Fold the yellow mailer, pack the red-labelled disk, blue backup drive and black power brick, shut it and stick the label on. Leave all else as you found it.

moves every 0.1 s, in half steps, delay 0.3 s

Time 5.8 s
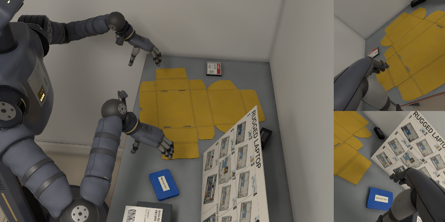C544 R486738446500600500600500504096t515488623i521606624m504606625r487607622l472604602e444711368 L474742568500600500400500496096t515512623i521394624m504394625r487393622l472396602e384726599

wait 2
Li501500500r500511501l500502501
Li502500500m501500500r500542494l502524507
Lm502500500r502564467l506554496
Li502500500r503552448l507562468
Lr502524454l504539454
Lr501504475l502512462
hold
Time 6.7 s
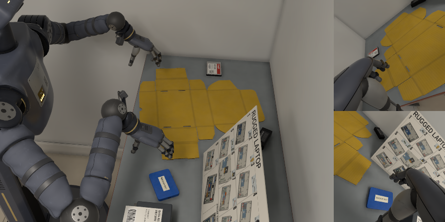C544 R486738446500600500600500504096t515488623i521606624m504606625r487607622l472604602e444711368 L474742568500600500400500496096t515512623i523394624m505394625r488449604l476436606e384726599

Lt500499500i500501500m500501500r500500496
R502474501 L516504505499502497500t500491501i500512501m500509500l500500498
R505436503 L541512510500504493500t500489501i500514501m500512500
R526432520500494496500 L557518513500506488500t500492501i500508501m500512500
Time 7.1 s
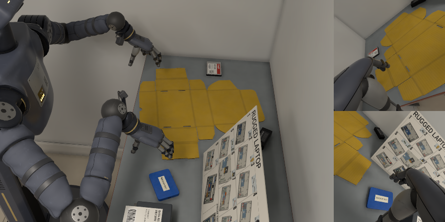C544 R486738446500600500600500504096t515488623i521606624m504606625r487607622l472604602e444711368 L474742568500600500400500496096t515512623i524395624m506394625r490460568l479461561e384726599

R553464540502488489500 L564520514498506487500t500494500i500504500m500505500
R571496553504484486500 L564520514498506487500t500498500i499500500m501500500
R577518554504482486500 L562520513500506488500t500489501i500505500m500503500r500500499l501500499
R577528554504482486500 L562518513500506488500t500498500i500499500m500501500r500500501l501500500
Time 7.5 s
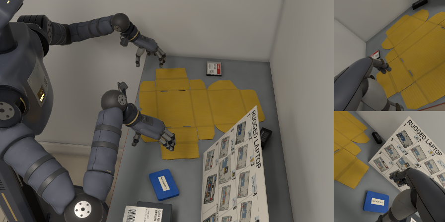C544 R490728449502600500600498507096t515488623i521606624m504606625r487607622l472604602e450707373 L483745570505600500400505499080t515502624i524407626m506406625r490460566l478461560e388728597

R575532553505484484500e513514533 L562518513498506487500t500489501i500504501m500506500r500500499l501500499
R574532555506484485500e513512533 L561518515498506487500t500501500i500499500m500501500r500500501l500501500
R574532555505484484500e514514536 L561520515501506487500t500502500l500501500
R575534553505484484500 L561520515501506487500i500499499l500500501
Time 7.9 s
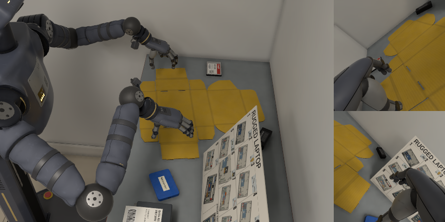C544 R508732462513599504597486521096t515488623i521606624m504606625r487607622l472604602e454709380 L499749573514599498401514505071t515495625i524409626m506409625r490460566l479461560e394731594

R575532553505484484500 L559520514498506487500l500499500
R574534555505482484500 L561518515498506487500
R574534555505482484500 L562518513498506487500
R574538552505484484500 L561518515500506488500
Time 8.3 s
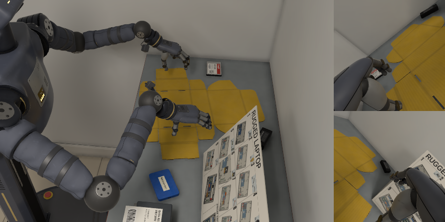C544 R523738472521597509593477530096t515488623i521606624m504606625r487607622l472604602e457712389 L511753576522598497403522509072t515496625i524410626m506409625r490460566l479461560e402733591

R570546550504486486500 L559520514500506488500
R552566537504488489500e502516548 L562520513498506487500
R528584519e492528533 L562520513498506487500
R509572505502498497500e489528519 L543512509501504491500
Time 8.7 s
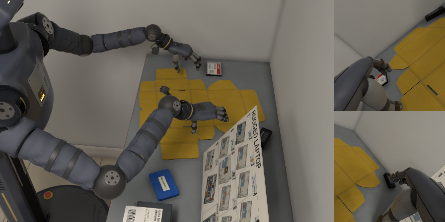C544 R539745484530594515585467540096t515488623i521606624m504606625r487607622l472604602e460715401 L524757579530595495406530513072t515497625i524410625m506409625r490460566l478461560e411734587

R500538500e493518508 L519504504
hold
hold
hold
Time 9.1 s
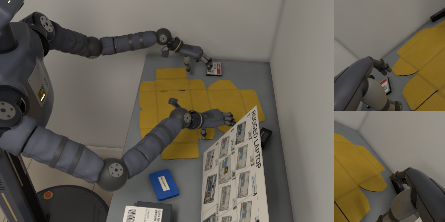C544 R545759488533593518582463543096t515488623i521606624m504606625r487607622l472604602e459719406 L536761582536593493409537517072t515497625i524410625m506409625r490460566l478461560e418733583

hold
R498524499 L500524500
R493544500 L499546502
R484540500 L488540500
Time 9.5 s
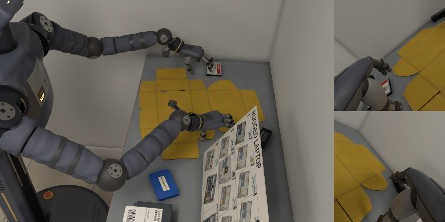C544 R544759489533593518582463543096t515488623i521606624m504606625r487607622l472604602e459719406 L535760582536593493409537516072t515497625i524410625m506409625r490460566l478461560e418733583

R474516497 L474516497
R457504491500502500500 L459508487501504498500
R442504485500506500500 L452506479500506500500t501506499
R437504482500508500500t501497499 L450506475500508500500t501508499
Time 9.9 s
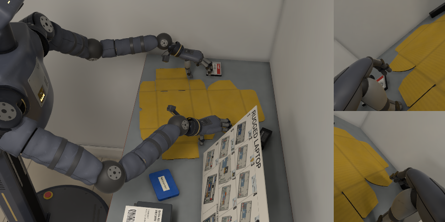C544 R542766489533593518582462543096t514489623i521606624m504606625r487607622l472604602e456723406 L534767582537593493409537516069t515493625i524410625m506409625r490460566l478461560e415735583

R438504480500508500500t501496499 L450506475500510500500t502509499
R438504480500506500500e470520464 L449506477499510502500t502509499
R435506481499506502500t501495498e472518465 L448508474499508502500t503509499
R435506481499508502500t501495498e470520468 L448508474499508502500t503510499
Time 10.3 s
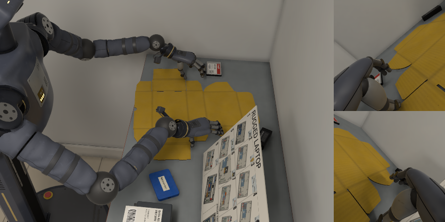C544 R531766485534593517584462540096t514491624i521606624m504606625r487607622l472604602e450730398 L524767578537593492410538521068t513492624i524410625m506409625r490460566l478461560e405737586

R435504481500508500500 L448508474499510502500
R437502482500506500500t502496499 L448508474500510500500t504509500
R437502482500506500500 L451508473498508499500t504509500
R437504482500508500500 L459508471497506501500
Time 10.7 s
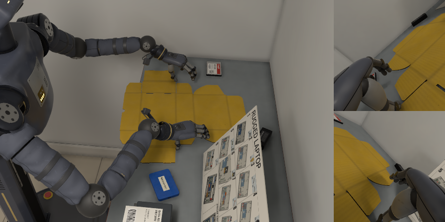C544 R517766481534593515586463535096t515488623i521606624m504606625r487607622l472604602e443734391 L514767573536593490411537526071t514495624i524410625m506409625r490460566l478461560e396737589

R437504482497508501500 L469510470499506502500t505509500
R444506477497506501500e473510475 L480510470t506508499
R455504474500504500500t500496499e475504471 L487510471t507507499
R471506471e478498471 L490510469t508507499
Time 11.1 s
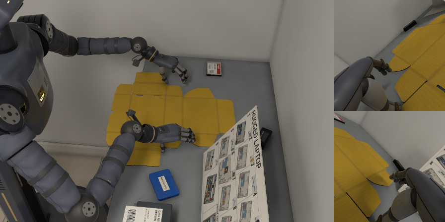C544 R504766477536593513587462531096t516489623i521606624m504606625r487607622l472604602e436738387 L505766568536593488413538531073t512497624i524410625m506409625r490460566l478461560e389736591

R483506469e482496471 L492510470t509505500
R489504468t498497499e487492471 L493510468
R493500468 L494508471t509502500
R503478479t496498499 L502486480t509501500
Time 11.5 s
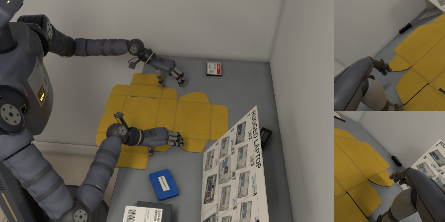C544 R496766472536593512588462529096t518487623i521606624m504606625r487607622l472604602e432738381 L503766563536593488413537532076t512501624i524410625m506409625r490460566l478461560e388738589

R511450493 L507460492t508500500
R509422501t499502501 L504430493t501497501
R499408502e536468502 L492414486t495496501e510488511
R493398500t501503501e539464504 L479406476t494496500
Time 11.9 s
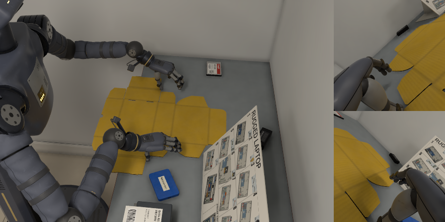C544 R495762467536593512588462529096t515485622i521606624m504606625r487607622l472604602e432735377 L503764558535593488413537532078t520502624i524410625m506409625r490460566l478461560e389738589

R489402498e539466509 L474412473
R493438500 L482446483t498498500
R497480501 L494482494
hold
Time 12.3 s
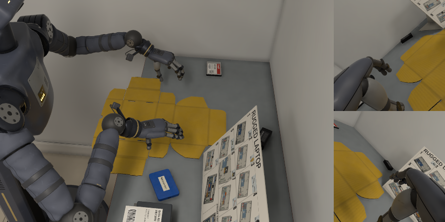C544 R495743467536593512588462529096t515487623i521606624m504606625r487607622l472604602e440728377 L500746555536593487413538532074t516498624i524410625m506409625r490460566l478461560e391735591

hold
hold
B500500494
B499500482
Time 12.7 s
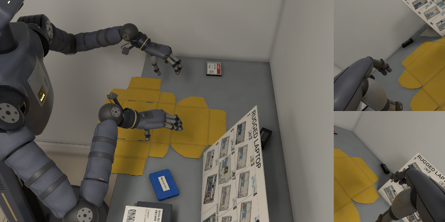C544 R495737467536593512588462529096t515488623i521606624m504606625r487607622l472604602e441727378 L499741553535593487413538532073t515497625i524410625m506409625r490460566l478461560e391735592

R500500500 B498500469
R499500497 L500498496 B498500457
B498500447
R499500497 B497500438
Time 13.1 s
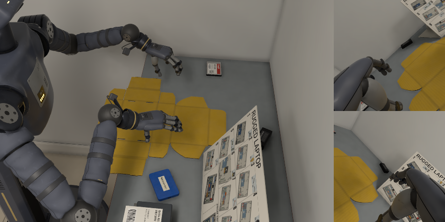C544 R494738463536593510589462526096t515488623i521606624m504606625r487607622l472604602e436727374 L501742549535593486414538535073t515497625i524410625m506409625r490460566l478461560e396735591

R499500497 L501500498 B496500431
R499500497500502500500 B496500426
L499500497 B496500423
R498500499 B496500422
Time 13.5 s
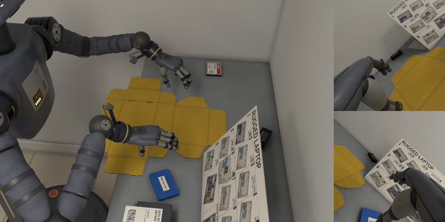C544 R488738438537593504592462509096t515488623i521606624m504606625r487607622l472604602e416727364 L512741522532593480422538550073t515497625i524410625m506409625r490460566l478461560e415735584

B496500423
B497500427
L499498502 B497500433
B497500441
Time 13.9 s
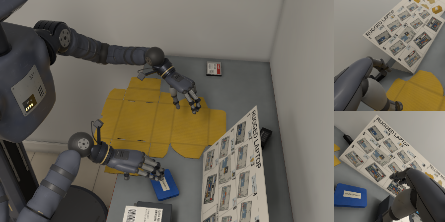C544 R477738415537593496592462489096t515488623i521606624m504606625r487607622l472604602e388727356 L517742491527593474434537565073t515497625i524410625m506409625r490460566l478461560e438735569

R502500501 B497500451
B498500461
R501498503 L501500503 B498500473
R502500504 B499500486
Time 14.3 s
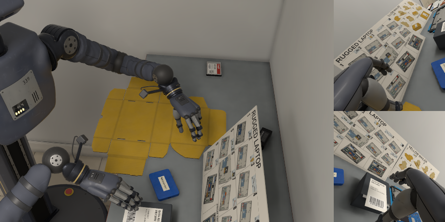C544 R461738393536593488588462470096t515488623i521606624m504606625r487607622l472604602e365727354 L516741460521593469449537577073t515497625i524410625m506409625r490460566l478461560e453735555

R502500504500498500500 L501500505 B496500496
B484500500
B467500501
B455500501
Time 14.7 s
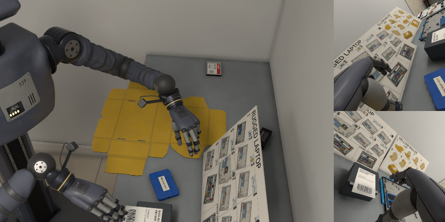C544 R456738389535593486586462466096t515488623i521606624m504606625r487607622l472604602e358727355 L514741452519593468453537580073t515497625i524410625m506409625r490460566l478461560e456735551

L487492506 B451500500
B455500500
B467500499
B485500500
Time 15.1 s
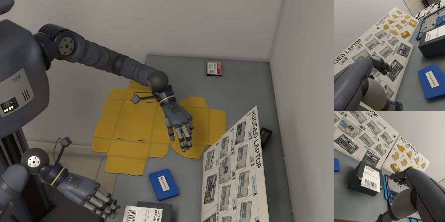C544 R445738398535593487586463467096t515488623i521606624m504606625r487607622l472604602e345727365 L503741462519593468453537580073t515497625i524410625m506409625r490460566l478461560e442735562

B497500506
B501500520
L503502499 B499500536
R499496506 L498498508 B497500550
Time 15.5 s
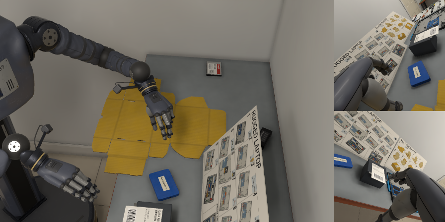C544 R435737405535592486586462467096t515488623i521606624m504606625r487607622l472604602e338727370 L493741469520592467453538580073t515497625i524410625m506409625r490460566l478461560e435735567

L497496510 B496500560
R500498504 B495500568
B495500572
L500502500 B495500573
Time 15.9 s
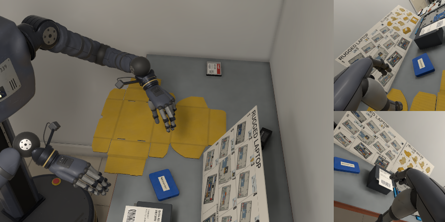C544 R444737417536593491590462476096t515488623i521606624m504606625r487607622l472604602e354727371 L495741487523593470444538574073t515497625i524410625m506409625r490460566l478461560e423735580

R499500502 L499500502500498500500 B496500571
B496500566
R500500500 L498498499500500500500 B496500558
L499500497 B496500546
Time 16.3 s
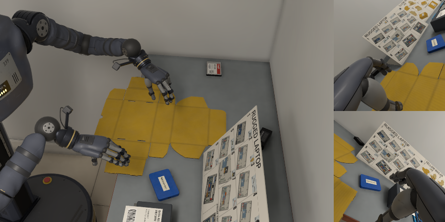C544 R456738441538593499593462496096t515488623i521606624m504606625r487607622l472604602e378727378 L490742521529593476430538560073t515497625i524410625m506409625r490460566l478461560e400735597

B498500532
R498498496 L500500496 B499500517
R500500496
L502500497
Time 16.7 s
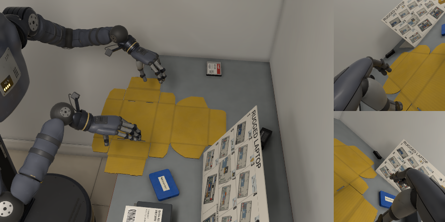C544 R461738461537593504592462511096t515488623i521606624m504606625r487607622l472604602e392728385 L482741545532593481421538548073t515497625i524410625m506409625r490460566l478461560e383735604

R499500497
hold
L500500500
hold
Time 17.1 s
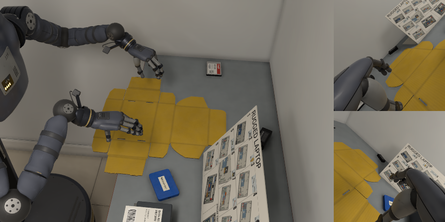C544 R462738463537593505592462513096t515488623i521606624m504606625r487607622l472604602e393727385 L481741547533593481420538546073t515497625i524410625m506409625r490460566l478461560e382735605

hold
hold
Rt513498499i501507497m500514496r498514495l497505497
Ri502506498l496504498
Rt512499500i503506498m501514496r497514494l495504498
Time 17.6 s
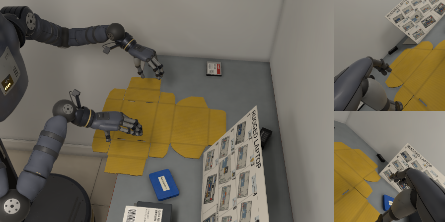C544 R461737463537593505592462513096t515488623i521606624m504606625r487607622l472604602e393727385 L481741547533593481420537546073t515497625i524410625m506409625r490460566l478461560e382735605

Rt508500499i502506497m501514494r498513492l496504497
Rt508499499i501506497m500514493r498513492
Rt512499498m500514493r499512491l499504497
Rt511499498i501506497m500511493r499512490l499504497
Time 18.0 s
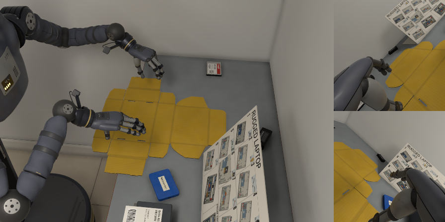C544 R461737463537593505592462513096t530487623i524612622m505624620r485624615l467609600e393727385 L481741547533593481420538546073t515497625i524410625m506409625r490460566l478461560e382735605

Rt513500497i501506497m500508495r499511490l499504497
Rt514501497i501506497m500507496r499508492l499504497
Rt512501497i500506497r499505495l499504497
Rt511501497i500505497m500504498l499504497
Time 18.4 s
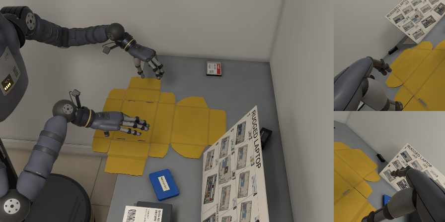C544 R461737463537593505592462513096t543486620i524617619m505639612r483640602l465613596e393727385 L481741547533593481420538546073t515497625i524410625m506409625r490460566l478461560e382735605

Rt513501495i500505496m500504497l499503496
R504502498t514501494i500505496m500505497l499503496 L497502498502502501500
R520510486498492503500t514502494i501505496m500504497 L483512490509514501500
R537520476499484506500t513502493i501505496m500504497 L468522479516526500500
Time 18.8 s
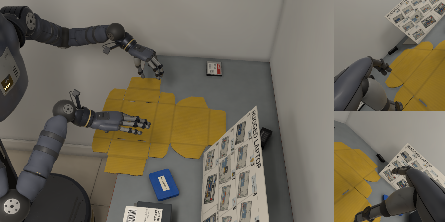C544 R461737463537593505592462513096t562487614i525623615m504646608r482645597l464616593e393727385 L481741547532593481420537547073t515497625i524410625m506409625r490460566l478461560e382735605

R547526467498482508500t513503493m500504496 L460526474519532499500
R547526467498482508500t512503492i500505496l498503496 L458528473519534499500
R549524468499480506500t511503493m500502498 L458528473520534498500
R548524470499480506500t510503492i500505496 L460528474519532499500
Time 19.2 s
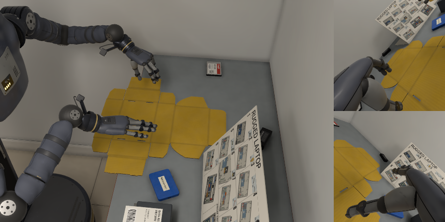C544 R469742458532595507592467523096t579490606i525625615m504652603r482645597l464617593e392724381 L474746543529595487430531565073t515497625i524410625m506409625r490460566l478461560e381732608

R546528469498482508500t508502494i501505496l499504496 L460528474521532500500
R546528469498482508500t509503492i501505496 L458526473521534500500
R549528468498482508500t507503494i501505496 L458528473521534500500
R548526470499482506500t509503492i500505496l499503496 L458528473519532499500
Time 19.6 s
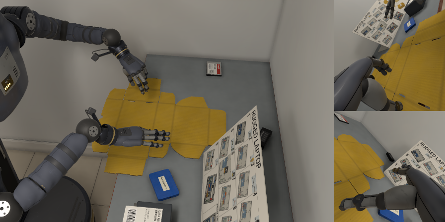C544 R478747452526596509589472535096t590493598i525626614m504653602r482645597l463618591e392719378 L467752538528596493446522582073t515497625i524410625m506409625r490460566l478461560e382728610

R543532474500482504500t507503493i500505496l499503496 L460528474519532499500
R538540478502482504500t507503492i500505496l499503496e517488507 L460530477517534498500
R529550487506482501500t509504490i501505496e513498510 L465536480513536494500
R520556493509484501500t508505490i501505496l499503496 L472542484510534492500
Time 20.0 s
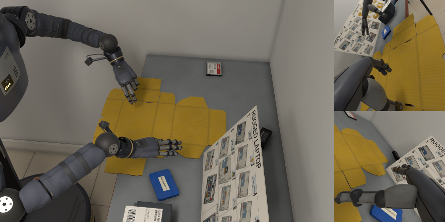C544 R489755446519597512584478549096t601497587i525629611m504653602r482645597l462622588e396715378 L456759532528596501471507596073t515497625i524410625m506409625r490460566l478461560e384727611

R513560498511486502500t507504491i501505496l499503496 L483546490505528491500
R511560502512488500500t507505489i500505496 L491544495501520494500
R511562502513488498500t507506488i500505496 L497538498499510497500
R511558509513488498500t507506487i500504495 L498532499
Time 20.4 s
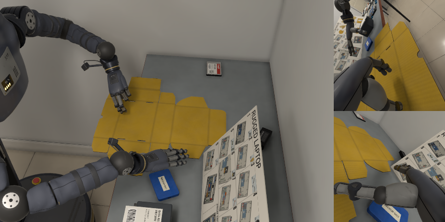C544 R493765444516597519579475556096t609502577i526634607m504653602r482645597l462624584e398716381 L452766529533594501493502600073t515497625i524410625m506409625r490460566l478461560e383727611

R518544541510482499500t506506487i500504495 L498520499
R524530574510476499500t505506487i501504495 L500508500
R528522591512472500500t504506487i501504495 Li501499500
R526520590510474499500t504507487i501504495
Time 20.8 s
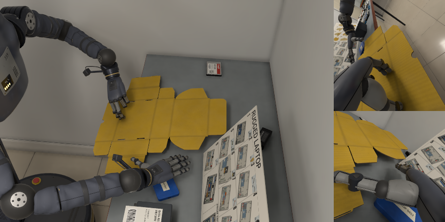C544 R496777448514594530573470561096t618509561i526638604m504653602r482645597l461625582e400724390 L451773529534594499497502600072t515497625i523410625m506409625r490460566l478461560e382729610

R519512574506484497500t503505489i500504495
R510506550503492499500t502504492 L500498500
R503502523i500504495 L500482500
R500500507i501504495 L505468499
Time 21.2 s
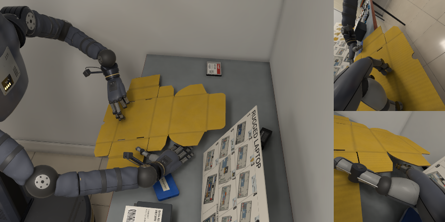C544 R501781467509592539561464571096t623517545i526639602m504653602r482645597l461625582e410727410 L451773529534594499497502600073t515497625i524409625m506409625r490460566l478461560e382729610

Ri501504495 L532460498500500496500
Ri501504495 L558464497500500493500e535510479
Ri501504495 L584474496499500490500e545518466
Ri501504495 L591486495499500490500e547520463
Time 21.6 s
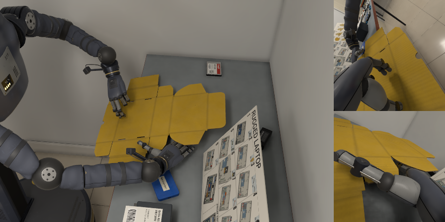C544 R501781470508592539560464571096t623519541i526641601m504653602r482645597l461625582e411727413 L454767529535594499497502600073t515497625i524409625m506409625r490460566l478461560e385728610

Ri500504495 L568510495499500490500
Ri500504495 L536534498
Ri499504495 L512540500
Ri500504495 L502536501i499501500
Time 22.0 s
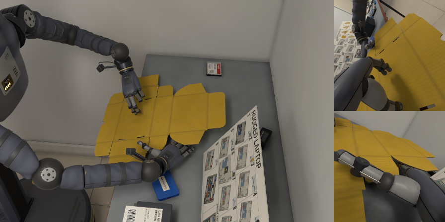C544 R501781470508592539560465571096t623519541i527643598m504653602r482645597l461625582e411727413 L471765528541591498497503600073t515497625i524409625m506409625r490460566l478461560e393731603

Ri500504495 L499530502
Ri501503495 Lt501500500
Ri502503495 Lt502500500
Ri503502496 Li502500501
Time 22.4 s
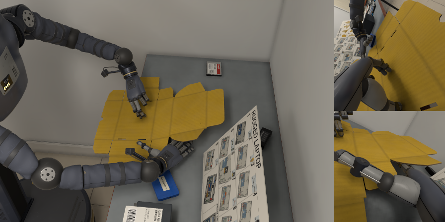C544 R500781470508592539560465571096t623519541i526646594m504653602r482645597l461625582e411727413 L473769528543590498497504600073t513497624i522409625m506409625r490460566l478461560e393733601

Ri504499501 Lt503499500
Ri503495506
Ri502491510
Ri501491510 Lt503499500i503500500
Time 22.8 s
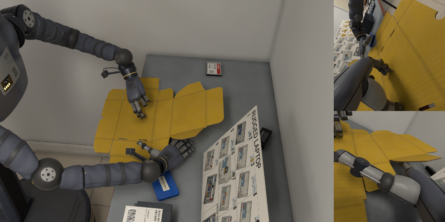C544 R501781470508592539561465571096t623519541i528647592m504653602r482645597l461625582e411727413 L473770528543590498497504600073t514498624i522410625m506409625r490460566l478461560e393733601

Ri500493507
Ri499500501 Lt503499501
R504488505496492495500i498506494 L499520502i503500500
R513466510490480489500i498510489 L499524502503500502500t503498501
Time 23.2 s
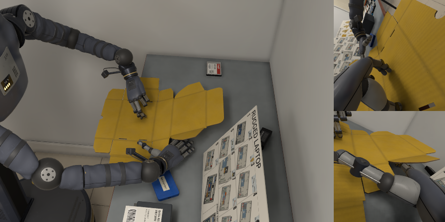C544 R501781470508592539561465571096t623519541i527636604m504653602r482645597l461625582e411727413 L473770528543590497497504600073t514498624i523409625m506409625r490460566l478461560e393733601

R515448511486470487500i499509490 Li503499500
R507440508488468488500i502508490 Lt503498500
R494440503490468489500i505506491e517462487 Lt503497500
R485440498491466488500i508503495e513466478
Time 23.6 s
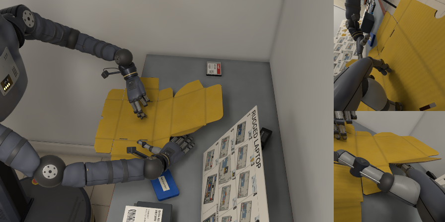C544 R502774471508594534547466582096t623519541i523644596m504653602r482645597l461625582e415723415 L473770528544590499496503600074t515498624i523410625m506409625r490460566l478461560e393733601

R469440498492464490500i510503495
R450446503496464495500i509503495 Li504499501
R429460507498472499500 Lt503497501
R413478507500480500500i501503495 Li505499501
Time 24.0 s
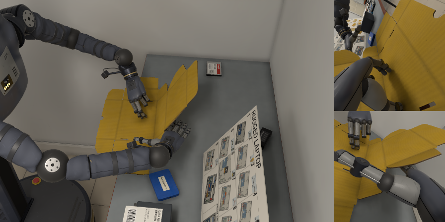C544 R498762470508595530526469591096t623519541i529645595m504653602r482645597l461625582e417716411 L473770528544590498496504600074t515498624i523410625m506409625r490460566l478461560e393734601

R404500506i495503495 Lt503497501i505499500
R404518506502494501500i490503495e443526434
R429520507i490504494 Lt501495500i502499500m500502500r500500499
R464512507 Lt501491500i501501500m500504500r500500497l500500498
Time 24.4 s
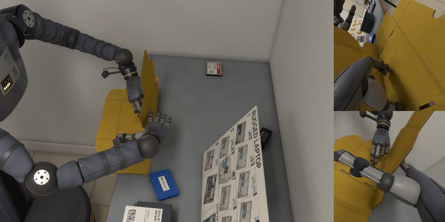C544 R480757472505595530511470595096t623519541i530648591m504653602r482645597l461625582e410719398 L473769528544590498496504600073t515497625i523409626m506409625r490460566l478461560e393733601

R518502506i511502498 Lt502488500i500503500m500506499l501500497
R571490502i511500501 Lt502492500m500503500r500500497
R606490497498502499500i510497505 Lt502496500m501500500r500500497l501499498
R612506494498514499500i510493510 Lt502499500i501503500m500498500r500500497l500500498
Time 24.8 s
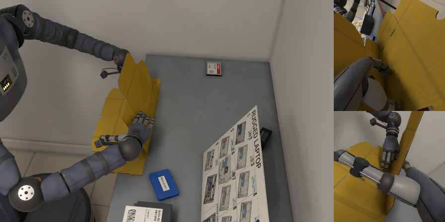C544 R472758472503595531512469594096t623519541i518651586m503653602r482645597l461625582e405721393 L472770527544590497498504600068t513494624i523410625m506413625r490460564l479461558e392733602

R599530486500524500500i509490512 L502524504504498509500t502501500i501502500m500498500r500499498l500500498
R581548473501532503500i508490511 L502522504504498516500t502502500m500498500l500500499
R554546462499538502500i501492508 L504522505504498521500t503503501i501501501r500499500
R530534457496538502500i494495505e481510466 L503522506503498523500t503504501m500498500r500500502l500500501
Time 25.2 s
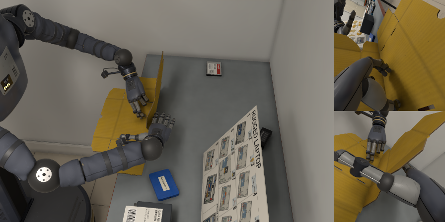C544 R493759470505595531520469593096t623519541i532645595m504653602r482645597l461625582e415717407 L473770528542591498497504600066t512491624i522410625m506412625r490460561l479460555e393733601

R505510452493538505500i490501500 L500522507503498523500l500500502
R489488452490538506500i492505495 L501522505503500523500r500500502
R478472455488536505500i497506494 L500522507503500523500t504505500r500500502l501500502
R472466456487536506500i501504495 L499522509503498523500i502500500
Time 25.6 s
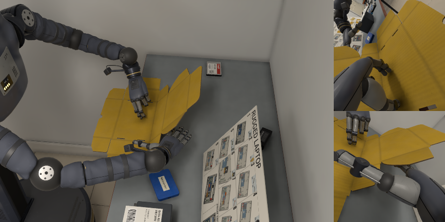C544 R500766461510596526546472585096t623519541i528637603m504653602r482645597l461625582e413718402 L473770528529596499495503600066t511491625i522409625m506410625r490460562l478460556e398733599

R471464458489536507500 L498522508503498523500
R473464459489536507500 L498522508503498523500t504506500r500500501
R480474470492526507500 L496522507502500524500l500501501
R491488488495512504500 L495522509502500524500
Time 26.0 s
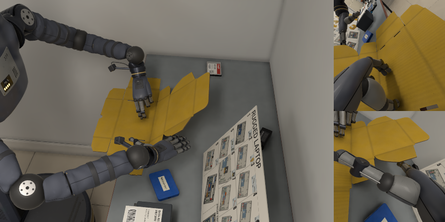C544 R494759450512598514568481571096t623519541i526643597m504653602r482645597l461625582e405712386 L473770528516599500494501600066t511490624i522408625m506410625r490460564l479460558e403732596

L495522509502500517500
R502502504500500500500
hold
hold
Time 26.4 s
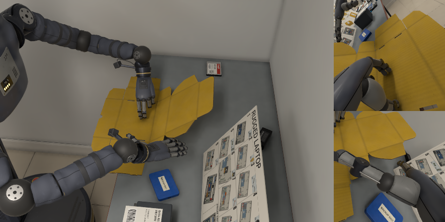C544 R491756446511599509576486563096t623519541i526643596m504653602r482645597l461625582e403709381 L473770528502600501494500600068t511491624i523408625m506410625r490460565l479461559e408731593

hold
hold
R503502502
R505502503
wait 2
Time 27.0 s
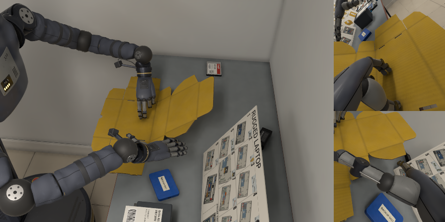C544 R491756446511599509576486563096t623519541i526643596m504653602r482645597l461625582e403709381 L473770528502600500494500600070t513494624i524408625m506409625r490460565l479461559e408731593

hold
Rt499497506i500498503
Rt488484532i499491510m500493507r501489510l500499502
Rt466474556i498476521m501477517r503447523l504479517
Rt438473565i498467523m502467520r506407502l513436518
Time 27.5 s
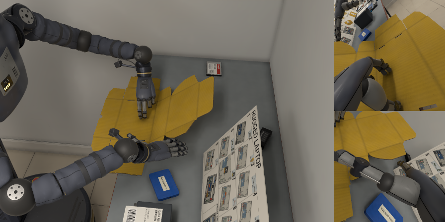C544 R491756446511599509576486563096t623518542i526643597m504653602r482645597l461625582e403709382 L473770528502600500494500600071t513494624i524408625m506409625r490460565l479461559e408731593

Rt412483551i499476516m502466516r507411462l516418487
Rt425494527i499486507m501474507r505448447l511438460
Ri499493503r502486463l509475460
Rt482501501
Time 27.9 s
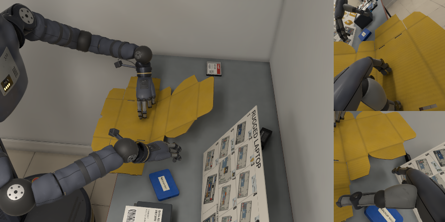C544 R491756446511599509576486563096t548486619i524612622m506617624r489545590l471548591e403709382 L473770528502600500494500600071t513494624i524408625m506409625r490460565l479461559e408731593

Rt493500500l501500495
Rr500500499
hold
hold
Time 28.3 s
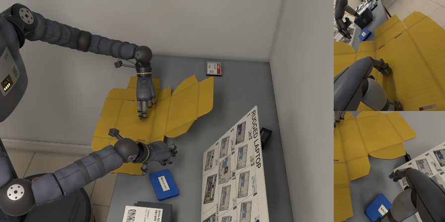C544 R491756446511599509576486563096t517487623i524606624m506607625r490540567l479539561e403709382 L473770528502600500494500600071t513494624i524408625m506409625r490460565l479461559e408731593

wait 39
R497514512509506512500t500511501i500487501m500491500 L494524506502500504500
R493528524519512523500i500485501m500487500 L494526506
R493536528523514525500t500509501i500491501m500487500
R494536526524514523500t500507500i500496500m500494500
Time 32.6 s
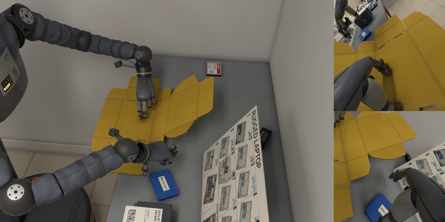C544 R491756447511599510577486563096t515488623i523606624m506606625r490540566l478539560e403709382 L473770528502600501494500600071t513494624i524408625m506409625r490460565l479461559e408731593

R494534526524514523500t500504500m500499500
R494534526523516525500t500509501i500494500m500498500r500500499l500500499
R493534528523516525500t500501500i500499500r501500500
R491532532521514524500r500500501
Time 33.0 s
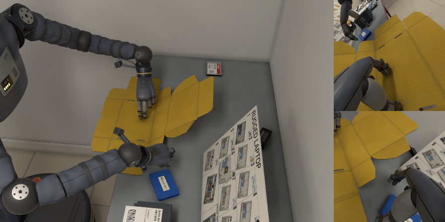C544 R488764453493596528586491551076t515501624i523592625m506593625r490540566l478539560e404715386 L473770528501600501493500600071t513494624i524408625m506409624r490460565l479461559e408731593

R484516544515510514500r500500501e499510509
R477496551506506501500
R464478537496504486500
R456468523490502473500
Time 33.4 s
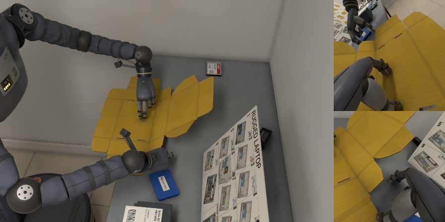C544 R486769460482589542591498542072t515503624i523590625m506591625r490540566l478539559e404719390 L473770528501600501493500600071t513494624i524408625m506409624r490460565l479461559e408731593

R454472524487502467500i501500500
R459480531485502466500
R469486545484502468500
R478490557480500470500i501499500
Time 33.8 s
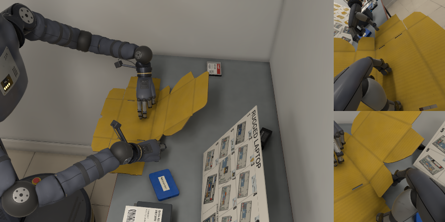C544 R478764466495592540591487540073t515503624i523591625m506591625r490540567l478539559e399718383 L473770528501600501493500600071t513495624i524408625m506409624r490460565l479461559e408731593

R496496567477500472500
R513504573476500474500
R530518571482500480500
R536530561486500487500
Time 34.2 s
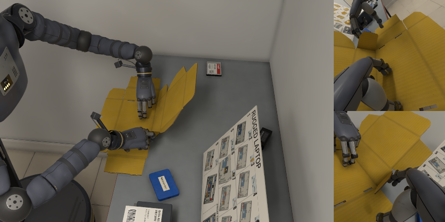C544 R472761476518594528586472541073t515503624i523591625m506591625r490540567l478539559e397725388 L473770528501600501493500600071t513495624i524408625m506409624r490460565l479461559e408731593

R525524536i501501500
R509508508
R487488467506500506500i501502500
R468474435515500514500e473470424
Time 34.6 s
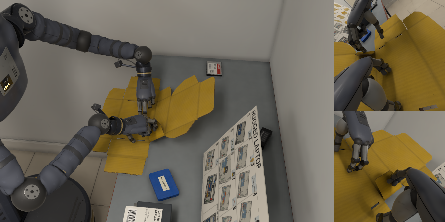C544 R478764489530594517583466545073t515503624i524589625m506591625r490540567l478539559e402731401 L473770528501600501493500600071t513494624i524408625m506409624r490460565l479461559e408731593

R464478423520500517500
R464490430521500512500i499500500
R446496457512502495500
R426494484502504476500
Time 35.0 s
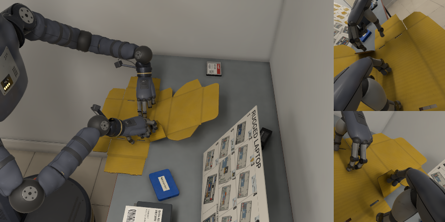C544 R473761480525594523585468543074t515503624i525591625m506591625r490540567l478539559e397726388 L473770528501600501493500600071t513494624i524408625m506409624r490460565l479461559e408731593

R416490502499506467500
R415490506498506464500
R414496520501504463500
R416502537504502465500e393562528
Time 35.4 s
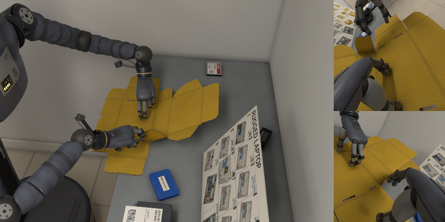C544 R460759473533590529582458539074t515503624i524591625m506591625r490540567l478539559e380733380 L473770528501600501493500600071t513495624i524408625m506409624r490460565l479461559e408731593

R422506559506500469500e402562549
R429512574509498473500e407562568
R438520582511498477500e407558580
R447528583512498479500e409548588
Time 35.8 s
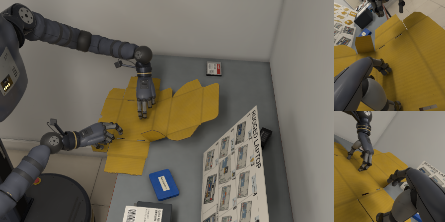C544 R440758480557576530568435535074t515503624i524591625m506591625r490540567l478539559e358745386 L473770528501600501493500600071t513495624i524408625m506409624r490460565l479461559e408731593

R472550576510498483500e425540593
R497566565505498487500
R505548540
R505518515
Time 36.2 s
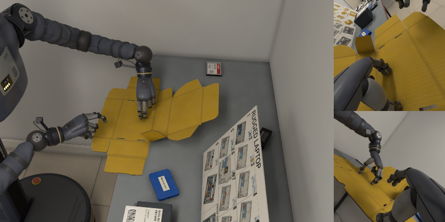C544 R429762495567565537557424531074t515503624i524591625m506591625r490540567l478539559e339756404 L473770528501600501493500600071t513494624i524408625m506409624r490460565l479461559e408731593

hold
hold
hold
hold
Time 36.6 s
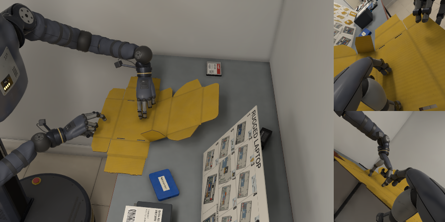C544 R430770502569561538554421530074t515503624i524591625m506591625r490540567l478539559e336758411 L473770528501600501493500600071t513494624i524408625m506409624r490460565l479461559e408731593

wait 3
R527492497499500502500
R549478496498500503500
R545456498497500510500
R529440503494500515500e593488468
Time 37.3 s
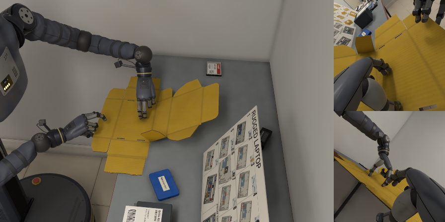C544 R430770502569562538554421530074t515503624i524591625m506591625r490540567l478539559e338759411 L473770528501600501493500600071t513494624i524408625m506409624r490460565l479461559e408731593

R533436503489500519500t498503500
R547442502488500521500t497505501
R559454502488500521500
R566466502489498519500t497506501
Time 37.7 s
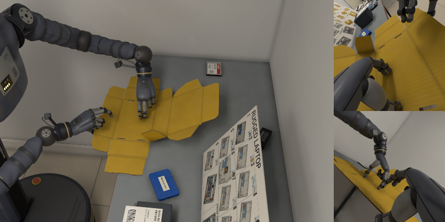C544 R438760501564568536560427532077t517499624i524591625m506591625r490540567l478539559e356757406 L473770528502600501493500600071t513494624i523408625m506409624r490460565l479461559e408731593

R573480498492498514500t497509501
R577494494493500508500t497511501
R577512492t497511501e549478499
R570522492t497511500e533484499
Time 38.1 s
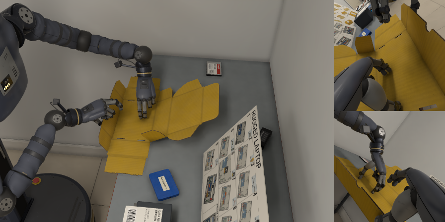C544 R450751501553580530570440539079t516497624i524591625m506591625r490540567l478539559e377751407 L473770528502600501493500600071t513494624i523408625m506409625r490460565l479461559e408731593

R545520494t497512500e516492500
R517508498
R475492504
R443484506
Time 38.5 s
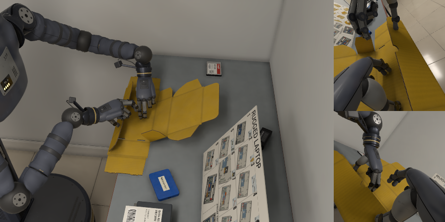C544 R462754500551581528571441539074t516502624i524591625m506591625r490540567l478539559e384748407 L473770528502600501493500600071t513494624i523408625m506409625r490460565l479461559e408731593

R425492502502500497500
R425508489503500495500t499500500
R448526463500500500500t499498500e443502455
R476536438496500507500t501495500e464480435
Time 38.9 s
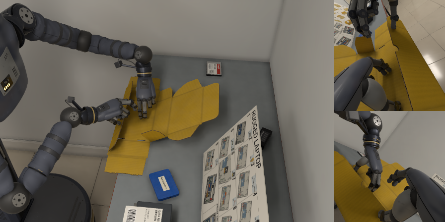C544 R454751500552581529570441539066t513510624i524591625m506591625r490540567l478539559e378751406 L473770528501600501493500600071t513494624i523408625m506409624r490460565l479461559e408731593

R491540425495500513500t502494500e473468427 L494528506
R490538429494500515500t502495500e477466433
R493522457e486478460
Rt500498500
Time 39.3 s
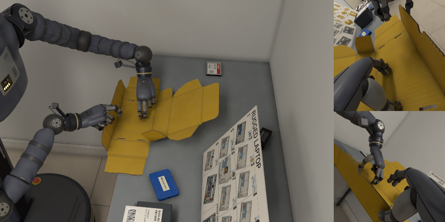C544 R444757490551582528571442540069t513507624i524591625m506591625r490540567l478539559e368748394 L473770528501600501493500600071t513495624i523408625m506409624r490460565l479461559e408731593

Rt500499500
R505502503
R509502501
R531496495 L493526508
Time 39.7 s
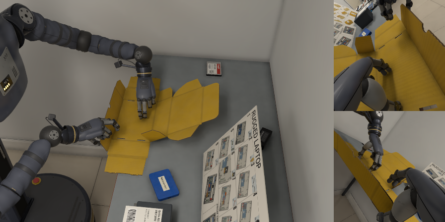C544 R442760482547585526574447541073t515503624i524591625m506591625r490540567l478539559e366746389 L473770528501600500493500600071t513495624i524408625m506409624r490460565l479461559e408731593

R557488494 L493524508504500505500
R571484502498502503500
R571484514496504507500 L494524506
R564486528493508512500
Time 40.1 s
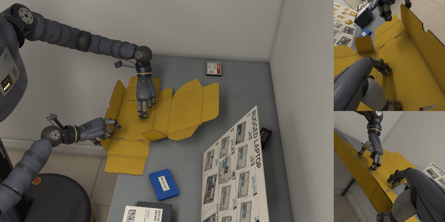C544 R448759481547585526574447541073t515503624i524591625m506591625r490540567l478539559e371744389 L473770529501600501493499600071t513495624i523408625m506409624r490460565l479461559e408731593

R555490544491514520500e584492566
R539494553488518525500
R523498553489520526500t500503500
R509504547490520524500
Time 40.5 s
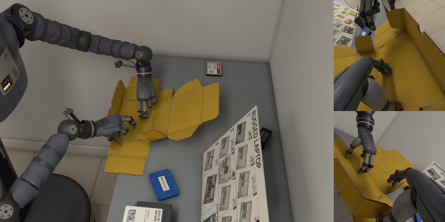C544 R461757487540590519581456538075t515501624i524591625m506591625r490540567l478539559e386742398 L473770529501600501493499600072t514495624i523408625m506409624r490460565l479461559e408731593

R504508541491522523500
R496512535493524524500t502503501
R492516530495524525500t502502501
R489518526495524525500
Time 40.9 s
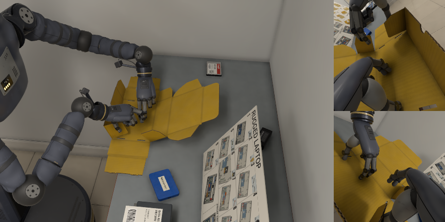C544 R464757495526596509591472530074t514503624i524591625m506591625r490540567l478539559e397742415 L473770529501600501493499600072t514495624i524408625m506409624r490460565l479461559e408731593

R489518523496522523500t502500500
R494512515496514514500
R499506506t502499500
Rt502498500
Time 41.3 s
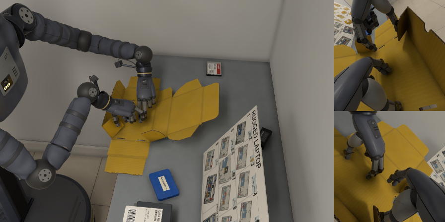C544 R461760501509600502599491514071t514505625i524591625m506591625r490540567l478539559e400743429 L473770529501600501493499600072t514495624i524408625m506409624r490460565l479461559e408731593

hold
Rt502498500
Rt501497500
R505498496501496494500t501489499i500507500m500507500 L494526506
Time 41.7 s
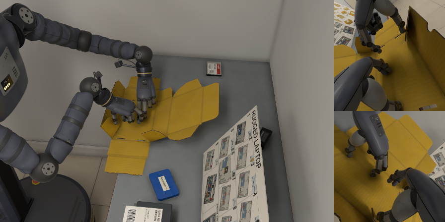C544 R460761502505600500599495509071t515505625i524591625m506591625r490540567l478539559e400743431 L473770529501600501493499600072t514495624i524408625m506409624r490460565l479461559e408731593

R511490485505484484500t501481497i500512500m500515500 L494532506
R515484474504476477500t501480496 L494536506503500502500
R515484470506474474500t501484495e488496426
R514488469506474474500t500490496i500503499
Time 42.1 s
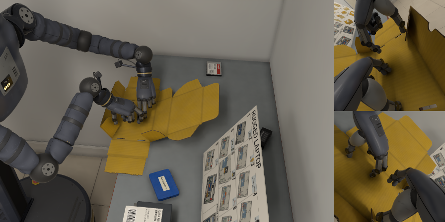C544 R460760501509600501599491512081t516499625i524595625m506595625r490540567l478539559e400743427 L473770529501600501493499600072t514495624i524408625m506409624r490460565l479461559e408731592

R508494463508474475500t500495497
R496498451510478476500t499503501
R480500440510482476500t499507503
R460504433509484477500t501508504
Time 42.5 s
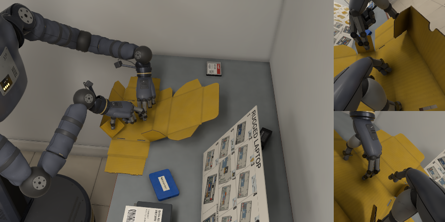C544 R463756494529595511590469532096t516480619i524604625m506606625r490540567l478539559e395742410 L473770528501600500493500600072t514496624i524408625m506409624r490460565l479461559e408731593

R439512430509490480500t500504502
R428528433510496483500t499502501
R425548442509500480500
R427560450510504478500e350508471
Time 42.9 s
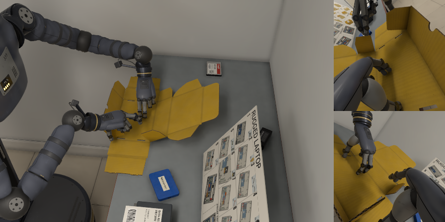C544 R457756482542589520580454539096t516486622i524604625m506606625r490540567l478539559e378742390 L473770528501600500493500600072t514496624i524408625m506409624r490460565l479461559e408731593

R430562457510504478500e345510495
R438560464508504482500
R457550475505504487500
R476538486506504490500
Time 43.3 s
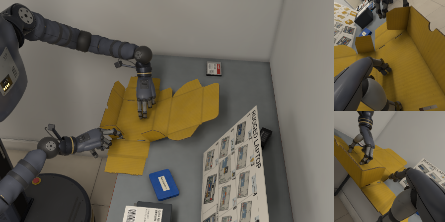C544 R439767468557578527570437534096t515487623i524604625m506606625r490540567l478539559e347744382 L473770528501600500493500600072t514496624i524408625m506410624r490460565l479461559e408731592

R488530493506502490500
R488530493503502490500
R488530493502502492500
R489544496502502492500
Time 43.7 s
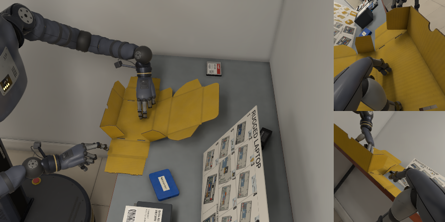C544 R431774464563571529565430529096t515487623i524604625m506606625r490540567l478539559e323748394 L473770528501600500493500600072t514496624i524409625m506410624r490460565l479461559e408731592

R501560505505504487500e460516704
R515568518507506483500e509514651
R536554521507504483500e542520578
R551540520505502487500e557526529
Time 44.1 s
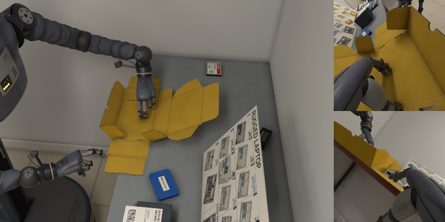C544 R428782463569566530560425527096t515487623i524604625m506606625r490540567l478539559e307752431 L473770528502600500493500600072t514496624i524409625m506410624r490460565l479461559e408731592

R553506512e546522481
R545474506499498502500e529514443
R531448499495494509500e516506405
R517434498495492513500m500501500
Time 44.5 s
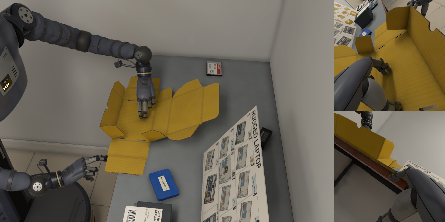C544 R436792467576556532552417521096t515487623i524604625m506606625r490540567l478539559e316756440 L473770528501600500493500600072t514496624i524408625m506409624r490460565l479461559e408731592

R510426499493492517500
R510426503492490518500
R509430508493490519500m500502500
R512434512495490520500
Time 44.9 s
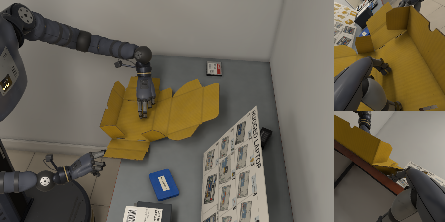C544 R441780467571562533556422526096t515487623i524604625m507605625r490540567l478539559e322756414 L473770528502600500493500600072t514496624i524408625m506409624r490460565l479461559e408731592

R510438522494490522500i500503499m500501500
R511440532492492521500i500504498m500499500
R511446541492492521500i501505498m500499500
R511452548495494520500i501505498
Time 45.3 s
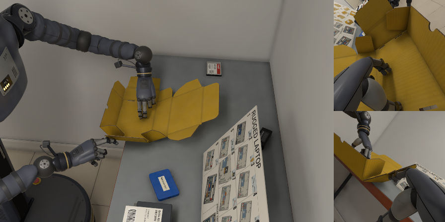C544 R442765469560573534564431534096t515487623i523603625m506607625r490540567l478539559e348743382 L473770528501600500493500600072t514496624i524409625m506410624r490460565l479461559e408731593

R509468536496496514500
R506488517i502507498
R504500505i502507498
hold
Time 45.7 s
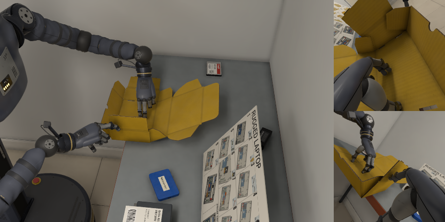C544 R442754477547582533572443540096t515487623i523603625m506606625r490540567l478539559e366739380 L473770528501600500493500600072t514496624i524409625m506410624r490460565l479461559e408731592

hold
hold
Ri501502499
R508504502i501501499
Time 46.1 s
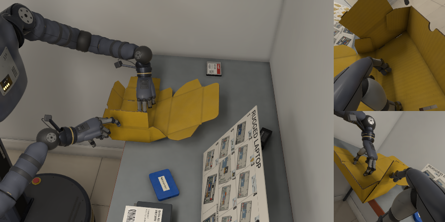C544 R442753478546582533572444540096t515487623i524608624m506606625r490540567l478539559e367739381 L473770528501600500493500600072t514496624i524408625m506410624r490460565l479461559e408731592

hold
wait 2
R505484464496502502500t500507502i500493501m500493500
R504464426492506507500t500512502i500488501m500488500
R507448416486504513500t500511501i500490500m500488500
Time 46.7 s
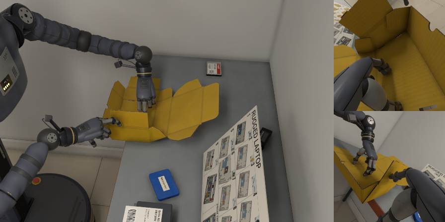C544 R443754478546582533572444540096t515487623i524605625m506606625r490540567l478539559e367739381 L473770528501600500493500600072t514496624i524408625m506410624r490460565l479461559e408731592

R512442433482502519500t500510500m500495500
R520452474481500524500t500502500m500495500
R527466518483498525500m500499500
R529484557486498520500t500506500i500497500m500495500r500500499
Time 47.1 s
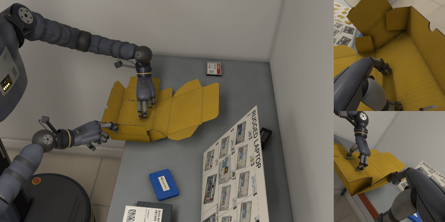C544 R443745463542587526577451542079t515499625i524592626m506595625r490540567l478539559e369723368 L473770528502600500493500600072t514496624i524409625m506410624r490460565l479461559e408731592

R531496578490498513500t501516500i499492500m500492499r500500497l501501498e598516571
R530504587493498512500t501525499i499488500m500488499
R530504587493496512500t500496499i500502500m500502500r500500501l500500501
R534508585492496514500i501508500r500500502
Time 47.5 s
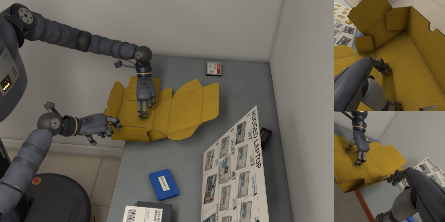C544 R447739468528595516582468547072t515503625i524590625m506591625r490540566l478539559e389722377 L473770528501600500493500600072t514496624i524409625m506410624r490460565l479461559e408731592

R543510581491496516500i501511500
R556516574490494517500t500494500i501508499m500502500
R567522564486490520500
R567530555486490520500
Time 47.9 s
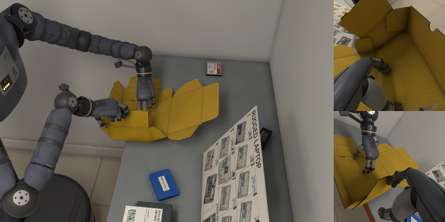C544 R453740485518598511584479551068t515506624i523588626m506590625r490540566l478539559e405723396 L473770528501600500493500600072t514496624i524409625m506410624r490460565l479461559e408731592

R562540548489492519500
R543560530493494512500e515498541
R524576514497496505500i501502500e497516517
R511582504499500502500i501500500
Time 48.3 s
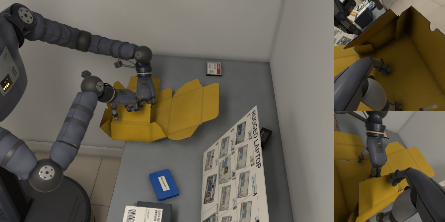C544 R464745498504600502582496557074t515503624i524592625m506591625r490540566l478539560e416719412 L473770528501600500493500600072t514496624i524408625m506410624r490460565l479461559e408731592

R505586499i500498500 L493528508502502504500
R501610494i499497501m500505502 L494490506502504504500
R512508500499500502500t501505501i499496501 L512508500499500502500
R511502493499500502500t500505501m500505503
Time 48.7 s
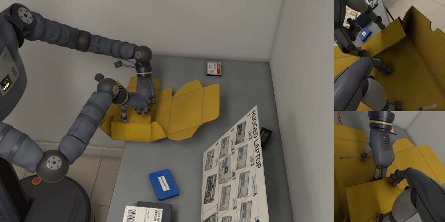C544 R469753502501600501581499559076t514499624i525594625m506587623r490540566l478539560e416720416 L473770529502600500492500600070t513493624i524408625m505408625r490460565l479461559e408731593

Rm501504502
R500510493t499500500m500500501
R498508499
Ri500501500m500501500
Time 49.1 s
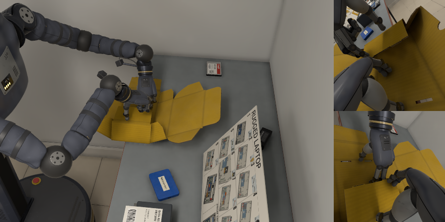C544 R470754504500600500580500560072t516503625i524590626m506591625r490540566l478539560e417721417 L474770530500600500491500600072t517499624i524410625m507414625r490460565l479461559e408731593

Rt499503500i500499500m500499499r500500499l501500499
R501504498t500509500i500497500m501497499r500500497l501500497 L498508499
R501490498t500511500m500496499 L498512499
R501474498t500509500i500497500m500496500r500500497 L498518499
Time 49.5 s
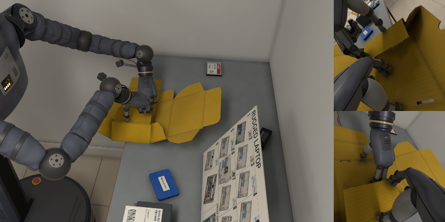C544 R470754504500600501580499560072t515504625i524590626m506591626r490540566l478539560e417721417 L474770530501600500492500600072t516498624i524410625m506413625r490460565l479461559e408731593

R501462498t500493500i500502500m500501501r500500502l500500502 L497522501
R501458498i500504500r500500502l500500502 L497526501502500501500
R503468499i500505499m500502500e510478499
R504486500r500500501l500500501
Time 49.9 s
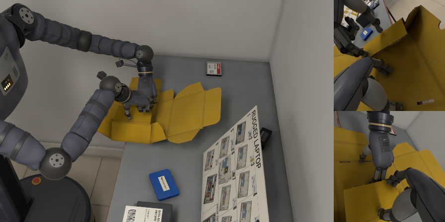C544 R470749503501600501580499560061t515512625i524587626m506588625r490540563l479539557e418719417 L474770530501600500492500600073t516499624i524410625m506412625r490460565l479461559e408731593

Rt500499500i500500499
Ri500499500m500501500
L504502500500500500500
hold
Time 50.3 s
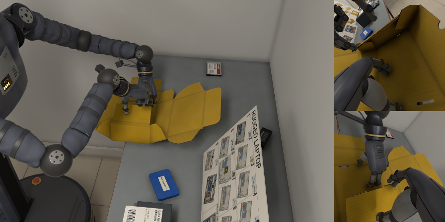C544 R470744503501600501580499560072t515503625i524591625m506589625r490540566l479539559e419716417 L474770529501600500492500600073t515499624i524410625m506412625r490460565l479461559e408731592

Rm501502500
hold
hold
R497458501m500501500 L495514501
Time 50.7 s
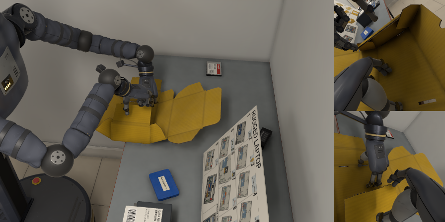C544 R471744503500600501580499560072t515503625i524591625m506590625r490540566l479539559e419716417 L475770529501600500492500600073t516497624i524410625m506410625r490460565l479461559e408731592

R497420501 L494522503499500502500
R499416502 L493524505
R502440501499500502500m500499500
R503468502
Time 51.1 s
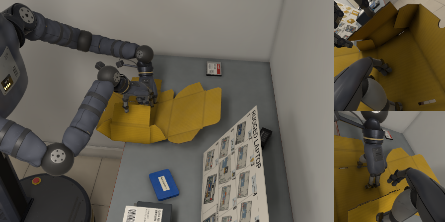C544 R470735503501600501580499560073t515503625i524590625m507591625r490540566l479539559e421712417 L475770529502600500491500600073t514498624i524410625m506410625r490460565l479461559e408731593

hold
hold
hold
hold
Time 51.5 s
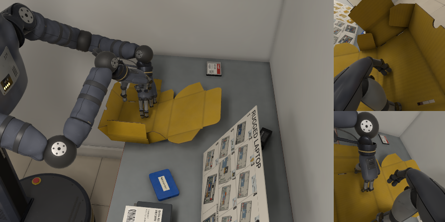C544 R469727503500600501580499560073t515503625i524590625m507590625r490540566l479539559e423708418 L474770529502600500491500600073t513497624i523409625m506410625r490460565l479461559e408731593

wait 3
R498538492499502502500
R495574485
R494590483499504502500
R495588485497504501500e476538481
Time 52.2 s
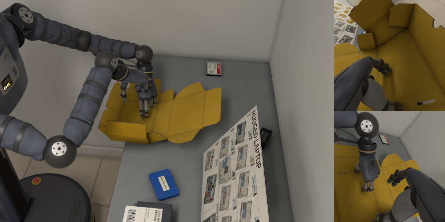C544 R469730503500600500581500559073t515503625i524590625m507590625r490540566l479539559e422709417 L474770529502600500491500600073t513497624i523409625m506410625r490460565l479461559e408731593

R496586491e479532485
R500584496
R503584499
R502582501 L495516501
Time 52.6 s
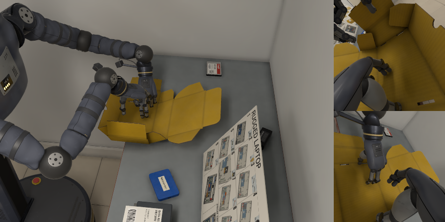C544 R467748499500600499582501558073t515503625i524590625m507590625r490540566l479539559e417718413 L474770529502600500491500600073t513497624i523409625m506410625r490460565l479461559e408731593

R502572501 L491480499501506503500
R502560501 L491438499499510502500
R500542500 L513418514489512491500t501501500m500499500r500500501l500500501
R498528499 L530432532479514485500
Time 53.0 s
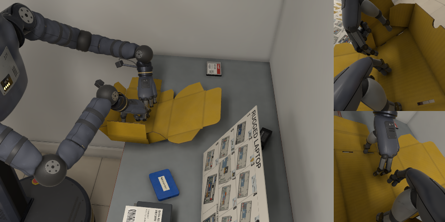C544 R467765499499600499582501558073t515503625i524590625m507590625r490540566l479539559e412725414 L473769529501600501493499600072t514497624i524409625m506410625r490460565l479461559e408730593

R498520499 L545464545473514482500
Rm500500501 L556488551473512479500
Rm500500501 L559500553471510478500
L559502553471510478500
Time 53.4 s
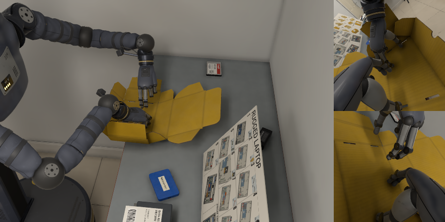C544 R468770499500600500582500558072t515503625i524590625m506590625r490540566l479539559e411728414 L477755533508599490502510599073t515497624i524410625m506409625r490460566l479461559e409727595

R498518496t501502500 L559502553473510479500
L559502553473510479500
Rt501502500m500502502 L554516546474508480500
Rt501503500 L545532538480506483500
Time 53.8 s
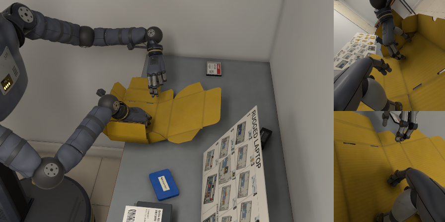C544 R468770500501600500582500558073t515502624i524590625m506589625r490540566l479539559e411728414 L490754544521592468513530595073t515497624i524410625m506409625r490460566l479461560e411727593

L526552520489504491500
L510562503498502496500
L502546497
Rt501504500 L503518499
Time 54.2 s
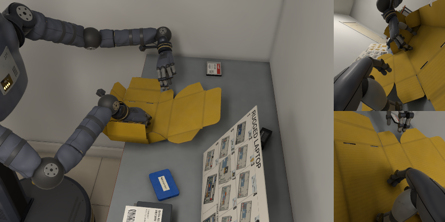C544 R468770500501600500582499558073t515502624i524590625m506589625r490540566l479539559e411728414 L500758552530582451523544587073t515497624i524410625m506409625r490460566l479461560e419724586

hold
Rm500503501
hold
Rt501504501m500503502
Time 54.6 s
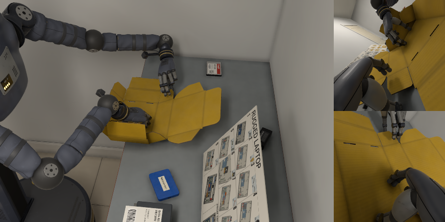C544 R468770500501600500582499558072t515503624i524590625m506590625r490540566l479539559e411728414 L501765552531581451524544587073t515497624i524410625m506409625r490460566l479461560e420725584

L503504502
Rt501504501 L506504501
hold
hold
Rm501504501
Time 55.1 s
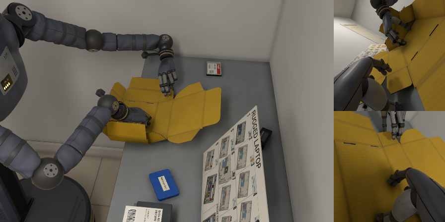C544 R468770500501600500582499558072t515503624i524590625m506590626r490540566l479539559e411728414 L501765552531581451524544587073t515497624i524410625m506409625r490460566l479461560e420725584

hold
R499522497t501504500 L501504494t500491500i500509500m500509500
R499524497500502504500 L499504481t500487500i500512500m500512500
R499526497 L500504472t500488500i500512500m500512500
Rt501505501 L499506469t500489500i500512500m500512500
R499526497498500503500m500504501 L494496478t500501500i499500500m500501500
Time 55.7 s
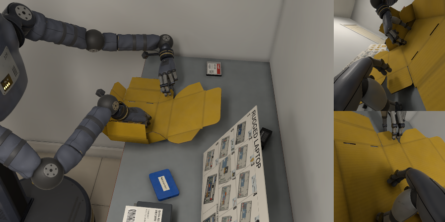C544 R468770499501600500582499558072t515503624i524590625m506590625r490540566l479539559e411728414 L501765551531581451524543587065t515494624i524414625m506413625r490460566l479461560e420726584

L484476491502498504500t501493500i499501500m500501500r500500499l500500499
Rm500505501 L476462493512498507500t502482497i499505499m500504498r500500497l501500498
Rt502506500 L469460482521496512500t503469492i499514497m500512496l501500497
L469466466526494515500t502472492i499513497m500512496r500500497e480492535
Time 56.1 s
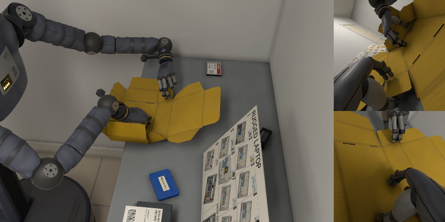C544 R468770500501600500582499557072t515502625i524590625m506589625r490540566l479539559e411728414 L498763546530582452523543587048t515486624i523423625m506423625r490460566l479461559e416729585

L473478452529492517500t502475491i499516496m499515496r500500497l501500497
Rm501505501 L486490441527490513500t501487496i500510498m500510499
L499504430523490509500t498522507i502492503m500493504r500500502l500500502
L510518427519490504500t497528508i502488503m501489505r500501503
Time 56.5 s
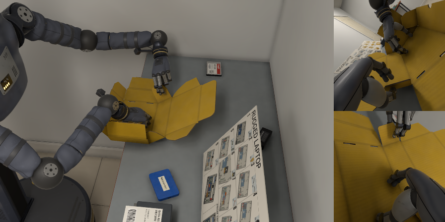C544 R468770500501600500582499558072t515503624i524590625m506590625r490540566l479539559e411728414 L492757541525591467517530594009t517459619i522437623m506435621r490460562l479461557e412728592

Rt502506501 L517534431518490501500t497529506i501488503m500489504
L519532451513492501500t498518502i500496501m500497501r500500502l500500502
Rm500505502 L511520477
L503500511502502501500t500503500i500502499
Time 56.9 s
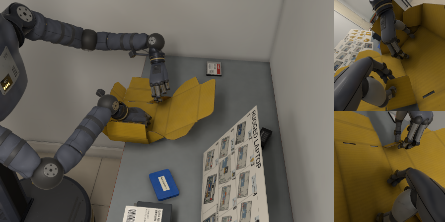C544 R468770499501600500582499557072t515503624i524590625m507590625r490540566l479539559e411728414 L491758527522596484508514599030t515476624i524431625m506431625r491460564l479461558e416728586

L497480545500504500500t501499500r499499501
L500476556508504502500t501496500
L509492544520502505500t501492500
L519506532531500506500t501490499
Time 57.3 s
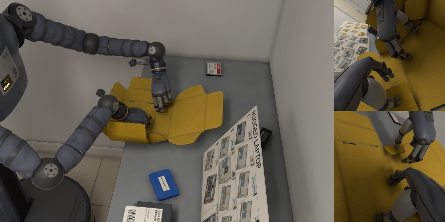C544 R468770499501600500582499558072t515503624i524590625m507590625r490540566l479539559e411728414 L492760525521597490507509599043t514488625i524430625m506430625r491460565l479461559e417728586

L519510527535498507500
L516508521527498504500t500495499
L509504512513500501500
hold
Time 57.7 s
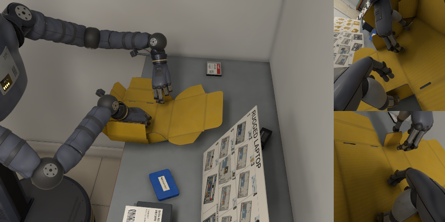C544 R468770499501600500582499558072t515503624i524590625m506590625r490540566l479539559e411728414 L493758535518598506507493599035t515480625i524430625m506430625r490460566l479461559e421722587

hold
L504504500
hold
hold
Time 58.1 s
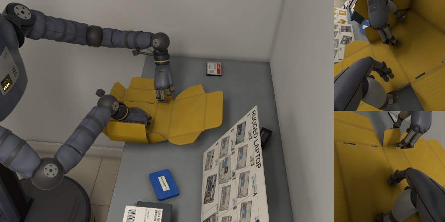C544 R468770499501600500582499558072t515503624i524590625m506590625r490540566l479539559e411728414 L494758537518597515507484598032t515477624i524430625m506430625r490460566l479461559e422721586

L504504500
hold
Rt503505500m500506501
L504504500
hold
L504504500502498501500t500496500i500503500m500504500
R501524498 L504504498503496502500i500504500m500505500
L502502497506494506500t500496500m500505500
L500502496508494507500t500496500i500504500m500505500
Rt503506501 L500502496509494505500t500496500i500504500m500505500
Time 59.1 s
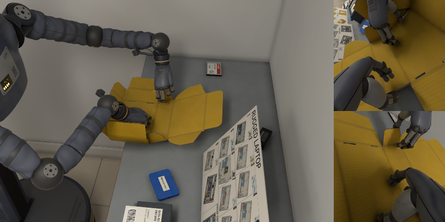C544 R468770499501600500582499558072t515503624i524590625m506590625r490540566l479539559e411728414 L494759537517597516506483598029t515475624i524431625m506432625r490460566l479461559e422721586

L500502496509494505500t500495500i500504500m500505500
L502502497507494504500t500495500i500504500m500505500
L504502498507494504500t500495500i500504500m500505500
L504504498506496506500t500497500i500504500m500505500
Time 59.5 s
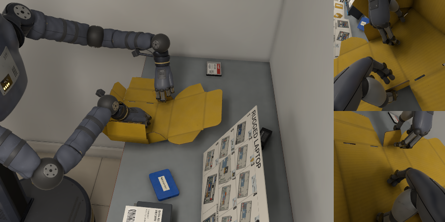C544 R468770499501600500582499558072t515503624i524590625m506590625r490540566l479539559e411728414 L493759536513597522502477597019t515471624i524436625m506438625r490460566l479461559e424720584

L505504496506496506500t500501500i500504500m500505500
L505504496507496504500i500504500m500505500
L505504496507494504500i500504500m500505500
L504506498507496504500i500505500
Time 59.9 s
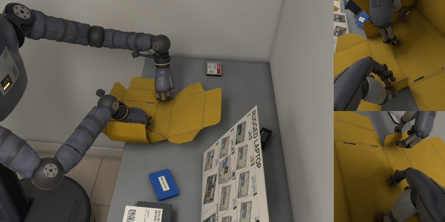C544 R468770499501600500582499558072t515503624i524590625m506590625r490540566l479539559e411728414 L493758536509596527500473596010t515467625i524441625m506444625r490460566l479461559e426719582

L504506498505496503500i500505500
L504504498503496502500t501497500i500502500
L494502499502494489500t501489497i499502498m500504498r500500499
L480500502498492476500t502478492i498507496m499509495r500500497l500500498
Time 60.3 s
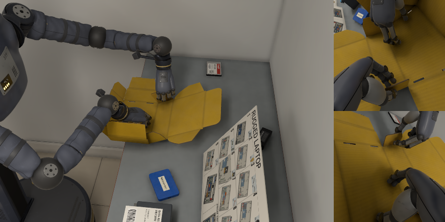C544 R468770499501600500582499558072t515503624i524590625m506590625r490540566l479539559e411728414 L493759535505594532497468595007t515470625i524446625m506449625r490460566l479461559e427719580

Rm499506501 L472500504496490467500t504469486i497512494m498513491l501500497
L472500504494490466500t504470486i497511495m498515490r500500497
R499524497 L472504504493492468500m498516490r500500497l501499497
L473506503493492468500m497516491
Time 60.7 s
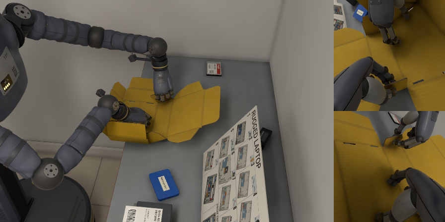C544 R468770499501600500582499558072t515503624i524590625m506590625r490540566l479539559e411728414 L490758535517593533487469594000t515463623i523451623m506450625r490460563l479461558e420722588

L473508503493492468500i497511495r500500497l500500498
Rm500506501 L474510505492492470500r500499497l500500498
L474514505490492469500
L475516504490492469500i499511494r500499497l500499498
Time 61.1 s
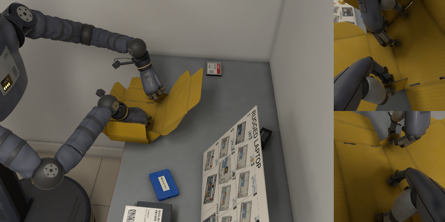C544 R468770500501600500582499558072t515503624i524590625m506590625r490540566l479539559e411728414 L485759535536588530476477594000t515463623i522451624m506450624r490460561l479460555e408725598

L476520502489492471500
L477520503488494472500
L485516503492496482500i497509495r500499499l500499499
hold
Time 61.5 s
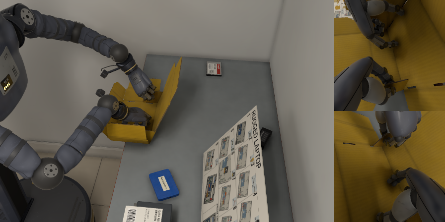C544 R467770500501600500581499558072t514503624i524590625m507590625r490540566l479539559e411728414 L479760536557578526466493594000t514463623i524452623m506451624r490459557l478460552e394728605

hold
Rt504506500
Rm499506501
R502504497t504498501i500508500m498515501 L503504499
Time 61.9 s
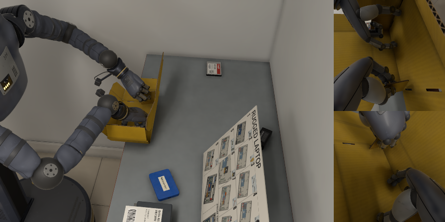C544 R467770500501600500581499558072t514503624i524590625m507590625r490540566l479539559e411728414 L477762536563573525465499594000t514463623i524452623m506451624r490458556l478459551e388730607

R501464498t505494501m498518500 L505502499
R503420499499500502500t501490500i500508500m498518499e524462495 L507500500
R500394500t498492499i500503500m500501499e531450495 Lt506471486r499499499
R498394499t497496499m501493500e529450498
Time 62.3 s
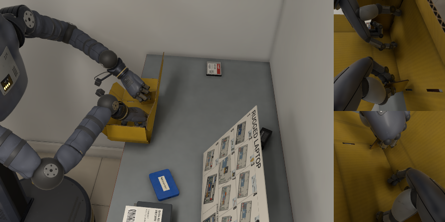C544 R467767499500600500582500558083t518502625i524596625m505603626r490540566l479539559e411727414 L478761536563573524465499594000t514463623i524452623m506451624r490458556l478459551e389730606

R497396501e529452503
R493402496m501495500
R481414482500500500500
R466432466501504498500
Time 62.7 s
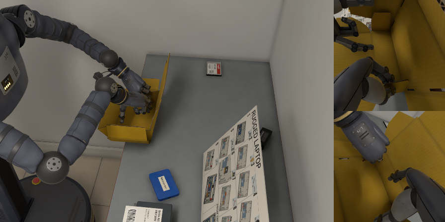C544 R467742499500600500581500558091t516494624i524599625m506601625r490540566l479539559e418716413 L478761536563574525465499594000t514463623i524452623m506451625r489457556l478459551e389730606

R452454451502508497500
R444472442505510496500
R441480438505510496500
R447488436505510496500 Lt506471486m498517489
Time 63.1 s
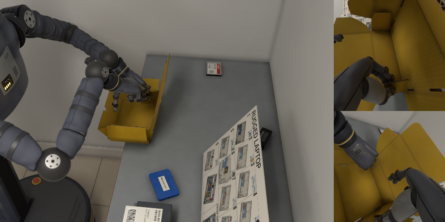C544 R461730493502600500583498556090t516494624i524599625m506600625r490540566l479539559e418711407 L478761536563574525465499594000t514463623i524452623m506451625r489457556l478459551e389730606

R459496432507510492500
R468506428508510491500
R474512425511508490500
R476514426511508490500e416506418
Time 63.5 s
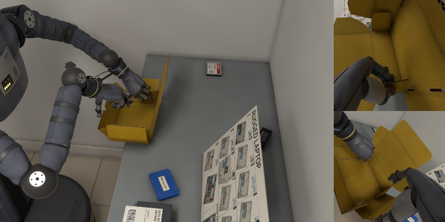C544 R450727479507600505587492549090t516494624i524599625m506600625r490540566l479539559e409714393 L478761536563574524465499594000t514463623i524452623m506451625r489457556l478459551e389730606

R476516426511508490500
R480524435513510486500
R481538454516512481500 L501506503
R483548478517514475500
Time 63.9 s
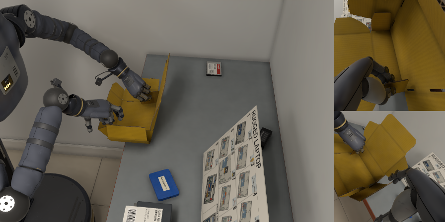C544 R445729463516598512589481542090t516494624i524599625m506600625r490540566l479539559e391716375 L478761535563574525465499594000t514463623i524452623m506451624r489457556l478459551e389729606

R487554502516514472500
R490558517515512470500
R490560522515512470500
R490560522515512470500
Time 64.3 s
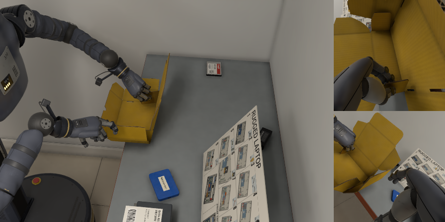C544 R442740458536591522586459529090t516494624i524599625m506600625r490540566l479539559e371723369 L478761536563574525465499594000t514463623i524452623m506451624r489457556l478459551e389729606

R491558520515514470500
R493548517511512477500e428554544
R495526509505506487500
R501506503 Lt507471486i496510495
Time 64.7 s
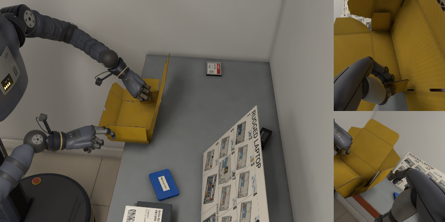C544 R440750463554579528578440517090t516494624i524599625m506600625r490540566l479539559e353737376 L478761535563574525465499594000t514463623i524452623m506451624r489457556l478459551e389729606

hold
hold
hold
R500500500
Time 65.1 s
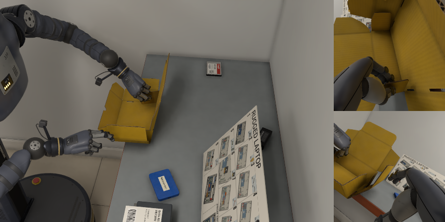C544 R440753464560575528575435513090t516494624i524599625m506600625r490540566l479539559e348741380 L478761535563574525465499594000t514463623i522451623m506451624r489457556l478459551e389729606

R498498499
hold
hold
R500500500
hold
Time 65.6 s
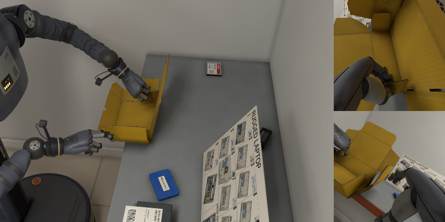C544 R439753464560575528575436513090t516494624i524599625m506600625r490540566l479539559e348741379 L478761535563574525465499594000t514463623i522451623m506451624r489457556l478459551e389729606

R499500502
R502496520504502500500
R507488543508504498500
R508484558506504501500
R505482559503502506500
R502484557499502509500e544530551 L499512502
R500486556498502508500e543530557 L496520502
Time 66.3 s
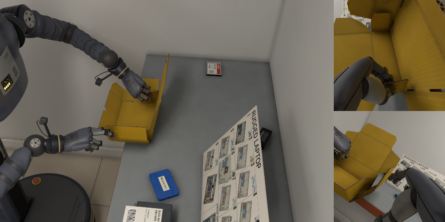C544 R440751471560574530576435509090t515494624i524599625m506600625r490540566l479539559e350747387 L478761535563574525465499594000t514463623i522451623m506451624r489457556l478459551e389729606

R497488556495504509500e538530566 L494526503
R494492557492506509500 L496530507
R497498554485508510500 L498532508
R497506549480512511500 L496536507
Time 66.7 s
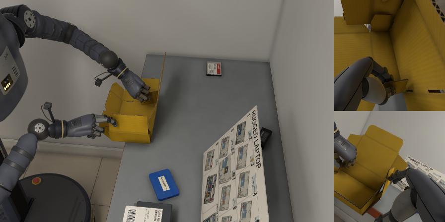C544 R440748481557577528579439508090t515494624i523599625m506600625r490540566l479539559e359753400 L477762535563573524465499594000t514463623i522451623m506451624r489457556l478459551e388730606

R500506532485510510500 L499536506t505470486m499514493
hold
Ri502499500
hold
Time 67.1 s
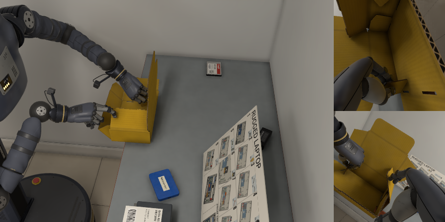C544 R438748492552584514584446508091t516494624i523600625m506600625r490540566l479539559e364758416 L476764535565572524465500594000t512463623i521451623m506452624r489457556l478459551e386731606

hold
Ri501499501
R504504505498500499500i501498501
R506514510490504497500
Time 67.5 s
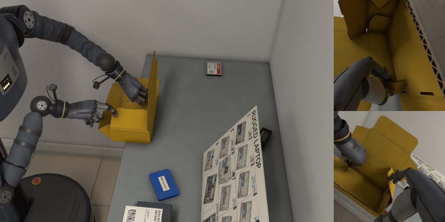C544 R438748492552584514584447508091t516494624i524600625m506600625r490540566l479539559e364758417 L476764535564572524465500594000t511463623i521451623m506451624r489457556l478459551e386731606

R507522516484506495500
R508524518482508494500
R513522514486508496500
R524514510492502507500
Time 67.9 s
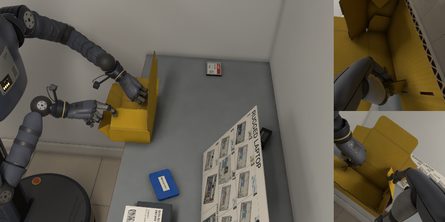C544 R438750493554584509583445509091t516494624i524600625m506600625r490540566l479539559e364759420 L476764535564572524465500594000t511463623i521451623m506451624r489457556l478459551e386731606

R536506505496496514500i501498501e536494510
R542502504499494518500
R540502503500494521500
R537504503499494522500i501497500
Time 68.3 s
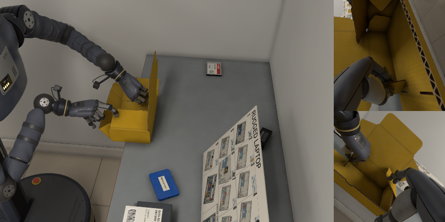C544 R441752495554584501583446511091t516494624i524600625m506600625r490540566l479539559e367759424 L476764535564572524465500594000t511463623i521451623m506451625r489457556l478459551e386731606

R538502502498494520500
R538502502498496520500t499501501
R538504502498496520500
R538504502498496520500
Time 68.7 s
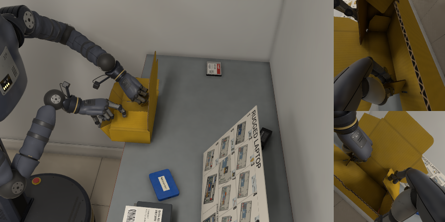C544 R447752495543590503589458515092t515492624i524599626m506600625r490540566l479539559e375757426 L476764535564572524465500594000t511463623i521451623m506451625r489457556l478459551e386731606

R532504500499496518500t500503500
R521504500i499500500
Rt500503500i499501500
hold
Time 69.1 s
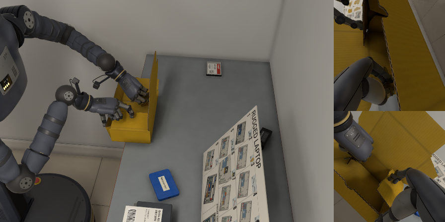C544 R454752495530595503594470518091t515492624i525598625m506600625r490540566l479539559e382754430 L476764535564573524465500594000t510463623i521451623m506451625r489457556l478459551e386731606

Ri499501500
hold
R511504502494502503500t499501501i500503500m500502500
R520508502487502506500t499500501i500503500
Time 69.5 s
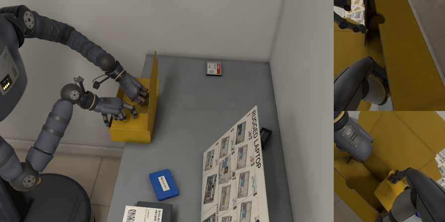C544 R455752495528596503594472518091t515494624i524599625m506600625r490540566l479539559e383754430 L476764535564573524465500594000t510463623i521451623m506451625r489457556l478459551e386731606

R522514501486502515500
R518524497491500527500e531484518
R513528489495506532500e532482509
R513528482498516531500e533480503
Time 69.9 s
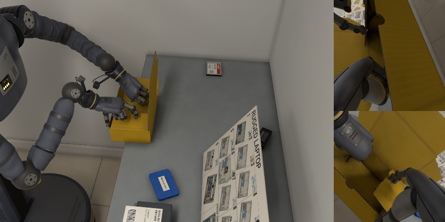C544 R457753495523597496596478519095t515492624i524603625m506602625r490540566l479539559e386752433 L476764535564573524465500594000t510463623i521451623m506451625r489457556l478459551e386731606

R511524477498524527500i500499500m499499501e532480498
R512524472500528523500e527482493
R511520474499524518500m496497502e520486493
Rm496496502
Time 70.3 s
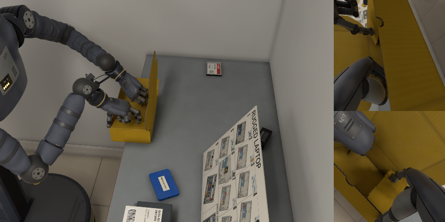C544 R457757493503600494599498511096t515492624i523602625m510604624r490540566l479539559e393748434 L475764536564572524465500594000t510463623i521451623m506451625r489457556l478459551e386731606

R507514481498500503500t499503501
R504516477499486502500t499504501m493495501
R503516474497478501500m493494501
R502516473497476501500i500499500m492498501
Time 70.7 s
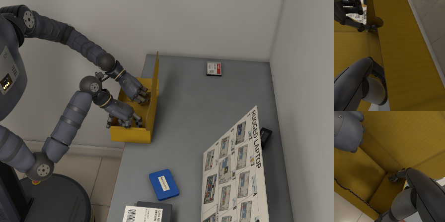C544 R457758492497600494600504503096t516491624i524601625m512604625r490540566l479539559e396746433 L475764536565573524465500594000t510463623i521451623m506451625r489457556l478459551e386731606

R508514475498478499500t498508502i500497501m494496501r500500499l500500499
R518514473500480500500t498509502i500496501m495495501r500500497l501500497
R518512481500486500500t499509502m497493501
Rt499509502i500497501m498492501r500500497
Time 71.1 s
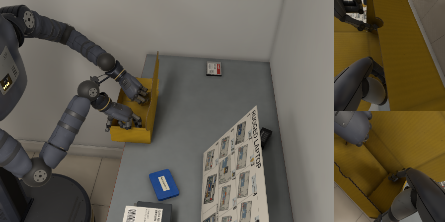C544 R457759489500600493598502521096t517491624i524601625m510607625r490540566l479539559e394747426 L475764536564573524465500594000t510463623i521451623m506451625r489457556l478459551e386731606

Rt498509501m498491501r500500497l500500498
Ri500498500l500500498
Rt498509501i500498500r500500497l500501498
Rt499500499i498504498l501501498
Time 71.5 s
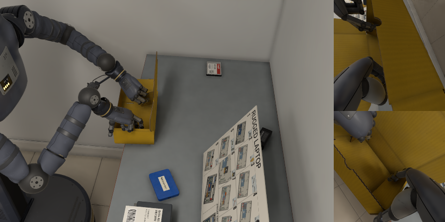C544 R458759486502600493595500530091t517496625i524597627m508607625r490540563l479539557e394746423 L475764535564573524465500594000t510463623i521451623m506451625r489457556l478459551e386731606

Rt500511499i498490501
R507506495t500508498i499485501
Rt500510498
Rt500516497i500485500
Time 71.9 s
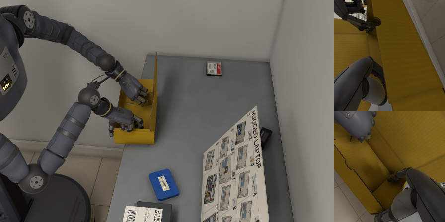C544 R458759486502600493596500530087t517499625i523596626m508605625r491540560l479540554e394746423 L475764535564573524465500594000t510463623i521451623m506451625r489457556l478459551e386731606

Rt501524496i499486499
Rt502526496i499486499
Rt503525497i499488498
Rt502514501i500491499
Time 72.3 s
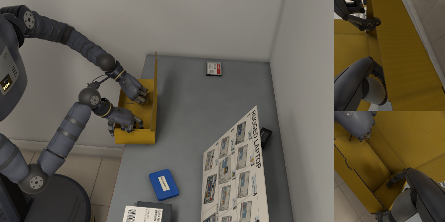C544 R458760486501600493596501530067t517509623i522577628m508604625r491540559l479540553e394746422 L476764535564573524465500594000t510463623i521451623m506451625r489457556l478459551e386731606

Rt501507503
Rt500500503
Rt498490503
hold
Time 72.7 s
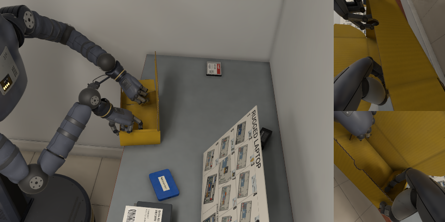C544 R458760486501600493596501529041t519526623i521562626m508601625r491540559l479540553e394746422 L476764535564573524465500594000t510463623i521451623m506451625r489457556l478459551e386731606

Rt497486498
R502502492500500500500t498494496
R501502487500496500500t499494497
R503502483500494500500t500499499
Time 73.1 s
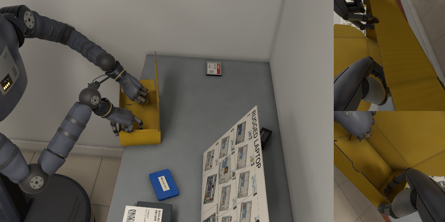C544 R459760486501600493596501529048t518517627i521561626m508600626r491540559l479540553e394746422 L476764535564573524465500594000t510463623i521451623m506451625r489457556l478459551e386731606

R504502486500494500500t500500501
Rt500502501
R505502496
R504502500500500500500 L504502500500500500500
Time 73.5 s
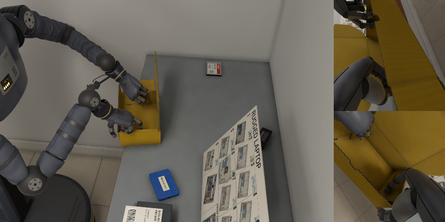C544 R459760484502600493594501533055t516511623i521561626m509601626r491540559l479540553e393746419 L476764535564573524465500594000t510463623i521451623m506451625r489457556l478459551e386731606

hold
L504506500
hold
hold
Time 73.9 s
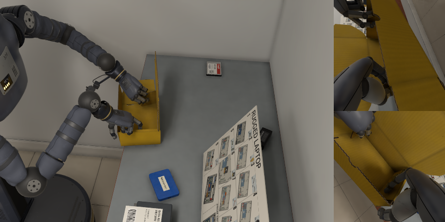C544 R459760483502600493594501534053t516513624i521561626m508600626r491540559l479540553e393746419 L476764535565572524465500594000t511463623i522451623m506450625r489457556l478459551e386731606

R498502492501494503500 L502518504501500505500
R496502486501488503500 L503528506504498509500
R496502486502480501500 L502528508
R500504488503476499500i499500499
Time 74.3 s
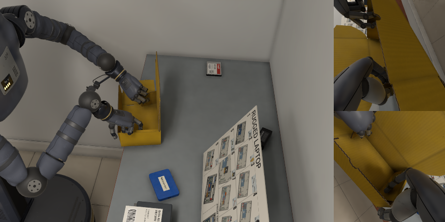C544 R459760483501600493593501536053t516513624i521561626m508601625r491540559l479540553e393746418 L476764535564573524465501594000t511463623i522451623m506451625r489457556l478459551e386731606

R504504493503472499500
R505504496502468501500i498498498
R507502495502466501500i498495498
R508502493502468501500i499492497
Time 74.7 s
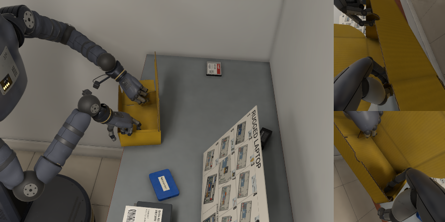C544 R458760481503600495587500549054t516513624i521563626m507599626r491540559l479540553e392745413 L476764535564573525465499594000t510463623i521451623m506451625r489457556l478459551e387731606

R507502495502480501500i500490497
Ri501491499
Ri501493500
R504502498500500500500
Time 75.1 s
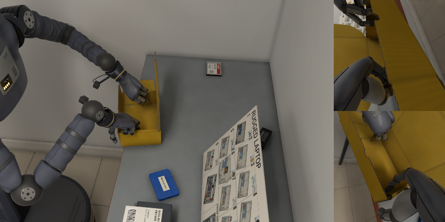C544 R458760481503600497574500568053t516513624i520563625m506598626r491540559l479540553e393743409 L476764535564573525465499594000t510463623i521451623m506451625r489457556l478459551e387731606

R504504498500498500500t499504500i502500499m500497499r499500507l500499506
R506504497500486500500t499505500i502500499m500496499
R508504498502472501500t499505500m500496500
R511504497502466501500t499504500m500495500l500500502
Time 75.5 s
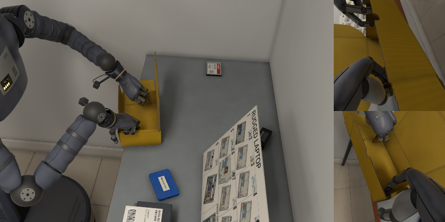C544 R458760481504600498573499569052t516513624i522561626m506598626r491540560l479540554e393743408 L476764535564573525465499594000t510463623i521451623m506451625r489457556l478459551e387731606

R511504497502466501500t500504500m500495500
R511504497503466502500m500495500
R513504498503466502500t500503500m500495500
R513502498502466501500t500503500m500495500
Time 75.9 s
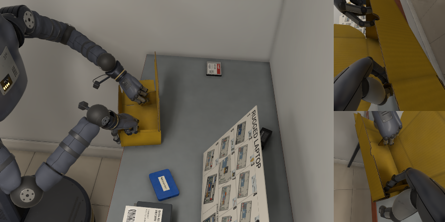C544 R459760480504600499558498582044t515518624i524563626m506593625r490540566l479539560e396740406 L476764535564573525465499594000t510463623i521451623m506451625r489457556l478459551e387731606

R512504500502464501500t500503500m500495500
R512504500503464502500t500503500m500495500
R512504500503466502500t500503500m500495500
R512502500502466501500t500503500m500495500
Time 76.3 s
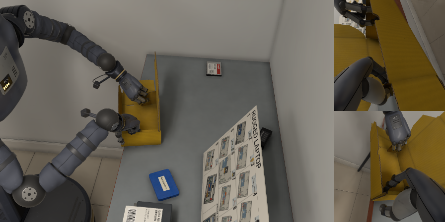C544 R461760480503600502536497593038t515522624i524563626m506586625r490540566l479539560e399736405 L476764535564573525465499594000t510463623i521451623m506451625r489457556l478459551e387731606

R512502500502464501500t500504500m500495500
R513502501502464501500m500495500
R512504503501468503500t500504500m500495500
R509502501501480503500t500504500m500495500
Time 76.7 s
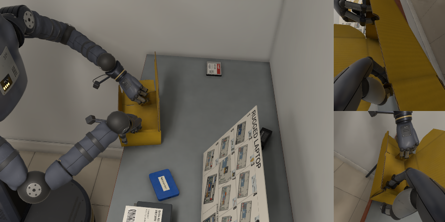C544 R462760480501600504511496599032t515525624i525564626m506580625r490540566l479539560e404733407 L476764535564573525465499594000t510463623i521451623m506451625r489457556l478459551e387731606

Rm500495500
Rt499503500m500495500
Rt499503500i499497499m500495500
Rt500503500m500495500
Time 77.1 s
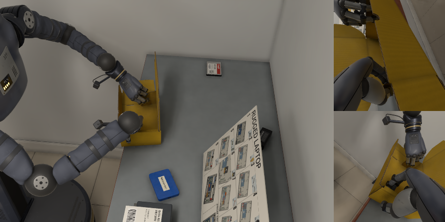C544 R463760481499600505492495600024t516530624i525564626m506574625r490540566l479539560e407730410 L476764535564573525465499594000t510463623i521451623m506451625r489457556l478459551e387731606

Rt500504500m500495500
Rt500504500i499497499m500495500
Rt500504500m500495500
Rt500504500i500498499m500495500
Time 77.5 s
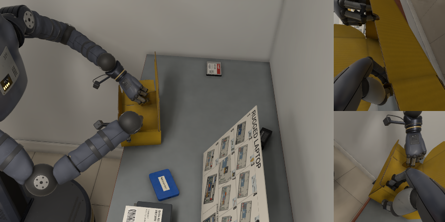C544 R463760481499600505492495600018t515533624i524565626m506568625r490540566l479539560e407730410 L476764535564573525465499594000t510463623i521451623m506451625r489457556l478459551e387731606

Rt500504500m500501500
Rt501508497i499494498m500495498r500501499l500500499
R504504500t502518492i498489496m499490495r500500497l500500497
Rt503525488i497484495m499485494l501500497
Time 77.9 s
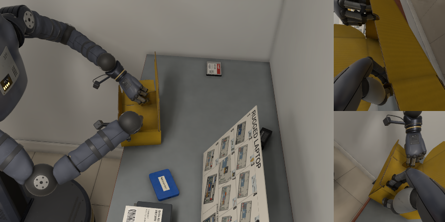C544 R463760481499600505492495600013t515537625i524564626m506564626r490540566l479539560e407730410 L476764535564573525465499594000t510463623i521451623m506451625r489457556l478459551e387731606

Rr500500497
Rm500490496r500500497l501501497
hold
Ri499489496r500500497
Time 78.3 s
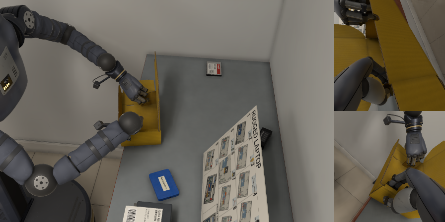C544 R463761480499600505492495600004t515542623i523560624m506561624r490540564l479539557e407731410 L476764535564573525465499593000t510463623i521451623m506451625r489457556l478459551e387731606

Rr500501497l500500498
hold
Rr500501497l500501498
hold
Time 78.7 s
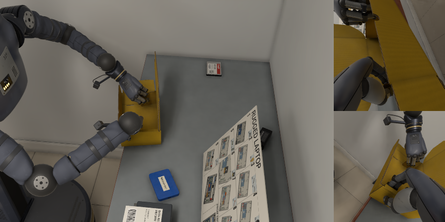C544 R463760480499600505492495600004t515541623i523560625m506560624r490540560l479540555e407730410 L476764535564573525465499593000t510463623i521451623m506451625r489457556l478459551e387731606

hold
R502510501r500501499l500501499 L506520506
R500520500497500501500 L507514504
R500526500 L507508504
R500532500t502521490r500501499l500500499 L508504502
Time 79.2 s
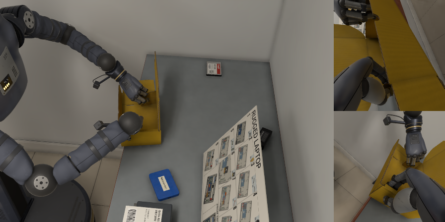C544 R463760480499600505492495600004t515541623i524560625m506560624r490541557l478541552e407731410 L476764535564573525464499593000t510463623i521451623m506451625r489457556l478459551e387731606

R500532500t503522489
hold
R500536500496500502500
R500544500
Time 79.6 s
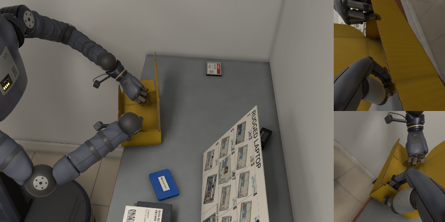C544 R463762480500600505492495600004t515541623i523559624m506560623r490542556l478542551e407731410 L476764535562574525464498593000t511463623i522451623m506451625r489457556l478459551e388731606

R499550497
R499558497 Lt506471486m498515490
R499558497 L508506502
hold
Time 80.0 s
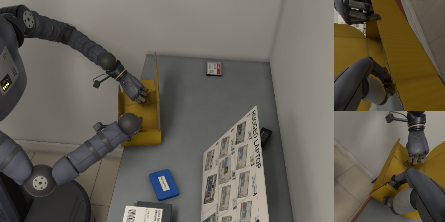C544 R463762481502600506492495600004t516540623i523559624m506559623r490543555l478542551e406731410 L476764535562574526464498593000t511463623i522451623m506450625r489457556l478459551e388731606

R499556495495500509500
hold
hold
R499562495t501512496i499495499m500496499r500500501
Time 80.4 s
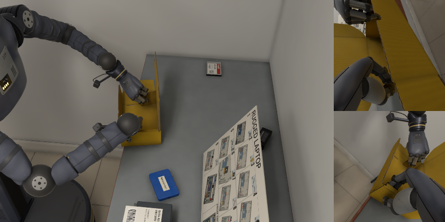C544 R464762481504600506491495599004t516539623i523558624m506558623r490543554l478542550e406731410 L476764535562574525464498593000t511463623i522451623m507450625r489457556l478459551e388731606

R499568495t499500500i500499500m500499500
R499570495t500499500i500502500m500502500r500500501
R498570492t500500499i500503500m500503500r500500501
Rm500502500r500501503
Ri500499500
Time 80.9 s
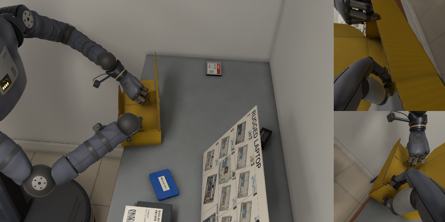C544 R464763482505600506491495599007t516535624i523557624m507558623r490543552l478542550e406732410 L476764536562574526464498593000t511463623i522451623m507450625r489457556l478459551e388731606

R496566484t500506498i500499500m500499500r499501505
Rt500507498r499501506
Rt500508498
Rt500509498r500502507
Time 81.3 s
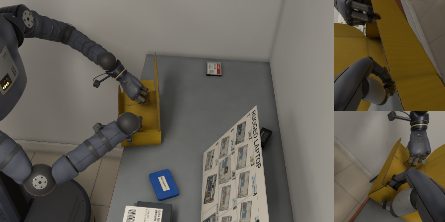C544 R464763482506600505491495599013t516531624i523559624m507560623r490542550l478542550e406732411 L476764536562574525464498593000t511463623i522451623m507450625r489457556l478459551e388731606

Rt499501500i501500501m500500502r500499516l501498509
Rt499499500m500499502r500498516
Rt499498500i500499501m500498502
Ri500497501m500496501
Ri500496500m500495500
Ri500495500m500495500
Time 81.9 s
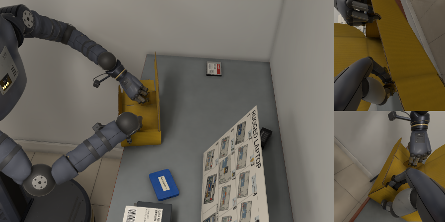C544 R464763482506600505491495599013t515531624i524559625m507559625r491541553l478539558e406732410 L476764536562574525464498593000t511463623i522451623m507450625r489457556l478459551e388731606

Ri500494500m500495500
hold
Rt501507499i499497499m499496498r499499511
Rt502519494i497493495m499492494r499500508l501500498
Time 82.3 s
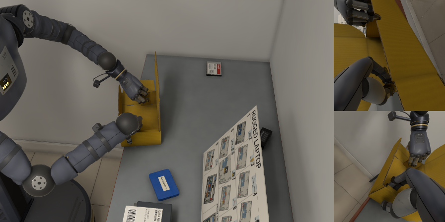C544 R464764482506600506491495599009t515530624i524555625m507554626r491541555l478539559e405732410 L476764536562574525464498593000t511463623i522451623m507450625r489457556l478459551e388731606

Rt503529488i496488493m498486491r500500506
Rt504531486i497486493m498485491r500501504l501500497
Rt504532486i497486494r500501503
Rm496486492l501500497
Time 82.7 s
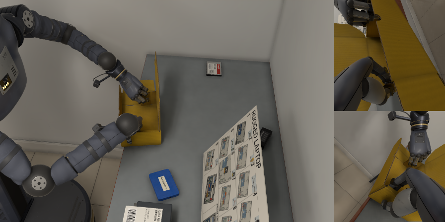C544 R464764482506600506491495599005t515532624i523552625m507552625r490541554l479540559e405732410 L476764536562574525464498593000t511463623i522451623m507450625r489457556l478459551e388731606

R498560483r500500503
Rl500500498
Rr500500503l500500498
hold
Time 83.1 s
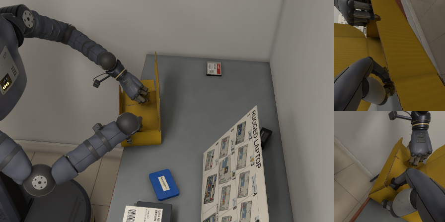C544 R464764482506600505490496599004t515532624i521551624m508551624r490543553l479539556e406732411 L476764536562574525464498593000t511462623i522451623m507450625r489457556l478459551e388731606

Rl500501498
R498558483
R499550486 L507506500
R500540488499504509500r500500503l500501498 L504506500
R501530491
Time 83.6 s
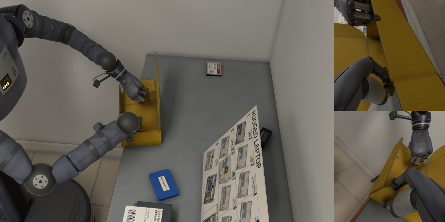C544 R464764482505600504490496599004t515532624i520551624m507551624r490543553l478540553e406732411 L476764536562574525464498593000t511462623i522451623m507450625r489457556l478459551e388731606

R500522493500502507500 L503504502
R500512496501502505500
R498504499501502503500
R491502499501506503500 L504504498500504500500
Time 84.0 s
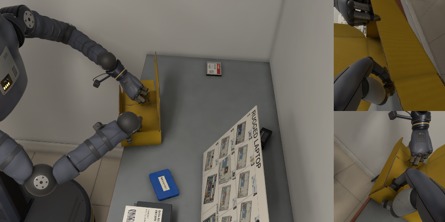C544 R463764482504600504490497599004t515533624i520551624m507551625r490543554l478541551e406732411 L476764536562574525464498593000t511462623i522451623m507450625r489457556l478459551e387730606

R484502500501510503500 L503504495500510500500
R480502498501514503500 L501504494500512500500
R480502498501514503500 L501502494500512500500
R480502498501514503500 L504502493499512502500
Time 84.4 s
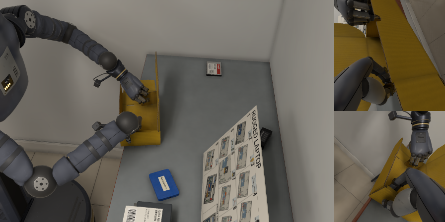C544 R461764483504600504495497600004t515533624i520552625m507551625r490543554l478541551e405733409 L476764535563574523469498595000t511463623i522451623m507450625r489457556l478459551e388729607

R479502500501514503500 L504504493499514502500
R479504500499514502500 L504504493502514501500
R480504498499512502500 L503504495502512501500
R488502497i500485493m498485491l500501500
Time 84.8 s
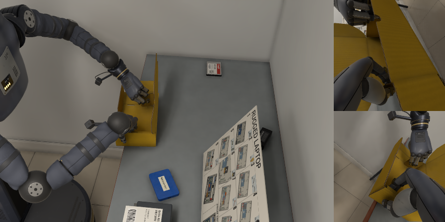C544 R458764482504600504504496600004t515533624i520552625m507551625r490543554l478541551e401736407 L477764534565574517476498597000t511463623i522451623m507450625r489457556l478459551e390726609

L501504498500502500500
hold
hold
R500500500502500501500t502524491i493489494m499489493r500500501 Lt504478491i499508496m497512493
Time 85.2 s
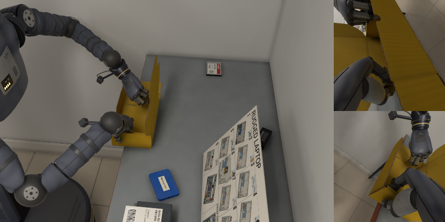C544 R455764482504600503509497600003t516533624i527551625m506551625r490543555l478542551e398737405 L477764533565574514482498598000t511463623i522451623m507450625r489457556l478459551e391724610

R500498500t501509498i497497499m500496498 L503504502t501492498i500503499m499504498
R501492498t500499500i501501500m500501500r500500501 Lt500501500i500499500m500499500
R503484499499500502500t500498500i502502500m500502500r500500499 Lt500502500i500497500m499498500
R502464501495500504500t500497499i502503499m500503499r500500499 Lt500503499i500496500m500497500
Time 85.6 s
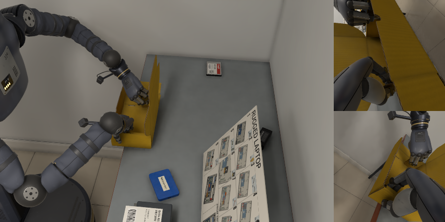C544 R455764482504600503510496599004t516532624i526551625m506551625r490543555l478542551e398737405 L477764533566574514482498598000t511463623i522451623m508450625r489457556l478459551e391724610

R502444504493502505500t500497499i501504499m500504499 L498500499t501503500i500495501m500496500
R508434510490506506500t500490500i500514500m500515500r500498504l501498503 L481482496t503512501i500486502m501483500r500502504l500501502
R513440517490512506500t500483500i500520501m500518500l500499503 L465462493497500501500t503519501i500483502m499481500r500501504l501502505
R522462527495520504500t500478501i499525502m500527501r500498507l500499504 L459450499491494504500t503524501i501478501m499472500r500502507l500501504
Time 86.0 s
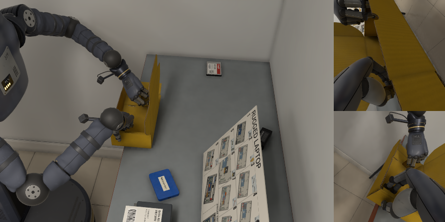C544 R455756482502600500511499599011t515528624i528554624m506555624r490543555l478542551e402734406 L477764533565575514482497598005t511467623i522447623m508447625r489457556l478459551e391724610

R530486536500526500500t500479500i497525501m500522501r500499504l500499502 L462452506486488508500t502523501i501473501m498478501
R534502541503528499500t500489500m500518500l501498504 L474464513480484511500t501515500i501479500m499482500r500500504l500500502
R535508539503528499500i497509500r500500502l501499504 L486474520475480515500t501506500r500500502
R533520538503528499500i498503500 L491480523472478516500r500500502l501500502
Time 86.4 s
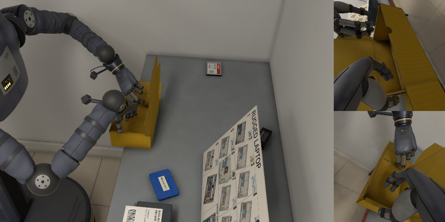C544 R460748488499600496524504597060t515507625i527581626m506582626r490541561l478540555e409729411 L469755533563577512478503597055t514491625i523423626m507418625r490460562l478460556e387720614

R530532536504526498500r500500502 L493480524470478515500r500500502l501500502
R521546524501518498500r500500502l500500501 L493480524472478516500
R510556511501510498500r500500502 L493480524473478514500
R502562504r500500502 L497482521473478514500l500500501
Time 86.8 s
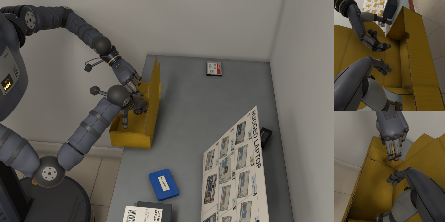C544 R467752496498600499543502590073t515503624i524590626m506591625r490541563l479539559e410731419 L466751537552585505462519591072t515497625i523410625m506409625r490460565l478460558e382714618

R500562500 L502482520472478516500
R500554500 L511482520472478516500
R500546500 L516484521473478514500
R498536499 L519484518473478514500l501501500
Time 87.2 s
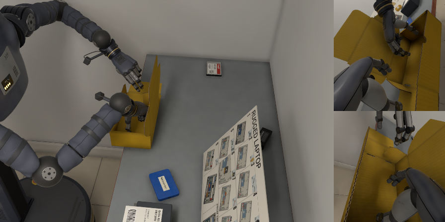C544 R468766497499600499547501588073t515503624i524590626m506591625r490541566l478539559e406735420 L465746542541591492443532576072t515497625i523410625m506409625r490459566l478460559e378709622

R498528499 L520484517472478516500
Rm500501501 L522486518472478516500e495512497
R499524497 L526486520473478514500e493516496
Ri500501499 L527488521473478514500e496514495
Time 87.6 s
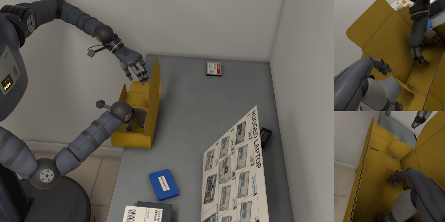C544 R468770498500600501547499588073t515502624i524590626m506590625r490541566l478539559e404737421 L468743545534592481430538560072t515497625i523410625m506409625r490459566l479461559e377708622

L525488517473480514500e495512497
Rm500502501 L515494511483488509500e498510496
Rt500502500 L507498504
Rt500502501m500503502
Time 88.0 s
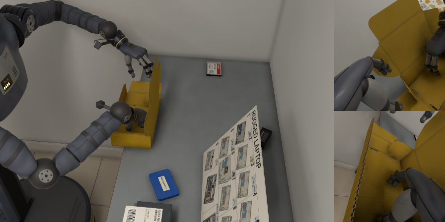C544 R468770498500600500547499588073t515502624i524590625m506589625r490541566l478539559e404737421 L473740548528590467417540539072t515497625i523410625m506409625r490459566l479461559e376711621

Rt500503501i500500501 L505502499500500500500
Rm500504502
hold
Le495528488
Ri500499500 Le490558473
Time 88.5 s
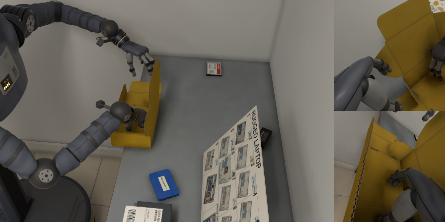C544 R468770498501600500547500588074t515502624i524591625m506589625r490541566l478539559e405737421 L473739549528590465416540537072t515497625i523410625m506409625r490459566l479461559e375712621

Rt500503500m500501501 Le490572462
Rt500508500i500497500m500498500r500500498l501500498 Le493572457
Rt500510500i500496500m500496500r500500497 Le495570453
Rt500509500m500497500l501500497 Le498568448
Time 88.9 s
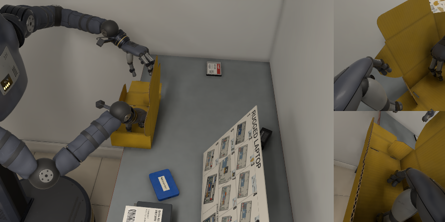C544 R468770498501600500547500588073t515502625i524591626m506589625r490541566l478539559e405737421 L473739549528590465416540537072t515497625i523410625m506409625r490459566l479461559e374722616

Rt500507500i500497500m500498500r500500497 Le501564443
Rt500506500m500499500r500500497l500500498 Le502552448
Rt500503500i500498500m500500501l500501498 L502502501
Rr499501499l500501499
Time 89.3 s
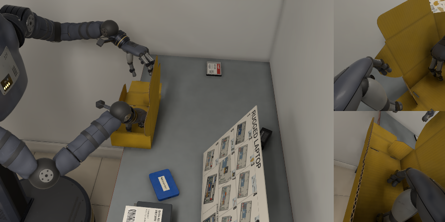C544 R468770498500600500547500588072t515503624i524591625m506589624r490540563l479539557e405737421 L473739549528589465416540537072t515497625i523410625m506409625r490459566l479461559e373736605

Rt500502501i500499500m500501501r499501501
Rt500501501r500500502l500500502
hold
Rr500500502l500499502 L514502496
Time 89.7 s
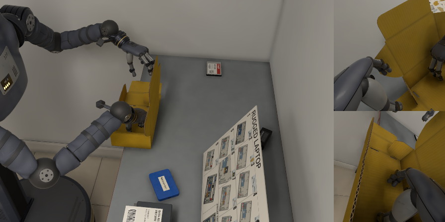C544 R468770498500600500547500588072t515503624i524591625m506589624r490541561l479540555e405737421 L473739549528590465416540537072t515497625i523410625m506409625r490459566l479461559e373739602

R499524495498500503500r500500502 L536502493
L558502492e553502485
R499524495496500502500l501500501 L565502492500502500500e559500481
L547510502501504503500
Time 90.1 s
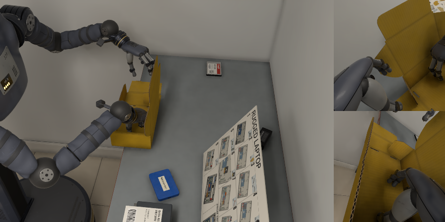C544 R468770498500600500547500588071t515504625i524591625m506589624r490541563l478540557e405737421 L475739548528590465416540537072t515497625i523410625m506409625r490459566l479461559e376739601

L504528533501506505500
L471544550501510510500
Rr500500501 L469542533501518519500m499499500
L483538509502524524500m500499500
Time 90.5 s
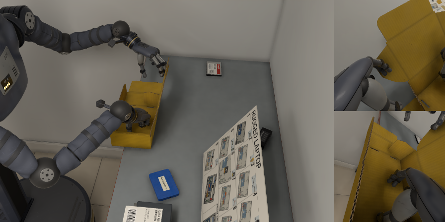C544 R469770498500600499547500588071t515504625i524591625m506589624r490541564l479539558e405737421 L484742550525590465417538540072t515497625i523410625m507410625r490459566l479461559e383738601

L491542495501526526500
L491552492501522522500
L488566493502512508500
L485570486505504496500
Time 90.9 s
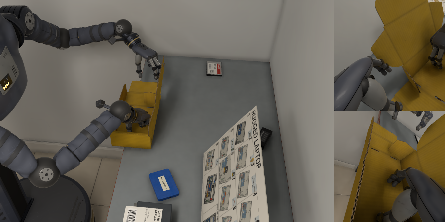C544 R469770498500600499547500588071t515503625i524591625m506589624r490541565l479539558e405737421 L477751554505593463419525553072t515497625i523410625m506409625r490459566l479461559e384734604

L476554470508502482500
L474530450514500471500
L481512433518500469500
L498504425516500472500e486532464
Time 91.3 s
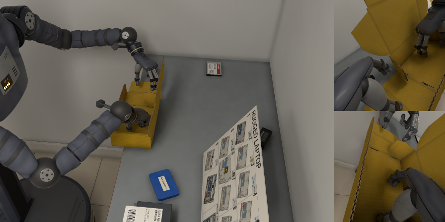C544 R469770498500600499547500588071t515503625i524591625m506589624r490541565l479539558e405737421 L474762552502594465422523558073t515497625i523410625m506409625r490459566l479461559e379738602

L523502425511500481500i501499500e516534454
L526502452e524520467
L500500516497500505500e496492511
L479502564491500516500e475472543
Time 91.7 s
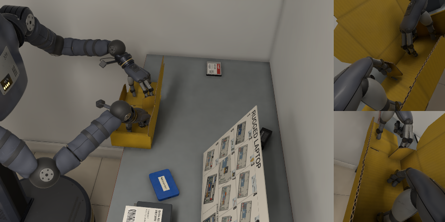C544 R468770498501600499547500588071t515504625i524591625m506589624r490541565l479539558e405737421 L473765536523595477428532562072t515497625i523410625m506410625r490459566l479461559e376745595

L487502574486500520500e487470541
L499496562486500515500e493478528
L492482549489500496500
L480474539493498477500
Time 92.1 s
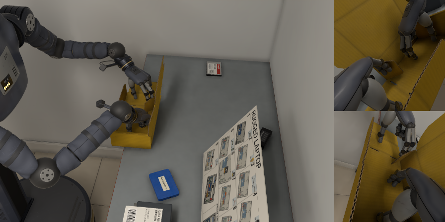C544 R468770498501600499547500588071t515504625i524591625m506589624r490541565l479539558e405737421 L471765542517595473426530560073t515497625i524409625m507409625r490459566l479461559e374741600

L468472530495498469500
L458478520498498468500
L440498504498500476500
L443510483498500483500
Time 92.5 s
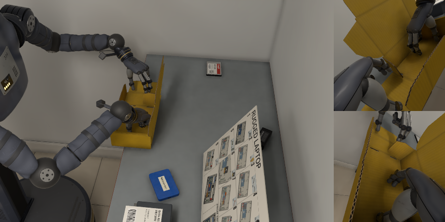C544 R469770498500600499547500588071t515503625i524591625m506589624r490541565l479539558e405737421 L468760552524591466429540557073t515497625i524409625m507409625r490459566l479461559e363740603

L482510459
L526506448
L557504457501500503500
L568504463503496506500
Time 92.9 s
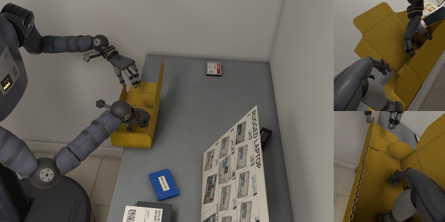C544 R468770498500600499547500588071t515504625i524591625m506589624r490541565l479539558e405737421 L457759551539585465436553556073t515497625i524409625m507409625r490459566l479461559e349742598

L564506454510490515500e584526468
L552508442516486521500e581534448
L536520438520480525500m499498502e571534437
L526520439517478526500
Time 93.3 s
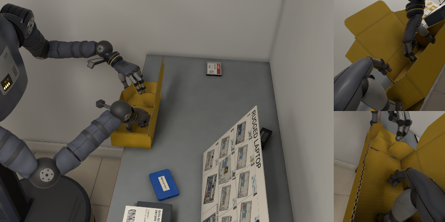C544 R469770498501600499547500588071t515504625i524591625m506589624r490541565l479539558e405737421 L468759542538587468434550556074t515498624i524409625m507410624r490459566l479461559e364746594

L509510449515476525500t501497500
L495508460514474524500
L486508469512474523500
L480510475512474523500t502499500
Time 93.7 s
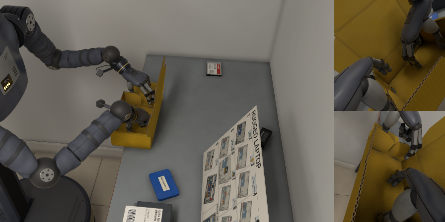C544 R469770498500600499547500588071t515504625i524590625m506589624r490541565l479539558e405737421 L474762530525595484419530551074t514498624i524409625m506409625r490459566l479461559e378753581

L478512478511474525500
L486510485508482518500
L502502501500500500500t501501500
L514496515495516485500
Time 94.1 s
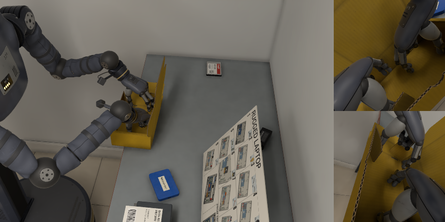C544 R469770498500600499547500588071t515504625i524591625m506589624r490541565l479539558e405737421 L470764524510599496407511536071t515495624i524409625m506409625r490459566l479461559e383756571

L521494524492524479500t501502500
R497524494498500503500 L522492527490524478500t500502500
L519494527489522480500t500502500
L513494529489522480500
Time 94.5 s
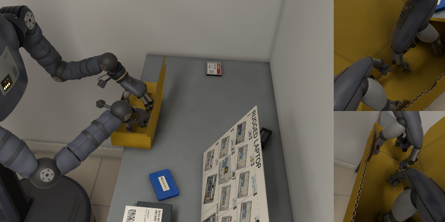C544 R469770498500600499547500588071t515504625i524591625m506589624r490541565l479539558e405737421 L470763525512599495408513538071t516495624i524409625m506409625r490459566l479461559e381755575

L505494535489520480500
L495494544488516481500
L484494555487514483500t499500500e446474557
L473492565487514486500e438466559
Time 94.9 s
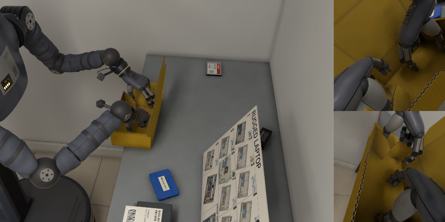C544 R469770498500600499547500588071t515504625i524591625m506590624r490541565l479539558e405737421 L473761530525595484419530551073t516497624i524409625m506409625r490459566l479461559e375751585

L462490573489510487500
L463492564492506490500
L477498535496504495500
L497500510
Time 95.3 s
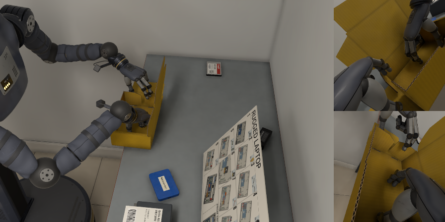C544 R469770498500600499547500588071t515504625i524591625m506590624r490541565l479539558e405737421 L469759543535590473430544556073t515497624i524409625m506409625r490459566l479461559e362744598

hold
hold
hold
hold
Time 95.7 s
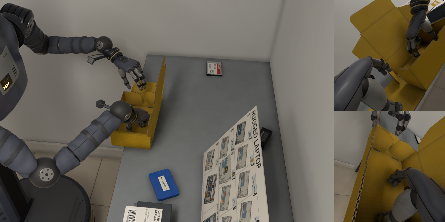C544 R469770498500600499547500588071t515504625i524591625m506590624r490541565l479539558e405737421 L465758549537588469433548556073t515497624i524409625m506409625r490459566l479461559e358741601

L501502498
hold
L501502498
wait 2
R499530495 L521496508499504518500
R499536495 L538490515497506533500
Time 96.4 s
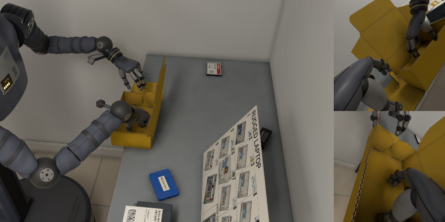C544 R469770498500600499547500588071t515504625i524591625m506590624r490541565l479539558e405737421 L464758549537588469433548556073t515497624i524409625m506409625r490459566l479461559e358741601

L548488521496508539500
R497536494 L547490518496508539500
L547490518496506539500
L545498517496506535500
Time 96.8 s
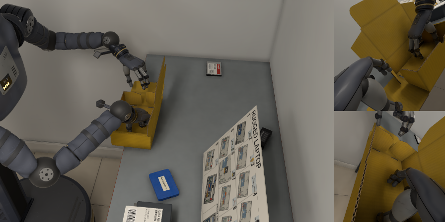C544 R469770498501600500547500588071t515503625i524590625m506589624r490541565l479539558e405737421 L469756551519592466427536558073t515497624i524409625m506409625r490459566l479461559e371737605

L536528505499504522500
L520556489501502505500
L492552470506500485500
L472530456510498471500
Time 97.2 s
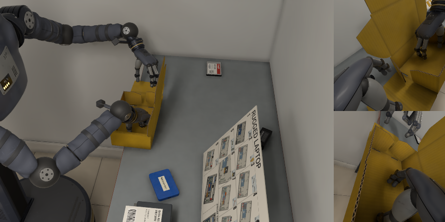C544 R469770498500600500547500588071t515503625i524590625m506588624r490541565l479539558e405737421 L477759554494593464423519561073t515497624i524409625m506409625r490459566l479461559e387732605

L470514441514498464500
L484506428516500465500
L509502422512502475500
L526502427509502484500
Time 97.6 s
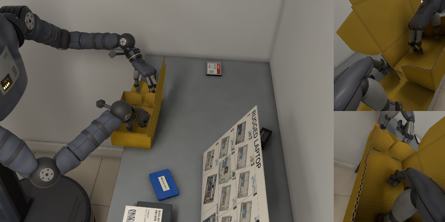C544 R469770498500600500547500588071t514503625i524590625m506589624r490541565l479539558e405737421 L473764546511595470426528562073t515497624i524409625m506409625r490459566l479461559e378737603

L523502456504500493500
L510504492
L491504539495500509500e483488520
L482502575490500517500m500498500e473472542
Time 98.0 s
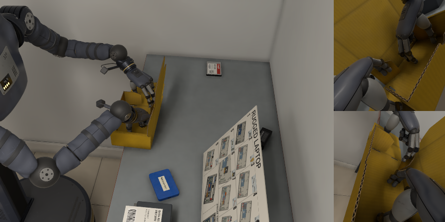C544 R469770498500600500547500588071t515503625i524590625m506589624r490541565l479539558e405737421 L476764532524594477431533564073t515497624i524409625m506410626r490459566l479461559e381743596

L491502583486500524500
L504500572485498521500m500499500
L492492553490496501500m500501500
L466488538499496478500m500501500
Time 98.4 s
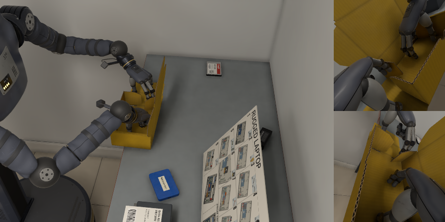C544 R469770498501600500547500588071t514503625i524590625m506589624r490541565l479539558e405737421 L472764544514595471428530562073t515497624i524409625m506409626r490459566l479461559e377738602

L451486529501496466500
L454486524501494466500
L474494513503496479500
hold
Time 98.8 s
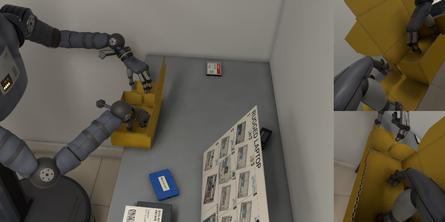C544 R469770498500600500547500588071t514503625i524590625m506589624r490541565l479539558e405737421 L465761554529590468431543559073t515497624i524409625m506409626r490459566l479461559e364736606

hold
L506504501
L500506504498500499500t500496500i500504500m500504500
L476522521490498489500t500488500i500512500m500512500
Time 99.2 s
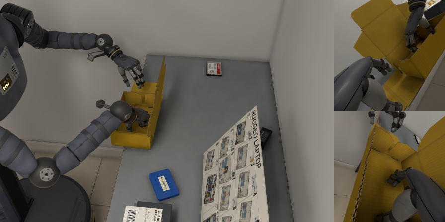C544 R469770498500600500547500588071t515503625i524590625m506589624r490541565l479539558e405737421 L463760555535589470433546558073t515497624i524409625m506409626r490459566l479461559e356737605

R498534492495500504500 L451544541482496480500i500512500m500512500e405536440
L438554554477494475500t500489500i500511500m500511500
R497532494 L440556551477492472500t500497500i500505500
L459566531478494473500t500498500i500504500
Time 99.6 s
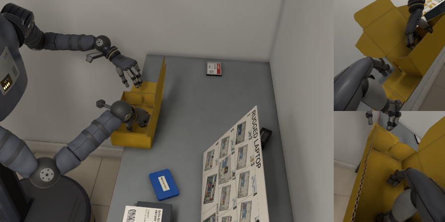C544 R469770498500600499547500588071t515503625i524590625m506589624r490541565l479539558e405737421 L458764559542583464437555554055t515488624i524419625m506419626r490459566l479461559e346740600

L480578507480494475500t500497500
L503582488484494477500t500495499i499503499m500503499
L517578475486496480500t500498500i499500500m500501500
L533550471i500499500
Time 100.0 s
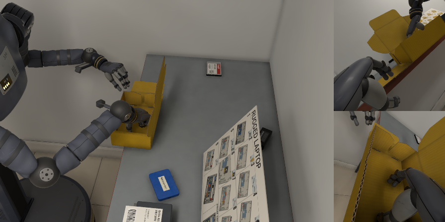C544 R469770498500600499547500588071t515503625i524590625m506589624r490541565l479539558e405737421 L448779565561564454449577538043t515483624i524425625m506425626r490459566l479461559e336751578

L543516474m500499500
L535478488502504504500m500499500
L523450500503508506500e503488543
L521436503508514510500
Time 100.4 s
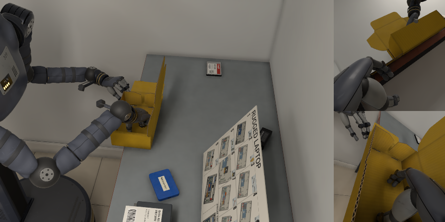C544 R469770498500600499547500588071t515503625i524590625m506589624r490541565l479539558e405737421 L454786560566557451454582534041t515482624i524425625m506426625r490459566l479461559e344757567

L522434501511518513500m499497500
L524436498511520513500
L525436494511520513500m499496500
L521436487511522513500
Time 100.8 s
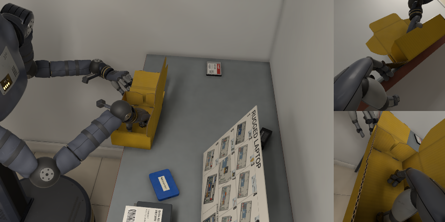C544 R469770498501600499548500588071t515504625i523591625m505590624r490541565l479539558e405737422 L457775560558563449453577542041t515482624i524425625m507427625r490459566l479461559e345753579

L514438480512522512500
L512442472511522509500m500501500e540462563
L510446464511522509500e544462556
L508452458511522509500
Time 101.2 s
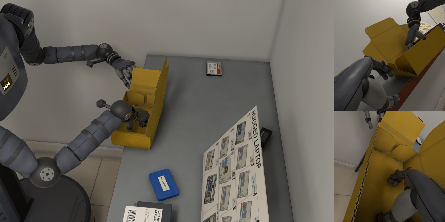C544 R469770498500600499548501588071t515504625i523591625m506590624r490541565l479539558e405737421 L460762558544572446454569556043t515482624i524426625m506423625r490459566l479461559e353747593

L506460457509520508500
L505476471506514506500
hold
Li500498500
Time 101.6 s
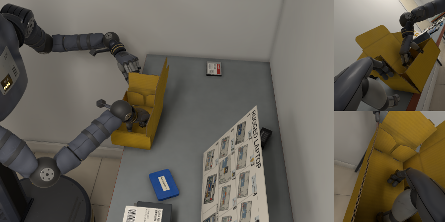C544 R469770498500600499548500588071t515504625i523591625m506590624r490541565l479539558e405737421 L461751549531579446460562568042t515482624i524426625m506424625r490459566l479461559e362739603

hold
Li500498501
L503502499
R495534493 L508496491502508501500
L519484476508522502500
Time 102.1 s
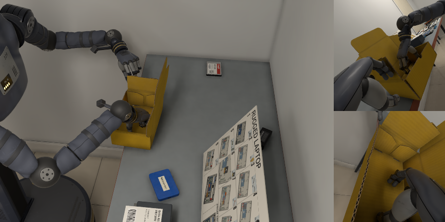C544 R469770498501600499548500588071t515504625i523591625m506590624r490541565l479539558e405737422 L461750548529579446461561569042t515482624i523425625m506424625r490459566l479461559e364738604

L526478467513532505500i501498500
L526484464515534506500
L520496465518534506500
L515506467519534504500i501494500
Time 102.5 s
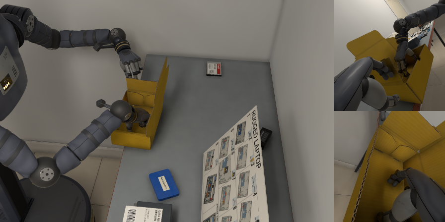C544 R469770498501600499548500588071t515504625i523591625m506589624r490541565l479539558e405737421 L463747543518583448473555579041t515482624i523428625m506424625r490459566l479461559e375736606

L514514469519534504500
L514522471517532503500i501493500
L517524475520532502500
L515526479522532499500i500495501
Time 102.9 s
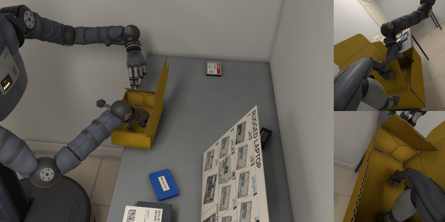C544 R469770498501600499548500588071t515504625i523591625m506589624r490541565l479539558e405737421 L465748538505589455490545589041t515482624i524427625m506424625r490459566l479461559e391732603

L514530485524528498500
L511538490529522498500i500499501
L510542499534514497500i500503500
L508540510536506493500i500504500
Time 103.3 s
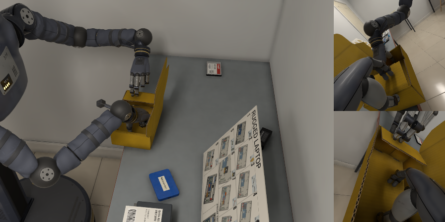C544 R469770498501600499548500588071t515504625i523591625m506590624r490541565l479539558e405737422 L467754534496596472513528595044t515482624i524420626m506425625r490459566l479461559e404730597

L506530513529502494500
L505516507515500497500m501501501
Li499502499
hold
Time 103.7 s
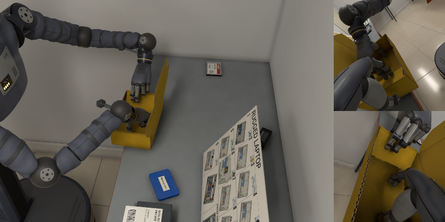C544 R469770498500600499548501588071t515504625i523591625m506590624r490541565l479539558e405737422 L468760536498600493519507598044t515482624i524423626m506424625r490459566l479461559e409727596

Li499503499m500502500
Lt502484500i497499500m497499500
Lt502478497
Lt503473494i498508500m498508499
Lt504474492i501506501m498507502
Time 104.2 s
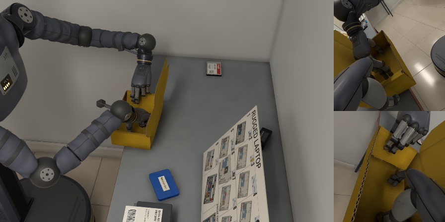C544 R469770498500600499548501588071t515504625i523591625m506590624r490541565l479539558e405737422 L468760536498600495519505598043t515482625i524424625m507424626r490459566l479461559e409727595

L504504500t504473489i501511499m499513496
Lt504473488m499513496
Lt503473487m500512496
Lt503473486
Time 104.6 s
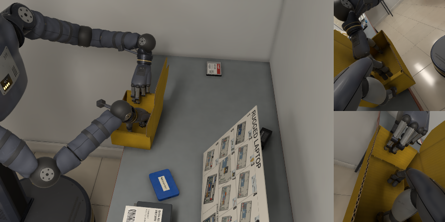C544 R469770498501600499548501588071t515504625i523591625m506589624r490541565l479539558e405737421 L468761537498600495518505598021t517462623i522426626m504426627r490459566l479461559e409727596

Lt502473486
hold
hold
L502510489507500500500t499497499i501506499m504505498r500500499
L502518489513500498500t501485494i500512497m503511496r500500497l500499498
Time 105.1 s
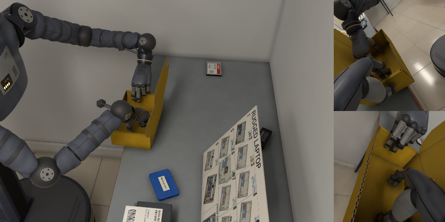C544 R469770499501600499548500588071t515503625i523590625m506589624r490541565l479539558e405737421 L468761538498600496518505598014t517458622i522429625m502429625r490459566l479461559e409727596

L501518491507500500500t502475487i499517495m502516494l501500497
L501516498496500502500t503471485i499514496m500513495r500500497l501499497
L502516501486500504500i499512497m500512496r500500497l501499498
L502514501483500506500l501500498
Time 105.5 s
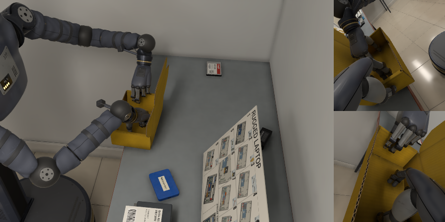C544 R469770498501600499548500588071t515505625i523591625m506590624r490541565l479539558e405737422 L468761537500600501518499598014t517462623i523432624m505432624r490460564l479461557e409727595

R495534493 L502512501481500505500t503472486r500500497l500500498
L503510499481500505500
L503508499481500505500i498514496r500499497l500500498
L501504498481500505500
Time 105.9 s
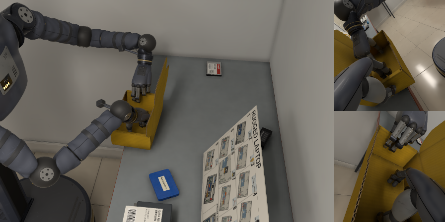C544 R469770498501600499548500588071t515504625i523591625m506590624r490541565l479539558e405737421 L469761538498599489518511598014t517460622i524431625m505431625r490460561l479460555e407728596

L502502497486500504500t504473486m500514495r500499497l500499498
L501502494491500504500
L501502494
Lr500499499l500499499
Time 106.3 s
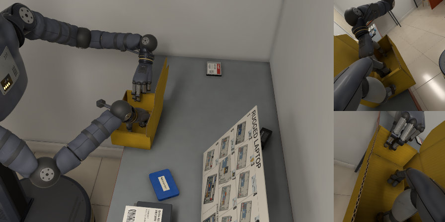C544 R469770498501600499548500588071t515504625i523591625m506589624r490541565l479539558e405737421 L469761538495597477517523596012t517459622i523432625m506431625r490459558l479460553e406730596

L501506491508500498500
L500508488521500496500
L500512488526502495500
L500514488525502496500
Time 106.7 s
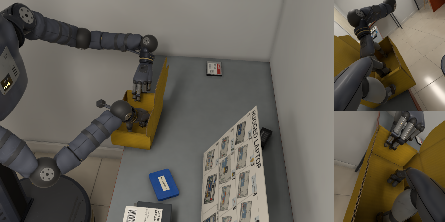C544 R469770498501600499548500588071t515504625i523591625m506589624r490541565l479539558e405737421 L469761538495598478517522596012t517459622i523432625m506431625r490458556l478459551e406729596

L501516491517500498500
hold
Lt505472485i499511497m499511496r500499499
hold
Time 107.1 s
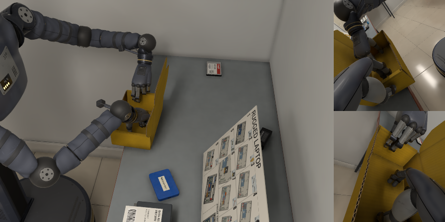C544 R469770498501600499548500588071t515504625i523591625m506590624r490541565l479539558e405737421 L469761537499600494518506598013t517461623i523433624m506433624r490458556l478459551e408727596

Lt505473487i499510498
L501524498503500502500t505475488i499509498m500509497
L500530500t505477489i499508498m500508498
L500538500t501479491i499510498m501509497
L500546500503500502500t501480492i499509498
L500552500505500503500t501481492
L502550501t501481492
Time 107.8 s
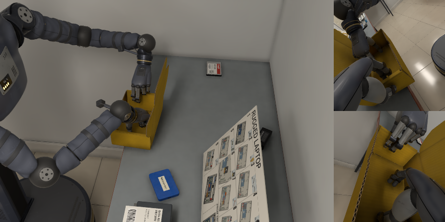C544 R469770498501600499548501588071t515505625i523591625m505591624r490541565l479539558e405737422 L469762538500600495518505598013t517460623i523432624m505432624r490457556l478459551e408727596

L501550503m500509498
Li499509498
hold
Lt501480492
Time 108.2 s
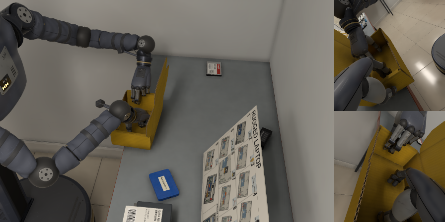C544 R468770498501600499548501588070t514506625i523591625m505591624r490541565l479539558e405737422 L468763537501600495519505598015t517462623i523432625m506432623r490457554l478458551e408728595

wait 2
R500538496 L501540503510498506500t502473488i499513497m499512497
R500540496 L501528503519498504500t502471486i498514496m499513496
L502518501521500503500
L502510501517500503500
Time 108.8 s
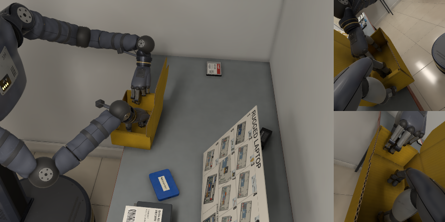C544 R468770498501600499547501588070t514506625i524591625m506591624r490541565l479539558e405737422 L468763537502600497518503598016t517462623i523432625m507432623r490457554l478458551e408728596

L502508504501500503500
L503508506485500505500
L504506509480500507500
L505502507480500507500
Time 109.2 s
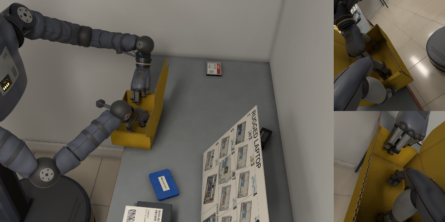C544 R469770498500600499547500588070t514504625i524590625m506589624r490541565l479539558e405737422 L468763537501600504518496598016t516463623i523433624m506432623r490457555l478458551e409727595

L503500506481500505500
L503498506479500504500
L505494507479500504500
L506490506481500505500
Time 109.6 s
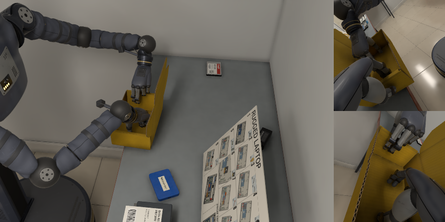C544 R469770499500600499547500588070t514504625i524590625m506589624r490541565l479539558e405737422 L468763537498599489518511598015t515462623i522432625m506432624r490457556l478458551e407729596

L505490503486498504500t504471486i499515496m499514495
L505488503489498503500
R496540491 Lm499515494
L504494500500500500500
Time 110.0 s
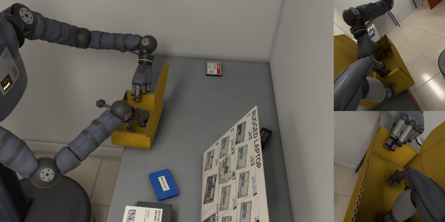C544 R469770499500600500547500588070t514504625i524589625m506589624r490541565l479539558e405737422 L468762538495597478518523596014t515461623i523433625m506432624r490457556l478458551e406730596

L504500498510500499500
L504506498521500496500
L503512495526500495500
L502516497525500496500
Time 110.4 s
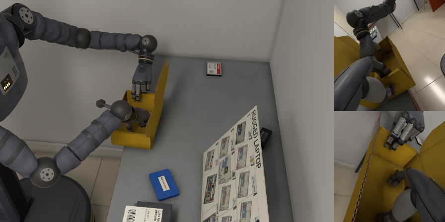C544 R469770499500600499547500588070t514504625i524589625m506589624r490541565l479539558e405737422 L468762538495598478518522596013t515461623i523433625m505433625r490457555l478459551e406730596

L503516499517500498500t505470485i499515495
hold
L505518503
Li498513496
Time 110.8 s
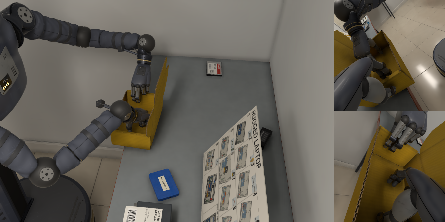C544 R469770499501600499547500588070t514504625i524590625m506589624r490541565l479539558e405737422 L468762537499600494518506598013t515462624i523434624m505434623r490457555l478459551e408728596

Lt504471486i498512497m500513496
L502524501505500503500t504473487i499511497m500511496
L500530500506500501500t504475489i499510498m500511497
L500536500t504476490m500510497
L499544502t502476490i499509498m500509498
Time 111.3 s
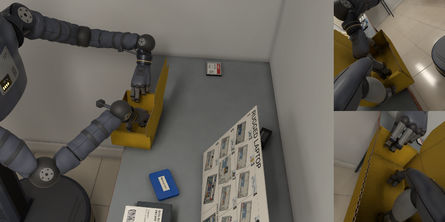C544 R469770499501600499547500588070t514504625i524590625m506589624r490541565l479539558e405737422 L468762537499600494518506598013t516462624i523434624m506434623r490457555l478459551e408728596

L501552503
L501556503t502477491m500509498
L501550503
L501550503506500506500i499510498
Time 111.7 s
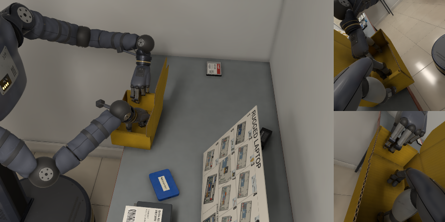C544 R468770498501600499547500588070t514505625i524590625m506590624r490541565l479539558e405737422 L468763537501600495518505598015t515463624i523433625m506433624r490457555l478459551e407728596

hold
hold
L511506502499500502500
hold
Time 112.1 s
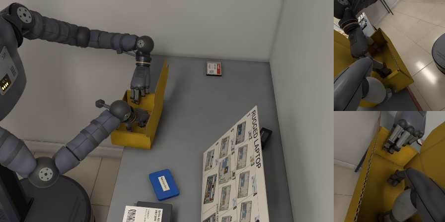C544 R468770498501600499547500588070t514505625i524591625m506590624r490541565l479539558e405737422 L468763537502600495518504598015t515464624i524433625m506433624r490457554l478459551e407728596

hold
hold
L507510500t501478491
hold
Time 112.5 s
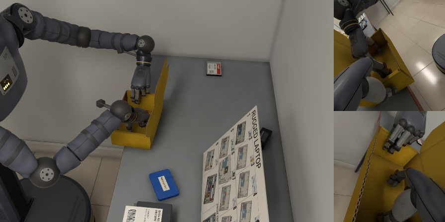C544 R469770499501600499547500588070t514504625i524590625m506589624r490541565l479539558e405737421 L468763537501600494519505598015t516463624i524433625m507433624r490457555l478459551e407728596

L507504500
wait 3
L504514500t500486495i499506498m499506498
L502534501502500504500t500498500i500501500m500501500
L499548502506500506500t500501500i500499500m500499500
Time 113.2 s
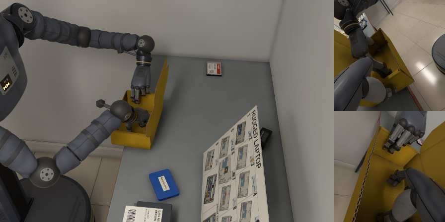C544 R469770499501600499547500588070t514504625i524590625m506589624r490541565l479539558e405737422 L468763537501600495519505598015t516463624i524433625m507433624r490457555l478459551e407728596

L500548504t500502500i500497500m500497500
Lt500501499i500497500m500497500
Lr500500502
L499544509i500501500m500501500r500500502
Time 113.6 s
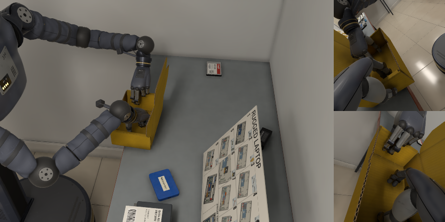C544 R468770498501600499547501588070t514506625i524591625m506591624r490541565l479539558e405737422 L468764536502600496519504598020t516467625i524432625m507432624r490457553l478459551e407728595

Li500504500m500504500
Lm500505500r500500503
Lm500503500
L499542509503498511500t500498500r500500504
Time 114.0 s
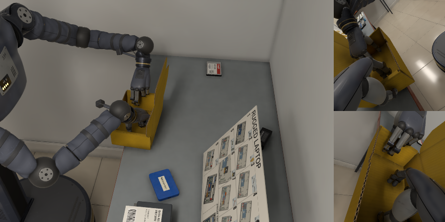C544 R468770498501600499547501588070t514506625i524591625m506591624r490541565l479539558e405737422 L468764536503600496519503598022t516468624i524431625m506431624r490457552l478459551e407729596

L498538508507498511500m500502500r500500505
L499534506511498509500
L500530504512500507500t500497499r499500505
L500524504510500506500r499499505
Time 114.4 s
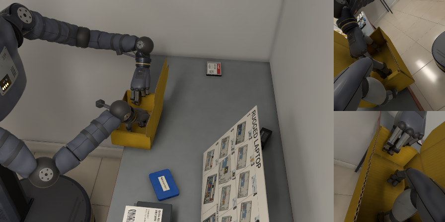C544 R468770498501600499547501588070t514506625i524591625m506591624r490541565l479539558e405737422 L468764536503600498519502598020t516468625i524433625m507433625r491457552l478459551e407728596

L501518503510498506500r499499506
L501514503510498506500t501496499m500503499
L500510500511500504500
L500506500510500503500t502496499r500500503
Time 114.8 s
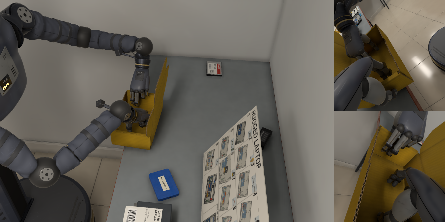C544 R469770498501600499547500588070t514505625i524590625m506590624r490541565l479539558e405737422 L468764536503600506518494598021t515468624i524433625m507433625r490456556l478458551e408728595

Li500502500r500500503
Lt502495499m500504499r500500501
hold
hold
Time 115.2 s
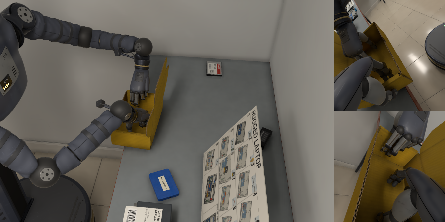C544 R469770499500600499547500588070t514504625i524590625m506589624r490541565l479539558e405737422 L468764536502599511518489598020t516468624i524433626m507433625r490456559l478459551e410727595

R497538494 Lt500492498i499505499r500504507l501502508
Lt501481493i498511497m499508497r500503505l501502506
R497536494 Lt503470487i498516495m499514495r500502501l501501503
L502512504t504467485i498517495m499515494r500499498l500499498
Ll501499498
Lt504467485r500499497l501499498
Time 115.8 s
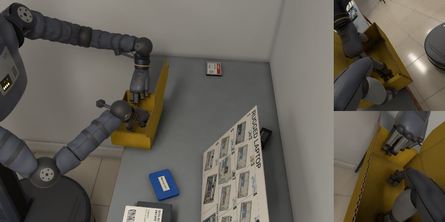C544 R469770499500600499547500588070t514504625i524590625m506589624r490541565l479539558e405737422 L467763536502599511518489598018t515467624i524435625m506434625r490459561l479461557e410727595

L502512504l500499498
L502512504r500499498
Lr500500498l500500498
L502512504
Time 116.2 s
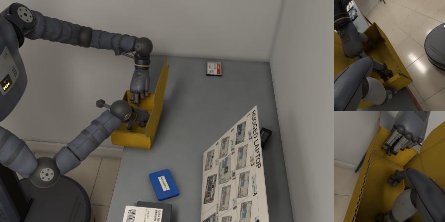C544 R469770499500600499547500588070t514504625i524590625m506589624r490541565l479539558e405737422 L468763536502599510518489598014t515466624i524437625m506437624r490457558l479459553e410727595

hold
hold
Li498513495l500499499
L502510504498500503500
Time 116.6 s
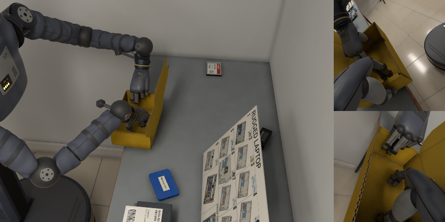C544 R469770499500600499547500588070t514504625i524590625m506589624r490541565l479539558e405737422 L468764536502599510518489598013t515465624i524438625m506437624r490457556l478459552e410727595

L503508506488500505500
L504506509475500506500
L504504509473498507500
L504504509475498506500
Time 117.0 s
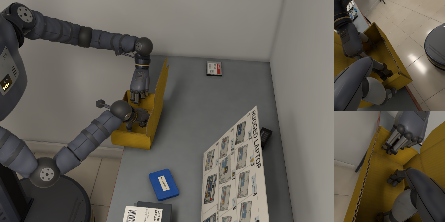C544 R469770499500600499547500588070t514504625i524590625m506589624r490541565l479539558e405737422 L468763536501600505519495598012t515465624i524439625m506439624r490456556l478458551e409727595

L504502509477498507500t504468485i498510496m500508496
L504500509477498507500
L504496509479498508500
L505494507480498507500
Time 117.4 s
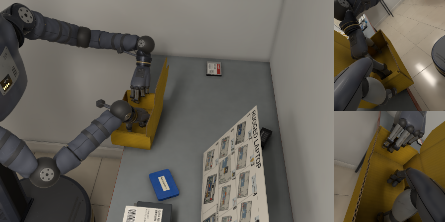C544 R469770499500600499547500588070t514504625i524590625m506589624r490541565l479539558e405737422 L468763537499599490519510598011t515466624i524440624m506440623r490456556l478458551e407729596

L504494505485498505500t504467484i498514495m499512495
L503492502488498505500
hold
L504494500499500502500
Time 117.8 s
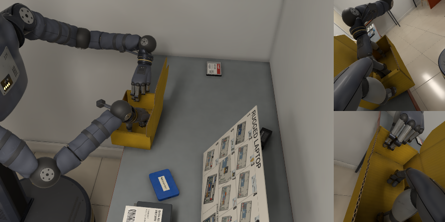C544 R469770499500600499547500588070t514504625i524589625m506589624r490541565l479539558e405737422 L468762537496597478518522596010t515463624i523438625m507438624r490456557l478458551e405730596

L504500498510500499500
L502508497521500496500
L503514495525500496500t504469485m499513494
L503518495527500497500
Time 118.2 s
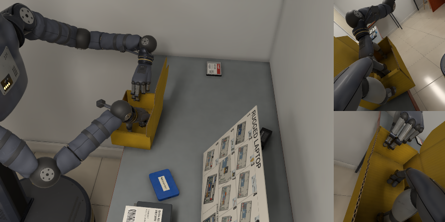C544 R469770499500600500547500588070t514503625i524589625m506588624r490541565l479539558e405737422 L468762537496598479518522596009t515463624i523439625m507439624r490457556l478458551e405730596

hold
hold
L503518502
hold
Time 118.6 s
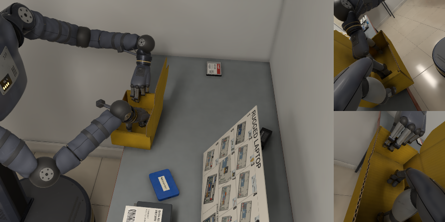C544 R469770499501600499547500588070t514504625i524590625m506589624r490541565l479539558e405737422 L467762537499600494518506598009t515463624i523440624m506440623r490457556l478458551e407728596

L503518502503500502500t504470486i499512497m499511496
L502522501t504472487i499510497m499509496
L500528500506500501500t503474489m499509497
L500536500t503475489i498509497m499508497
L500542500t503476490i498510496
L501550503t503477491i498510497
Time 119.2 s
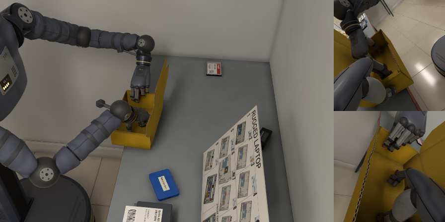C544 R469770499501600499547500588070t514504625i524590625m506589624r490541565l479539558e405737422 L467762537499600495518505598009t515463624i524440625m506440623r490457556l478458551e407728596

L501556503
L501556503t502477491i499509497m500507498
L500556504t502477491
hold
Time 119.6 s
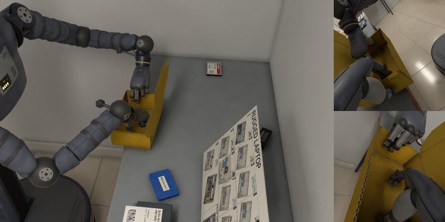C544 R468770498501600499547500588070t513505625i524591625m506590624r490541565l479539558e405737422 L468763537501600496518504598009t515464624i523440624m506440623r490457555l478458550e407728596

hold
L500554504t501488496i499504499m500503499r500500501
Lt499500500i499500500m500501500
Lt500501500i500498500m500498500r500500501
L500550507t500501500i500497500m500497500
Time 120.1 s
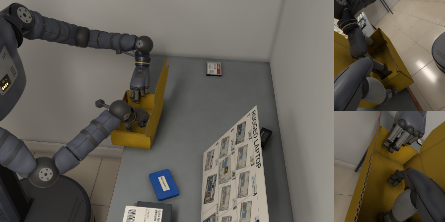C544 R468770498501600499547501588070t513506625i523591625m505591624r490541565l479539558e405737422 L468763536503600496519503598010t516465624i524441624m506440623r490457554l478458550e407728596

L499542509503498511500t500501499i501495500m500495500r500500501
L499536509t500501499i500497500m500497500
L499528509503498511500m500499500r500500502
L499522509504500509500m500501500
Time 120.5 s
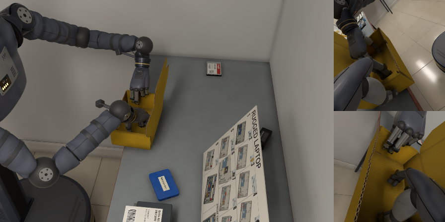C544 R468770498501600499547501588070t513506625i524591625m506591624r490541565l479539558e405737422 L468764536503600496519503598017t516470625i524438624m506439623r490457552l478458550e407729596

L500514507505500507500r500500503
L499508506r499499503
L500502504r499499503
L502498501502500504500r499499504
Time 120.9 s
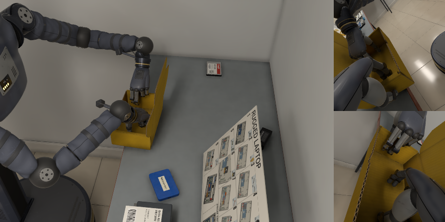C544 R468770498501600499547500588070t514505625i524590625m506590624r490541565l479539558e405737422 L468763536502600498519501598019t516471624i524436624m506437623r490457552l478458551e408728596

L504498500t500502500i500499500m500499501r500501505l500501501
L504502500i500498501m500497502r501504504l501502505
Lr500502504l500501504
Li500498501m500497501r500503504l501501506
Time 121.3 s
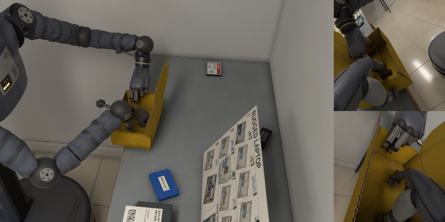C544 R469770499501600499547500588070t514504625i524589625m506589624r490541565l479539558e405737422 L467762536500600501518499598019t516471624i524436624m506437623r490456556l478458551e408728596

Ll501501504
Lr500502504
Lt500496500i500505500m500504500r500499505l501501502
R498538492 Ll500500502
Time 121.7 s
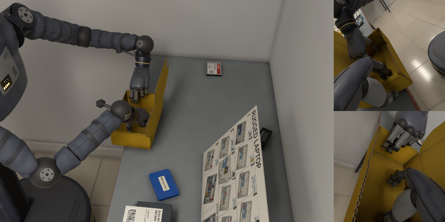C544 R469770499501600499547500588070t514504625i524589625m506589624r490541565l479539558e405737422 L467762537499600501518500598024t515473624i524434625m506434625r490460561l478460556e408728596

Li500505500m500504500
L503508502t499497500i500505500m500504500
Lt499497500i500505500m500504500
Li500503500m500504500
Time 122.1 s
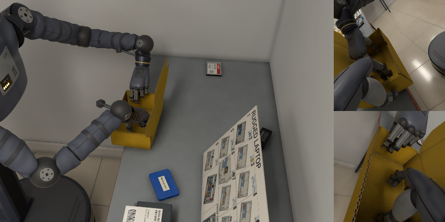C544 R469770499501600499547500588070t514504625i524589625m506589624r490541565l479539558e405737422 L467762537500600500518500598017t516470624i524438625m506437625r490460564l479461559e408727596

L505510503t500499500i500500499m501500500
Lt501489497i499507498m500505498r500499500l501500499
Lt503477491i498513495m499511494r500499498l501500497
Lt504469486i497518493m499516492r500500497
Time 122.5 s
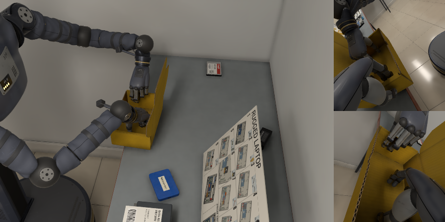C544 R469770499500600499547500588070t514504625i524590625m506589624r490541565l479539558e405737422 L467762537500600500518500598012t515467624i524440625m507440625r490460565l478461560e408727596

Lr500500497
L504508505i496517493r500500497l501500497
Lr500500497
Lt504472487m498510495r500499497
L505506503499498502500l500500498
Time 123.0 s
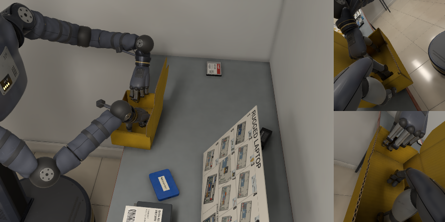C544 R469770499500600499547500588070t514504625i524590625m506589624r490541565l479539558e405737422 L467762537500600501519499598004t515464623i524445624m507445623r490459561l479461556e408727596

L505504503496498502500r500499497l500500498
L505502503492500502500
L507498504486500504500m500511494l500499498
L507496504481500505500
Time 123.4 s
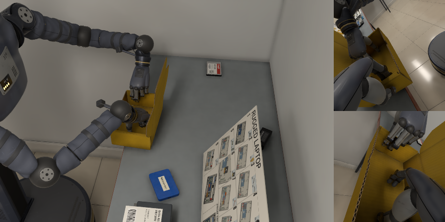C544 R469770499500600499547500588070t514504625i524590625m506589624r490541565l479539558e405737422 L467762537499600499518501598004t515463623i523444625m505444624r490458558l479461554e408728596

L507492504479500504500
L507488504479500504500
L507484504480498502500t504474487m499512493r499499499l500499499
L505484503485498503500
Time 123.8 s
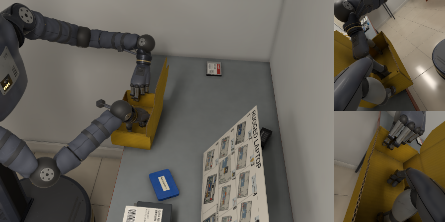C544 R469770499500600499547500588070t514504625i524589625m506589624r490541565l479539558e405737422 L467762537497599487518513597004t515462623i523444625m506443624r490458556l479460552e406729596

L503484502489500503500
L503486502
L503488502496500500500
L504494500503500499500
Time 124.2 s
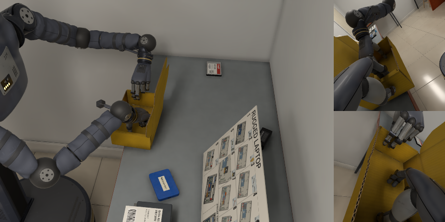C544 R469770499501600501547499588070t515504625i524589625m506588624r490541565l479539558e405737421 L467760537495597476517524596004t514462623i523444625m505443624r490457556l478459551e405730596

L503502499515500497500
L504508498525500496500
L503510495528500496500
L502508497521500496500
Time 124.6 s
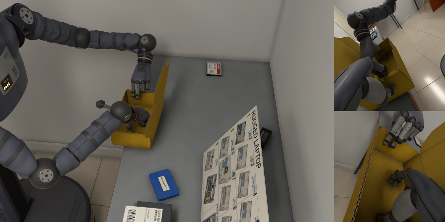C544 R469770499501600501547499588070t515504625i524589625m506589624r490541565l479539558e405737421 L467761537496598480518520596004t514462623i523444625m505443624r490457556l478459551e405729596

L503506499511500497500
L504506500504500500500
hold
hold
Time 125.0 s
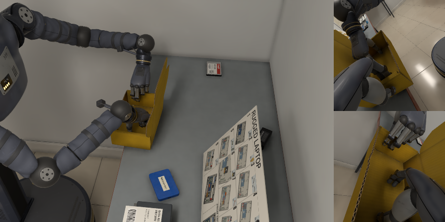C544 R469770499500600499547500588070t515504625i524590625m506589624r490541565l479539558e405737422 L467762537499600495518506598004t514463623i523444625m505444624r490457556l478459551e407728596

hold
hold
L506508501
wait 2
L503514502502500501500
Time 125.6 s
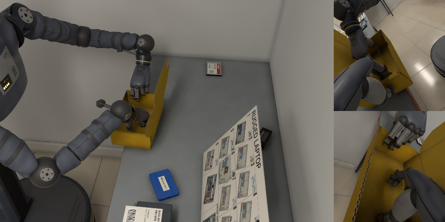C544 R469770499500600499547500588070t515504625i524590625m506589624r490541565l479539558e405737422 L467762537498600495518505598003t514463623i523444625m505444623r490457556l478459551e407728596

L502522501504500500500t503476490i498513495m501510496
L502528501t502478490i498512495m501509496
L503532502t502480492i499511496m501508497
L503540502t503480492
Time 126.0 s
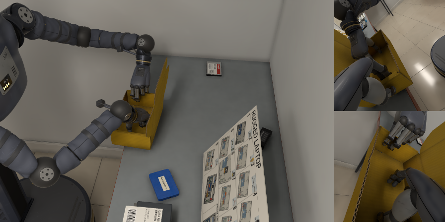C544 R469770499501600499547500588070t514504625i524590625m506589624r490541565l479539558e405737422 L467762537499600495518505598003t514463623i523444625m505444623r490457556l478459551e407728596

L502548504t503481493i498510496
L502554504t503481493
L502558504t503481493m499507497
L501558505
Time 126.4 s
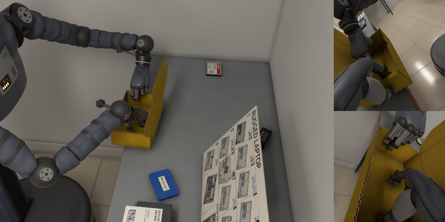C544 R468770498501600499547501588070t514505625i524591625m506590624r490541565l479539558e405737422 L467763537501600496518504598004t515463623i524445625m507444623r489456555l478459551e407728596

hold
Li499508497
Lt502481493
hold
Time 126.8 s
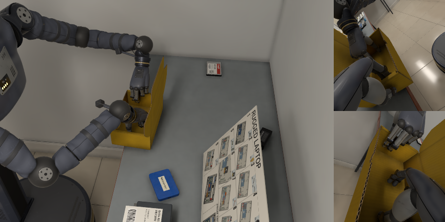C544 R468770498501600499548501588070t514506625i524591625m505591624r490541565l479539558e405737422 L467763537503600496519503598004t516465623i523446624m506445623r490457554l478459550e407729596

hold
R511508502499500502500
hold
Rt501498500
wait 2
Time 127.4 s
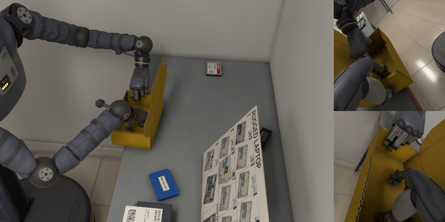C544 R469770498501600499548501588071t515505625i524590625m506590625r490541565l479539558e405737422 L468764537503600496519503598004t516465623i523446624m506446623r490457553l478459550e406729596

R510506503499500502500
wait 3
L501548505
R508502502498500503500t500497500i500503501m500503501l500500501 L501540505501498510500
R501478498497498505500t500491500i500509501m500509501 L501530505500498507500
R493448496497498505500t500487499i500510500m500514500r500499501 L502522504
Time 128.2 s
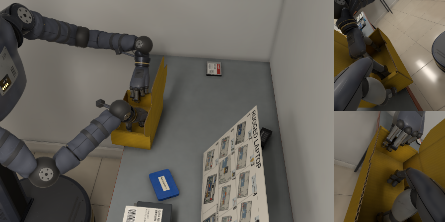C544 R469770498501600499548500588072t515504625i524590625m506590625r490541565l479539558e405737422 L468764537503600496519503598004t516465623i523446624m506446623r490457553l478459550e406729596

R492420498t500489499i500510499 L502514501501500505500
R495406497 L502508501
R492408479500504500500 L502506501
R484422456500508500500m500501500
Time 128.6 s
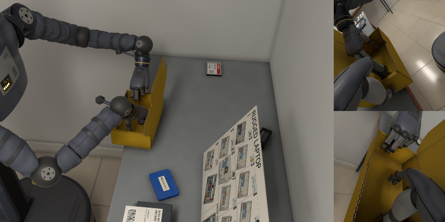C544 R467762498499600497547503588092t515493624i524599626m506601626r490540566l479539559e408733421 L468763537503600496518503598004t516464623i523445624m506445623r490457554l478459551e406729597

R476454426500512500500
R472482405500514500500
R470498397500516500500
R472500398500516500500
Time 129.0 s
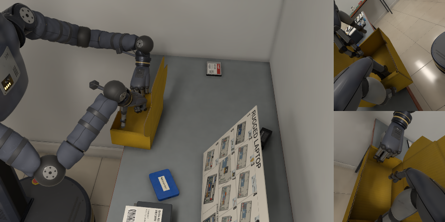C544 R464743489500600497552502586096t515489623i524604625m506604625r490540566l479539559e409729413 L468763537502600496519503598004t515464623i523445625m506445624r490457554l478459551e406728597

R472500398500516500500
R472498398500518500500
R479500397498520499500
R493504401498520499500
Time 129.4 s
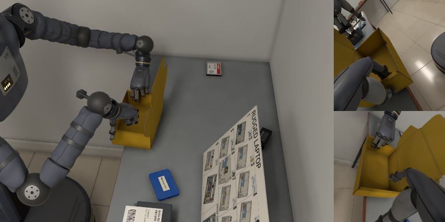C544 R458742469500600498560502580096t515489623i524604625m506605625r490540566l479539559e398732396 L468763537502600497519503598004t515464623i523445625m506445624r490457554l478459551e406728597

R530514420498524499500
R568524443498530499500
R592530461498532499500
R601532473499532497500
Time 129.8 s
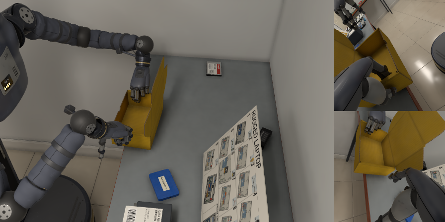C544 R457742446501600497573501568096t515489623i524604625m506605625r490540566l479539559e387731384 L468763537502600497518503598004t515464623i523445625m506445624r490457555l478459551e406728596

R603532479498530496500
R600532480499530495500
R593538483499526495500
R581548487499522497500
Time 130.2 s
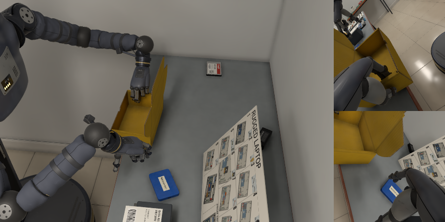C544 R475748440501600497586501551096t515489623i524604625m506605625r490540566l479539559e394730389 L468763537502600497518503598004t515464623i523445625m506445624r490457554l478459551e406728597

R559562495499514497500
R535568504
R515548506
hold
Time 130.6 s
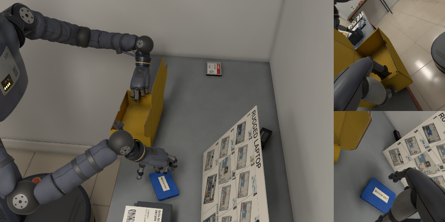C544 R494759436502600496594499534096t515489623i524604625m506605625r490540566l479539559e400731397 L468763537502600497519503598004t515464623i523445625m506445624r490457554l478459551e406728597

hold
hold
R502522501t500507501i500496501m500496500
R503542499t500508501i500495501m500495500
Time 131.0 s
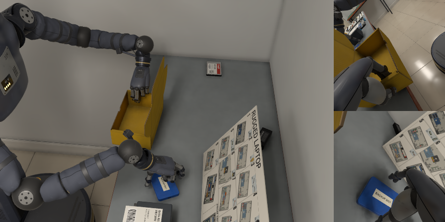C544 R496765436503600496594499534096t515489623i524604625m506605625r490540566l479539559e400732399 L468763537502600497518503598004t515464623i523445625m506445624r490457554l478459551e406728597

R503534499t500507501i500495500m500495500
Rt500505500i500496500m500495500
Rt500504500i500497500m500495500
Rt500504500i500496500m500495500
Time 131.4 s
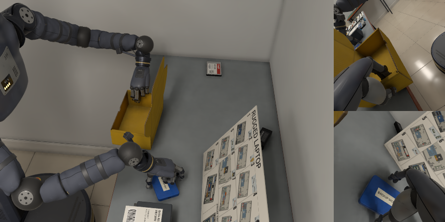C544 R496770436503600496594499534089t515496624i524600626m506601625r490540566l479539559e399734400 L468763537502600497518503598004t515464623i523445625m506445624r490457554l478459551e406728596

Rt500504500i500496500m500495500
Rt500505500i500497500m500495500
Ri500496500m500495500
Rt500499500m500495500
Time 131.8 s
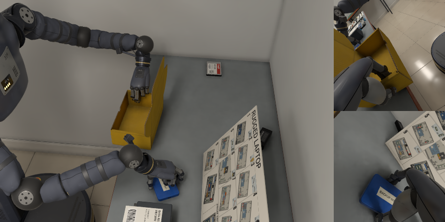C544 R496770436503600496594498534079t515501625i524595626m506595625r490540566l479539559e399734400 L468763537502600497518503598004t515464623i523445625m506445624r490457554l478459551e406728596

Ri500496500m501500500
Rt500506500i499500500m500499500
Rt500515500i500498500m500496500r500500498l500500498
Rt501522499i499495500m499491499r500500497
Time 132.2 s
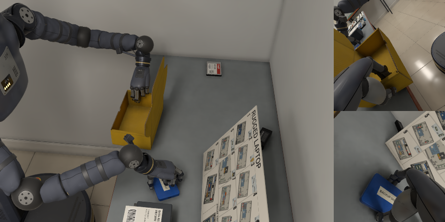C544 R496770436503600496594498534074t515502624i524591626m506591625r490540566l479539559e399734400 L468763537502600496518503598004t515464623i523445625m506445624r490457554l478459551e406728596

Ri500492500m500490499l501500497
Rt501520499i499490501m500488499r500500497
Rr500500497l501501498
Rt500520499r500500497l500500498
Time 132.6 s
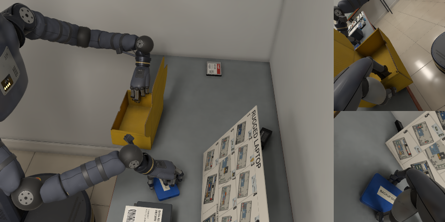C544 R496770436503600496594498534071t515505624i523592625m506591625r490540564l479539558e399734400 L468763537502600497518503598004t515464623i523445625m506445624r490457554l478459551e406728596

R500496500i500490500r500500497l500500498
R498476499500496500500 L500504500
R497448498500488500500r500501497l500501498 L500502500
R493420496500476500500
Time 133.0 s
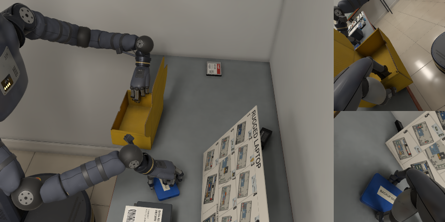C544 R496770436503600496594498534071t515505624i523591626m506591625r491540560l479540555e399734400 L468763537502600496518503598004t515464623i523445625m506445624r490457554l478459551e406728596

R488404493501466498500 L504502498
R484404488501462498500r499501499l500501498 L519502483500498500500
R484414484502462501500 L536502466
R483436474502462501500 L547502456499498502500
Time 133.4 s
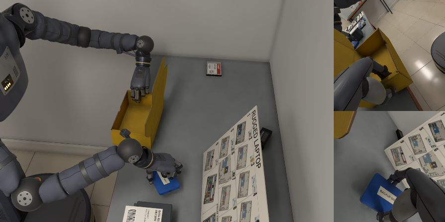C544 R494755435505600497587498549071t515505624i524591626m507591625r491540558l479541553e401728395 L468763537502600497518503598004t515464623i523445625m506445624r490457555l478459551e407728596

R478460462503462499500r500501499 L551502453501496503500
R473480454503462499500 L548502454
R472490449503462499500 L544502452500498500500
R473496447500462500500r500502499 L541502450500496500500
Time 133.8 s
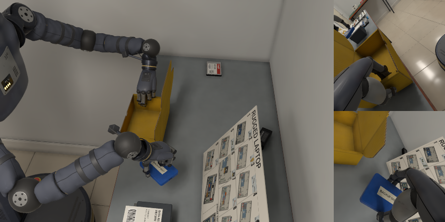C544 R490741430506600499570497571071t515505624i524591626m507591625r490541557l478541551e402721389 L477763529501600496516503599004t516464623i523445625m506445624r490457555l478459551e415729587

R473500447500462500500 L537502448
R473500447503462499500 L534504446500498500500
R474500450503464499500 L531504444500498500500
R484500468500476500500 L527504442501496498500
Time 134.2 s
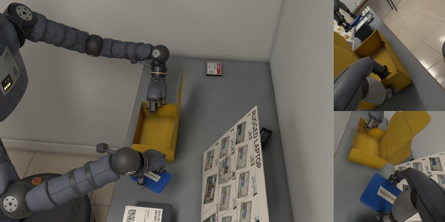C544 R484740419506600501547496588071t515505624i524591626m507591625r490543556l478541551e400718384 L486763518501600497514503599004t516464623i523445625m506445623r490457555l478459551e423727576

L526504439
L524504440500498500500
R501498503 L522504439498496499500
L520504438
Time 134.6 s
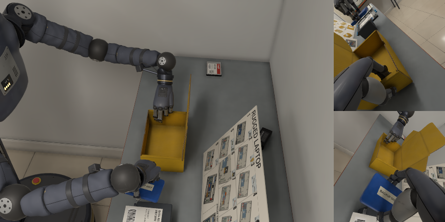C544 R481740412506600504531495595071t515505624i524591626m507591625r490543556l478541551e399716382 L492763506502600497512502599004t516464623i523445625m506445623r490457555l478459551e429725565

L518504441500498500500
L511504462
hold
L502504501
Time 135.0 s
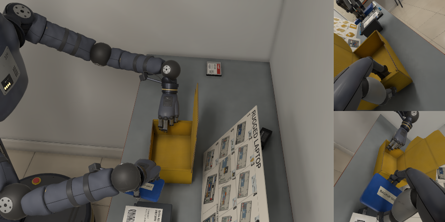C544 R481740412506600503531495595071t515505624i524591626m507591625r490543556l478541551e399716382 L497763493502600497510503599004t516464623i523445625m506445623r490457555l478459551e433722554

hold
R500500500
hold
hold
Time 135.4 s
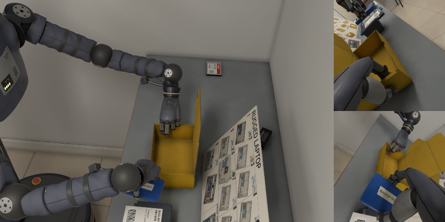C544 R481740412506600503531495595071t515505624i524591626m507591625r490543556l478541551e399716382 L497763491502600497510503599004t516464623i523445625m506445623r490457555l478459551e434721552

hold
R501502498
hold
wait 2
L500500500
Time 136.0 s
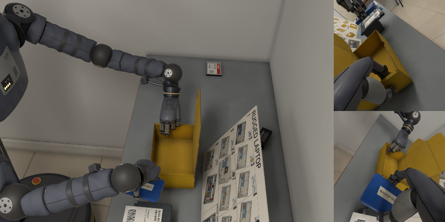C544 R481740412506600503531495595071t515505624i524591626m507591625r490543556l478541551e399716382 L498763491502600497510503599004t516464623i523445625m506445623r490457555l478459551e434721552

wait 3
Lt501484494m499505497
Lt500493498i499504499m500502499
Lt500501500i500499500m500499500
Lt500502500i500498500m500498500
Rt502520499i499491500 Lt500503500i500497500m500497500
Lt500503500i500496500m500496500
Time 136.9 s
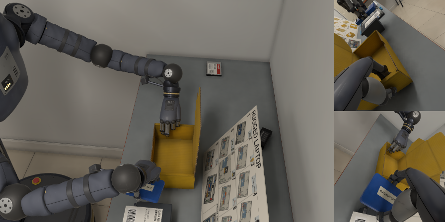C544 R481740412506600503531495595071t515505624i524591626m507591625r490543556l478541551e399716382 L498763491502600497510503599005t516465624i523444625m506445623r489457555l478459551e434721552

Lt500509500i500489500m500490501r500501502l501501502
Lt499517500i500482500m500481501r500502506l501502505
Lt499524501i500479501m500476502r500502505l500501504
Lt499527500i500473500m500473501r501503505l500501503
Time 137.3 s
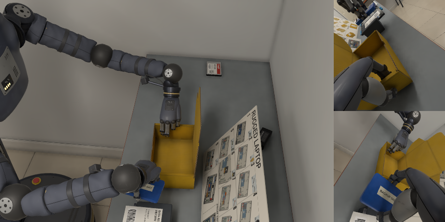C544 R481740412506600503531495595071t516505624i524591625m507591625r490543556l478541551e399716382 L498763491502600497510503599016t516470624i523439625m506439624r490457556l478459551e434721552

Lt500523501i500473500m500474500r500501507
Lr500501507l501500502
Rt500520499 Lt500509500r500499507
Lm500497500r500500506l501500502
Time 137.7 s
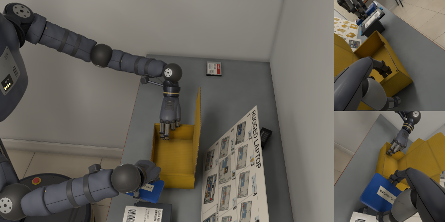C544 R481740412506600503531495595071t516505624i524591625m507591625r490543556l478541551e399716382 L498763491502600497510503599068t515495625i523412626m506412626r490460560l478461555e434721553

Lr500499506l500500502
L500506500r500499506
L499504502l500500502
L499476502
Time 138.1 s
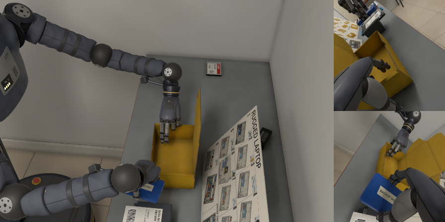C544 R481740412506600503531495595071t516505624i524591625m507591625r490543556l478541551e399716382 L498762491503600496510503599094t515507624i523398625m506399625r490461565l479461558e434721553

L496440502
Rt499520499 L494416510500496500500r500500499
L492414525500488500500r500500496
L493442547502478501500
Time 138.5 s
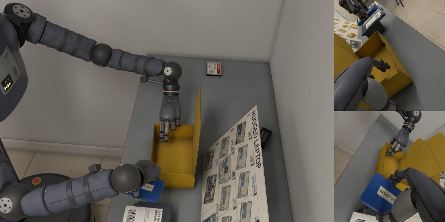C544 R481740412506600503531495595071t516505624i524591625m507591625r490543556l478541551e399716382 L498759491502600497510503599095t515508624i523398625m506398625r490460570l478461560e434720554

L496478567501470503500
L497506577499464502500
L496514579500462500500
L494514578500462500500
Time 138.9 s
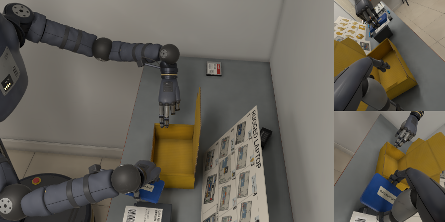C544 R481740412506600503531495595071t515505624i524591625m507591625r490543556l478541551e399716382 L496744498502600498498502600095t515508624i523398625m506398625r490460567l478461560e433720564

L495514576500462500500
L497514577502460501500
L497514577502462501500
L497514577502462501500
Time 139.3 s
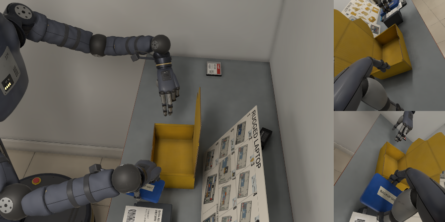C544 R481740412506600503531495595071t515505624i524591625m507591625r490543556l478541551e399716382 L495747515503600498470503595095t515508624i523398625m506398625r490460566l478461560e424725578

L496514579502462501500
L498514580500462500500
L495514583500462500500
L494514589503462499500
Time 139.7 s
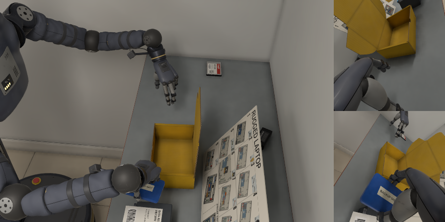C544 R481740412506600503531495595071t515505624i524591625m507591625r490543556l478541551e399716382 L495750532503600500444502583095t515508624i523398625m506398625r490460566l478461560e415727589

L495514596503462499500
L494512601500462500500
L494512605500464500500
L493512607502464501500
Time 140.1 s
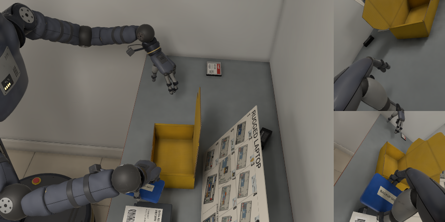C544 R481740412506600503531495595071t515505624i524591625m507591625r490543556l478541551e399716382 L494753551503600501423501564095t515508624i523398625m506398625r490460566l478461560e405727599

L492512609502464501500
L492512609502466501500
L492512609502466501500
L495512608502464501500
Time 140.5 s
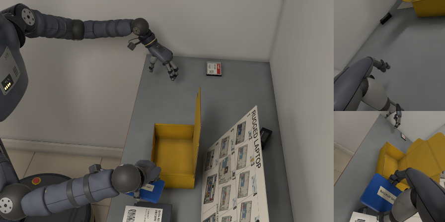C544 R481740412506600503531495595071t515505624i524591625m507591625r490543556l478541551e399716382 L492755573502600502408501540095t515508624i523398625m506398625r490460566l478461560e395724608

L494512605503464499500
L495510576501476498500
L497504533500490500500
hold
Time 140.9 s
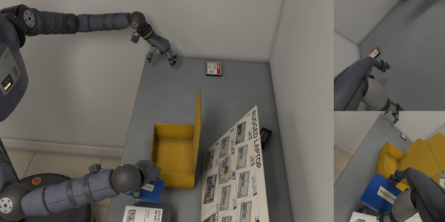C544 R481740412506600503531495595071t515505624i524591625m507591625r490543556l478541551e399716382 L491758597501600503401500515095t515508624i523398625m506398625r490460566l478461560e388720613

hold
hold
hold
hold
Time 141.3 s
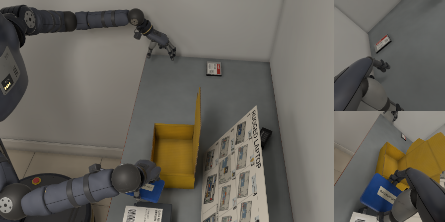C544 R481740412506600503531495595071t515505624i524591625m507591625r490543556l478541551e399716382 L490759604501600503400501507095t515508624i523398625m506398625r490460566l478461560e387720614

L496496500
hold
L496496500
L498498499
hold
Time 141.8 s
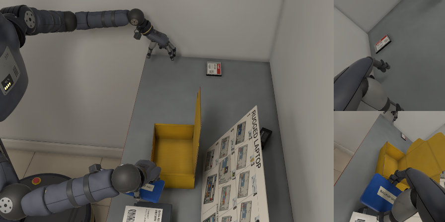C544 R481740412506600503531495595071t515505624i524591625m507591625r490543556l478541551e399716382 L490758604501600503400501507095t515508624i523398625m506398625r490460566l478461560e387720614

hold
hold
R497498501 B501500500
R495498501 B502500500
R493498500 B503500500
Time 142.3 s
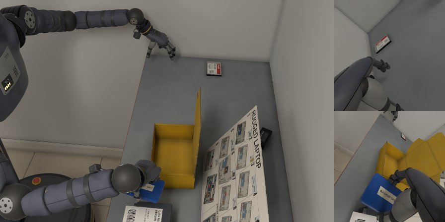C544 R481740412506600503531495595071t515505624i524591625m507591625r490543556l478541551e399716382 L490758604501600503400501507095t515508624i523398625m506398625r490460566l478461560e387719614

R493500500 B504500500
R490500501 B505500500
R487498502 B506500500
R487498502t501520499 B507500500
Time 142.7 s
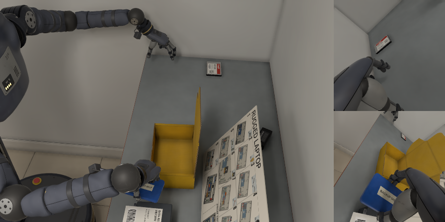C544 R481740412506600503531495595071t515505624i524591625m507591625r490543556l478541551e399717382 L491758604501600503400501507095t515508624i523398625m506398625r490460566l478461560e388719614

R486498501 B508500500
R483500502 B508500500
R480500502 B509500500
R479498504 B510500500
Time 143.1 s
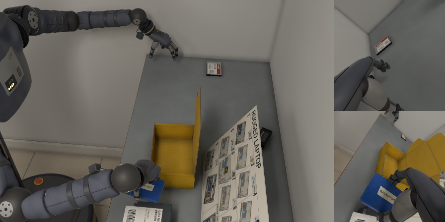C544 R481740412506600503531495595071t515505624i524591625m507591625r490543556l478541551e400718380 L494758603501600503400501507095t515508624i523398625m506398625r490460566l478461560e391719614

R477498503 B511500500
R477500503 B512500500
R475500504 B513500500
R475498504 B514500500
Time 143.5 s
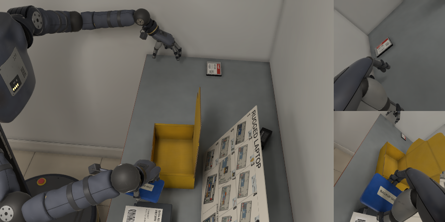C544 R481740412506600503531495595071t515505624i524591625m507591625r490543556l478541551e401720377 L498758603501600503400501507095t515508624i523398625m506398625r490460566l478461560e395719613

R472498504 B514500500
R470500503 B514500500
R470500503 B515500500
R469498505 B516500500
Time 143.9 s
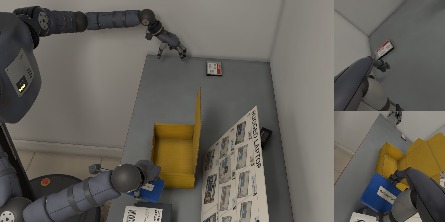C544 R481740412506600503531495595071t515505624i524591625m507591625r490543556l478541551e402721374 L504758602501600503400501507095t515508624i523398625m506398625r490460566l478461560e401719612

R469498505 B516500500
R469500505 B516500500
R467500504 B517500500
R465498505 B517500500
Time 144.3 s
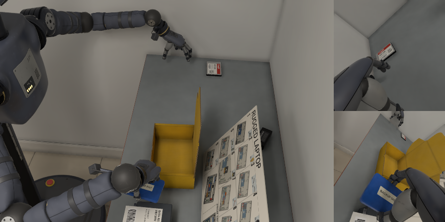C544 R481740412506600503531495595071t515505624i524591625m507591625r490543556l478541551e403722370 L511758601501600503400501507095t515508624i523398625m506398625r490460566l478461560e407719611

R465498505 B517500500
R466500503 B517500499
R467498504 B518500500
R466500506 B518500500
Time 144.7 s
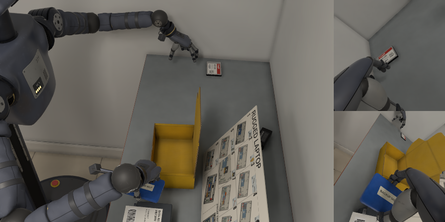C544 R481740412506600503531495595071t515505624i524591625m507591625r490543556l478541551e404723367 L517758600501600503400501507095t515508624i523398625m506398625r490460566l478461560e414719610

R466500506 B518500500
R466498503 B517500500
R465498505 B517500500
R465498505 B517500500
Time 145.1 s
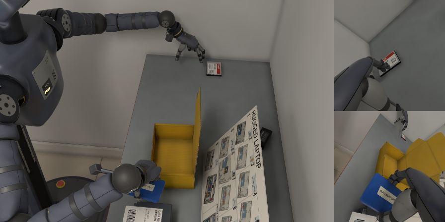C544 R481740412506600503531495595071t515505624i524591625m507591625r490543556l478541551e405723363 L525758599501600503400501507095t515508624i523398625m506398625r490460566l478461560e422719609

R467500504 B517500500
R469500505 B516500500
R469498505 B516500500
R467498504 B515500500
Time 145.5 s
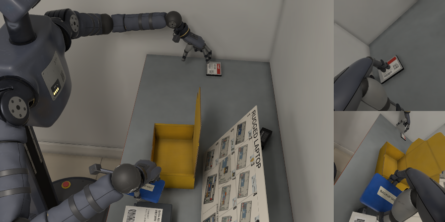C544 R481740412506600503531495595071t515505624i524591625m507591625r490543556l478541551e406722359 L532758598501600503400501507095t515508624i523398625m506398625r490460566l478461560e429719608

R470498503 B515500500
R472500504 B515500500
R474500505 B514500500
R475500504 B513500500
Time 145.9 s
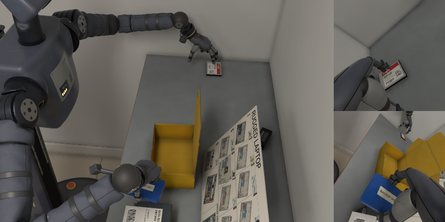C544 R481740412506600503531495595071t515505624i524591625m507591625r490543556l478541551e406720356 L539758597501600503400501507095t515508624i523398625m506398625r490460566l478461560e436719607

R475498504 B512500500
R475498504 B512500500
R477498503 B511500500
R480500502 B510500500
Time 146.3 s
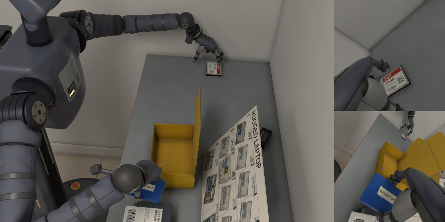C544 R481740412506600503531495595071t515505624i524591625m507591625r490543556l478541551e407718354 L545758596501600503400501507095t515508624i523398625m506398625r490460566l478461560e442719607

R483500502 B509500500
R482498503 B509500500
R485498503 B508500500
R487500502 B507500500
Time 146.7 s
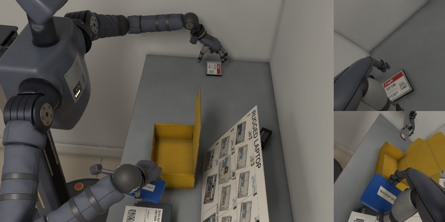C544 R481740412506600503531495595071t515505624i524591625m507591625r490543556l478541551e407716352 L550758595501600503400501507095t515508624i523398625m506398625r490460566l478461560e446719606

R488498500 B506500500
R490498501 B505500500
R492500502 B503500500
R495498501 B502500500
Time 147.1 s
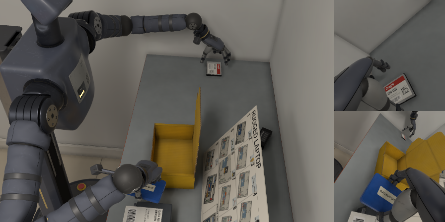C544 R482740412506600503531495595071t515505624i524591625m507591625r490543556l478541551e407714351 L552758595501600503400501507095t515508624i523398625m506398625r490460566l478461560e449719606

R496498500
hold
hold
hold
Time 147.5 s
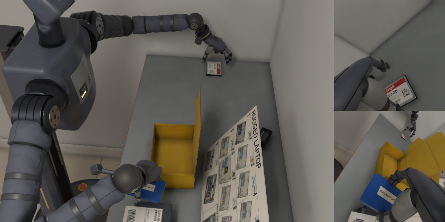C544 R482740412506600503531495595071t515505624i524591625m507591625r490543556l478541551e407714351 L553758595501600503400501507095t515508624i523398625m506398625r490460566l478461560e450719605

L498516503
L497532505
L497540505
L499538506499500497500
L499538506
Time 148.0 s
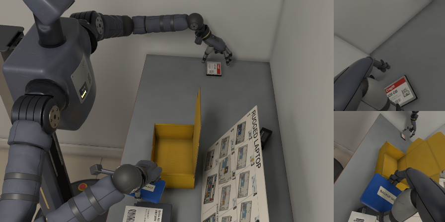C544 R481740412506600503531495595071t515505624i524591625m507591625r490543556l478541551e407714351 L553760595501600503400500507095t515508624i523398625m506398625r490460566l478461560e450721605

L496536507
L498522503
hold
hold
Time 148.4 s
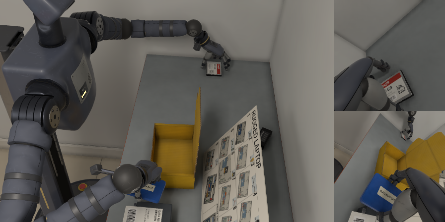C544 R481740412506600503531495595071t515505624i524591625m507591625r490543556l478541551e407714351 L552769597502600503400502508095t515508624i523398625m506398625r490460566l478461560e448723604

hold
Lt500494500i500505500m500505500
hold
Lt500494500i501505500m500505500
Lt500495500i501504500m500505500
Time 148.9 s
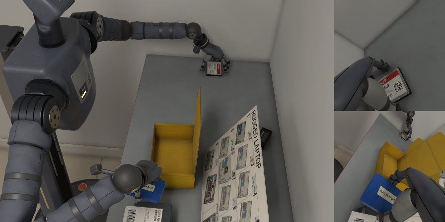C544 R481740412506600503531495595071t515505624i524591625m507591625r490543556l478541551e407714351 L552770597502600503400502507089t515505624i523401626m506401625r490460566l478461560e448724603

Lt500494500i500505500m500505500
Lt500494500m500505500
Lt500494500i500504500m500505500
Lt500494500i500505500m500505500
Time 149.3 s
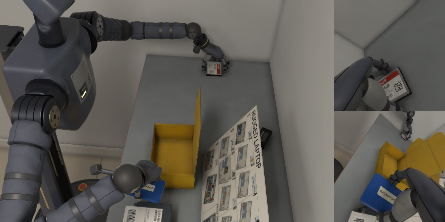C544 R481740412506600503531495595071t515505624i524591625m507591625r490543556l478541551e407714351 L552770597502600503400502507078t515499624i524406626m506406625r490460566l478461560e448724603

Lt500494500m500505500
Lt500495500i500505500m500505500
Lt500497500i500501500m500501500
Lt501489500i500504500m500504499r500500498l500500498
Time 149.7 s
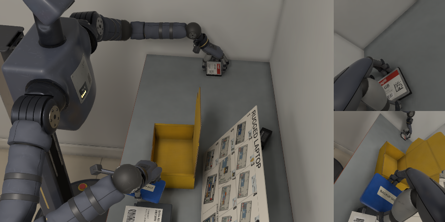C544 R481740412506600503531495595071t515505624i524591625m507591625r490543556l478541551e407714351 L552770597502600503400502508067t515494624i524412625m506412625r490460566l478461560e448724603

Lt501481499i499507500m500507499r500500497l501500497
Lt501479499i499509500m500509499
Lt501479498i499510500m500510499r500500497l501499497
Lm500511499r500500497
Ll500500498
Lr500500497l500500498
hold
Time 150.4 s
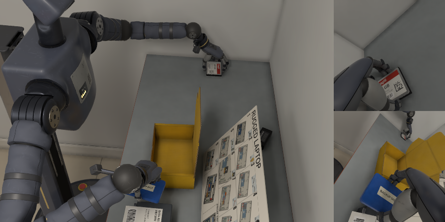C544 R481740412506600503531495595071t515505624i524591625m507591625r490543556l478541551e407714351 L552770597502600503400501507065t515492624i523412625m506412625r490460563l479460556e448724603

L498490492m500510499r500500497l500499498
L494474478501502498500
Rt502520499i500490501m499489498 L488460453501506498500r499499498l500499498
L479456425500512500500
L467458409500520500500
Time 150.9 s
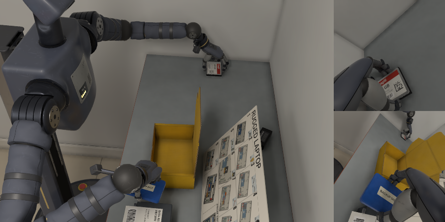C544 R482740412506600503531495595071t515505624i524591625m507591625r490543556l478541551e407714351 L552769595502600503400502508065t515492624i523412625m506412625r491460559l479459553e448723604

L456462409500528500500i500510500r500499499l500499499
L446468418499532502500
L441470426499536502500
L439474430500538500500r500499499
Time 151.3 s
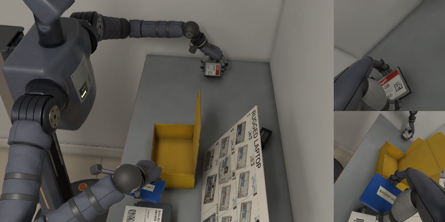C544 R481740412506600503531495595071t516505624i524591626m506590625r490543556l478541551e407714351 L547761579503600503402502519065t515492624i523412625m506412625r490459557l478459552e445721606

L441474431500540500500
Rt499520499 L441474431499540502500
L441472431499538502500
L441474431500538500500
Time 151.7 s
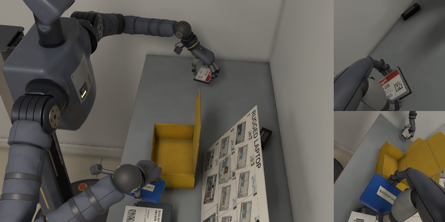C544 R481740412506600503531495595071t516505624i524591626m506590625r490543556l478541551e407714351 L534755563504600503410502544065t515492624i524412625m507412625r490458556l478458551e441717609

L443474432498540499500
L441474431497540501500
L441472431499538502500
L442474429500538500500
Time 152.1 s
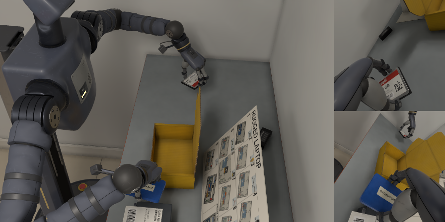C544 R481740412506600503531495595071t515505624i524591626m506590625r490543556l478541551e407714351 L522749548504600502427502568065t515492624i524412625m507412625r490458556l478458551e440714611

L445474424500538500500e532520484
L449478417499538502500e550536466
L457480408499536502500e565548452
L468486400500530500500e575556435
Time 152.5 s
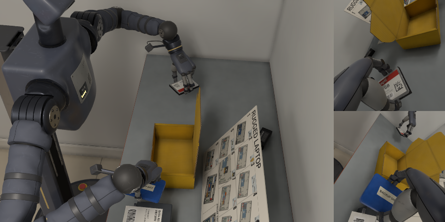C544 R481740412506600503531495595071t515505624i524591626m506590625r490543556l478541551e407714351 L509744533505600501449502586065t515492624i524412625m507412625r490458556l478458551e445714610

L479492393500524500500
L487496391498520499500
L492496391497518501500
L494498392499518502500
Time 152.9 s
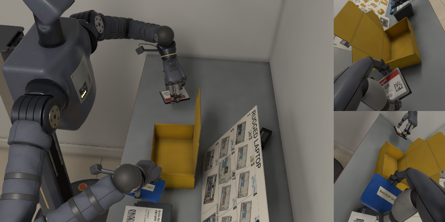C544 R481740412506600503531495595071t515505624i524591626m506590625r490543556l478541551e407714351 L501740512504600500472501596065t515492624i524412625m507412625r490458556l478458551e461726596

L495498390500518500500
L495498390498518499500
L495498390498518499500
L495500393498518499500e538510395
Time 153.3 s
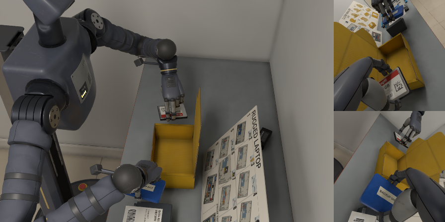C544 R481740412506600503531495595071t515505624i524591626m506590625r490543556l478541551e407714351 L499740489503600499486501599065t515492624i524412625m507412625r490458556l478458551e477733575

L494504395498516499500
L497522415500514500500
L502548445500508500500
L504570477498504499500
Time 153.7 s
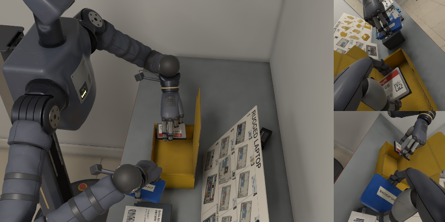C544 R481740412506600503531495595071t515505624i524591626m506590625r490543556l478541551e407714351 L499740465503600499499501600065t515492624i524412625m507412625r490458556l478458551e486735552

L505580496
L505580503
L506574501
L504564500
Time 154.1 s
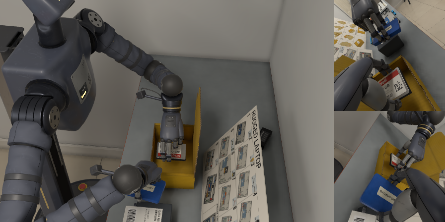C544 R481740412506600503531495595071t515505624i524591626m506590625r490543556l478541551e407714351 L499751454503600499505501600065t515492624i524412625m507412625r490458556l478458551e483739548

L502550501
L502532501
hold
hold
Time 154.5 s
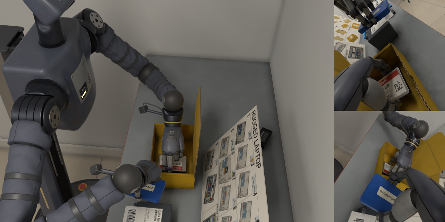C544 R482740412506600503531495595071t515505624i524591626m506590625r490543556l478541551e407714351 L500767455504600498505502600065t515492624i524412625m507412625r490458556l478458551e478743551

hold
hold
L499500502t501485499i499508500m500508499
Lt500495500i500503500m500503500
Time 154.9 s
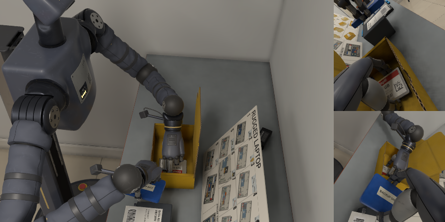C544 R481740412506600503531495595071t515505624i524591626m506590625r490543556l478541551e407714351 L500770455504600498505502600065t515492624i524412625m507412625r490458556l478458551e477743551

Lt500501500i500499500m500499500
Lt500502500i500498500m500498500
Lt500503500i500496500m500496500
Lt500504500i500496500m500496500
Lt500507500i500495500m500495500r500500503l501502503
Lt500505500i500497500m500497500r500501504l500501503
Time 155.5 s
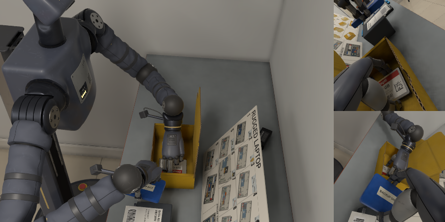C544 R481740412506600503531495595071t515505624i524591626m506590625r490543556l478541551e407714351 L500770455504600498505502600069t515495624i524411625m507410625r490458556l478458551e477743551

Lr500502507l500501504
Ri499490500m501489499 Lr500500504l500501502
L500498500r500500504l501503504
L500492500r500500502l501502503
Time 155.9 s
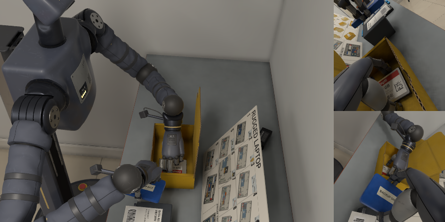C544 R481740412506600503531495595071t515505624i524591626m506590625r490543556l478541551e407714351 L500770455504600498505502600080t515501624i524406625m507406625r490458559l478459554e477743551

L498480499r500500502l501501503
L496448500r500500502
L493418500
L490404501r500501501l500499501
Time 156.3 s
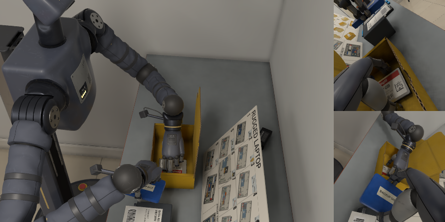C544 R481740412506600503531495595071t515505624i524590626m507590625r490543556l478541551e407714351 L500768455504600498505502600081t515501624i524406625m507406625r490459564l479462558e478743551

L490406506
L495416525499496502500
L499432550499494502500
L502460580499492502500
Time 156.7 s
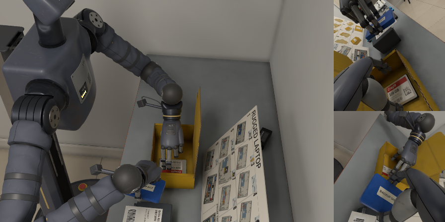C544 R481740412506600503531495595071t515505624i524590626m507590625r490543556l478541551e407714351 L498749455504600498505502600081t515501624i524406625m507406625r490460566l479461559e484737548

R503498506 L505486598499488502500e472500583
R522496522498492499500 L507498606499488502500e459500594
R544494540498484499500 L509500607500488500500e455492597
R558494552497480501500 L510500606502488501500
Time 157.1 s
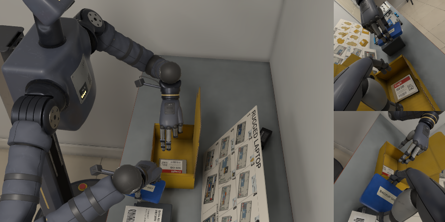C544 R482740412506600504531495595071t515505624i524590626m507590625r490543556l478541551e408714351 L499739467503600497499503600081t515501624i524406625m507406625r490460566l479461559e483734560

R556496558497480501500 L510500606501488503500
R548496568498482499500 L509500607499486502500
R538496578498484499500 L505500607500486500500
R526498590498488499500 L506498605500488500500
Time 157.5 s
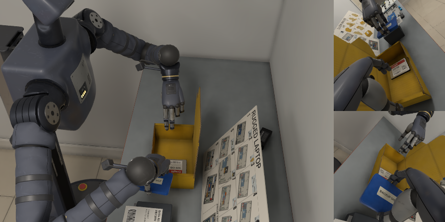C544 R491740421505600503520496598071t515505624i524590626m507590625r490543556l478541551e428722357 L500739490503600497490503599081t515501624i524406625m507406625r490460566l479461559e473731582

R521500595498490499500 L511498604499488502500e425450581
R519506594500492500500 L525500600499484502500e431450566
R517514586500494500500 L541500593499482502500
R511538560 L566498569499478502500
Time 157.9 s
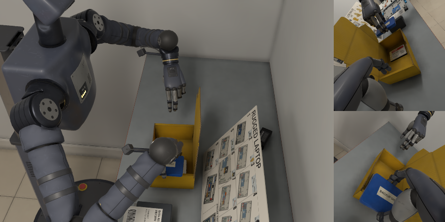C544 R498739438505600502509498600071t515505624i524590626m507590625r490543556l478541551e446728369 L502739513503600496480504598081t515501624i524406625m507406625r490460566l479461559e457722601

R511560529501498498500 L588498544499476502500
R509572508 L602500520499476502500
R508572498 L605500506499474502500
R504568498500500500500 L605500499500474500500
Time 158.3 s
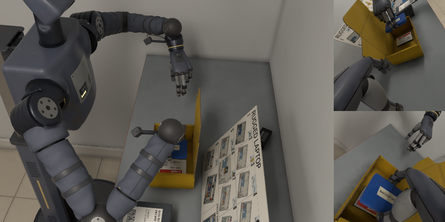C544 R501745454505600501505499600071t515505624i524590626m507590625r490543556l478541551e452733378 L513738531502600495466505594081t515501624i524406625m507406625r490460566l479461559e452716606

R503560499t502520499m499489499 L605502494498474499500
R502548501 L603504482498474499500
R500536500 L598506467498474499500
R500518500 L592510450498476499500
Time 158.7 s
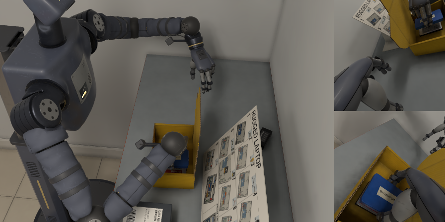C544 R503761454505600501505499600071t515505624i524590626m507590625r490543556l478541551e447737379 L535739532502600495449506586081t515501624i524406625m507406625r490460566l479461559e465721597

R499506497 L584512436497476501500
L576514426497476501500
L571516421500476500500
L569516418500476500500
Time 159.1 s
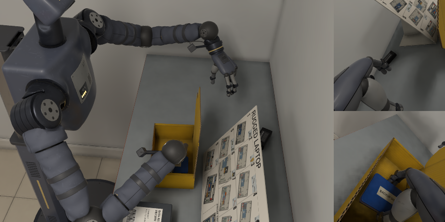C544 R503767454505600501505498600071t516505624i523590626m506590625r490543556l478541551e445739380 L556740525502600493434507575081t515501624i524406625m507406625r490460566l479461559e479723583

L567516417498478499500
Rt500520498 L564520419498478499500
L559524423499480497500
L548534433499486497500
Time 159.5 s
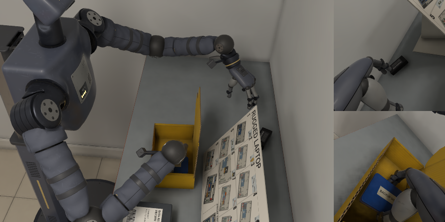C544 R503767454505600501505499600071t516505624i523590626m506590625r490543556l478541551e445738379 L571744509502600492422506563081t515501624i524406625m507406625r490460566l479461559e490723566

L536546442499492497500
R499498502 L526554452
L520552461
L510532478
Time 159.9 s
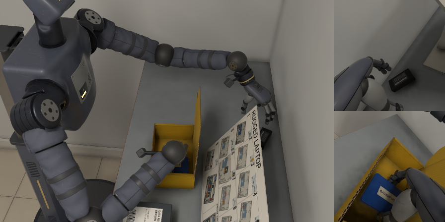C544 R503767454505600501505499600071t516504624i523590626m506590625r490543556l478541551e445738379 L583750494503600492415506553081t515501624i524406625m507406625r490460566l479461559e496722550

L502512492
hold
Rt499521499i500491500 L497498501500500500500
hold
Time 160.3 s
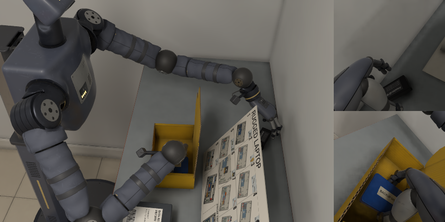C544 R503767454505600501505498600071t516504624i523590626m506590625r490543556l478541551e445739380 L587759487503600492415507552081t515501624i524406625m507406625r490460566l479461559e497722544

L500500500
hold
hold
hold
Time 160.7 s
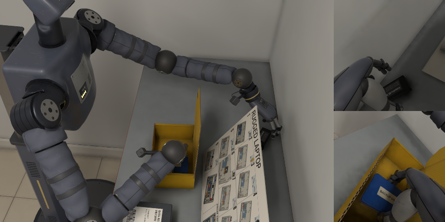C544 R503767454505600501505498600071t514504624i524590625m506590625r490543556l478541551e445739380 L587759487503600492415507552081t515501624i524406625m507406625r490460566l479461559e497722544

R500498500
Rt502521499
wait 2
Rt501511500i500496500m500495500 L503518499t500494500i500505500m500505500
Rt499500500i500499500m500500501 L505540499500502500500
R500492500t499498500i500501500m500501500 L505550499t500494500i500505500m500505500
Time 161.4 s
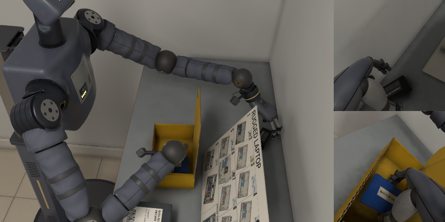C544 R503767454505600501505498600071t515504624i524590625m506590625r490543556l478541551e445738380 L587759487503600492415507552081t515501624i524406625m507406625r490460566l479461559e497722544

R498478499t499497500i500503500m500503500 L505544499500502500500t500494500i500505500m500505500
R496444500t500497500i500504500m500504499 L503526499t500494500i500505500m500505500
R490414501t500492500i500507500m500507500r500499502l500499501 L502508501t500495500i500505500m500505500
R488400500t501494500i500504500m500504500r500496504l501497503e532476498 L500500500t500495500i500505500m500505500
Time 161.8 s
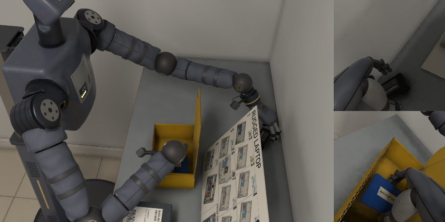C544 R503766454505600501505498600075t514502624i524591625m506592625r490543556l478541551e446738379 L588767487503600492415507553070t515495624i524411625m507411625r490460566l479461559e496723541

R488404493t501497500r500499505l500498505 Lt500495500i500505500m500505500
R488426461500506500500r500499503 Li500505500m500505500
R488450426500512500500r500501505l500500503 Lt500496500i500505500m500505500
R484472400501514503500l500501503 Lt500496500i500505500m500505500
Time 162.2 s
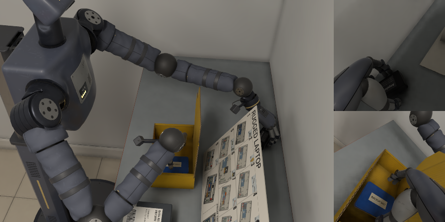C544 R501748454506600501505498600088t514495624i524598625m507598625r490541558l479539553e452733378 L588769487503600492416507553057t515489624i524417625m507417625r490460566l479461559e496723541

R484486393501516503500 Lt500496500i500505500m500505500
R485492391500516500500r500500502l501500502 Lt500496500i500505500m500505500
R487494400498514499500 Lt500496500i500505500m500505500
R492496438r500499501 Lt500496500i500506500m500505500
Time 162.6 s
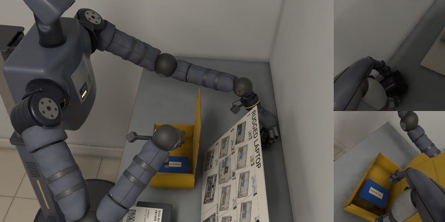C544 R499738437505600501513498599087t515496624i524597625m507597625r490541564l478539557e442726365 L588769487503600492416507553046t515484624i524423625m507423625r490460566l479461559e496723541

R499498478499504502500l500500501 Lt500498500i499502500m500502500
Rr500499501 Lt501490498i499504499m500504498r500500498l500500499
Lt501483497i499507498m499507497r500500497l500500497
Lt501481496i499508498m499508497
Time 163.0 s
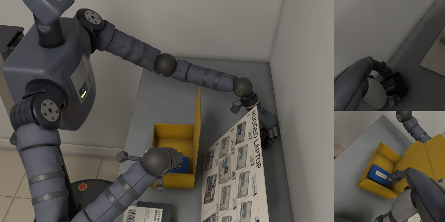C544 R496737420506600501521498598087t515496624i524597625m507597625r490541565l479539559e432722358 L588769487503600492416507553039t515482624i524428626m507427626r490460566l479461559e496723541

R498500499 Lt501481496i499510498m499510497r500500497
Lr500500497l501499498
Ll501499498
L499496502r500500497l501499498
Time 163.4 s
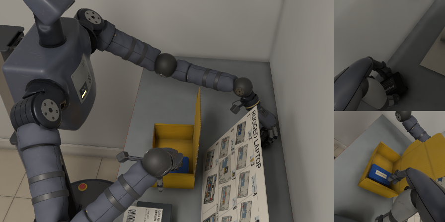C544 R497737421505600500522498598087t515496624i524597625m507597625r490540566l479539560e432722358 L588769487503600492416507553037t515480624i524428625m506428625r490460563l479461557e496723541

L497478505l500500498
L494454510r500499497l500500498
L486432524500502500500
L476422541500504500500m500509498l500499498
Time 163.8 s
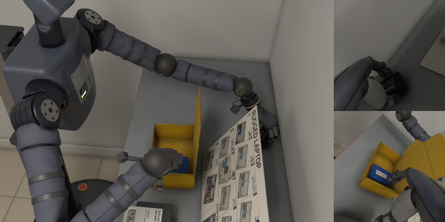C544 R497737421505600500522498598087t515496624i524597625m507597625r490540566l479539560e432722358 L588769487503600492416507553037t515480624i523428625m506428625r490460560l479460554e496723541

L468434562500508500500r499499498
L463452576500512500500
L460468585499516502500
L460474588499518502500m500509497r500498499
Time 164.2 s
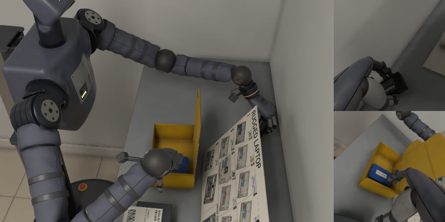C544 R497737420505600500522498598087t515496624i524597625m507597625r490540566l479539560e432722358 L583754496503600492417507556037t515480624i523428625m506428625r490459557l479459552e495723552

L457476589500518500500
L457476589500518500500
L457476589500518500500
L462478582499518502500
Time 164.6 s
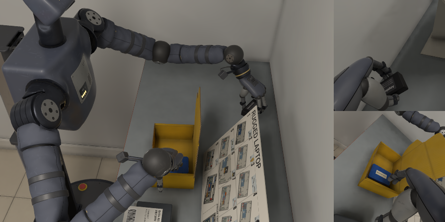C544 R497737421505600500522498598087t515496624i524597625m507597625r490540566l479539560e432722358 L576748512502600491424507564037t515480624i524428625m506428626r490458556l478459551e489724568

L475486550
L492494518
hold
hold
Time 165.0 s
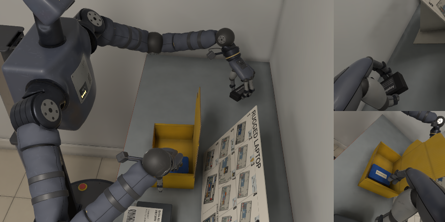C544 R497737421505600500522498598087t515496624i524597625m507597625r490540566l479539560e432722358 L567744529501600491432507573037t515480624i524429625m506428626r490457556l478459551e482722580

hold
hold
B496500500
B486500500
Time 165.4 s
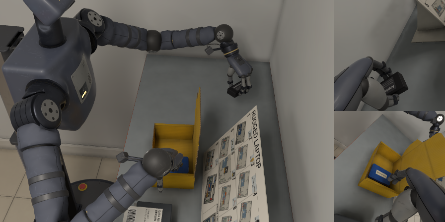C544 R497737420505600500522498598087t515496624i524597625m507597625r490540566l479539560e432722358 L567743530501600491432507573037t515480624i524429625m506428626r490457556l478459551e482722580

B471500500
L492492502501500498500 B457500500
L487490502 B447500500
B442500499
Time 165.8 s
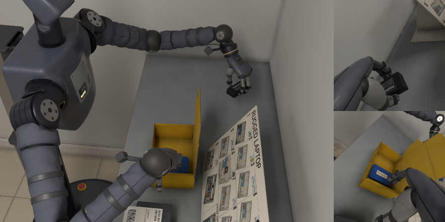C544 R494738421505600500522499598087t515496624i524597625m507597625r490540566l479539560e426722359 L564744530500600491432507573037t515480624i524429625m506428626r490457556l478459551e477722581

B442500499
B446500499
B454500500
B467500500
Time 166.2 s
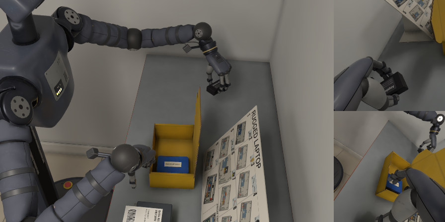C544 R470737424505600500522499598087t515496624i524597625m507597625r490540566l479539560e402722362 L540743534501600491433507573037t515480624i524429625m506428626r490457556l478459551e453722584

B482500500
hold
hold
hold
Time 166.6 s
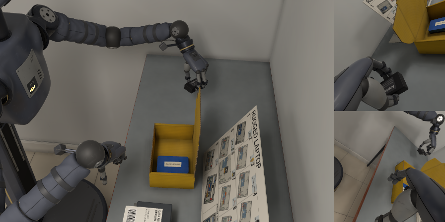C544 R451736427506600500522498598087t515496624i524597625m507597625r490540566l479539560e387722364 L522743536501600491433507573037t515480624i524429625m506428626r490457556l478459551e438722586

hold
hold
hold
hold
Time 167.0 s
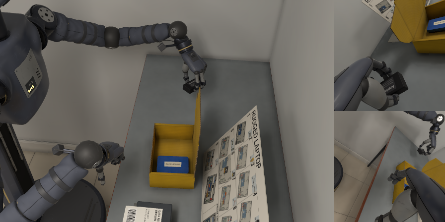C544 R453737427505600500522499598087t515496624i524597625m507597625r490540566l479539560e387722364 L523744536501600491433507573037t515480624i524429625m506428626r490457556l478459551e438722586

hold
L472494488500516500500
L441486477500532500500
L429484470500538500500
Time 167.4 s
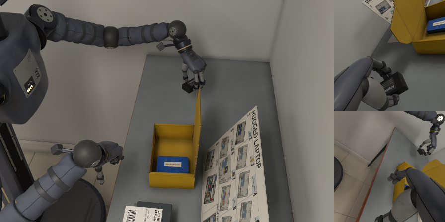C544 R452737427505600500522499598087t515496624i524597625m507597625r490540566l479539560e387722364 L523743536501600491433507573037t515480624i524429625m506428626r490457556l478459551e438722586

L433484468500538500500
L437488461500538500500
L442488448500538500500
L453490426499538502500
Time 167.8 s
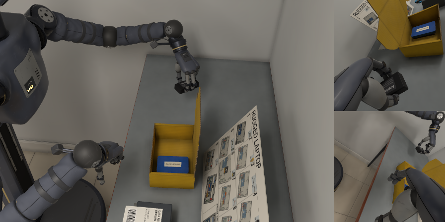C544 R452737427505600500522499598087t515496624i524597625m507597625r490540566l479539560e387722364 L510741530499600491453507588037t515480624i524429625m506428626r490457556l478459551e436723589

L467492406499534502500
L483498395500528500500
L496500391500522500500
L501500392500520500500
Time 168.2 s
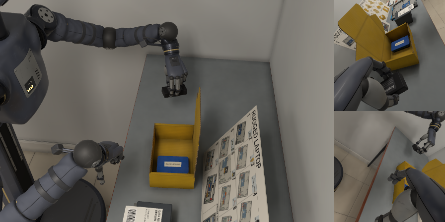C544 R452737427505600500522499598087t515496624i524597625m507597625r490540566l479539560e387722364 L500739518497600492476507597037t515480624i524429625m506428626r490457556l478459551e439724583

L501500392500520500500
L503502393500518500500
L502510397500516500500
L503534423498512499500
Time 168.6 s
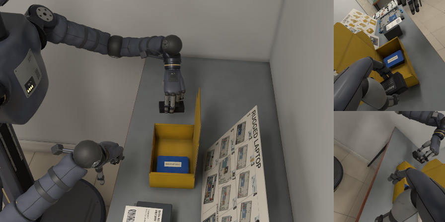C544 R452737427505600500522499598087t515496624i524597625m507597625r490540566l479539560e387722364 L499739495495600493493507600037t515480624i524429625m506428626r490457556l478459551e448723566

L505560456498508499500
L506576485
L505578499
L506576501
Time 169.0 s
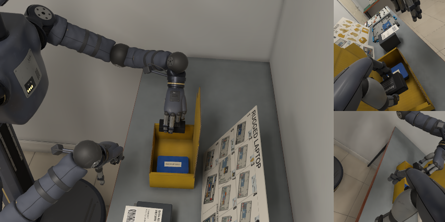C544 R452737426505600500522498598087t515496624i524597625m507597625r490540566l479539560e387722364 L500745475494600494504507600037t515480624i524429625m506428626r490457556l478459551e452723552

L504570500
L503556499
L500540500
L500520500
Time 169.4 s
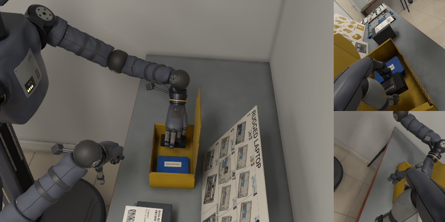C544 R452737427505600500522499598087t515496624i524597625m507597625r490540566l479539560e387722364 L501761474494600493505507600037t515480624i524429625m506428626r490457556l478459551e448728550

hold
hold
hold
L499508506
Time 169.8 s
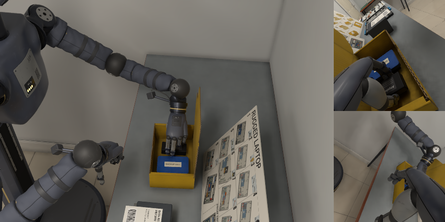C544 R452737427505600500522499598087t515496624i524597625m507597625r490540566l479539560e387722364 L502768474494600492505508600037t515480624i524429625m507428625r490457556l478459551e447730549

L499508509
hold
hold
L499500502
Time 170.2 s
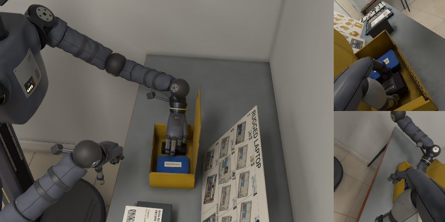C544 R452737427505600500522498598087t515496624i524597625m507597625r490540566l479539560e387722364 L502768475494600492505508600037t515480624i524429625m507428625r490457556l478459551e447730550

hold
Rt500506500i500496500m500496500 Lt500485497i500506499m499507498
Rt500514500i500488500m500488500 Lt500495499i500502499m500502499
Ri500488500m500488500 Lt500501500i500499500m500499500
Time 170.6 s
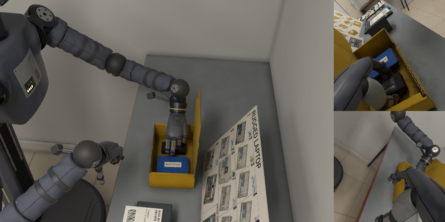C544 R452737427505600500522498598086t515496624i524597625m507597625r490540566l479539560e387722364 L502769475494600493505507600037t515480624i524429625m506428625r490457556l478459551e447730550

Rt500513500i500488500m500488500 Lt500502500i500498500m500498500
Rt500512500i500488500m500488500 Lt500503500i500497500m500497500
Rt500512500i500488500m500488500 Lt500504500i500496500m500496500
Rt500510500i500489500m500488500 Lt500507500i500493500m500491500r500502504l500501502
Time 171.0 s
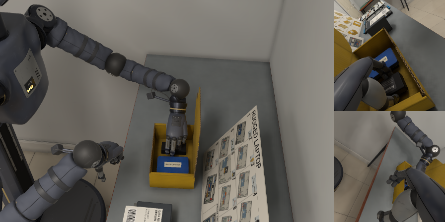C544 R452737427505600500522498598060t515510624i524584625m506585625r490540566l479539560e387722364 L502769475494600493505507600040t515482624i524427625m506427625r490457556l478459551e447730550

Rt500502500i500494500m500495500 Lt500504500m500491500r500501503l500502505
Rt500502500i500497500m500496500 Lm500492500r500502507l500501504
Rt500499500m500499500 L500500500t501501500m500495500r500500504
Rt500504499i499497499m500497499r500500499 Lr500500504l500500502
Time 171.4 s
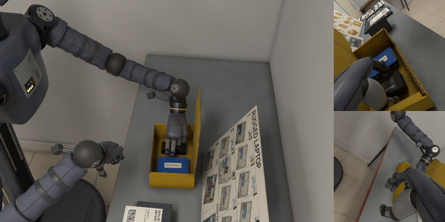C544 R452737427505600500522498598035t515521624i524571626m506571625r490540566l479539560e387722364 L502769475494600493505507600053t514487624i524420625m506418625r490458559l478460554e447730550

Rt500502500i500499500m500499500r499500500 Lm500499500r500500502
Rt500504500i500497500m500498500 Lr500500502
Rt501509498i500495499m500495499r500500498l500500498 L500492500m500501500r500500502l501500502
Rt500500501i500501500m500501500r501500500l501500500 L498478499r500500502
Rr500500501 L496446500m500502500r500501501
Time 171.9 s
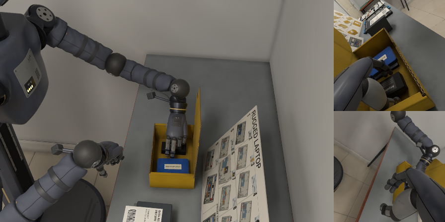C544 R452737427505600500522498598031t515523624i524569625m506569625r490540566l479539560e387722364 L502769475494600493505507600056t515488624i524419625m506415625r490459564l478460557e447730550

Rt499495501l500500501 L492418502m500503500r500501501l500500501
L492402502l500501501
L491402499500498500500
L488406493498488499500
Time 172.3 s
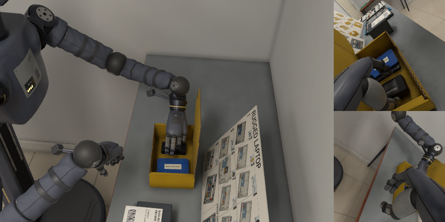C544 R452737427505600500522498598030t515524625i524569625m506569625r490540566l479539559e387722364 L501761475494600493505507600055t515488624i524419625m506417625r490459566l479460559e449728552

R503498499502502501500 L485416486499478497500
R516494496508514502500 L485432482498470496500
R533490491515526506500 L485448478496464495500
R542490487518532508500 L486456476496462495500
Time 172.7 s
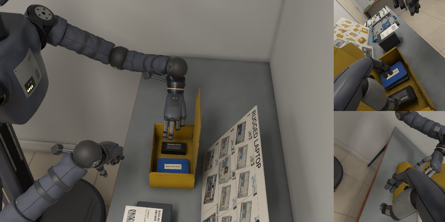C544 R452737427505600501523498597032t515523624i524570625m506570625r490540566l478539560e387722364 L498738474496600492496508600054t515488624i524419625m506419625r490460566l478461560e452723553

R544490489518534508500 L486458476498462496500
R542490487518534508500 L485458475498464496500
R539488488518532508500 L485458475496464495500
R539488488519532507500 L487456479496462495500
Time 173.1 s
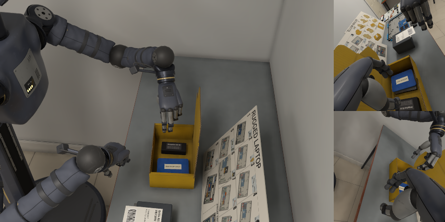C544 R459735425501599511540490591032t515523624i524570625m506570625r490540566l478539560e388723365 L496729470502599490473510596054t515488624i524419625m506419625r490460566l478461560e452723553

R541488489518534506500 L491456481496462495500
R541490489517534507500 L495458485496462495500
R541490489518534508500 L499458490498462496500e514478480
R541490489518532508500 L505458496498464496500e522460494
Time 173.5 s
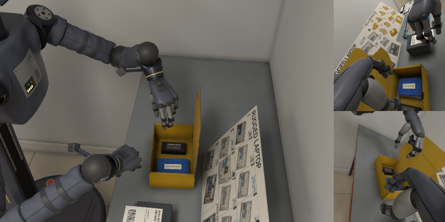C544 R469732423500597526565480574032t515523624i524570625m506570625r490540566l478539560e389724366 L493718464509599488445515582054t515488624i524419625m506419625r490460566l478461560e453722550

R541490489519532507500 L511458504496464495500e522458499
R539488488518534506500 L518462513496462495500e516466493
R538490490518534508500 L521462515498462496500e517462494
R538490490518532508500 L525460517499464495500e519452499
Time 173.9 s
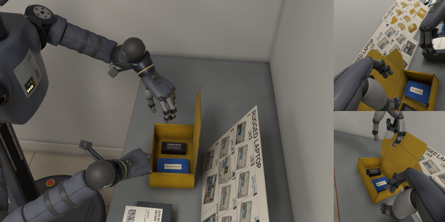C544 R478730421502592539582476553032t515523624i524570625m506570625r490540566l478539560e390726368 L495710463516598489425519564054t515488624i524419625m506419625r490460566l478461560e457715547

R539490488518532508500 L527460518499464495500e517454498
R538488490517534507500 L526460520496462495500e517448498
R540490491518534506500 L527462518496462495500e516444496
R540490491519534507500 L529462517499462495500e515440495
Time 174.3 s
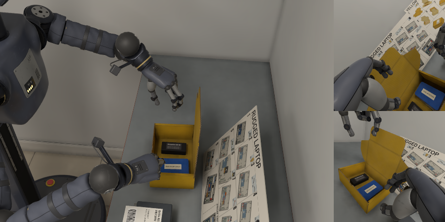C544 R486728419506587549592476531032t515523624i524570625m506570625r490540566l478539560e392727370 L499702466521597492413522544054t515488624i524419625m506419625r490460566l478461560e460706546

R538490490518534508500 L533466510498464496500e513434494
R538490490518532508500 L553484492498472496500e511430493
R538490490518532508500 L574506476499480497500e507446481
R538490490518534508500 L574526472499488497500e502478473
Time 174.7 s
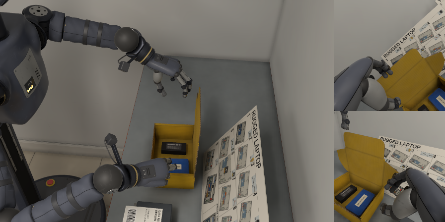C544 R496725417516579559598480500032t515523624i524570625m506570625r490540566l478539560e395729372 L507693470527596497405527514054t515488624i524419625m506419625r490460566l478461560e464693546

R540490491518534508500 L561540471
R537490492517534507500 L539550481
R536490493517532507500 L520550493
R536490493518532508500 L509532501
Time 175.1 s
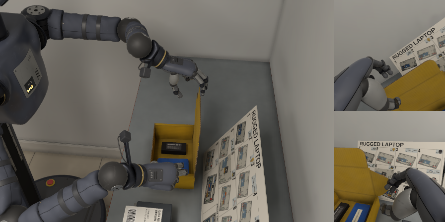C544 R505722415526572564596488474032t515523624i524570625m506570625r490540566l478539560e399730376 L521697465528596499404528503054t515488624i524419625m506419625r490460566l478461560e464686540

R536490493517532507500
R522494494511520504500
hold
L498500499
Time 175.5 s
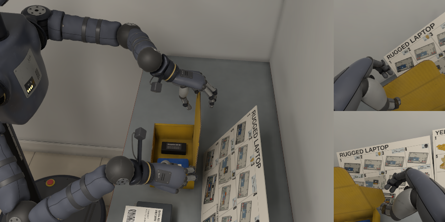C544 R512720414536566566589497454032t515523624i524570625m506570625r490540566l478539560e405732381 L524704464529596499404529504054t515488624i524419625m506419625r490460566l478461560e464690540

R499498502
Lt500496500i500504500m500504500
L497504501499500497500t500495500i500505500m500505500
L496506500i500505500m500505500
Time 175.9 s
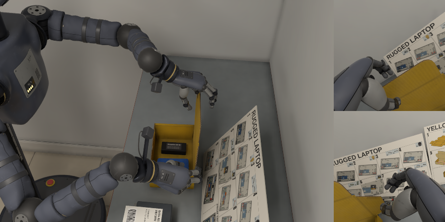C544 R514720413540564566586500448032t515523624i524570625m506570625r490540566l478539560e406732382 L524704464529596499404529504054t515488624i524419625m506419625r490460566l478461560e464690540

L496504500500500496500t500496500i500505500m500505500
Lt500496500i500505500m500505500
L500500500499500497500i500505500m500505500
L502500501499500497500t500496500i500505500m500505500
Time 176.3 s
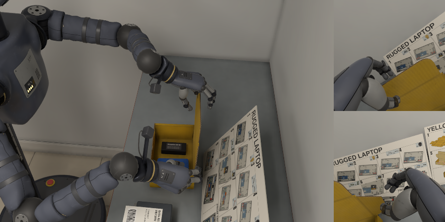C544 R514720413539564566586500449032t515523624i524570625m506570625r490540566l478539560e406732382 L524705464530595499405530504045t515484624i524424625m506424625r490460566l478461560e464691540

L500500500t499496500i500505500m500505500
L500498500499500497500t499496500i500505500m500505500
L498498499t500496500i500505500m500505500
L499500502499500497500t500496500i500505500m500505500
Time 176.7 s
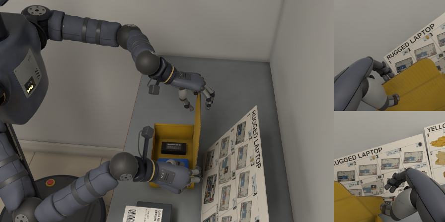C544 R514720413539564566586500449032t515523624i524570625m506570625r490540566l478539560e406732382 L524705464532595499405532504034t516479624i524430625m506430625r490460566l478461560e464692541

L499500502500500496500t500496500i500505500m500505500
R500500500 Lt500495500i500505500m500505500
L500500500501500498500t500495500i500505500m500505500
L500500500501500498500t500495500i500505500m500505500
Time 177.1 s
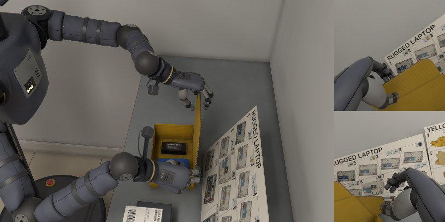C544 R514720413539564566586500449032t515523624i524570625m506570625r490540566l478539560e406732382 L524705464534594498406534504024t515475624i524436625m506436625r490460566l478461560e464692541

L500500500499500497500t500495500i500506500m500505500
L498500499499500497500t500495500i500506500m500505500
L497500501499500497500t500495500i500506500m500505500
Lt500495500m500505500
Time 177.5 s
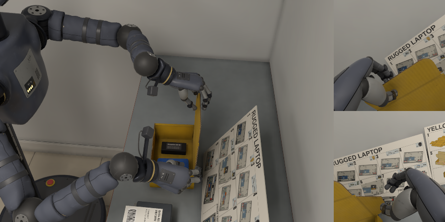C544 R514720413539564566586500449032t515523624i524570625m506570625r490540566l478539560e406732382 L524705464536593499407536504012t515469624i524442626m506442625r490460566l478461560e464692541

L500500500499500497500t500495500
L502500501500500496500t500494498i499504498m500502498
L506504501500500484500t502483494i497510496m499507496r500500498l501499498
L512508500499500469500t503473488i496514494m499511493r500500497
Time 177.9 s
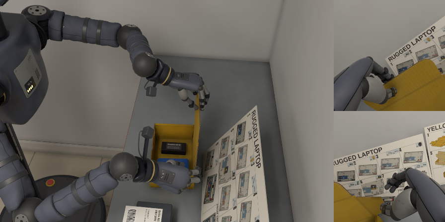C544 R514720413539564566586500449032t515523624i524570625m506570625r490540566l478539560e406732382 L524705464538592498408538504002t515465625i525447626m506448626r490460566l478461560e464693542

L509512501498500464500t503471486i495515493m499513492l501500497
L502520501499500462500i495516493r500500497l501500497e494526518
L501528503499500462500i496517493m499513493r500500497e494524518
L502538504499500462500t506473488i500518492r500500497l500500498
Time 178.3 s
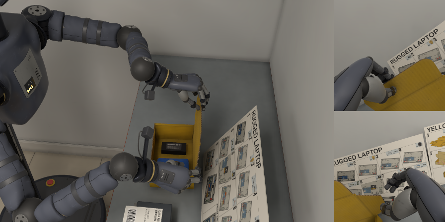C544 R514720413539564566586500449032t515523624i524570625m506570625r490540566l478539560e406732382 L526705464551586498414551504000t515463624i524448626m507449625r490460564l479460558e463696544

L503548502499500462500t505474488i497518492r500500497l500500498
L503554499499500462500
L501560498498500464500m502514492r500499497l500499498
L498560499498500464500
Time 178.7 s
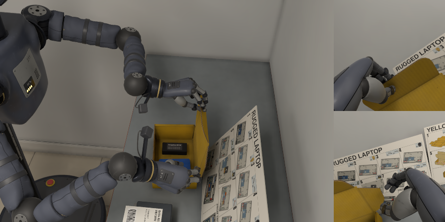C544 R513719414540564566586500449032t515523624i524570625m506570625r490540566l478539560e406732382 L526708464573568497432573503000t515461623i527449626m503449625r490460561l479461555e462702547

L497558498500500465500e485538489
L495560497500500465500m499512493r499499498l500499498e487534483
L495560497500502465500
L493560496499502469500
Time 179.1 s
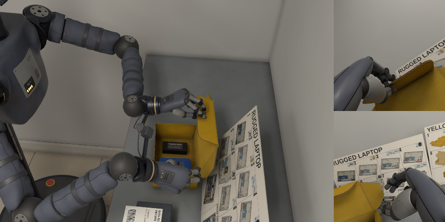C544 R514720414539564566586500449032t515523624i524570625m506570625r490540566l478539560e406732382 L526717465589545496455589501000t516462624i527449626m506449624r491459558l479460553e459711546

L496546495500502484500i491517492r500498499l500499500
Lt502472487i492515493
L499524495503500506500
hold
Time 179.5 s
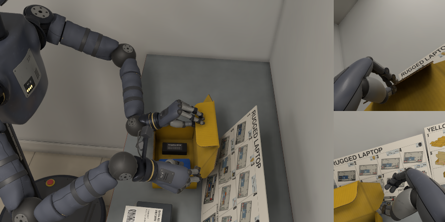C544 R514719414540564566586500449032t515523624i524570625m506570625r490540566l478539560e406732382 L525724465598520496480598499001t516462624i528448626m509445626r490458556l478459551e456717542

hold
hold
R504504498
R505504496
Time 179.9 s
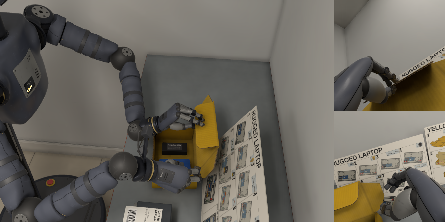C544 R514719414540564566586500449032t515523624i524570625m506570625r490540566l478539560e406732382 L525725465598518496482598499000t516462624i529448626m510445626r490457556l478458551e456717541

R505504496
hold
hold
hold
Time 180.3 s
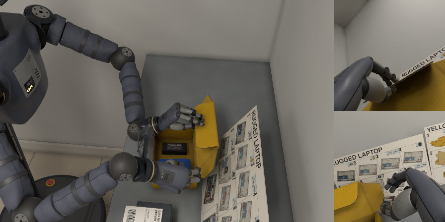C544 R514720413540564566586500449032t515523624i524570625m506570625r490540566l478539560e406732382 L525725465598518496482598499000t516461624i529447626m510445626r490457556l478458551e456717541

hold
L496500495503502518500t502477490i492515494m496515493
L493480496504502528500t501490496i496506498m498506497
L489468496504500533500t500501500i500499500m500499500
L480460495505500531500t500502500i500497500m500497500e512470519
L457450498503502527500t500503500i502495500m501495500e512468519
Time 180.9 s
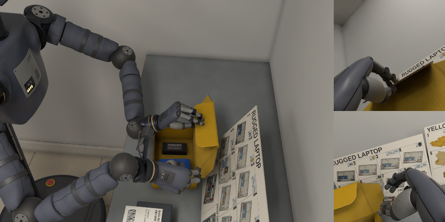C544 R514720413540564566586500449032t515523624i524570625m506570625r490540566l478539560e406732382 L525722465596526495474597500000t516462624i529448626m510446626r490457556l478458551e457715544

L433440503501500522500t500504500i501495500m501495500e509474517
L420438511501500519500t500510500i501486500m500489500r500502504l501502502e505482515
L421444521496500519500t499512501i497486500m499487500l500501503e504486516
L445472539487502522500t499509501m498490500r500502507l501502505
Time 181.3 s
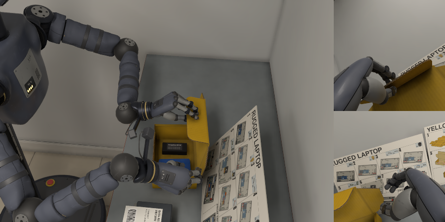C544 R514720413539564566586500449032t515523624i524570625m506570625r490540566l478539560e406732382 L515713464590544496456590502008t516465624i529443626m510442625r490457556l478458551e459710548

L472502560479502527500i496496500m497496500l500501504
L486518571475502527500i497500499
L492520574473504526500r500500502l500500502e475514583
L492520574473504526500r500500502e471508585
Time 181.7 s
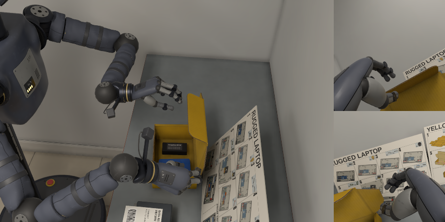C544 R514720413539564566586500449032t515523624i524570625m506570625r490540566l478539560e406732382 L503707472581558490442581495031t515476625i526430626m508430625r490459562l479460556e458710556

L491522571473504526500r500500502l500500502e464508585
L491524571473502526500r500500502e458506584
L493522572475502527500
L496522570475504527500l501500501
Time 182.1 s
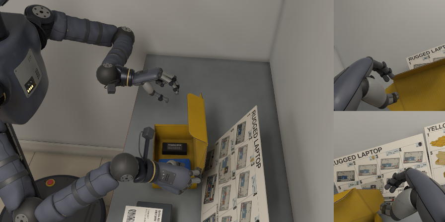C544 R514720413539564566586500449032t515523624i524570625m506570625r490540566l478539560e406732382 L500712487568569475427566482031t515476625i524431625m507430626r490459565l478460558e451713574

L502522564473504526500
L516520551473504526500
L535516539475504527500
R506504501499502502500 L554512527475504527500e486476529
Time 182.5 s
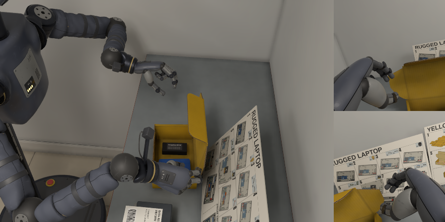C544 R514720413539564566586500449032t515523624i524570625m506570625r490540566l478539560e406732382 L499717501553574459415546473031t515476625i524430625m507430626r490459566l479461559e440712592

R513506505500500504500 L567510516473502526500e499480513
R517506507500500504500 L575510511473502526500
R516506509500500504500 L576510509475504527500
R514508508500500504500 L575510511475504527500
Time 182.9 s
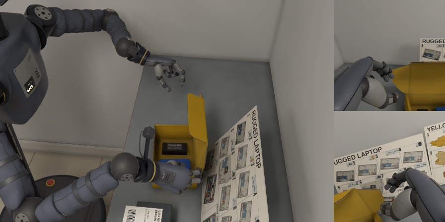C544 R515721414539565566586501448032t515523624i524570625m506570625r490540566l478539560e407731382 L509720507537574443408522469031t515476625i524430625m507430626r490459566l479460560e436708599

R510506506501500505500 L568508510474504524500
R507502504 L543504506485502514500
L515500502495500504500
hold
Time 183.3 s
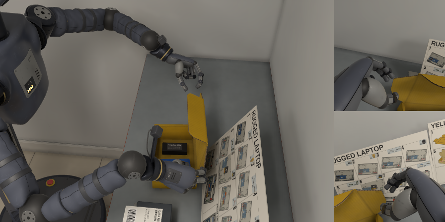C544 R518722415536566566586504448032t515523624i524570625m506570625r490540566l478539560e410730384 L524722509521567429405497469031t515476625i524430625m507430626r490459566l479460560e439706596

hold
hold
hold
R497500501
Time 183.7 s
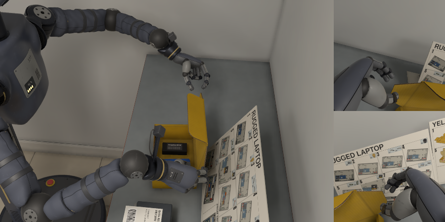C544 R519722415536566566586505448032t515523624i524570625m506570625r490540566l478539560e411730385 L526722509520566427405495470031t515476625i524430625m507430626r490459566l479460560e440706596

hold
hold
hold
hold
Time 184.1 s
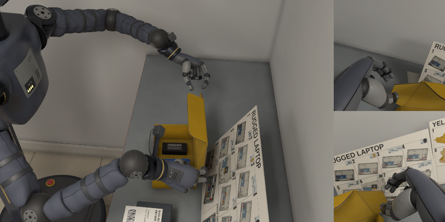C544 R518722416536566566586505448032t515523624i524570625m506570625r490540566l478539560e411730384 L526722509520566427405495470031t515476625i524430625m507430626r490459566l479460560e440706596

R523514516499494502500t500504500i500496500m500496500 L506518482499496502500t500496500i499503501m500504500
R545530531499488502500i500498500m500498500r500500499 L509534466499492502500t500494499i499501500m499503499
R543538537501490503500t501514497i499494498m500494498r500500497l501500498 L512538460t501485497i499506499m499507498r500500498l500500498
R526534531500496500500t500502500i500499500m500499500r500500499l501500500 L511530469t500496499i500503499m500502499r500501500l500501500
R508518521t501510498i499494499m500495499r500500499l500500499 L503516483500498500500t501492498i500506499m500504499r500500498l500500499
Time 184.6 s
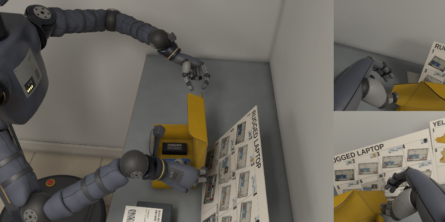C544 R521724418534566567587505451028t515525624i524568625m506568625r490540566l478539560e414730387 L526725506521566427405494468028t515475625i524432626m507432626r490459566l479460560e442709592

Rt500495501i501501501m500501501r500500502l500500501 Lt500506501i500499500m500498501r500500501l500500501
Rt500503500i500499500m500498500r500501500 L498498499i500498501
Rt499494502i501503501m500502501r500500501 Lm500498501
Rt500500501i500497501m500497501 Lt500499501i500502501m500503501
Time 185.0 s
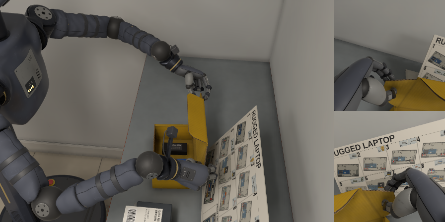C544 R526730423531567568589505454015t516533623i523563625m506564624r490540565l479539559e416731391 L528730501522566428406494466014t516465623i523437624m506436624r490460565l479461559e443712589

R498500499500504500500t500502501m500496501 L499500502500496500500t500496500i500505500m500504500
R496498500501508498500t500505500i500495500m500495500 L496498500501492498500t500496500i500506500m500505500e500498500
R495498501501510498500t500505500i500493500m500494500 L494498499501490498500t500496500i500506500m500505500
R496500502498510499500t500505500i500493500m500494500 L496500500501490498500t500497500i500506500m500505500
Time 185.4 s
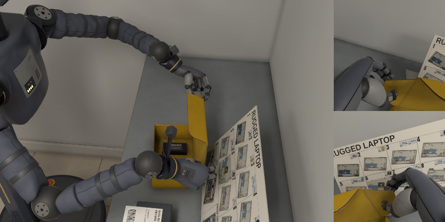C544 R526730423532567568588505453018t515530624i524564626m506564625r490540566l479539559e416731391 L528730501523566428406494465020t515470624i523435626m506436625r490460566l479461559e443712589

R497500501498510499500t500505500i500494500m500495500 L496500500500490500500t499497500i500506500m500505500
R497500501501510498500t500505500i500493500m500494500 L497500501500490500500t499496500i500506500m500505500
R496500502501510498500t500501499i500498499m500498499 L496500500501490498500i500506500m500505500
R496500502498510499500t501509497i499495498m499495497r500500499l500500499 L497500498501490498500t500496500m500501499
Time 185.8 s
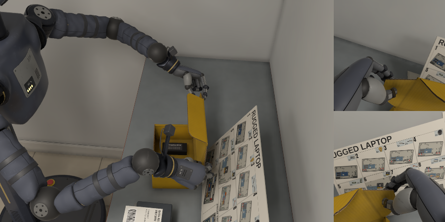C544 R525730423537567565585504447005t515536625i524556626m507557626r490540566l479539559e415733392 L527730501528566430409495458008t516465624i523443626m506442625r490460566l479461559e443713588

R496500502498510499500t502517493i498493496m499492495r500500497l501500497 L497500498501490498500t501496498i499503498m500503498
R497500501501510498500t503521491i498492496m499489494 L497500498501490498500t502488496i498507497m500505497r500500498l500500498
R496500500501510498500r500500497 L497500498501490498500t503481492i497510495m499509496r500500497l501500497
R496500500498512499500i498492497m499489494r500500497l501500498 L494500499501488498500t503480492m499510495
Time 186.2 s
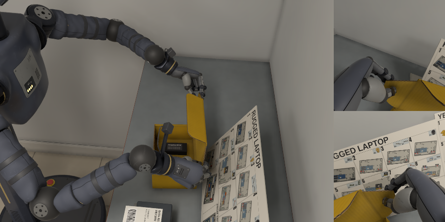C544 R525730424542566562581503441001t515538624i524552625m506555626r490540565l478539559e414734393 L527730501534566433413496452003t514464625i524447627m506445626r490460566l479461559e444714586

R484500504499518497500l500500498 L484500495501480498500i498509496m499510495r500500497l501499497
R473500510499526497500r500500497l500500498 L475500492499470497500r500500497
R469498514499530497500r500500497l500500498 L467500490500464496500l500500498
R470498520499530497500 L467500485502464497500m500511495r500500497l500500498e516518454
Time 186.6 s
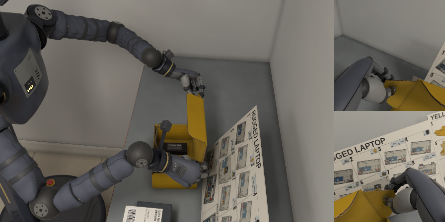C544 R524730424548566558576502434000t515540623i524552625m507555625r490540562l479539556e412737395 L526730501541566437417498444000t514461623i523449625m506446625r490460563l479461557e444716583

R473498526499528497500t503518493m499488494r500501498l500501498 L469498477501464498500
R477498535501526498500 L470498468498466499500r500499497l500499498
R482496543500522500500 L472498456498468499500
R486498548500518500500i497490496m499491496r500501499l500501499e514506543 L478498450500472500500
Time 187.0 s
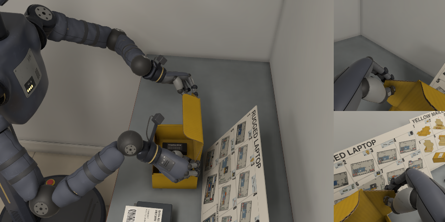C544 R518729426561565545559500420000t515541623i524552625m506555625r490540559l479539553e409743402 L520729500557565450434500425000t514460623i523449625m507445625r490460560l479460554e447721574

R492498549500514500500e517498526 L484498444502478501500i497511495m498508496r499499498l500499498
R496500546500512500500t501520492i497488495m499495498r500501499l500501499e520490514 L490500446500484500500
R499500534e515492506 L495502460m499505497
L498502480t500481492i498513495r500498499
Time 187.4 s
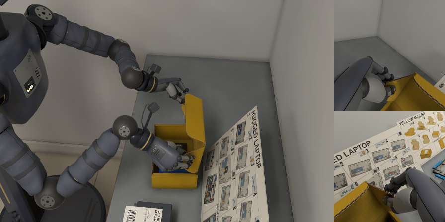C544 R515729433568564535545500411000t517539624i524554626m507551624r490541557l478541552e411745410 L515729492568564464453500412000t516461623i524447626m507449624r490459558l479459552e451723558

Rt498518492m499492496r499501499 L499502490499504502500
Lt497482493
R500502516
R494506515502494497500 L494506490499506497500
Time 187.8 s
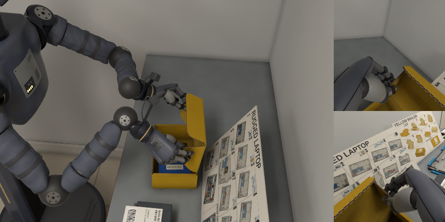C544 R514728436571564530539499408000t518540624i524557627m506554625r490541557l478542551e413744410 L515728488570564469459501409000t518461624i524444626m506448624r490457556l478458551e451724552

R478518515501494487500 L477516491499506486500
R461530515500494477500t497517493m500492496r500501499 L462528494500506477500
R455538513500494472500 L454538492500506472500t496482492m499506497e467542518
R456544511500494472500 L456544493500506472500e457552514
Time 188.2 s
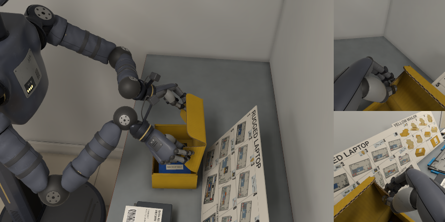C544 R512729436574561529539497408000t518541624i524558627m505553625r490542556l478542551e410746410 L513729488573561469460502409000t518461624i524444626m506448624r490457556l478458551e450725553

R461550512500494472500 L460550493500506472500e449556512
R466554510501494470500t496517493m500493496 L466554494501504470500e447554511
R470558508501494470500 L470558496501504470500t496483493m500505498e446552510
R477554507500494477500 L477554496501504475500e453542509
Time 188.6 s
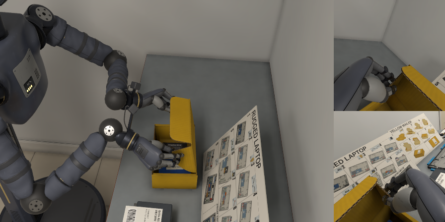C544 R504734436584545529538489408000t517541624i525558627m506553625r490543556l478542551e392754406 L504734488584545469460510409000t517461624i524443627m505448624r490457556l478458551e442735556

R490536508 L491534495e474522505
R501518510 L501516494
R506510510499496502500
hold
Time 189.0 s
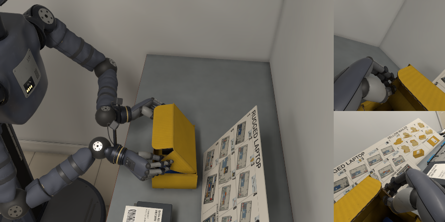C544 R498743436592527530535482408000t516540624i525558627m507554625r490543556l478542551e378757406 L498743488591527469464518409000t516460624i525443627m506448625r490457556l478458551e433743557

hold
L503506490t498490496i498510497m500503499e495504497
L503506488t500498500i500502500m500501500e490510494
L503506488t500501500i500499500m500499500e487512495
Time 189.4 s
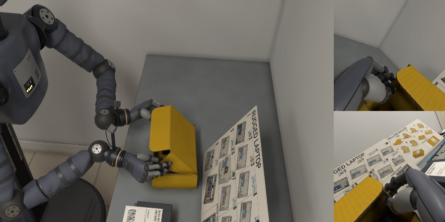C544 R498743436592526530535481408000t516540624i525558627m507554625r490543556l478542551e378757407 L498743488591526469464518409000t516461624i525443627m506448625r490457556l478458551e433743557

L499504490t500502500i499498500m500497500e484512495
L479498497502504501500t499503500i499496500m500496500e466522499
L457490503503504502500t499506500i499495499m500492500r500501501l500501501e451532501
Rt498516493i495482492m499494497 L449482512512508507500t499515500i500489497m500485500r500501502e451528516
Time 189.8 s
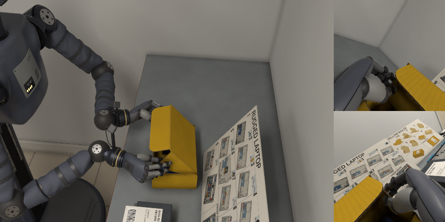C544 R498743436592526530535481408000t516540624i525557627m507554625r490543556l478542551e378757407 L497743487591527468463518409004t517462624i525440628m506447625r490457556l478458551e430746556

L454478519522514510500t499522500i500479497m500482500r500502506l500501504e461516531
L464478525528518512500t499518500i499482496m500481500r500501504l500501503e471506538
L472478528530518515500i499491499r500502507l501501506
L475478527530518515500i499501500r500501505
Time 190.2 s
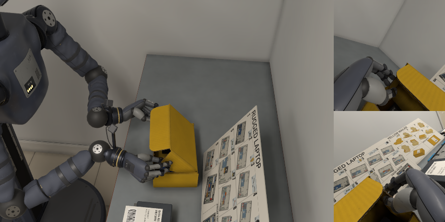C544 R498743436592526530536481408000t515540624i522556626m507553624r490543556l478542551e378757407 L488740489587534465456524413032t516476624i525426626m506432625r490458558l478459552e421751559

L480476523530518515500m501498500l501501504
L487474514530516515500i500503501r500500502l500500502
L495470504530516515500
L503466495530518515500l500500501
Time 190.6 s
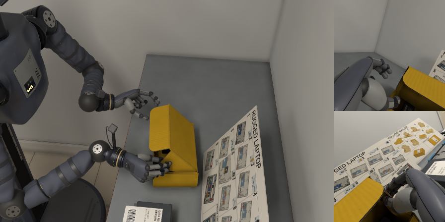C544 R498743437591527531536481409000t515540624i521555626m506553624r490543556l478542551e378757407 L482737494579549464444535425053t515486624i523418625m506420625r490460565l479460558e420749568

L510462487529518514500e551470488
L513460482529518514500
L513460482530518515500
L513460482530518515500
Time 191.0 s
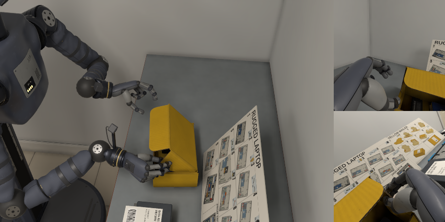C544 R498743437591527531536481409000t515540624i521555626m506553624r490543556l478542551e378757407 L481730494568566467431542442052t515487624i523420625m507420625r490460566l478461559e428744567

L515464479530518515500
Rt498517493i499484493m499495498 L518470473530516515500
L521476464530516515500
L525488450529518514500
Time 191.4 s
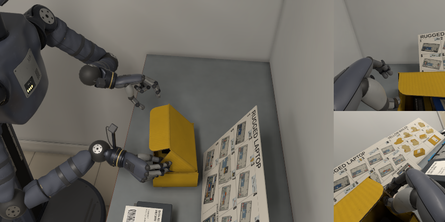C544 R498743437591527531536481409000t515540624i521555626m506553624r490543556l478542551e378757407 L483723491556579475419545461052t515487624i524420625m507420625r490460566l478461560e439737561

L528498440529518514500e539458449
L531504435529518514500e542448448
L533506431529518514500e537450445
L534510434529516514500
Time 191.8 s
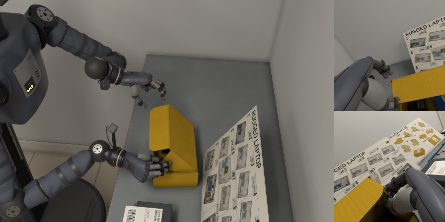C544 R498743437591527531536482409000t515540624i523555626m506552624r490543556l478542551e378757407 L488719482543589488411541482052t515487624i524420625m507420625r490460566l478461560e448728550

L532516442525514512500
L523530465514510504500
Rt497518493i498485494 L513542489
L503546502498500492500
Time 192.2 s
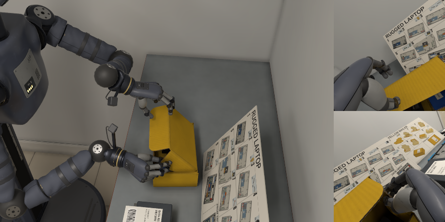C544 R498743437591527531536482409000t515540624i523555626m506552624r490543556l478542551e379757407 L495722467532595506405532503052t515487624i524420625m507420625r490460566l478461560e454719538

L496542502498500487500
Ri496487495m500497499 L496526502
L499510502
Rt496518492i496485494
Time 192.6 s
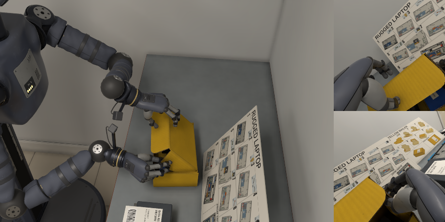C544 R498744437591527531536482409000t516540624i525555626m506552624r490543556l478542551e378757407 L497729465535593507406535506052t515486624i524420625m507420625r490460566l479461560e452723539

hold
Rt497513495i498488495m500497499
R500502504t499505499i499496499m500499500 Lt501501501
R499502509t500499500i499501500m500501500
R499502509t500498500i499502500m500503500
R494500506t500497500i499503500m500504500
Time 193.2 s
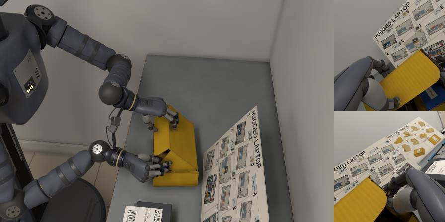C544 R498744437591527531536482409000t515539624i524555626m506552625r490543556l478542551e378757407 L496731465537593506407537506052t515487624i524419625m507420625r490460566l479461560e452724540

R476494502t500496500i499504500m500505500
R455486494497498501500t500488500i500510499m500512500r500498504l501498502e466494475
R455474469488498500500t500488500i500512498m500515500r500499503l501497503e466484450
R467466446477498500500i501510498r500498507l500499504e474472429 Lt500499499
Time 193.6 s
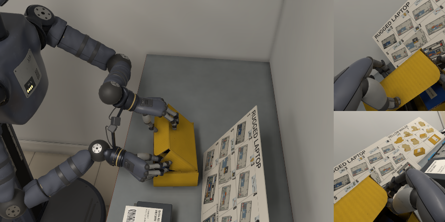C544 R497744438591527531537482409006t515537624i523560627m506556625r490543556l478542551e377758407 L496731466537593506407537506053t515487625i524419625m507420625r490460566l479461560e452724540

R479468432468496500500i501503499m500505500r500499504l500499503e479464421
R484472433463496499500i501499500e481460422
R480486451462496501500r500500502l501500502 L502506501500498496500
R472498469464496502500r500500502l501500502 L501510503500498493500t500499500
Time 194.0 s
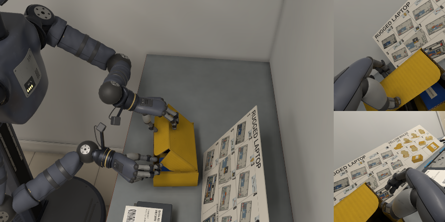C544 R488738430590531529539471412031t515525624i523572625m506571625r490541561l478539555e371752393 L496731466537593506407537506053t516487625i524419625m507420625r490460566l479461560e452724540

R466510483464496502500r500500502 L501512505501496491500
R464516490463496499500r500500502l500500502 L500512507501496491500
R465520493463496499500r500500502e466474471 L501514505501496491500
R465518493463496499500l500500502 L503516506499498490500
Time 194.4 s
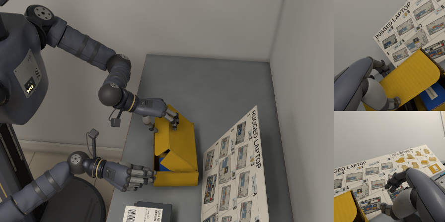C544 R483736420589539523542449425031t515524624i524570625m506570625r490540564l479539557e364745382 L496732466540591507409540505052t515487624i524419625m507420625r490460566l479461560e451725540

R465518493462496501500 L503516506499498490500i500502500
R464520495464496502500 L502516504501498491500t499500501
R464520495465496500500 L503516502501500491500
R465520493463496499500 L503516502499500490500m499501500
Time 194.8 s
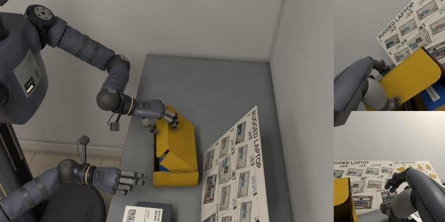C544 R474741418589545512544428446031t515524624i524570625m506570625r490540566l478539559e357740376 L497735467547588507412547502052t516486624i524419625m507419625r490460566l479461560e450727542

R465520493462496501500e479464472 L502516501501500491500
R464520490464496502500 L502516501500500493500t499499500i500502500
R465522484464496502500 L499516502
R467526476465496500500 L499516502501500498500e500502504
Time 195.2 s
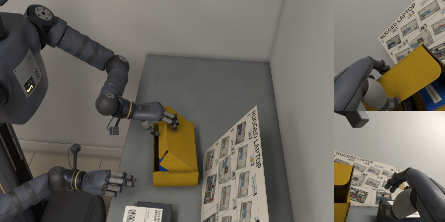C544 R466745416588547502545417469031t515524624i524570625m506570625r490540566l478539560e352733371 L497737467553584508415553502053t515487625i524419625m506420625r490460566l479461560e449728543

R475526455472496500500 L499516502501500498500i500502500e501500503
R486528436481498501500 L499516502
R499526426490500501500 Lt500499499m501500500
R506522430 L503510502
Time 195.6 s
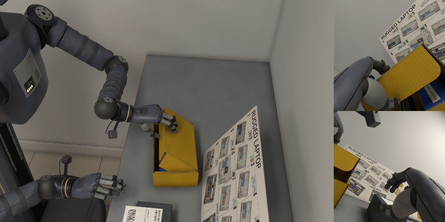C544 R459750410588547493546412491031t515524624i524570625m506570625r490540566l478539560e348724365 L497739467556583507417556502053t514487625i524419625m506420625r490460566l479461560e449728544

R507512456 Li500503500r500500501
R505504484 Lm500501501
Lt501497500
hold
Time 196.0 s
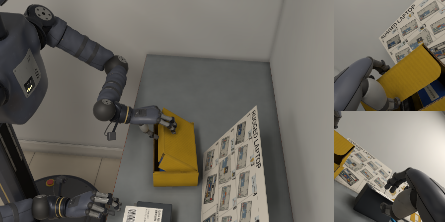C544 R459754397588547491547412495031t515524624i524570625m506570625r490540566l478539560e348716360 L496740467556583507417556502054t514488624i524419625m507419625r490460565l479461560e448729544

Lt501496500m500501500r499499501
hold
R504502500
Lt501496500m500501499
Lt501495500i500504500r500500501
R502502501 Lm500502499
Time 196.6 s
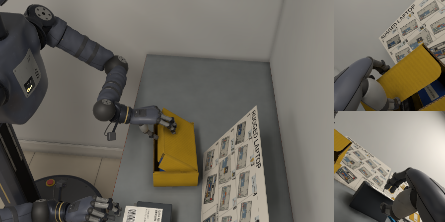C544 R459754396588547491547412495031t515524624i524570625m506570625r490540566l478539560e348716360 L496740467556583507417556502054t515488624i524419625m507419626r490460566l478461560e448729544

hold
hold
R517500498t500505500i500496500m500496500 L503516502500500500500t500498501i499501500m500499500
R534500497 L501526503501502498500r501500502
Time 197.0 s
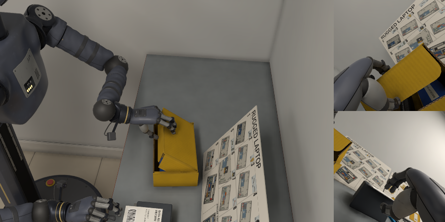C544 R459755396588547491547412495031t515524624i524570625m506570625r490540566l478539560e348716360 L496740467556583507417556502053t515487624i524419625m507419625r490460566l478461560e448729544

R541500496m500496500 L497530505t500499501m500498500
R539502497t500504500i500496500m500496500 L496528507500500500500i500501500
R523502500t500504500m500496500 L488520512499500495500
R507500500i500496500m500496500 L480514518500500488500t500498499m499500500r500499501
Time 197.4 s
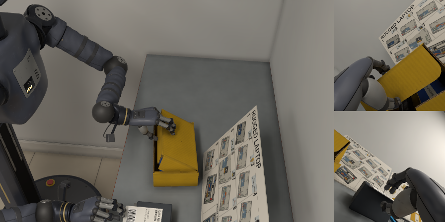C544 R464755396588547491547412495023t515529624i524567625m506567625r490540566l478539560e350720362 L495743467557582507418557503055t515488625i523418625m507418625r490460566l478461560e447730545

Rt499504500i500496500m500495500 L475508520499500486500i500503500m500502500r500500499
Rt499504500i500496500m500496500 L473508519499500486500t500496499i499506500m500505500r499500497l500500498
Rt500504500i500496500m500495500 L477518512501500491500t500502500i500502500m500501500r499500499l501500500e492508514
Rt500504500i500496500m500495500 L483526506500500496500e493508508
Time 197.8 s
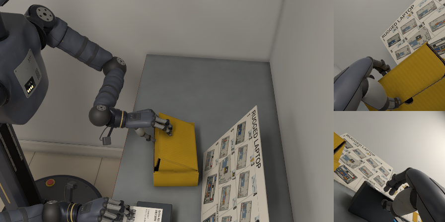C544 R468755395588547491547412495014t515533624i524562625m506562625r490540566l478539560e351721362 L492745470563577507423563502056t515487625i524416626m506416625r491460567l479461560e445733548

Rt500504500i500496500m500495500 L487530502l500500501e491510504
Rt500504500i500496500m500495500 L490532501e490512501
Rt500504500i500496500m500501500 L493532500i499503500m500502500e490510501
Rt500505500i500496500 L493532500i499504500
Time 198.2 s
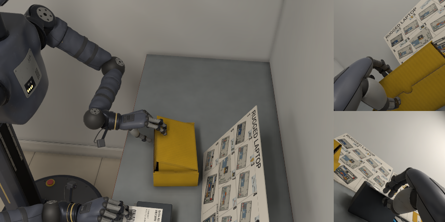C544 R467755395588547491547412495004t515537624i524557625m506556625r490540566l478539560e351721362 L488750471567574507426567502058t515488625i524415626m506416625r490460566l479461559e443735550

Rt500503499i500499500m500498499 L496526500
Rt501507498i499497499m500494499r500500499l501500499 L497522501i500505500
Rt501511495i498494497m500492497r500500497l501500497 L500512500m500502500
Rt502515494i498493497m500492496
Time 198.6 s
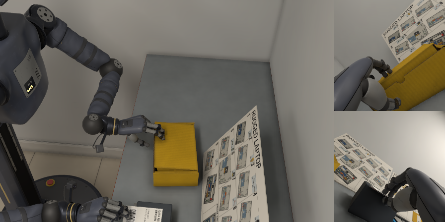C544 R467755395588547491547412495002t515539625i525555626m506557626r490540566l478539560e351721362 L486756471567574507426567502058t515489625i524416626m506416625r490460566l478461560e441737550

Rr500500497l501500497 L500502500i499504499m500502499
Rt501512495m499492496r500500497l501501497
R501500503 L500496500t500496500i500501500m500501500
R501486503t501511496m499491496r500500497l500500498 L502468501t500489500i500500501
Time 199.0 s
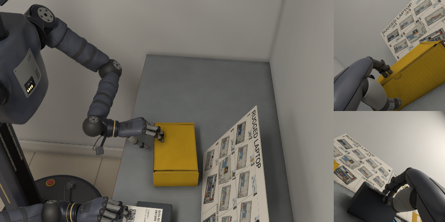C544 R467754395588547491546412495000t515542624i524554625m507555625r490540563l479539557e351721362 L486757471567574507426567502057t515489625i524417625m506417625r490460566l478461560e440738550

R500468500r500500497l500500498 L504438505501502503500t500489500m500499501e520478505
R499452502m500493497l500500498 L509436519505512507500t500489500i500499500m500499500e526466534
R497442501 L513452533508524514500t500500499i500501500m500502500e523460567
R496432502m499494497r500501498l500501499 L517468542509530517500t500497499i500505499m500506499r500500498l501500499e518456585
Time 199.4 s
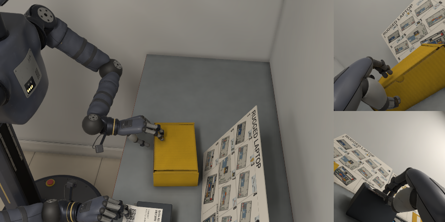C544 R468751395588547491547412495000t515542623i523554625m506554625r490540560l479539554e352719361 L487751472566575506425566503048t515481625i523417626m506417625r490460566l478461560e442736550

R501426505 L519478543510532518500t499497500i500507500m500508500r500500499l501500500
R509430519 L521482543510532518500t500498500i500512500m500512500
R520438537498498499500r500501499l500501499 L521482540509532519500t500498500i500512500m500512500r500500501
R530462559e528552519 L521484535509532519500t500497500i500507500m500505500
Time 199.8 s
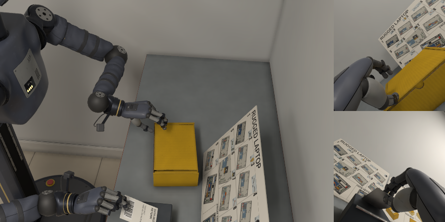C544 R467737396588547491547412495000t515542623i523554625m506553625r490541557l479540552e352710356 L490744479558582499421556523040t515476624i523421625m506422625r490460565l479461559e446726566

R539488580500496500500e542588539 L522486529510532518500t500498500i500505500m500504500
R544502591500494500500r499501499e551598551 L527490518510532518500t500501500i500501500m500501500
R546504592500494500500e557590557 L530492508509532519500t500497499i500504499m500504499r500500499l500500499
R544502591500494500500e563578558 L533492499509532519500t500499500i500501500m500501500l500501500
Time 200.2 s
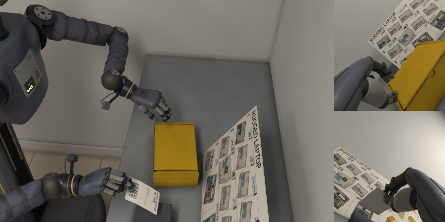C544 R473729408588547492547412496000t515542623i523554625m506553625r490542557l478541551e358720360 L494741487545589494422543546027t515473624i523432626m506432625r490460566l479461559e446715582

R543502590500494500500e566568562 L532494493509532519500t500496499i500503499m500502499l500500499
R543504590500494500500e565558563 L532494489509532519500t501492498i500504499m500504499r500500497l500499498
R543504590e566548566 L533494487510532518500t500500501i500499500m500500501r500500501l500500501
R543504590500494500500e565540568 L533494487512532519500t500499500i500500501m500501500r500500501l500500501
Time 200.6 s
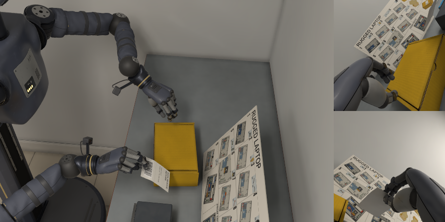C544 R483730428588547496547412498000t515542623i523554625m506553625r490542556l478542551e372737373 L500739487531595492430528566022t515472624i523435625m506434625r490460566l479461559e449704586

R543502590500494500500e562534569 L532494489512532519500t499504502i500497501m500497501
R543502590500494500500e561528570 L533494487509532519500
R539502583500494500500e557520566 L533496487509532519500
R525502552e534510541 L531494486510532518500t500501500
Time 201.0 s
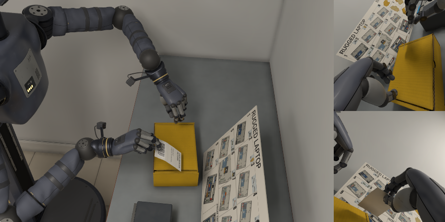C544 R493730450588547499547412500000t515542623i523554625m506553625r490542556l478542551e386747388 L508738484514599495448511584020t515470624i523435625m506435625r490460566l478461559e454694580

Re511502513 L529494487509530517500
Rt500510496m500493496r500501500 L516496488506518510500
R498500496
L499498502500502500500
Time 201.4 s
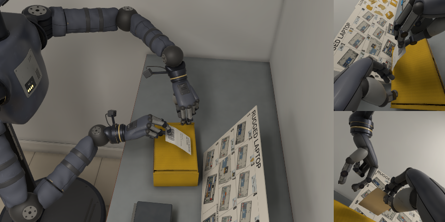C544 R498731460588547501547412501000t515542623i523554625m506553625r490542556l478542551e394749398 L513737482501600500465500594023t515472625i523434625m506434625r490460566l478461559e460691569

L500500504
hold
hold
hold
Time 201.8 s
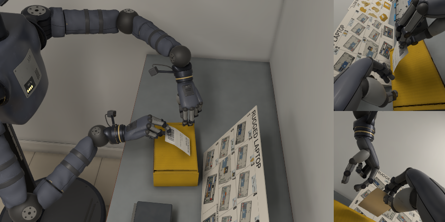C544 R498731459588547501547412501000t515542623i523554625m507553625r490543556l478542551e393749397 L514737482499600501468499595023t515472625i523434625m506434625r490460566l478461559e460691567

R497498498
R497498498
hold
hold
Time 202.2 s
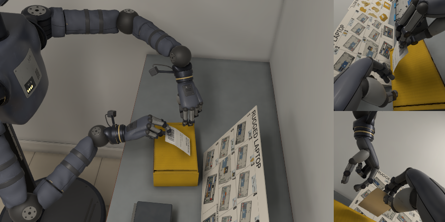C544 R498731459588547501547412501000t515542623i523554625m507553625r490543556l478542551e393749397 L514737481499600501468499595023t515472625i523434625m506434625r490460566l478461559e460691567

R504520500 L500506479
R507540504 L500512456
R501546503 L500518444
R491540499 L502518445
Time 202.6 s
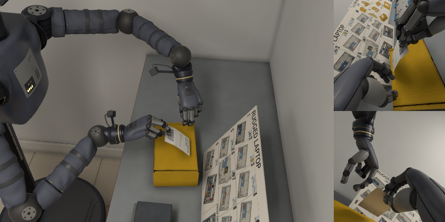C544 R498732459588547501547412501000t515542623i523554625m507553625r490543556l478542551e393750397 L514737480499600501468499595023t515472625i523434625m506434625r490460566l478461559e461691566

R484534500e480504498 L501516447
R484530500e482504494 L500514449
R484528500e483504497 L500516449
R487528499 L500518452
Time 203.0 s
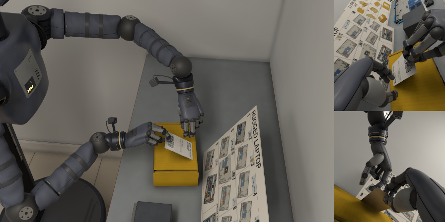C544 R497741459588547501547412501000t515542623i523554625m507553625r490543556l478542551e389751398 L514741468499600501468499595023t515472625i523434625m506434625r490460566l478461559e463693555

R493516500 L501526470
Rt500509497i499495498m499493496 L499534490
L497536501
L498530503
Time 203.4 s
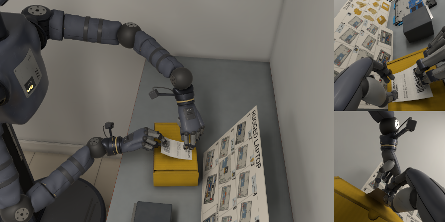C544 R494746459588547501547412501000t515542623i523554625m507553625r490543556l478542551e386752398 L514745459499600501468499595023t515472625i523434625m506434625r490460566l478461559e463695546

L497526501
L497524501
L497522501
hold
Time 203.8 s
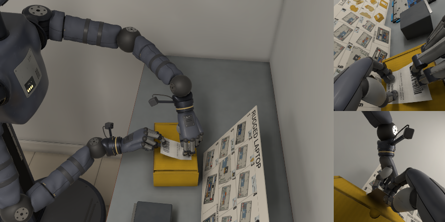C544 R494746459588547501547412501000t515542624i523553625m507553624r490543556l478542551e386752398 L514751459500600500468499595023t515472624i523434625m506434625r490460566l478461559e462698546

hold
R503498499t500505498i500498499m499496498 L499524502
R505496499t501500500i500500501m500499500 L497528501
Rt500498500i500502500m500502500 L495530501i501499500
Rt500497500i500503500m500503500 L492530502t500499500m500499501
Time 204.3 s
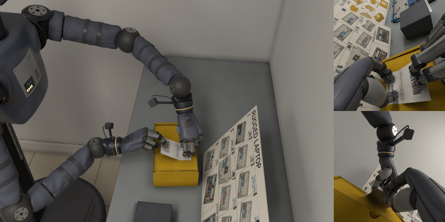C544 R494746459588547501547412501000t515542624i523553625m507553624r490543556l478542551e386752398 L514751459500600500468500595023t515473624i523435625m506434625r490460566l478461559e462699546

R501504498t500496500i500504500m500505500 L490530501t500499500
Rt500491500i500509500m500509500r500499502l500499501 L490530501
Rt500487500i500510500m500511500r500500504l500499504 L490530501t503499501i500499501
R501502498t500487500m500509501r500499504l500499503 L487528502
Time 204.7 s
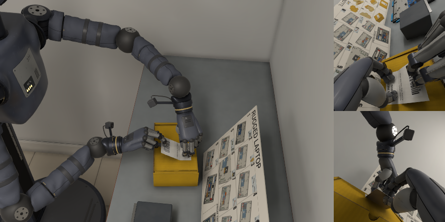C544 R494746459588547501547412501001t515539624i524555625m506555624r490543556l478542551e386752398 L513751459501600500468500595023t513472624i524434625m506435625r490460566l478461559e462699546

R494502499t500490500i500505501r500497504l501499505 Lt505500501m501498502
R485500498r500498504l500500503 Lt507500501
R479498500r500498504l500500503 Lt507501500
R475496499r500500502l500500502 Lt507501500
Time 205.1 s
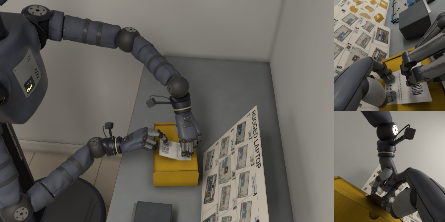C544 R494746459588547501547412501026t515525624i524565625m506566625r490542560l478540554e386752398 L512751459501600500468500595022t511471624i524434626m506435625r490460566l478461559e462699547

R474496501t500501499r500500502
R476498502t501502499r500500502 Lt505500501m500496502
Rt501503499r500500502l501500501 Lt503499500m500495502
Rt501504499 Lt501498500
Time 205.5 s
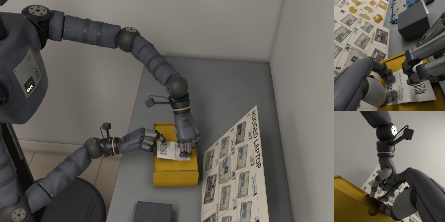C544 R491746459589547501547411501030t514522625i524567626m506567625r490540564l478540558e383753397 L511751458500600500468500595022t516473624i524436625m507437625r490460566l478461559e462699547

R492498502502500501500 Lm499494502
Rt500502501l500499501 Lt499498500i500498500
Lt499498500
Lt498498500i500498500
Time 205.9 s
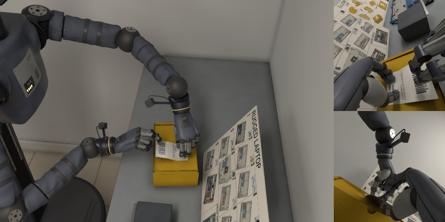C544 R487745459589546501546411501027t515525624i524567626m506567625r490540566l479540559e381753397 L511751458500600500468500595023t518473625i524435625m507436625r490460566l478461559e462699547

Rt500501500 Lm500495502
R508504498 Lt497499500
R510506499 Li500499501
R510506499 Lt496499500
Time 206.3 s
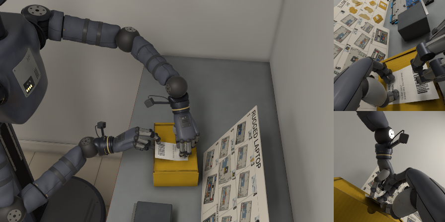C544 R487745459588547501547412501026t515526625i524567626m506567625r490540566l478539560e381753397 L511751459500600500468500595023t518472624i524434625m506434625r490460566l478461559e462699548

hold
Lt495498500m501495503
R505502499
Lt494498499i501499500
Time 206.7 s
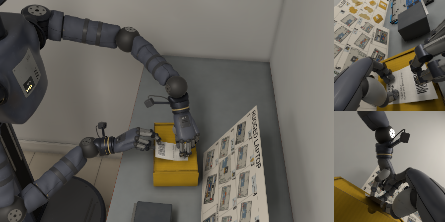C544 R488746459588547501547412501025t515527624i524567626m506567625r490540566l478539560e381753397 L511751458500600500468500595023t518472625i523434626m506434625r490460566l478461559e462699548

R509502501 L507530504
R513504501 L510530506t495499499
R515504502 L514528508
R517502503 L517528510t496500500
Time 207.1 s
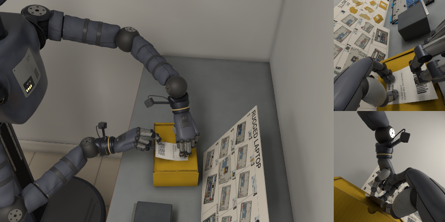C544 R488746459588547501547412501025t515527624i524567626m506567625r490540566l478539560e382753397 L511751458500600500468501595022t516471624i524435625m506435625r490460566l478461559e462699547

R520504502 L520528509i500498501m500493503
R520504502 L521528512
Lt497501501
R509504501 L513530510t498502501m500493503
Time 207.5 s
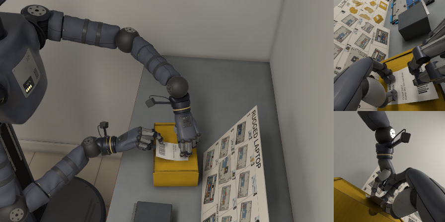C544 R491745460589547501546411501025t515527624i524567626m506567625r490540566l478539560e383753399 L513751458500600499468501595021t514471624i524435625m507435625r490460566l478461559e462700546

Li499498500
L509530508t498503500i499498500m499494502
hold
Lt499504500m499495502
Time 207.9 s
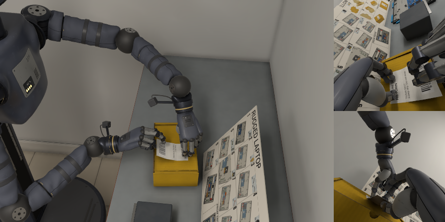C544 R492745460588547501547412501025t515527624i524567626m506567625r490540566l478539560e384753399 L514751459500600499468501595021t514470624i524434626m507433626r490460566l478461559e462700546

R501504498 L505530507t499504501
R486504496e489496487 L494528506503498502500i500499500e500500507
R474504494 L482528503t500504501m500496502
R465498493 L472526500
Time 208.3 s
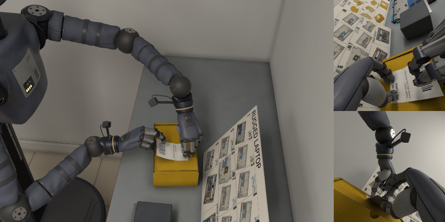C544 R492746460588547501547412501025t515527624i524567626m506567625r490540566l478539560e384753399 L514751459500600499468501595023t514471624i523434625m506433625r490460566l478461559e462700546

R458490492500498500500 L465526500t502505501
R452476483 L461526500t503498500i500502500m501502500
R453468466 L461524500t504492499i500504499m501505499r500500497l501500498
R462472438 L460524502t504488497i500506498m501507497
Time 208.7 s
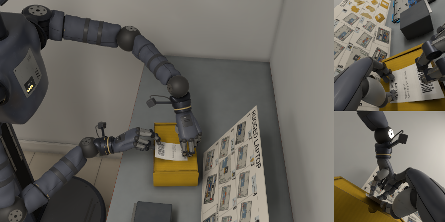C544 R485745459588547502547412501025t515527624i524567626m506567625r490540566l478539560e379752395 L512751459501600499467501594024t512471624i523433625m505431626r490460566l478461559e462698549

R471478416e462450422 L458524501m501507498r500500497l501499497
R473480408e462438415 L458524501t502494499i500502500r500500497
R473478408e459430420 L458522501t501499500i500499501m501505500r500500497l501500498
R475478409e456422425 L459520504t501501500i500498501m501504500r500500497l500500498
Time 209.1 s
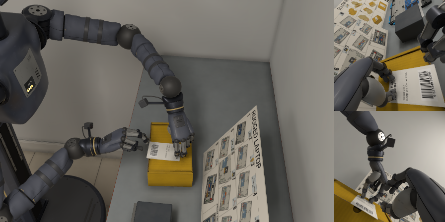C544 R476739449588547502547412501025t515527624i524567626m506567625r490540566l478539560e370746383 L505752458501600500467501594016t514465623i523437624m505431624r490460564l479461558e462698553

R477482420e462424438 L459522504t501502501r500500497l500500498
R488492453 L459522504t501504501i500497501m501503500l500500498
L461522503t500505502i500496502m501502501r500499498l500499498
Lt500506502i501495502m501501501r500498500l500499500
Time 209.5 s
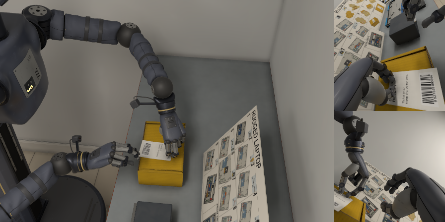C544 R469734428588547502547412501025t515527624i524567626m506567625r490540566l478539560e361729366 L498752458501600499467501594010t515462622i523441623m505434624r490460560l479460554e462699555

R502500501 L486522504r500499501l500500501
L493522505t501506502r500500503l501501502
Li501494501m500500501l501501503
Lr500500503
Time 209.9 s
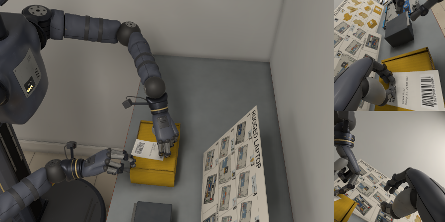C544 R469734426588547502547412501025t515527624i524567626m506567625r490540566l478539560e360728365 L493752458501600499467501594011t515463622i523440624m506434624r490459559l478459553e461699557

Lt500507502l500500502
R499500502 Lr500500502l500500502
R497500501
Lr500501501
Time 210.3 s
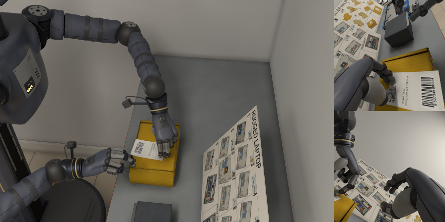C544 R469734426588547502547412501025t515527624i524567626m506567625r490540566l478539560e360728365 L493752458501600499467501594013t515464622i523438624m506434624r490459562l479460556e461699557

Lm501500501
Li500497501r500500501
hold
R494510518500504500500 Ll500500501
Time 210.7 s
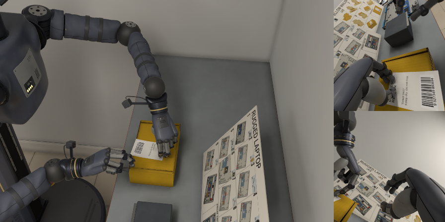C544 R468734426588547502547412501025t515527624i524567626m506567625r490540566l478539560e360728365 L493752458501600499467501594015t515465623i523437624m506434624r490460564l479460558e461699557

R481528552500514500500
R472540579500520500500
R468546590500524500500e495598608
R473548586500522500500
R483546580500518500500
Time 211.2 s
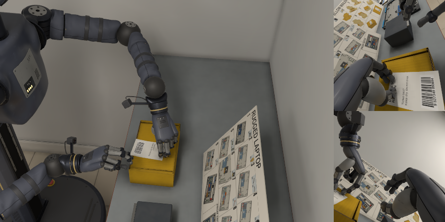C544 R464740438588547493546412496025t515527624i524567626m506567625r490540566l478539560e359740376 L493752458501600499467501594015t515465623i523437624m506434625r490459565l478460559e461699557

R501544570501512503500
R520542553501506503500
R534534534500502500500
R538520515
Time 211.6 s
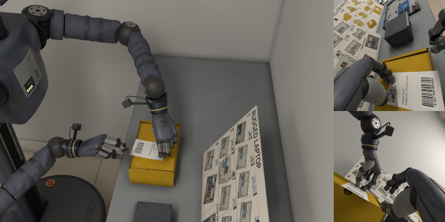C544 R461748452587547482546412491025t515527624i524567626m506567625r490540566l478539560e359755398 L493752458501600499467501594015t515465623i523437624m506434625r490459565l478460559e461699557

R533508503
hold
hold
hold
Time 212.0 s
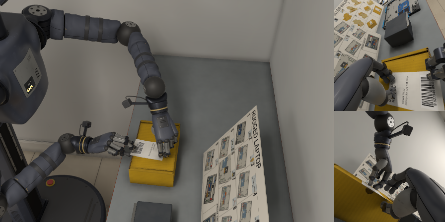C544 R467753457586547481546412490025t515527624i524567626m506567625r490540566l478539560e364757405 L493752458501600499467501594015t515465623i523437624m506434625r490459565l478460559e461699557

hold
R503498499
R503494499
R503490499
R503490499
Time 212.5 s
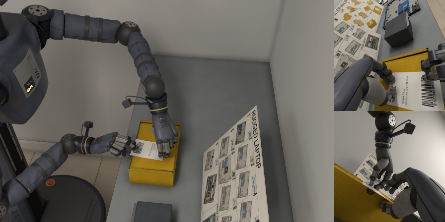C544 R468753457586547482546412490025t515527624i524567626m506567625r490540566l478539560e364757405 L493752458501600499467501594015t515465623i523437624m506434625r490459565l478460559e461699557

R501490498
R503488499
R503488499
R504490500
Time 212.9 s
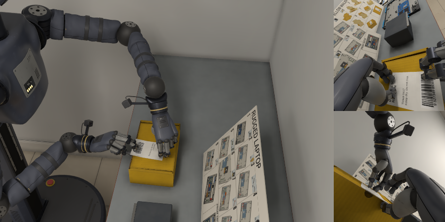C544 R468751457586547482546412490026t515526625i524567626m506567625r490540566l478539560e364757405 L493752458501600499467501594015t515465623i523437624m506434625r490459565l478460559e461699557

R507492500t500501500
R509492501
R511492502t500503499
R513492501t501505499
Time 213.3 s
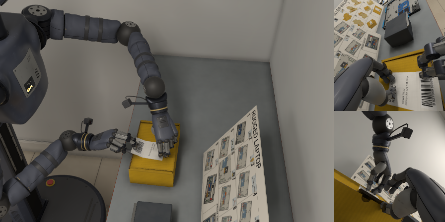C544 R468748457586547482546412490027t515524625i524567626m506567625r490540566l478539560e365758405 L493752458501600499467501594015t515465623i523437624m506434625r490459565l478460559e461699557

R515492502t502508499e516500500
R501504498500500500500t503511499e498500499 L503502499500500500500
Rt505514498
Rt504513498
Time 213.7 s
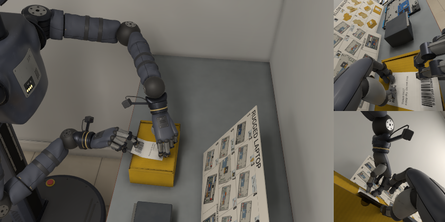C544 R469747458586548482547412490033t512519625i524567626m506567625r490540566l478539560e366758406 L493752458501600499467501594015t515465623i523436624m506434625r490459565l478460559e461699557

Lt500504500
Rt503509498 Lt501502500
Rt500498500
R503500499t499500501i500494500m500495500 Li500501500
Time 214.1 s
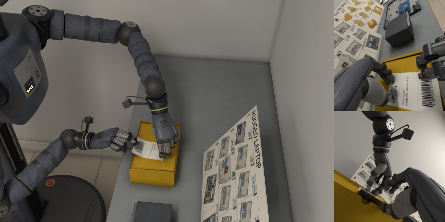C544 R469747457586548482547412490019t516532623i524567626m506567625r490540566l478539560e365758406 L494752458501600499467501594020t515469624i523434625m506434625r490459565l478460559e461699557

R505500503501500498500 L499510502t500497500i500502500m500502500r500500499l500500499
R508500507i500494500m500495500 L499514502m500502499r500500498l500500498
R509504512t499503501i500494500m500495500 L499518502r500500497
R511506513t499504500i500494500m500495500 L499522502t500498500l501500498
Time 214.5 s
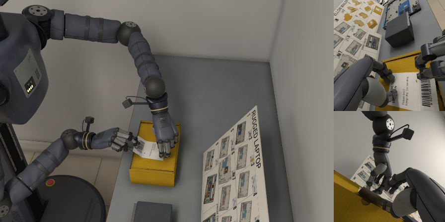C544 R470747457586547482546412490016t516532624i524563626m506563626r490540566l478539560e366758406 L494752458501600499467501594020t515470624i523435625m506434625r490459565l478460559e461699557

R510508511t500504500i500493500m500494500 L499524502t500501500i500499500m500501500
R508508507t500506500i500493500m500494500
R503510502m500494500 Lr500500501l500500501
R503508499t500505500i500496499m500495500
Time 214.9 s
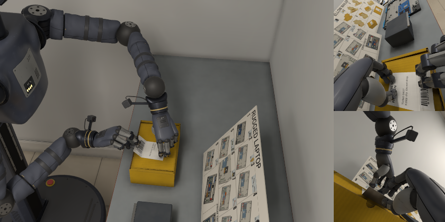C544 R471748460587547482546412490006t515536624i524556626m506557626r490540566l478539560e368759409 L494752458502600499467501594018t514469624i523436625m506435624r490459562l479460556e461699557

R501508498t500502499i499496498m500499499 Lt501500500
Rt501508497i499494498m500498498r500501499l501500499 Lt501499500i500500501
Rt501513495i498492498m499495497r500500497l501500497 Lm500501500r500500499l500500499
Rt502515494i498491497m499494497 Lt501498500
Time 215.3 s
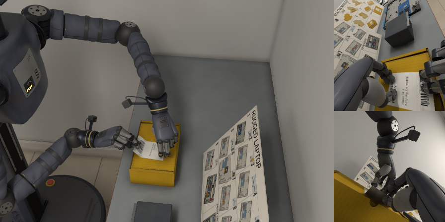C544 R471749461587547482546412490000t515539625i524552626m506552626r490540566l478539560e367759409 L494752458502600499467501594018t514469623i523436625m506435625r490459563l479460557e461699556

Rr500500497l501500497 Lt501498500i500499500r500499498l500500498
Ri497492497r500500497l501501497 Lt501499500m500499500
Rt501516494r500500497 Lt501500501r499500500l501500500
Rr500500497l500500498 Lt501501501i500498500
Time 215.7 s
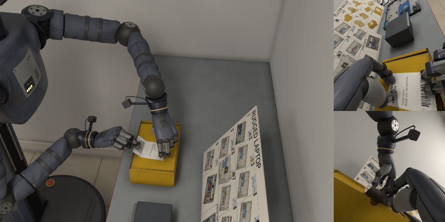C544 R471750461587547482546412490000t515539624i525550626m506551625r490540563l479539557e367759409 L494752458502600498467502594018t514470623i523437625m506436625r490459562l478460556e461699557

Rt502515495r500500497l500500498 Lt501500500i500499500r500500502
Lr500500501l500500501
R504500498501500503500r500501498l500501498
R506496497502498513500 Lt501497500i500501500m500501500r500500499l500500499
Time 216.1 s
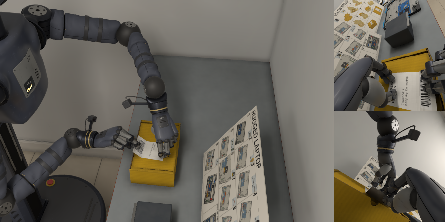C544 R471750461587547482546412490000t515540624i523550626m506551624r490540560l479540554e367759409 L493752458501600499467501594018t514469623i523436625m506435625r490459562l479460556e461699556

R509490496505498524500 Lt502493499i500503500m500503499r500500497l500499498
R512488495505500526500m500496498r500501499l500501499 Lt502491499m500504499l501499498
R511488497506500525500 Lt502493499m500502500r500500497l501499498
R505490499503498518500 Lt501498500i500501500r500499497l500499498
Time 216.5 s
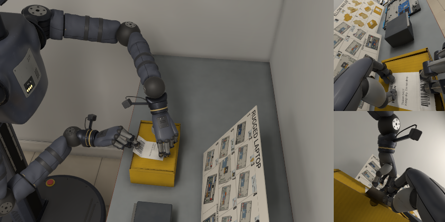C544 R472749461582555483553416489000t515539624i523550626m506551624r490541558l479540552e368759410 L494752458501600499467502594018t514469623i523436625m506436624r490459561l478460556e461699557

R503490499500498512500t501516494r499501499l500501499 Lt500503501i500499501m500498501
R498490499501500505500 Lt500505502i500498501r500499499
Lt500506502i501497501m500497501r500500501l501501501
Rm500497499r500501499 Lr500501503l501501502
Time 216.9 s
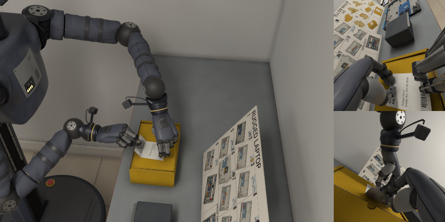C544 R473748460574566485565425487000t515539625i523550626m506550624r490541557l478541551e370760413 L494752457502600498467503594009t516463622i523439624m506438624r490458558l478459553e461699557

Lt500507502r500501503l501501503
Lt499508502r500501503
R497494501 Li500496501r500500503l500501502
R497494501499500497500t500511497i499496499m500498499 Lm500497501l500501502
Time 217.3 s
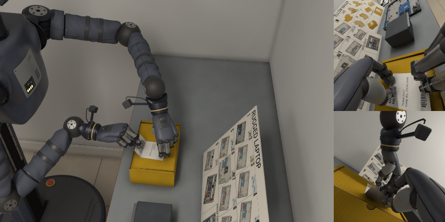C544 R473747460573567485566426487000t515539625i523550625m506551625r490542556l478542551e370760413 L494752457501600498467502594010t516463622i523439624m506437624r490459560l479460555e461699557

R497498501t500503500i500499500m500499500 Lr500500502
R497502501499500495500t500499500i500501500m500501500
R499506502499500495500t500497500i500503501m500503500 Lr500500501l500500501
R502508501500500496500t500497499i500504500m500504499 Lr500500501
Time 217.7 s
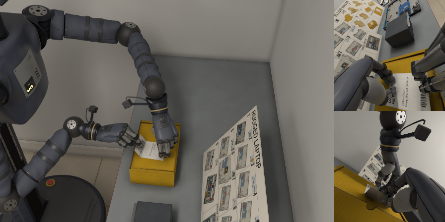C544 R472747460573566485565425487000t515539625i524550626m507551625r490543556l478542551e370760413 L494752457502600498467502594010t516463622i523438624m506437624r490459563l479461557e461699557

R500506500t500495499i500508501m500507500r500500501l500500501 Lt500508502
R497504501t500486499i500512499m500513500r500500503l500498504
R496500500t500486499i500516501m500512501r500499504l500499503
R491498499t500488499i501512499r500498507l500499504
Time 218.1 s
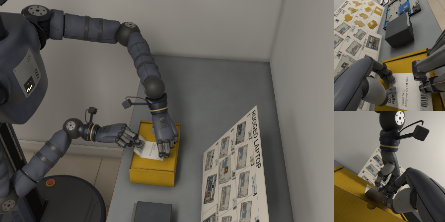C544 R472748461576564485562423487003t515535625i523551626m507555624r490543556l478542551e368760413 L494752457502600498467502594012t515464622i523438624m506436624r490459564l478461558e461699557

R477496503r500499504e487498495 Lr500500501
R461492503t499492500r500501504l501498504e477498491 L500514504
R450486494t498492500r500500502e467496485 L499496506
R450480478r500499503l501499503e465492473 L493480508503502499500
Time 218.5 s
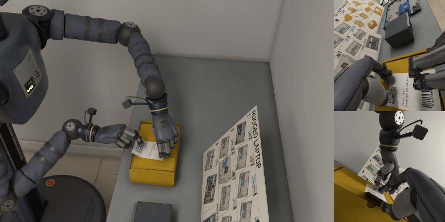C544 R471748460576563485562423487026t517526624i524566626m507566625r490541562l478541555e367760412 L494752457501600498467502594014t517466623i523438624m506436624r490459564l478461558e461699557

R464472454t497497500e471482451 L477474507502508501500t497503501r500500501l500500501
R480468431498498499500t497501500e479472430 L461480507502514501500
R499470411497494494500t497502500l500500501e484458405 L455490510502516501500
R513472403499490490500t497504500e487442388 L457494510502516501500
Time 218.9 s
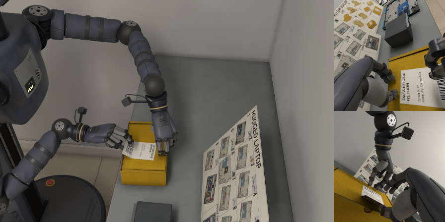C544 R462744456576564485562423487033t517518624i524566626m507567625r490540565l479539559e361758406 L491749459500600500470500595021t516471624i523435625m506435625r490459565l478461558e461697558

R519470400499488490500t497504500e486426385 L476498505
R515472414499490490500t497505500e485426403 L493500500
R508484451499494495500 L498500499501500503500
Rt498504500 L500500500
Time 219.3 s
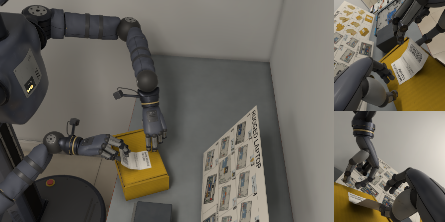C544 R463737436580559490559419492031t516521624i524566626m507567625r490540566l478539560e358746384 L483747461500600501479499598022t515472625i523435625m506434625r490459566l478461559e461696561

R500500500t499503500
Rt499504500
R500500500 L498500499t500505499i500494500m500494500
L497498494500494500500t500514499i500486500m500486500
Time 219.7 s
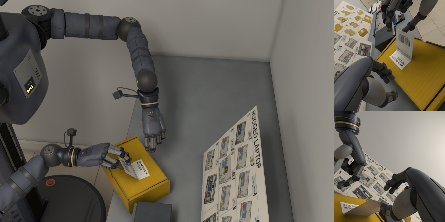C544 R465735430582557492557418494028t514524624i524566626m507567625r490540566l478539560e357740376 L483747461499600501479499598022t515472625i523435625m506434625r490459566l478461559e461696561

Rt500502500 L496496491499488502500t500522500i500478500m500479500
Rt500501500 L496496491498486503500t500526500i500475500m500475500
Rt501500500 L496496491498488503500t500521500i500480500m500480500
Rt501500500 L496496491498488503500
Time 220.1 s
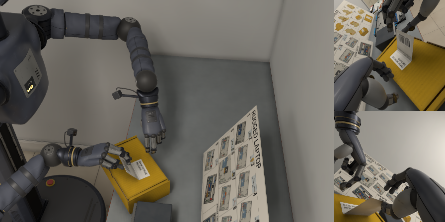C544 R465735430582557492557418494025t514526624i524566626m507567625r490540566l478539560e357740376 L483747459498600501475499597047t515484624i523422625m506422625r490459566l478461559e461696560

L496496491499486502500
L496496491499486502500
L496496491496486502500
L496496491496488502500
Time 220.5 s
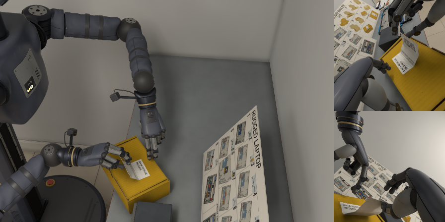C544 R465735430582557491557418494025t514527624i524566626m507567625r490540566l478539560e357740376 L482746457496600499464499593088t515505624i523402625m506402625r490459566l478461559e461696559

L496496491498488503500
L494494490499486502500
L494496490499486502500
L494496490498488503500
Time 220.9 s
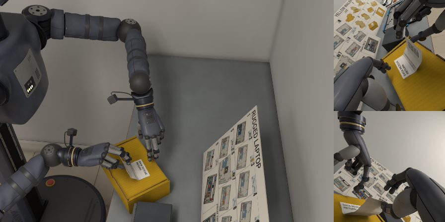C544 R465735430582557491557418494025t514527624i524566626m507567625r490540566l478539560e357740376 L481745455494600497457500590088t515505624i523402625m506402625r490459566l478461559e461697558

L496496491498488503500
L495498488499486502500
L494500483499486502500
L495502474499490502500e503498474
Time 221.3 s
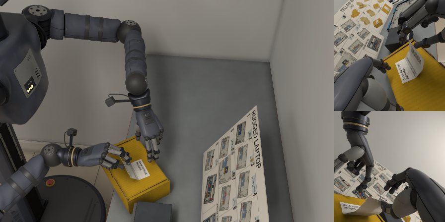C544 R465735430582557492557418494025t514527624i524566626m507567625r490540566l478539560e357740376 L480744453493600495448501585088t515505624i523402625m506402625r490459566l478461559e462697556

L496504467499492502500
L495506465499494502500
L495510465
L495510465
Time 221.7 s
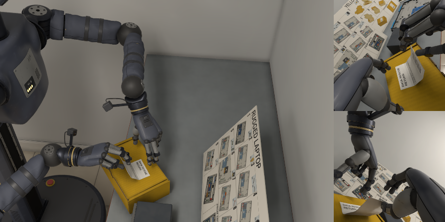C544 R465735430582557491557418494025t514527624i524566626m507567625r490540566l478539560e357740376 L479744448492599494441500581088t515505624i523402625m506402625r490459566l478461559e462697551

L496514467
L495522481
L495528493
L497528498
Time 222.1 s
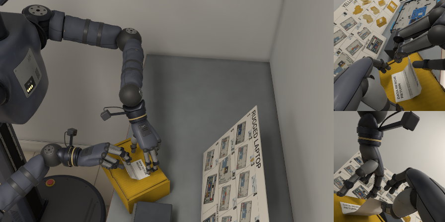C544 R465735430582557491557418494025t514527624i524566626m507567625r490540566l478539560e357740377 L478747440491599493440500580088t515505624i523402625m506402625r490459566l478461559e462699544

L498524499
L500522500
L499526502
Lm500498501
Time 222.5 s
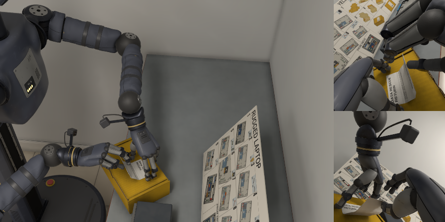C544 R465735430582557492557418494025t514527624i524566626m507567625r490540566l478539560e357740377 L477751439492599493440501580088t515505624i523402625m506403625r490459566l478461559e461702543

hold
R504502498500500500500 Lm500498502
R503502499 Lm500497502
hold
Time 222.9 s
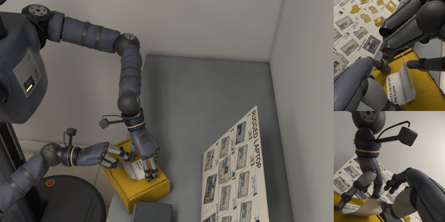C544 R464735430582557491557418494025t514527624i524566626m507567625r490540566l478539560e357740377 L477752439493599492440502580088t515505624i523402625m506403624r490459566l478461559e461703543

R504502500 L501524505t501499501
R510504503500496500500 L508524510m501496502
R515506511501492503500 L516526516504502505500
R515508518 L523526520504508505500
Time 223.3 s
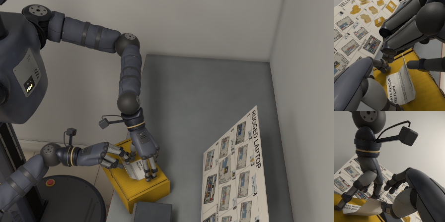C544 R464735430582557491556418494025t514527624i524566626m507567625r490540566l478539560e357740377 L477752439493599492440503580088t515505624i523402625m506403625r490459566l478461559e461703543

R516508523 L528526523505514503500m498496502e502494517
R518508529500500504500 L533526526505516503500t496500499e503492515
R521508531500502504500 L538526527505518503500t494500499m495497501
R524510535 L540526530505520503500t495496500i500502500m496503500
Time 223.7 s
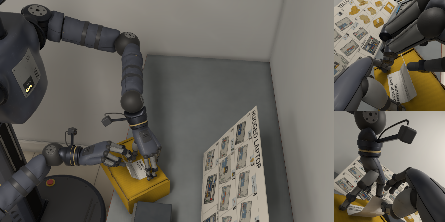C544 R466736435581558494558418496025t514527624i524566626m507567625r490540566l478539560e359742379 L480752441492599492447503585090t520506625i523402625m510400626r490459566l478461559e462702545

R527510537500502504500 L542526531505520503500t496490502i500504501m496507500r500500497l501500498
R530510536500504504500 L543526534504522500500t495487502i500505501m496510500
R532508537500504504500 L540526535504524500500t493489502i500503501l501499497
R532506540e539520541 L538528534504524500500t491492501i500501500m497507501r500500497
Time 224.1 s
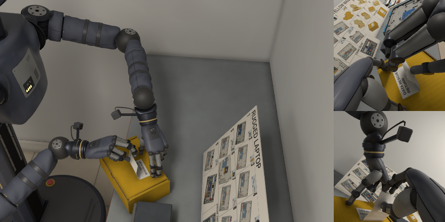C544 R471738442580560493560420495025t514527624i524566626m507567625r490540566l478539560e365749387 L486752445490599494461502592090t524506624i523405626m510397625r490459565l479461558e462700548

R533506538501502503500t501497501e541516538 L537528531502524501500t490497500i500498499m498505501l501500498
R531502534502502504500 L535526532503522502500t497507499i500495499m498502502r499500500l500500499
R527500532502502504500t500499500 L529524529506520501500i499496500m497502502r500500502l500500502
R525502529501502503500 L526522527508518502500i499498500m497503502l500500502
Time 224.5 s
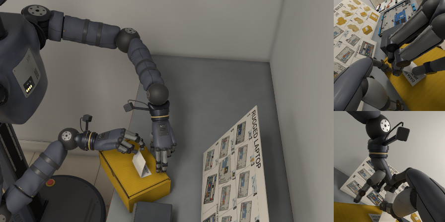C544 R476739449579561491561421494024t515528624i524566626m507567625r490540566l478539560e373754396 L492752450490599494476503597080t516497626i524405626m509400624r490459562l479460556e462701549

R523502525501502503500 L522520522508516502500i499501500m496506502r500500502
R519502523 L518520520508514502500i499502500m495508502r500500502l500500502
R517500519 L514514515506510501500i498506501m499503500
L508502507503506499500r500500502
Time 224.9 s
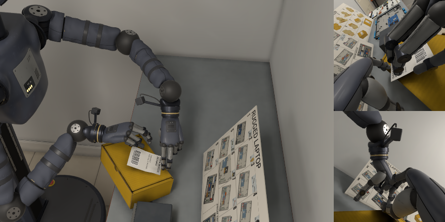C544 R481739456577563490563422492025t515527624i524566626m507567625r490540566l478539560e379756404 L497753454489599496489503599093t515505625i525395624m507399625r490459564l479460557e461703548

Lm502498499l500501501
hold
hold
hold
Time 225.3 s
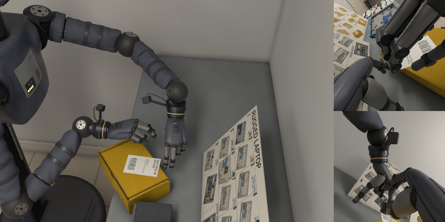C544 R483739458577563490563423492025t515527624i524566626m507567625r490540566l478539560e382757407 L499755456489599498495501600089t515505625i523402625m506402625r490460566l479461559e461703546

hold
L502502501
hold
hold
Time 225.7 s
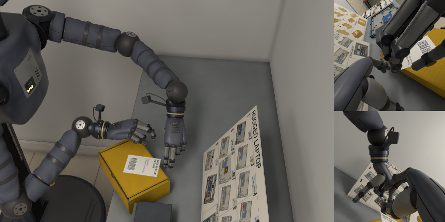C544 R483739458577563490563423492025t515527624i524566626m507567625r490540566l478539560e381757407 L499755456489599499495501600089t515505625i523402625m507401625r490460566l478461560e461703546

R476504477 L500500500
R453506454
R442506445e440480437
R442508445500498500500
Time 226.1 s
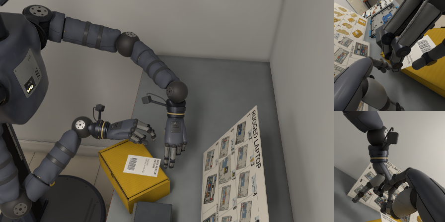C544 R481739457577564490563423492025t515527624i524566626m507567625r490540566l478539560e379757405 L499755457489599499495501600089t515505625i523402625m507401625r490460566l478461560e461703546

R440512449500492500500
R437514454500488500500 L501500503
R436512455500488500500 L499496509
R434512454500486500500e431424420 L495490516
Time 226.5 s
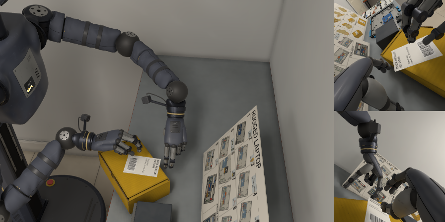C544 R468741445577564493563423493025t515527624i524566626m507567625r490540566l478539560e365751390 L499755456489599499495501600089t515505625i523402625m507401625r490460566l478461560e461703546

R436514455500486500500e436410419 L494488518
R439518457500486500500e446404427 L492492514
R448528463500484500500 L490496508
R460542470500480500500 L490500506
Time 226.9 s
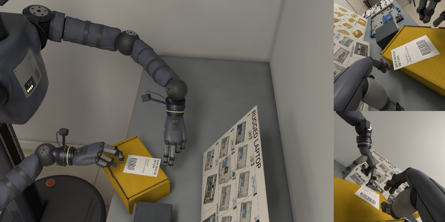C544 R454744435577564501564423500025t515527624i524566626m507567625r490540566l478539560e350734373 L498753459489599499494501600089t515505625i523402625m507401625r490460566l478461560e461703549

R479554481499480502500 L489500503
R493560492499480502500 L489500503
R502560497500482500500 L489500503
R504558498500482500500 L487502502i501500501
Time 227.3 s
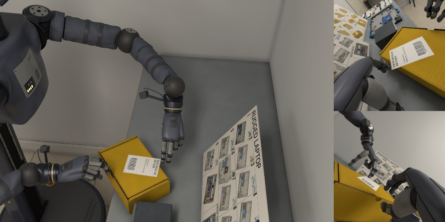C544 R445752429576564511563423509025t515527624i524566626m507567625r490540566l478539560e343718363 L496753460489599499494501600089t515505625i523402625m507401625r490460566l478461560e461703552

R501536498 L485502503e500496507
R499512497500496500500 L485502503i502502501e500494507
Li503504501
hold
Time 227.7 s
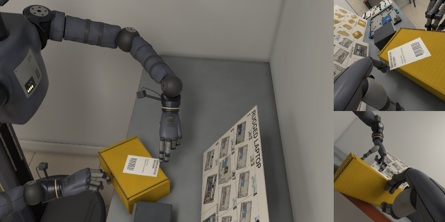C544 R446763429574564520562423517025t515527624i524566626m507567625r490540566l478539560e344719363 L494753461489599498494501600090t515505625i522399625m507401625r490460566l478461560e461702554

Li503504500
hold
hold
Li502503501
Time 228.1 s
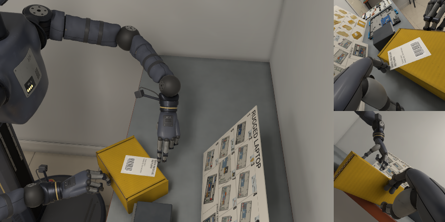C544 R446763429574564520562423517025t515527624i524566626m507567625r490540566l478539560e344719363 L493753461489599498494501600090t515505625i523400625m507401625r490460566l478461560e461702555

R499498502
R499496502
hold
hold
hold
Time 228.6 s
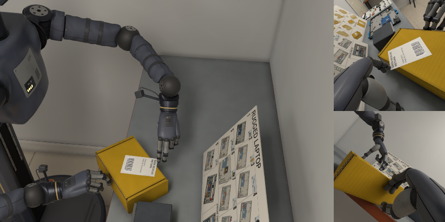C544 R446763429574564520562423517025t515527624i524566626m507567625r490540566l478539560e344718363 L493753461489599498494501600089t515505625i524401625m507401625r490460566l478461560e461702555

L510488503502500501500t500493499i500509500m500509500
L520474505503496502500t500489499i500512500m500513500
L525468501505486507500i499511500m500513501
L522474494509474512500t500488500i500511500m500512500
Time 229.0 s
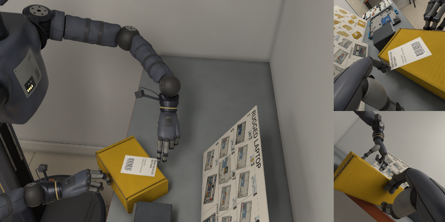C544 R446763429574564520562423517025t515527624i524566626m507567625r490540566l478539560e344718363 L494752461489599498494501600085t515504625i525404626m507403625r490460566l478461560e461702554

R506500506 L519480491510468515500t500487500i500512500m500512500
R512500512 L518482492510468515500t500494501i500501500m500502500
R518500520i500502500 L519482495510468515500t501484499i499506500m499506499r500500498l500499498
R524500526 L520482493510468515500t500497500i500503500m500503500r499500500l501500500
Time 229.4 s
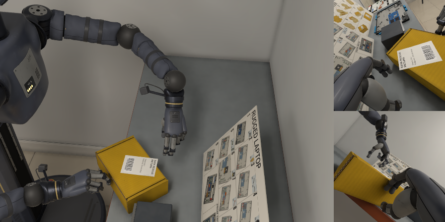C544 R446763429574564520561423517024t515527624i524565625m507567625r490540566l478539560e344719363 L498746461481598501478494597054t515489624i524420626m507420625r490460566l478461560e462697551

R528500528i500503500 L519484495510468515500t500497500m500504500
R527500525i501504500 L518486492510468515500t500492499i500506499m500506499r499500500l501500500
R527500525 L517490494510468515500t499501500i500501500m500501500r500500501l500500501e504474477
R527500525 L518494492510468515500m500499500e502480473
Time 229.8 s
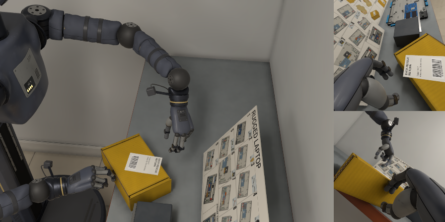C544 R451763434574564520562423517024t515527624i523565625m507567625r490540566l478539560e345726367 L502742459469595502456484589041t516480624i524424626m506425625r490460566l479461559e463693546

R527500525i500503501 L519500495510468515500e501488470
R527500525 L517506494510468515500t500503500
R527500525 L519508495510468515500
R524498526 L517510494510468515500
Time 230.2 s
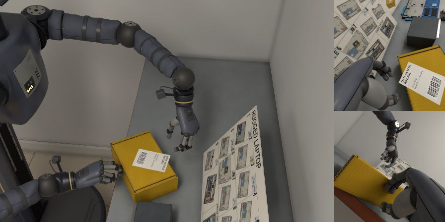C544 R457763440574564520561423517025t515527624i524567625m507566625r490540566l478539560e349733372 L506741458457590500437470572041t515481624i524425626m506425625r490460567l479461560e464689540

R522498522 L517510494511468513500
R518500517 L516510496511468513500
R510500511 L516508496510468515500
Rm499501500 L516508496508470514500
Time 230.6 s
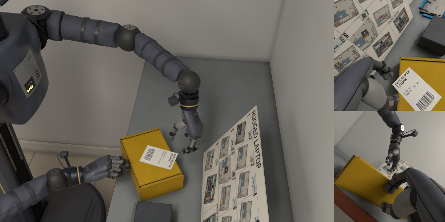C544 R462763445574564520561423517025t515527624i524568625m507566625r490540566l478539560e353739376 L509743456448585495426458553042t515482624i524425626m506425625r490460567l479461560e463688533

Ri500499500m499502500 L509504496505482507500
L503502499
hold
Ri500499500 L502500501500500500500
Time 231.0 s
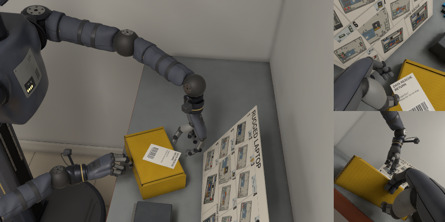C544 R463763446574564520561423517026t515527624i524568626m506566625r490540566l478539560e355740377 L512744455442581489422450537042t515482624i524425626m506425625r490460567l479461560e462688525

Rm501502501 L500500500
R499498497t500496500i500504500m501507501
R491484488t500487500i500513500m501517500e500480479
R488468477499500502500t500479500i500521500m500523500 L501502503
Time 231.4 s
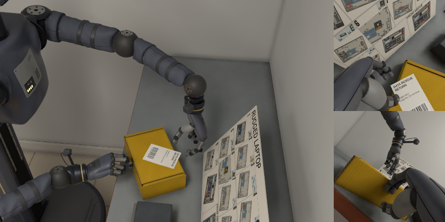C544 R463763446574564520561423517025t515527624i524567625m506566625r490540566l478539560e355740377 L512744455442581489422449537042t515482624i524425626m506425625r490460567l479461560e462688525

R500460472497500510500t500475500i500525500m500527499 L499514506500498500500
R517458471496500519500t500479500i500519500 L497526510500494500500
R527460474493498524500i500511500m500509500 L497534512500494500500
R532466477492496525500 L498534515500494500500
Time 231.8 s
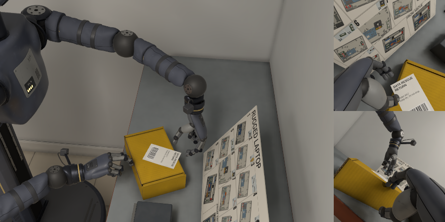C544 R462756441571567519565426518074t515504625i524591626m506594625r490540566l478539560e356733370 L511746456443581489422450536042t515482624i524425626m506425625r490460567l479461560e462689525

R534472478494498526500 L495532513500494500500
R535478479494498526500 L491528511e501508522
R539486481492496525500 L488518509500498500500
R545494482492496525500 L486506508500498500500
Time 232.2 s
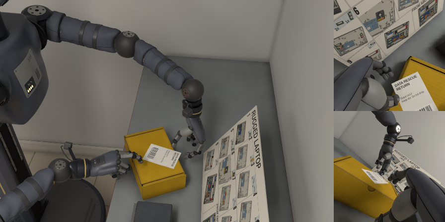C544 R468750436559579517576438522089t515495625i524598626m506599625r490540566l478539560e369721361 L511752458443581486420450533042t515482624i524425626m506425625r490460567l479461560e463693530

R549502484494496526500 L484502507
R548508486495494525500 L484502507
R539514488493494519500 L484500504
R529518494496496514500 L486498504
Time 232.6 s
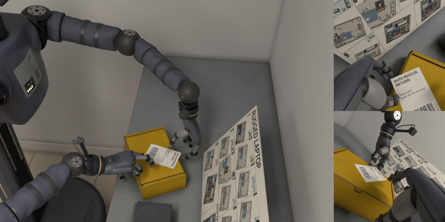C544 R477749432543589513585455527089t515495625i524598626m506598625r490540566l478539560e382713358 L508755460443581485420450532042t515482624i524425626m506425625r490460567l479461560e463693535

R515520497 L492498502
R504522500
R502522501
R502520501
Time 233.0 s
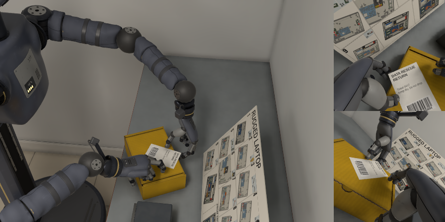C544 R483754430533594512588465531089t515495625i524598626m506598625r490540566l478539560e389711359 L505755461443581486420450532042t515482624i524425626m506425625r490460567l479461560e463693539

R502512501
Ri500500499
hold
hold
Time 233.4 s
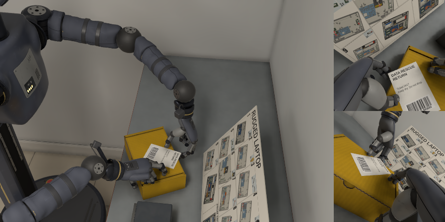C544 R483756430533593512588464531089t515495625i524598626m506599625r490540566l478539560e389713360 L505755461443581486420450532042t515482624i524425626m506425625r490460567l479461560e463693539

R500510500 L500500500
R500516500
L500496500
L502494501
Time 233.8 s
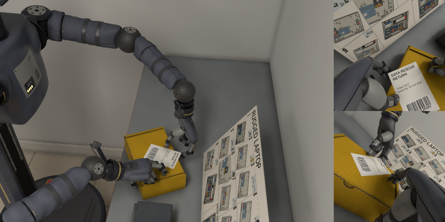C544 R483757431534593512588464531089t515495625i524598625m506599625r490540566l478539560e389714360 L505755461443581486420450532042t515482624i524425626m506425625r490460567l479461560e463693539

Ri500500501m500498501 L502492501
L502492501
R500512500 L500492500
Ri500499500 L500492500
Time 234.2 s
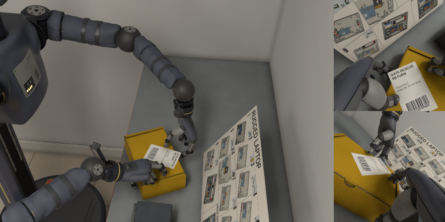C544 R483757431535593512588463531090t515495625i524599625m506600625r490540566l478539560e388714360 L505753461443581486420450532042t515482624i524425626m506425625r490460567l479461560e464693539

Rm500497502
hold
hold
R500514500i500499500 L504504493
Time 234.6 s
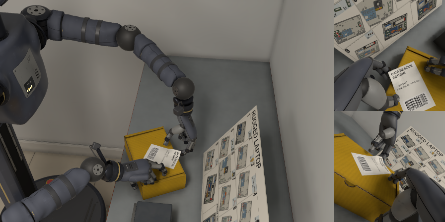C544 R483757431535593512588463531090t515495625i524599625m506600625r490540566l478539560e388714360 L504752461443581486420450532042t515482624i524425626m506425625r490460567l479461560e464692540

R500516500m501497501 L508508486
L507508483
Rm501496501 L506508485
L505506484
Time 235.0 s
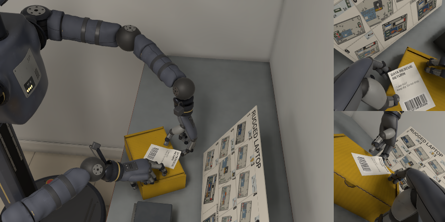C544 R483757431535593512587462531089t515495625i524598625m506600625r490540566l478539560e388714360 L505752459443581486420450532042t515482624i524425626m506425625r490460567l479461560e463692538

R502516501 L505504487
L502498492
Rm501495501 L500494496
R500516500 L501490498
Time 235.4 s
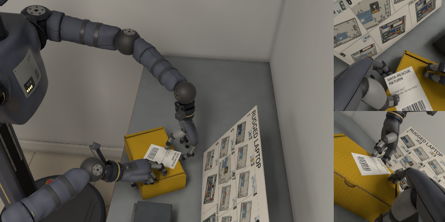C544 R483757431536593512587462531089t515495625i524598625m506599625r490540566l478539560e388714360 L506753456443581486420450532042t515482624i524425626m506425625r490460567l479461560e463693533

L500492500
L500492500
Rm500495502 L498494499i500502499
Li500503499
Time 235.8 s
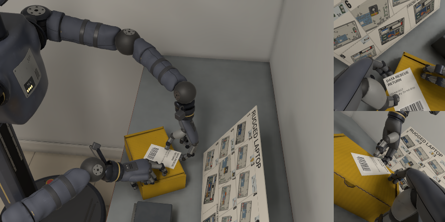C544 R484757431536593512587462531089t515495625i524598625m506599625r490540566l478539560e388714360 L505751456443581486420450532043t515482624i524423626m506425625r490460567l479461560e463692534

Li500504499
L503498499i500505499
Li500506499
hold
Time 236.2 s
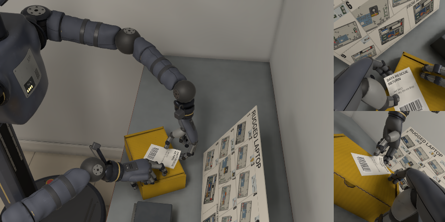C544 R484757431536593512587462531089t515495625i524598625m506599625r490540566l478539560e388714360 L505751456443581486420450532044t515482624i524422625m506425625r490460567l479461560e463692534

R500518500 L500496500i500506499
R500520500 L500494500
L498494499i500507499
L498494499i500508499
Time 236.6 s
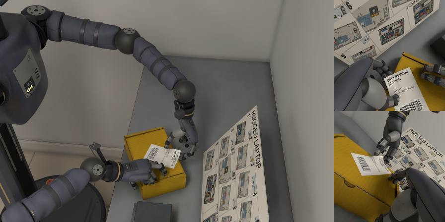C544 R484757431536592512587462531089t515495625i524598625m506599625r490540566l478539560e388714360 L505750456443581486420449532043t515482624i524422625m506425625r490460567l479461560e463691534

L498494499
Ri500501500 L499494497i500510499
L499496497i500511499
Li500512499
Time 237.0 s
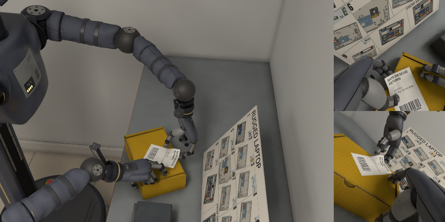C544 R484757431536592513587462531089t515495625i524598625m506599625r490540566l478539560e388715360 L505749456443581486420450531044t515482624i524421625m506425625r490460567l479461560e463691535

hold
Ri500499500 Li500511499
hold
L498500499
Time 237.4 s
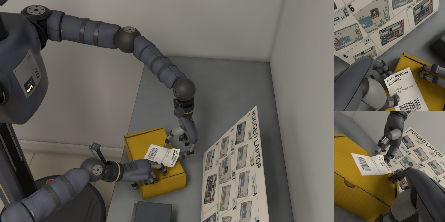C544 R484757431536592512587462531089t515495625i524599625m506599625r490540566l478539560e388715360 L505749456444581485419450531042t515482624i524425625m506425625r490460567l479461560e463691535

L500496500
L497492501
Rm501495501 L495490501i499505499
L493490500i499504499
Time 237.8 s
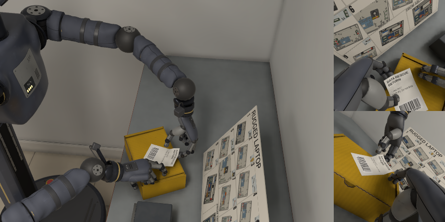C544 R484757431536592512587462531089t515495625i524598625m506599625r490540566l478539560e388715360 L505748456444581485420450532040t515482624i524428625m506425625r490460567l479461560e464690535

L491492499i499503499
L490496497i500502499
L488500493i500502500
L488502488i501502500
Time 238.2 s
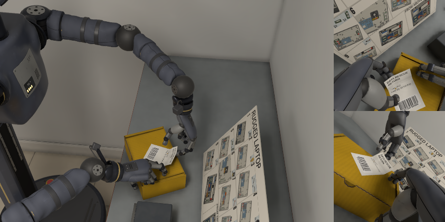C544 R484757431536592512587462531089t515495625i524598625m506599625r490540566l478539560e388715360 L503746456444581485420450532040t515482624i523428625m506425625r490460567l479461560e464689536

Rm501495502 L487506483i501501500e500494493
L486508480
L484508479
Li502500501
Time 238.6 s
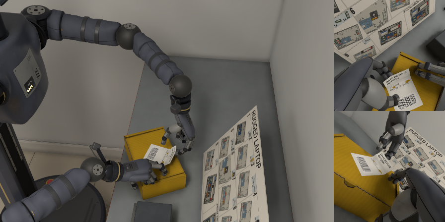C544 R484757431536592512587462531089t515495625i524598625m506598625r490540566l478539560e388714360 L502745456444582485419450531041t515482624i523427625m506425625r490460567l479461560e464688537

hold
R497520498 L490506485i503499501
Rm501497503 Li503499501
R500520500 L492506490t500496500m500504500
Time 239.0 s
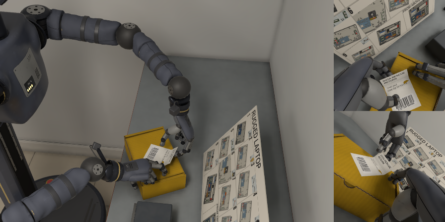C544 R484757431536592512587462531088t515495625i524598625m506598625r490540566l478539560e388714361 L501746454444582485419450531041t515482624i522427625m506425625r490460567l479461560e464688536

R500520500 L493506492491498504500t500492500i501499500m500508500
L497506494484494507500t501492499i500504499m500503499r500500499l500500499
L499506495479490508500t501483496i499510498m500506498r500500497l501500497
Rm500496501 L500506496479490508500t503474491i499516496m500510495
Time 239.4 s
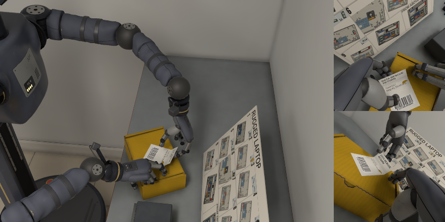C544 R483757430537592512587461531089t515495625i524598625m507599626r490540566l478539560e388714360 L501746454444580481419450531034t515477624i523426625m506429625r490460567l479461560e464689537

L499506497480490507500t502475491i499516496m499512496r500500497l501499497
L503506499480488507500t502481492i499514496m499512496r500500497l501500497
L505510503480488507500t501490496i500509498m500509498r500500497l501500497
L503510502480490507500t500496499i500507499m500505500r500500497l500500498
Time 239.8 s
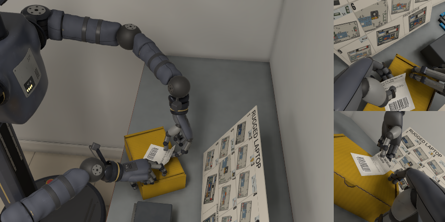C544 R483757430537592512587461531089t515495625i524598625m507599626r490540566l478539560e388715360 L500746453442575467419451532000t517454617i522440622m506438621r490460564l479461557e463693543

Rm500495501 L501508503480490507500t500497500i500506499r500500497l500500498
Rm500495501 L498504503482490508500t499500501i500504500m500502501l500500498
L501502503488492505500t499503502i500502500m500501501r500499497l500499498
Lt499505503i500499501m500499502
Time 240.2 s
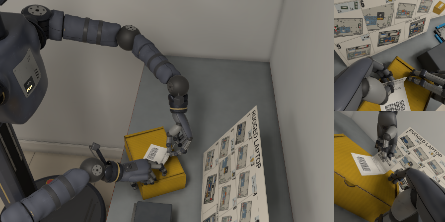C544 R483757431536592512587462531089t515495625i524598625m506599625r490540566l478539560e388714360 L500747453442566452418452533000t517454618i523442623m506441622r490460560l479461554e462699550

Lt499506503i500497502m500498502l500499499
Rm500494501 Lt499506502i501498501m500500501r500498499l500499499
Lt499512503i501491502m500495502r500501508l500501507
Li501490502m500495501r500501508
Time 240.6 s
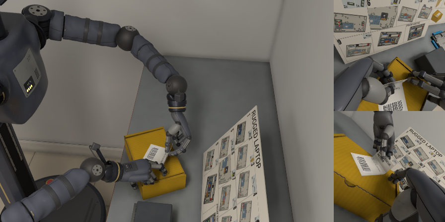C544 R483757431536592512587462531089t515495625i524598625m506599625r490540566l478539560e388714361 L500747453443562446418453532003t516459622i523443624m506439624r490459557l478460552e461701553

Li501490502m500495501
Rm501494502 Li501493501m500499500r500500502
R503502499500500500500 L503502499r500500501l501500501
Lr500500501
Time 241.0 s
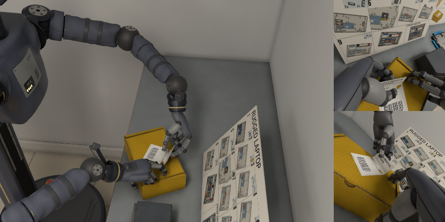C544 R484757431536592512587462531089t515495625i524598625m506599625r490540566l478539560e388714361 L500747453443562446418453532021t515470624i524435625m506434626r490460565l478461559e461701553

Li500499500m500502499
Li500501500
Rm500498500
Li500502500
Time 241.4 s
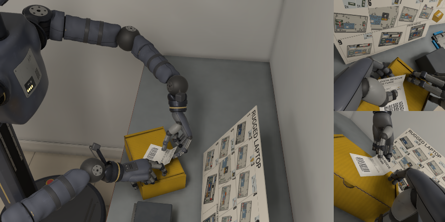C544 R484757431538592513586460531088t515495625i524598625m507596626r490540566l478539560e388715361 L501747453443562447418452532024t515471625i524431626m506434626r490460566l479461559e461701553

R498514499498500508500 L501500498
R497522501497500512500m499498500 L499498495i500501500m501502500
R497524501m499498500 Li500501500m500501500
R503500499501500498500 L502504501
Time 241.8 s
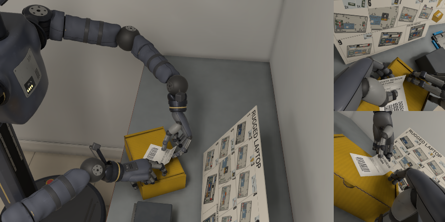C544 R484757431536592512587462531088t515495625i524598625m507597625r490540566l478539560e388714361 L501747453443562447418452532022t515471625i524434626m506435625r490460566l479461559e461701553

Lm500499500
Rm500497501
Rm500501501 Lm500499500
Rm500502501 L501498503i500501500
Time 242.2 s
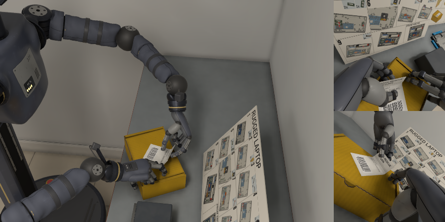C544 R484757430537592513587461531088t515495625i524598625m506596625r490540566l478539560e388715361 L501747453443562447418452532021t515471625i524435626m506436625r490460566l479461559e461701553

hold
R497512501499500506500m501501500 L501498498
R495522501497500510500m501501499 L499496497
R494524503497500510500 L498498499499500497500
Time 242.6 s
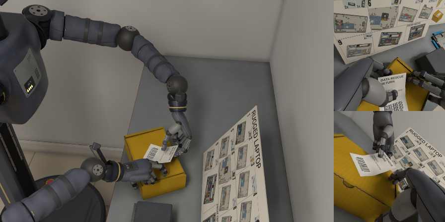C544 R484757430536592512587462531089t515495625i524598625m506598626r490540566l478539560e388714361 L501747453443562447418452532021t515471625i524435626m506435625r490460566l479461559e461701553

L500502500
Rm501496502
R501520503i500497501m501495502
Ri500496501m501494502 Lt500496500i500503500m500502500
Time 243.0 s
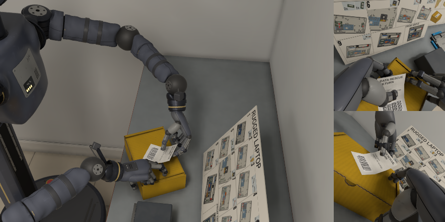C544 R483757430535593511588464531092t515495625i524601625m506603624r490540566l478539560e389714361 L500746453444563446417454532021t515471625i524436626m506435625r490460566l479461559e461701553

Rm501493502 L503498499499502502500t500494500i500506500m500505500
Rm502492503 L503496499t500494500
Ri500495501 L504498498500502500500t500494500i500506500m500505500
Rm502492503 L505500499t500495500i500506500m500505500
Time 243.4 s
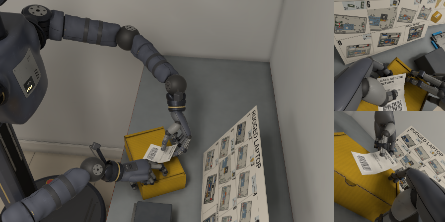C544 R483757430535593511588463531092t515495625i524600625m506602624r490540566l478539560e388715361 L500746453443563446418453533016t515469625i524438626m506437625r490460566l479461559e461701553

Ri500496501m502491502 L506502497t500495500i500506500m500505500
Ri500496501 Lt500495500i500506500m500505500
Rm502490502 L505504499t500495499m500505500
Lt500498499m500505500
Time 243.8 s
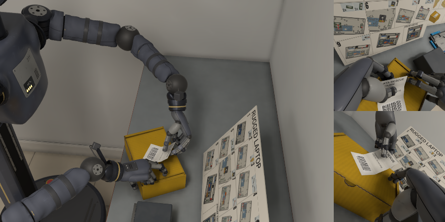C544 R483757430536593511587463531090t515495625i524599625m506601625r490540566l478539560e388715361 L500746452443563447418454534003t515462625i524445626m506443625r490460566l479461559e461701552

Rm502490502 Lt500493498i499504498m500501499
Lt501488496i498506497m500502498r500500497l500500498
Rm502489502 Lt502483494i497508497m499504497
Lr500500497l501500497
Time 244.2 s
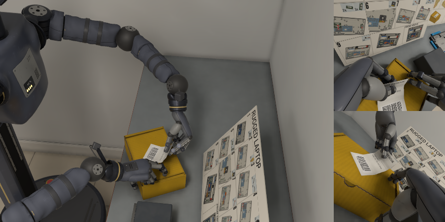C544 R484757430536593511587462531090t515495625i524598626m506601625r490540566l478539560e388715361 L501746452443563447418454534000t515461625i524448626m506448625r490460566l479461559e461701552

Rm502489501 Li498509497r500500497l501500497
Rm502488501 Lr500500497
Ri499498501 Lr500500497l500500498
Rm502488501 Lr500500497l500500498
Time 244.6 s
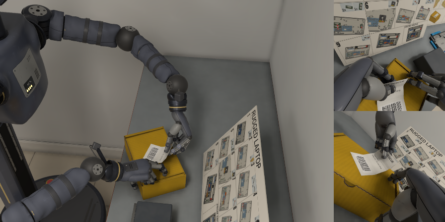C544 R484757430536593511587462531089t515495625i524598626m506600625r490540566l478539560e388715361 L500746452443563447418454533000t515459624i524448626m506448624r490460562l479461556e461701552

Rm502488501
Ri500498500m502487501 L499494502499500497500r500499497l500499498
L493486505496500491500
L486482508494498487500
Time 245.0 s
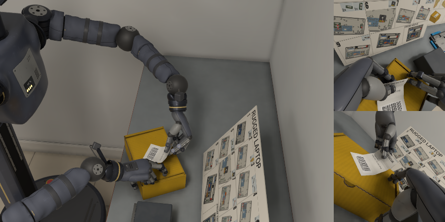C544 R484757430536593512587462531089t515495625i524598626m506600625r490540566l478539560e388715361 L500746452443563447418454533000t515459624i525449626m505448624r490460559l479461554e461701552

Ri500499500m502487501 L483480509494498487500r499499499l500499499
L482482510495500485500
Rm502486501 L482484510495502485500
L489486507496500491500r500498499l500499499
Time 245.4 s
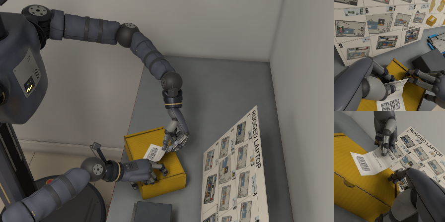C544 R484757430536593512587462531089t515495625i524598626m506600625r490540566l478539560e388715361 L497742454450566444414463534000t515459624i525449626m505448624r490459557l479459552e461700559

L495486504498500496500
Rm502485501 L498486503
L497492501
Ri499500500 L500488500501500503500
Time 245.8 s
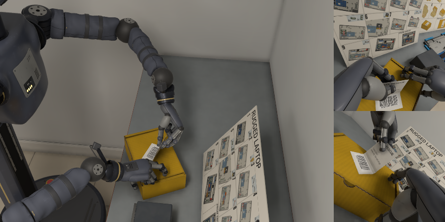C544 R484757430536593511587462531089t515495625i524598626m506600625r490540566l478539560e388715361 L494739455454568443412469535000t515459624i524449626m505447625r490457556l478458551e460699564

L499484502502500508500e504486498
L499480502503500511500e506482494
Rm502485501 L496478502505500512500e506480494
L494474503506500513500
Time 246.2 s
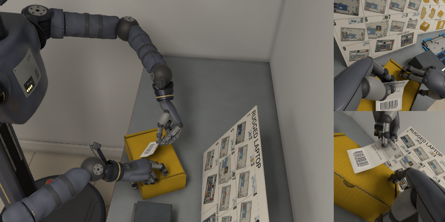C544 R484757430536593511587462531089t515495625i523598625m506600625r490540566l478539560e388715361 L493736455452567443412467535000t515459624i524449626m505447625r490457556l478458551e460697564

Rm502484501 L488474505506498513500
L487482502503488511500
L489492498500478507500
L489500496500470504500
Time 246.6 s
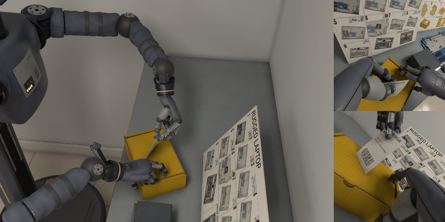C544 R484757430536593511587462531089t515495625i523598625m506600625r490540566l478539560e388714361 L491731456447564445415458533000t515459624i524449626m505447625r490457556l478458551e461693564

L489502496500468504500
Ri501500500m501483501 L490500494500470504500
Rm501483500 L490502494501470503500
L490502494501468503500
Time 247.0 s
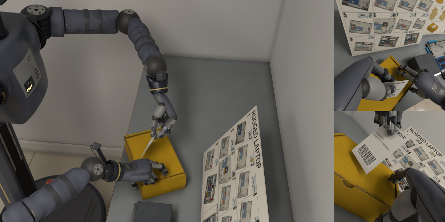C544 R484757430536593511587462531089t515495625i523598625m507600625r490540566l478539560e388715361 L488729455456562435412454516000t515459624i524449626m505447625r490457556l478458551e461691566

L490502494500468504500e502494497
L490502494500468504500e504490489
Rm501483501 L488502493500468504500e505496484
L488500493501468503500
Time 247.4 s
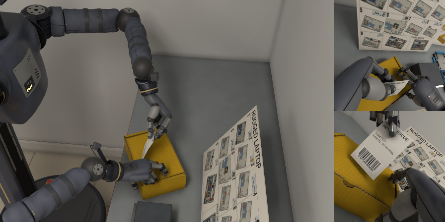C544 R484757430536593511587462531089t515495625i524598625m506599625r490540566l478539560e389715361 L486729453471562427412453495000t515459624i524449626m505447625r490457556l478458551e461689566

L490502494501470503500
L496500495501480503500
L499500497499492502500
Rm501482501
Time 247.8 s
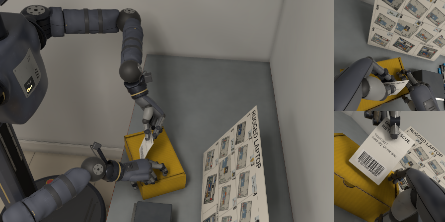C544 R484757430536593511587462531089t515495625i524598625m506599625r490540566l478539560e389715361 L484729452489561422417451473000t515459624i524449626m505447625r490457556l478458551e462689563

hold
hold
Ri499500500
L503502499
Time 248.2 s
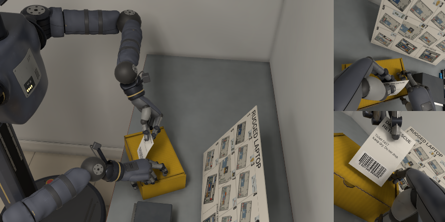C544 R484757431536593511587462531089t515495625i524598625m506599625r490540566l478539560e389715361 L484729452490561421418450472000t515459624i524449626m505447625r490457556l478458551e462690562

L503504499
hold
Rm502481501 Li497508496
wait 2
Ri501500500 L503510495502490513500
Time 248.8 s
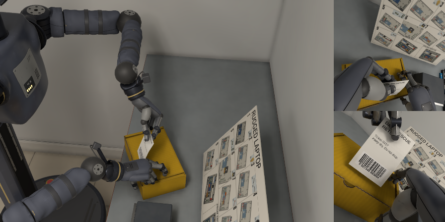C544 R484757431536593511587462531089t515495625i523599625m506599625r490540566l478539560e389715361 L484729452490561421418450472000t514459624i524449626m505447625r490457556l478458551e462690562

L505518491504482521500
L507520492502486520500
L510516499500492512500
L514514504500496507500
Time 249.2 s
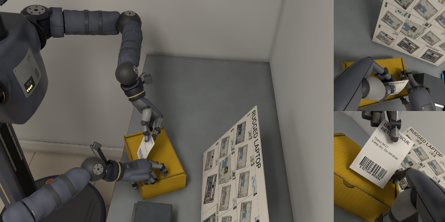C544 R484757430536593511587462531089t515495625i524599625m506599625r490540566l478539560e389715361 L484731451490561421424445466000t514459624i524449625m505447625r490457556l478458551e462690559

L514514504
L516516505499500502500
L518516506
L519516507
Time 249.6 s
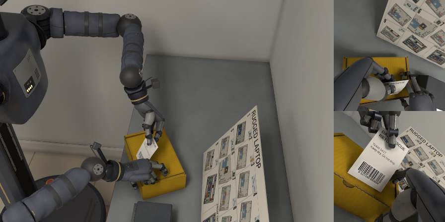C544 R484757430536593511587462531089t515495625i524599625m507599625r490540566l478539560e389715361 L487734451489561421429440463000t514459624i524449625m505447625r490457556l478458551e462692558

L519516507
L519520507
Rm501481501 L518522506e499502502
L516522505
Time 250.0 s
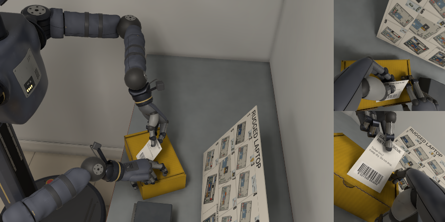C544 R484757430536593511587462531089t515495625i524599625m507599625r490540566l478539560e389715361 L490737452489560421429440464000t514459624i524449625m505447625r490457556l478458551e462694560

L516520505
L514522504
R494522503m501481500 L512522503
R494506503 L509522501
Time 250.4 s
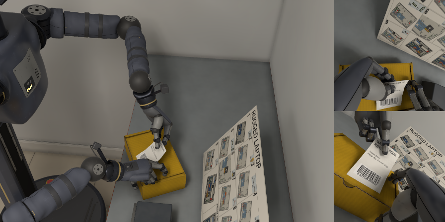C544 R484757430536593511587462531089t515495625i524599625m507599625r490540566l478539560e389715361 L493742453489560421429440464000t514459624i524449625m505447625r490457556l478458551e461695560

R493490505m501481500 L508520502
R488478509m500484500 L506516501
R481474512m499492500 L503514502
R471478522m499509500
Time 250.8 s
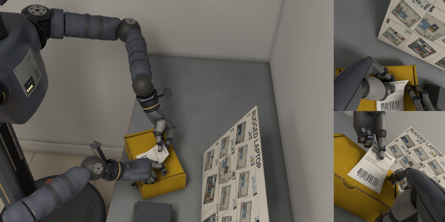C544 R483755431534593511588464531084t515495625i524599625m508589626r490540566l478539560e389713360 L495746454489560421429440464000t514459624i524449625m505447625r490457556l478458551e461697560

R462488529m499516500
R459494531m500515500 L500500500
R458496533m500509499
R458496533
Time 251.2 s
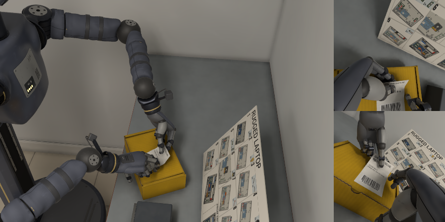C544 R476751436532594511589466531086t515495625i524599625m506593626r490540566l478539560e389713360 L495748454489560421429440464000t514459624i524449625m506447625r490457556l478458551e461698560

R461496531
R476498518
hold
hold
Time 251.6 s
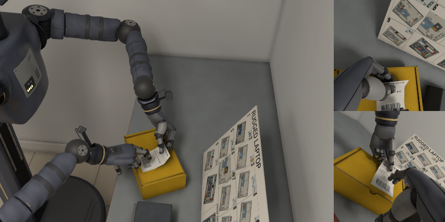C544 R469750442532594511589466531089t515495625i524599625m506598625r490540566l478539560e387716361 L495748454489560421429440464000t514459624i524449625m506447625r490457556l478458551e461698560

hold
hold
hold
R500502500 L497498501
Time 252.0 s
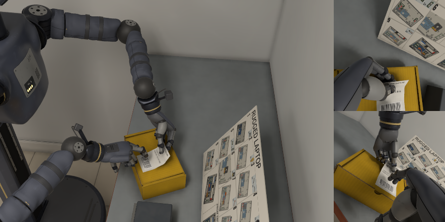C544 R467750443532594511589466532089t515495625i524599625m506598625r490540566l478539560e387716361 L495748454489560421429440464000t514459624i524449625m506447625r490457556l478458551e461698560

hold
Lt502486495m500506497
R499500502
hold
R499502502
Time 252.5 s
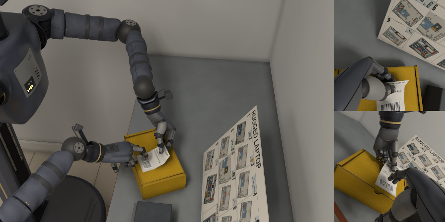C544 R468751443532594511589466532089t515495625i524599625m506598625r490540566l478539560e387716361 L495748454489560421429440464000t514459624i524449625m506447625r490457556l478458551e461698560

R502514501e502500501
R503528502
R503528502
R501524503
R500520500
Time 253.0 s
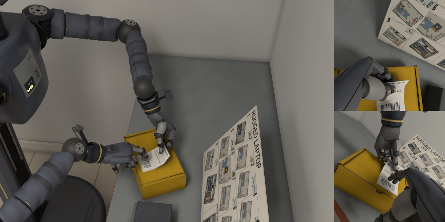C544 R468754443532594511589466532089t515495625i524599625m506598625r490540566l478539560e387717362 L495748454489560421429440464000t514459624i524449625m506447625r490457556l478458551e461698560

R500518500 Li498507498
hold
R501514498i499499500m500499501
Rm500498502
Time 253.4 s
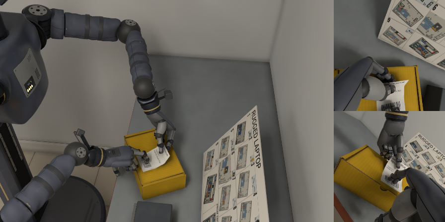C544 R468757443533594511588465532090t515495625i524599625m506600624r490540566l478539560e386719362 L495747454489560421429440464000t514459624i524449625m506447625r490457556l478458551e461698560

hold
hold
Rm500497502 Lt501493498i499504499m500503499
Lt500501500i500499500m500501500
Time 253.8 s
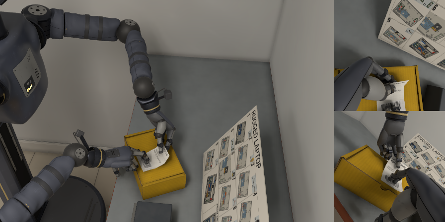C544 R468757443534593511588464532090t515495625i523599625m506600624r490540566l478539560e386719362 L495747454489560421429440464000t514459624i524449626m506447625r490457556l478458551e461698560

Lt500501500i500498500m500499500
Ri500499501m500497502 Lt500503500i501494501m500497500
Lt500503500i500494501m500496500
Ri500498501m500496502 Lt500508500i501489500m500492500r500501502l500501501
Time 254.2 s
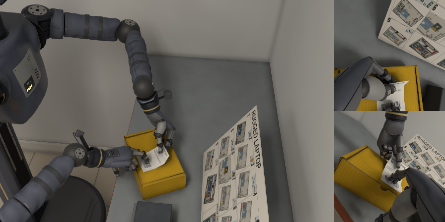C544 R468757443534593511588464532090t515495625i523599625m506600625r490540566l478539560e385719362 L495747454489560421429440464000t514460625i524449626m506445625r490457556l478458551e461698560

Lt501510500i501486499m500487499r500503503l500500503
Li500485499r500502506l500501503
Ri501499500 Li499490498m500497500r500501504l501502506
Rm499495501 Lt500502500i499496499
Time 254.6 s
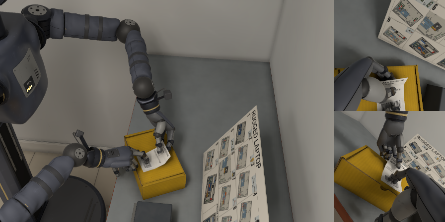C544 R468757443535593512588464532089t515495625i523598626m507600626r490540566l478539560e385719362 L495747454489560421429440464015t514467625i524438626m506437625r490458557l478459552e461698560

Li500503500r500500502l500500503
Ri500499500m499494501 L503500499i500505501m500500501r500500502l500500502
L499498497r500500502
L498498496r500500502
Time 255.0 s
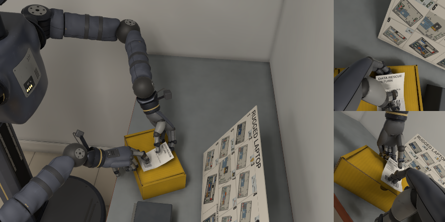C544 R468757443535593512588464532090t515495625i524598626m506600626r490540566l478539560e385719362 L495747454489560421429440464024t515472624i524430625m506434625r490459562l478460558e461698560

Rm500494501 L497498498r500500502
L498498499r500500502l501500501
Rm500493501 L499498497
L499498497
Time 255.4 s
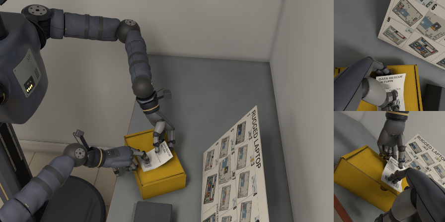C544 R468757443535593512588464532089t515495625i524598626m506600626r490540566l478539560e386719362 L494747454489560421429440464023t515472625i524434625m506434626r490460564l478460559e461698560

L499498497
hold
Ri500500499m499493500
Rm499492500
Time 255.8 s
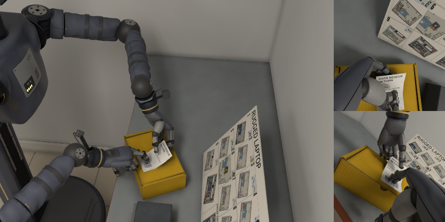C544 R468757443535593512588464532089t515495625i524598626m506600625r490540566l478539560e386719362 L493746453489560421429440464023t515472625i524434625m506434626r490459566l479461560e461698560

hold
hold
hold
Ri500500501
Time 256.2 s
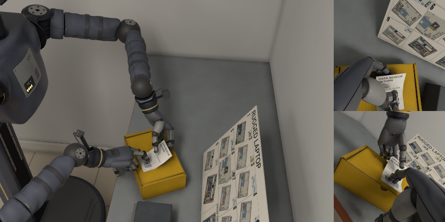C544 R468757443534593512588464532089t515495625i524598625m506600624r490540566l478539560e386719362 L493746453489560421429440464023t515472625i524434625m506434626r490459566l479460560e461698560

Rm500491502
L503502499
hold
Ri499499500 L503502499
Rm500490501 L503502499
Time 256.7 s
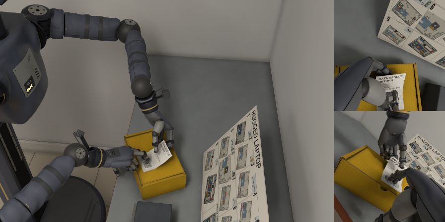C544 R468757443534593512588464532090t515495625i524599625m506600625r490540566l478539560e386719362 L493746453489560421429440464023t515472625i524434625m506434626r490459566l479461560e461698560

hold
L503502499
L510500503
L517498507
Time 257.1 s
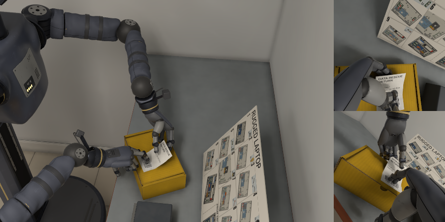C544 R468757443534593512588464532089t515495625i523598625m506599625r490540566l478539560e386719362 L494746453489560421429440464023t515472625i524434625m506434626r490459566l479460560e461698559

L520498509
Ri501500500 L519500507
L519498507
Rm500490502 L519498507
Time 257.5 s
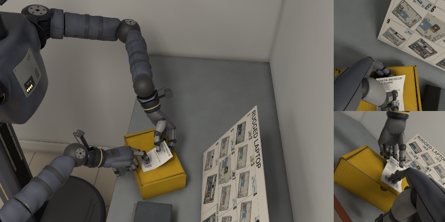C544 R468757443534593512588464532089t515495625i523598625m506599625r490540566l478539560e386719362 L496746455489560421429440464023t515472625i524434625m506434626r490459566l479460560e461698560

L518498508e501490505
L518500508
Rm499489501 L521498508
L521498508
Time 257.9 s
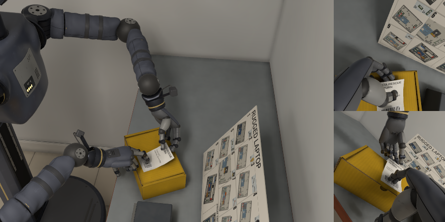C544 R468757443535593512588464532089t515495625i524598625m507599625r490540566l478539560e386719362 L500745456489560421429440464023t515472625i524434625m506434626r490459566l479461560e461697561

L519498507
L517500507
L511500504
hold
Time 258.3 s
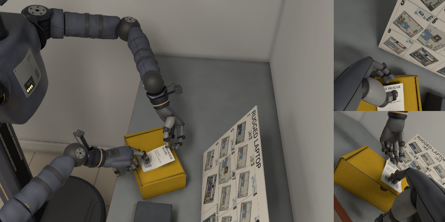C544 R468757443535593512588464532089t515495625i524598625m506599626r490540566l478539560e386719362 L504745458489560421429440464023t515472625i524434625m506434626r490459566l479461560e461696561

hold
Rm500489500
L501498503501502498500t500504500i500496500m500497500
R502516492496504507500 L495478520506510494500t500513500i500488500m500488500
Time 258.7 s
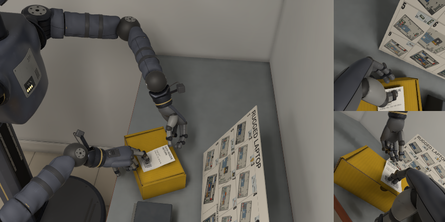C544 R468757443535593512588464532089t515495625i524598625m506599626r490540566l478539560e386719362 L505745459489560421429440464023t515472625i524434625m506434626r490459566l479460560e461696561

R503516488493504505500 L487454541511518490500t500520500i500480500m500480500
R503516483489504503500 L484444551515524486500t500521500i500480500m500479500
R503516483489506503500i499500500 L486450552518526485500i500486500
R500518496m497490501 L490462545518528485500e490460541
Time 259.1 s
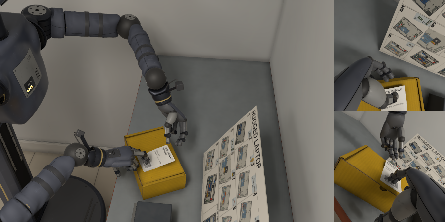C544 R469757443535593510588464532089t515495625i524598625m508598625r490540566l478539560e386719363 L503740463487564424424444466045t515483625i524423626m506423626r490459566l479460560e460693566

R495516513m497490502 L496474539516530484500i500498500e491468532
R490516524498502508500 L497484537517530482500e490476529
R488516532m500491502 L497490537519528483500e491482523
R486518536m501491502 L497490537519528483500e490480524
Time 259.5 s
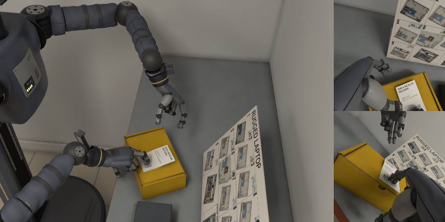C544 R469757443537593505588463531089t515495625i523599625m504597625r490540566l478539560e387721364 L500731475480576438411460479073t515497625i524409626m506409626r490459566l479460560e458685574

R487514534 L498490538516530484500
R491498523496498514500i501499501m503490502 L498492536516530484500
R498480511495498520500m504490501 L498492536517528482500
R509470501492500525500i501499500m504492500 L495490536519528483500
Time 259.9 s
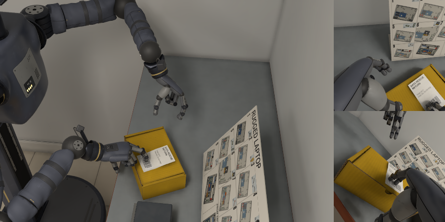C544 R466757449536593504588464530089t515495625i523599625m501599626r490540566l478539560e389725367 L499729484479586454404473495073t515497625i524409626m506409626r490459566l479460560e456681580

R517464494492500525500m504498499 L493488535519530483500
R531468486491500527500m502507499 L493488535516530484500
R543478479489500531500i500501500m501509499e563460511 L493490535516528484500
R548484477488498532500m499507499 L493492535517528482500
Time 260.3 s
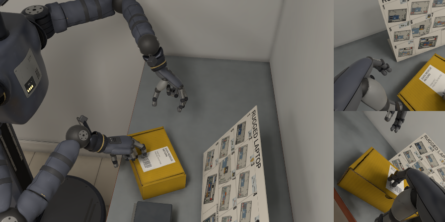C544 R468751449520598499593481532084t515495625i524598626m507590626r490540566l478539560e399722369 L498727492482594470402485513073t515497625i524409626m506409626r490459566l479460560e453678585

R546488481489498531500 L493492535517528482500
R530502488494500522500 L493490535519530483500
R515518495497500510500 L492490537519530483500e480482526
R504530498 L490490536516528484500
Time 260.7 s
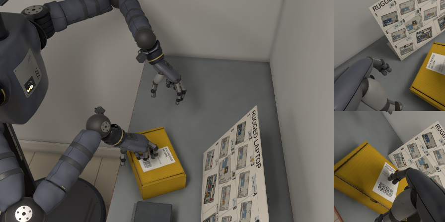C544 R477748444500600492594503533089t515495625i524599626m506598625r490540566l478539560e412714373 L497726499489598484405494530073t515497625i524409626m506409626r490459566l479460560e450676590

R500530500500500500500 L490490533516526484500
R494524510 L495496520511516490500
R491524523 L503502506504506498500
R488522532
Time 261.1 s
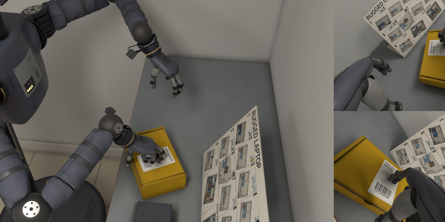C544 R478751444497600491594506533089t515495625i523598626m506598625r490540566l478539560e413715374 L495723508500600500414500550073t515497625i524409626m506409626r490459566l479460560e445673596

R486522536
R482520538m502501501
R482520536
R489520523i504496501
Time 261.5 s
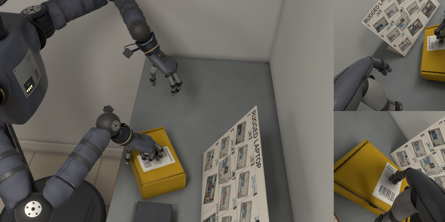C544 R477751448499600492595504532090t515495625i521601625m505598624r490540566l478539560e414717377 L495723508500600500414500551073t515497625i524409626m506409626r490459566l479460560e445673596

hold
Ri504496501m503501502
R494520503i503495501
hold
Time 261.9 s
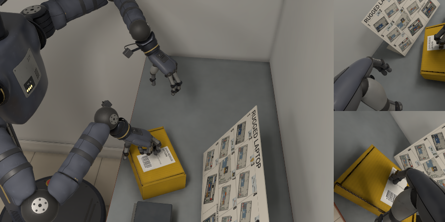C544 R476751453499600491595504532090t515495625i523600625m505598625r490540566l478539560e416718379 L495723508500600500414500551073t515497625i524409626m506409626r490459566l479460560e445673597

Ri501496500
Ri500497500
Rm502500501
Ri499499500
Rm502499501
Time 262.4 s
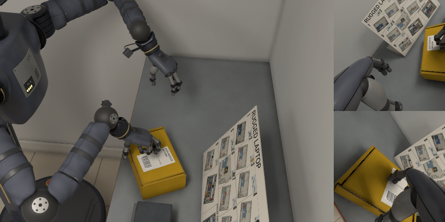C544 R476751453499600492594504533088t515495625i526597625m506600625r490540566l478539560e416718379 L495723509500600500414500551073t515497625i524409626m506409626r490459566l479460560e445673597

Ri498500501
hold
R496512500i498500500m502498502
R497498498i499501500 L504502500
R504486498
R514478492499500506500i500501500m500496501
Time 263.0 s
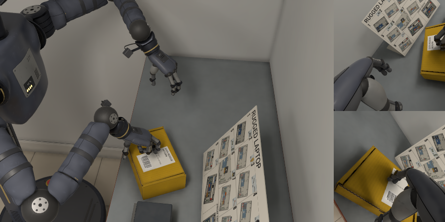C544 R475751453498600492594504533089t515495625i524597626m507601625r490540566l478539560e416718379 L495723509500600500414500551073t515497625i524409626m506409626r490459566l479460560e445673597

R525478485498500503500m498499499
R533488480498500503500m498500499
R537498476500500504500m499501499
R540502475500500504500i500501500
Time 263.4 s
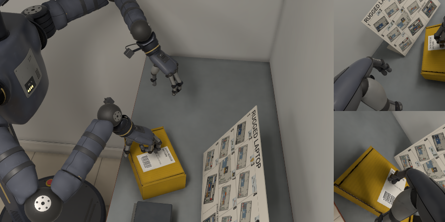C544 R478747452495599490594508533088t515495625i524598626m508597627r490540566l478539560e419716380 L496723509500600500414500551073t515497625i524409626m506409626r490459566l479460560e445673597

R532508481
R515518490
R502526497e497502498
R498528499
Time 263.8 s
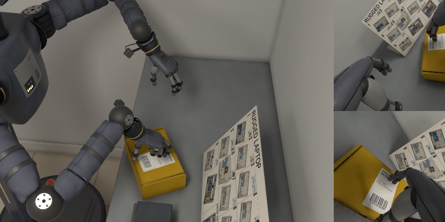C544 R486748447492599490594511533089t515495625i524599626m507598626r490540566l478539560e420714380 L496724509500600500414500551073t515497625i524409626m506409626r490459566l479460560e445673597

R497526505
R493526517m500501500
R490524529i501500499
R486524536m500502500
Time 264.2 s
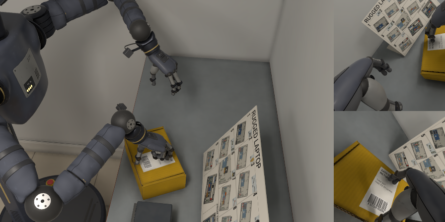C544 R486750447495599491594508533088t515495625i523598626m506598625r490540566l478539560e419715379 L495723509500600500414500551073t515497625i524409626m506409626r490459566l479460560e445673597

R484522539497498510500m501502500
R481522540i504499501
R485522530i504498501m503502501
hold
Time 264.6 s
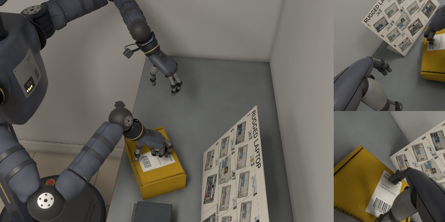C544 R485751452496599491595507532090t515495625i521600624m504598625r490540566l478539560e421716383 L496723508500600500414500551073t515497625i524409626m506409626r490459566l479460560e445673596

Ri505496501m503501501
Ri504495501
R493522505
R494508503i502495501
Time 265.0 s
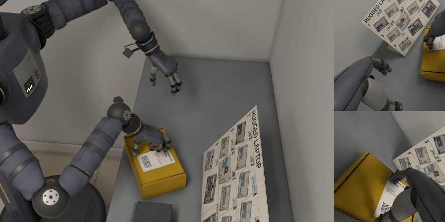C544 R484750456496599491595507532090t515495625i523601625m506599625r490540566l478539560e422717385 L495723508500600500414500551073t515497625i524409626m506409626r490459566l479460560e445673597

R494484503m502500502
R496460495499498506500i500496501
R501440482500498500500i498501500m500498500
R502442462500500496500m499499499
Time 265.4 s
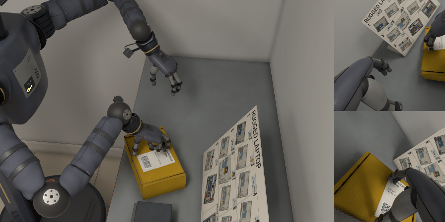C544 R483749456493599490594510532089t515495625i526597626m507600625r490540566l478539560e423716385 L496724509500600500414500551073t515497625i524409626m506409626r490459566l479460560e445673597

R503454444502500492500i498503500
R504462433503500490500
R506466430503500490500
R506466430504500489500 L500500500
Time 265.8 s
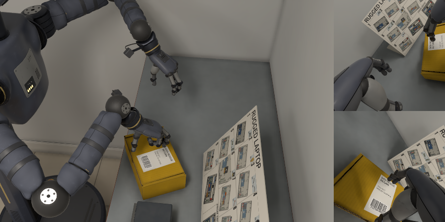C544 R483738449497600491594506533089t515495625i524598626m507599625r490540566l478539560e421711379 L496723509500600500414500551073t515497625i524409626m506409626r490459566l479460560e445673597

R506464430504500489500
R505464429504500489500e450474455
R504464430504500489500
R505466431504500489500
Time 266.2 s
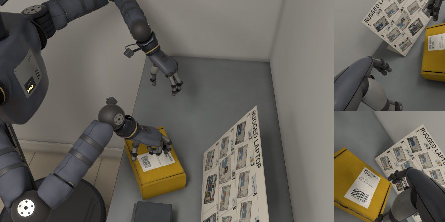C544 R485730434505600494594498533089t515495625i524599626m507599625r490540566l478539560e412707369 L496723509500600500414500551073t515497625i524409626m506409626r490459566l479460560e445673597

R506466430504500489500
R504472445502500492500
R502486473
hold
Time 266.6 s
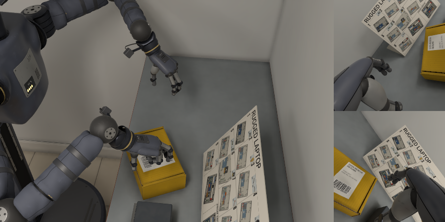C544 R487723419513599497594489533089t515495625i524599626m507599625r490540566l478539560e401702361 L496723509500600500414500551073t515497625i524409626m506409626r490459566l479460560e445673597

R502502501500500500500
hold
hold
hold
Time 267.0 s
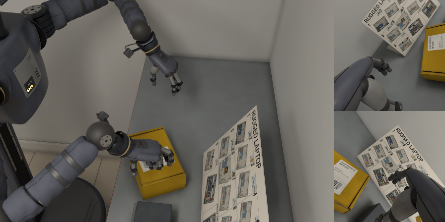C544 R487721416515599498593487533089t515495625i524599626m507599625r490540566l478539560e399701360 L496723509500600500414500551073t515497625i524409626m506409626r490459566l479460560e445673597

hold
hold
hold
hold
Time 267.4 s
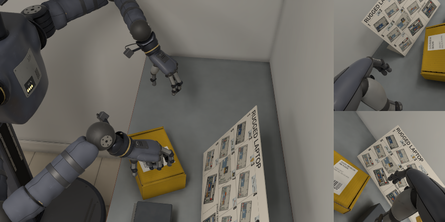C544 R487721415515599498594487533089t515495625i524599626m507599625r490540566l478539560e399701360 L496723509500600500414500551073t515497625i524409626m506409626r490459566l479460560e445673597

hold
hold
hold
hold
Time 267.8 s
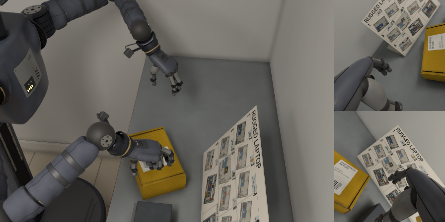C544 R487721416515599498594487533089t515495625i524599626m507599625r490540566l478539560e399701360 L496723509500600500414500551073t515497625i524409626m506409626r490459566l479460560e445673597

hold
hold
hold
hold
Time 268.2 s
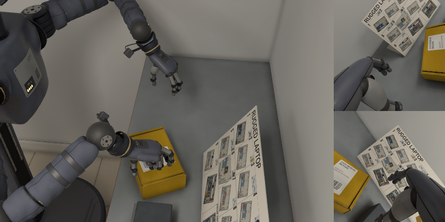C544 R487721416515599498594487533089t515495625i524599626m507599625r490540566l478539560e399701360 L496723509500600500414500551073t515497625i524409626m506409626r490459566l479460560e445673597

done
